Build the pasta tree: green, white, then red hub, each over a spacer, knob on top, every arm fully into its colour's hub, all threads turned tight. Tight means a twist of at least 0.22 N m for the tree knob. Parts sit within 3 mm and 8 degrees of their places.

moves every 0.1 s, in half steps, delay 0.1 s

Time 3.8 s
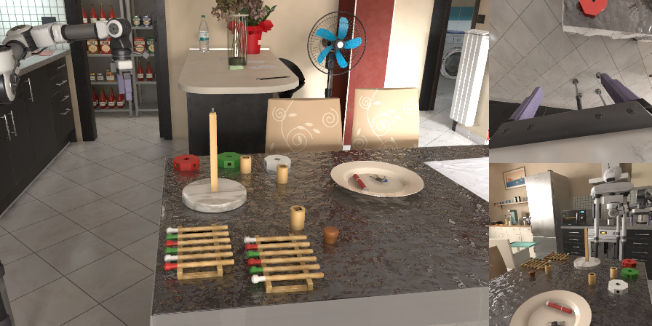C522 R397584636500600500544500410110e309537649

hold
B503498500
B510494500
B521487500
B532481500
B542475501
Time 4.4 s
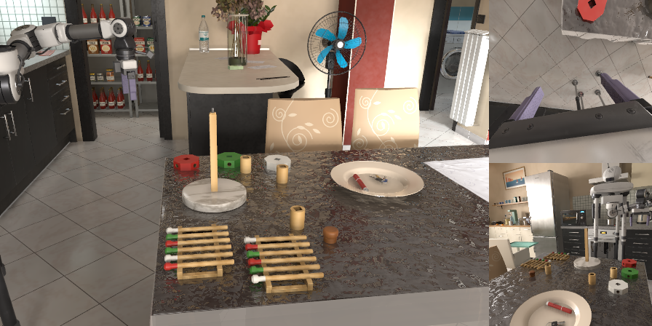C522 R405584635500600500544500410110e318537648

B549471501
B554467501
B557465500
B559464500
B558465500
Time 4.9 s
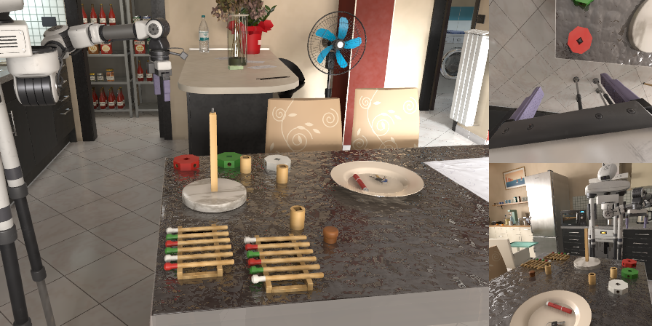C522 R438584632500600500544500410110e350537645

B555467501
B549471501
B542475501
B534480500
B524485500
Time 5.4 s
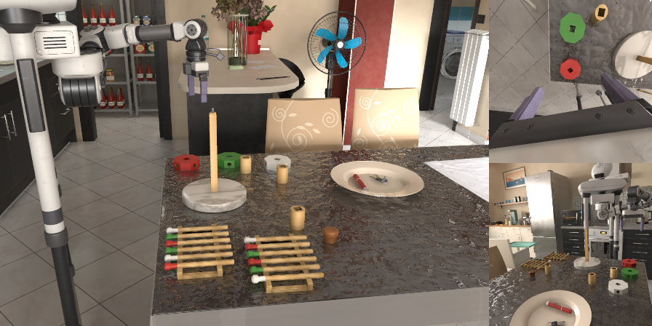C522 R466584630500600500544500410110e378536643

B513492500
hold
hold
hold
hold
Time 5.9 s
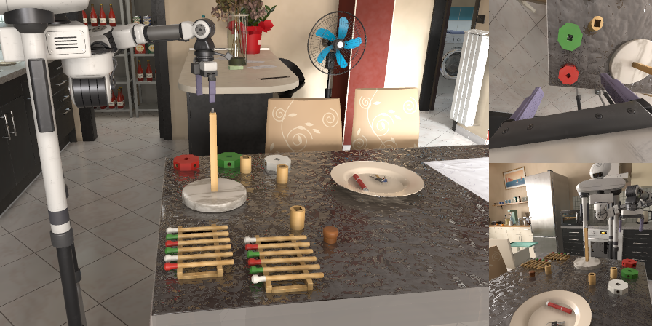C522 R469584630500600500544500410110e381536643

hold
hold
hold
R501490498497494505460
R503480490493484512460
R515476467485472524460
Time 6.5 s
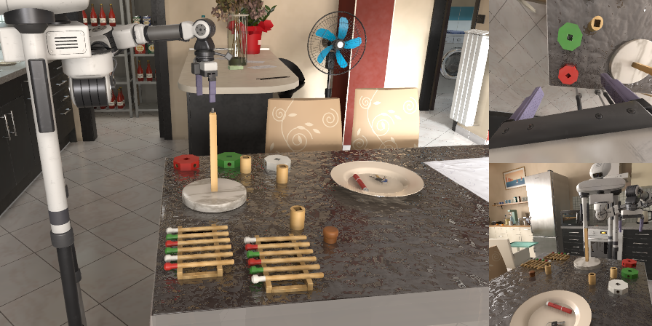C522 R469583629498600499547500412110e384535642

R531480442478460533500
R553492413472454535461
R567508391472450531500e612498494
R574524381476452524500e600508492
R575534379480454517500e586516491
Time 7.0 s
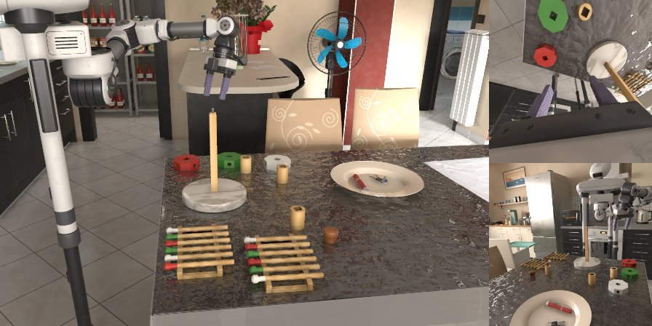C522 R481581609477594474576500435070e409532641

R575542379482456509500e577526491
R576546382483458507500e571530490
R575550384484458505500e567534488
R577552385485458503500e564536486
R575552384483460502500e563540484
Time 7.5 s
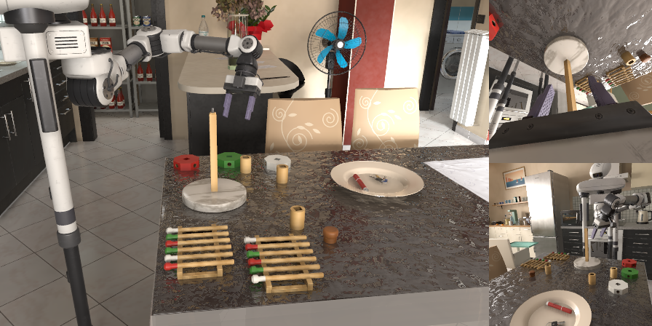C522 R501592579483586452595501468065e428539638

R575552384481460501500e562542481
R575554384479460500500e559544479
R574554385476462499500e558550476
R575556388474462498500
R574558390473462495500
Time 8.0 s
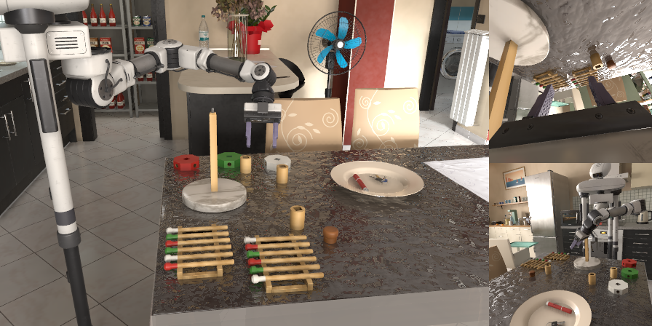C522 R520606550500576435600501502065e444551632

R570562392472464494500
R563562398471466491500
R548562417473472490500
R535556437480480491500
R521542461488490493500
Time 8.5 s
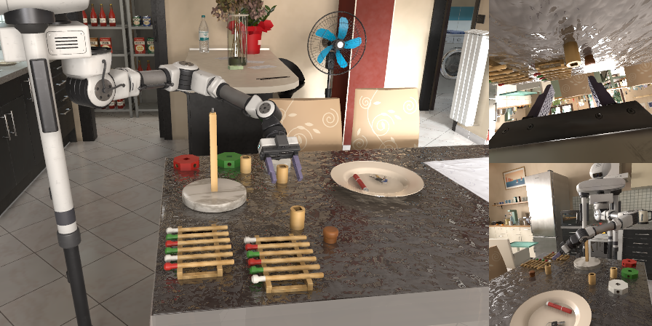C522 R535621525523558422596501529065e454569624

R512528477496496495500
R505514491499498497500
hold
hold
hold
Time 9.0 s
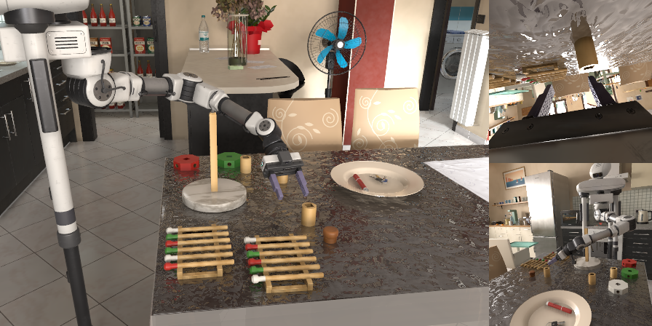C522 R537626520527555421595500532065e455573623

hold
R502488501
R508474506
R525470525
R545480540
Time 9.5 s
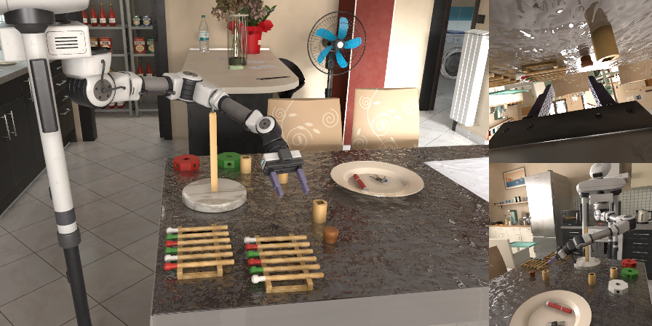C522 R539623521527555421595500532065e455571623

R554500540
R550518529
R535526512
R517524498
R506516494
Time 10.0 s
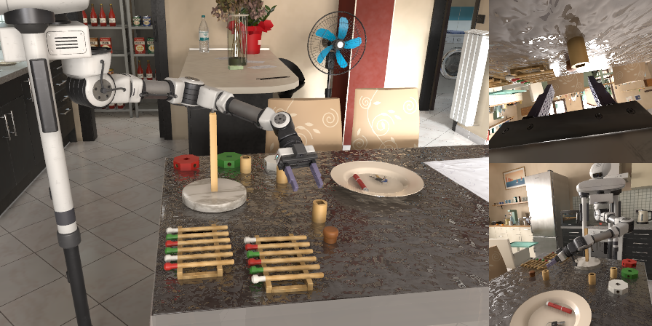C522 R549625528526555421595500532065e458577619

hold
hold
hold
hold
R502488501
R506478506
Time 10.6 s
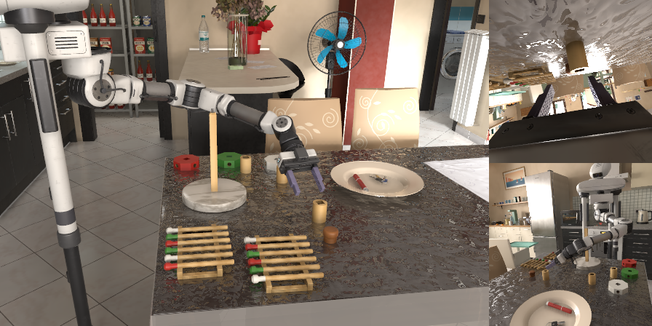C522 R550627528527555421595500532065e458577619

R517482516
R525498522500502500500
R521512511
R513518498
R506514494
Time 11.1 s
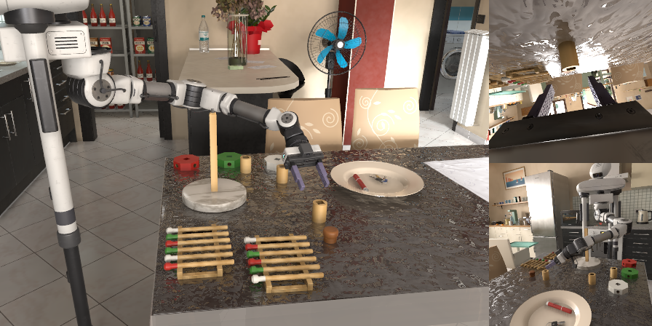C522 R554625530526555420595500531065e460578616

hold
hold
hold
hold
R503510495
R507522488
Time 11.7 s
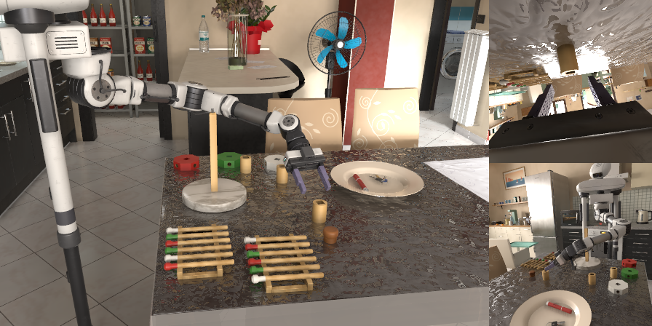C522 R555627530526555421595500531065e460579616

R509536478
R511544474501500498500
R510546473
R510540476
R507532479
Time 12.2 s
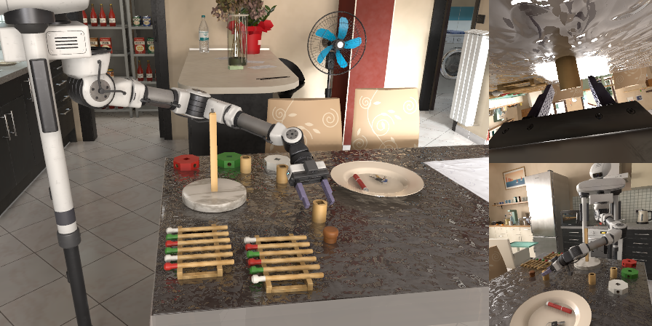C522 R557637524526555421595499531065e464585610

R506522485e507506486
R502514492e504502493
Re501500498
hold
R500498500500500500460
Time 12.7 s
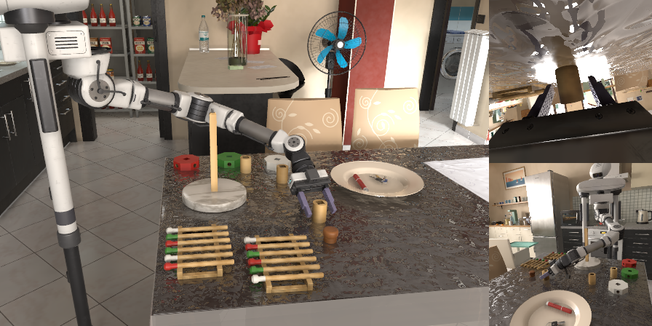C522 R558640522526555421595499531065e465586607

R500498500500500500460
R500500500500500500460
hold
R500500500500500500460
R500500500500500500460
hold
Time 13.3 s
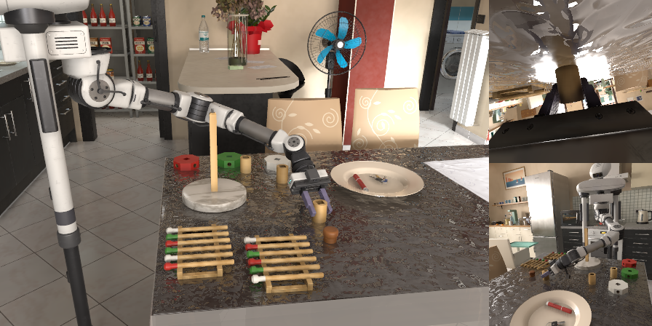C522 R558640522526555421595499531039e465586607

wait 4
R500484500
R499466502
R496444503
R486426506500502500500
R463408514500504500500
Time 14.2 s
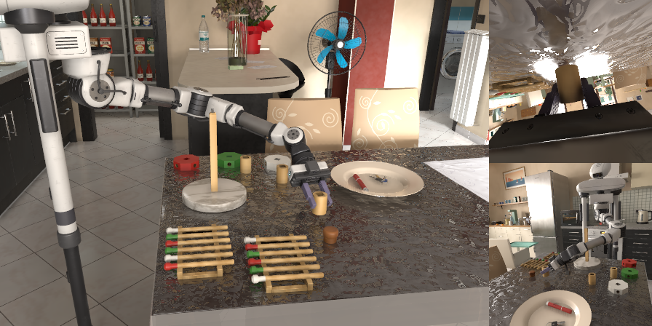C522 R557630522526555421595499531039e464580611

R439396525500504500500
R422392529497506501500
R412392533e440430566
R409394535499506502500
R407396539
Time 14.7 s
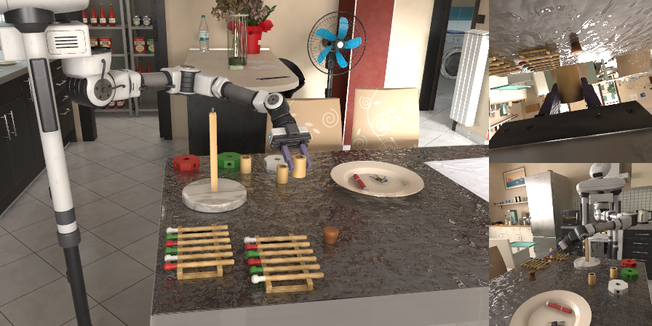C522 R538603530524555420596499528039e450562628

R404402540500506500500
R402402541
R399404541497506501500
R397408545497506501500
R395412549499508502500
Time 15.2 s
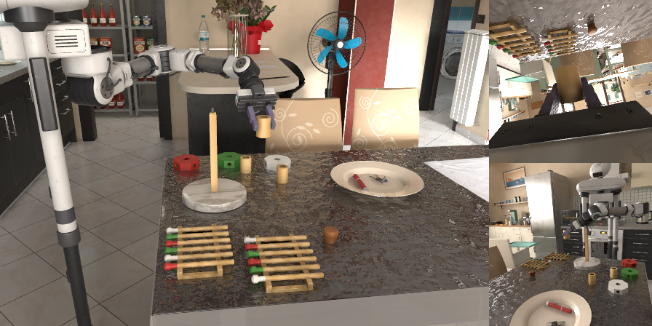C522 R512579540521554419597499524039e427550640

R392418549499508502500e392476529
R392428549500508500500
R396442551500510500500
R412468546499512502500
R433494537497512501500
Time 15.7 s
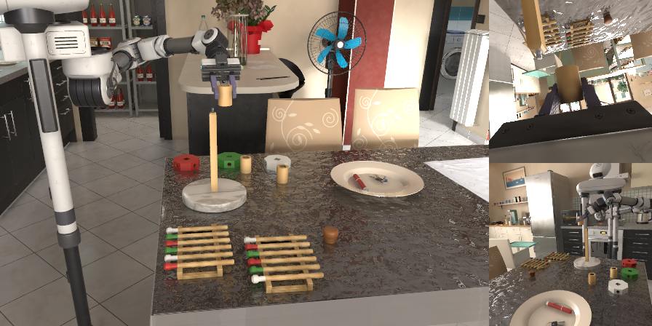C522 R486563552515555418598499518039e402548646

R459514521
R481520510500504500500
hold
R500506500500502500500
hold
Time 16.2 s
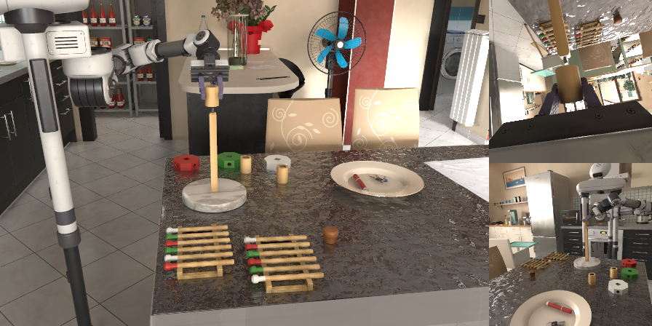C522 R480566555512555417599500514039e397552646

hold
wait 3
R502512501
R502524501
R502532501e495510502
R500534500
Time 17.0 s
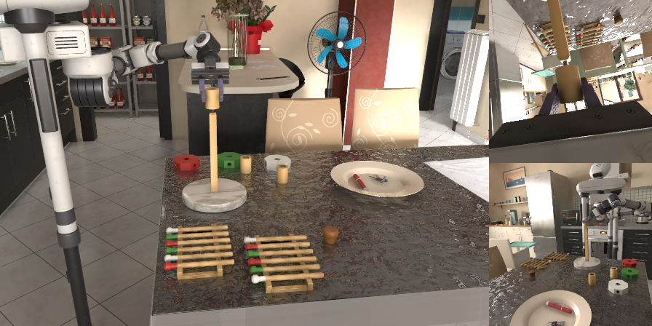C522 R481569555511554417599500513039e397554646

R500538500
R500546500
R500568500
R500592500
R501610503e494544499
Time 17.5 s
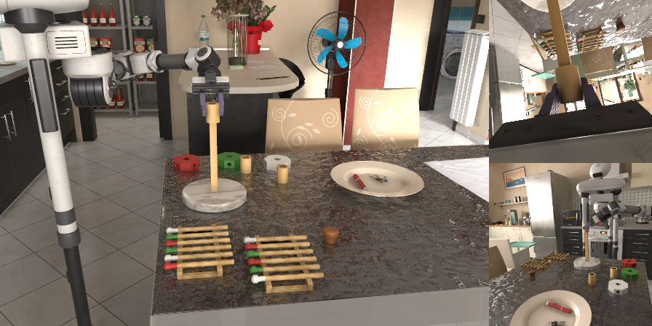C522 R481583555511554417599500513038e396562647

R501620503502498501500
R501622503
R499622502
R499618502
R501612503
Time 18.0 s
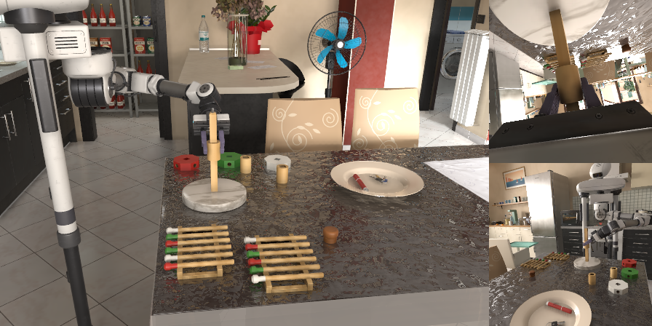C522 R481614555512554417599500514039e395576645

R501592503
R499570502
R499546502
R499528502
R501514503
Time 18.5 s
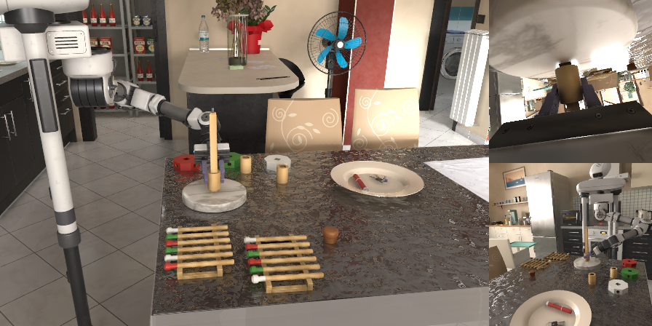C522 R481633555512555417599500514039e395584643

hold
hold
hold
hold
R500500500500500500500
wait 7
R500500500500500500521
hold
hold
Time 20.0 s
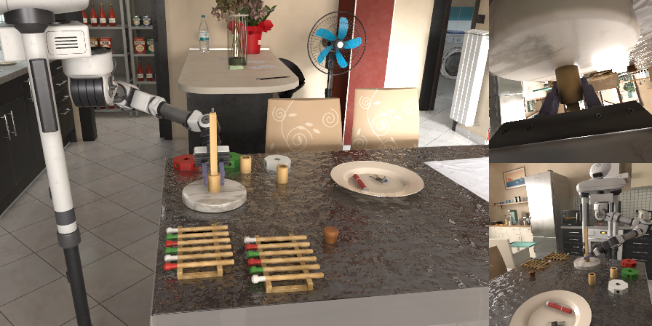C522 R481633555512555417599500514039e395584643

hold
hold
hold
R499498502
R497494514
R495486531
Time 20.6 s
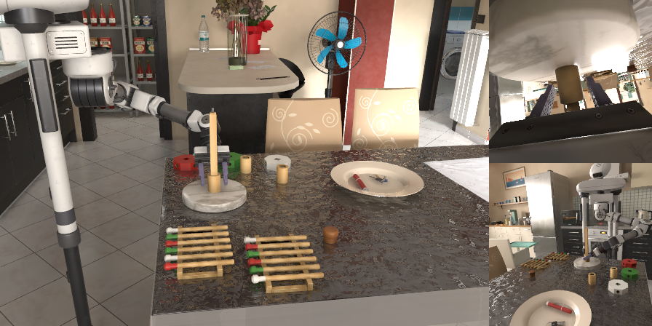C522 R480633556512555417599500514060e394584643

R494476549
R492466562
R492460579500496500500
R491458597500488500540
R494466619500474500540
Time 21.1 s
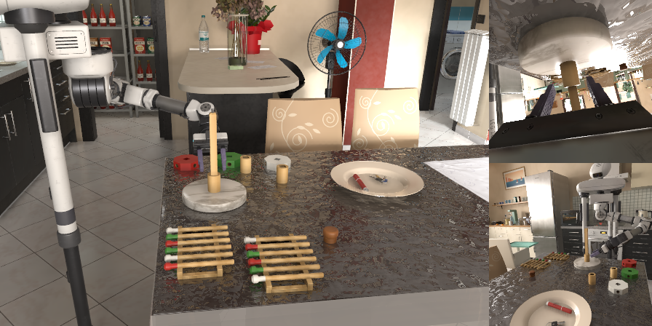C522 R478625574515555418598500518060e383579644

R497476634500462500540
R502486641500460500540
R504492642499464502500
R507496644500470500500
R510502643500474500500e490498497
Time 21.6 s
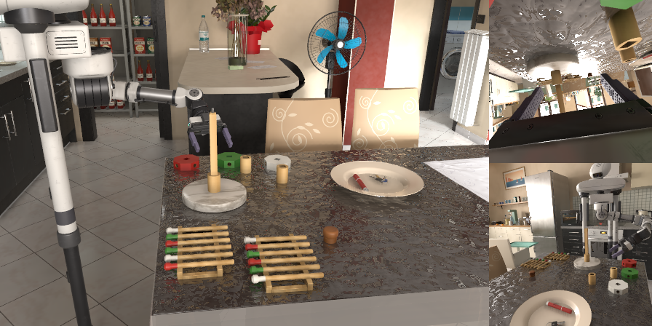C522 R478621610540555426588500547109e367577640

R516512637500472500500e500502500
R520524624500468500500e503508499
R524536596500464500500
R524540562500466500500
R519538528502478501500
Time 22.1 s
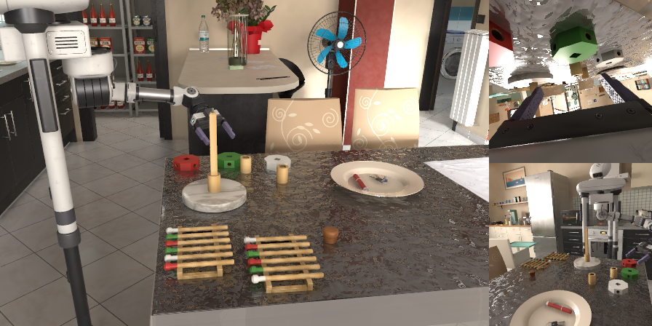C522 R483627638558554439572500570109e367580640

R515528506503490499500
hold
R504504497500498500500
hold
hold
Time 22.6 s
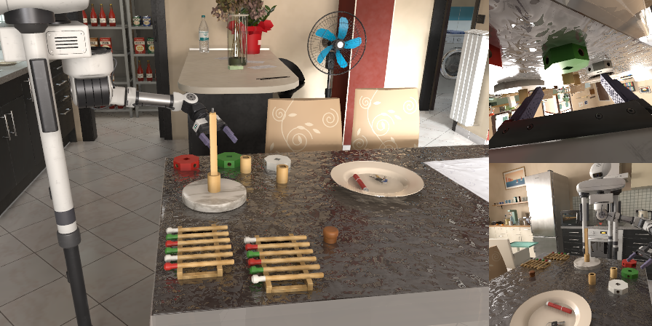C522 R485630639561555443568500573109e367582639

hold
R504510493
R510522489
R517536482
R522544480
R523544478
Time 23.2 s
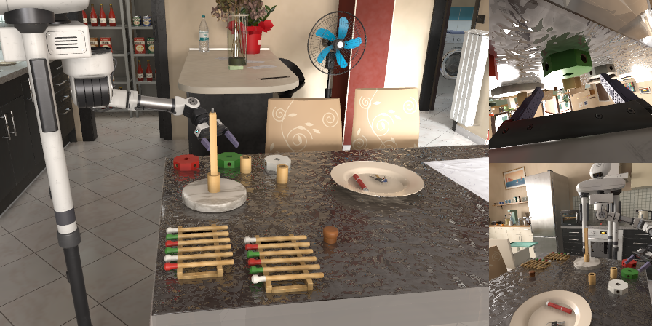C522 R488637635561554443568500573109e370585639

R522540480
R515532485
R511524488
R507514495
hold
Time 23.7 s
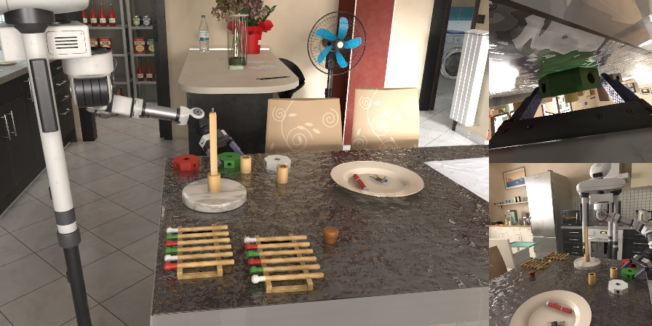C522 R492644632561555443568500573109e373589639

hold
R498498499500500500460
R498498499500500500460
R500500500500500500460
hold
R500500500500500500460
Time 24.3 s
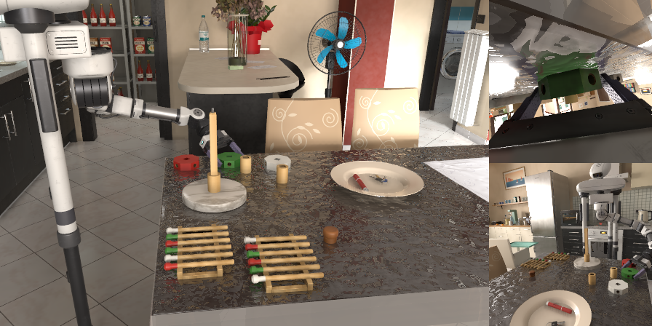C522 R492644632561555443568500573094e373589639

R500500500500500500490
R500500500500500500490
R500500500500500500490
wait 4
R500486500
R500468500
R498440499500504500500
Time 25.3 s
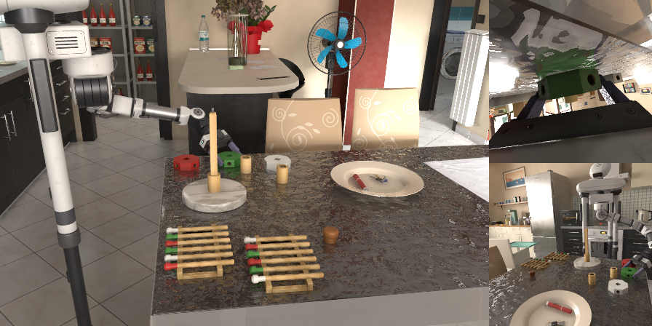C522 R492642632561555443568500573091e373588639

R498420495500510500500
R495398475500522500500
R493386453498532499500e519440519
R489382431498536499500
R488386417498534499500
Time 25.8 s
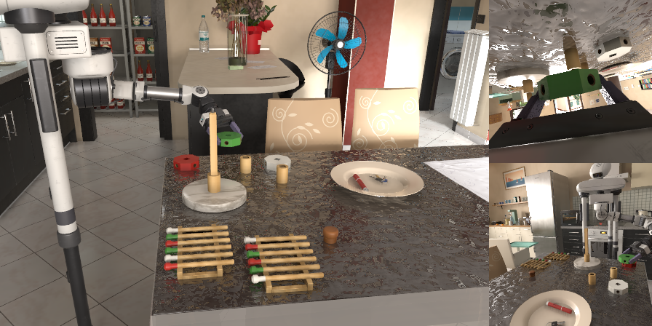C522 R490616623549555432581500558091e375574643

R486390407498530499500
R485394404498530499500
R485398399498534499500
R484402399498538499500e540452510
R481406395498544499500
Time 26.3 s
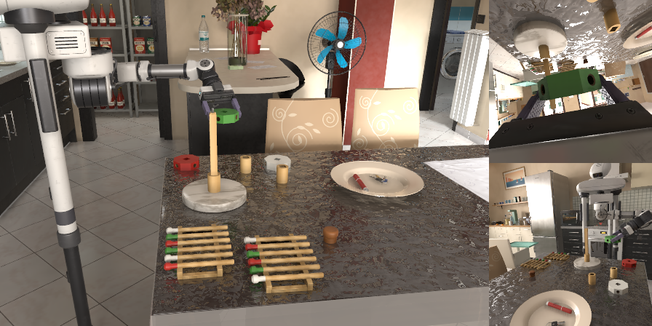C522 R487589598527554420595500532091e381562646

R476408392500550500500
R475414389500558500500
R474422387500564500500e612464498
R477440386500568500500e625466489
R478460391500568500500
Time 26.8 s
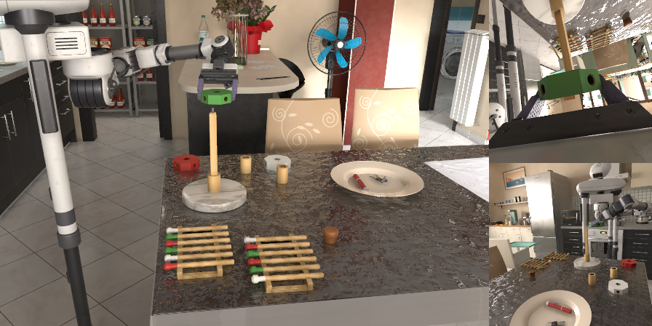C522 R481569570484555418598500480091e406552646

R482486414500564500500
R489506440500556500500
R494518469500540500500
R497520489500524500500e539510487
R498514499500510500500e517502493
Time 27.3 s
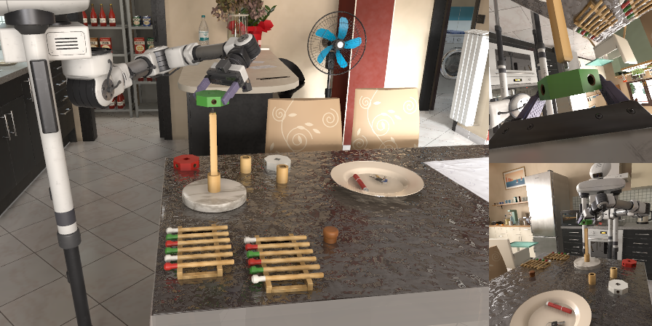C522 R478569556451555433581500441091e430553639

Re503500499
hold
hold
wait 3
R502512501
R502524501499500502500
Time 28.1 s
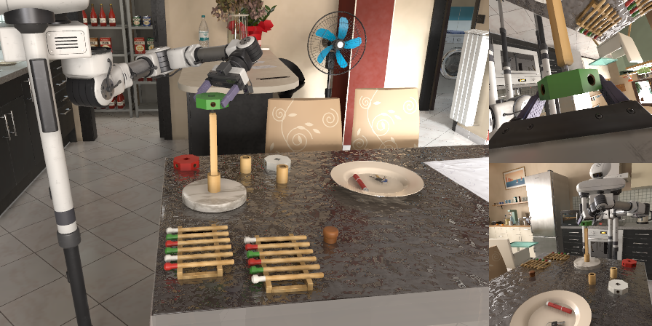C522 R478570556450555433580500440091e431553639

R500532500
R500534500
R500536500e494514503
R499544502
R500566500
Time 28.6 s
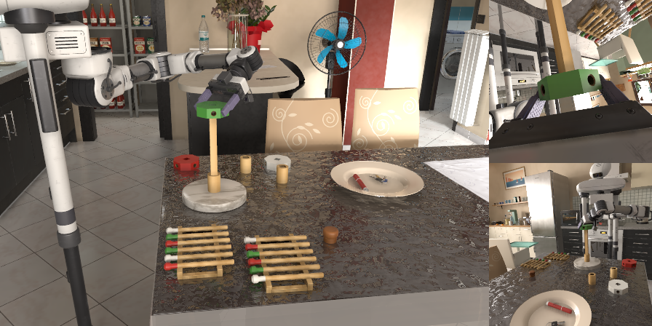C522 R478579556450554433580500440091e430558640

R500588500e497542501
R500608500e496550500
R500616500e497556496
R500616500e496558495
R500610500e499552493
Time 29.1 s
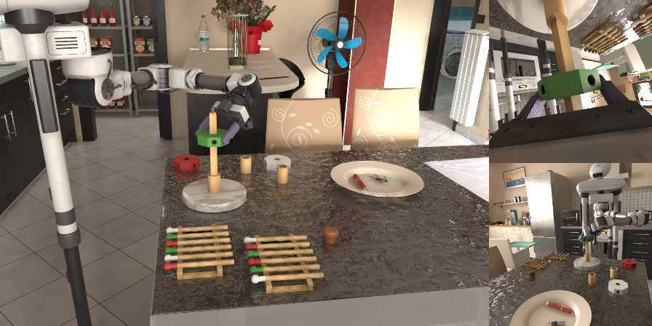C522 R478604556449554433580500440091e429572639

R499590502
R500568500
R500544500
R500530500
hold
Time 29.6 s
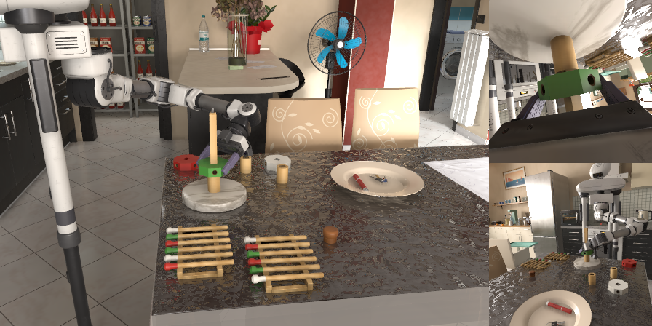C522 R478623556449554433580500440091e429580638

R500504500
hold
hold
hold
R500502500500500500518
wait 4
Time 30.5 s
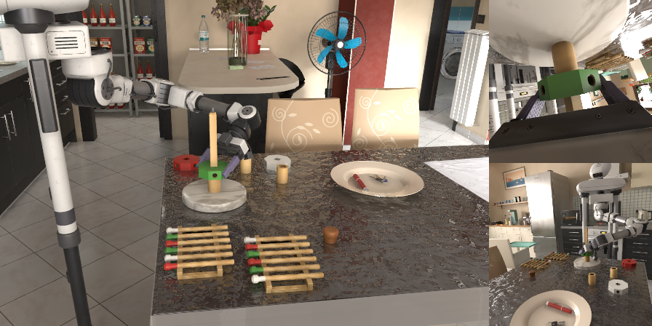C522 R478624556449554433580500440107e429580637

hold
R503496506
R510490515
R518482525
R527472535
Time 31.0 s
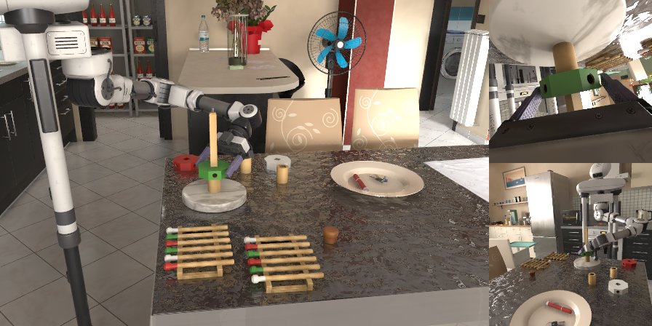C522 R480622559449554433580500440109e430579638

R533468545500494500500
R534470552500486500500
R533476565500468500460
R536480582500446500460e423484530
R534488602500424500460
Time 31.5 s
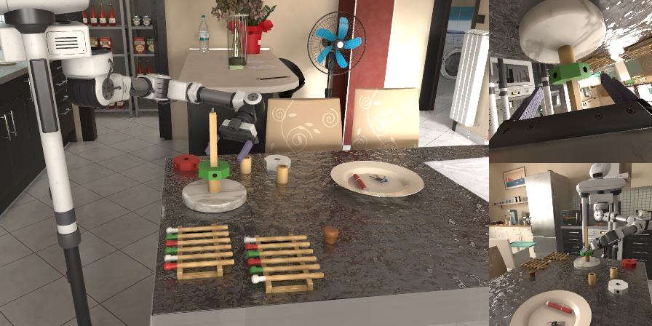C522 R488615574465554423591500459109e422575641

R531498616500410500500
R528508623500404500470
R523518628500402500500
R520526621500408500500e370508494
R518532607500416500500
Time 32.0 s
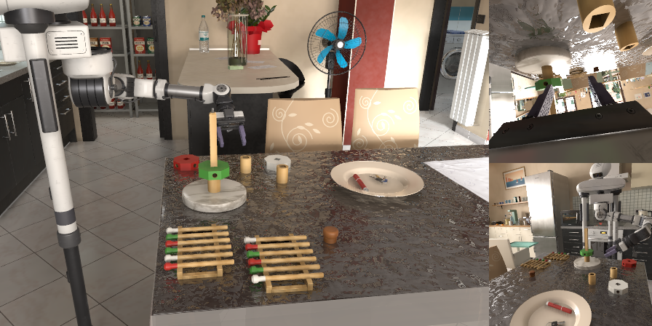C522 R495618605533554423592500539065e387577645

R519536585502426501500
R520536556502436501500
R518530530501452498500
R514522512501472498500
R510514503500486500500
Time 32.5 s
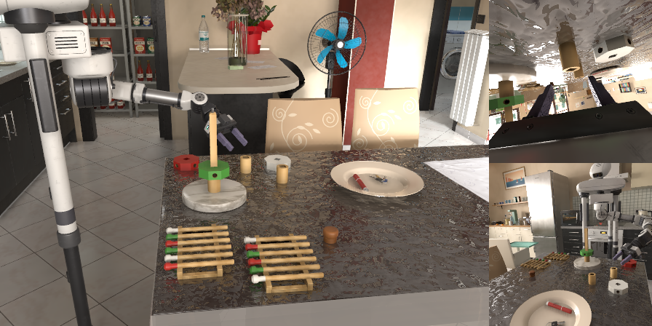C522 R499626618566554448562500578065e373577642

R505508498
R501502498
hold
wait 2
R506510497
R514522491
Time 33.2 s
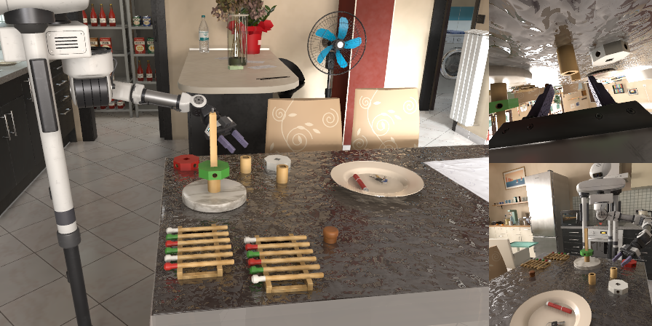C522 R500627618567555449560500580065e373577642

R520536483
R524544481503500499500
R525544482
R523540483500500500500
R518532487
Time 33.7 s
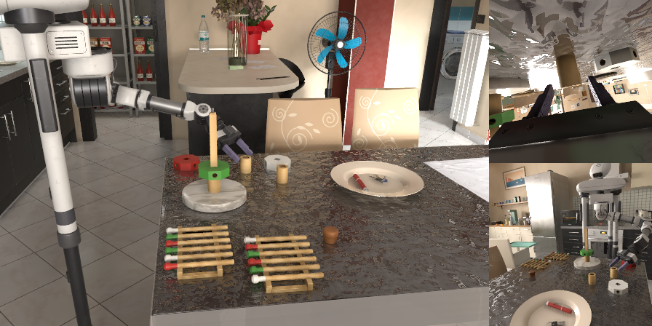C522 R506636614567555450561499580065e380582642

R512524490
R505512496
R501504498
hold
R500500500500500500460
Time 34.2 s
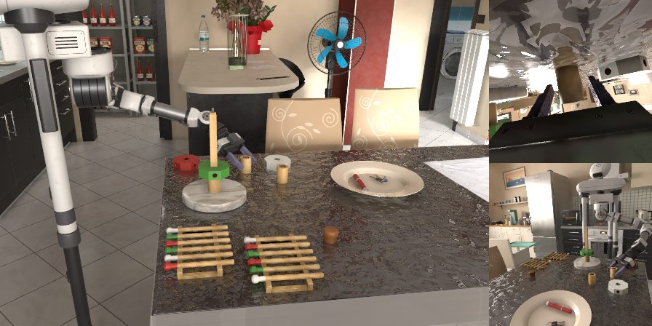C522 R508640612567555450561500580065e382584642

R500500500500500500460
R500500500500500500460
R500500500500500500460
R500500500500500500460
R500500500500500500490
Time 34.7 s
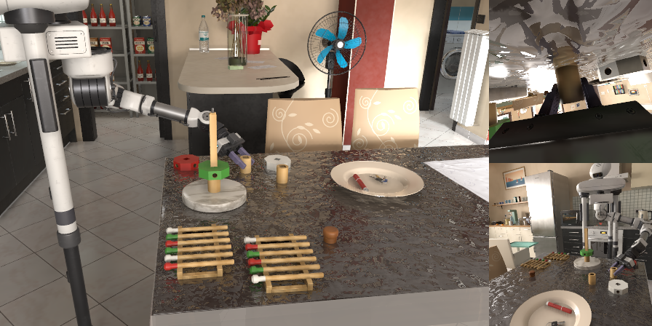C522 R508640612567555449561499580039e382584642

R500500500500500500490
R500500500500500500490
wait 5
R502486501
R500468500
R498442499500502500500
R497418494500508500500
R492394480500522500500
R484380458500536500500
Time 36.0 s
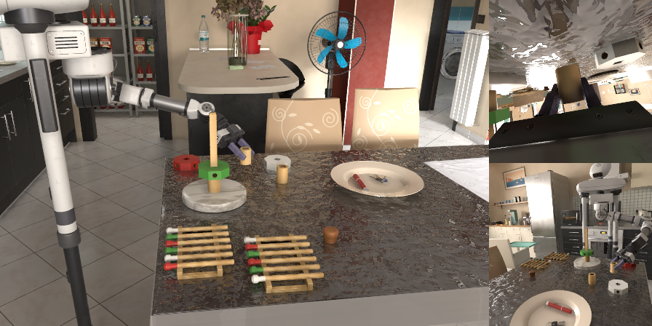C522 R507627612565555447563500577039e382575644

R475378439500544500500
R468380424498546499500e525452509
R463384415498548499500
R460388413498550499500
R456392411500558500500
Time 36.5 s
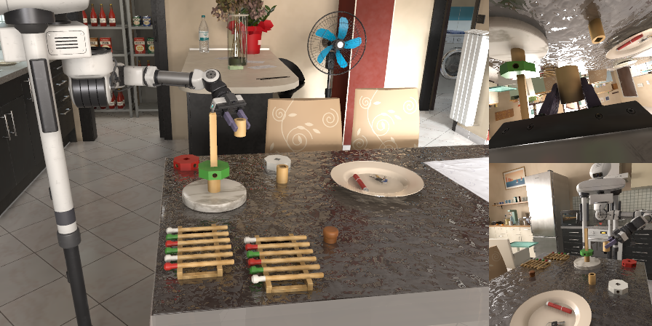C522 R500596594540555427588499547039e388563646

R455394410500564500500
R451396409499572502500
R446402406499578502500e607458491
R443416407497580501500e613462483
R446436410497576501500
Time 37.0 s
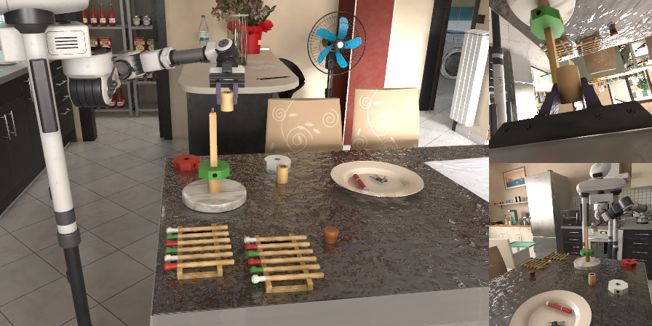C522 R487570571490556417599500488039e412553645

R456466425500568500500
R466492444500558500500
R481508467499540502500
R491516486499524502500
R496514498
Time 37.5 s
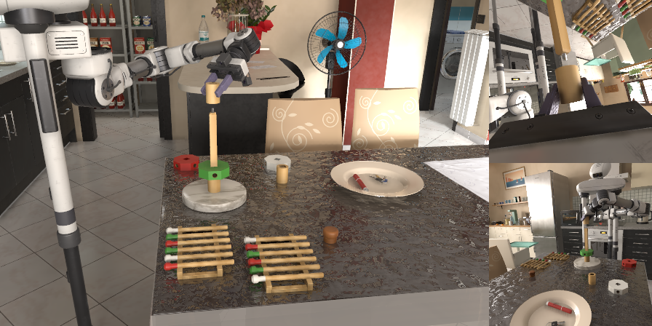C522 R478565556451555432581500442039e432554639

hold
hold
hold
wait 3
R500510500
R500522500e494506503
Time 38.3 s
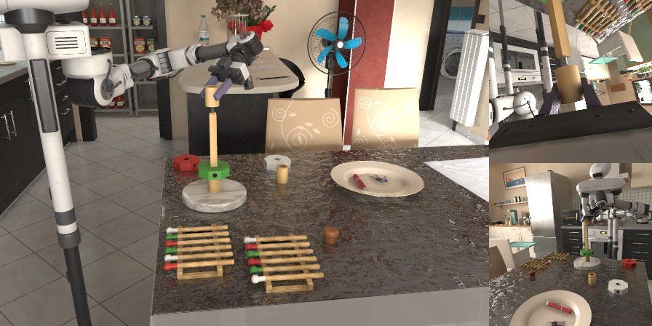C522 R478566556450555433580500440039e432554639

R502530501e496512503
R502532501e496514503
R500534500e496518503
R500536500501500498500e494518503
R500552500e496524503
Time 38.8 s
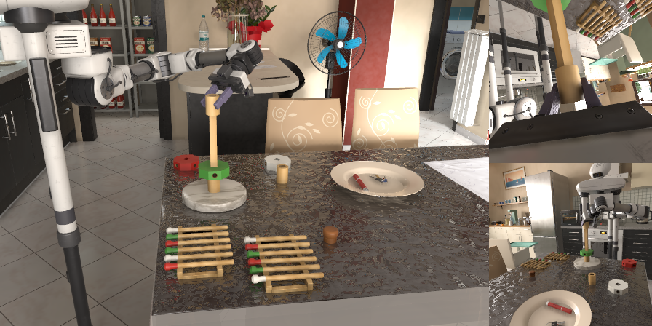C522 R478574556450555433580500440039e431558639

R500572500
R502592501
R502604501e494554499
R502606501500500500500e495550497
R502598501e496544495
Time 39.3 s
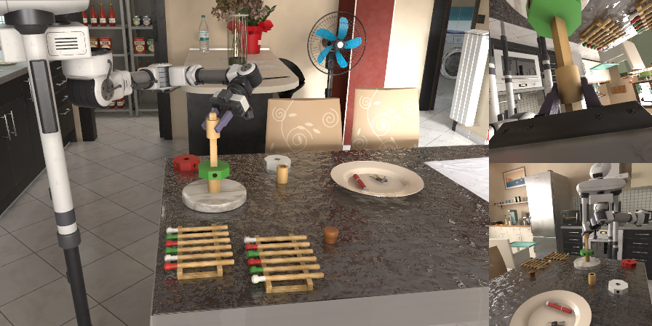C522 R478595556450555433580500440039e430570639

R502578501
R500558500
R500540500
R502526501
R502512501
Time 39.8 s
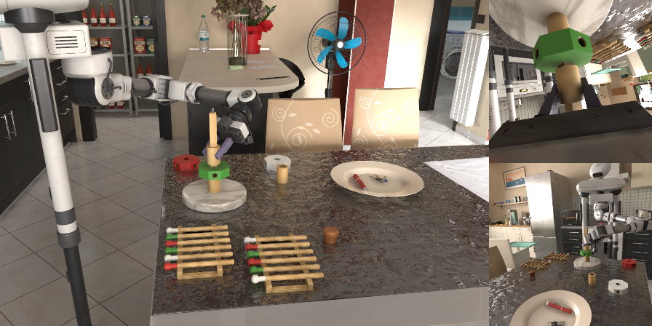C522 R478612556450555433580500440039e429577638

hold
hold
hold
hold
R500500500500500500500
hold
hold
hold
R500500500500500500521
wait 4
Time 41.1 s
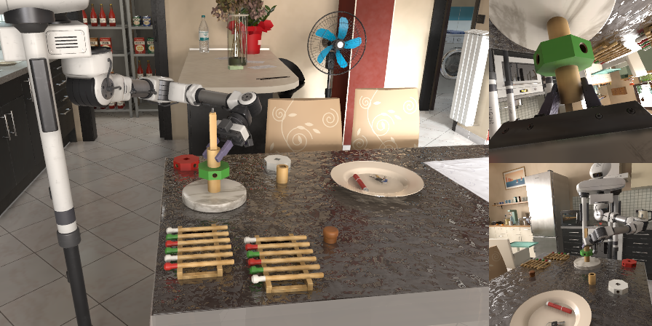C522 R478613556449554433580500440051e429578638

hold
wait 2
R503498504
R510492512
R519484524
R527474535
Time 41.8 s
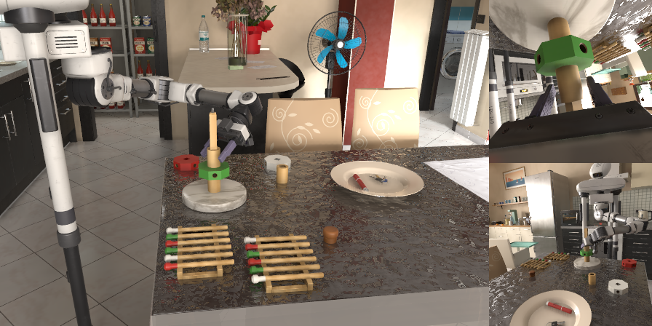C522 R479612558449554433580500440060e430577638

R535470546501494498500
R539474550501478498500
R548486559500462500540
R557500580499454502540e458498516
R565514600499448502540e456500515
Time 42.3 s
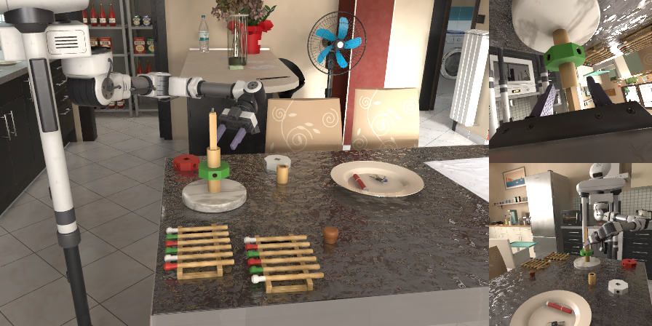C522 R489606571462555425589500455060e425574640

R571522610500440500540
R571528614500430500539
R572530617500416500500
R574534621501406498500
R574540621501402498500e417518508
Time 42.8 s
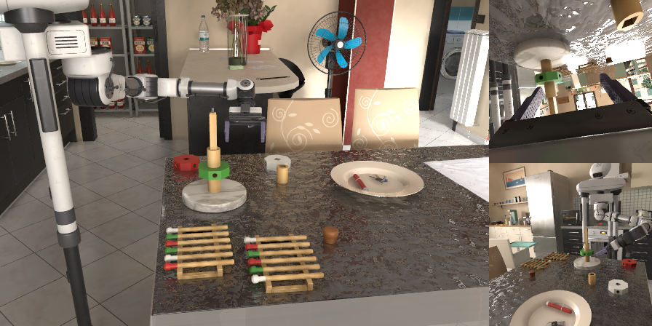C522 R507612600513554417599500515110e408578644

R572546617501408498500
R567552608500424500500
R562554592500438500500
R552550568500448500500
R540542544503458499500
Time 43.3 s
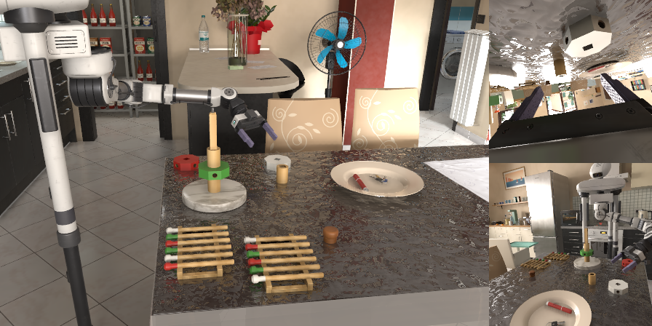C522 R524625627563554444567500574110e400582644

R526530519503472499500
R517518502500484500500
hold
R502502496500498500500
hold
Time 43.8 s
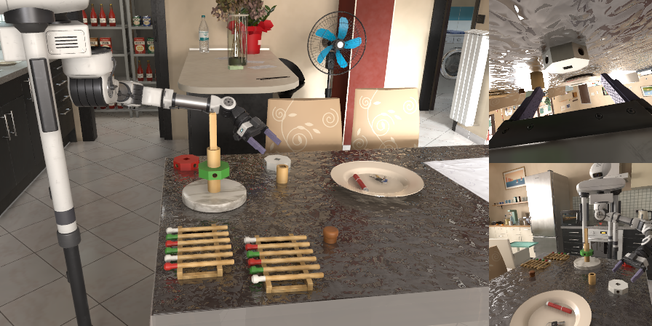C522 R529630631572554456552500585110e400583643

hold
R500500500
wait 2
R506510497
R513524493
R520538488
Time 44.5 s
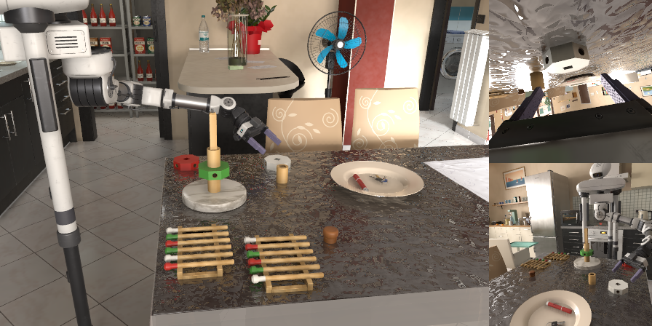C522 R530631630572554456552500585110e401584643

R524544485502500501500
R525544482
R524542485
R520534488
R514524491
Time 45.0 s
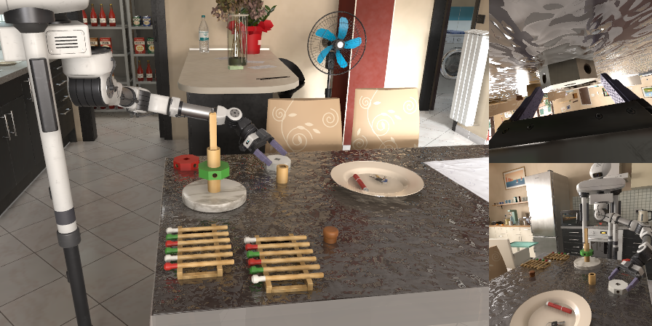C522 R536642627571555457552499585110e408590640

R507512495
hold
hold
R500500500500500500460
R500500500500500500460
R500500500500500500460
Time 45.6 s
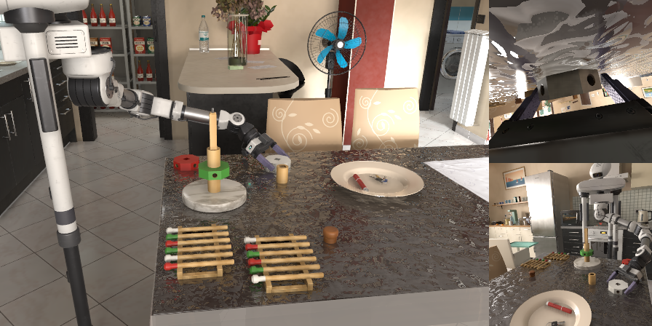C522 R537645626571555457552499585107e409591640

R500498500500500500460
R500498500500500500460
R500500500500500500490
R500500500500500500490
R500500500500500500490
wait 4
R500486500
R500470500
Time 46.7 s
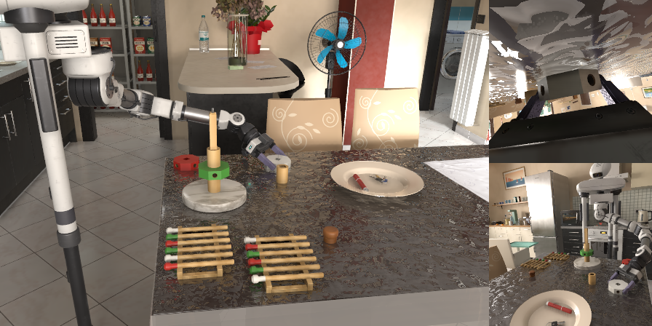C522 R537644626571555457552499585091e409590640

R498448499500502500500
R494432494498506499500
R481414476498514499500
R466404457500520500500
R454398442500522500500
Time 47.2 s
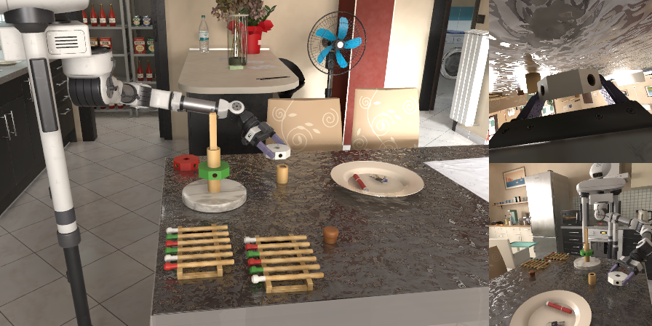C522 R535628623569555452557500582091e405580644

R447398433500520500500e460438515
R444402427498518499500e459438512
R443404424498518499500e461442509
R439406423500518500500e463448505
R437408422500518500500
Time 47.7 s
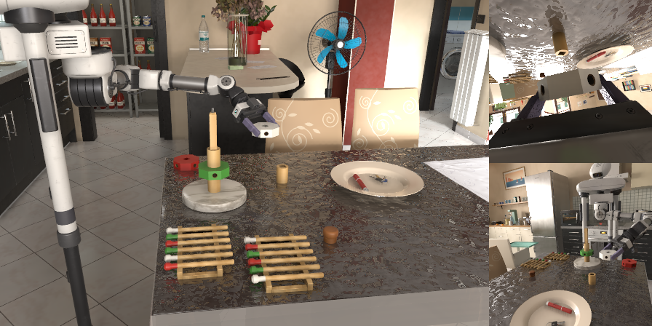C522 R521603605560554442570499571091e396565646

R436410421498520499500
R435412418498524499500
R432416414500526500500
R429422412500528500500
R426426409500530500500
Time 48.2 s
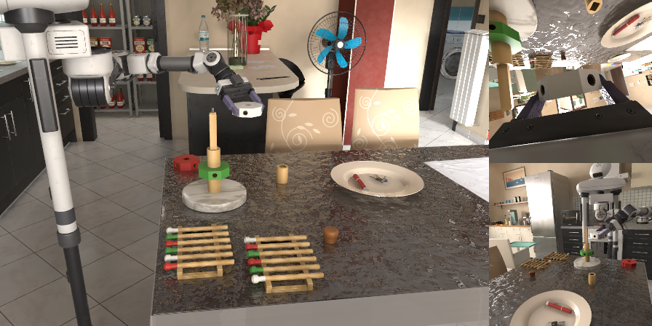C522 R504581584548555432582499557091e389555646

R424432408497532501500
R425446406497534501500e507482499
R428462410500536500500e518488500
R441482423500538500500
R457500444498536499500
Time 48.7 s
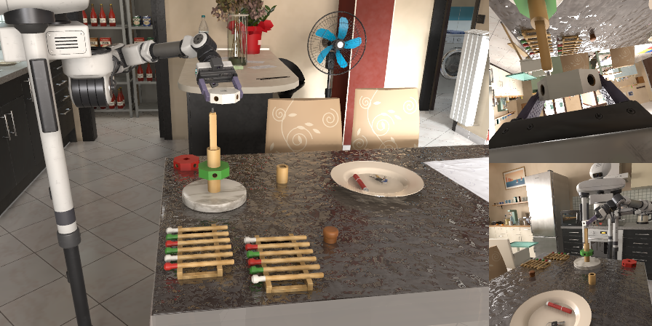C522 R486567561526556421595499531091e392552646

R476516469498528499500
R489518487500518500500
R496512498
R500504500
hold
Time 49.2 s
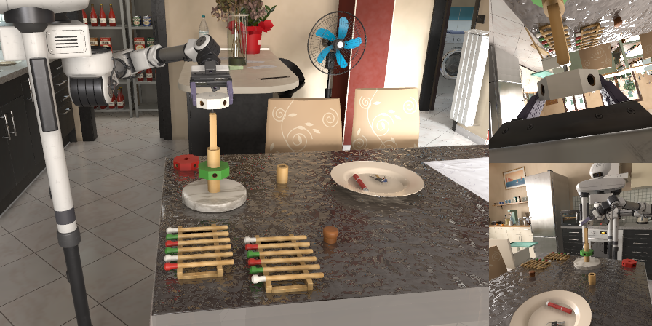C522 R481570555512555417599499514091e397556647

hold
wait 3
R500510500
R497522501
R499528502499500502500
R499530502
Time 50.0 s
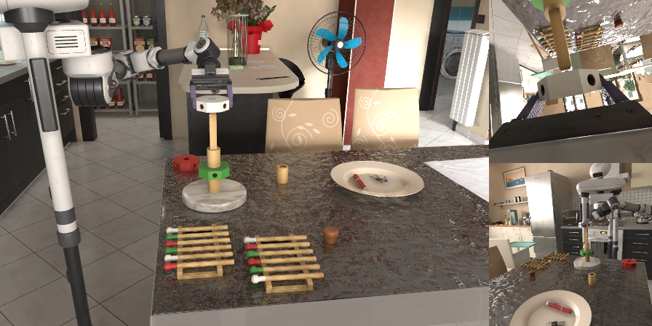C522 R481574555512555417599499514091e397558647

R500530500
R500534500
R500548500
R500564500
R500580500e491532500
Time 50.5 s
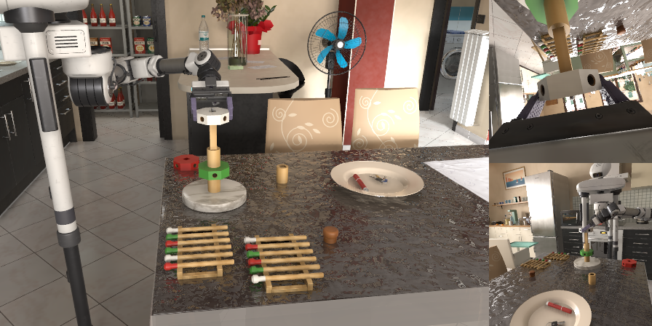C522 R481585555512555417599500514091e396564647

R500584500e495534497
R500572500e495532497
R500554500e496520498
R500538500
R500524500
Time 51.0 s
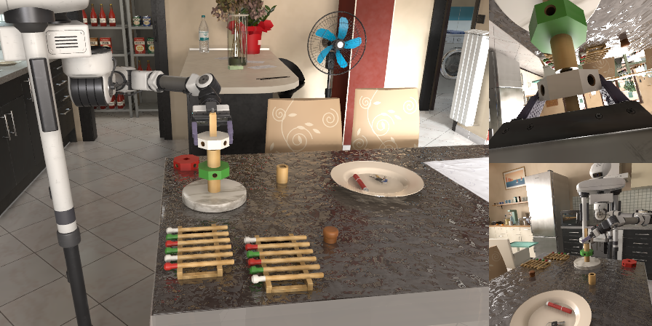C522 R481602555512555417599500514091e395571646

R500512500
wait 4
R500500500
hold
hold
hold
R500500500500500500518
hold
hold
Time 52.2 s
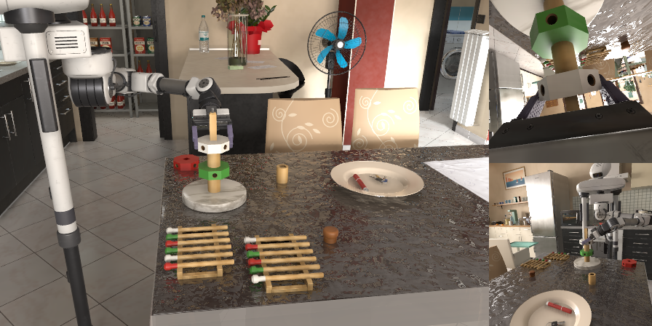C522 R481603555512555417599499514091e395571646

hold
hold
hold
R500498504
R499492515
R496484529
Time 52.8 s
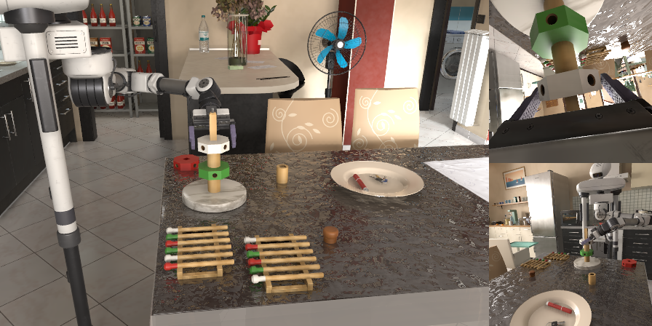C522 R481603556512555417599500514109e394571646

R494474546
R495472556500498500500
R502478560502492501500
R520492565504484500500
R545512574506468501500
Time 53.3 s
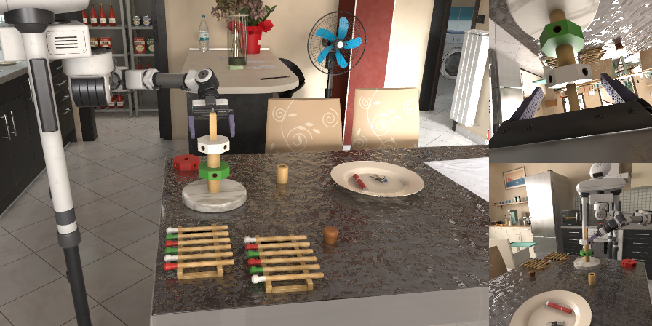C522 R480597569515556418598500518109e387569646

R570532582505456503460
R591546580500452500460e500504500
R607556572496452498460
R615564561495452497500
R616568550497454496467
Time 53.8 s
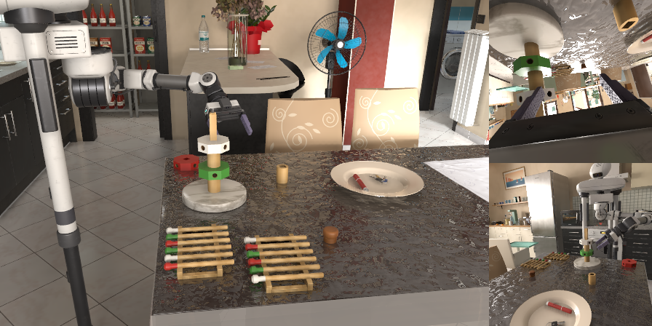C522 R501607588543556430585500553091e389572646

R614568538499456497500
R606566527501460498500
R588558517501464498500
R565544510501468498500
R539530503500478500500
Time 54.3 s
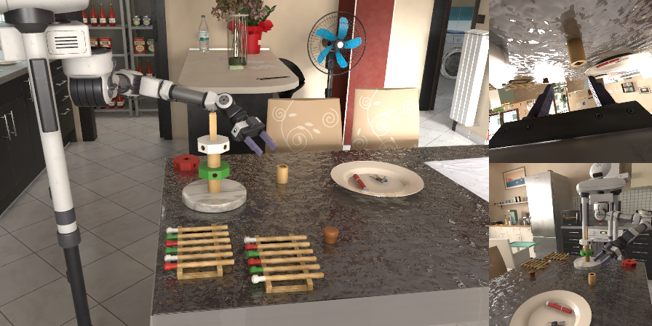C522 R527623596566555448562500579065e404572645

R520520497500488500500
R508510498
hold
hold
hold
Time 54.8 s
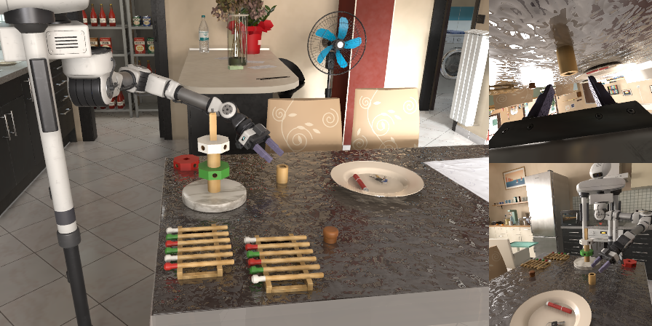C522 R531627596570555454555500583065e407569645

hold
R506512494
R512522490
R521536486
R524542485
R525544482
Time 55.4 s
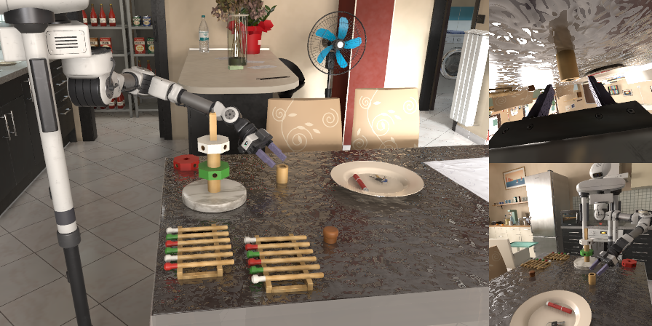C522 R535633594570555453556500583065e412573644

R524540485
R518532487
R514524491
R507514495
hold
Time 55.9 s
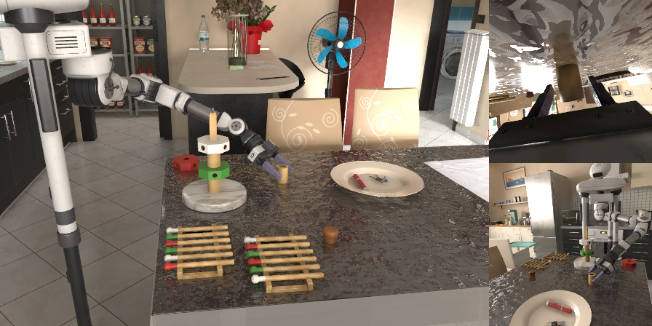C522 R539641591570555453556500583065e417578642

hold
R500498500500498500460
R500498500500498500460
R500500500500500500460
hold
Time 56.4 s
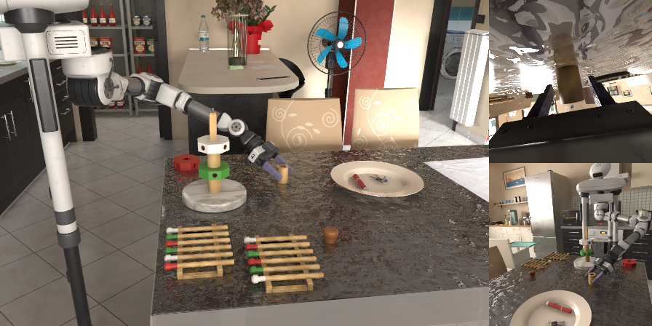C522 R539641591570555454555500583057e418577642

R500500500500500500460
R500498500500500500460
R500498500500500500490
R500500500500500500490
R500500500501500498490
hold
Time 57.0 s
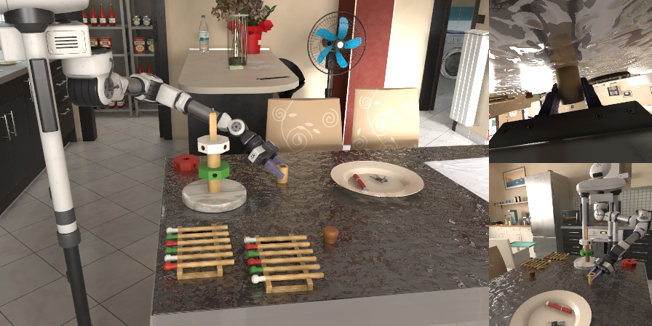C522 R539641591570555454555500583039e417577642

R500500500500500500500
hold
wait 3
R500486500
R500472500
R500448500500502500500
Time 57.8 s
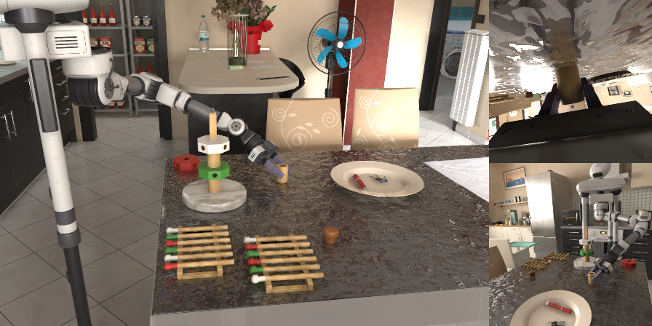C522 R539638591570555454555499583039e417575643

R495428497500506500500
R481408488500518500500
R467394478500530500500
R450388467500536500500
R438388458500538500500
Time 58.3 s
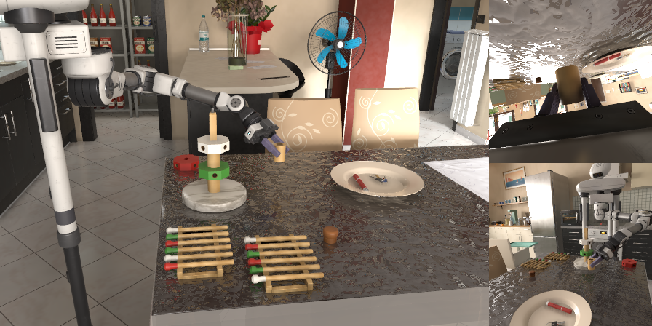C522 R533615587561555443569499572039e412569645

R431390455498540499500
R428392453497540501500
R423394453499542502500
R420396451500548500500e499472502
R416398449498556499500
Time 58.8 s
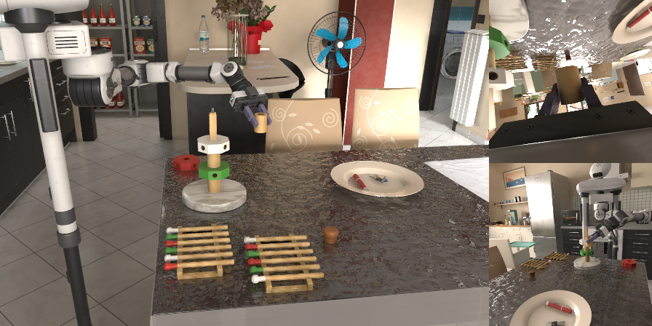C522 R514587575537555425590499543039e407563646

R413402450497564501500
R407406449499574502500
R404416447499580502500
R402438446499582502500
R409462450499578502500
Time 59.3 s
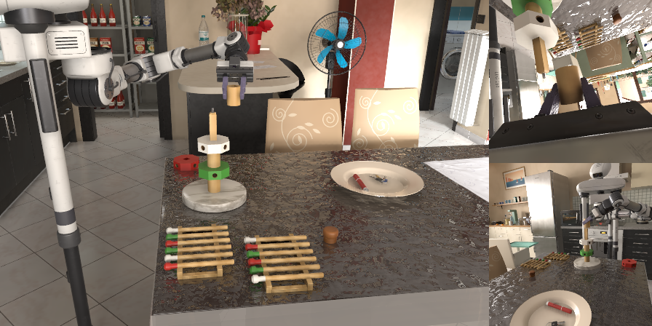C522 R490565562485555418598500481039e420559643

R426488461499570502500
R448506475500560500500e560498477
R471516487500540500500e543500482
R488518493500522500500e527502487
R496514498499510502500
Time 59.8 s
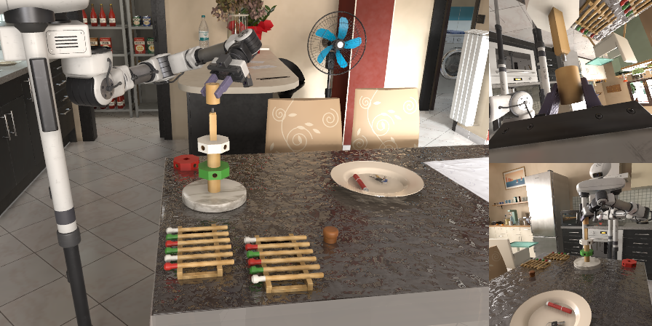C522 R478566556451555432581500441039e433559638

hold
hold
hold
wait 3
R500510500501500498500
R500522500
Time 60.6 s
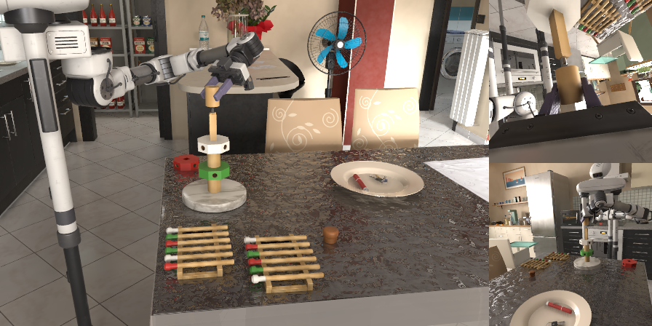C522 R478567556450555433580500440039e433560638

R499532502
R499534502
R500534500
R500538500
R500554500e496524500
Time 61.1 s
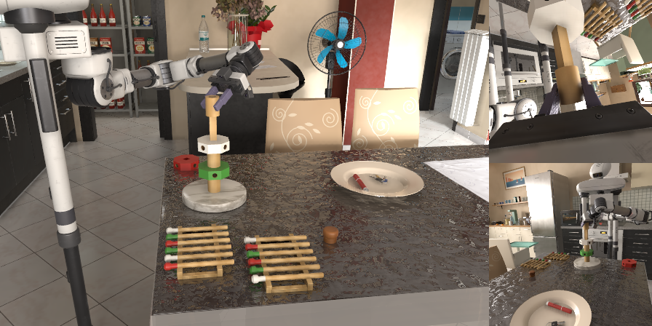C522 R478576556450555433580500440039e432565638

R500568500e490530502
R500568500
R500558500
R502542501
R500528500
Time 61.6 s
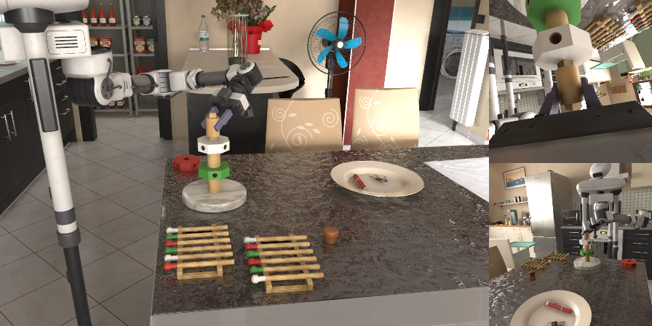C522 R478591556450555433580500440039e430573638

R500512500
R500504500
hold
hold
hold
R500502500500500500521
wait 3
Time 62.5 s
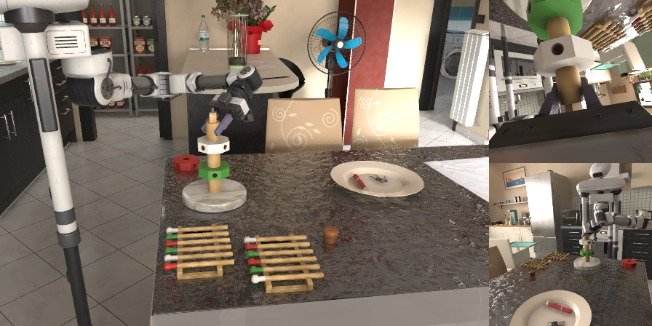C522 R478592556450555433580500440044e430574638

R500500500
hold
R504494505
R510490515
R520480526
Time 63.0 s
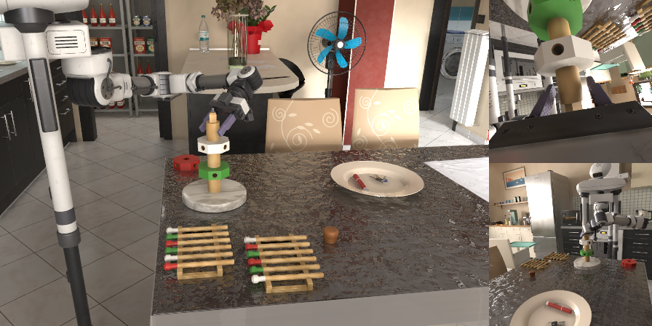C522 R479592557450555433580500440060e431573638

R530472538
R530470545500492500500
R524476549500480500500
R507490565500472500500e439490525
R485506587500470500500
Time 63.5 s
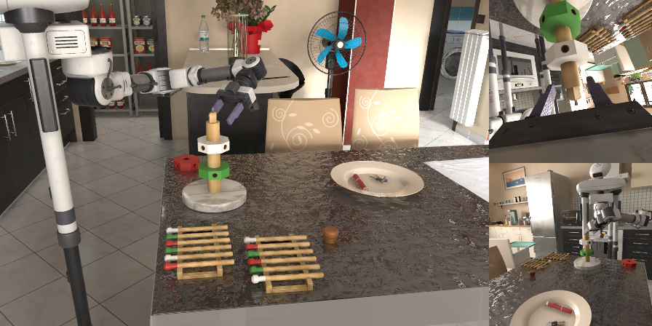C522 R485586569458555428586500449060e426570641

R465526604500470500540
R452542608500474500540
R445552609500480500540e394528512
R444558606500482500540e399508507
R442562605500482500540e405492504
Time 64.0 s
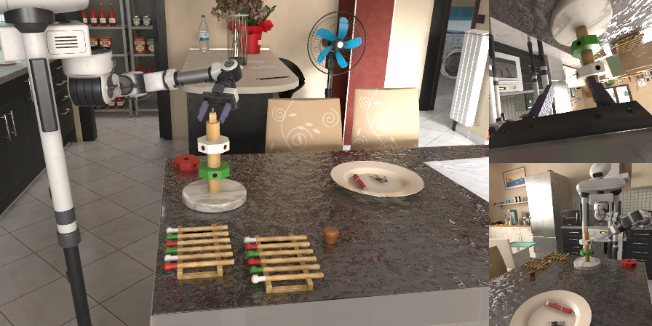C522 R473596596475554420595500469079e399575645

R443566603503484499530e416484501
R442568601503484499500e427484497
R443570599502482501500e438496494
R443574594502480501500e445490493
R445578586502480501500e450496492
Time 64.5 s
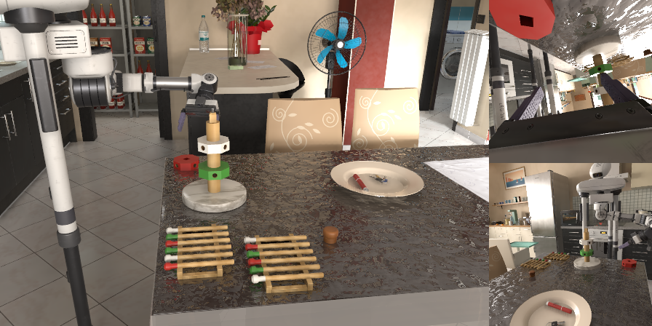C522 R458614622488555417599500485109e380573644

R453574572500478500500
R466568552500476500500
R479552527500480500500
R490536506500486500500
R499522497502492501500
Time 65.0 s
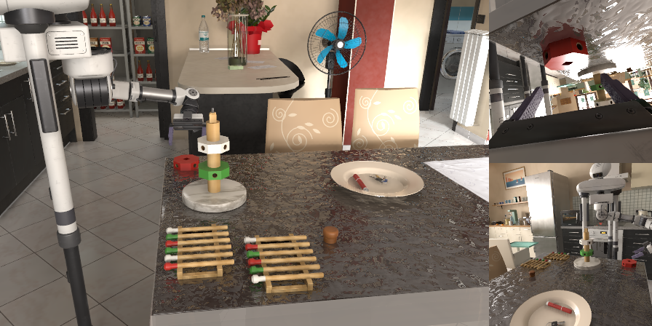C522 R449629633503554416600499503109e370578641

hold
hold
hold
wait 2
R499510493
R499522484
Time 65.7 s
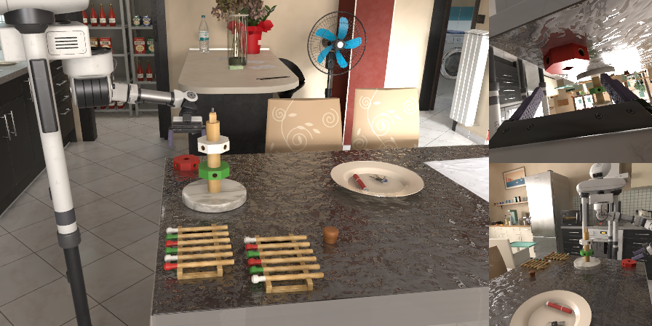C522 R450631633504555417600500505109e370579641

R500534475
R502542471
R502544471
R502540471
R501532478
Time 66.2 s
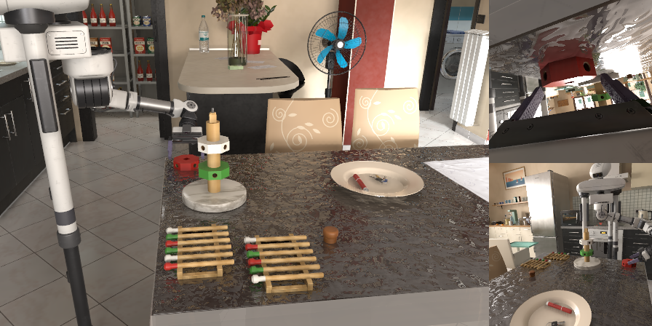C522 R450641626504555417600500505109e369585639

R499524484
R500514491
hold
hold
R499498502500500500460
R499498502500500500460
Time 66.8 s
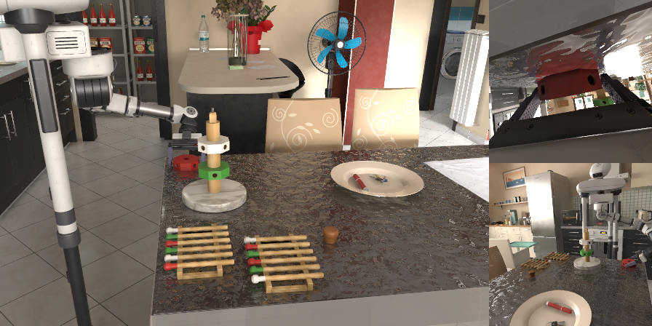C522 R450644623504555417600500505109e369587638

R500500500500500500460
hold
R500500500500500500460
R500500500500500500460
R500500500498500499490
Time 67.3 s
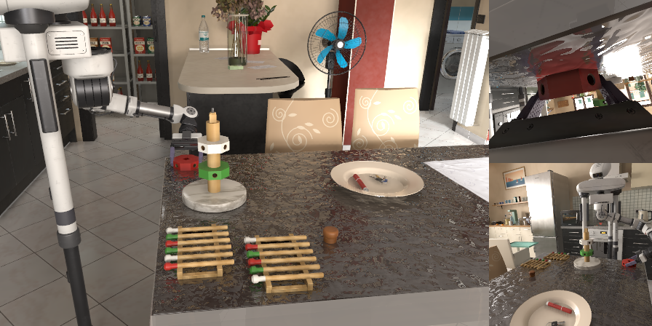C522 R450644623504555417600500505091e369587638

R500500500498500499490
R500500500500500500490
hold
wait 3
R500486500
R500468500e495478504
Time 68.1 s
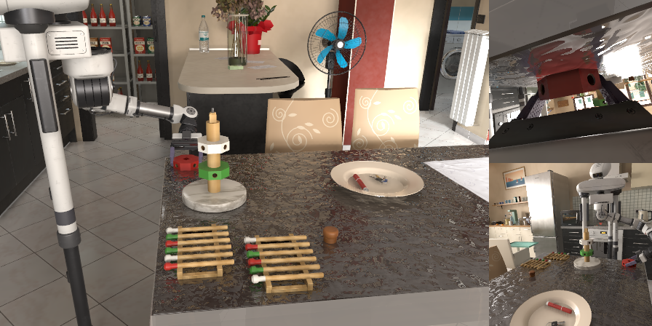C522 R450644623504555416600500505091e368586638

R500444500500502500500
R503424495500506500500
R509402478500512500500
R520388458498518499500
R528384442498518499500
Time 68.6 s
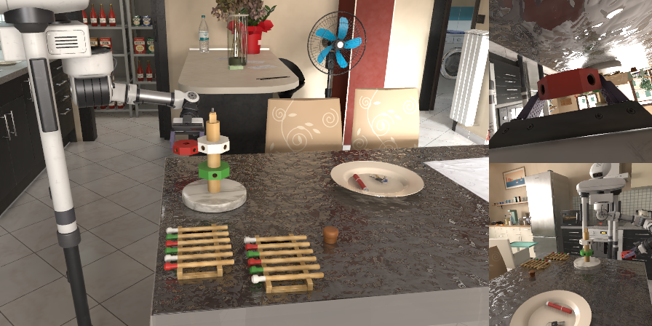C522 R452623619498555417600500497091e369576641

R536388433500514500500e534444518
R538390425500512500500e535444516
R538392420497512501500e544452514
R537396418497514501500e550458513
R536400415498516499500e561452512
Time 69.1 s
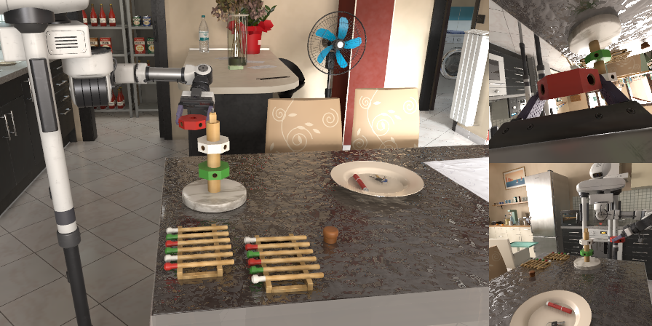C522 R461595600487555418599500484091e379563645

R534404410498518499500
R534408405500520500500
R532414401500522500500e590454500
R534420398498526499500e600454494
R537436395498526499500e614460486
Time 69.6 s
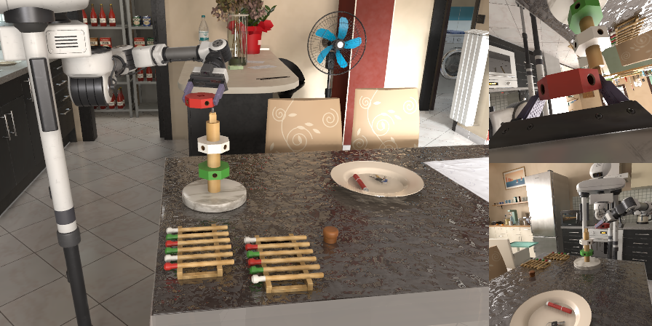C522 R470572576472556422594500466091e401550646

R539454396500528500500e620468478
R532484413500530500500e614484472
R525506436500530500500e599500471
R516518465497524501500e569508477
R507520486498516499500e539510487
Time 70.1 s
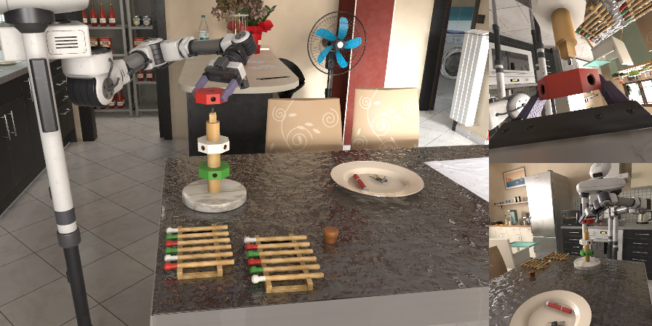C522 R478568556453555431582500443091e428546639

R501514498500508500500e514508496
hold
hold
hold
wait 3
R499512502
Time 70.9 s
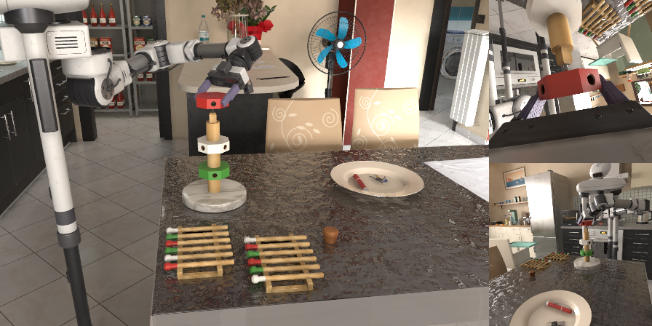C522 R478570556450555433580500440091e430547639

R499526502
R500532500
R500532500
R500534500
R500534500
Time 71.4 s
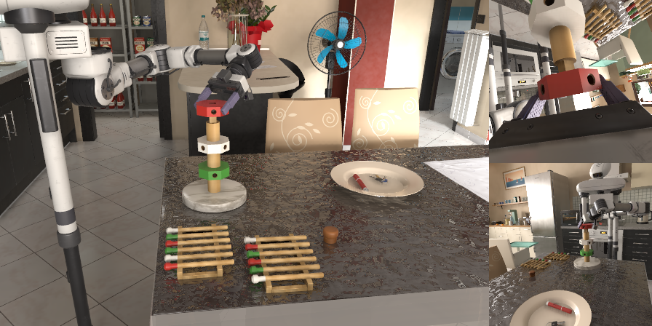C522 R478577556450555433580500440091e429552640

R500530500
R500524500
R500514500
hold
hold
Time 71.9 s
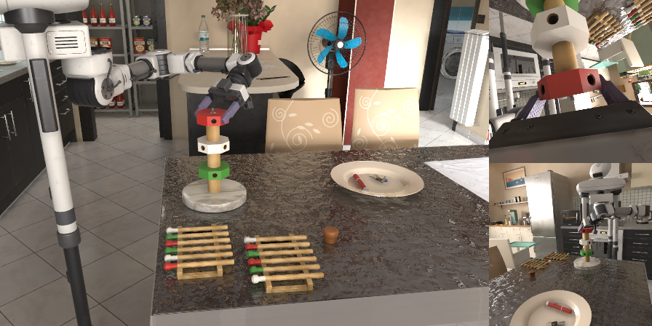C522 R478582556450555433580500440091e430555640

hold
hold
R500500500500500500518
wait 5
R504496505e504490497
R512490515
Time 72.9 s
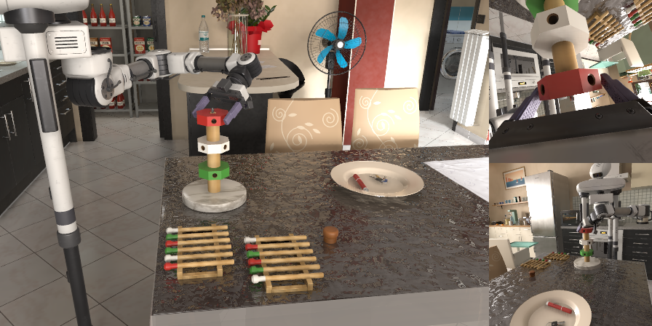C522 R478582556450555433580500440109e430554640

R521480529
R530470541
R530464541
R524460531
R510452515e506468494
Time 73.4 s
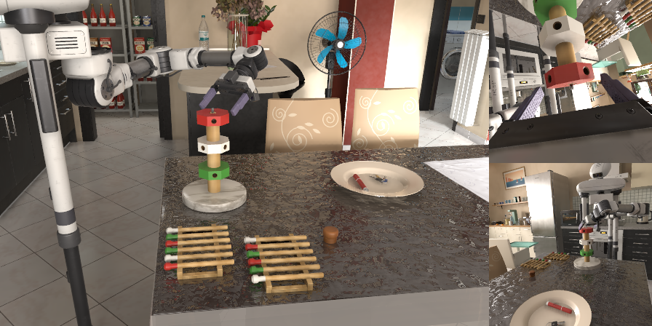C522 R484575564450555433580500440109e431551639

R496440495
R489440487
R492454489
R497474496
hold
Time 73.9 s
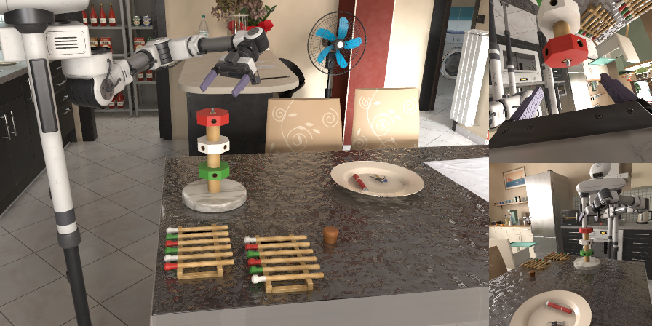C522 R483563564450555433580500440109e431544638

R500498500
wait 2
B500499500
B499496500
B498492500
B496487500
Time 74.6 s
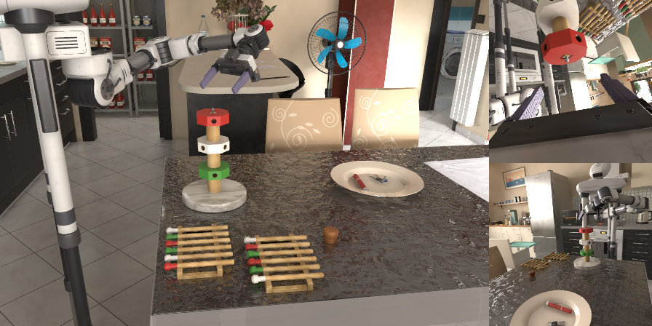C522 R484562563450555433580500440109e432544636

B495482500
B494478500
B494474501
B493471501
B492467501
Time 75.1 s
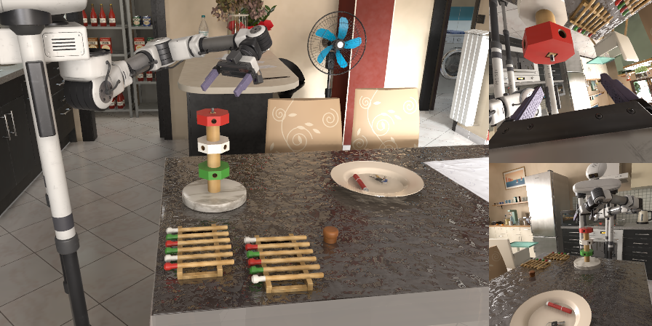C522 R486562552450555433580500440109e434544624

B491464500
B490462500
B489459500
B489457501
B488455501
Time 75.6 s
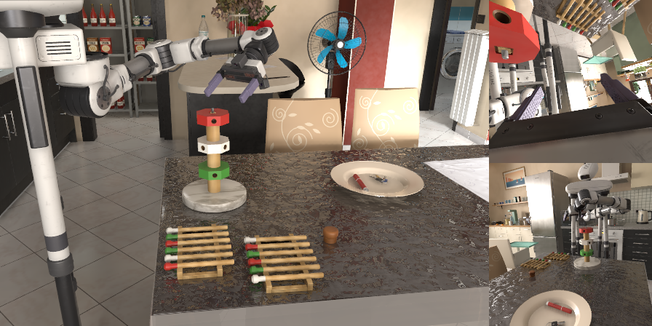C522 R490562533450555433580500440109e438544604

B488455501
B488454501
B488454501
B488454500
B488454500
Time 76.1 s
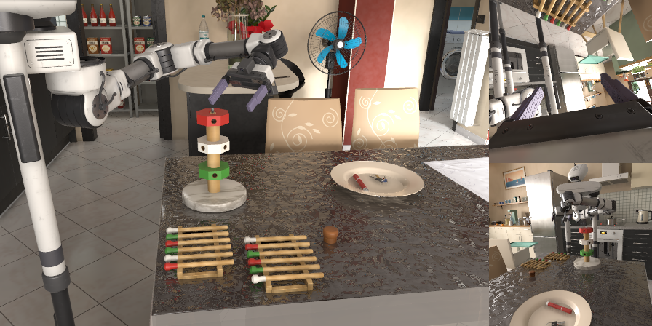C522 R495562509450555433580500441109e442544580

B489455501
B489457501
B490459501
B490462500
B491465500
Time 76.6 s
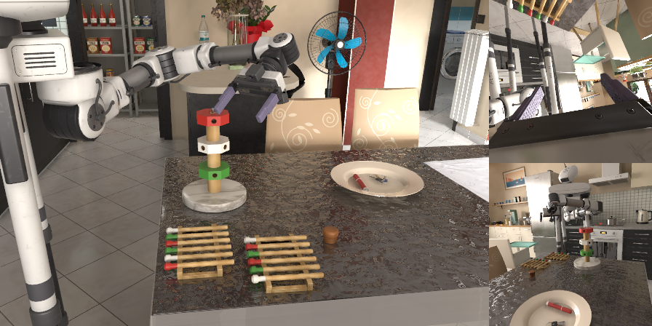C522 R499562487451555433581500441109e447544559

B491468500
B493471501
B494475501
B495479500
B495483500
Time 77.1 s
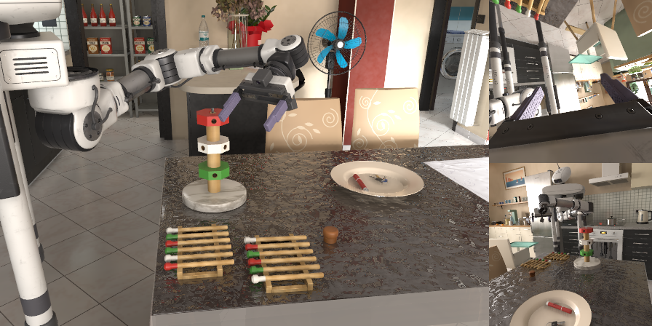C522 R503562472451555433581500441109e450544544

B496487500
B498492500
B499496500
hold
hold
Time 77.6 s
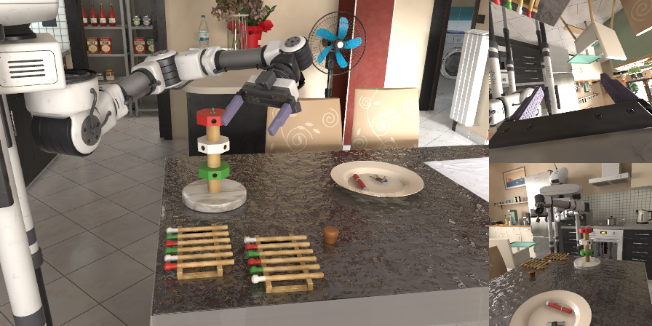C522 R503562467451555433581500441109e451544540

hold
hold
R503494499503488499460
R505490498504474497460
R513488500510448494460
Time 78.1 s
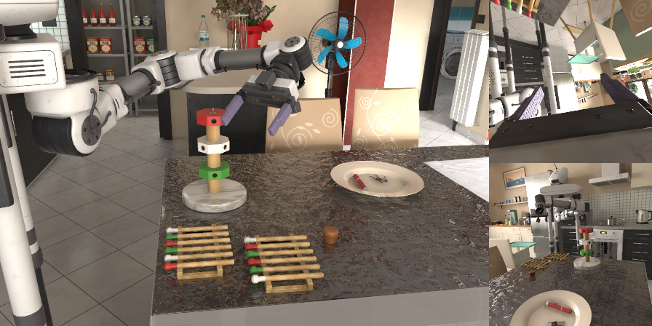C522 R504561467455556431584500445109e447543541

R523490503517422493460e390442519
R536492512528406494471
R546502524535400498500e394424496
R564524541541402504500e440458493
R580546554540404510500e485482494
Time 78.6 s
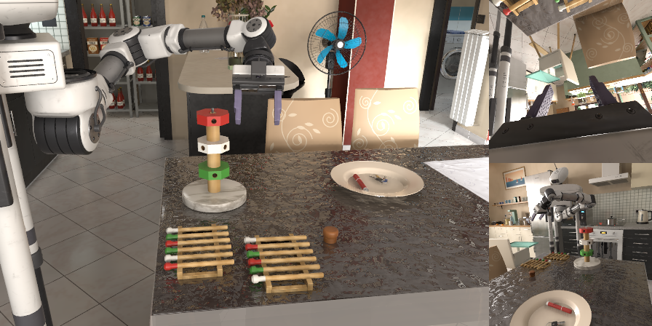C522 R512560470510573432599501515067e423528543

R592568562535408516500e526492493
R594584561529412518500e555504495
R594596561524412519500e573518495
R589600558517410520500e585524489
R580600554512406520500e588512479
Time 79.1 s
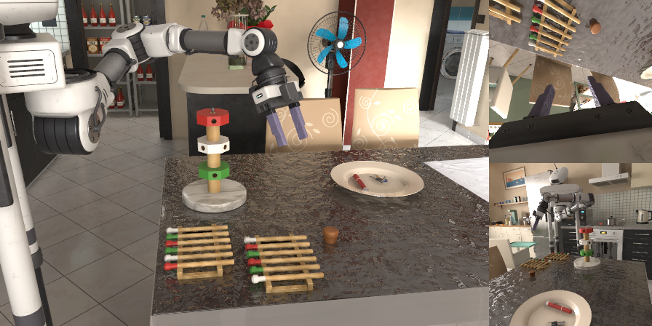C522 R535580485535590475558500582064e437530541

R570596546508402520500e591502469
R559590538506398519500e591516469
R550584533501394519500e591522465
R541576526499392515500e584516461
R531568519497390514500
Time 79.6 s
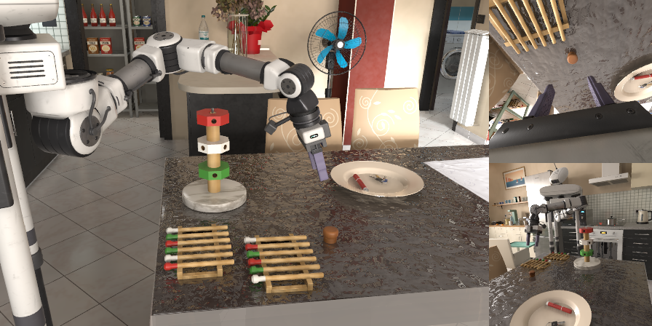C522 R551603496526596507473501596064e459534533

R521562511494390511500
R518558509493392510500
R515552506492392507500
R511548501491392504500
R508544498490390502500
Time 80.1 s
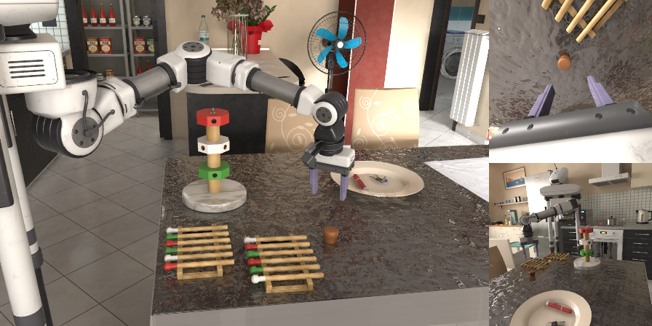C522 R556618499505599516405500533064e474540524

R508542498488390498500
R507540495488392496500
R507536495487394495500e509516496
R507532495488406493500
R505528498490422493500
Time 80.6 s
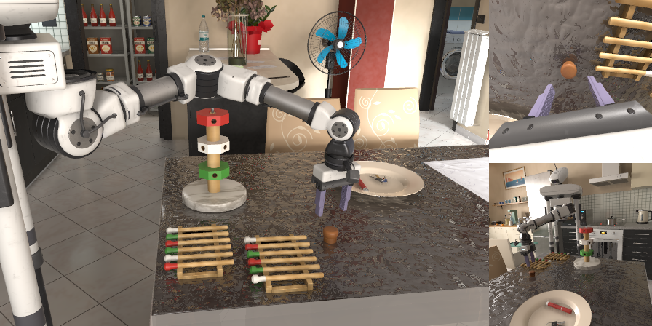C522 R558628498497600505419500442064e478546522

R503524499494446494500
R501518498497468496500
R501510498499486497500
hold
hold
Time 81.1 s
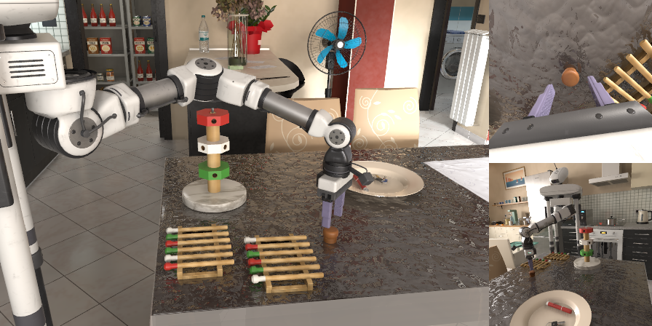C522 R559633497500600500444500417064e477547523

hold
hold
R499514502
R499530502
R498544499
R499550497
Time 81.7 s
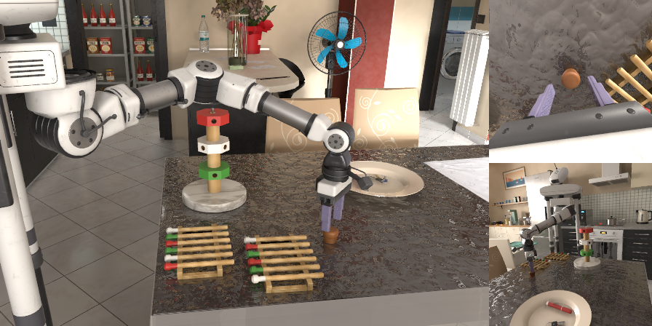C522 R559638497500600500444500417064e478550523

R500544500
R502532501
R500518500
hold
hold
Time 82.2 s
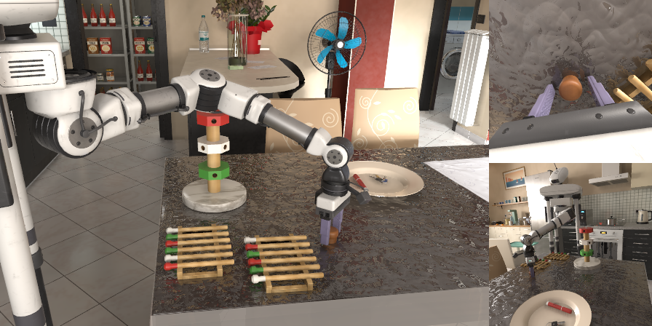C522 R559645497500600500444500417064e479554522

R500500500500500500460
R500500500500500500460
R500500500500500500460
hold
R500500500500500500460
R500500500500500500490
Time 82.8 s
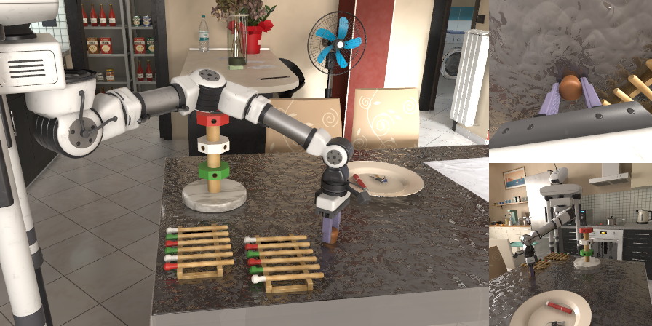C522 R559645497500600500444500417038e479554522

R500500500500500500490
R500500500500500500490
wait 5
R500486500
R500470500
R498452504
R494440508
R481426526
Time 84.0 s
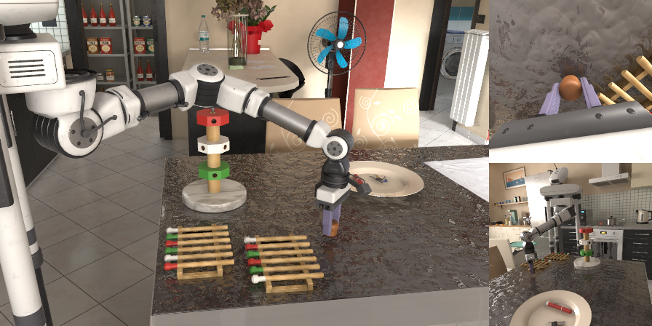C522 R558636498500600500444500417038e477549524

R467416546500498500500
R456408562
R447406569499496502500
R441406573
R437408573
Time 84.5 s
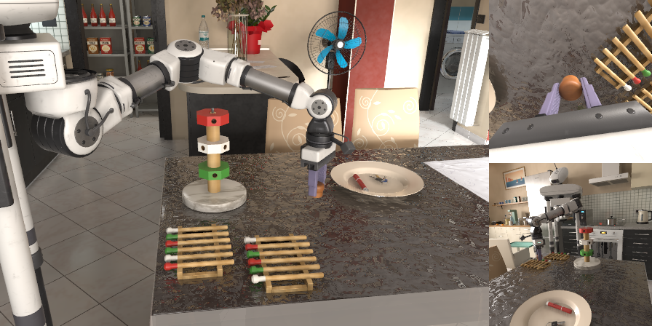C522 R547613513500600500446500416038e461534532

R433412571502496501500
R430414569
R426416567501496503500e413478527
R421416564499496502500e413496528
R416420564499496502500e411506527
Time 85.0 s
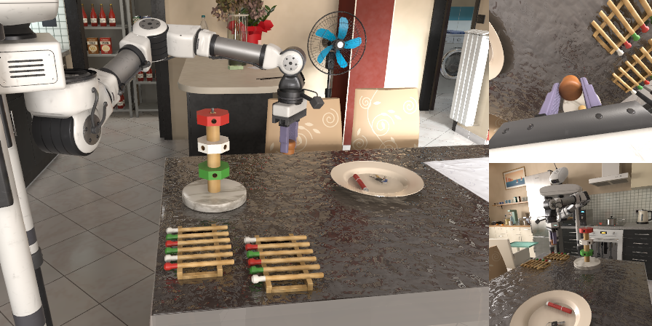C522 R528591531500600501448501415038e439525539

R413422562501496503500e412494517
R407426560501494503500
R405430560501494503500
R400436560501494503500
R398444559501492503500
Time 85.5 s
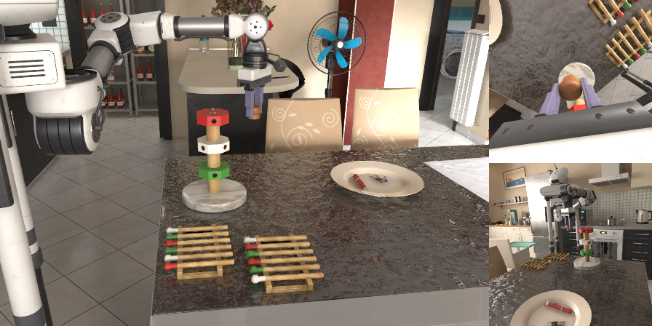C522 R504572546498600502452501412038e415520540

R398460557500490500500e410494491
R402476552498490499500e415526503
R418498543498488499500e429536506
R440514532498490499500e444530502
R467522516498494499500
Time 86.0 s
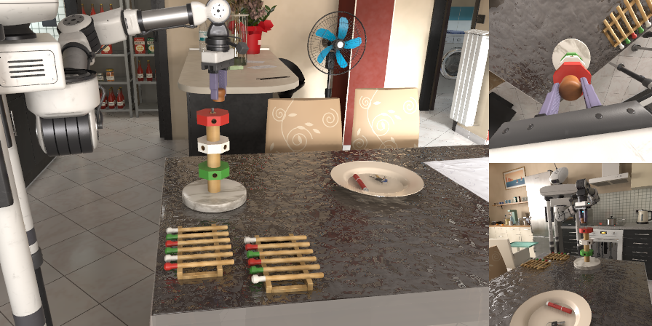C522 R481568558499600501461500408038e395524539

R485520508500496500500
R496514503
hold
hold
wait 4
R500506500
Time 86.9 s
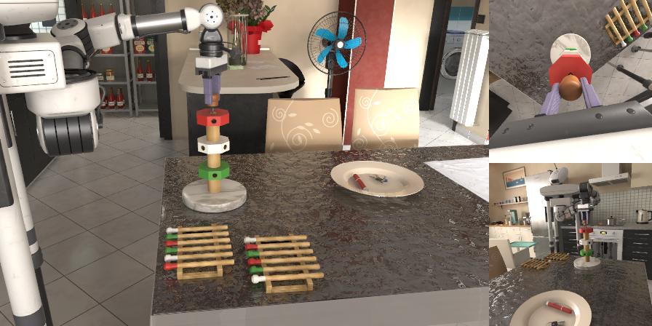C522 R479570559499600501462500407038e393526540

R500510500501500498500
R500512500
R500512500
R500512500
R502512501
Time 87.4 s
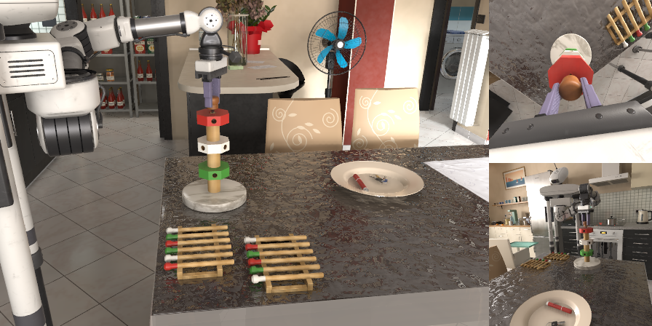C522 R479573559500600501462501407038e392527540

R500508500
R500508500
hold
hold
R500502500500548500500
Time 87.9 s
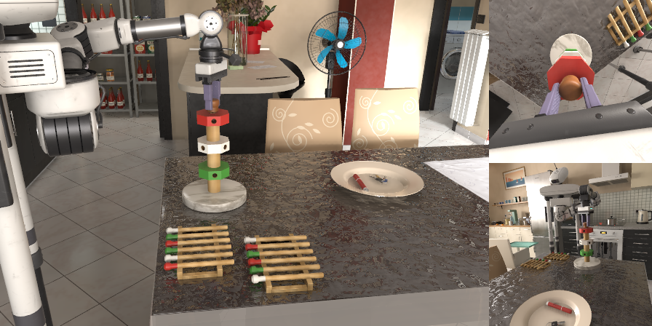C522 R479574559500600501462501407038e392528540

R500504500500598500500
R500504500500622500500
R500504500500624500500
R500504500500624500500e502524508
R500504500500626500500e501508503
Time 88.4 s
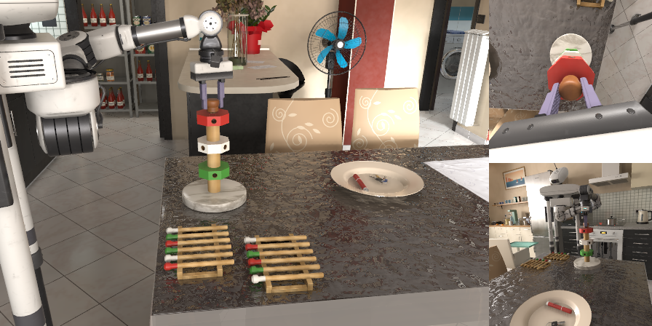C522 R479575559500600500402500479038e393534543

R502504501500626500500
R502504501500626500500e497506501
R502504501501624498500e498500499
R502504501501624498500
R502504501500624500500e500498500
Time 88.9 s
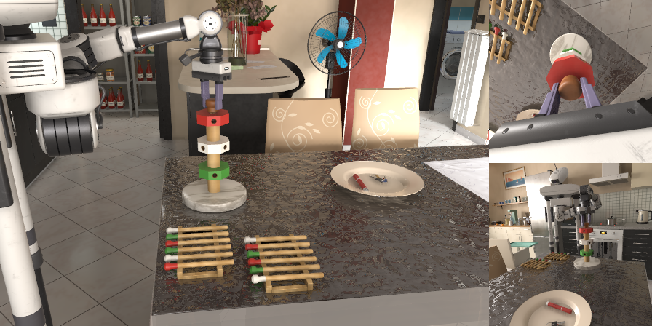C522 R479575559501600500436500577038e393536543

R502504501500626500500
R502504501500626500500e500498500
R503504499500626500500e499494497
R503504499500624500500
R503504499500624500500e500500500
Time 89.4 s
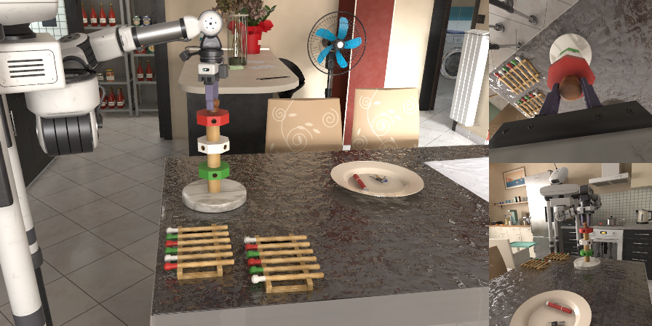C522 R479575559500600500540500592038e393535543

R501504498501624498500e498498499
R501504498501626498500e500500500
R501504498500626500500e500500500
R501502498500624500500
R501502498500624500500e498498499
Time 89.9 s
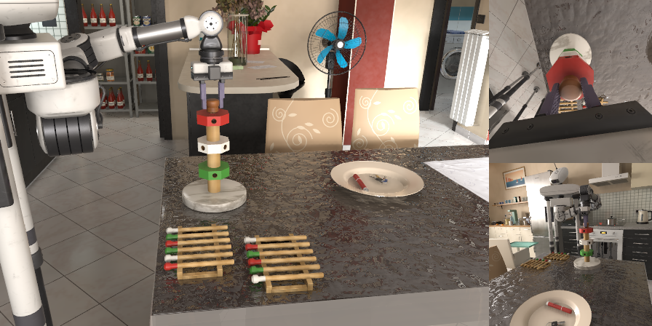C522 R479575559500600500600500507038e393535543

R501504498500626500500e498498499
R501504498500626500500
R501504498500616500500
R501502498500576500500
hold
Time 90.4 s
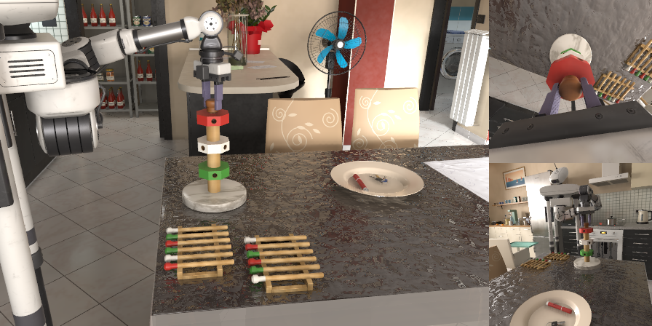C522 R479575559500600501562501421038e394538544

hold
hold
R500504500500500500510
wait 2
R500502500
hold
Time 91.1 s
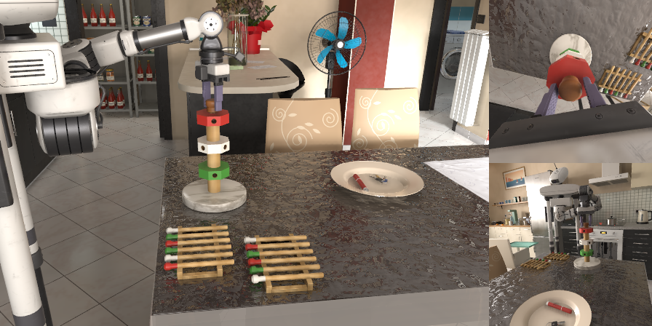C522 R480575559500600501560501420048e394538544

hold
R500500500500474500500
R500500500500428500500
R500500500500392500500e494470490
R500500500500380500500
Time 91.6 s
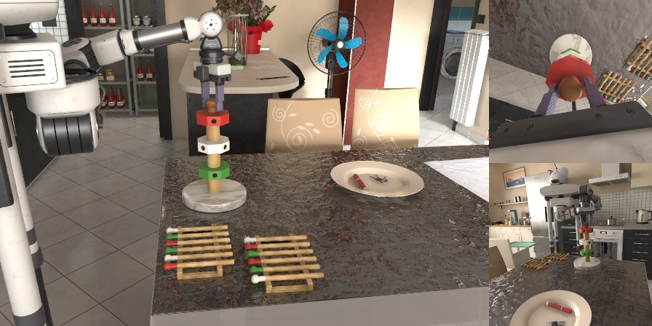C522 R479575559499600501582501443048e393535543

R500500500498378499500
R500500500498378499500
R500500500500378500500e495460484
R500500500500378500500e498468487
R500498500500378500500e498490495
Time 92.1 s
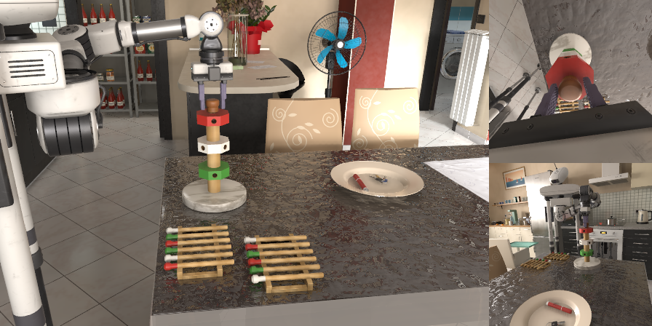C522 R479575559500600500589500545048e393526540

R500500500500378500500
R500500500500378500500e499504502
R500498500501378498500
R500500500500378500500e499504502
R500500500500378500500e501498498
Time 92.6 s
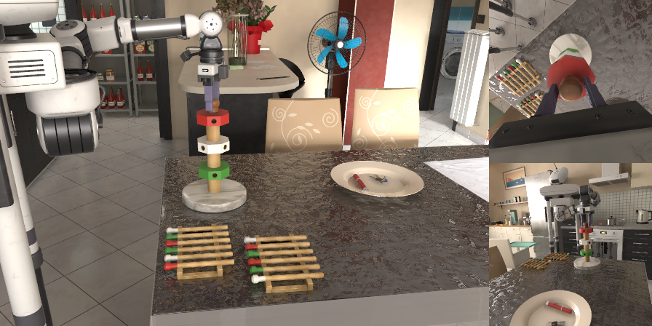C522 R479575559500600500502500600048e392525539

R501502498500378500500e502512505
R500500500500378500500e499504502
R500500500500378500500e499504502
R500500500500378500500e501496498
R501500498500378500500e499494497
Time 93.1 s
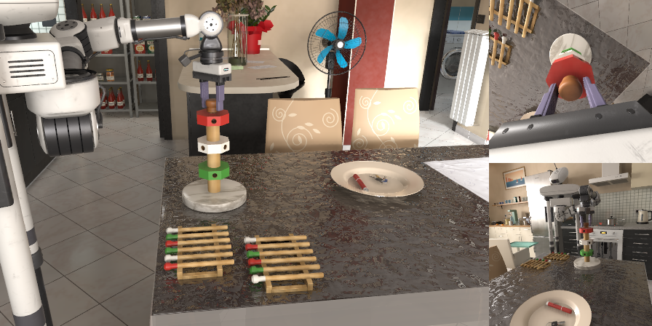C522 R479575559500600500413500549048e392526540

R500500500500378500500e500500500
R500500500500378500500e500500500
R502500501498378499500e501506503
R500500500500378500500e499494497
R500500500500378500500e499504502
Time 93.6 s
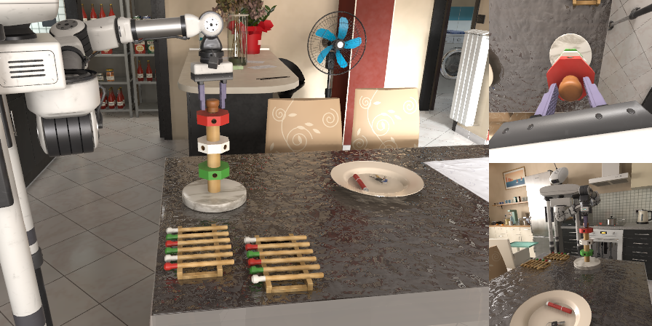C522 R480575559500600500416500446048e392526539

R500500500500404500500
R500500500498450499500e501506503
hold
R500500500
hold
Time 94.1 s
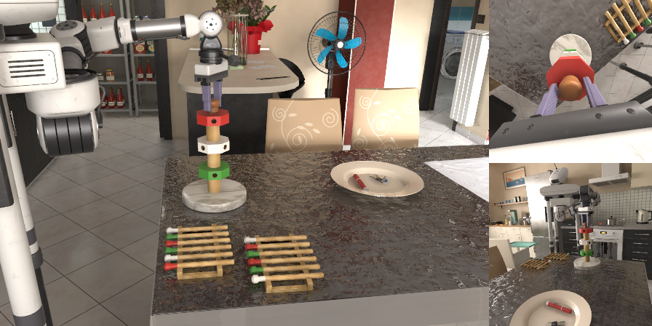C522 R479575559500600500456500410048e392527540

R500500500500500500483
hold
R500500500
hold
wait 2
R500500500502526501500
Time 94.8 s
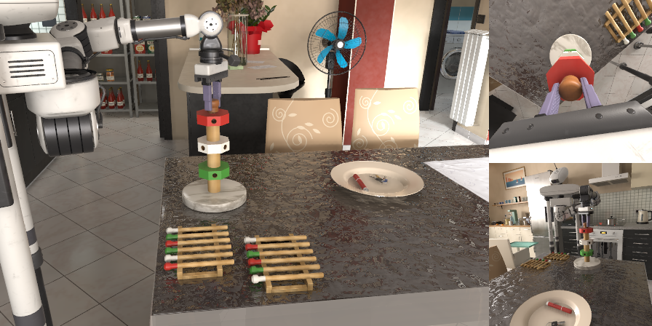C522 R479575559500600500456500410038e392527540

R500502500502572501500
R500502500502608501490
R500502500500620500500
R500502500500622500500
R500502500500622500500
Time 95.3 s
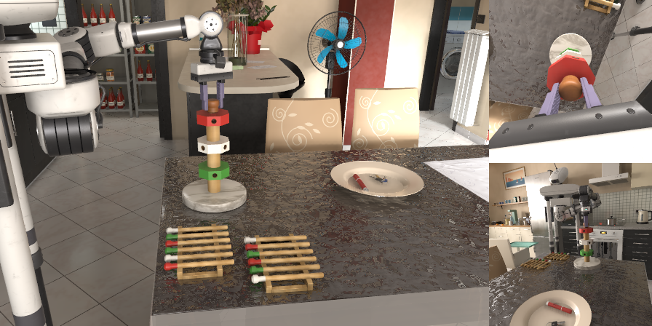C522 R479575559500600501407500464038e393533542

R500502500500622500500e501508503
R500502500500622500500
R500502500500622500500e503510504
R500502500500622500500e503496499
R500502500500622500500
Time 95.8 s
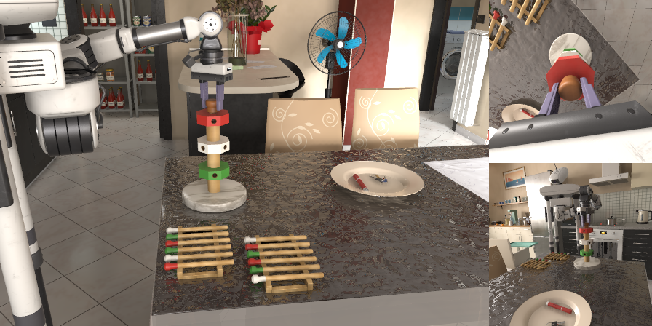C522 R479575559500600500424500565038e393535543

R500502500500622500500e501494498
R500502500500622500500e501494498
R501502498502622501500
R501502498502622501500e502502501
R501502498500622500500e502500501
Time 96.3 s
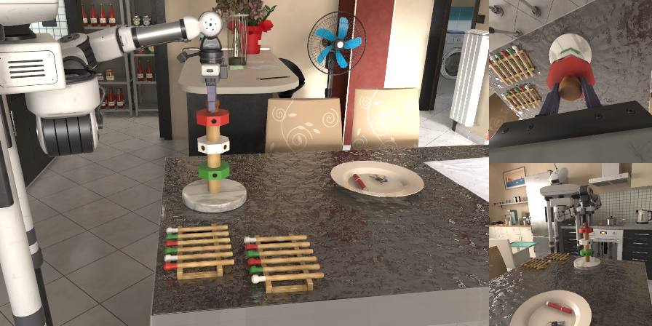C522 R479575559500600501522499598038e393535543

R501502498500622500500e502502501
R501502498500622500500e501494498
R501502498500622500500
R501502498500622500500e501506503
R501502498500624500500e500498500
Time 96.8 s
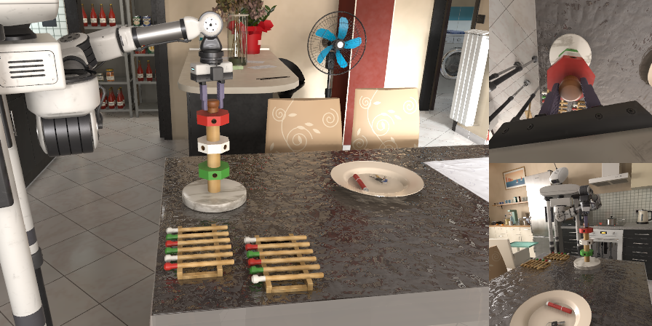C522 R479575559500600501596500527038e393536543

R501502498500624500500
R501502498500622500500e501496498
R501502498500622500500e501496498
R501502498500596500500
R501502498500550500500
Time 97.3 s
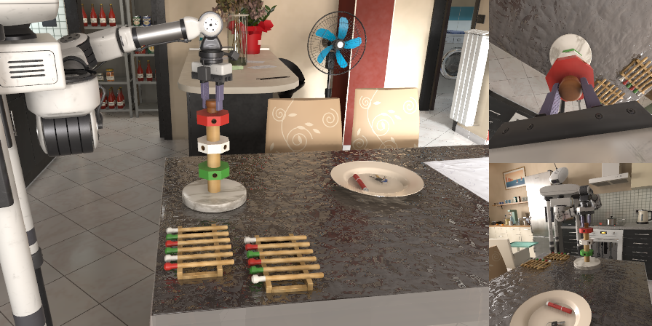C522 R479575559500600501570500429038e393535543

hold
R501502498500502500500
hold
hold
R500500500
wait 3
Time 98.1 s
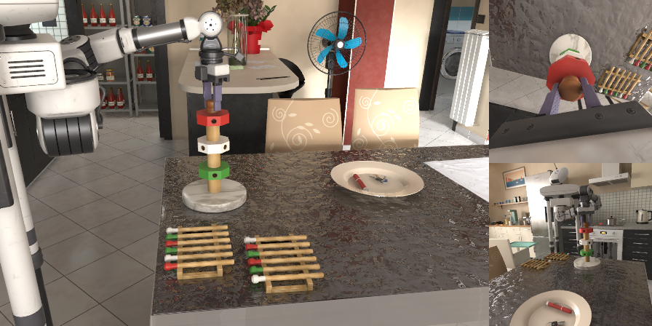C522 R479575559500600500560500420038e393536543

R500500500500500500510
hold
hold
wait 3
R500500500500482500500
R500500500500438500500
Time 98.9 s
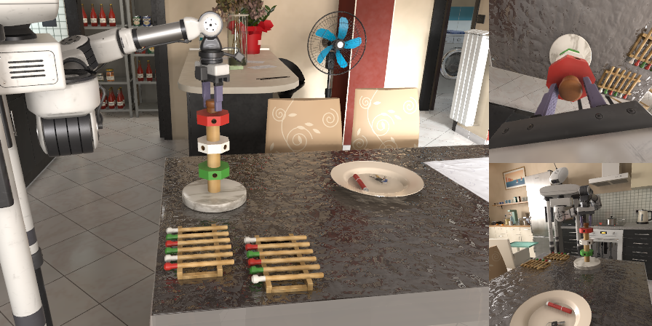C522 R479575559500600500561500421048e393536543

R500502500500398500500
R500502500500380500500
R500500500500378500500
R500498500500378500500e498458483
R500500500500378500500e498476490
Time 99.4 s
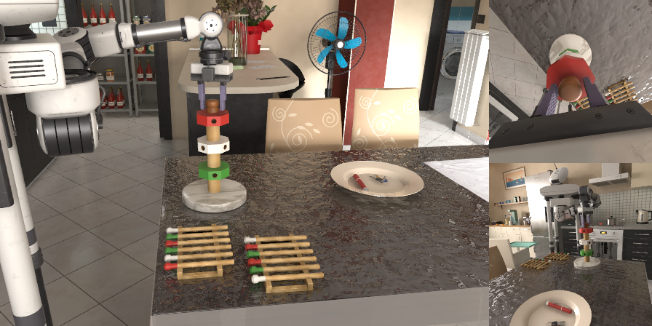C522 R479576559500600501600500500048e393528540

R500500500500378500500e499492497
R500500500499378497500e498498499
R500500500501378498500e497504501
R500500500500378500500
R501500498500378500500e502502501
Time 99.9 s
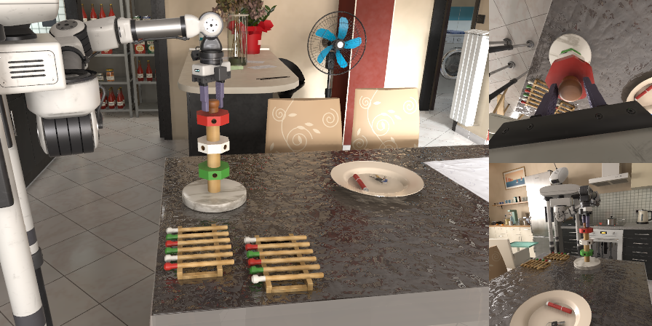C522 R479576559500600501547499588048e392526539

R500500500500378500500
R500500500498378499500e500510504
R500498500500378500500e500500500
R500502500500378500500e500510504
R500500500500378500500e498498499
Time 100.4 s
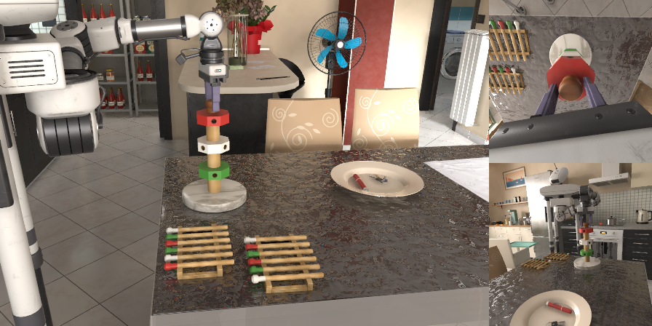C522 R479576559500600500444499583048e393527540

R500500500501378498500e498500499
R500500500500376500500e500500500
R500500500500378500500e501494498
R500500500500378500500e502500501
R500500500500378500500e501498498
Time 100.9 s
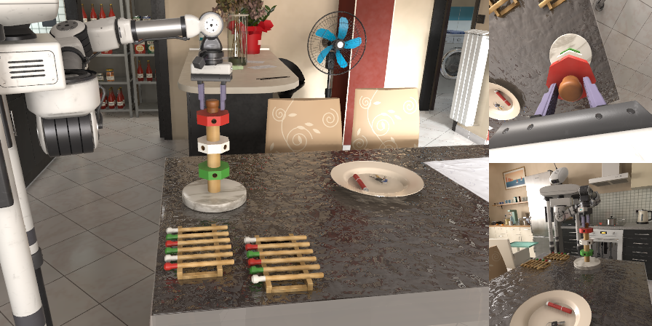C522 R479575559500600500401500489048e392526539

R500500500500378500500e501508503
R500500500500378500500
R500500500500396500500e499484493
R500500500500440500500
hold
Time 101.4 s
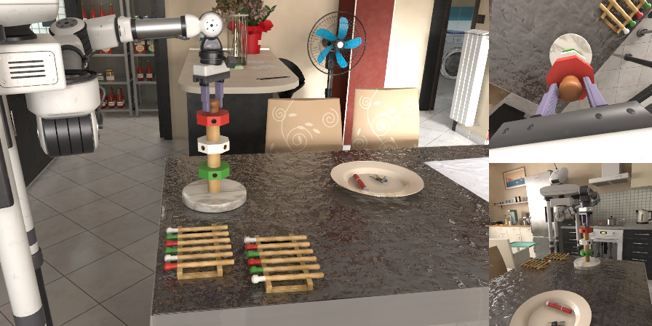C522 R479575559500600501454500411048e392524539

R500500500500498500500
R500500500500500500500
hold
R500500500500500500483
hold
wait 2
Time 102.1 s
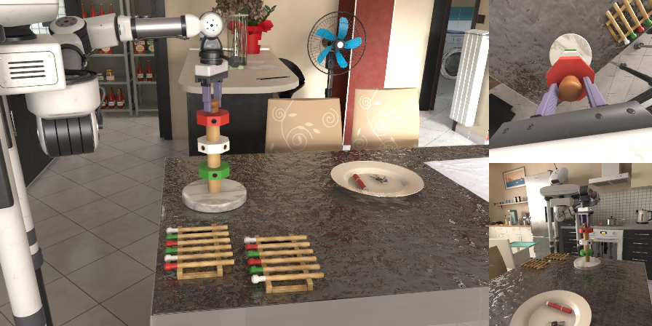C522 R479576559500600501458500409048e392524538

hold
R500500500
R500500500500518500500
R500500500500562500500
R500500500500600500490
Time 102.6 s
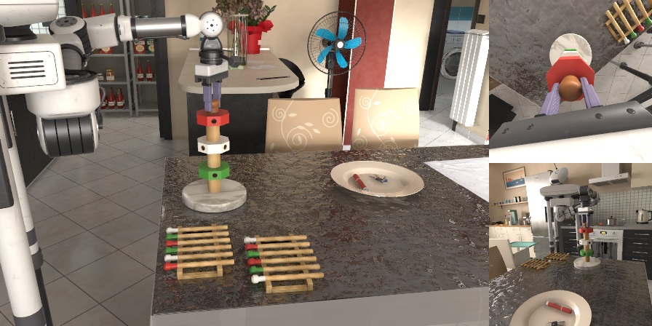C522 R479576559500600501449500414038e392526539

R500500500500618500500
R500500500500622500500
R500500500500622500500
R500500500500622500500
R500500500500622500500e502522508
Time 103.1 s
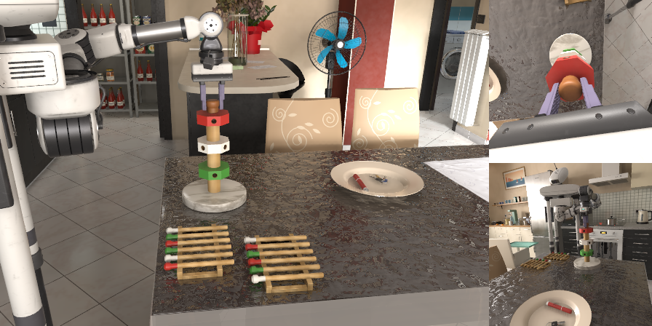C522 R479576559500600501400500500038e393534542

R500500500500622500500e501506503
R500500500500622500500
R500500500500622500500e501494498
R500500500500622500500
R500500500500622500500e504504502
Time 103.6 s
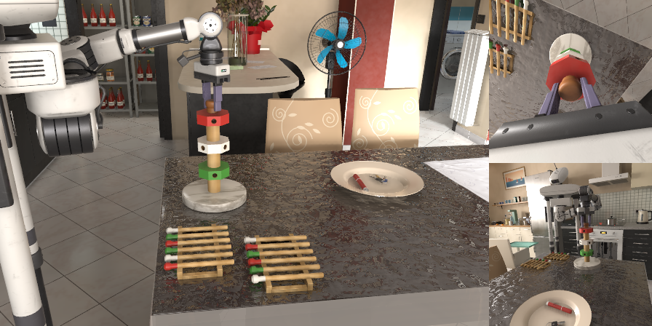C522 R479576559500600500453500588038e393536543

R500500500500622500500e501494498
R500500500500622500500
R500500500500622500500e500498500
R500500500500622500500e501494498
R501500498500622500500
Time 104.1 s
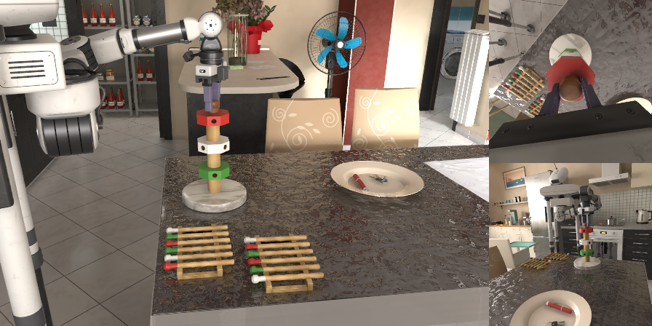C522 R479576559500600500556500583038e393535543

R501500498500622500500e500500500
R501500498500622500500e498496499
R501500498500622500500
R501500498500622500500e498498499
R501500498500622500500e498498499
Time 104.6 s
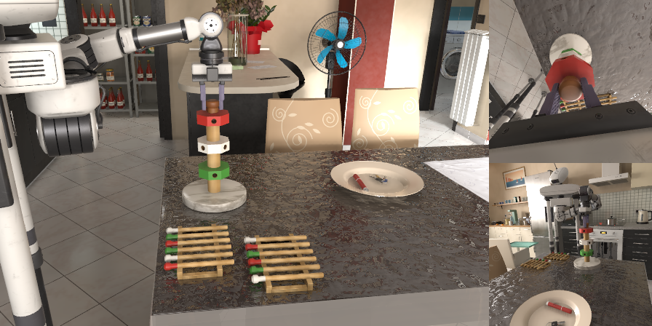C522 R479576559500600500600500490038e393536543

R501500498500622500500
R500500500500606500500
R500500500500562500500
hold
hold
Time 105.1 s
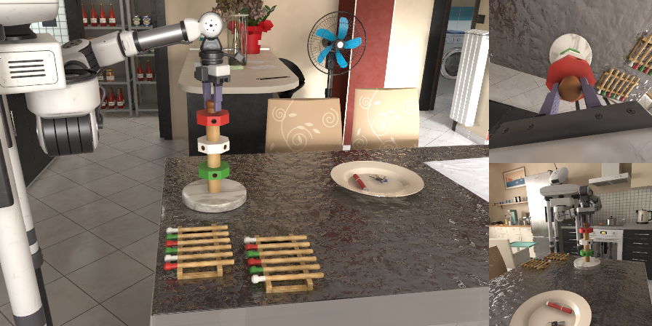C522 R479576559500600500562501421038e394539544

R501500498500500500510
hold
hold
hold
R500500500500496500500
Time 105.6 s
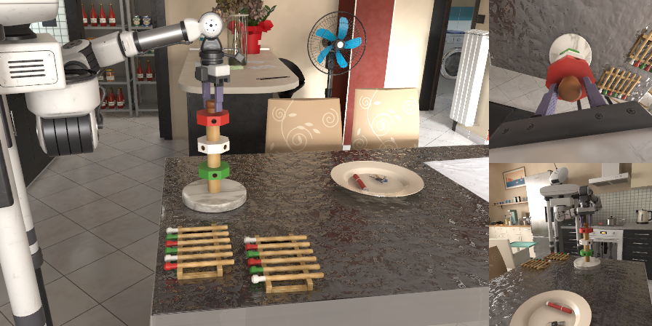C522 R480576559500600500561501421048e394539544

R499500502500460500500
R499500502500416500500
R500500500500386500500e492468489
R500500500500380500500
R500500500500378500500
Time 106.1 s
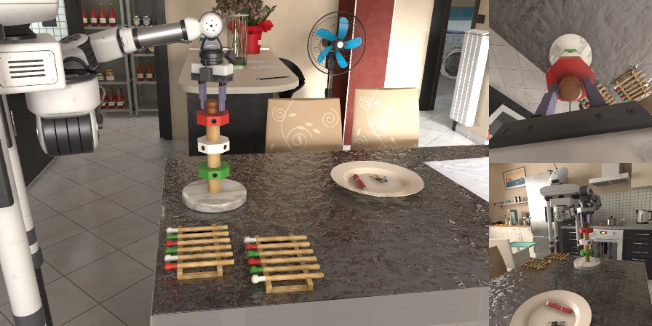C522 R479576559500600500598501480048e393533542

R500500500500378500500
R500500500501378498500
R500498500501378498500
R500498500500378500500e498488495
R500500500498380499500e500502500
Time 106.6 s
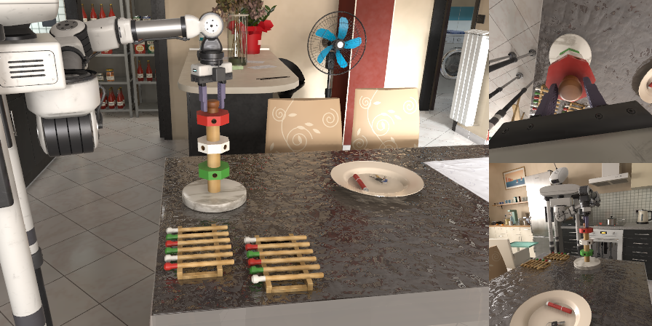C522 R479576559500600501564500577048e393526539

R500502500498380499500e498510504
R500500500500378500500e499494497
R500498500500378500500e501504503
R500500500500378500500
R500502500500378500500e499506502
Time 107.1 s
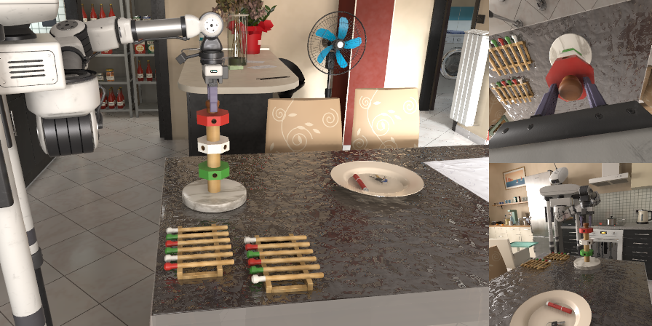C522 R479576559500600500463500593048e392526540

R500500500500378500500e500500500
R500500500500380500500e499504502
R500498500500380500500e500498500
R500500500500378500500e499496497
R500500500500378500500e500500500
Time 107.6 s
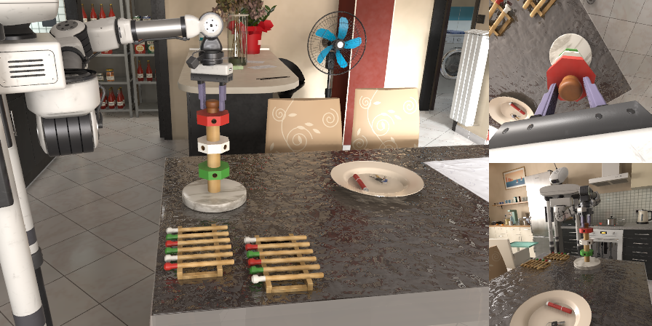C522 R479576559500600500401500511048e392526540

R500500500500378500500e500500500
R500500500500378500500e501508503
R500500500500378500500
R500500500500382500500e501486494
R500498500500418500500e501492498
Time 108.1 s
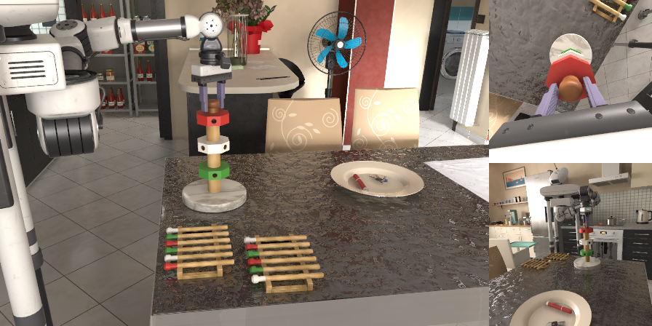C522 R479576559500600501443500418048e392525539

R500500500500462500500
hold
hold
R500500500500502500482
hold
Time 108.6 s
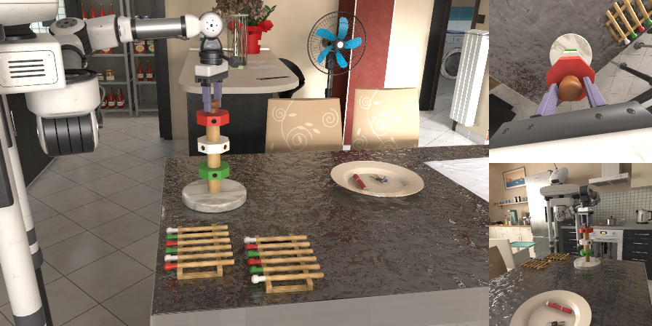C522 R479576559500600501457501410048e392525539

hold
hold
hold
hold
R500500500500502500500
R500502500500538500500
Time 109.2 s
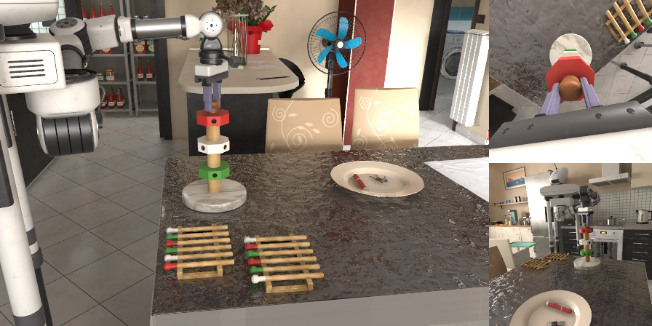C522 R479576559500600501457501410038e392525539

R500502500500586500500
R500502500500616500500
R500502500500622500500
R500502500500622500500
R500502500500622500500
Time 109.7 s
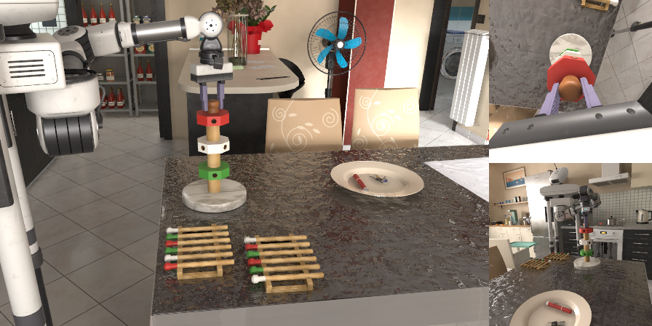C522 R479576559500600500405500470038e393533542

R500502500500624500500e505520507
R500502500500624500500e501510503
R500502500500622500500
R500502500500622500500e501494498
R500502500500622500500
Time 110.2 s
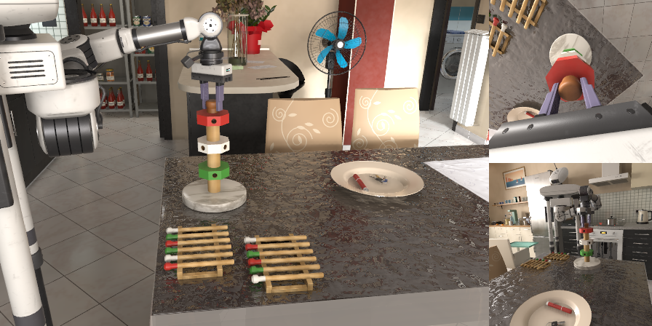C522 R479576559500600500429500570038e393536543

R500502500500622500500e501508503
R501502498500622500500e500498500
R501502498500622500500
R501502498500622500500e501494498
R501502498500622500500e499494497
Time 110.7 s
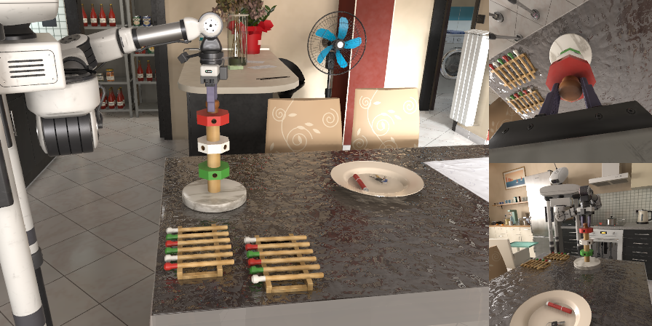C522 R479576559500600500528500596038e393536543

R501502498500622500500
R501502498500624500500e500500500
R501502498500624500500e498498499
R501502498500622500500
R501502498500622500500e498498499
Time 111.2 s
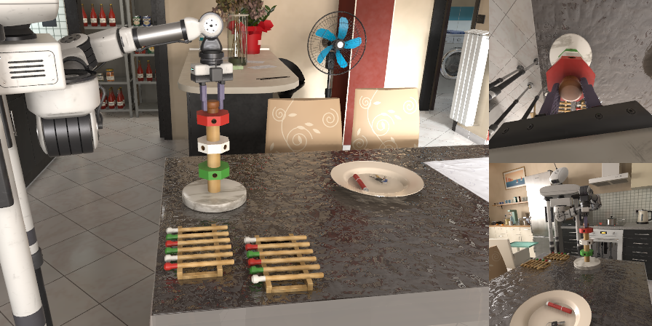C522 R479576559499600500598500520038e393536543

R501502498498622499500
R501502498498622499500e499506502
R501502498500620500500e498498499
R501502498500584500500
R501502498500538500500
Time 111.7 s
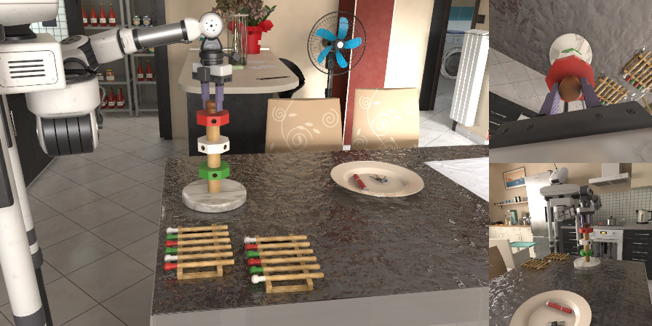C522 R479576559500600500566501425038e393535543

hold
hold
R501502498500500500510
hold
hold
hold
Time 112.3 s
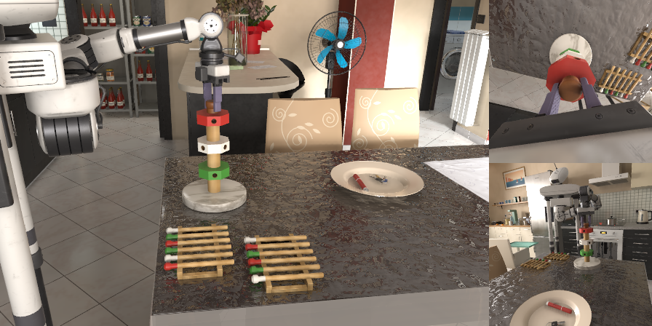C522 R479576559500600500559501420039e393536543

hold
hold
R499500502500496500500
R500500500500460500500e497484494
R500500500500414500500
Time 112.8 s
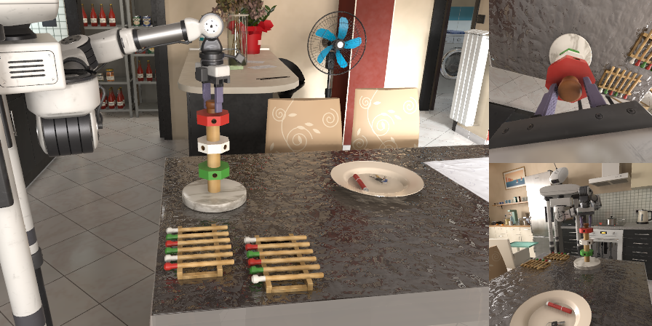C522 R480576559500600500567501426048e393535543

R500498500500386500500
R499498502500378500500
R499500502500378500500
R500500500500378500500e495482493
R498500499500378500500e497492496
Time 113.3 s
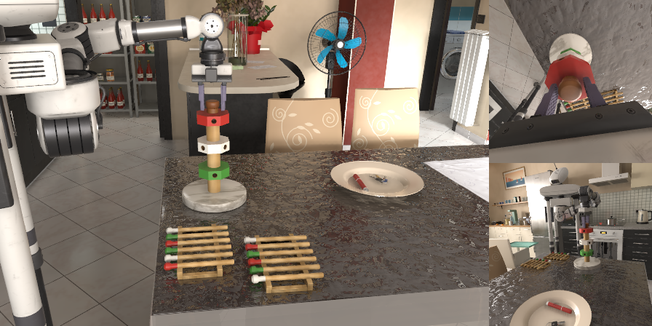C522 R479576559499600500598501521048e393527540

R500500500501378498500e496496498
R500500500500378500500e498500499
R501500498500378500500
R501500498500378500500e502502501
R500498500500378500500e499502502
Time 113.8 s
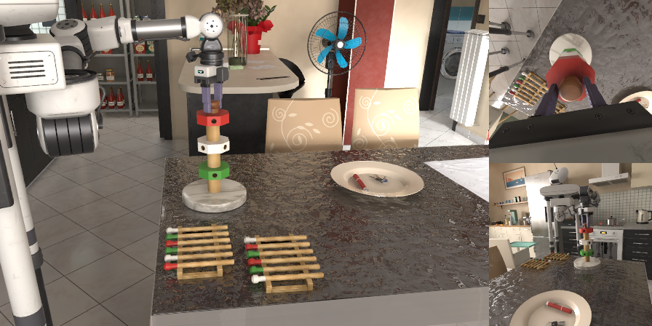C522 R479576559500600500527500596048e392526539

R500500500500378500500e499514506
R499500502500378500500
R500502500500378500500e500502500
R500500500500378500500e498500499
R500500500500378500500e499504502
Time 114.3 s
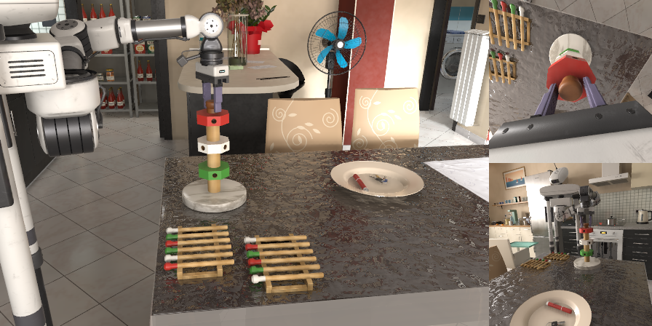C522 R479576559500600500428500569048e392527540

R500498500500378500500e500498500
R500500500500378500500e502502501
R500502500500378500500e502504501
R500500500500378500500e501496498
R500498500500380500500e502502501
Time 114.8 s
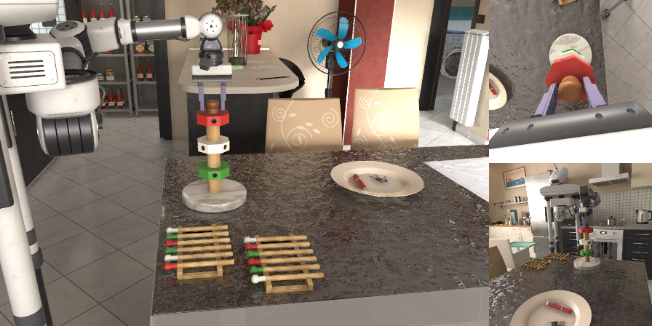C522 R479576559500600500405500469048e392527540

R500500500500416500500
R500502500500464500500
hold
R500500500500500500500
R500500500500500500482
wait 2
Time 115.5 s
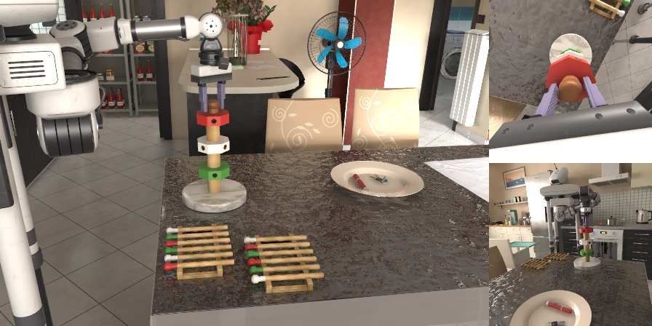C522 R479576559500600500423500436048e392527540

hold
hold
hold
R500500500500504500500
R500500500500538500500
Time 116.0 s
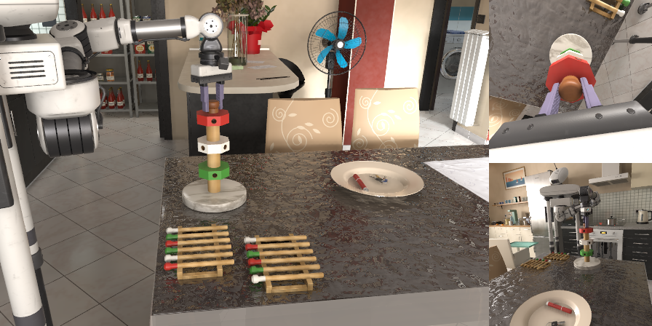C522 R479576559500600500422500437038e392527540

R501498498500582500500
R501498498500612500500
R501498498500620500500
R500498500500620500500e506538514
R500498500500620500500e506524510
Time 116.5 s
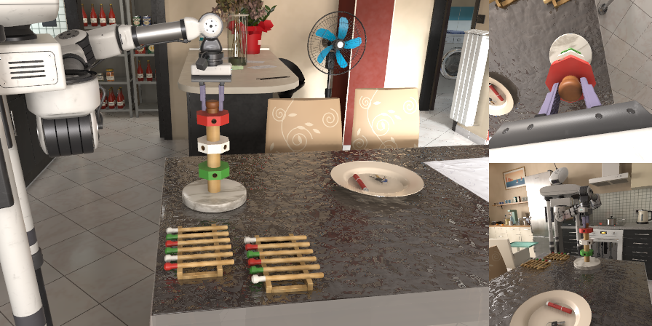C522 R479576559500600500402500521038e393534542

R500498500500620500500e504504502
R501498498500620500500
R501498498500620500500e502500501
R501498498500620500500e501492498
R501498498500620500500
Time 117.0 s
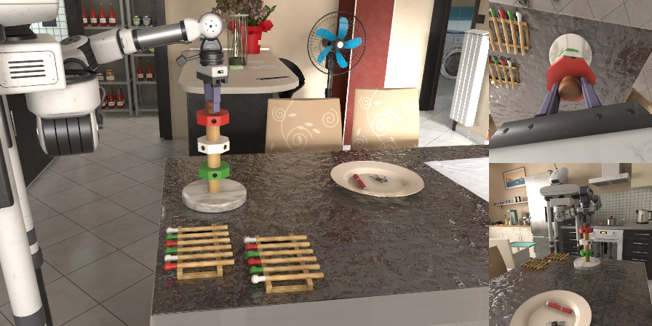C522 R479576559500600500471500596038e393535543

R501498498500620500500e501494498
R501498498500620500500
R501498498500620500500e501508503
R501498498500622500500e501494498
R501498498500622500500
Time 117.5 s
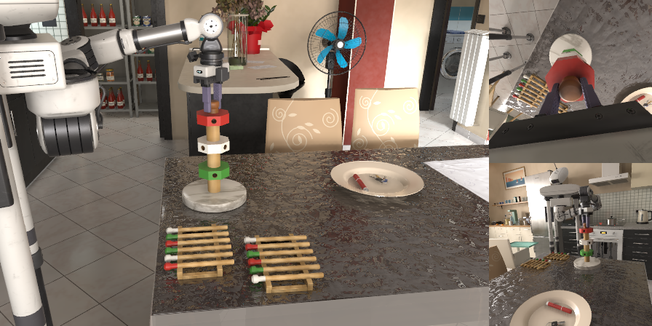C522 R479576559500600500570500572038e393536543

R501498498500620500500e502502501
R501498498498618499500e498498499
R501498498498606499500
R501498498500590500500e501508503
R501498498500578500500e500500500
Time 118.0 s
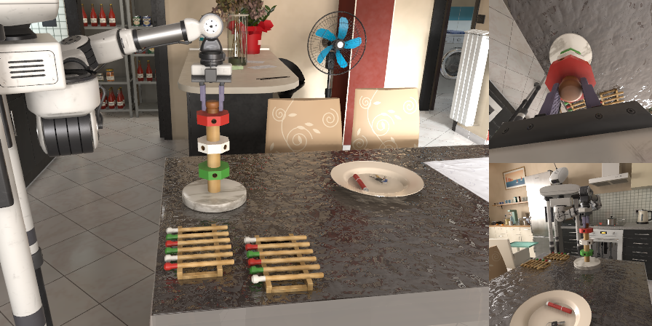C522 R479576559500600500599500484038e393537543

R501498498500572500500e498484495
R501498498500550500500
R501498498500524500500
hold
hold
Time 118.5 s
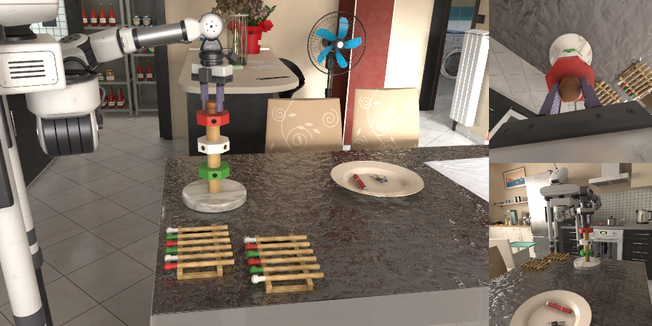C522 R479576559500600500587500450038e393535543

R501498498500516500500
R501498498500530500500
R501498498500538500500
R501498498500536500500
R501498498500524500500
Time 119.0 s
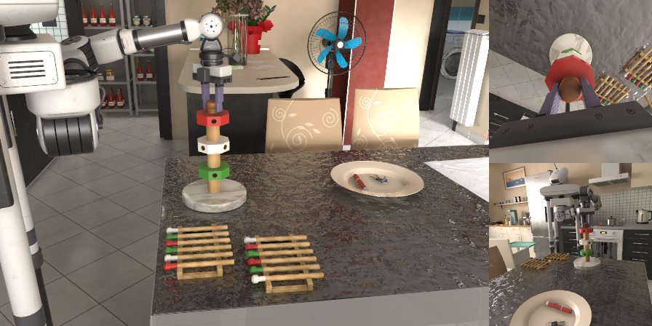C522 R479576559499600500573501432038e393537543

hold
hold
R501498498500522500500
R501498498500540500500
R501498498500534500500
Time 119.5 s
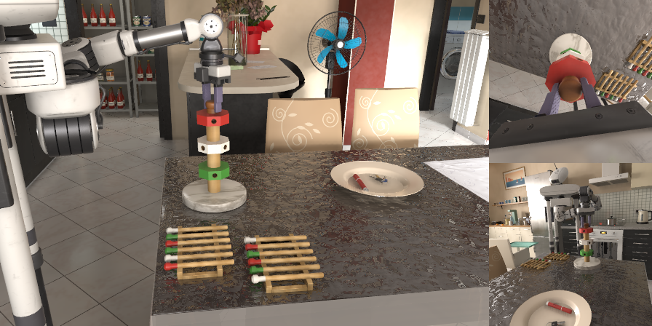C522 R479576559499600500560501420038e394538544

hold
hold
hold
R501498498500514500490
R501498498500524500500
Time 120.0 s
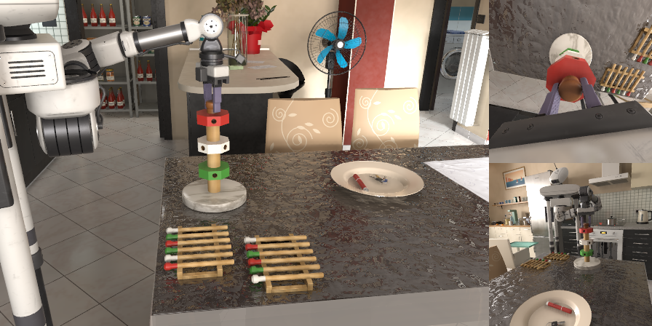C522 R479576559499600500553501415038e394539544

R501498498500520500500
hold
hold
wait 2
R501498498498502499522
hold
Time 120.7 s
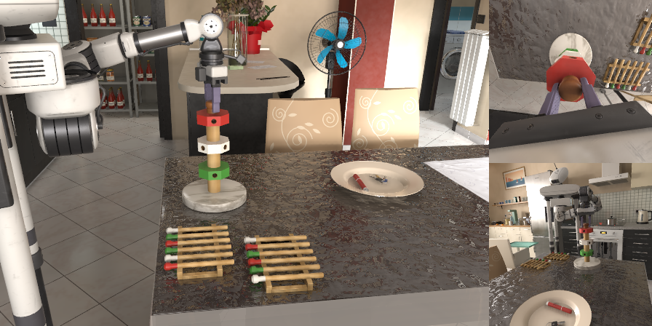C522 R479576559499600500546500411038e394540544

hold
hold
R500500500
hold
R499494502
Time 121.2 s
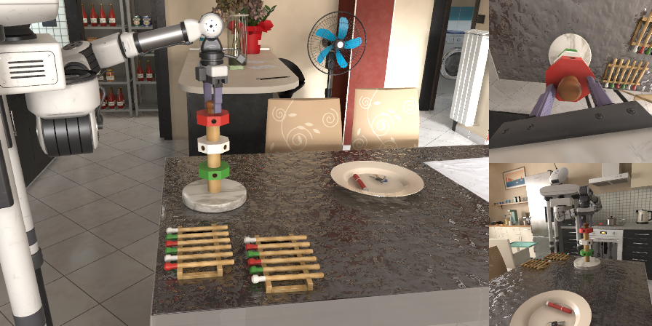C522 R479576559500600500545500411060e394540544

R500478500e500482496
R500460500
R500446500503502499500
R502448488503504495500
R504458471506508489500
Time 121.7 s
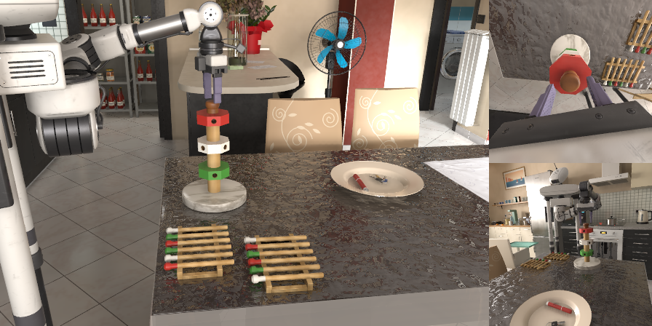C522 R480566558501600501544500410060e395534543

R509476441507510483500
R516494406508510481500
R523516383507506483465
R529536377505506487500
R532556379503506490500
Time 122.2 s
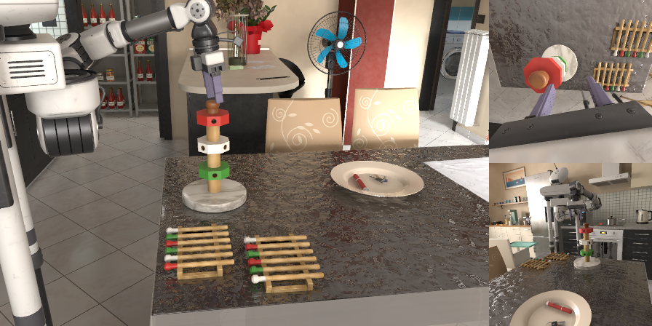C522 R484567535515599507538501407060e390535542

R535570383501504494500e533504511
R538578386500504496500
R537582391
R538586394498504499500
R539588396500504500500
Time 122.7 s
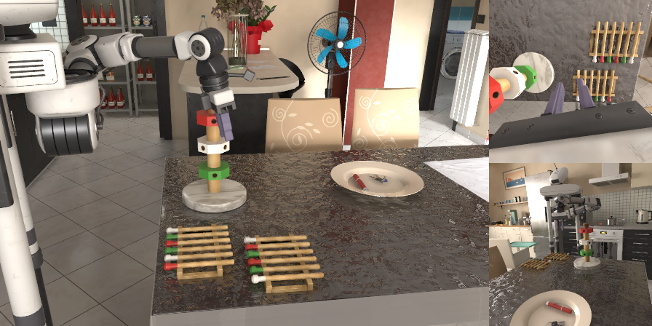C522 R494586506519598507535500406025e405536545

R542588400501504498500
R543590403499504497500
R546594409500506496500
R551598416502506492500
R559598427502508488500
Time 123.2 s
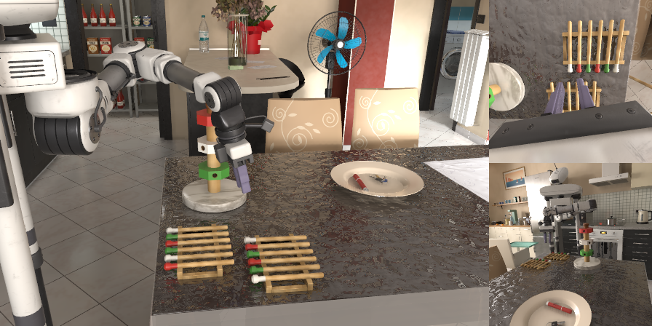C522 R506610482522597508531501405025e435541545

R567598445503510481500e593562483
R569590468505516478500
R561574487506524476500
R546552499504526480500
R528536503502520488500
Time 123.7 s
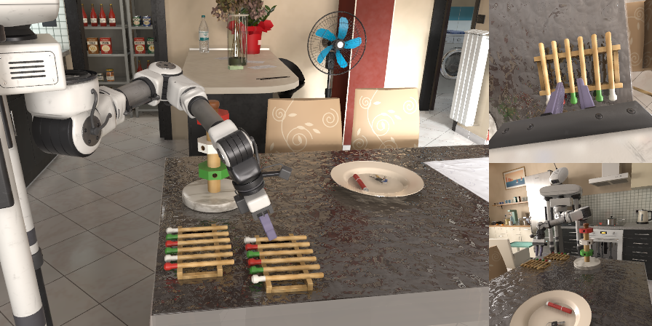C522 R521631473539592506515500401025e450554542

R515522506501510494500
hold
hold
hold
hold
hold
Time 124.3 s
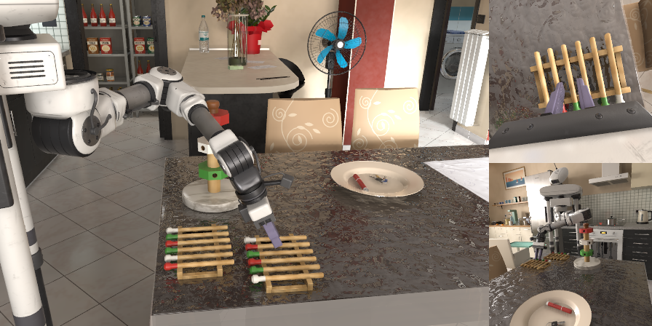C522 R523634474542591505510500401025e449556542

R506512501
R512526502
R519540503
R521544502
R520538501
R512528502
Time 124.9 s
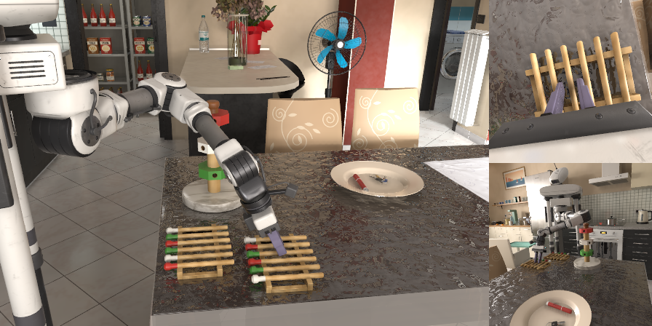C522 R527642475542591505510500401025e452561541

R506514501
hold
hold
R500500500500500500475
hold
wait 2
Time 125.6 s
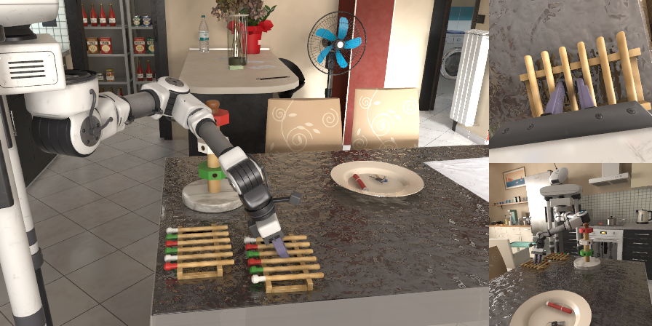C522 R528645475542591505511500401025e453562541

hold
hold
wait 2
R500486500
R500470500
R500448500
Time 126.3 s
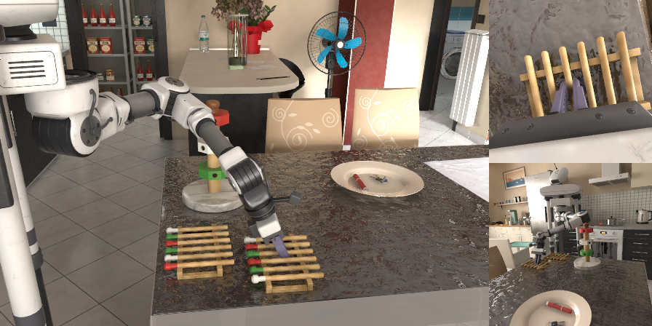C522 R528643475542591505511500401010e453560541

R501432503500498500500e488462505
R503416515501488498500e484460505
R506406532499474497500
R510402562500450496500
R514406589503428495500
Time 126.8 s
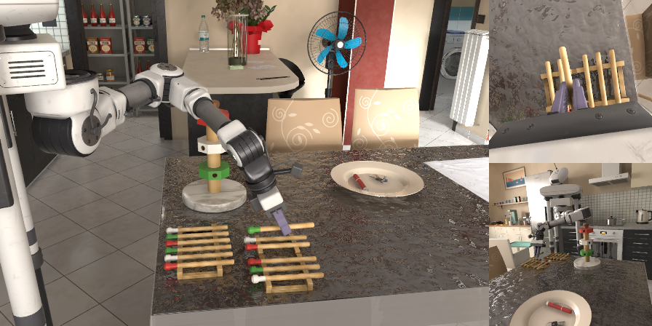C522 R529623479542590510523500403010e448549542

R516412606506412494500
R517418613506404492500
R515424617509400491500e517460484
R511428617513396493500e529466479
R508434613514396496500
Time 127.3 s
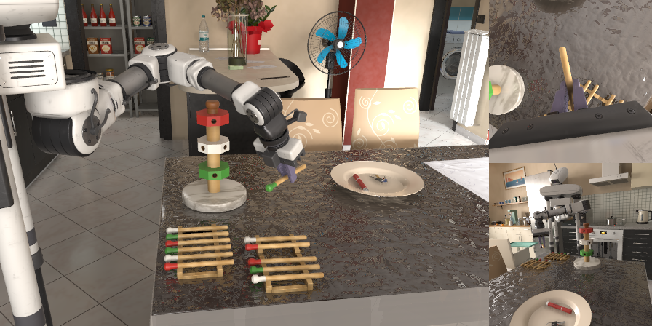C522 R532601507526586544587500450010e450538539

R507442606514396499500
R506450600518396500500e559466457
R503458592519396503500e568468448
R502468582520398509500e576472438
R500480572518400509500e581486432
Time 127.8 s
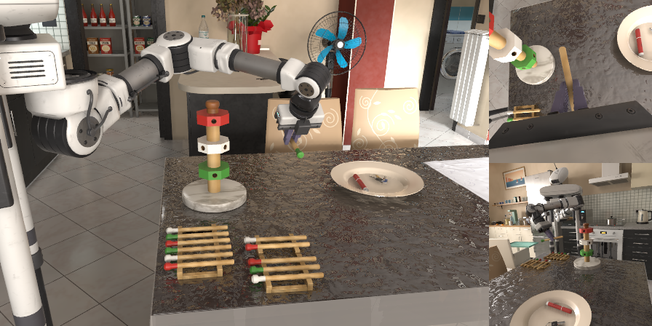C522 R533588533475579556592501540010e466530527

R496496559515410510500e575500436
R492512550509422509500e569510437
R487528545506428506500e564522443
R480552551502426496500e544548472
R471580555499428486500e515564510
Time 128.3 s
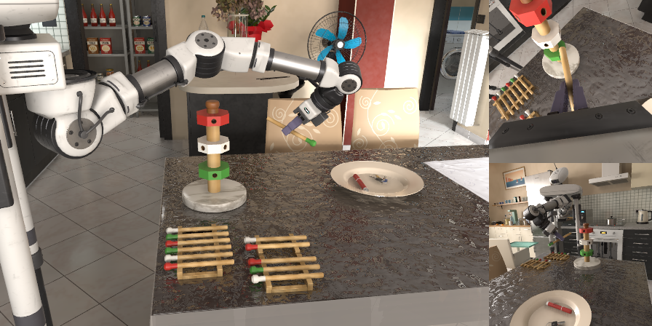C522 R531590547435571528539500592010e483535513

R460604558495438475500e472554553
R455612555496452469500
R452608547497464467500
R453596538501472469500e411504575
R454576528502480474500e413502565
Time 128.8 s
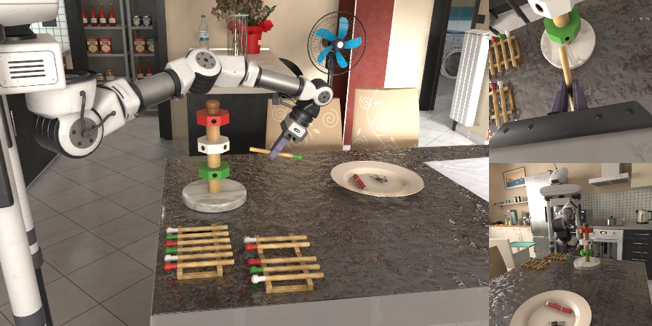C522 R520616560447585497494500600010e469543530

R454552519501488480500e421496551
R462526507501494489500
R472508501
R488500498
hold
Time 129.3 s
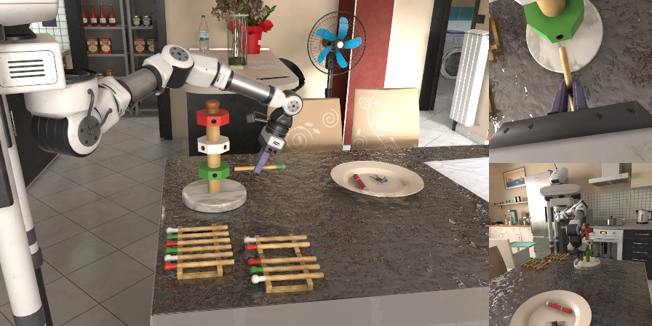C522 R510626563458591494486500599010e456541537

hold
hold
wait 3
R489500499
R481500497e477498510
R474500498e469500515
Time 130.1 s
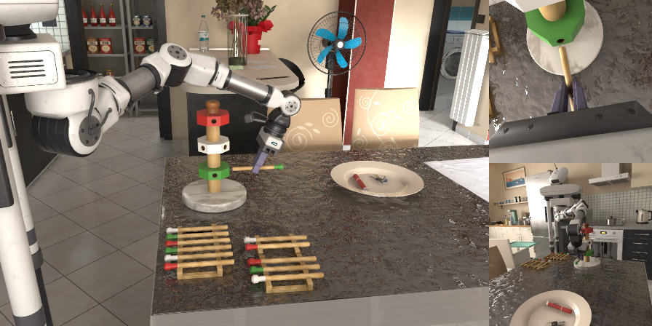C522 R508626563458591494486499599010e454541538

R472500497e467500514
R470500498
R467500494
R473500495
R481500497
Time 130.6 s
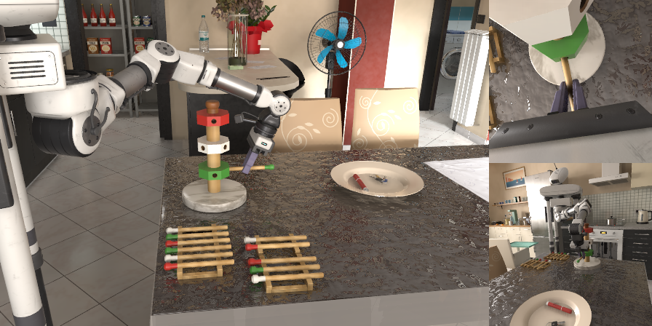C522 R501626562458591494486499599010e446539541

hold
R497500501
hold
hold
hold
R498500499500500500516
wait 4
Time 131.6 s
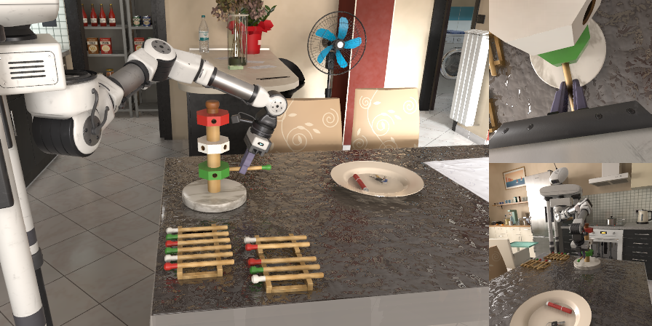C522 R500626562458591494486500599013e445538541

hold
hold
hold
R504492500
R510480503
R514468503500502500500
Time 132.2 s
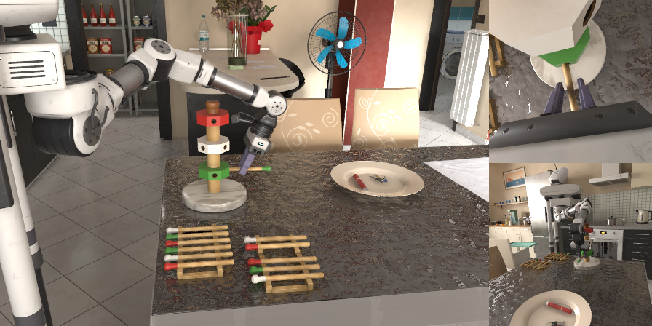C522 R500625562458591494486500599026e445538541

R517462502
R517466502500518500500
R514476503500540500500
R511484501499568497500e491484500
R512488495499590497500e474488507
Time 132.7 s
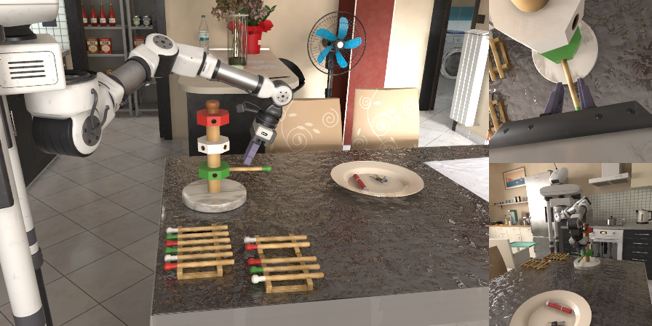C522 R504617563458591502505500600026e446534539

R516490486499604497500e467484507
R525492470497608496500e460494511
R535492446496610495500e464494508
R541496418495608497500e469508511
R544500392495606497500e478514511
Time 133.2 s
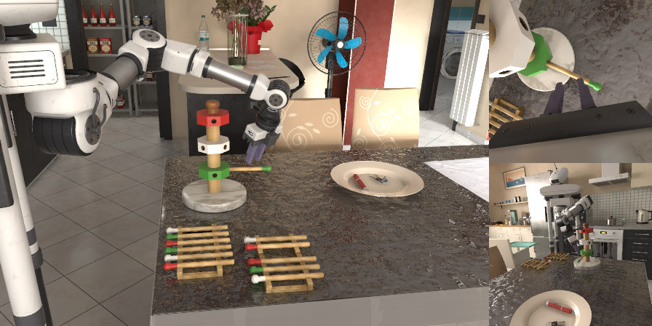C522 R511614555479592532583500555026e438532542

R540508374492604498500e489514508
R531516365492604498500
R519524361493604501500
R509532364494606503500
R502538368494608503500
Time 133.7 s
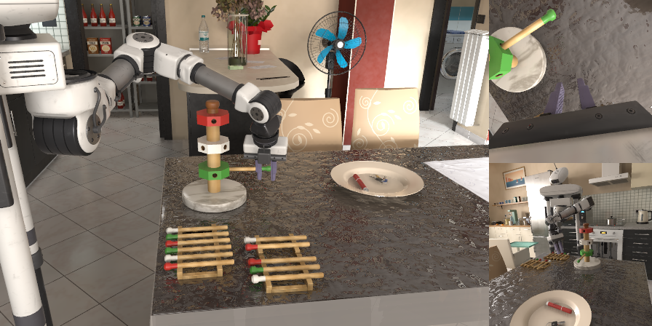C522 R519618521511594531594500465026e437535543

R498540379493608505500
R498538393494606508500
R497534415495594509500
R500532436494580511500
R503530461495558509500
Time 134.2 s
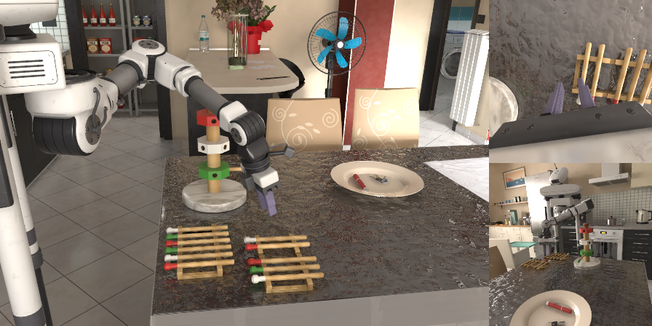C522 R519627494525597509531501405026e441540543

R503530481498532508500
R503522495500512504500
hold
hold
hold
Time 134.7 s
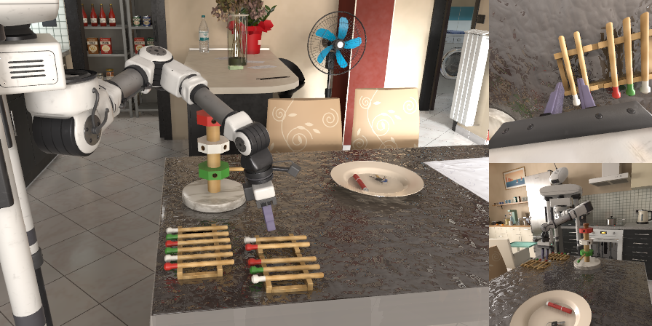C522 R519632490521598503510501400026e443542543

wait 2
R504514500
R506528501
R511542501
R511548501
R509542500
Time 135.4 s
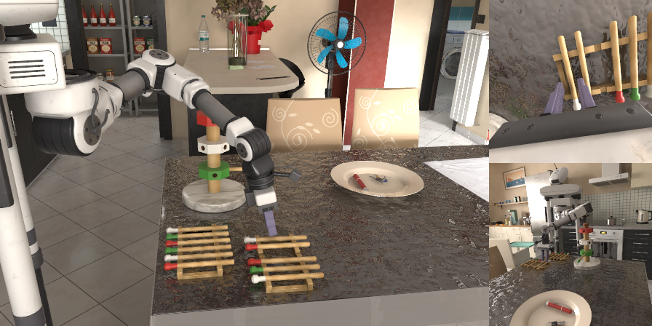C522 R521639490521598503510500401026e446547543

R506532501
R504516502
R500506500
hold
R500500500500500500473
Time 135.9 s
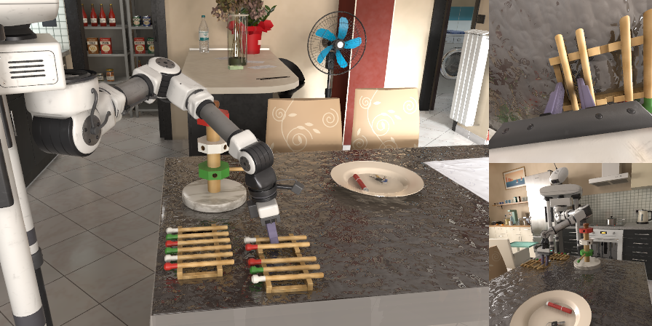C522 R522644490521598503510500401026e448550542

hold
R500500500
hold
hold
hold
hold
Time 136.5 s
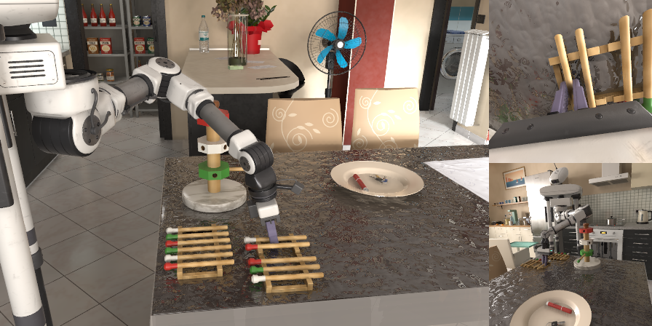C522 R522644490521598503510500401010e448550542

hold
R500486500
R500472500500498500500
R500456500500494500500
R501450503500488500500
R499448515500466500500
R498450530500440500500e486480501
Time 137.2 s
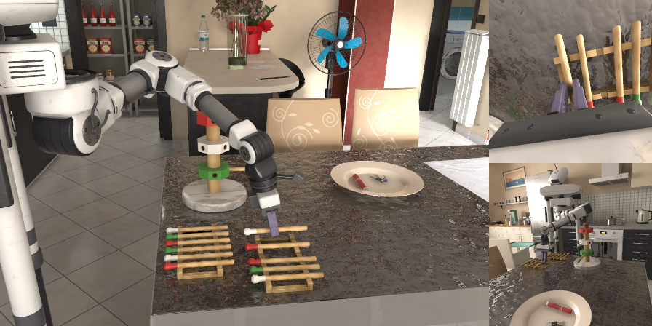C522 R522635491521598504517501401010e446543542

R496444554500416500500e478474502
R495438579500404500500
R492438600501398498500
R491444611501396498500
R489454619503394499500
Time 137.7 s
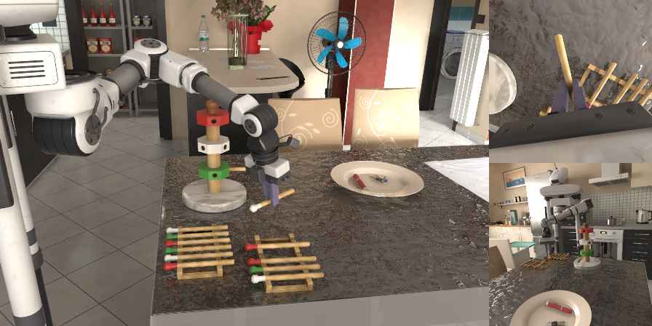C522 R520620509513598518582500442010e438535542

R487462622502394501500
R486472624502396501500
R485478626502396501500
R485482626502396501500
R485484623502396501500
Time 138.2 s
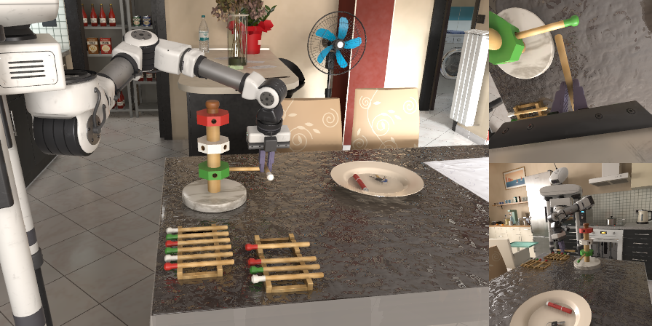C522 R517612541492597521595501532010e436533542

R484486620502396501500
R485488619503396499500
R482488615503396499500
R480490610501396498500
R477488599501396498500
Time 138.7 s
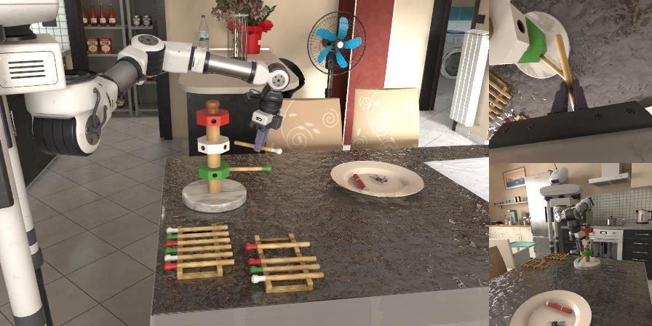C522 R512609571478597507530500595010e441538542

R472488587501396498500
R466486568503398499500
R462486546503400499500
R466488521501412498500
R473492504501428498500
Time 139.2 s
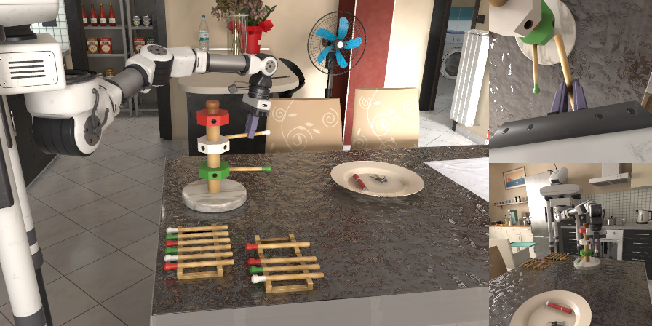C522 R504605589482598488443500582010e441542543

R482496491500452500500
R489498487500472500500
R493500492500486500500
hold
hold
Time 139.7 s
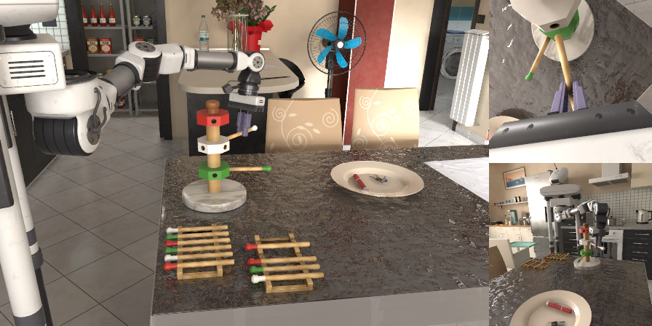C522 R500605587487598483420500560010e435540544

hold
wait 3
R496500491
R491500484
R486500479
R484500478
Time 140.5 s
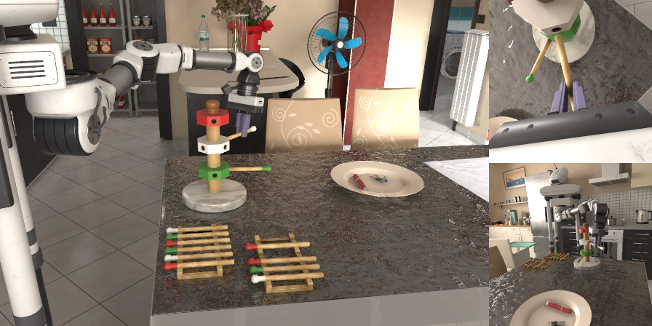C522 R499605585487598483420500560010e432538545

R481500476
R480500474
R483500477
R488500485
hold
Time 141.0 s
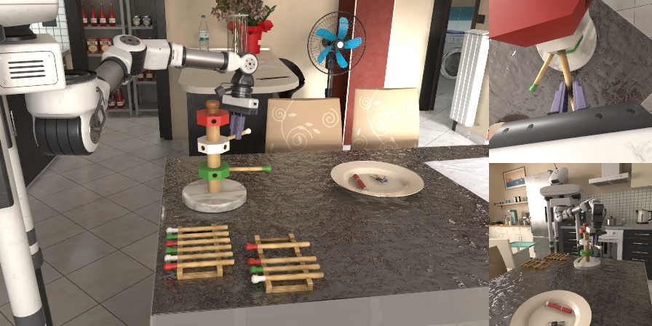C522 R495605579487598483420500560010e424535545

hold
R499500497
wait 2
R500500500
hold
R500500500500500500500
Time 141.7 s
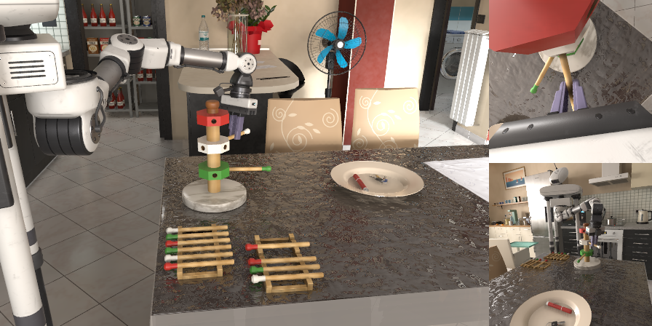C522 R494605579487598483420500560010e424535545

hold
R500500500500500500516
hold
hold
hold
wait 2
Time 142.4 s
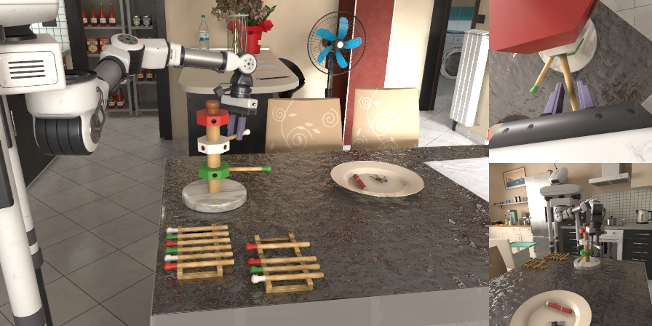C522 R494605579487598483420500560026e424535545

R500494500
R501482503
R503468504500502500500
R504460505
R506460506500512500500
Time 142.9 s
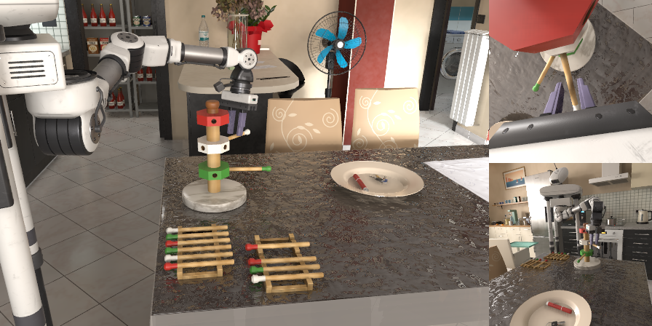C522 R495599580487598483420500560026e425533544

R504470505500536500500
R508482498499562502500
R516490486499584502500
R531496467499598502500
R546508438500602504500
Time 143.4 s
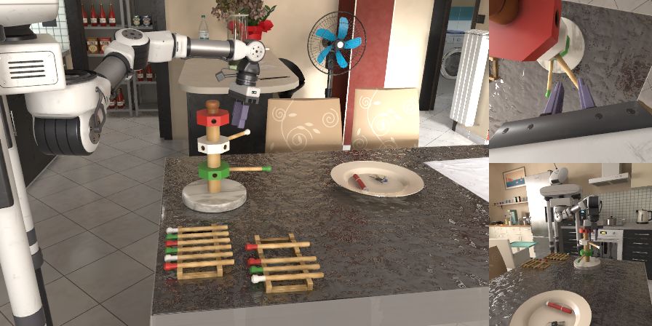C522 R499594577479598493466500594026e430532543

R555524414500602509500
R552540398501602514500
R543552394504604518500
R535560392509604518500
R528562391511606517500
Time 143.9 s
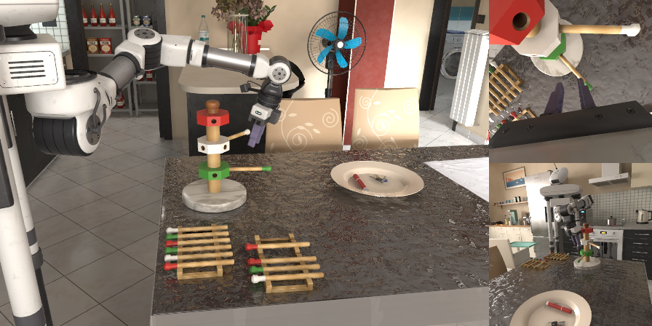C522 R511605552471594519555499584026e440531541

R527562390511606513500
R524562386511606508500e528512494
R524558382507606504500e521532502
R522554373502606501500e516532504
R519548370493606501500
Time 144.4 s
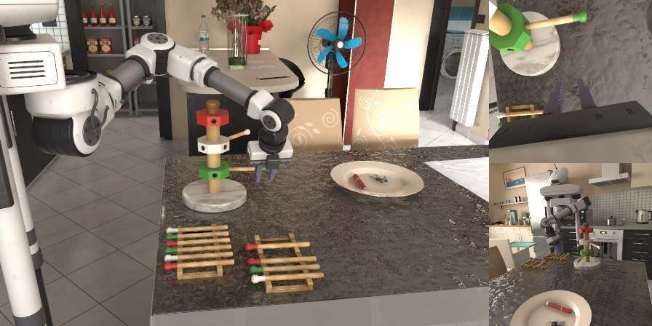C522 R518620522498590544600500503026e447536540

R515544365485604503500
R509538367477604508500
R504532378477604513500
R502526397482602517500
R501522421487598516500
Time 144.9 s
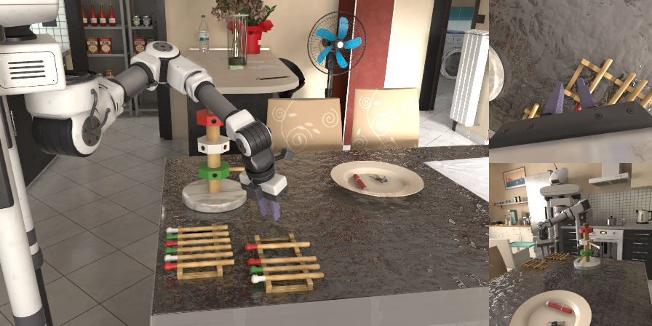C522 R520629490521596518562501421026e450540540

R501520446492588511500
R501516469495570509500
R503514486498548504500
R503512495499528502500
hold
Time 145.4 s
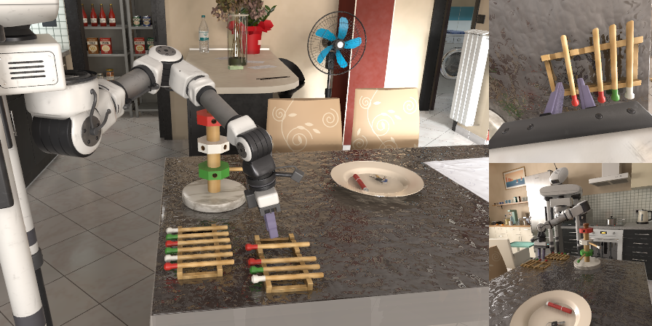C522 R520634482521598503511501401026e450542540

hold
hold
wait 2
R504514502
R508528502
R511542501
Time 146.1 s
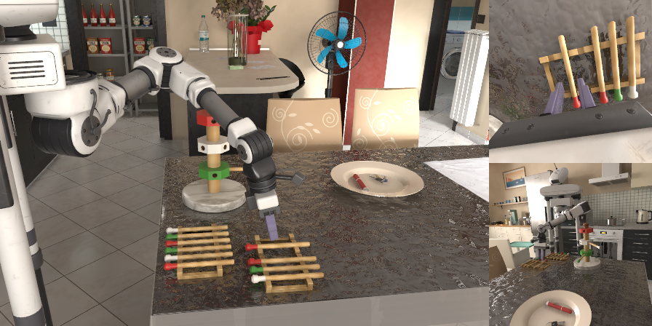C522 R521636482521598503510500401026e451544540

R511548501
R508542502
R506530501
R502516501
hold
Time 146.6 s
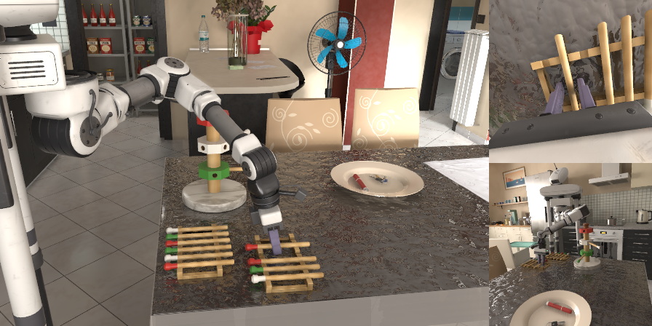C522 R523645483520598503510500401026e454550539

R500500500
R500500500500500500473
hold
hold
hold
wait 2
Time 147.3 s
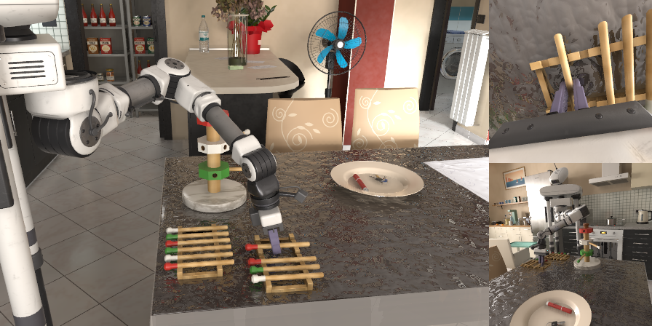C522 R523646483521598503510501401011e454550539

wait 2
R500486500
R500470500e488488505
R502452501500494500500
R500440504500484500500
R502436517500460500500
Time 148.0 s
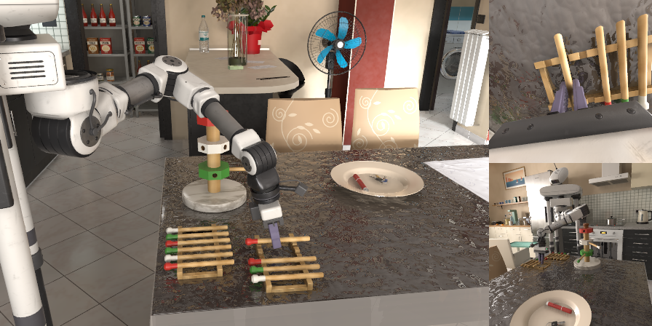C522 R523638483521598503513500401010e452546540

R505438534500432500500
R510436562500410500500
R513432586500400500500
R513430604500398500500
R513430613500398500500
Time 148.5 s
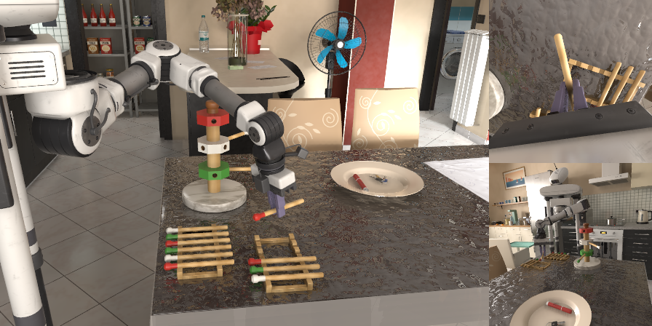C522 R525621497514598515573500432010e447536539

R511432617500398500500
R506432616500400500500e481496506
R502434616500398500500e485506508
R497438616500396500500e492498502
R494440614500396500500
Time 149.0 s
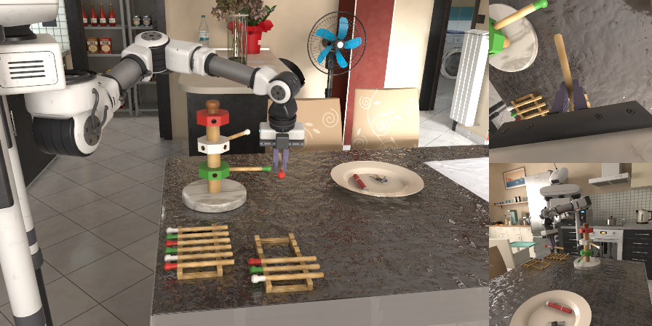C522 R526604527497598520599500517010e443532540

R489440607500396500500
R483446604502396501500
R478450601502398501500
R472458592502402501500
R469466576502408501500
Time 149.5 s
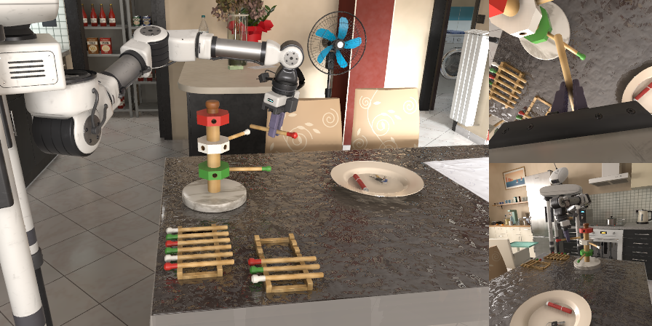C522 R522590554482598509546500589010e443529539

R470476552502420501500
R474486532500432500500
R477492513500454500500
R480498503500474500500
R489500499500490500500
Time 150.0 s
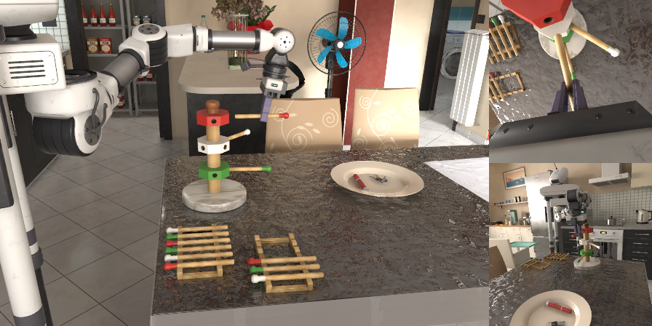C522 R515585564480598498488500599010e441528539

hold
hold
hold
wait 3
R490500497
R481500497
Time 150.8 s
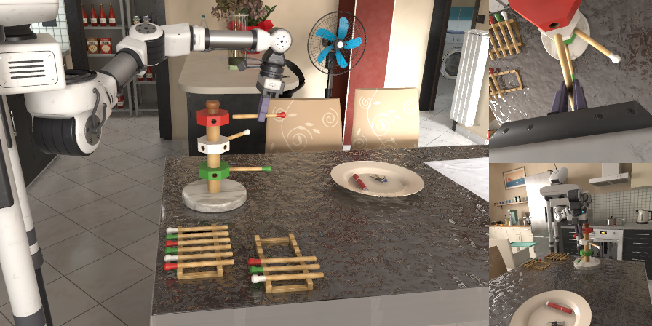C522 R514585564480598497486500599010e439528540

R475500496
R473498495
R469500495499500502500
R466500496
R472500497
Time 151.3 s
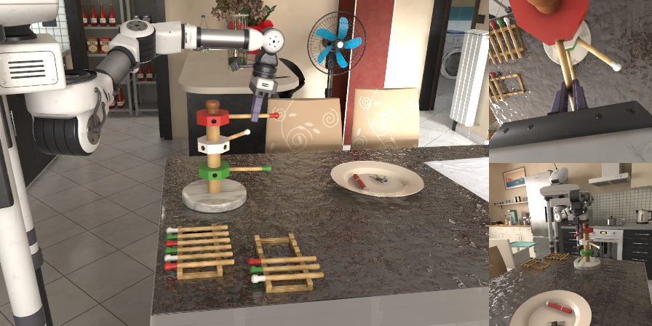C522 R507585563479598497486500599010e432526541

R483500498
R492500498
hold
hold
hold
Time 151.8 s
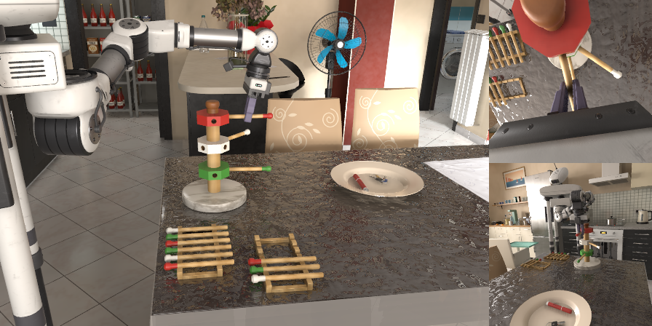C522 R504585562479598497486500599010e429525541

hold
R500500500
hold
R500500500500500500500
hold
R500500500500500500516
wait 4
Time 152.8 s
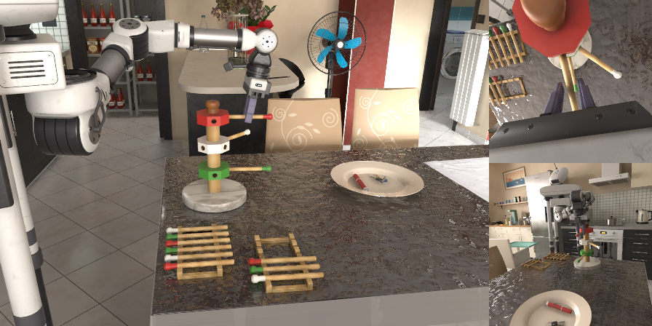C522 R504585562479598497486500599026e430525541

hold
R500494500
R502484501
R504468502
R508450502
R519440503
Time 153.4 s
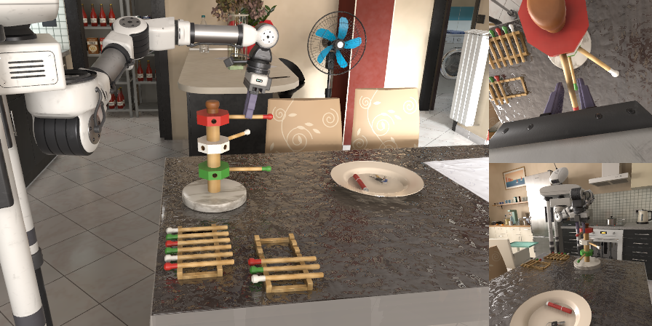C522 R505579563479598497486500599026e431523540

R532442503501500498500
R545448506
R551448507
R546452506501500503500
R532464503
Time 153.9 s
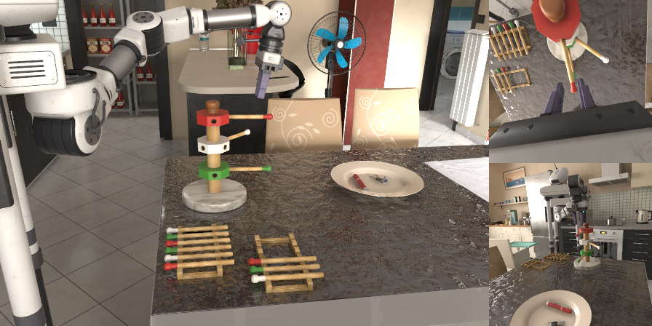C522 R515565564480598497485500599026e444521535

R517480502
R506492501
R502498501
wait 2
B499501500
B496505500
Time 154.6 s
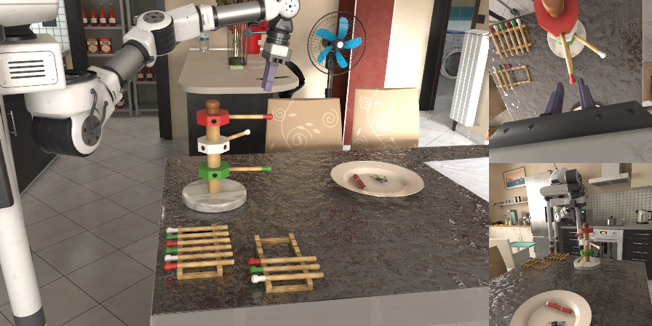C522 R518562565479598497485500599026e448521533

B491512500
B484520500
B478527499
B474532499
B471536499
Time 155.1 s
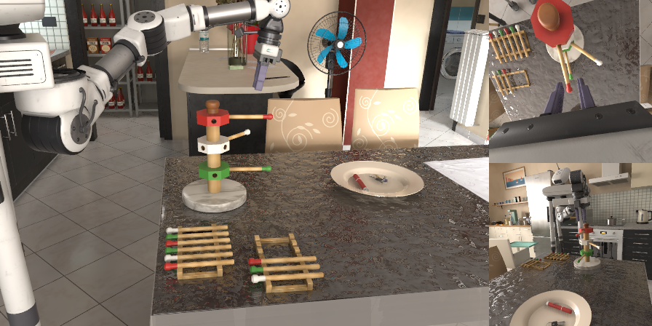C522 R508562569479598497486500599026e436521539

B468539500
B466542499
B466542499
B467541499
B469539500
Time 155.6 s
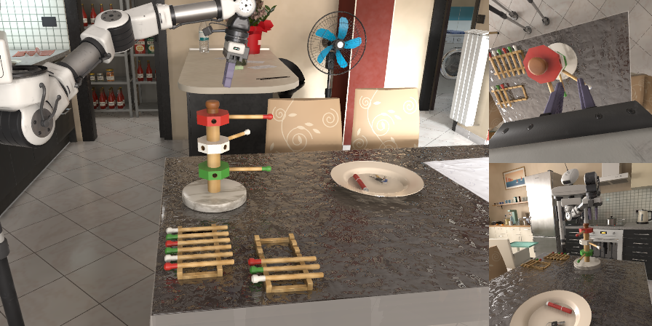C522 R484562580479598497486500599026e411521550

B471536499
B475531499
B480525500
B486518500
B491511500
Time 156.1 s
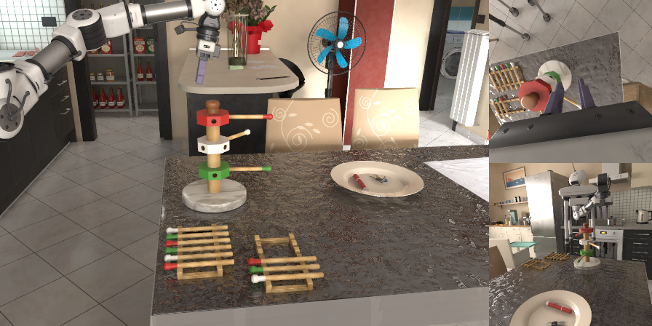C522 R465562589479598497486500599026e394521558

hold
hold
hold
hold
hold
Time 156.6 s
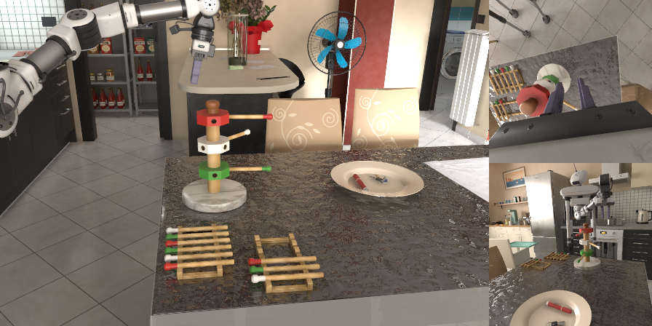C522 R463562589479598497486500599026e393521558

hold
hold
R500496500500510500500
R498490499500526500500
R498490492499552502500
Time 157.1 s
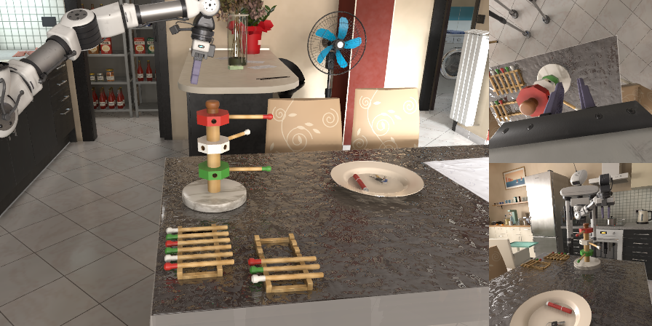C522 R463562589479598498491500600026e393520558

R495494484499574502500
R492502464500590500500
R485510442500596500500
R481522413500594500500
R478534391498584499500e442514524
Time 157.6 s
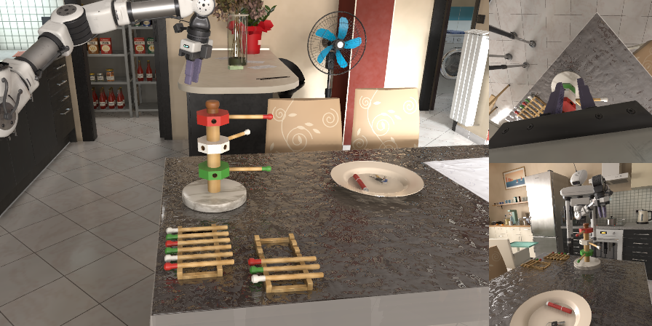C522 R461562580482598513558500581026e381517560

R480544381498574499500e456530527
R481552381499568502500
R488560383501568503500
R493568385502570501500
R501578392504574502500
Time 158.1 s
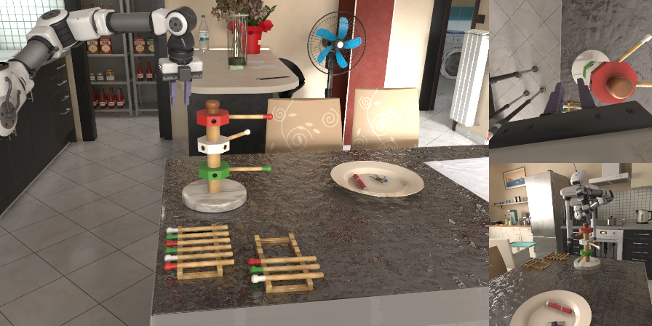C522 R457575550494597522596500528026e375523565

R507584397506580501500
R514588401509584500500
R517590403510586498500
R521594405509586496500
R525596407508586493500
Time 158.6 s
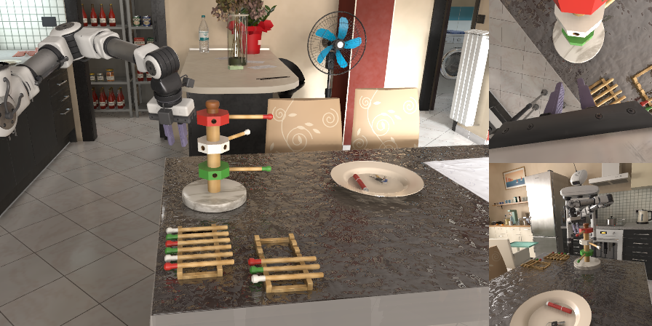C522 R460597524513595528590501456026e386532566

R526598408506584492500
R528596408505580491500
R527592415504572493500
R527586424504564493500
R524574442501554494500
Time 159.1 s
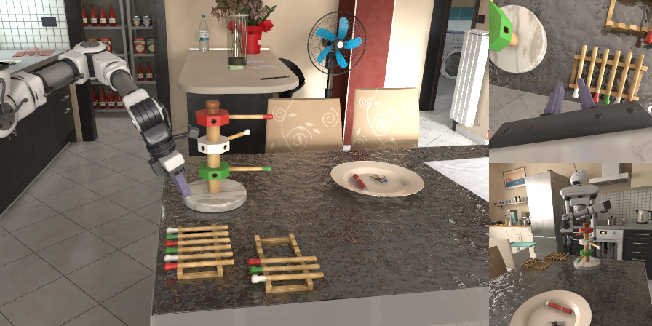C522 R467621501535592516540501408026e399545564

R522560459499542493500
R517542480500526496500
R513528493499514497500e505522498
R506514501e495516504
hold
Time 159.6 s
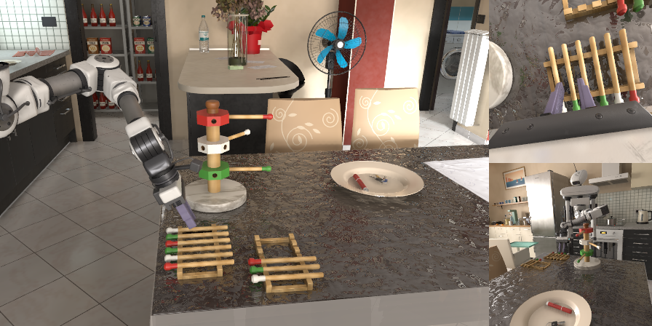C522 R471634494542591506513500401026e402552563

R500500500
R502498501
hold
hold
R508512502
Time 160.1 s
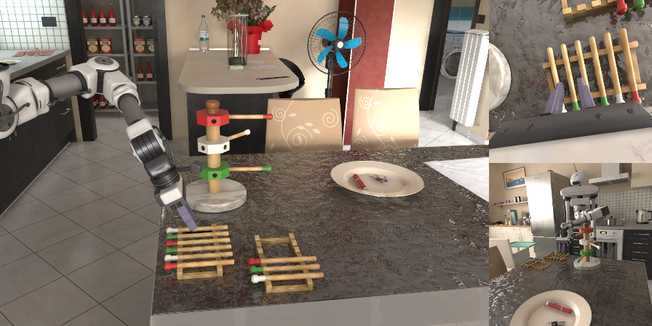C522 R471634494542591506513500401026e402552563

R514526503
R520540504
R522544505501500498500
R519538503
R512530502
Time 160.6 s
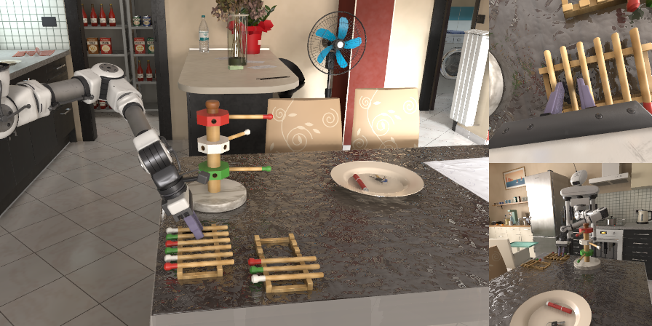C522 R476643495542590506513500401026e405558562

R506516501
hold
hold
R500500500500500500473
hold
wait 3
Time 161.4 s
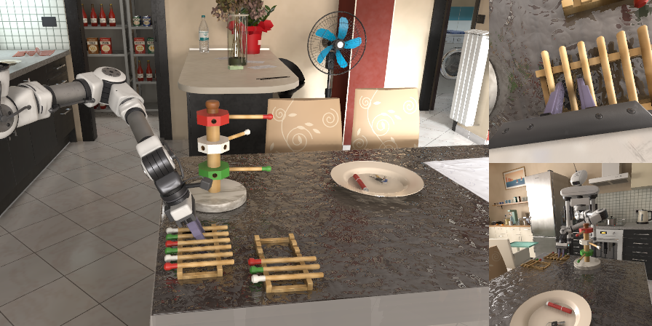C522 R477645495542590506513500401020e406559562

hold
hold
hold
R500486500
R500470500
R499452502
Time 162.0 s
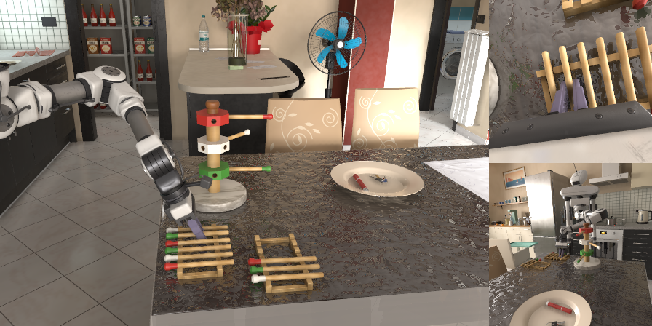C522 R477642495542590506513500401010e406557562

R496444507
R486442527
R472444549e435458529
R451452576e401460538
R436462595e373458539
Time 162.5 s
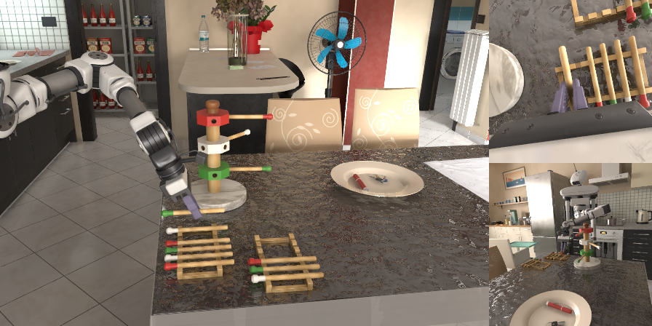C522 R471628504542590506513500401010e393547567

R427476608501500498500e353464533
R425490612
R424500614
R427504613
R437506611
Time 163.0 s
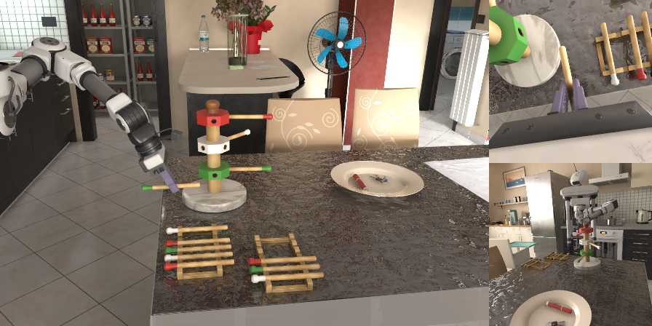C522 R452625533543590506513501401010e355538572

R453504611500498500500
R479502595
R501500575
R517498545501500503500
R521500520
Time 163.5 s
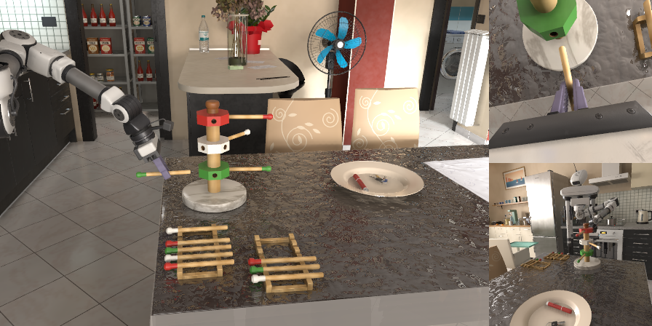C522 R447626554543590506514500401010e343535569

R515500506
R506500501
hold
hold
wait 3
R509500500
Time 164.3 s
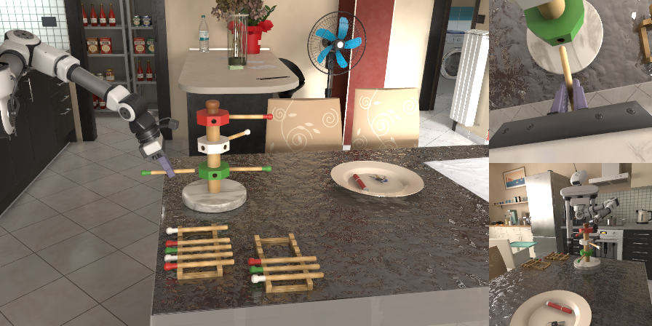C522 R449626555542590507514501401010e345535570

R518500500
R526500502
R528500503
R531500505
R532500503
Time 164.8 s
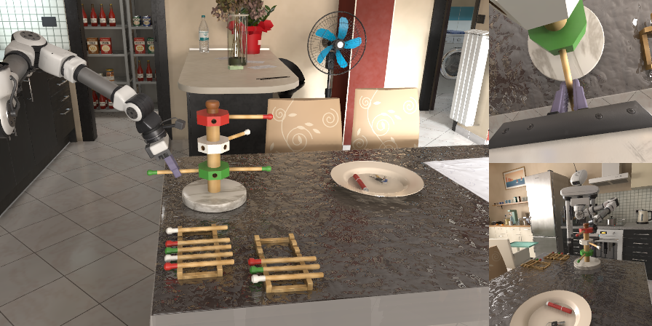C522 R455626556542590507514501401010e350536571

R527500505499500497500
R517500502
R508500502
hold
R502500501500500500500
hold
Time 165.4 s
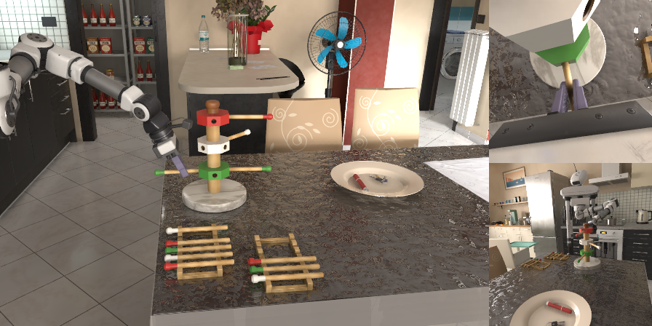C522 R459626556543590506514500401010e353537571

hold
R503500499500500500516
hold
hold
hold
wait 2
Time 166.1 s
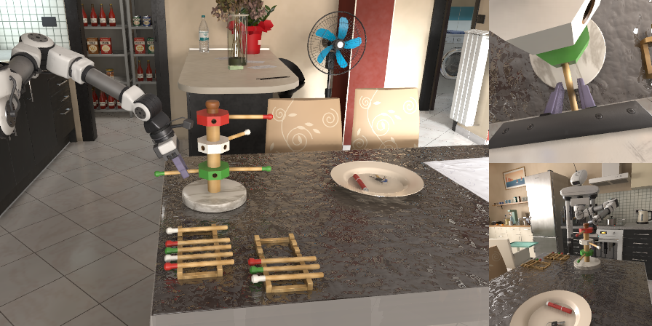C522 R459626556543590506514500401026e354537571

R496492500
R491482500
R485466499
R478454495
R478452482e468486492
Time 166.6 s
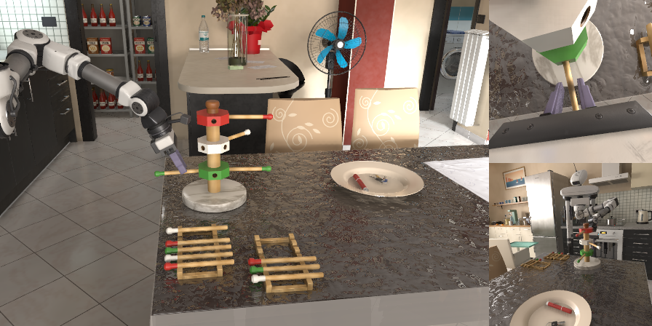C522 R456620556543590506514500401026e350533570

R484458462e476506499
R494470434e501508503
R505482401e538494502
R514496379e569490502
R524510370e596496503
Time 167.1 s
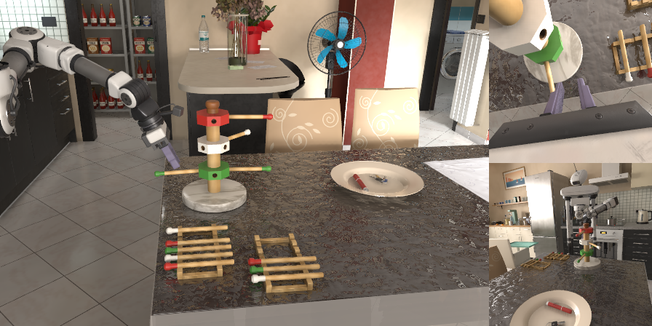C522 R455613536543590506514500401026e354532570

R528520370499500502500e617510501
R530528371e632520495
R532532372e639528485
R535536374e646536471
R538540377e647544458
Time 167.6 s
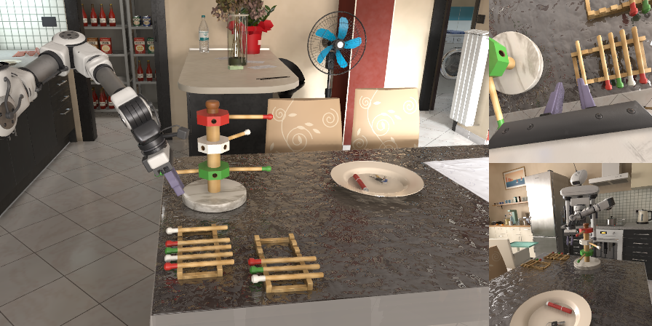C522 R464620503542590506514500401026e387537567

R539546383
R536546397500502500500
R531546419
R525540448
R519530474
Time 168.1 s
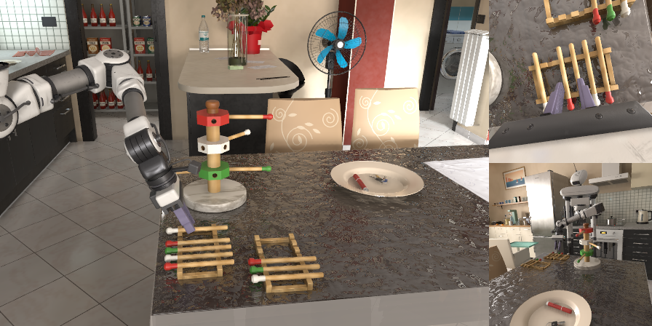C522 R473631480542591506514500401026e415548554

R512518490
R504508497
hold
hold
hold
hold
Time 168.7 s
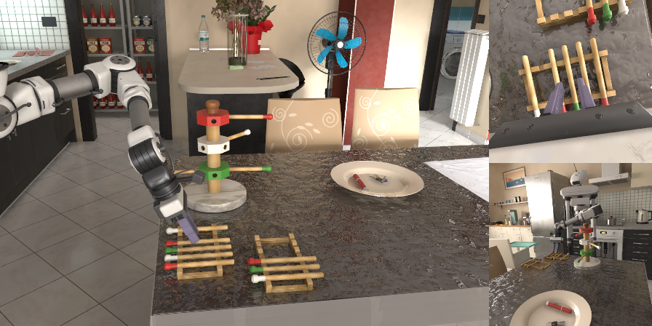C522 R474634479542591506513500401026e417550553

R506512501
R512526502
R517540502
R519544503
R519540503
R514528503
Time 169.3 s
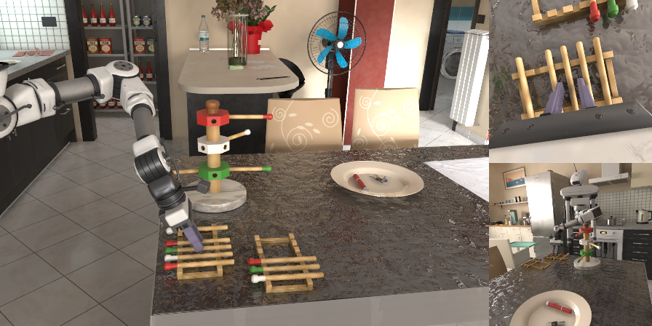C522 R478642479542591506513500401026e419556552

R506516501
hold
hold
R500500500500500500473
hold
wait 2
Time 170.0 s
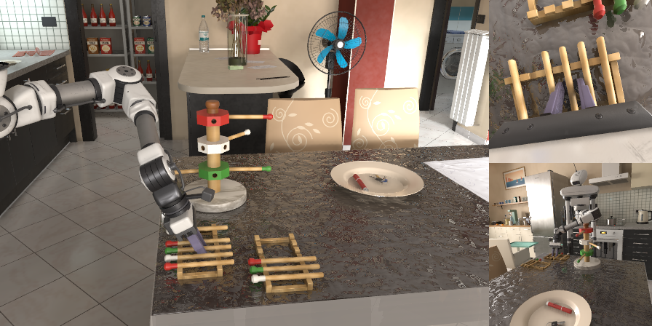C522 R479645479542591506513500401026e420557551

hold
hold
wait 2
R500486500
R502470501
R502454501500496500500
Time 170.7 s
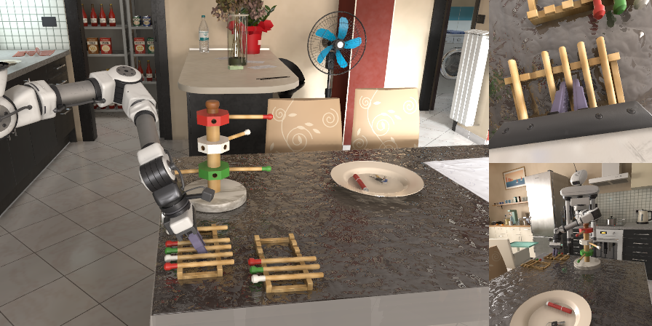C522 R479643479542591506513500401010e420555552

R500448504500486500500e495476502
R505448521501462498500e503484495
R509454543500436500500
R519458576500418500500
R524466605500408500500
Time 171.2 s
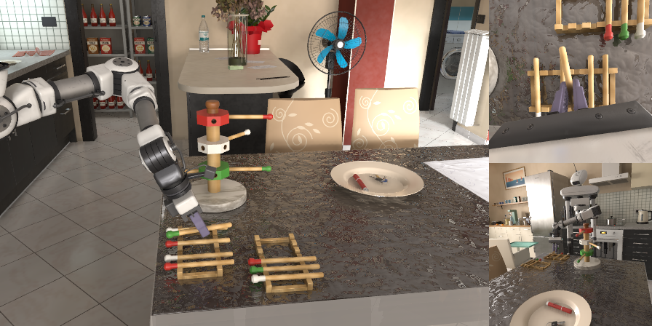C522 R480631485538590519545500410010e419550551

R526474627501402498500
R524484630503400499500
R519492619502402501500e498514504
R511496599500408500500e502520501
R500498577500424500500e498518504
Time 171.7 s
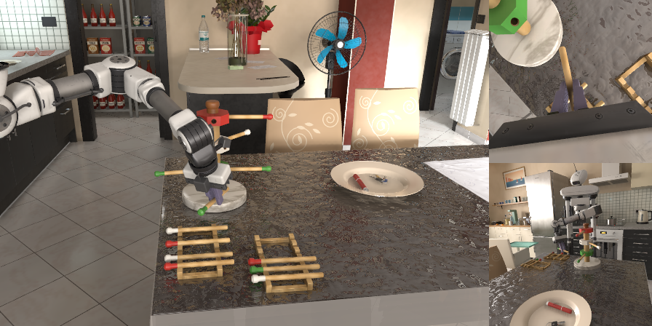C522 R486626516510590542597500476010e418552553

R494498558500440500500
R494498542500464500500
R494500528500482500500
R496500516
hold
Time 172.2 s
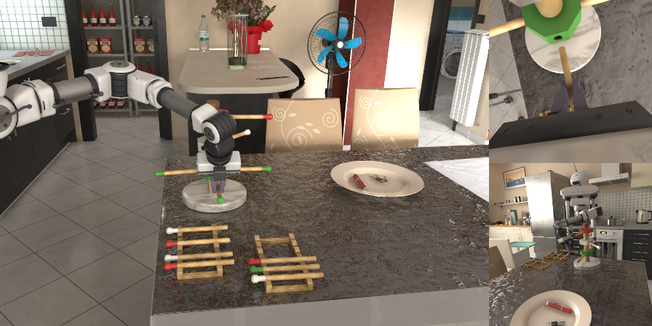C522 R484625528494590542599500514010e416553554

hold
hold
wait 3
R498500508501500498500
R497500519
R496500525
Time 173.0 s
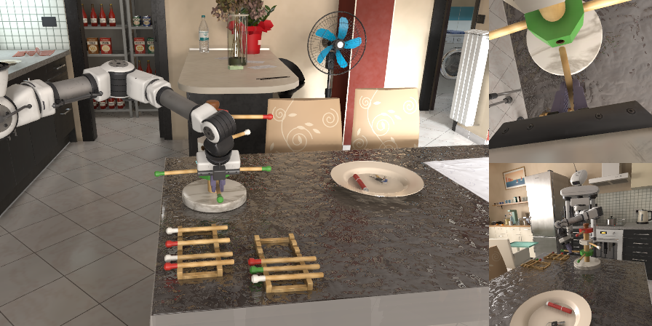C522 R484625530495590543599499514010e415553555

R496500525
R496500529
R496500534502500501500
R497500528
R498500517
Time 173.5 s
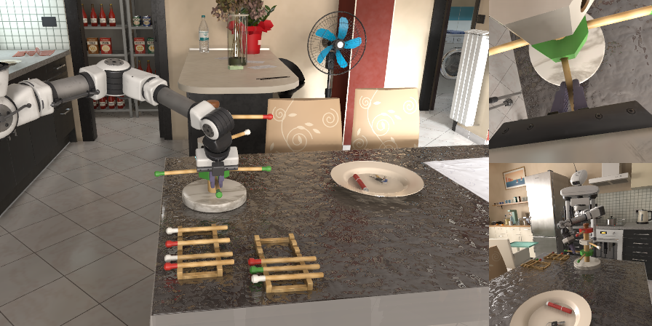C522 R483626538494590543599499514010e412552558

R500500509
hold
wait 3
R499500502500500500516
hold
hold
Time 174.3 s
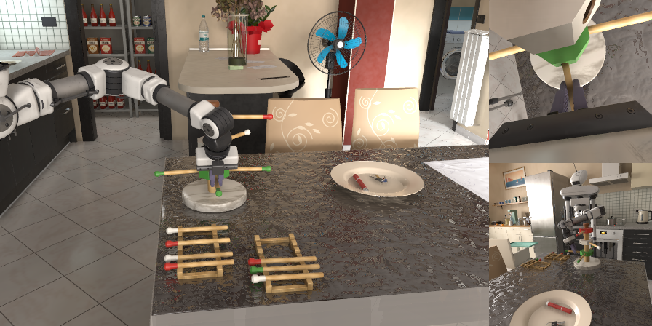C522 R483626539494590543599499514013e411552558

hold
R501500498
hold
R500494496
R500482491
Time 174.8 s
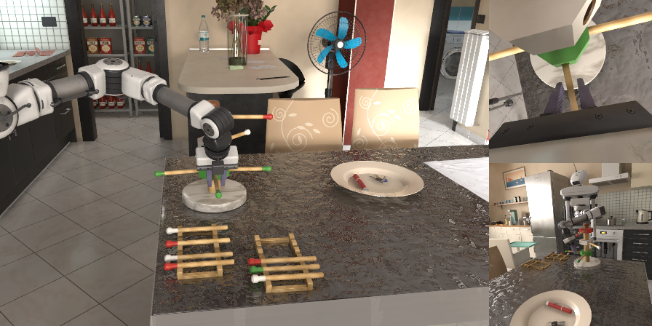C522 R483626539494590543599500514026e411552558

R501466485500502500500
R504454480500506500500
R502456471500522500500
R494466465500546500500
R481480451500570500500e468480517
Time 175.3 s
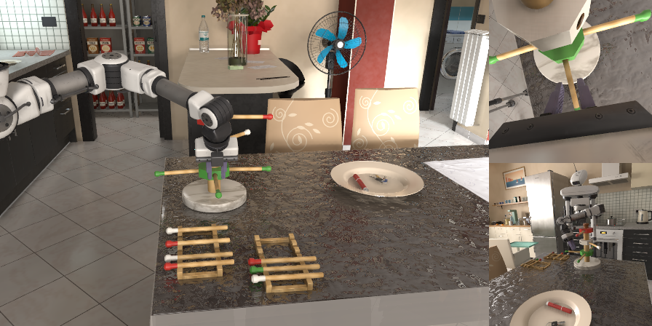C522 R483616533499590543600499504026e410546558

R467492430500588500500e458486523
R456510416499598502500e455494526
R453530414499602502500
R458546421499602502500
R467554430500600500500
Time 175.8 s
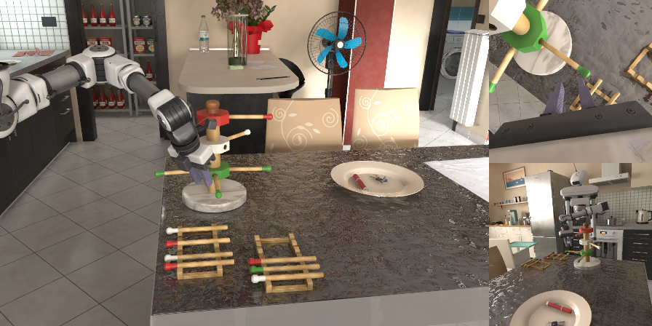C522 R474618515530590531571500430026e399545564

R475556444500588500500
R483552455500570500500
R494542469499548502500
R501532485499526502500
R505522496500510500500
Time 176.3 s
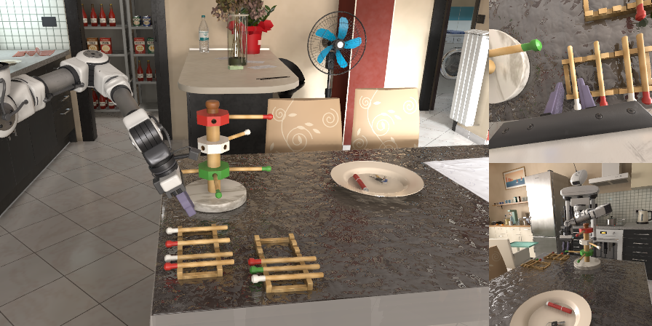C522 R469631502542590507515501401026e394549567

hold
R502502501500500500500
hold
hold
hold
R506512501
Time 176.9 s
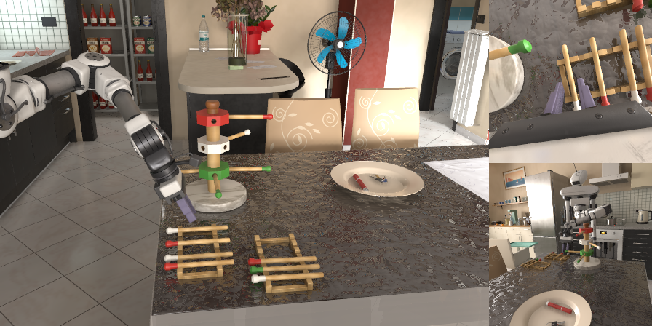C522 R470633502543590506513501401026e395550567

R512526502
R519538503499500502500
R521542502
R517538502e514536494
R512530502e508528498
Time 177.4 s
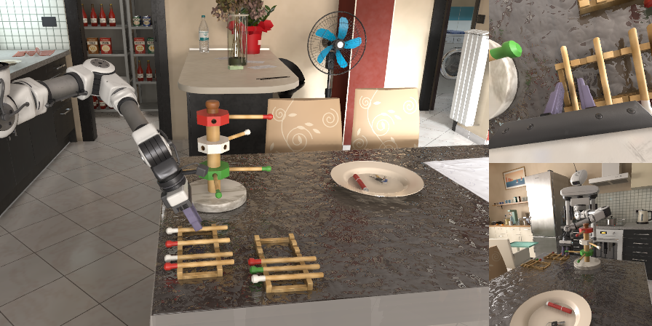C522 R474642503542591506513501401026e398556566

R506516501
hold
hold
R500500500500500500473
R500500500
hold
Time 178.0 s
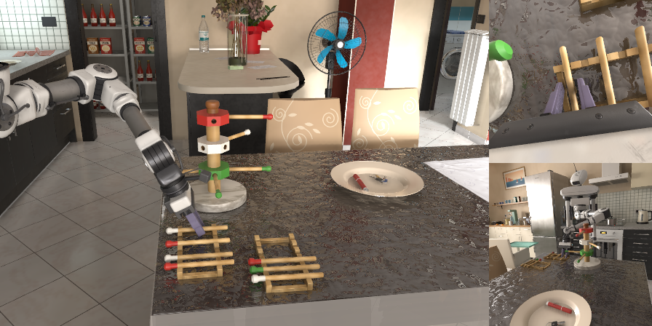C522 R475644503542591506513500401021e399558565

hold
hold
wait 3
R500484500
R500466500
R500444500
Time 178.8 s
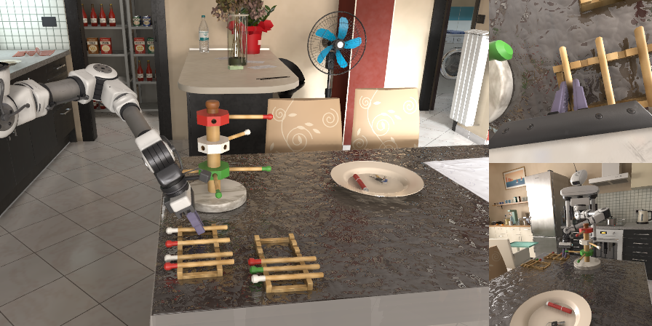C522 R475642503542591506513500401010e398556566

R499424502500498500500
R495402509501490498500
R488390519501480498500
R470392540500460496500e454438505
R455404564500440496500e444446507
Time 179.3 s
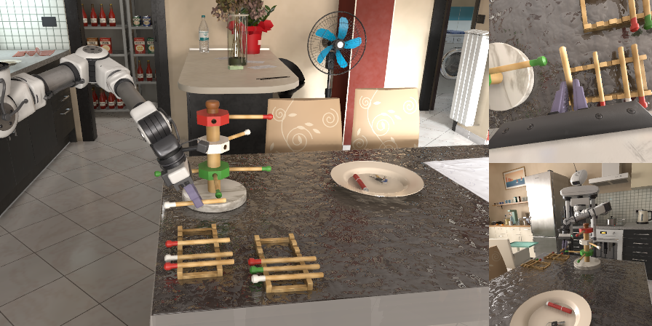C522 R473619506542590510523501403010e392540566

R445428586499430502500
R444450597497428505500
R457472595498436504500
R472486583499450502500
R492494557500468500500
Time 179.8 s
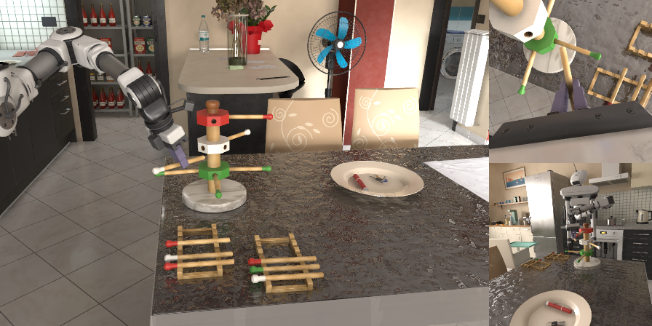C522 R461604527530591530572500431010e377531568

R505498537502482501500
R507500517502492501500
hold
hold
hold
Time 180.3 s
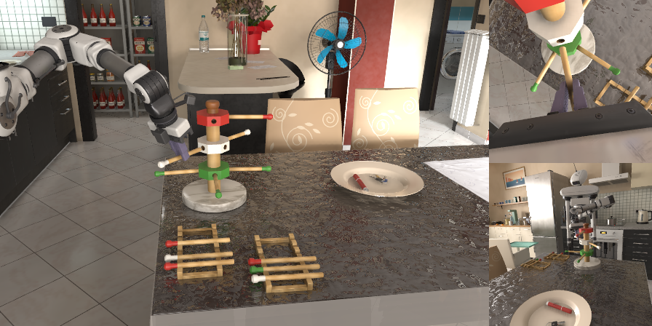C522 R461604534525590534580500440010e377531568

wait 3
R506500506
R511500513
R515500519
R516500522
R518500525
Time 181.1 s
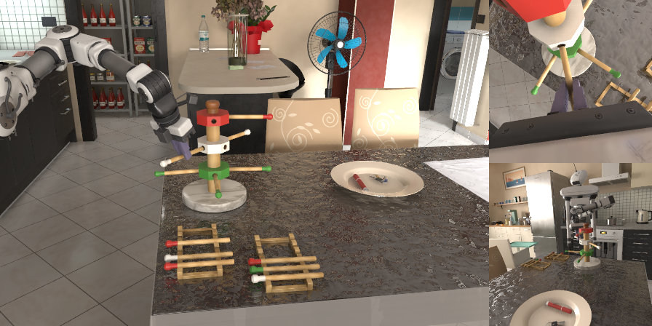C522 R463604537525590534580500440010e377532568

R520500526
R518500521
R512500515
hold
hold
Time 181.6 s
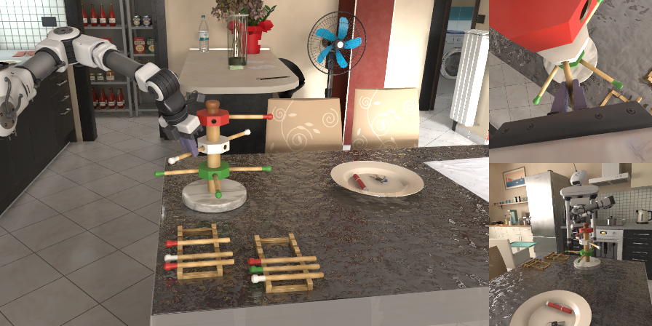C522 R467604542525591534580501440010e377532568

hold
hold
hold
R502500501500500500516
hold
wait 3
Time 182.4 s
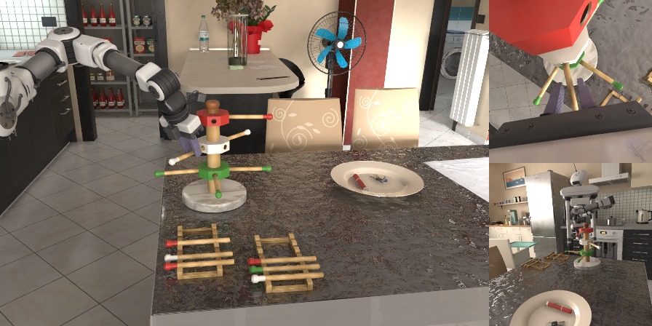C522 R467604542525591534580501440026e378532568

hold
R498492499
R494482494
R491466486e492490498
R488454480500504500500e489504503
R494452468500512500500e496516507
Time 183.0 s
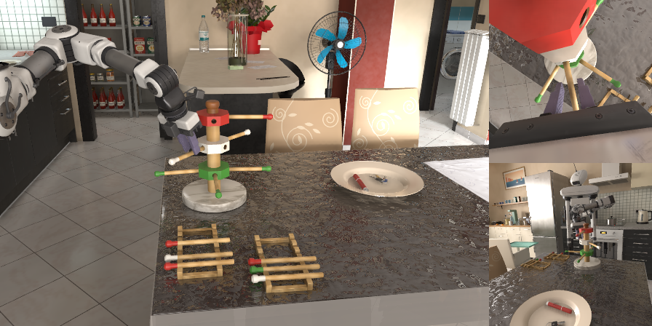C522 R466599540525591534580500440026e376531568

R507462452500524500500e510512503
R529480427500532500500
R550498402499534502500
R564514387499530502500
R570526385500522500500
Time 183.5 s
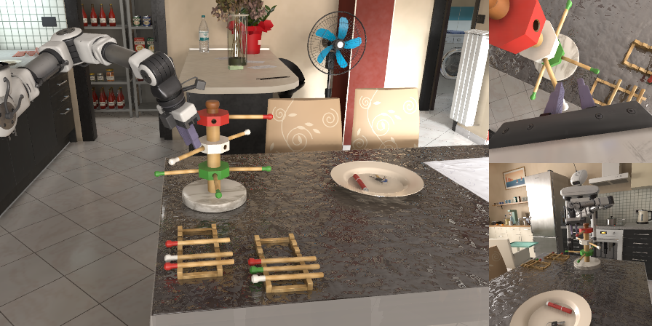C522 R472593523532591527564501423026e389533565

R571536388500518500500
R571540391498514499500
R571546391498514499500e607532439
R573548392499514497500e602536432
R574550394501516498500e597540424
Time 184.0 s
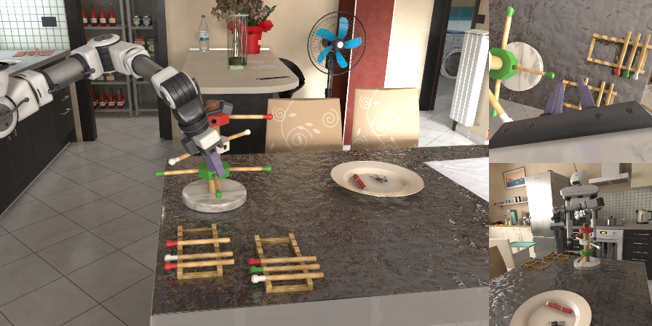C522 R491603494535591522552500414026e418539550

R573552396501518498500
R574556399500520500500
R576560400498522499500
R576562404499526497500
R573562410499530497500
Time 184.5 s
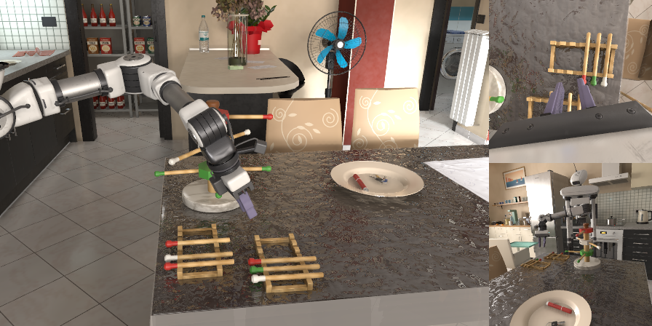C522 R510617468539591516536501407026e438550528

R566560422499532497500
R555554439498530499500
R538544462498524499500
R525530482498516499500
R514520496501508498500
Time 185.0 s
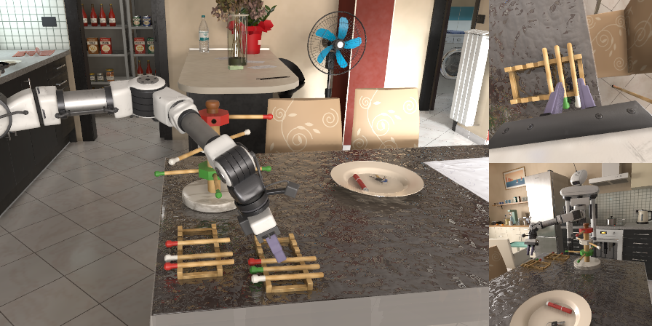C522 R524631451542591506513500401026e444559516

hold
R502502501
hold
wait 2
R504514500
R511528501
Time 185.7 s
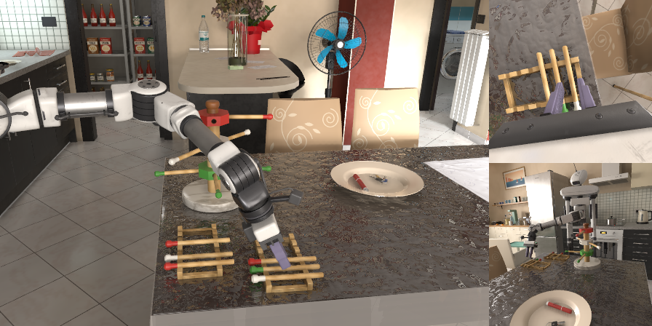C522 R525633451542590505511501401026e445560515

R517540502
R521542502
R518540500
R512530502
R506516501
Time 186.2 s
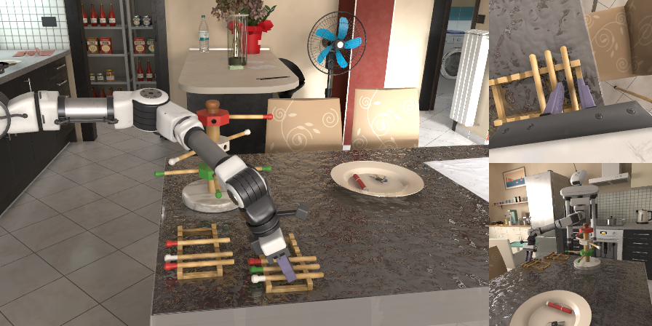C522 R529642452542591505511501401026e446566512

hold
R501500498
R501498498497500501473
hold
R499500502500500500500
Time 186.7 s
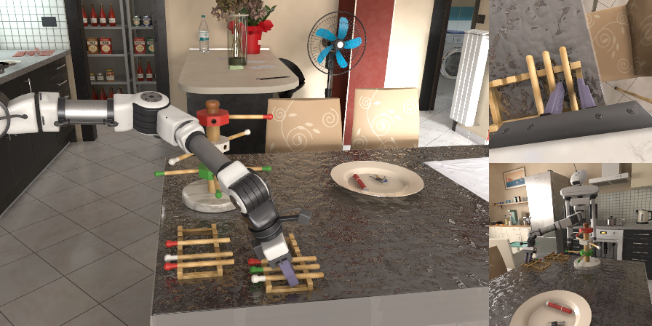C522 R530644452542591504511500401026e446566512

hold
R500500500
hold
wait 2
R500486500
R500470500
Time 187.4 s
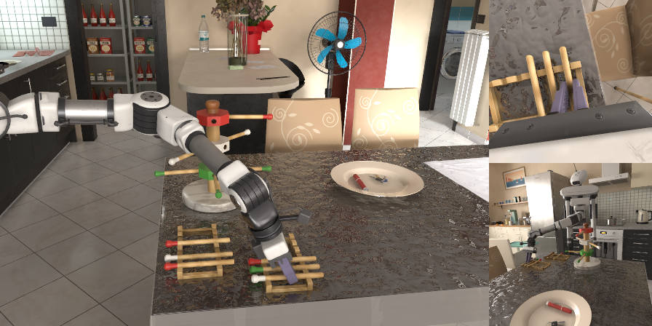C522 R530644452542591505511500401010e446566512

R501454503500496500500
R500446509500490500500
R498444529500472500500e497474510
R495446552500454500500
R493444582500436500500
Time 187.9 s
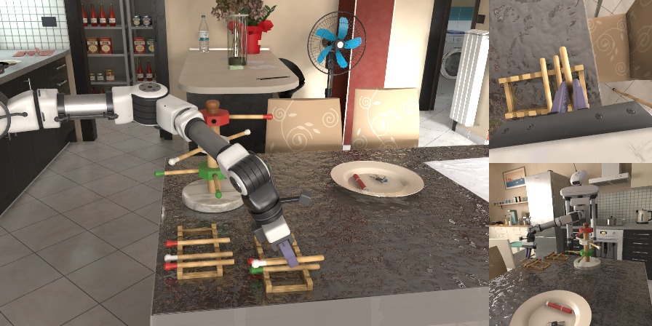C522 R530631456541591510524500403010e445559514

R490438605500422500500
R487438622500412500500
R484444629502408501500
R479452634502402501500
R475458634502398501500
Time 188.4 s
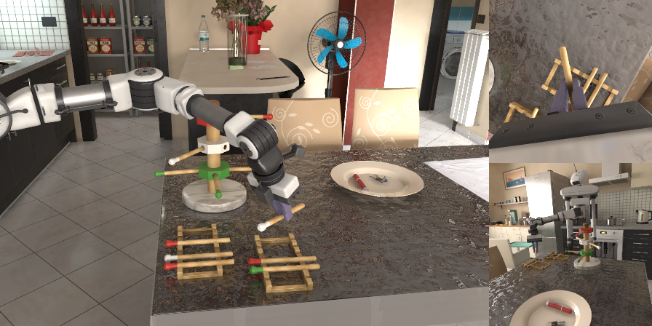C522 R526616484524590535583500444010e442551520

R470466634502396501500
R467470632502398501500
R461474629500404500500
R458474622500412500500
R455478614500420500500
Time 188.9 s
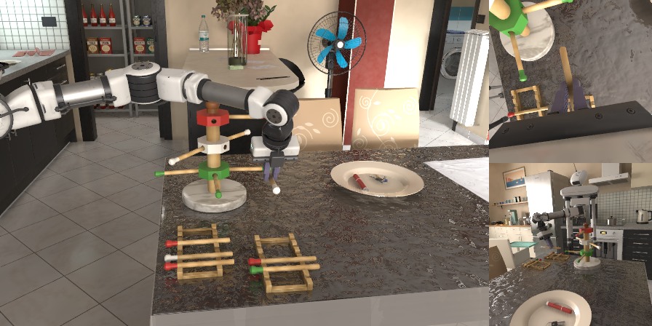C522 R517608518488590541596500529010e440549525

R456482601500428500500e482492529
R461486579500438500500e486488522
R468488556500448500500e489484512
R476496533500464500500e490488511
R481500519500478500500
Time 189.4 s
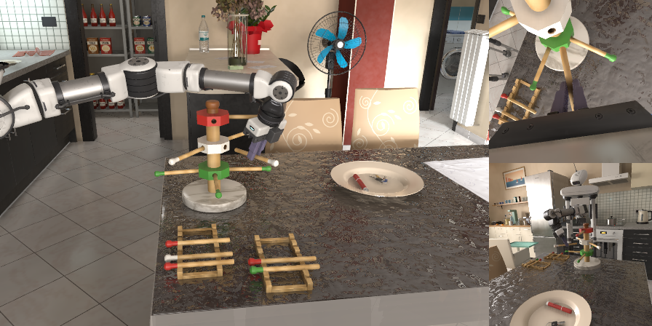C522 R507604539468591527565500576010e436547530

R489500508
hold
hold
hold
hold
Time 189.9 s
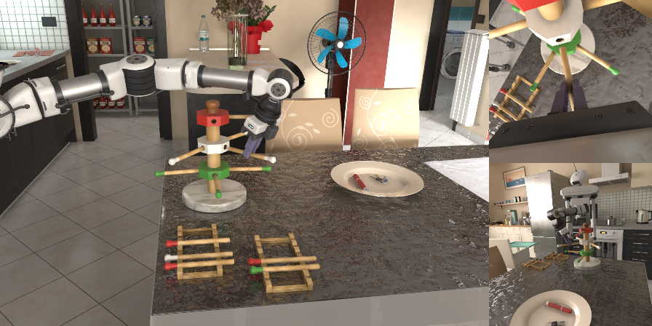C522 R505604541466591525560500580010e435546531

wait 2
R493498505
R484498509501500498500
R478498516e480476525
R477500517
R476500519
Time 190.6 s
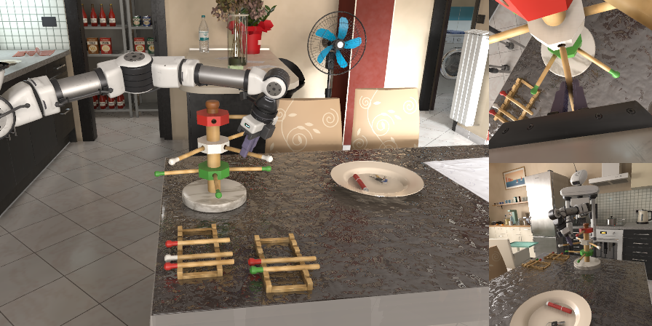C522 R502604543467591526560499580010e432543536

R473502522
R477500517
R485500510
R493500505
hold
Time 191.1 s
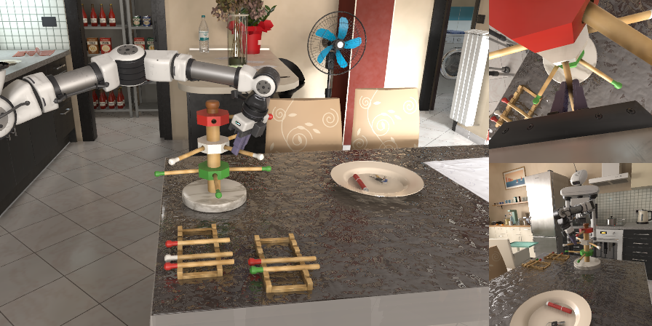C522 R497604546467591526560499580010e427541541

R499500502
hold
hold
R499500502500500500516
hold
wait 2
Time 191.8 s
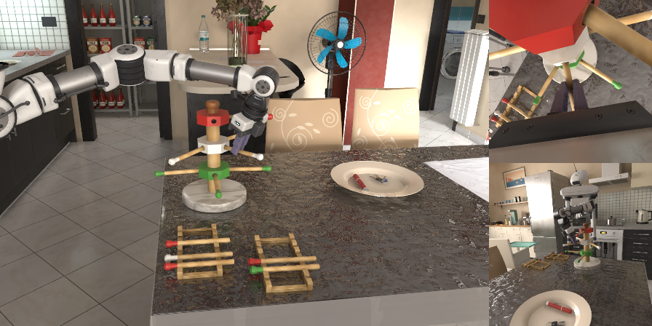C522 R497604547467591525560499580026e427541541

hold
hold
R504492497
R507480495
R513466489500502500500
R516454486500506500500
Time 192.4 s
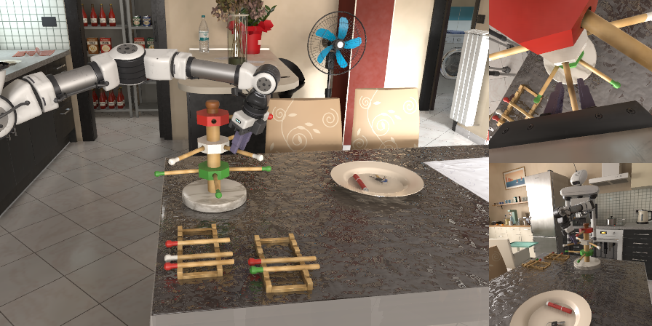C522 R498600546467591526560499580026e428540540

R521454477500526500500
R526464468502552501500
R531482442502576501500
R536500410502592501500
R535516387500598500500
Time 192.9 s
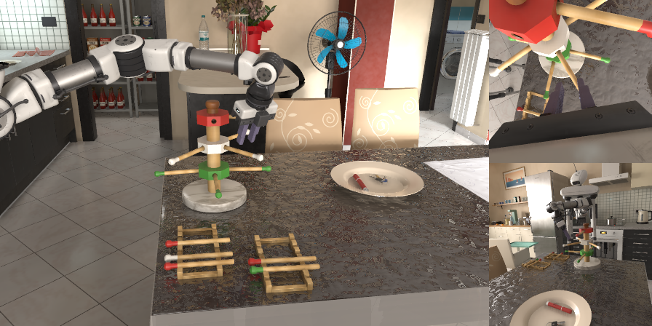C522 R505593534483590539591499541026e429534536

R531534374499600502500
R525546371499598502500
R521556371497594501500
R518560372497592501500
R518564372498590499500
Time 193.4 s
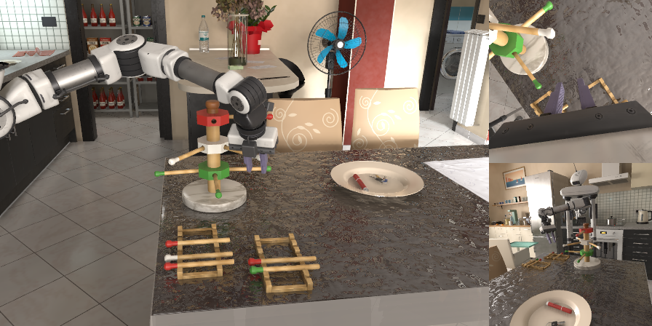C522 R512605501518591538590501457026e432536533

R522568373500590500500
R525570375500588500500
R530568380500584500500
R532566388498576499500
R533564409498564499500
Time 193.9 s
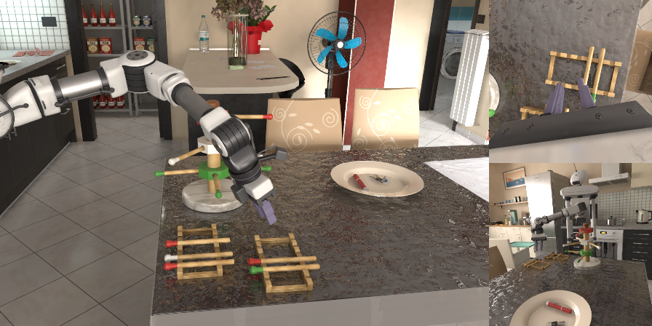C522 R519622469539591516536501407026e439546525

R531560433499550497500
R525552461501532498500
R520538483500516500500
R511522497
R504510502
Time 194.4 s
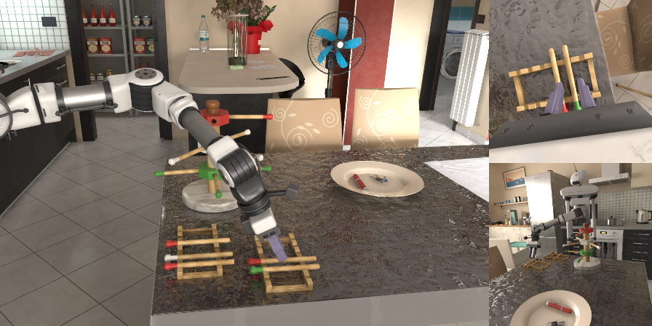C522 R525634459542591505510501401026e442554520

hold
hold
R502500501
hold
hold
hold
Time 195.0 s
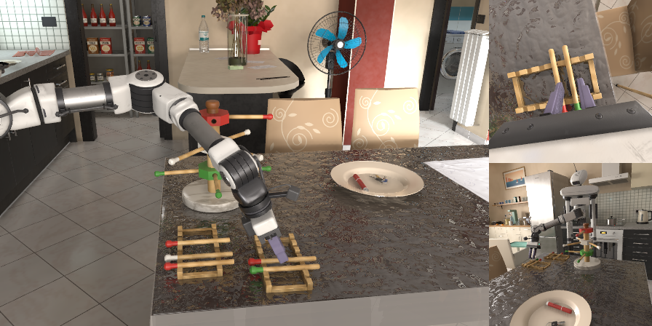C522 R525634459542591505510501401026e442554520

R504512500
R512526499
R518540500
R521542502
R519538503
R512528502
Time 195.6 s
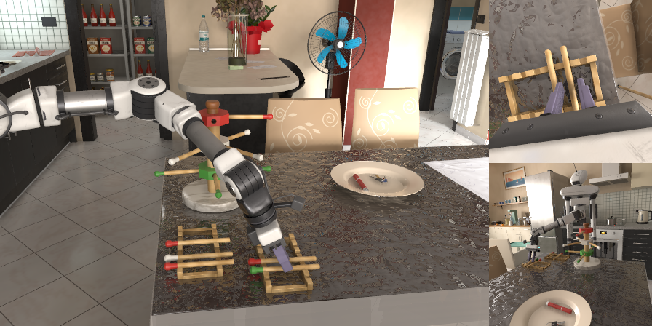C522 R528642460542591505510501401026e444560516

R506516501
hold
hold
R500498500500500500473
hold
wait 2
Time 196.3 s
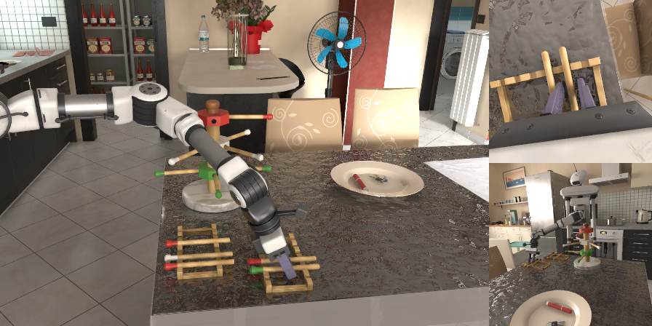C522 R530645460542591505510501401026e444562516

hold
hold
hold
hold
R500486500
R500468500
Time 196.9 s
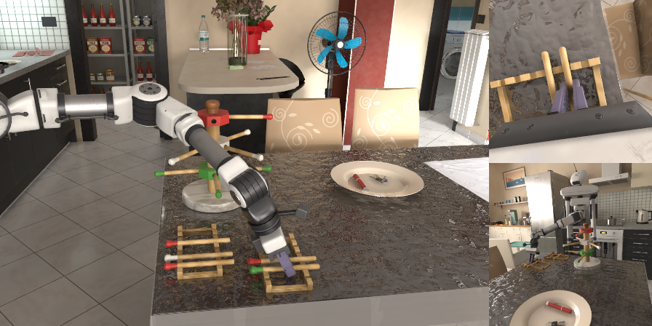C522 R530644460542591505510501401010e444561516

R500446500
R499428502500498500500
R494404511500490500500
R488390523499480502500
R475388548498458504500
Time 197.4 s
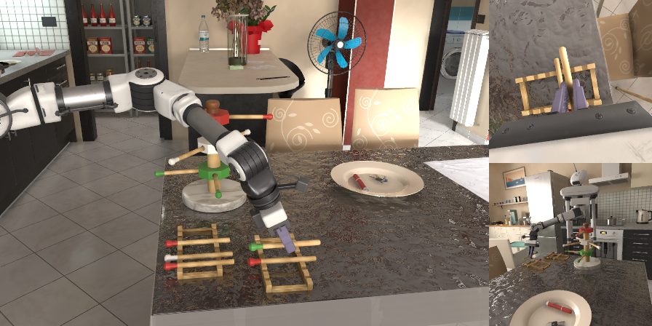C522 R529624462542591508517500401010e442549519

R463396571497436505500
R451406589496418507500
R444416602495408509500
R438426609494402508500
R435430610494398508500
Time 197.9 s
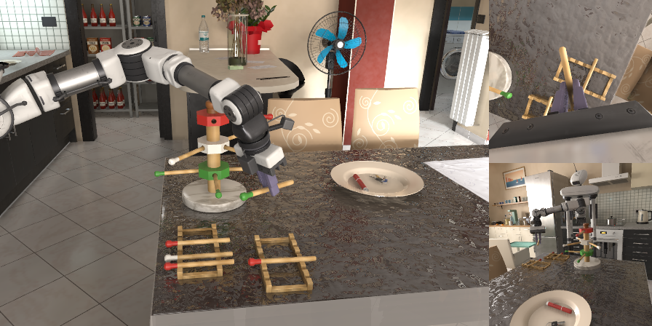C522 R516600484524593527577499436010e435534527

R431432608492396507500
R430434608491396504500
R428438607490398502500
R429440605491398500500
R427440604491400500500
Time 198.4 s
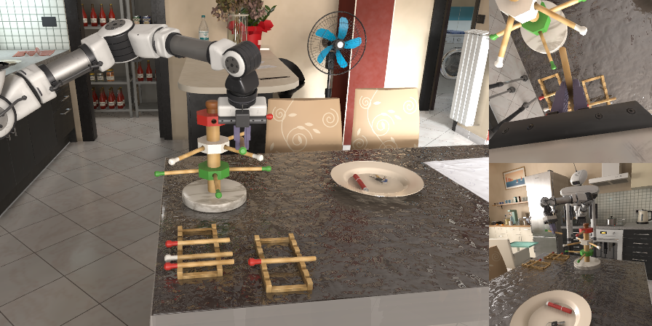C522 R498583511495596528598499521010e422524538

R426442601490404497500
R423444599491406495500e419480559
R422446597492408494500e415494562
R421452598494410494500e410492554
R422458601496410495500
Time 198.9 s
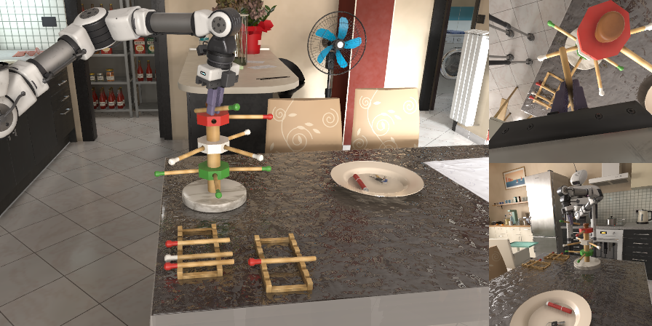C522 R478569537484598510550499586010e401519553

R422470604497408496500e409498544
R428486607500406496500e416512544
R442514605500404500500
R457538602498406504500
R478564597496408507500
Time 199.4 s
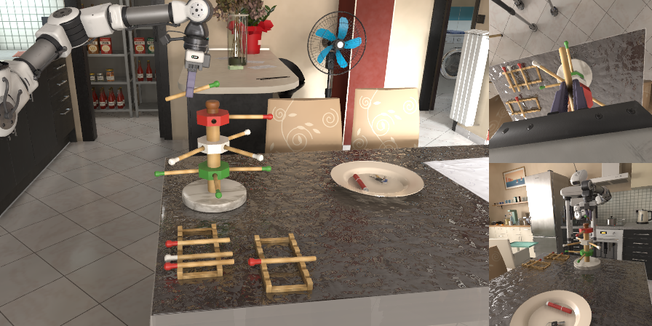C522 R461568563484598494469500595010e382521563

R494586592495410509500
R508602583493414510500
R519610576491420509500
R527614569489426508500e543568509
R533616562489428508500
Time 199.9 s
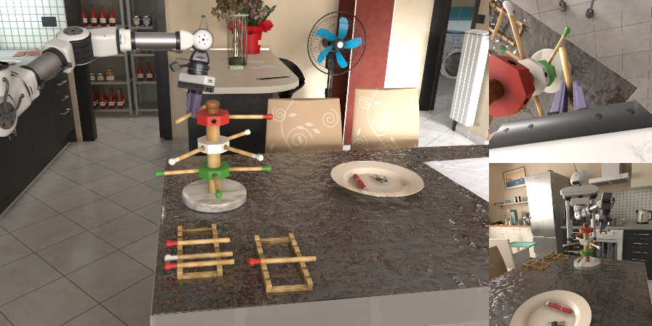C522 R463594584487596474413501549010e387536567

R536616555488432505500
R540614548486436504500
R538602536487444502500
R534586520489452499500
R528562499494466499500
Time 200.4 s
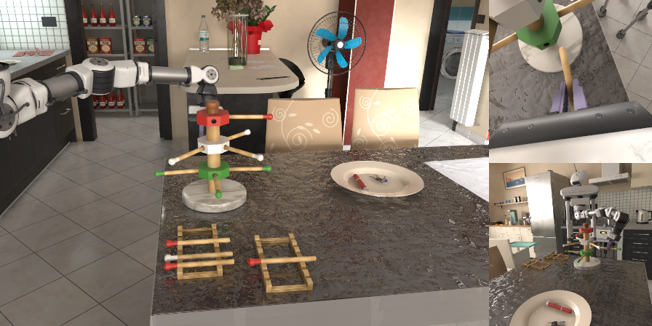C522 R471621595501592460400500496010e399556565

R523540483496478498500
R517518473498490499500
R507506474498496499500
R503500481
hold
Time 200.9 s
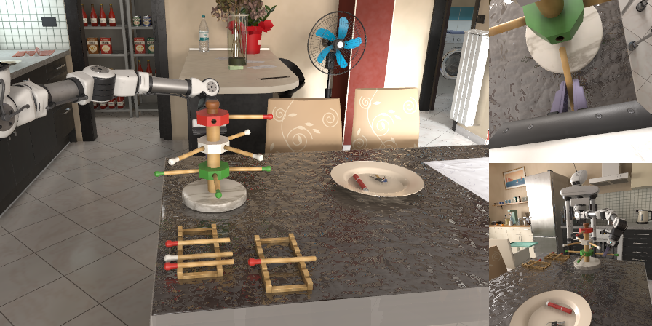C522 R475626590506591458401500486010e397559567

hold
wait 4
R502500492
R502500483
R504498475
R503498472
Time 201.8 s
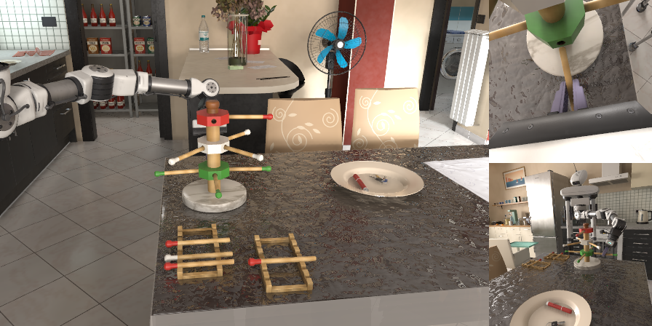C522 R475626588506591458401500486010e395558567

R505500469e484496505
R503502468e486500506
R503500472500500500500e486500504
R502500483
R502500492
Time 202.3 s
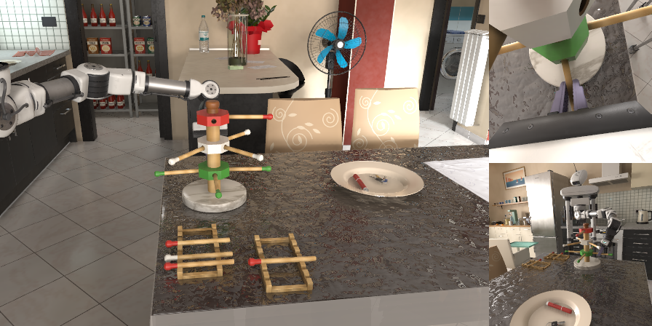C522 R476626580506591459401500486010e392557568

hold
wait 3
R499500497500500500516
hold
hold
R501500498
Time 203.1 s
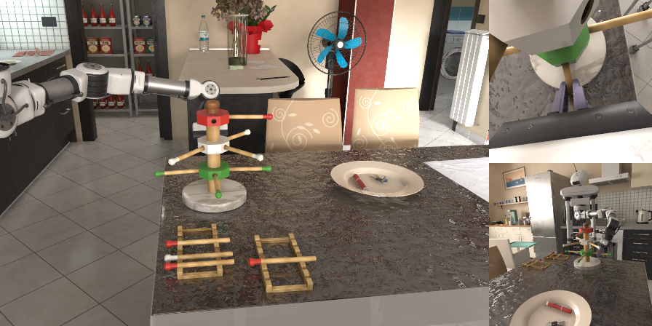C522 R476626580506591459401500486019e392557568

hold
hold
R500494504
R497482510
R498462517
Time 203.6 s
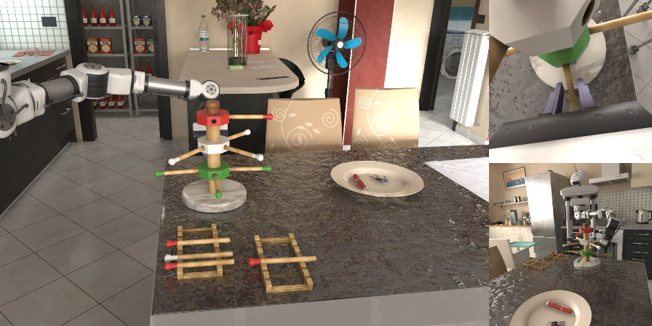C522 R477625580506591459401500486026e392557568

R496444525500502500500
R487430525503514499500
R473424517504532500500
R451418503506554501500
R427414484507572499500
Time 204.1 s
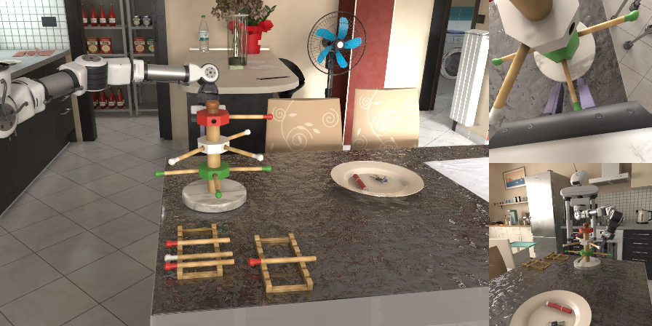C522 R472609585500592460400500501026e392548568

R412414465507586499500
R406416446505594498500
R413426429505602498500
R426438413504606497500
R445452399503608499500
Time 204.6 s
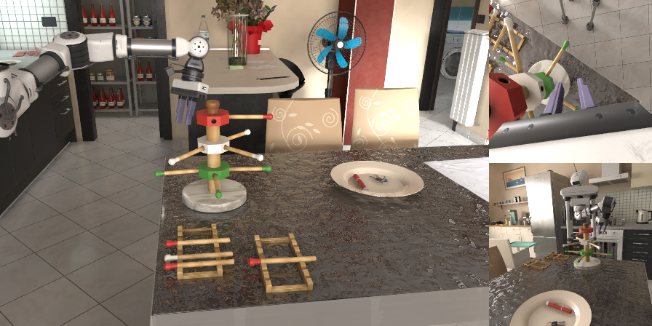C522 R451589573475594477432500573026e376531568

R465466386501606498500
R482480380501606498500
R497490374498608499500
R507500370498608499500
R516510371498606499500
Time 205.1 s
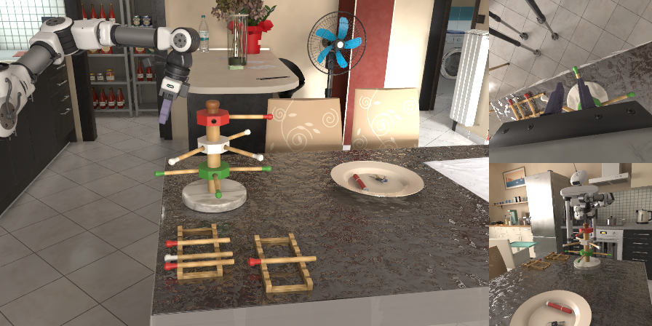C522 R445582543469595507520499598026e379526565

R525518371498604499500
R532526372498604499500
R535534374496604500500
R538542377496606500500
R539548378496606500500
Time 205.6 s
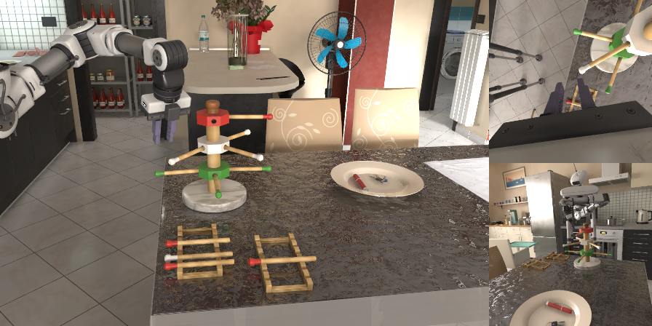C522 R453588511487595528591500541026e401530558

R542556382494606499500
R543562385494606499500
R545568390495606502500
R544574396494606503500
R543578403494606503500
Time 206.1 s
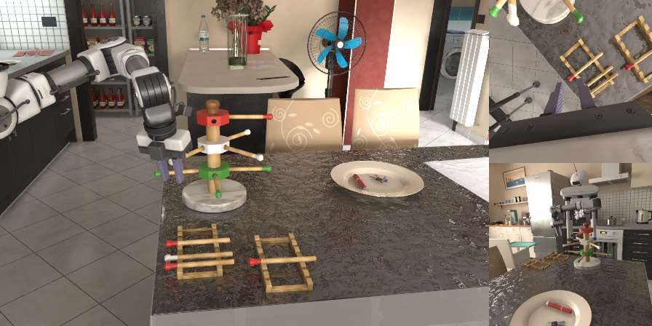C522 R464603481513596524586501450026e421541548

R540582417495602504500
R535584435495594504500
R530582457495576504500
R524578476498554504500
R518564491499532502500
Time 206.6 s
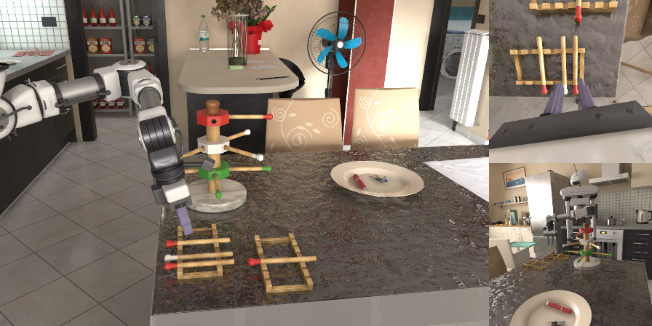C522 R472624463521598506524501403026e429554542

R510546498500514500500
R505526503
R502510501498500499500
hold
R501500503500500500500
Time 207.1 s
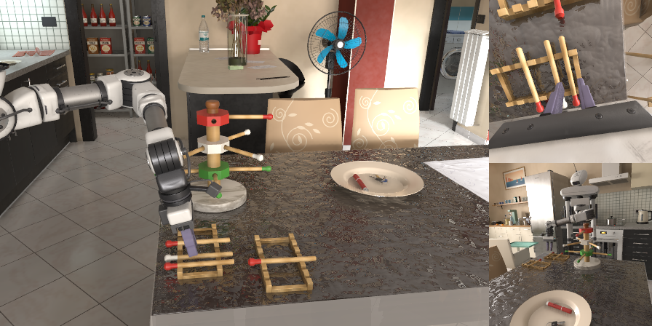C522 R475633462521598503514500401026e429557542

hold
R500500500
hold
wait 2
R504514502
R506528501
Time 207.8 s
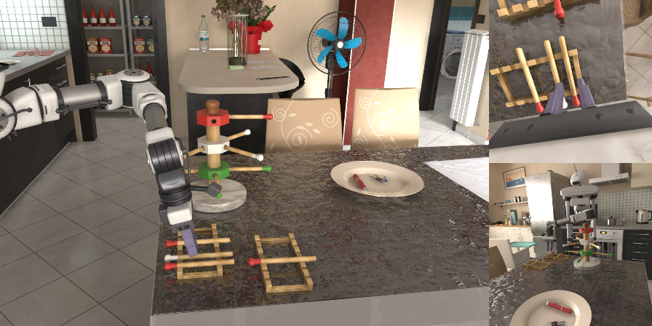C522 R475633463521598503514500401026e429558542

R508542502
R511546501
R508542502
R506530501
R504516500
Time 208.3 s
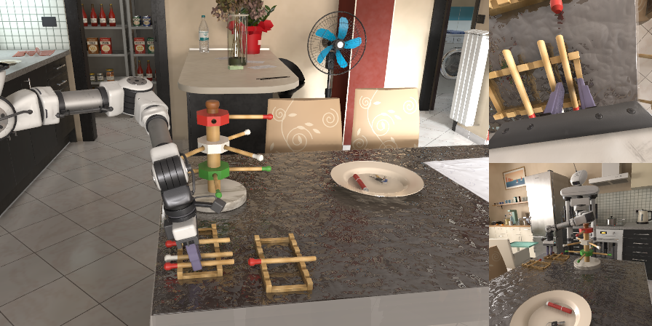C522 R477644463521598503514501401026e430563541

hold
R500500500
R499498502500500500473
hold
R500500500
hold
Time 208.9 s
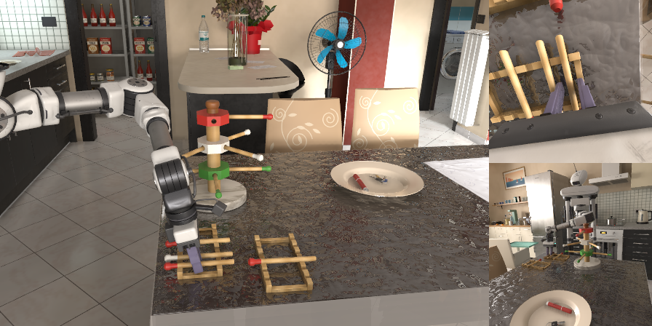C522 R477644463521598503514500401025e430563541

hold
hold
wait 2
R500484500
R500468500e497488505
R501450503500492500500e496480507
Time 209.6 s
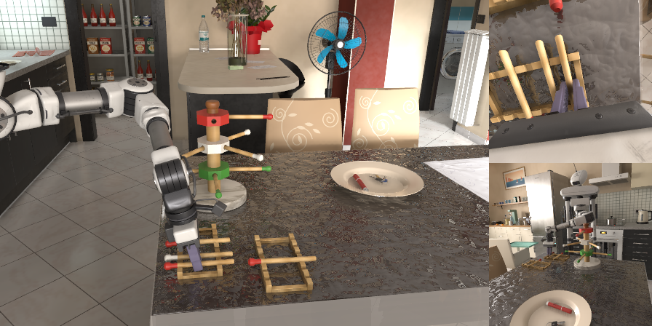C522 R477642463521598503514501401010e430562541

R502438510500482500500
R506424532500466500500
R509420559500454500500
R516410585500446500500
R518404598500440500500
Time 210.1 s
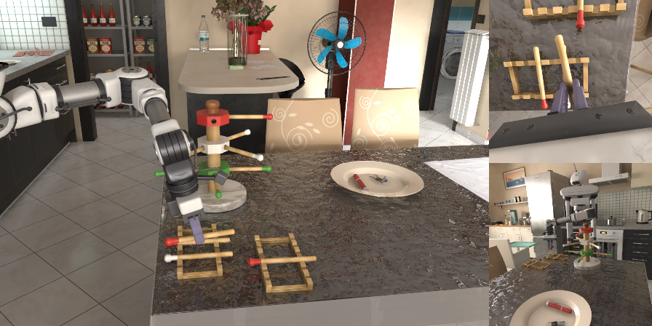C522 R478624472520598508539500408010e425552546

R520402603500432500500
R521404606500422500500e462456525
R519406610502414501500
R518410611502410501500
R515418608500414500500
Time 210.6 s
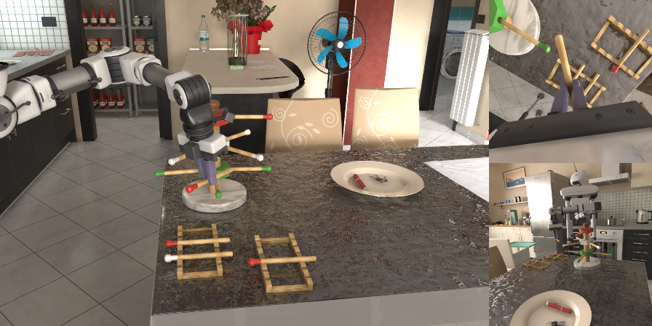C522 R483600499510598519588500452010e414539553

R512428601500422500500
R508444588502434501500
R506458571502448501500
R501476550500468500500
R498490533500484500500
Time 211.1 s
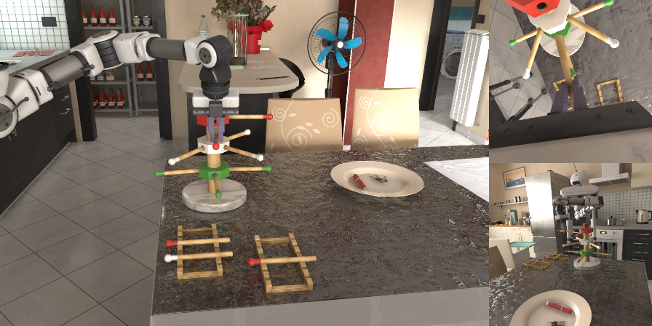C522 R485584522497598521599500511010e409533555

R498498517
hold
hold
hold
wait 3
R500500509
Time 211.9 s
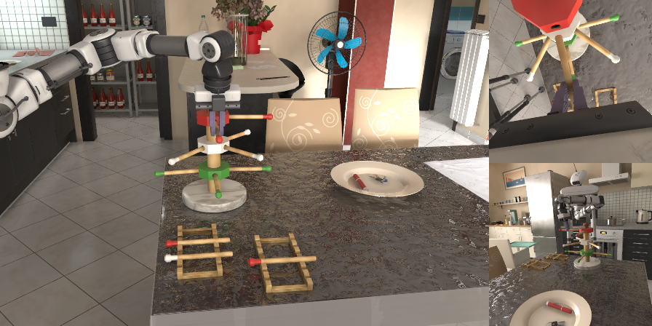C522 R485584525496598521599500514010e408532555

R497500519501500498500
R496500525
R495500527
R496500529
R497500532
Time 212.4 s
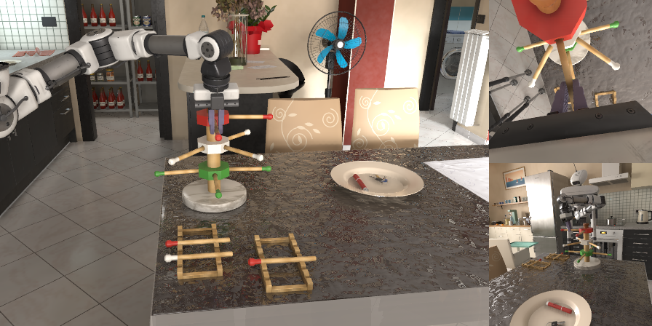C522 R484584531497598521599500514010e405533557

R497500528
R497500519
R500500509
hold
hold
hold
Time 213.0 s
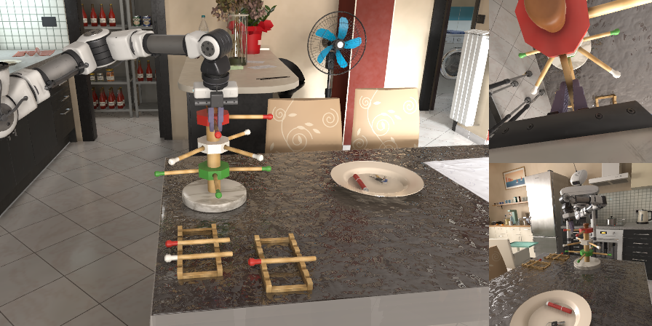C522 R483584535497598521599500514010e403533558

R499500502
hold
hold
R501500503500500500516
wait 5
R499492497
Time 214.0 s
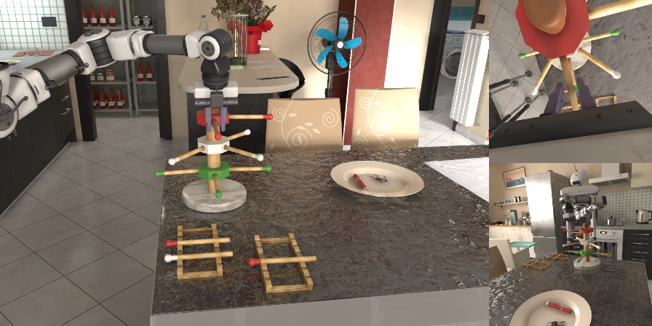C522 R483584535497598521599500514026e403533559

R500480496
R500464491
R501452489502504501500
R498452478504518500500
R492462464509540500500
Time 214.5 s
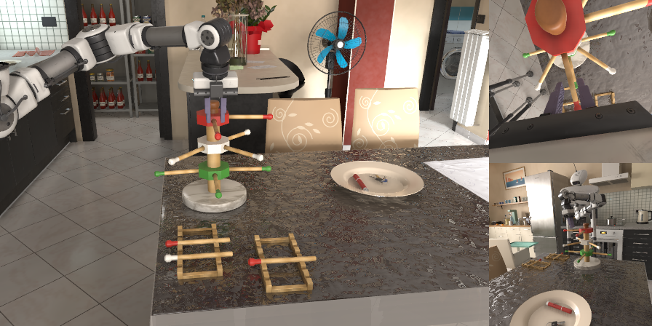C522 R483575532498597523600500509026e404528556

R481482442512558499500
R470502416514570499500
R463528399513576498500
R462552392508578498500
R463572394505576498500e513538509
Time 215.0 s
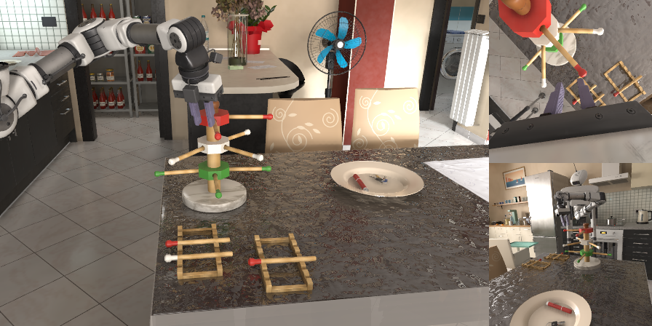C522 R476577511516594529587500451026e402527557

R468584397504572497500
R475592403502566496500
R480598406502560496500
R486602411502554496500
R491606414503550495500
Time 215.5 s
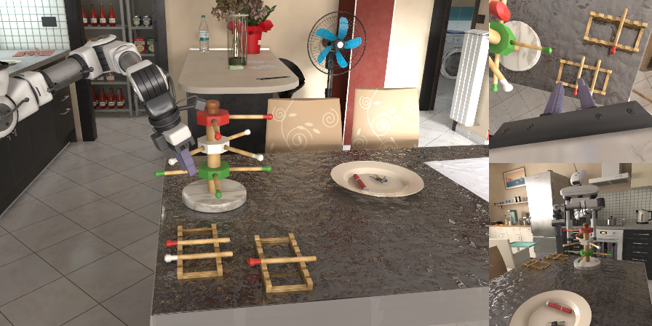C522 R470601486533593518546501411026e411539556

R498610422501546494500
R506610433501540494500e543564478
R514602453500530496500e535564480
R523590474500520496500e524554488
R523566490500512496500e515540490
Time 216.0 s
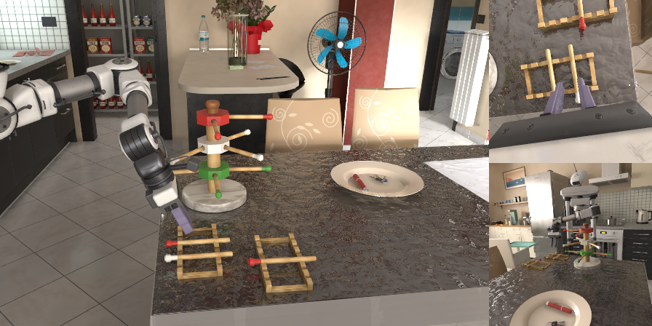C522 R473628471541591507516501401026e421553550

R519544499
R511524501
hold
hold
hold
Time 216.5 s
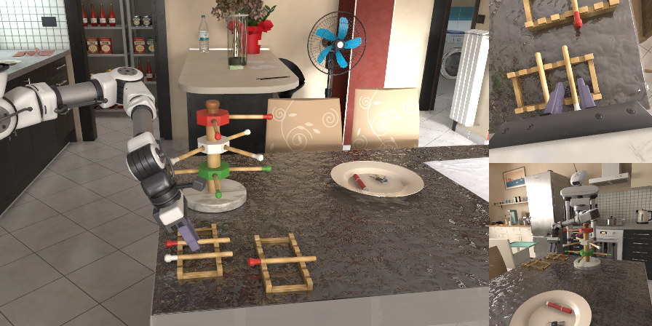C522 R475634471542590506514501401026e422557549

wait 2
R506512501
R512526502
R517540502499500502500
R519544503
R517538502
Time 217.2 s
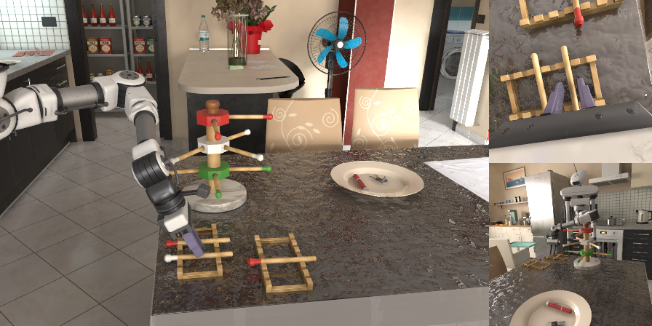C522 R478641472542591506514500401026e423561548

R513528500
R509514500
hold
hold
R499500502500500500473
hold
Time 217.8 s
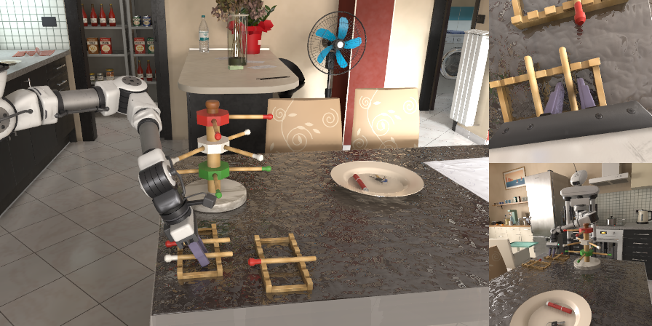C522 R480645472542591506514500401026e424563547

hold
hold
hold
hold
hold
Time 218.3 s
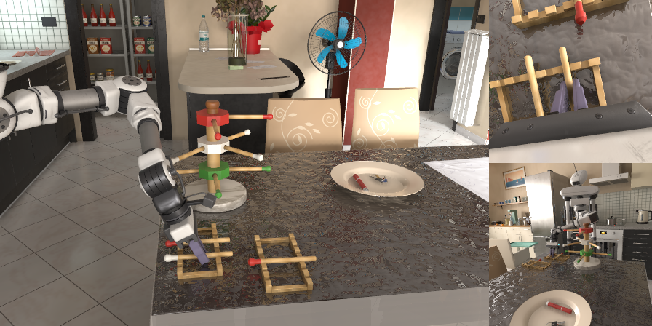C522 R480645472542591506514500401010e424563547

hold
R500486500
R500470500
R500460500500498500500
R500458500500492500500
R494466506500470500500
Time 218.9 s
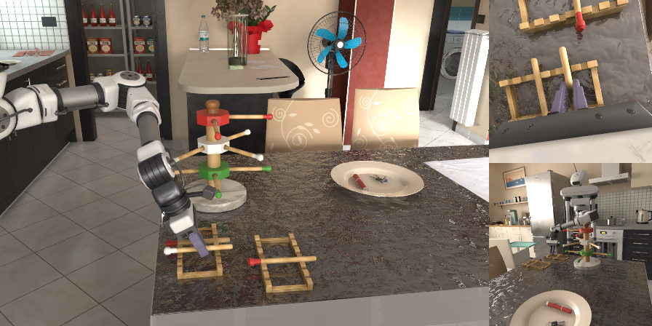C522 R480638472542591507516500401010e424559548

R486472513500446500500e517506482
R472474524499422502500
R454468535498404504500
R435460547498396504500
R418452556498394504500
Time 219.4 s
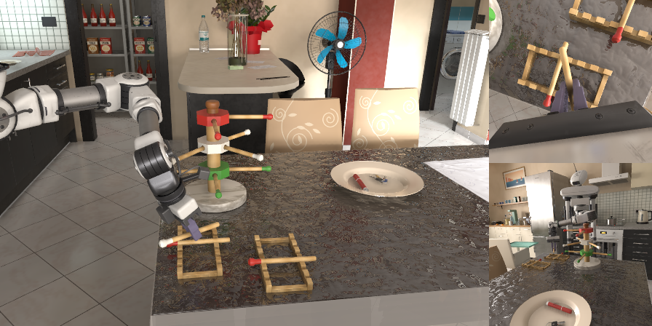C522 R471629479527592530576499434010e427560545

R404446567495394504500e470414523
R395444574494394503500e447376535
R392442581495394502500e422406554
R392446583493394501500
R399450589495394502500
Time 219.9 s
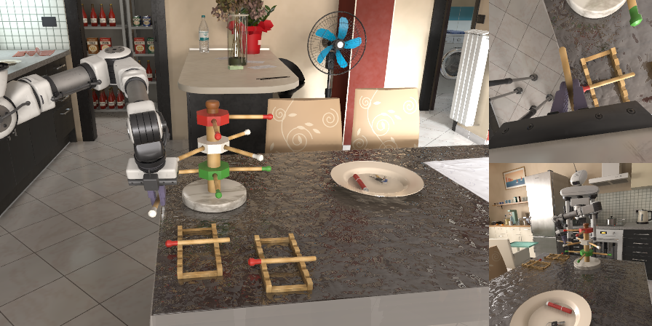C522 R445615497494594534598499521010e411542556

R408452592497394501500
R421458594499392502500
R434464594499392502500
R449472595499392502500
R464478594501392503500
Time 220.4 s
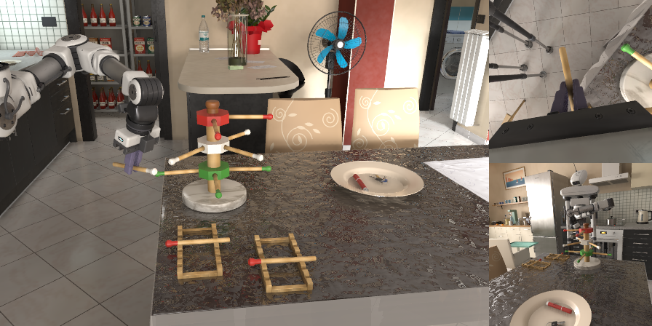C522 R426605521469594513539500592010e376536570

R477484594502392505500
R489490594502394505500e416500505
R499494592499394506500
R509498591499394506500
R522500591497394505500
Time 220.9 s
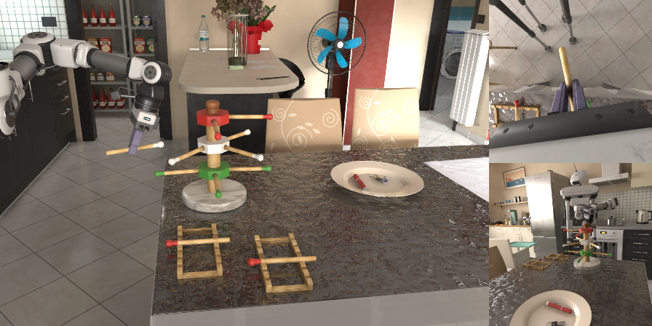C522 R423603545468592479447500585010e355536571

R532502589498394504500e468514501
R545502587496392503500e473526504
R555504584497392501500e485522503
R567508578497394501500
R575508572500394500500
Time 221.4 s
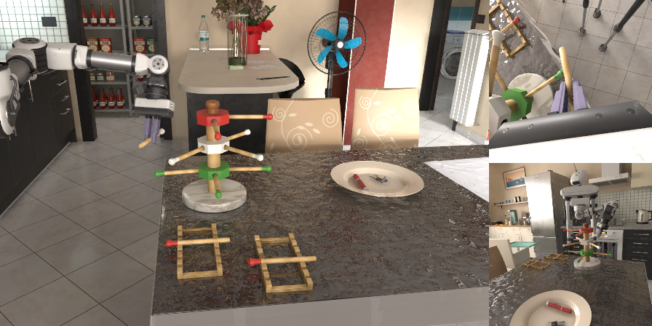C522 R435604567498591458400500505010e350540572

R580508558500396500500
R579506548503398499500
R565506532503410499500
R548504516503426499500
R532502503501448498500
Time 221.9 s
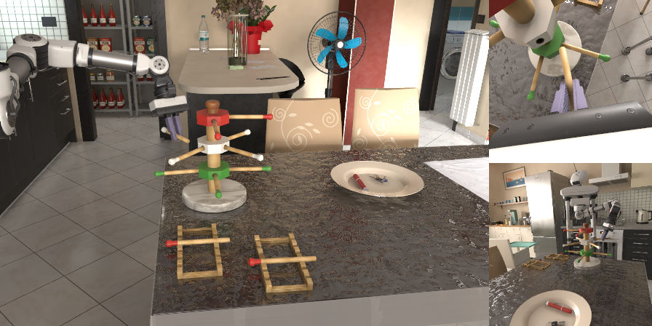C522 R452605578529591470429500429010e350536571

R521500495500470500500
R509500496500486500500
hold
hold
hold
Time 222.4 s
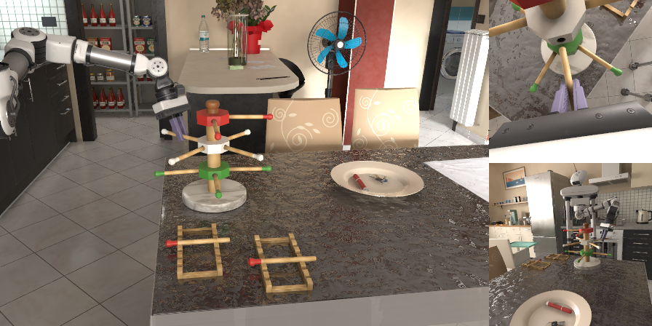C522 R455605578534591475440500420010e350533570

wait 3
R508500493
R515500488500502500500
R520500483
R520500483
R524500481
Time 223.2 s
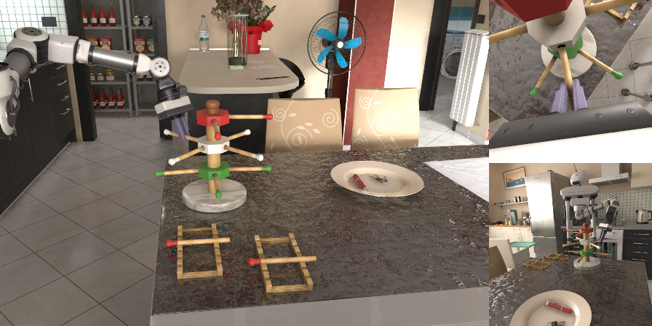C522 R458605575533591475440500420010e353533570

R526500480
R523500483
R515500488
hold
hold
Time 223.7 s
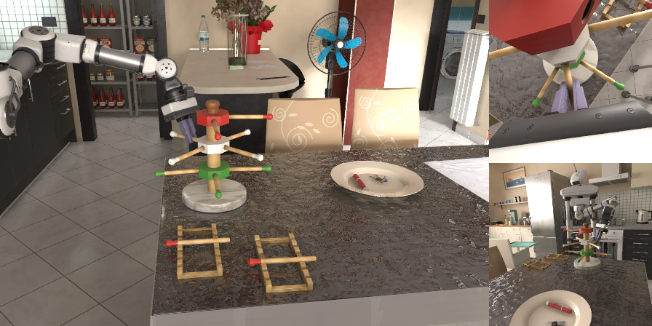C522 R463605572533591475440500420010e357532570

R503500499
hold
hold
R501500498500500500516
hold
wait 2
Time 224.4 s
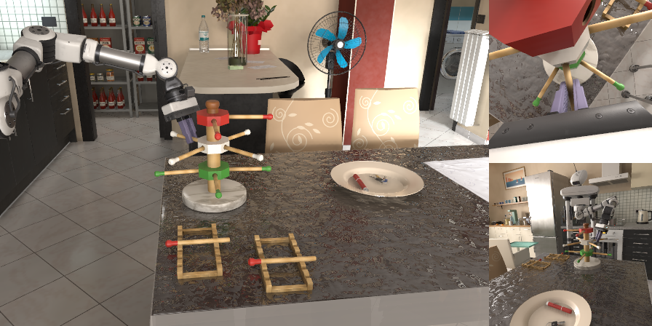C522 R463605571533591475440500420026e358532570

hold
R500500500
R499494502
R494482506
R487466511500502500500
R480450512500506500500
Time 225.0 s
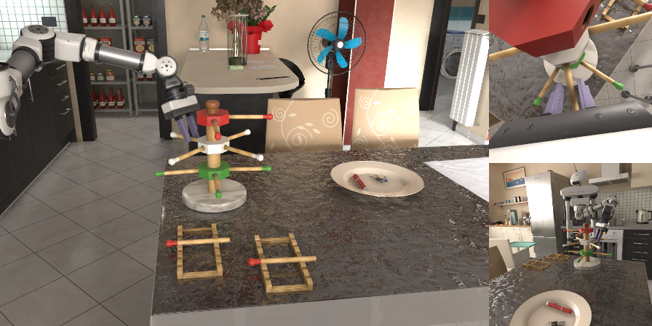C522 R462602572533591475439500421026e356531569

R477446508500526500500
R476450499500556500500
R475458480499582502500
R470460459502598501500
R468460433504604502500
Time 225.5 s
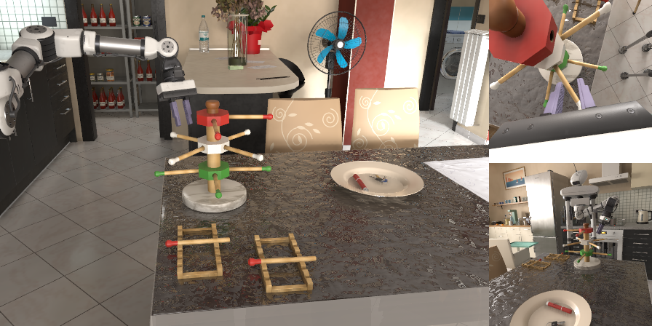C522 R455590570516591462407500462026e359532570

R467460408506606501500
R474464391506606501500
R486474382505606498500
R501488383503606499500
R514500388502606501500
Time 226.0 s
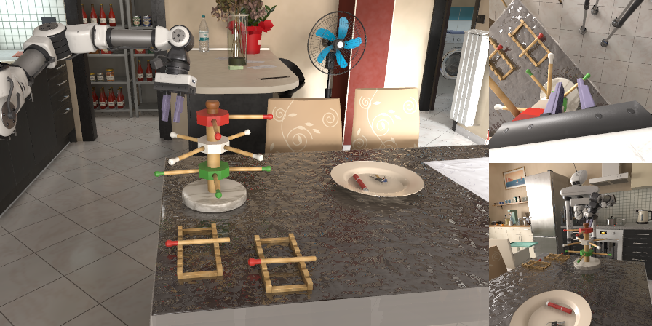C522 R451582543481593469415500553026e372530568

R527510394499606502500
R537518400499606502500
R546524409499606502500
R553528413499606502500e619500443
R558532415498606504500e612498433
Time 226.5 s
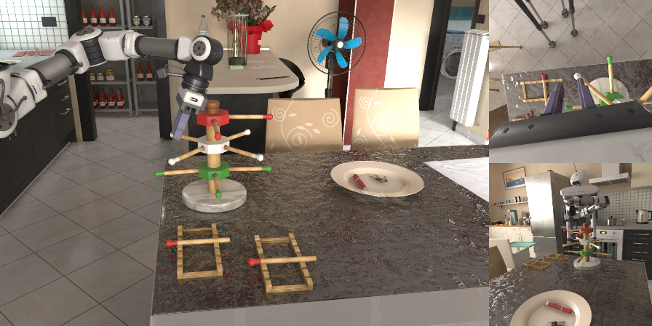C522 R461586518462592498494499600026e403533559

R563534416501606503500e606496423
R568542418501606503500e599498416
R576546420501604503500e591504413
R582550421501604503500
R589558422502604501500
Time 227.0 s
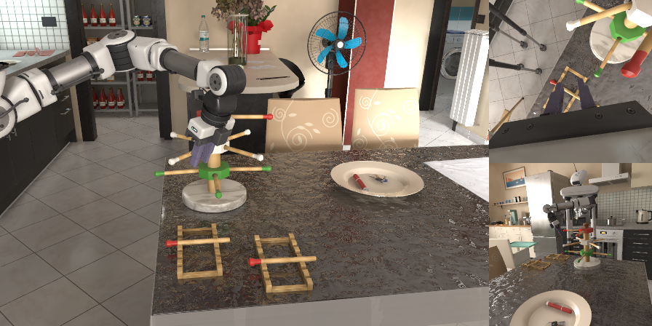C522 R479597497473591532577500564026e428534537

R594566425501604498500
R597570427501602498500
R600574431500602500500
R602578436498602499500
R595576444498604499500
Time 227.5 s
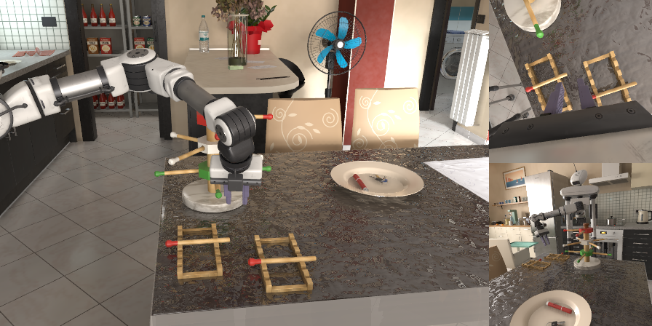C522 R504615478508590542598501478026e441544520

R584570452499604497500
R571560460497606496500
R557550469496604498500
R541540479498598499500
R528530485498584499500
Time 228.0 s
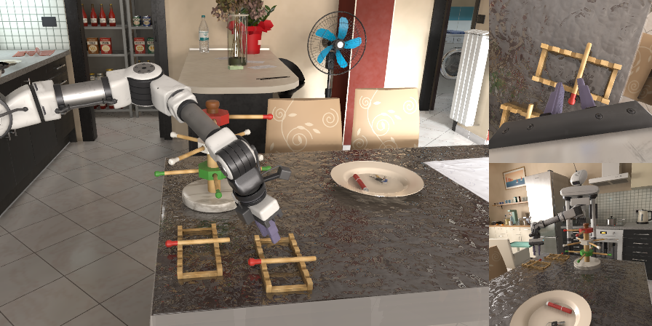C522 R521630468538591519542501409026e441551521

R518524491498564499500
R513518498498540499500
R507512499498520499500
hold
hold
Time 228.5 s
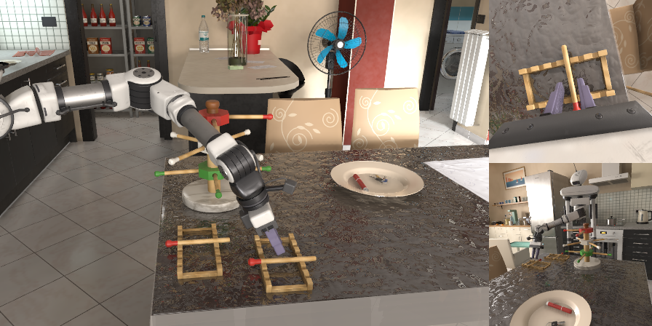C522 R524634467542590505510500401026e440554526

R501500503500500500500
hold
hold
hold
R504514500
R511526501
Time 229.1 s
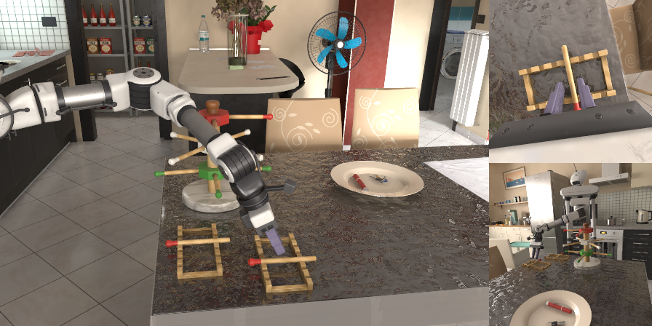C522 R524635467542590505510500401026e440554526

R517540502
R521544502
R518540500
R513528500
R506514501
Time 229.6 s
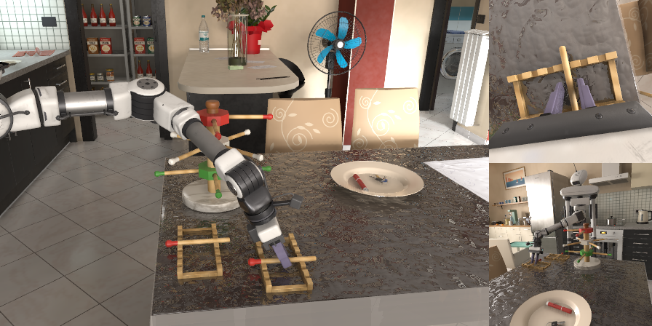C522 R528644468542591505510500401026e442561522

R502506501
hold
R500500500500500500473
hold
hold
hold
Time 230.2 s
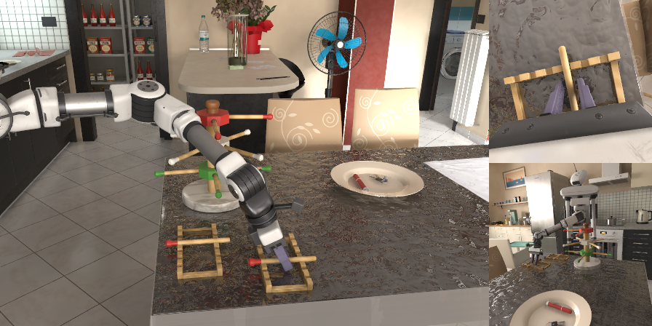C522 R529645468542591505510500401017e442561522

hold
hold
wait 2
R500484500
R500466500
R500442500499498502500
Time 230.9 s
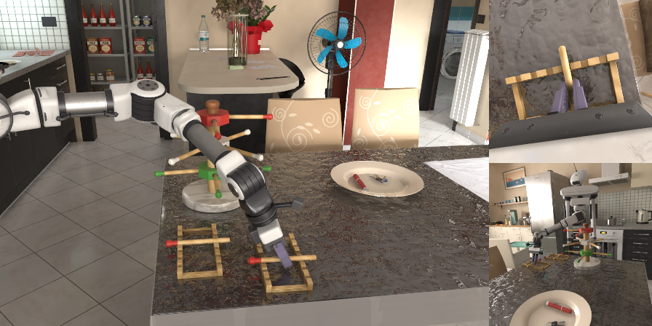C522 R529642468542590505510500401010e441559523

R497426505499492502500
R491404522500472504500
R479390543499450506500
R468384560497428510500
R459386573494414511500
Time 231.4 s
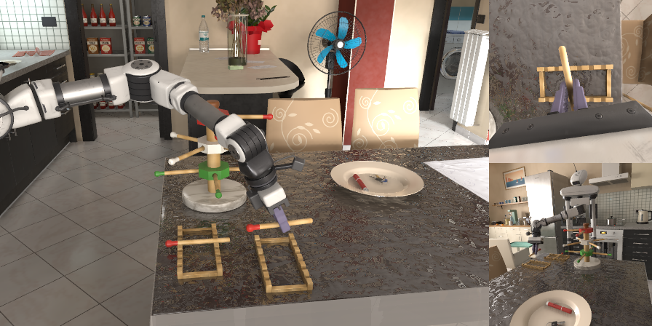C522 R525617475535592516541500409010e439545525

R454388582494406511500
R450390587493404510500
R447394587489402508500
R444398588487400507500
R441402591486396506500
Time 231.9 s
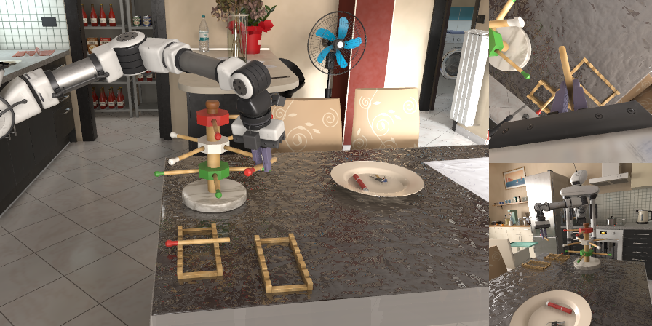C522 R512590497509596527595499470010e431530530

R440408593487394502500
R438414596487394500500
R435422597488392498500
R431432601488392496500
R427442604492390494500
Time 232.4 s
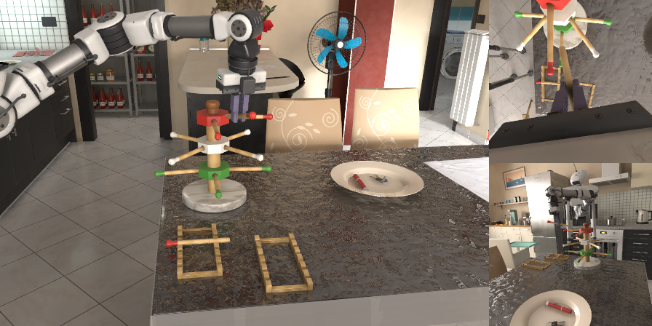C522 R495568521490599513580500560010e416520542

R425456607493390492500e413492567
R421468610495390493500e406500566
R422484613497392494500e407512564
R423492615500390496500e407508552
R427508617501390498500
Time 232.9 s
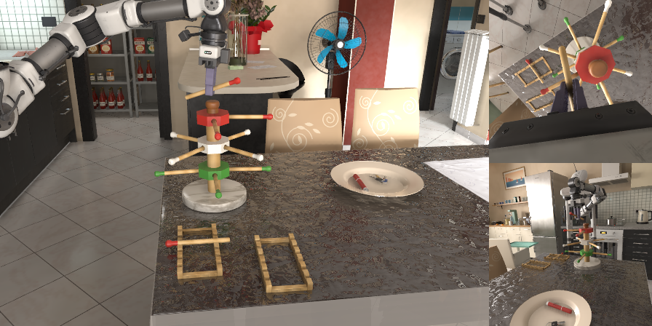C522 R475561549491600500495500600010e392519558

R431518617500390500500
R444530615497390505500
R462540611493390510500
R489554603485394512500
R511562594479398514500
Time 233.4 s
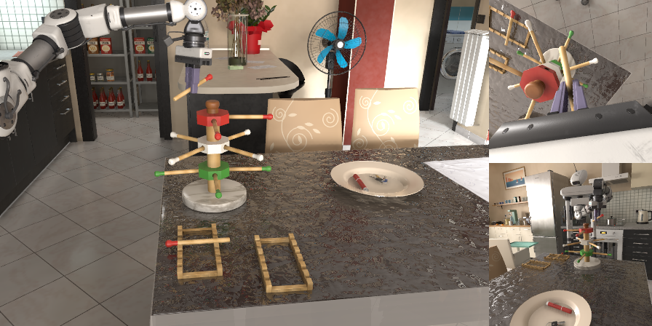C522 R463569578492599486414501552010e381523564

R535564575473410513500
R550560556471424507500
R552550534474442502500
R543536521479458500500
R530522502488476498500
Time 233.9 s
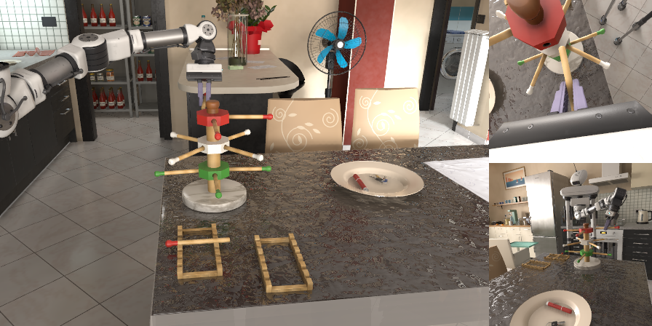C522 R473583592503592460400499491010e398539563

R516510491494488499500
R506502489
hold
hold
hold
hold
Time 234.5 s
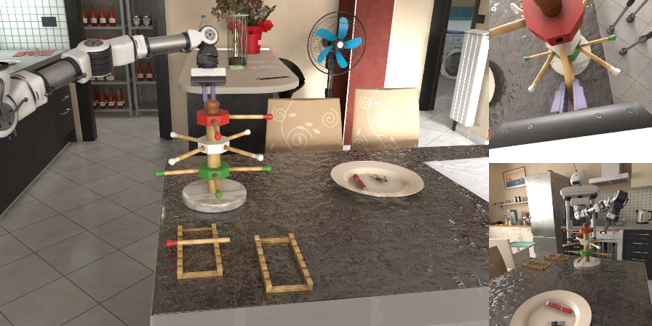C522 R475584590505591458401499486010e398540563

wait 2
R502502492
R505502482e488488501
R506500476
R505498473
R502500470
R505500464
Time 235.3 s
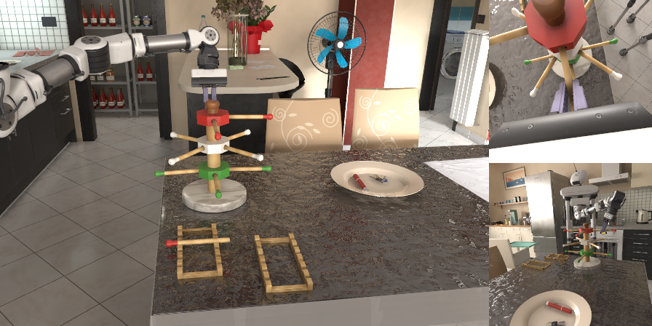C522 R476585585505591458401499486010e395537564

R503500472
R503500481
hold
hold
hold
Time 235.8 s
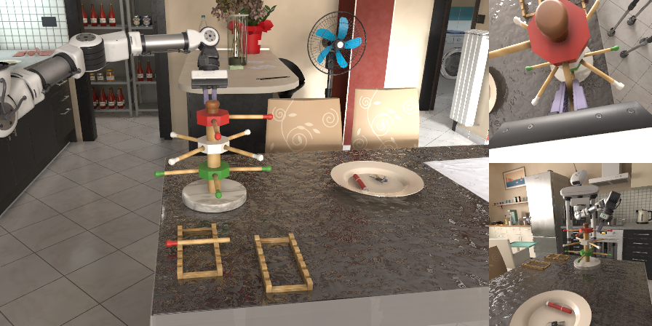C522 R476585580505591458401499486010e393536565

hold
hold
R501500498500500500516
hold
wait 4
R498494504
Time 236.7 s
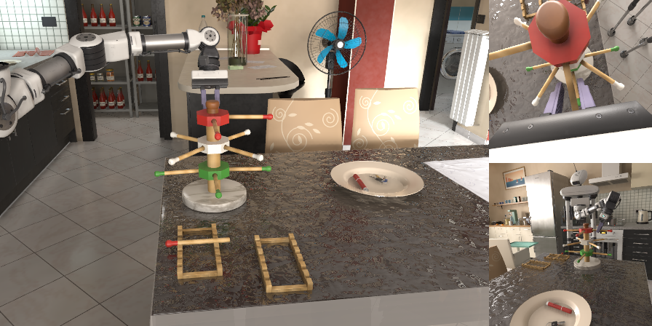C522 R477585580505591458401499486026e393536565

R498482508
R497466514
R496454520501504498500
R491452513501522498500
R481460497504546500500
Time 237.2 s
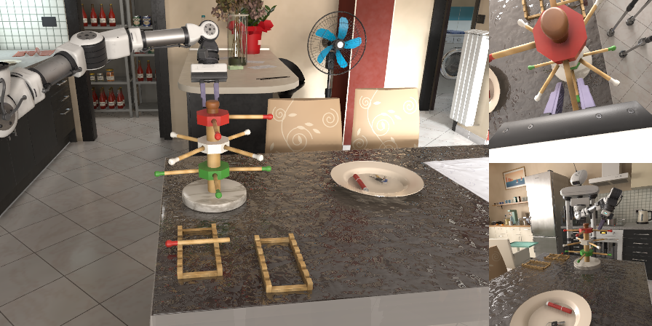C522 R476577583505591459401500488026e396534562

R466470471509570500500
R451474443513588498500
R440478421514600496500
R440488405513604493500
R446504397508606493500
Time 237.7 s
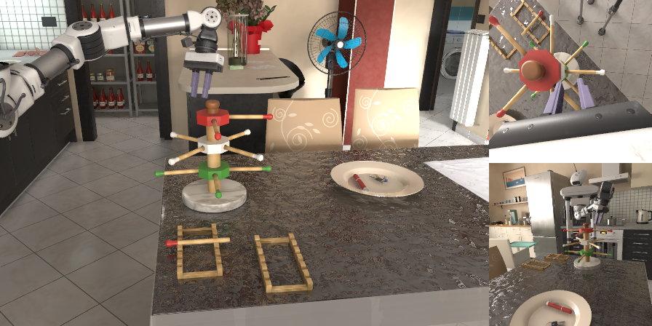C522 R465570571481594473417500556026e389525562

R457518393504606493500
R468530395502606496500
R476540399500606500500
R484548401498606504500
R492554403497606505500
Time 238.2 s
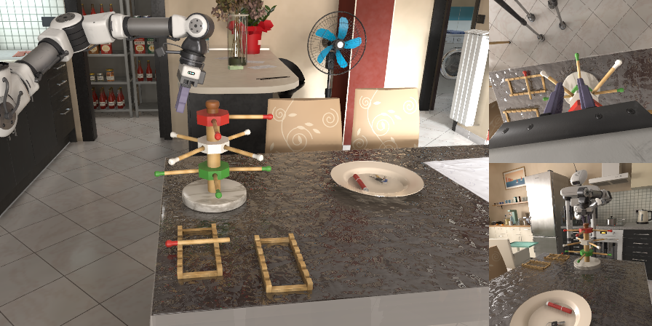C522 R456577545471596500497499600026e386525563

R498558406500606504500
R503562409502606505500
R507564411503606506500
R513568412506606506500
R515572411507604504500
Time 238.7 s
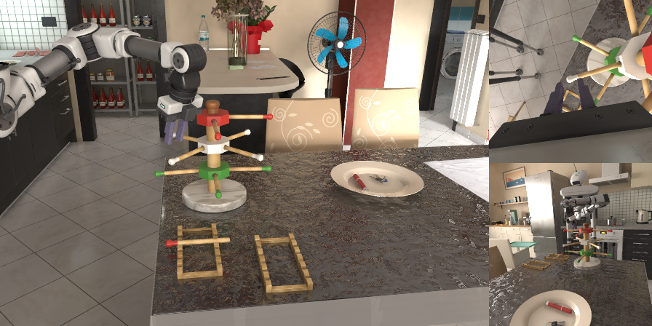C522 R456592521480594528580500560026e400531560

R520574411508604502500
R524580411506606501500
R528584413507606499500
R531586419505606498500
R536584431504604497500
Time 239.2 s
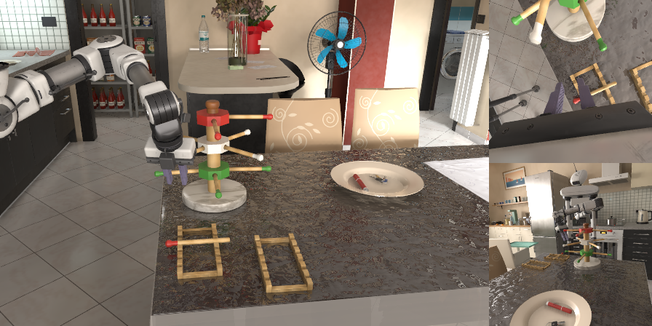C522 R463613498512591540595500470026e416539552

R534576448501604498500
R530562464500604500500
R525548479498596499500
R522538489498582499500
R518532496498560499500
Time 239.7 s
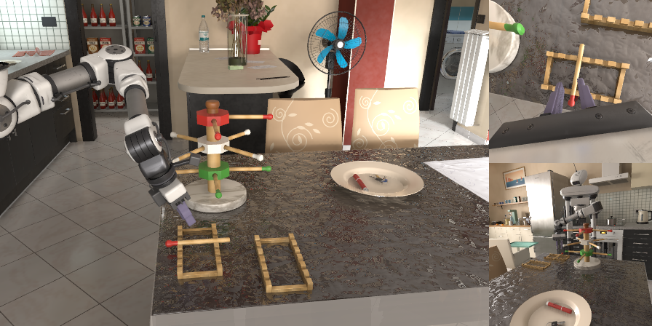C522 R470629487540590516536500407026e413544555

R514524499500536500500
R509516500500516500500
R504508502500506500500
hold
hold
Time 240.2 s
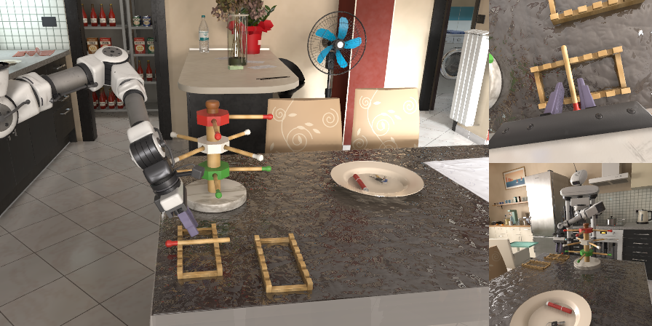C522 R473634487542590506513501401026e411545557

hold
hold
R506512501
R512526502
R519538503
R520542501
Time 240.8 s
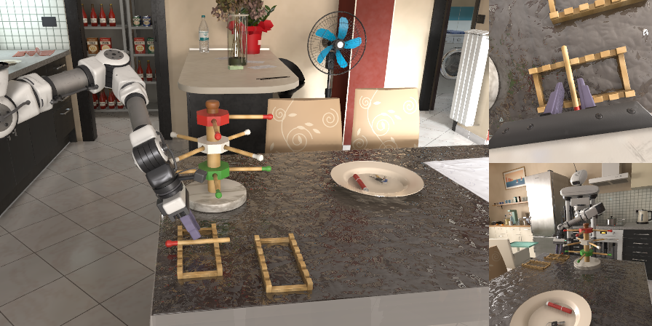C522 R475639487542590506513500401026e413548556

R517538502
R512530502
R506516501
hold
hold
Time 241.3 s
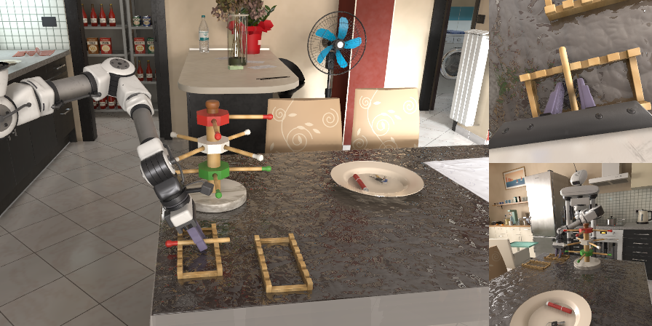C522 R478645488542590506513500401026e415552555

R500500500500498500473
hold
hold
hold
hold
hold
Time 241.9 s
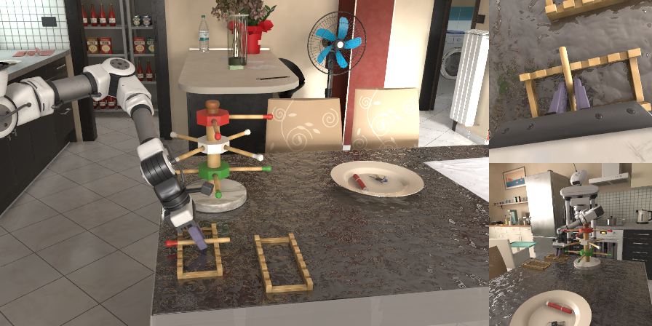C522 R478645488542590506514500401011e415552555

hold
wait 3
R500484500
R500466500
R499444502
R494426506
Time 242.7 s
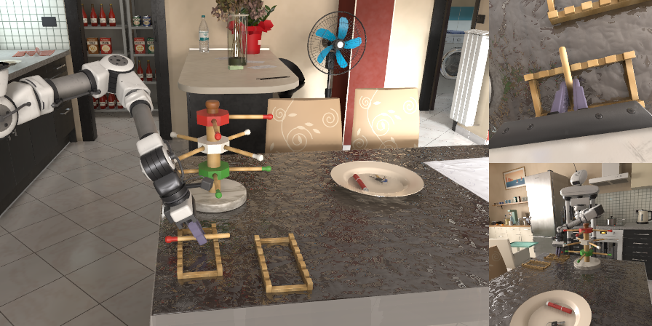C522 R478639488542590506514500401010e414548555

R482408525499500502500e451438519
R469398545
R456394562e394436541
R446394571e375462547
R440400579e362484547
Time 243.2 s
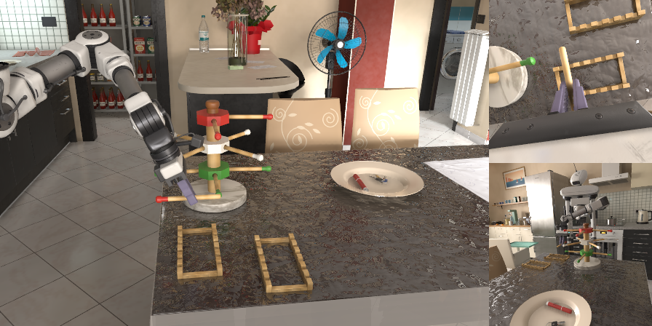C522 R469613499542591506514500401010e392533564

R439406585499500502500e356504541
R433412592e349504529
R431420597500500500500e343502514
R430434606501498498500
R437448614501498498500
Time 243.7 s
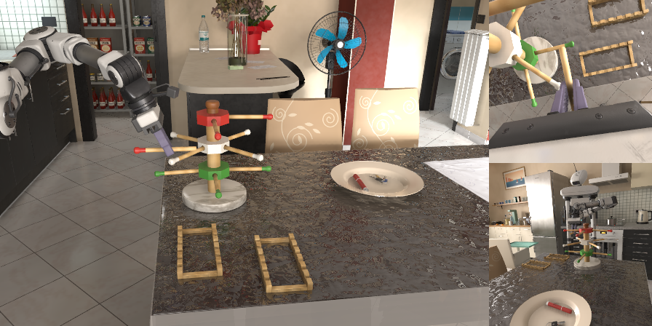C522 R452591523542591506514500401010e353533570

R455462623
R475472625
R496484611
R511490587
R521496554
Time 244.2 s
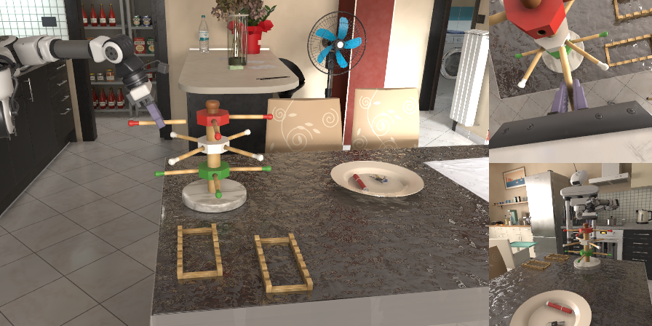C522 R446585551542591506514500401010e334539568

R522498527
R515500510
hold
hold
hold
hold
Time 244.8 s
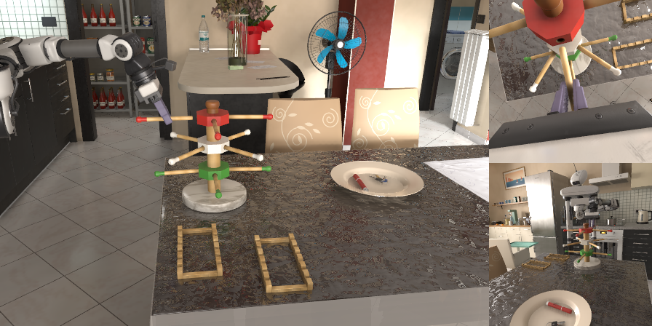C522 R449584555542591507515500401010e337539569

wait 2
R509500500
R520500501
R526500502
R528500503
R529500504
R534500504
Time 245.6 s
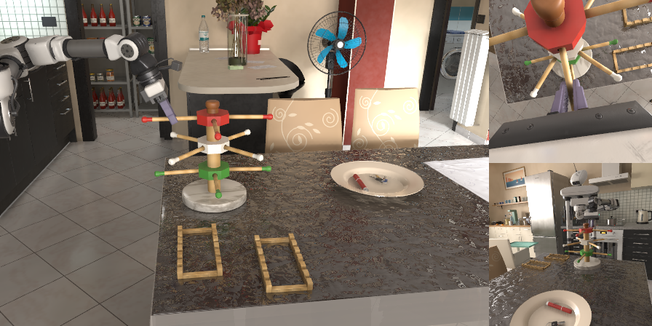C522 R454584556542591506515500401010e343539570

R528500503
R519500503
hold
hold
hold
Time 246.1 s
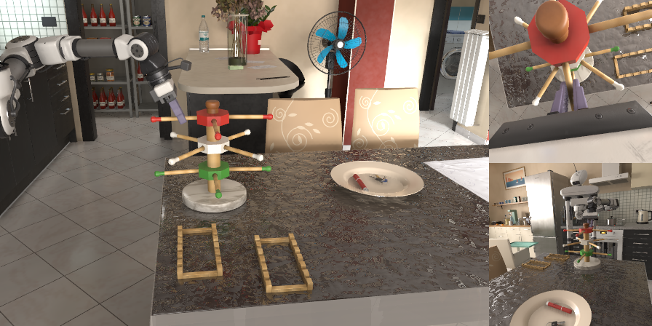C522 R459584556542591506515500401010e347539571

hold
hold
R502500501500500500516
hold
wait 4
R496492498
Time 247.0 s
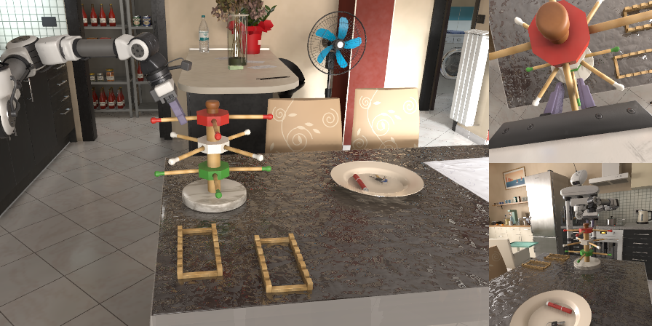C522 R459584556542591506515500401026e347539571

R490478497
R481458497
R471438496
R464414492500500500540
R459392483500500500540
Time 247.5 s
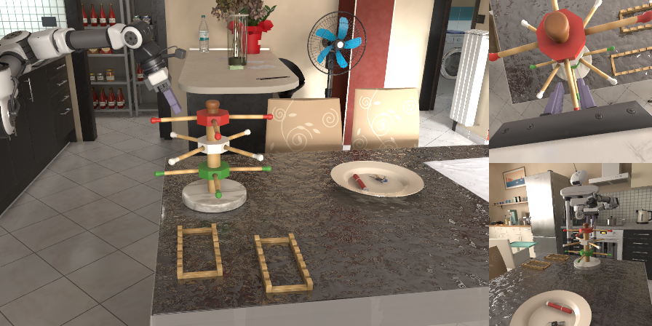C522 R454572555542591507515500401026e342534569

R459386478500500500540e481468485
R462396478500500500540e492486494
R470422484500500500540e497492496
R481448490500500500534
R488472496
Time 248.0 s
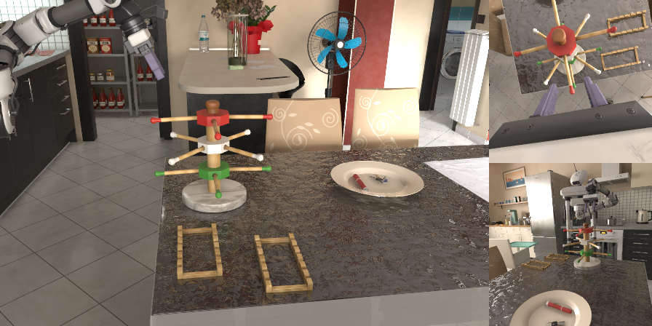C522 R445548551542590507515501401065e339528566

hold
R500498500
hold
hold
hold
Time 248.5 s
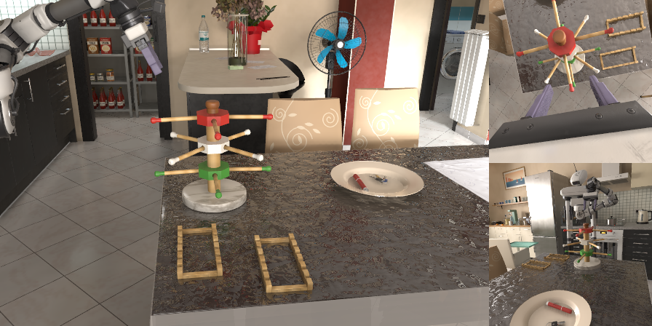C522 R444547550542590507515501401070e339528566

hold
hold
hold
hold
hold
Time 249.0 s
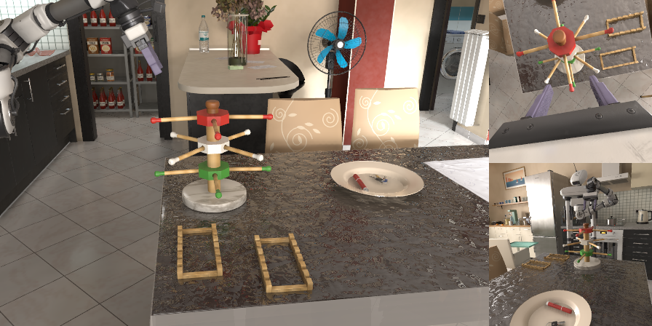C522 R444547550542590507515501401070e339528566

hold
hold
hold
hold
hold
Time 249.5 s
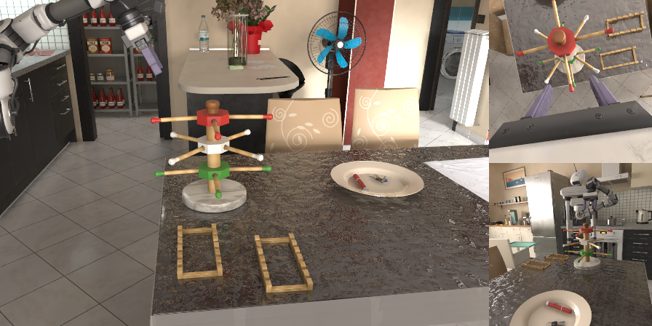C522 R444547550542590507515501401070e339528566

done
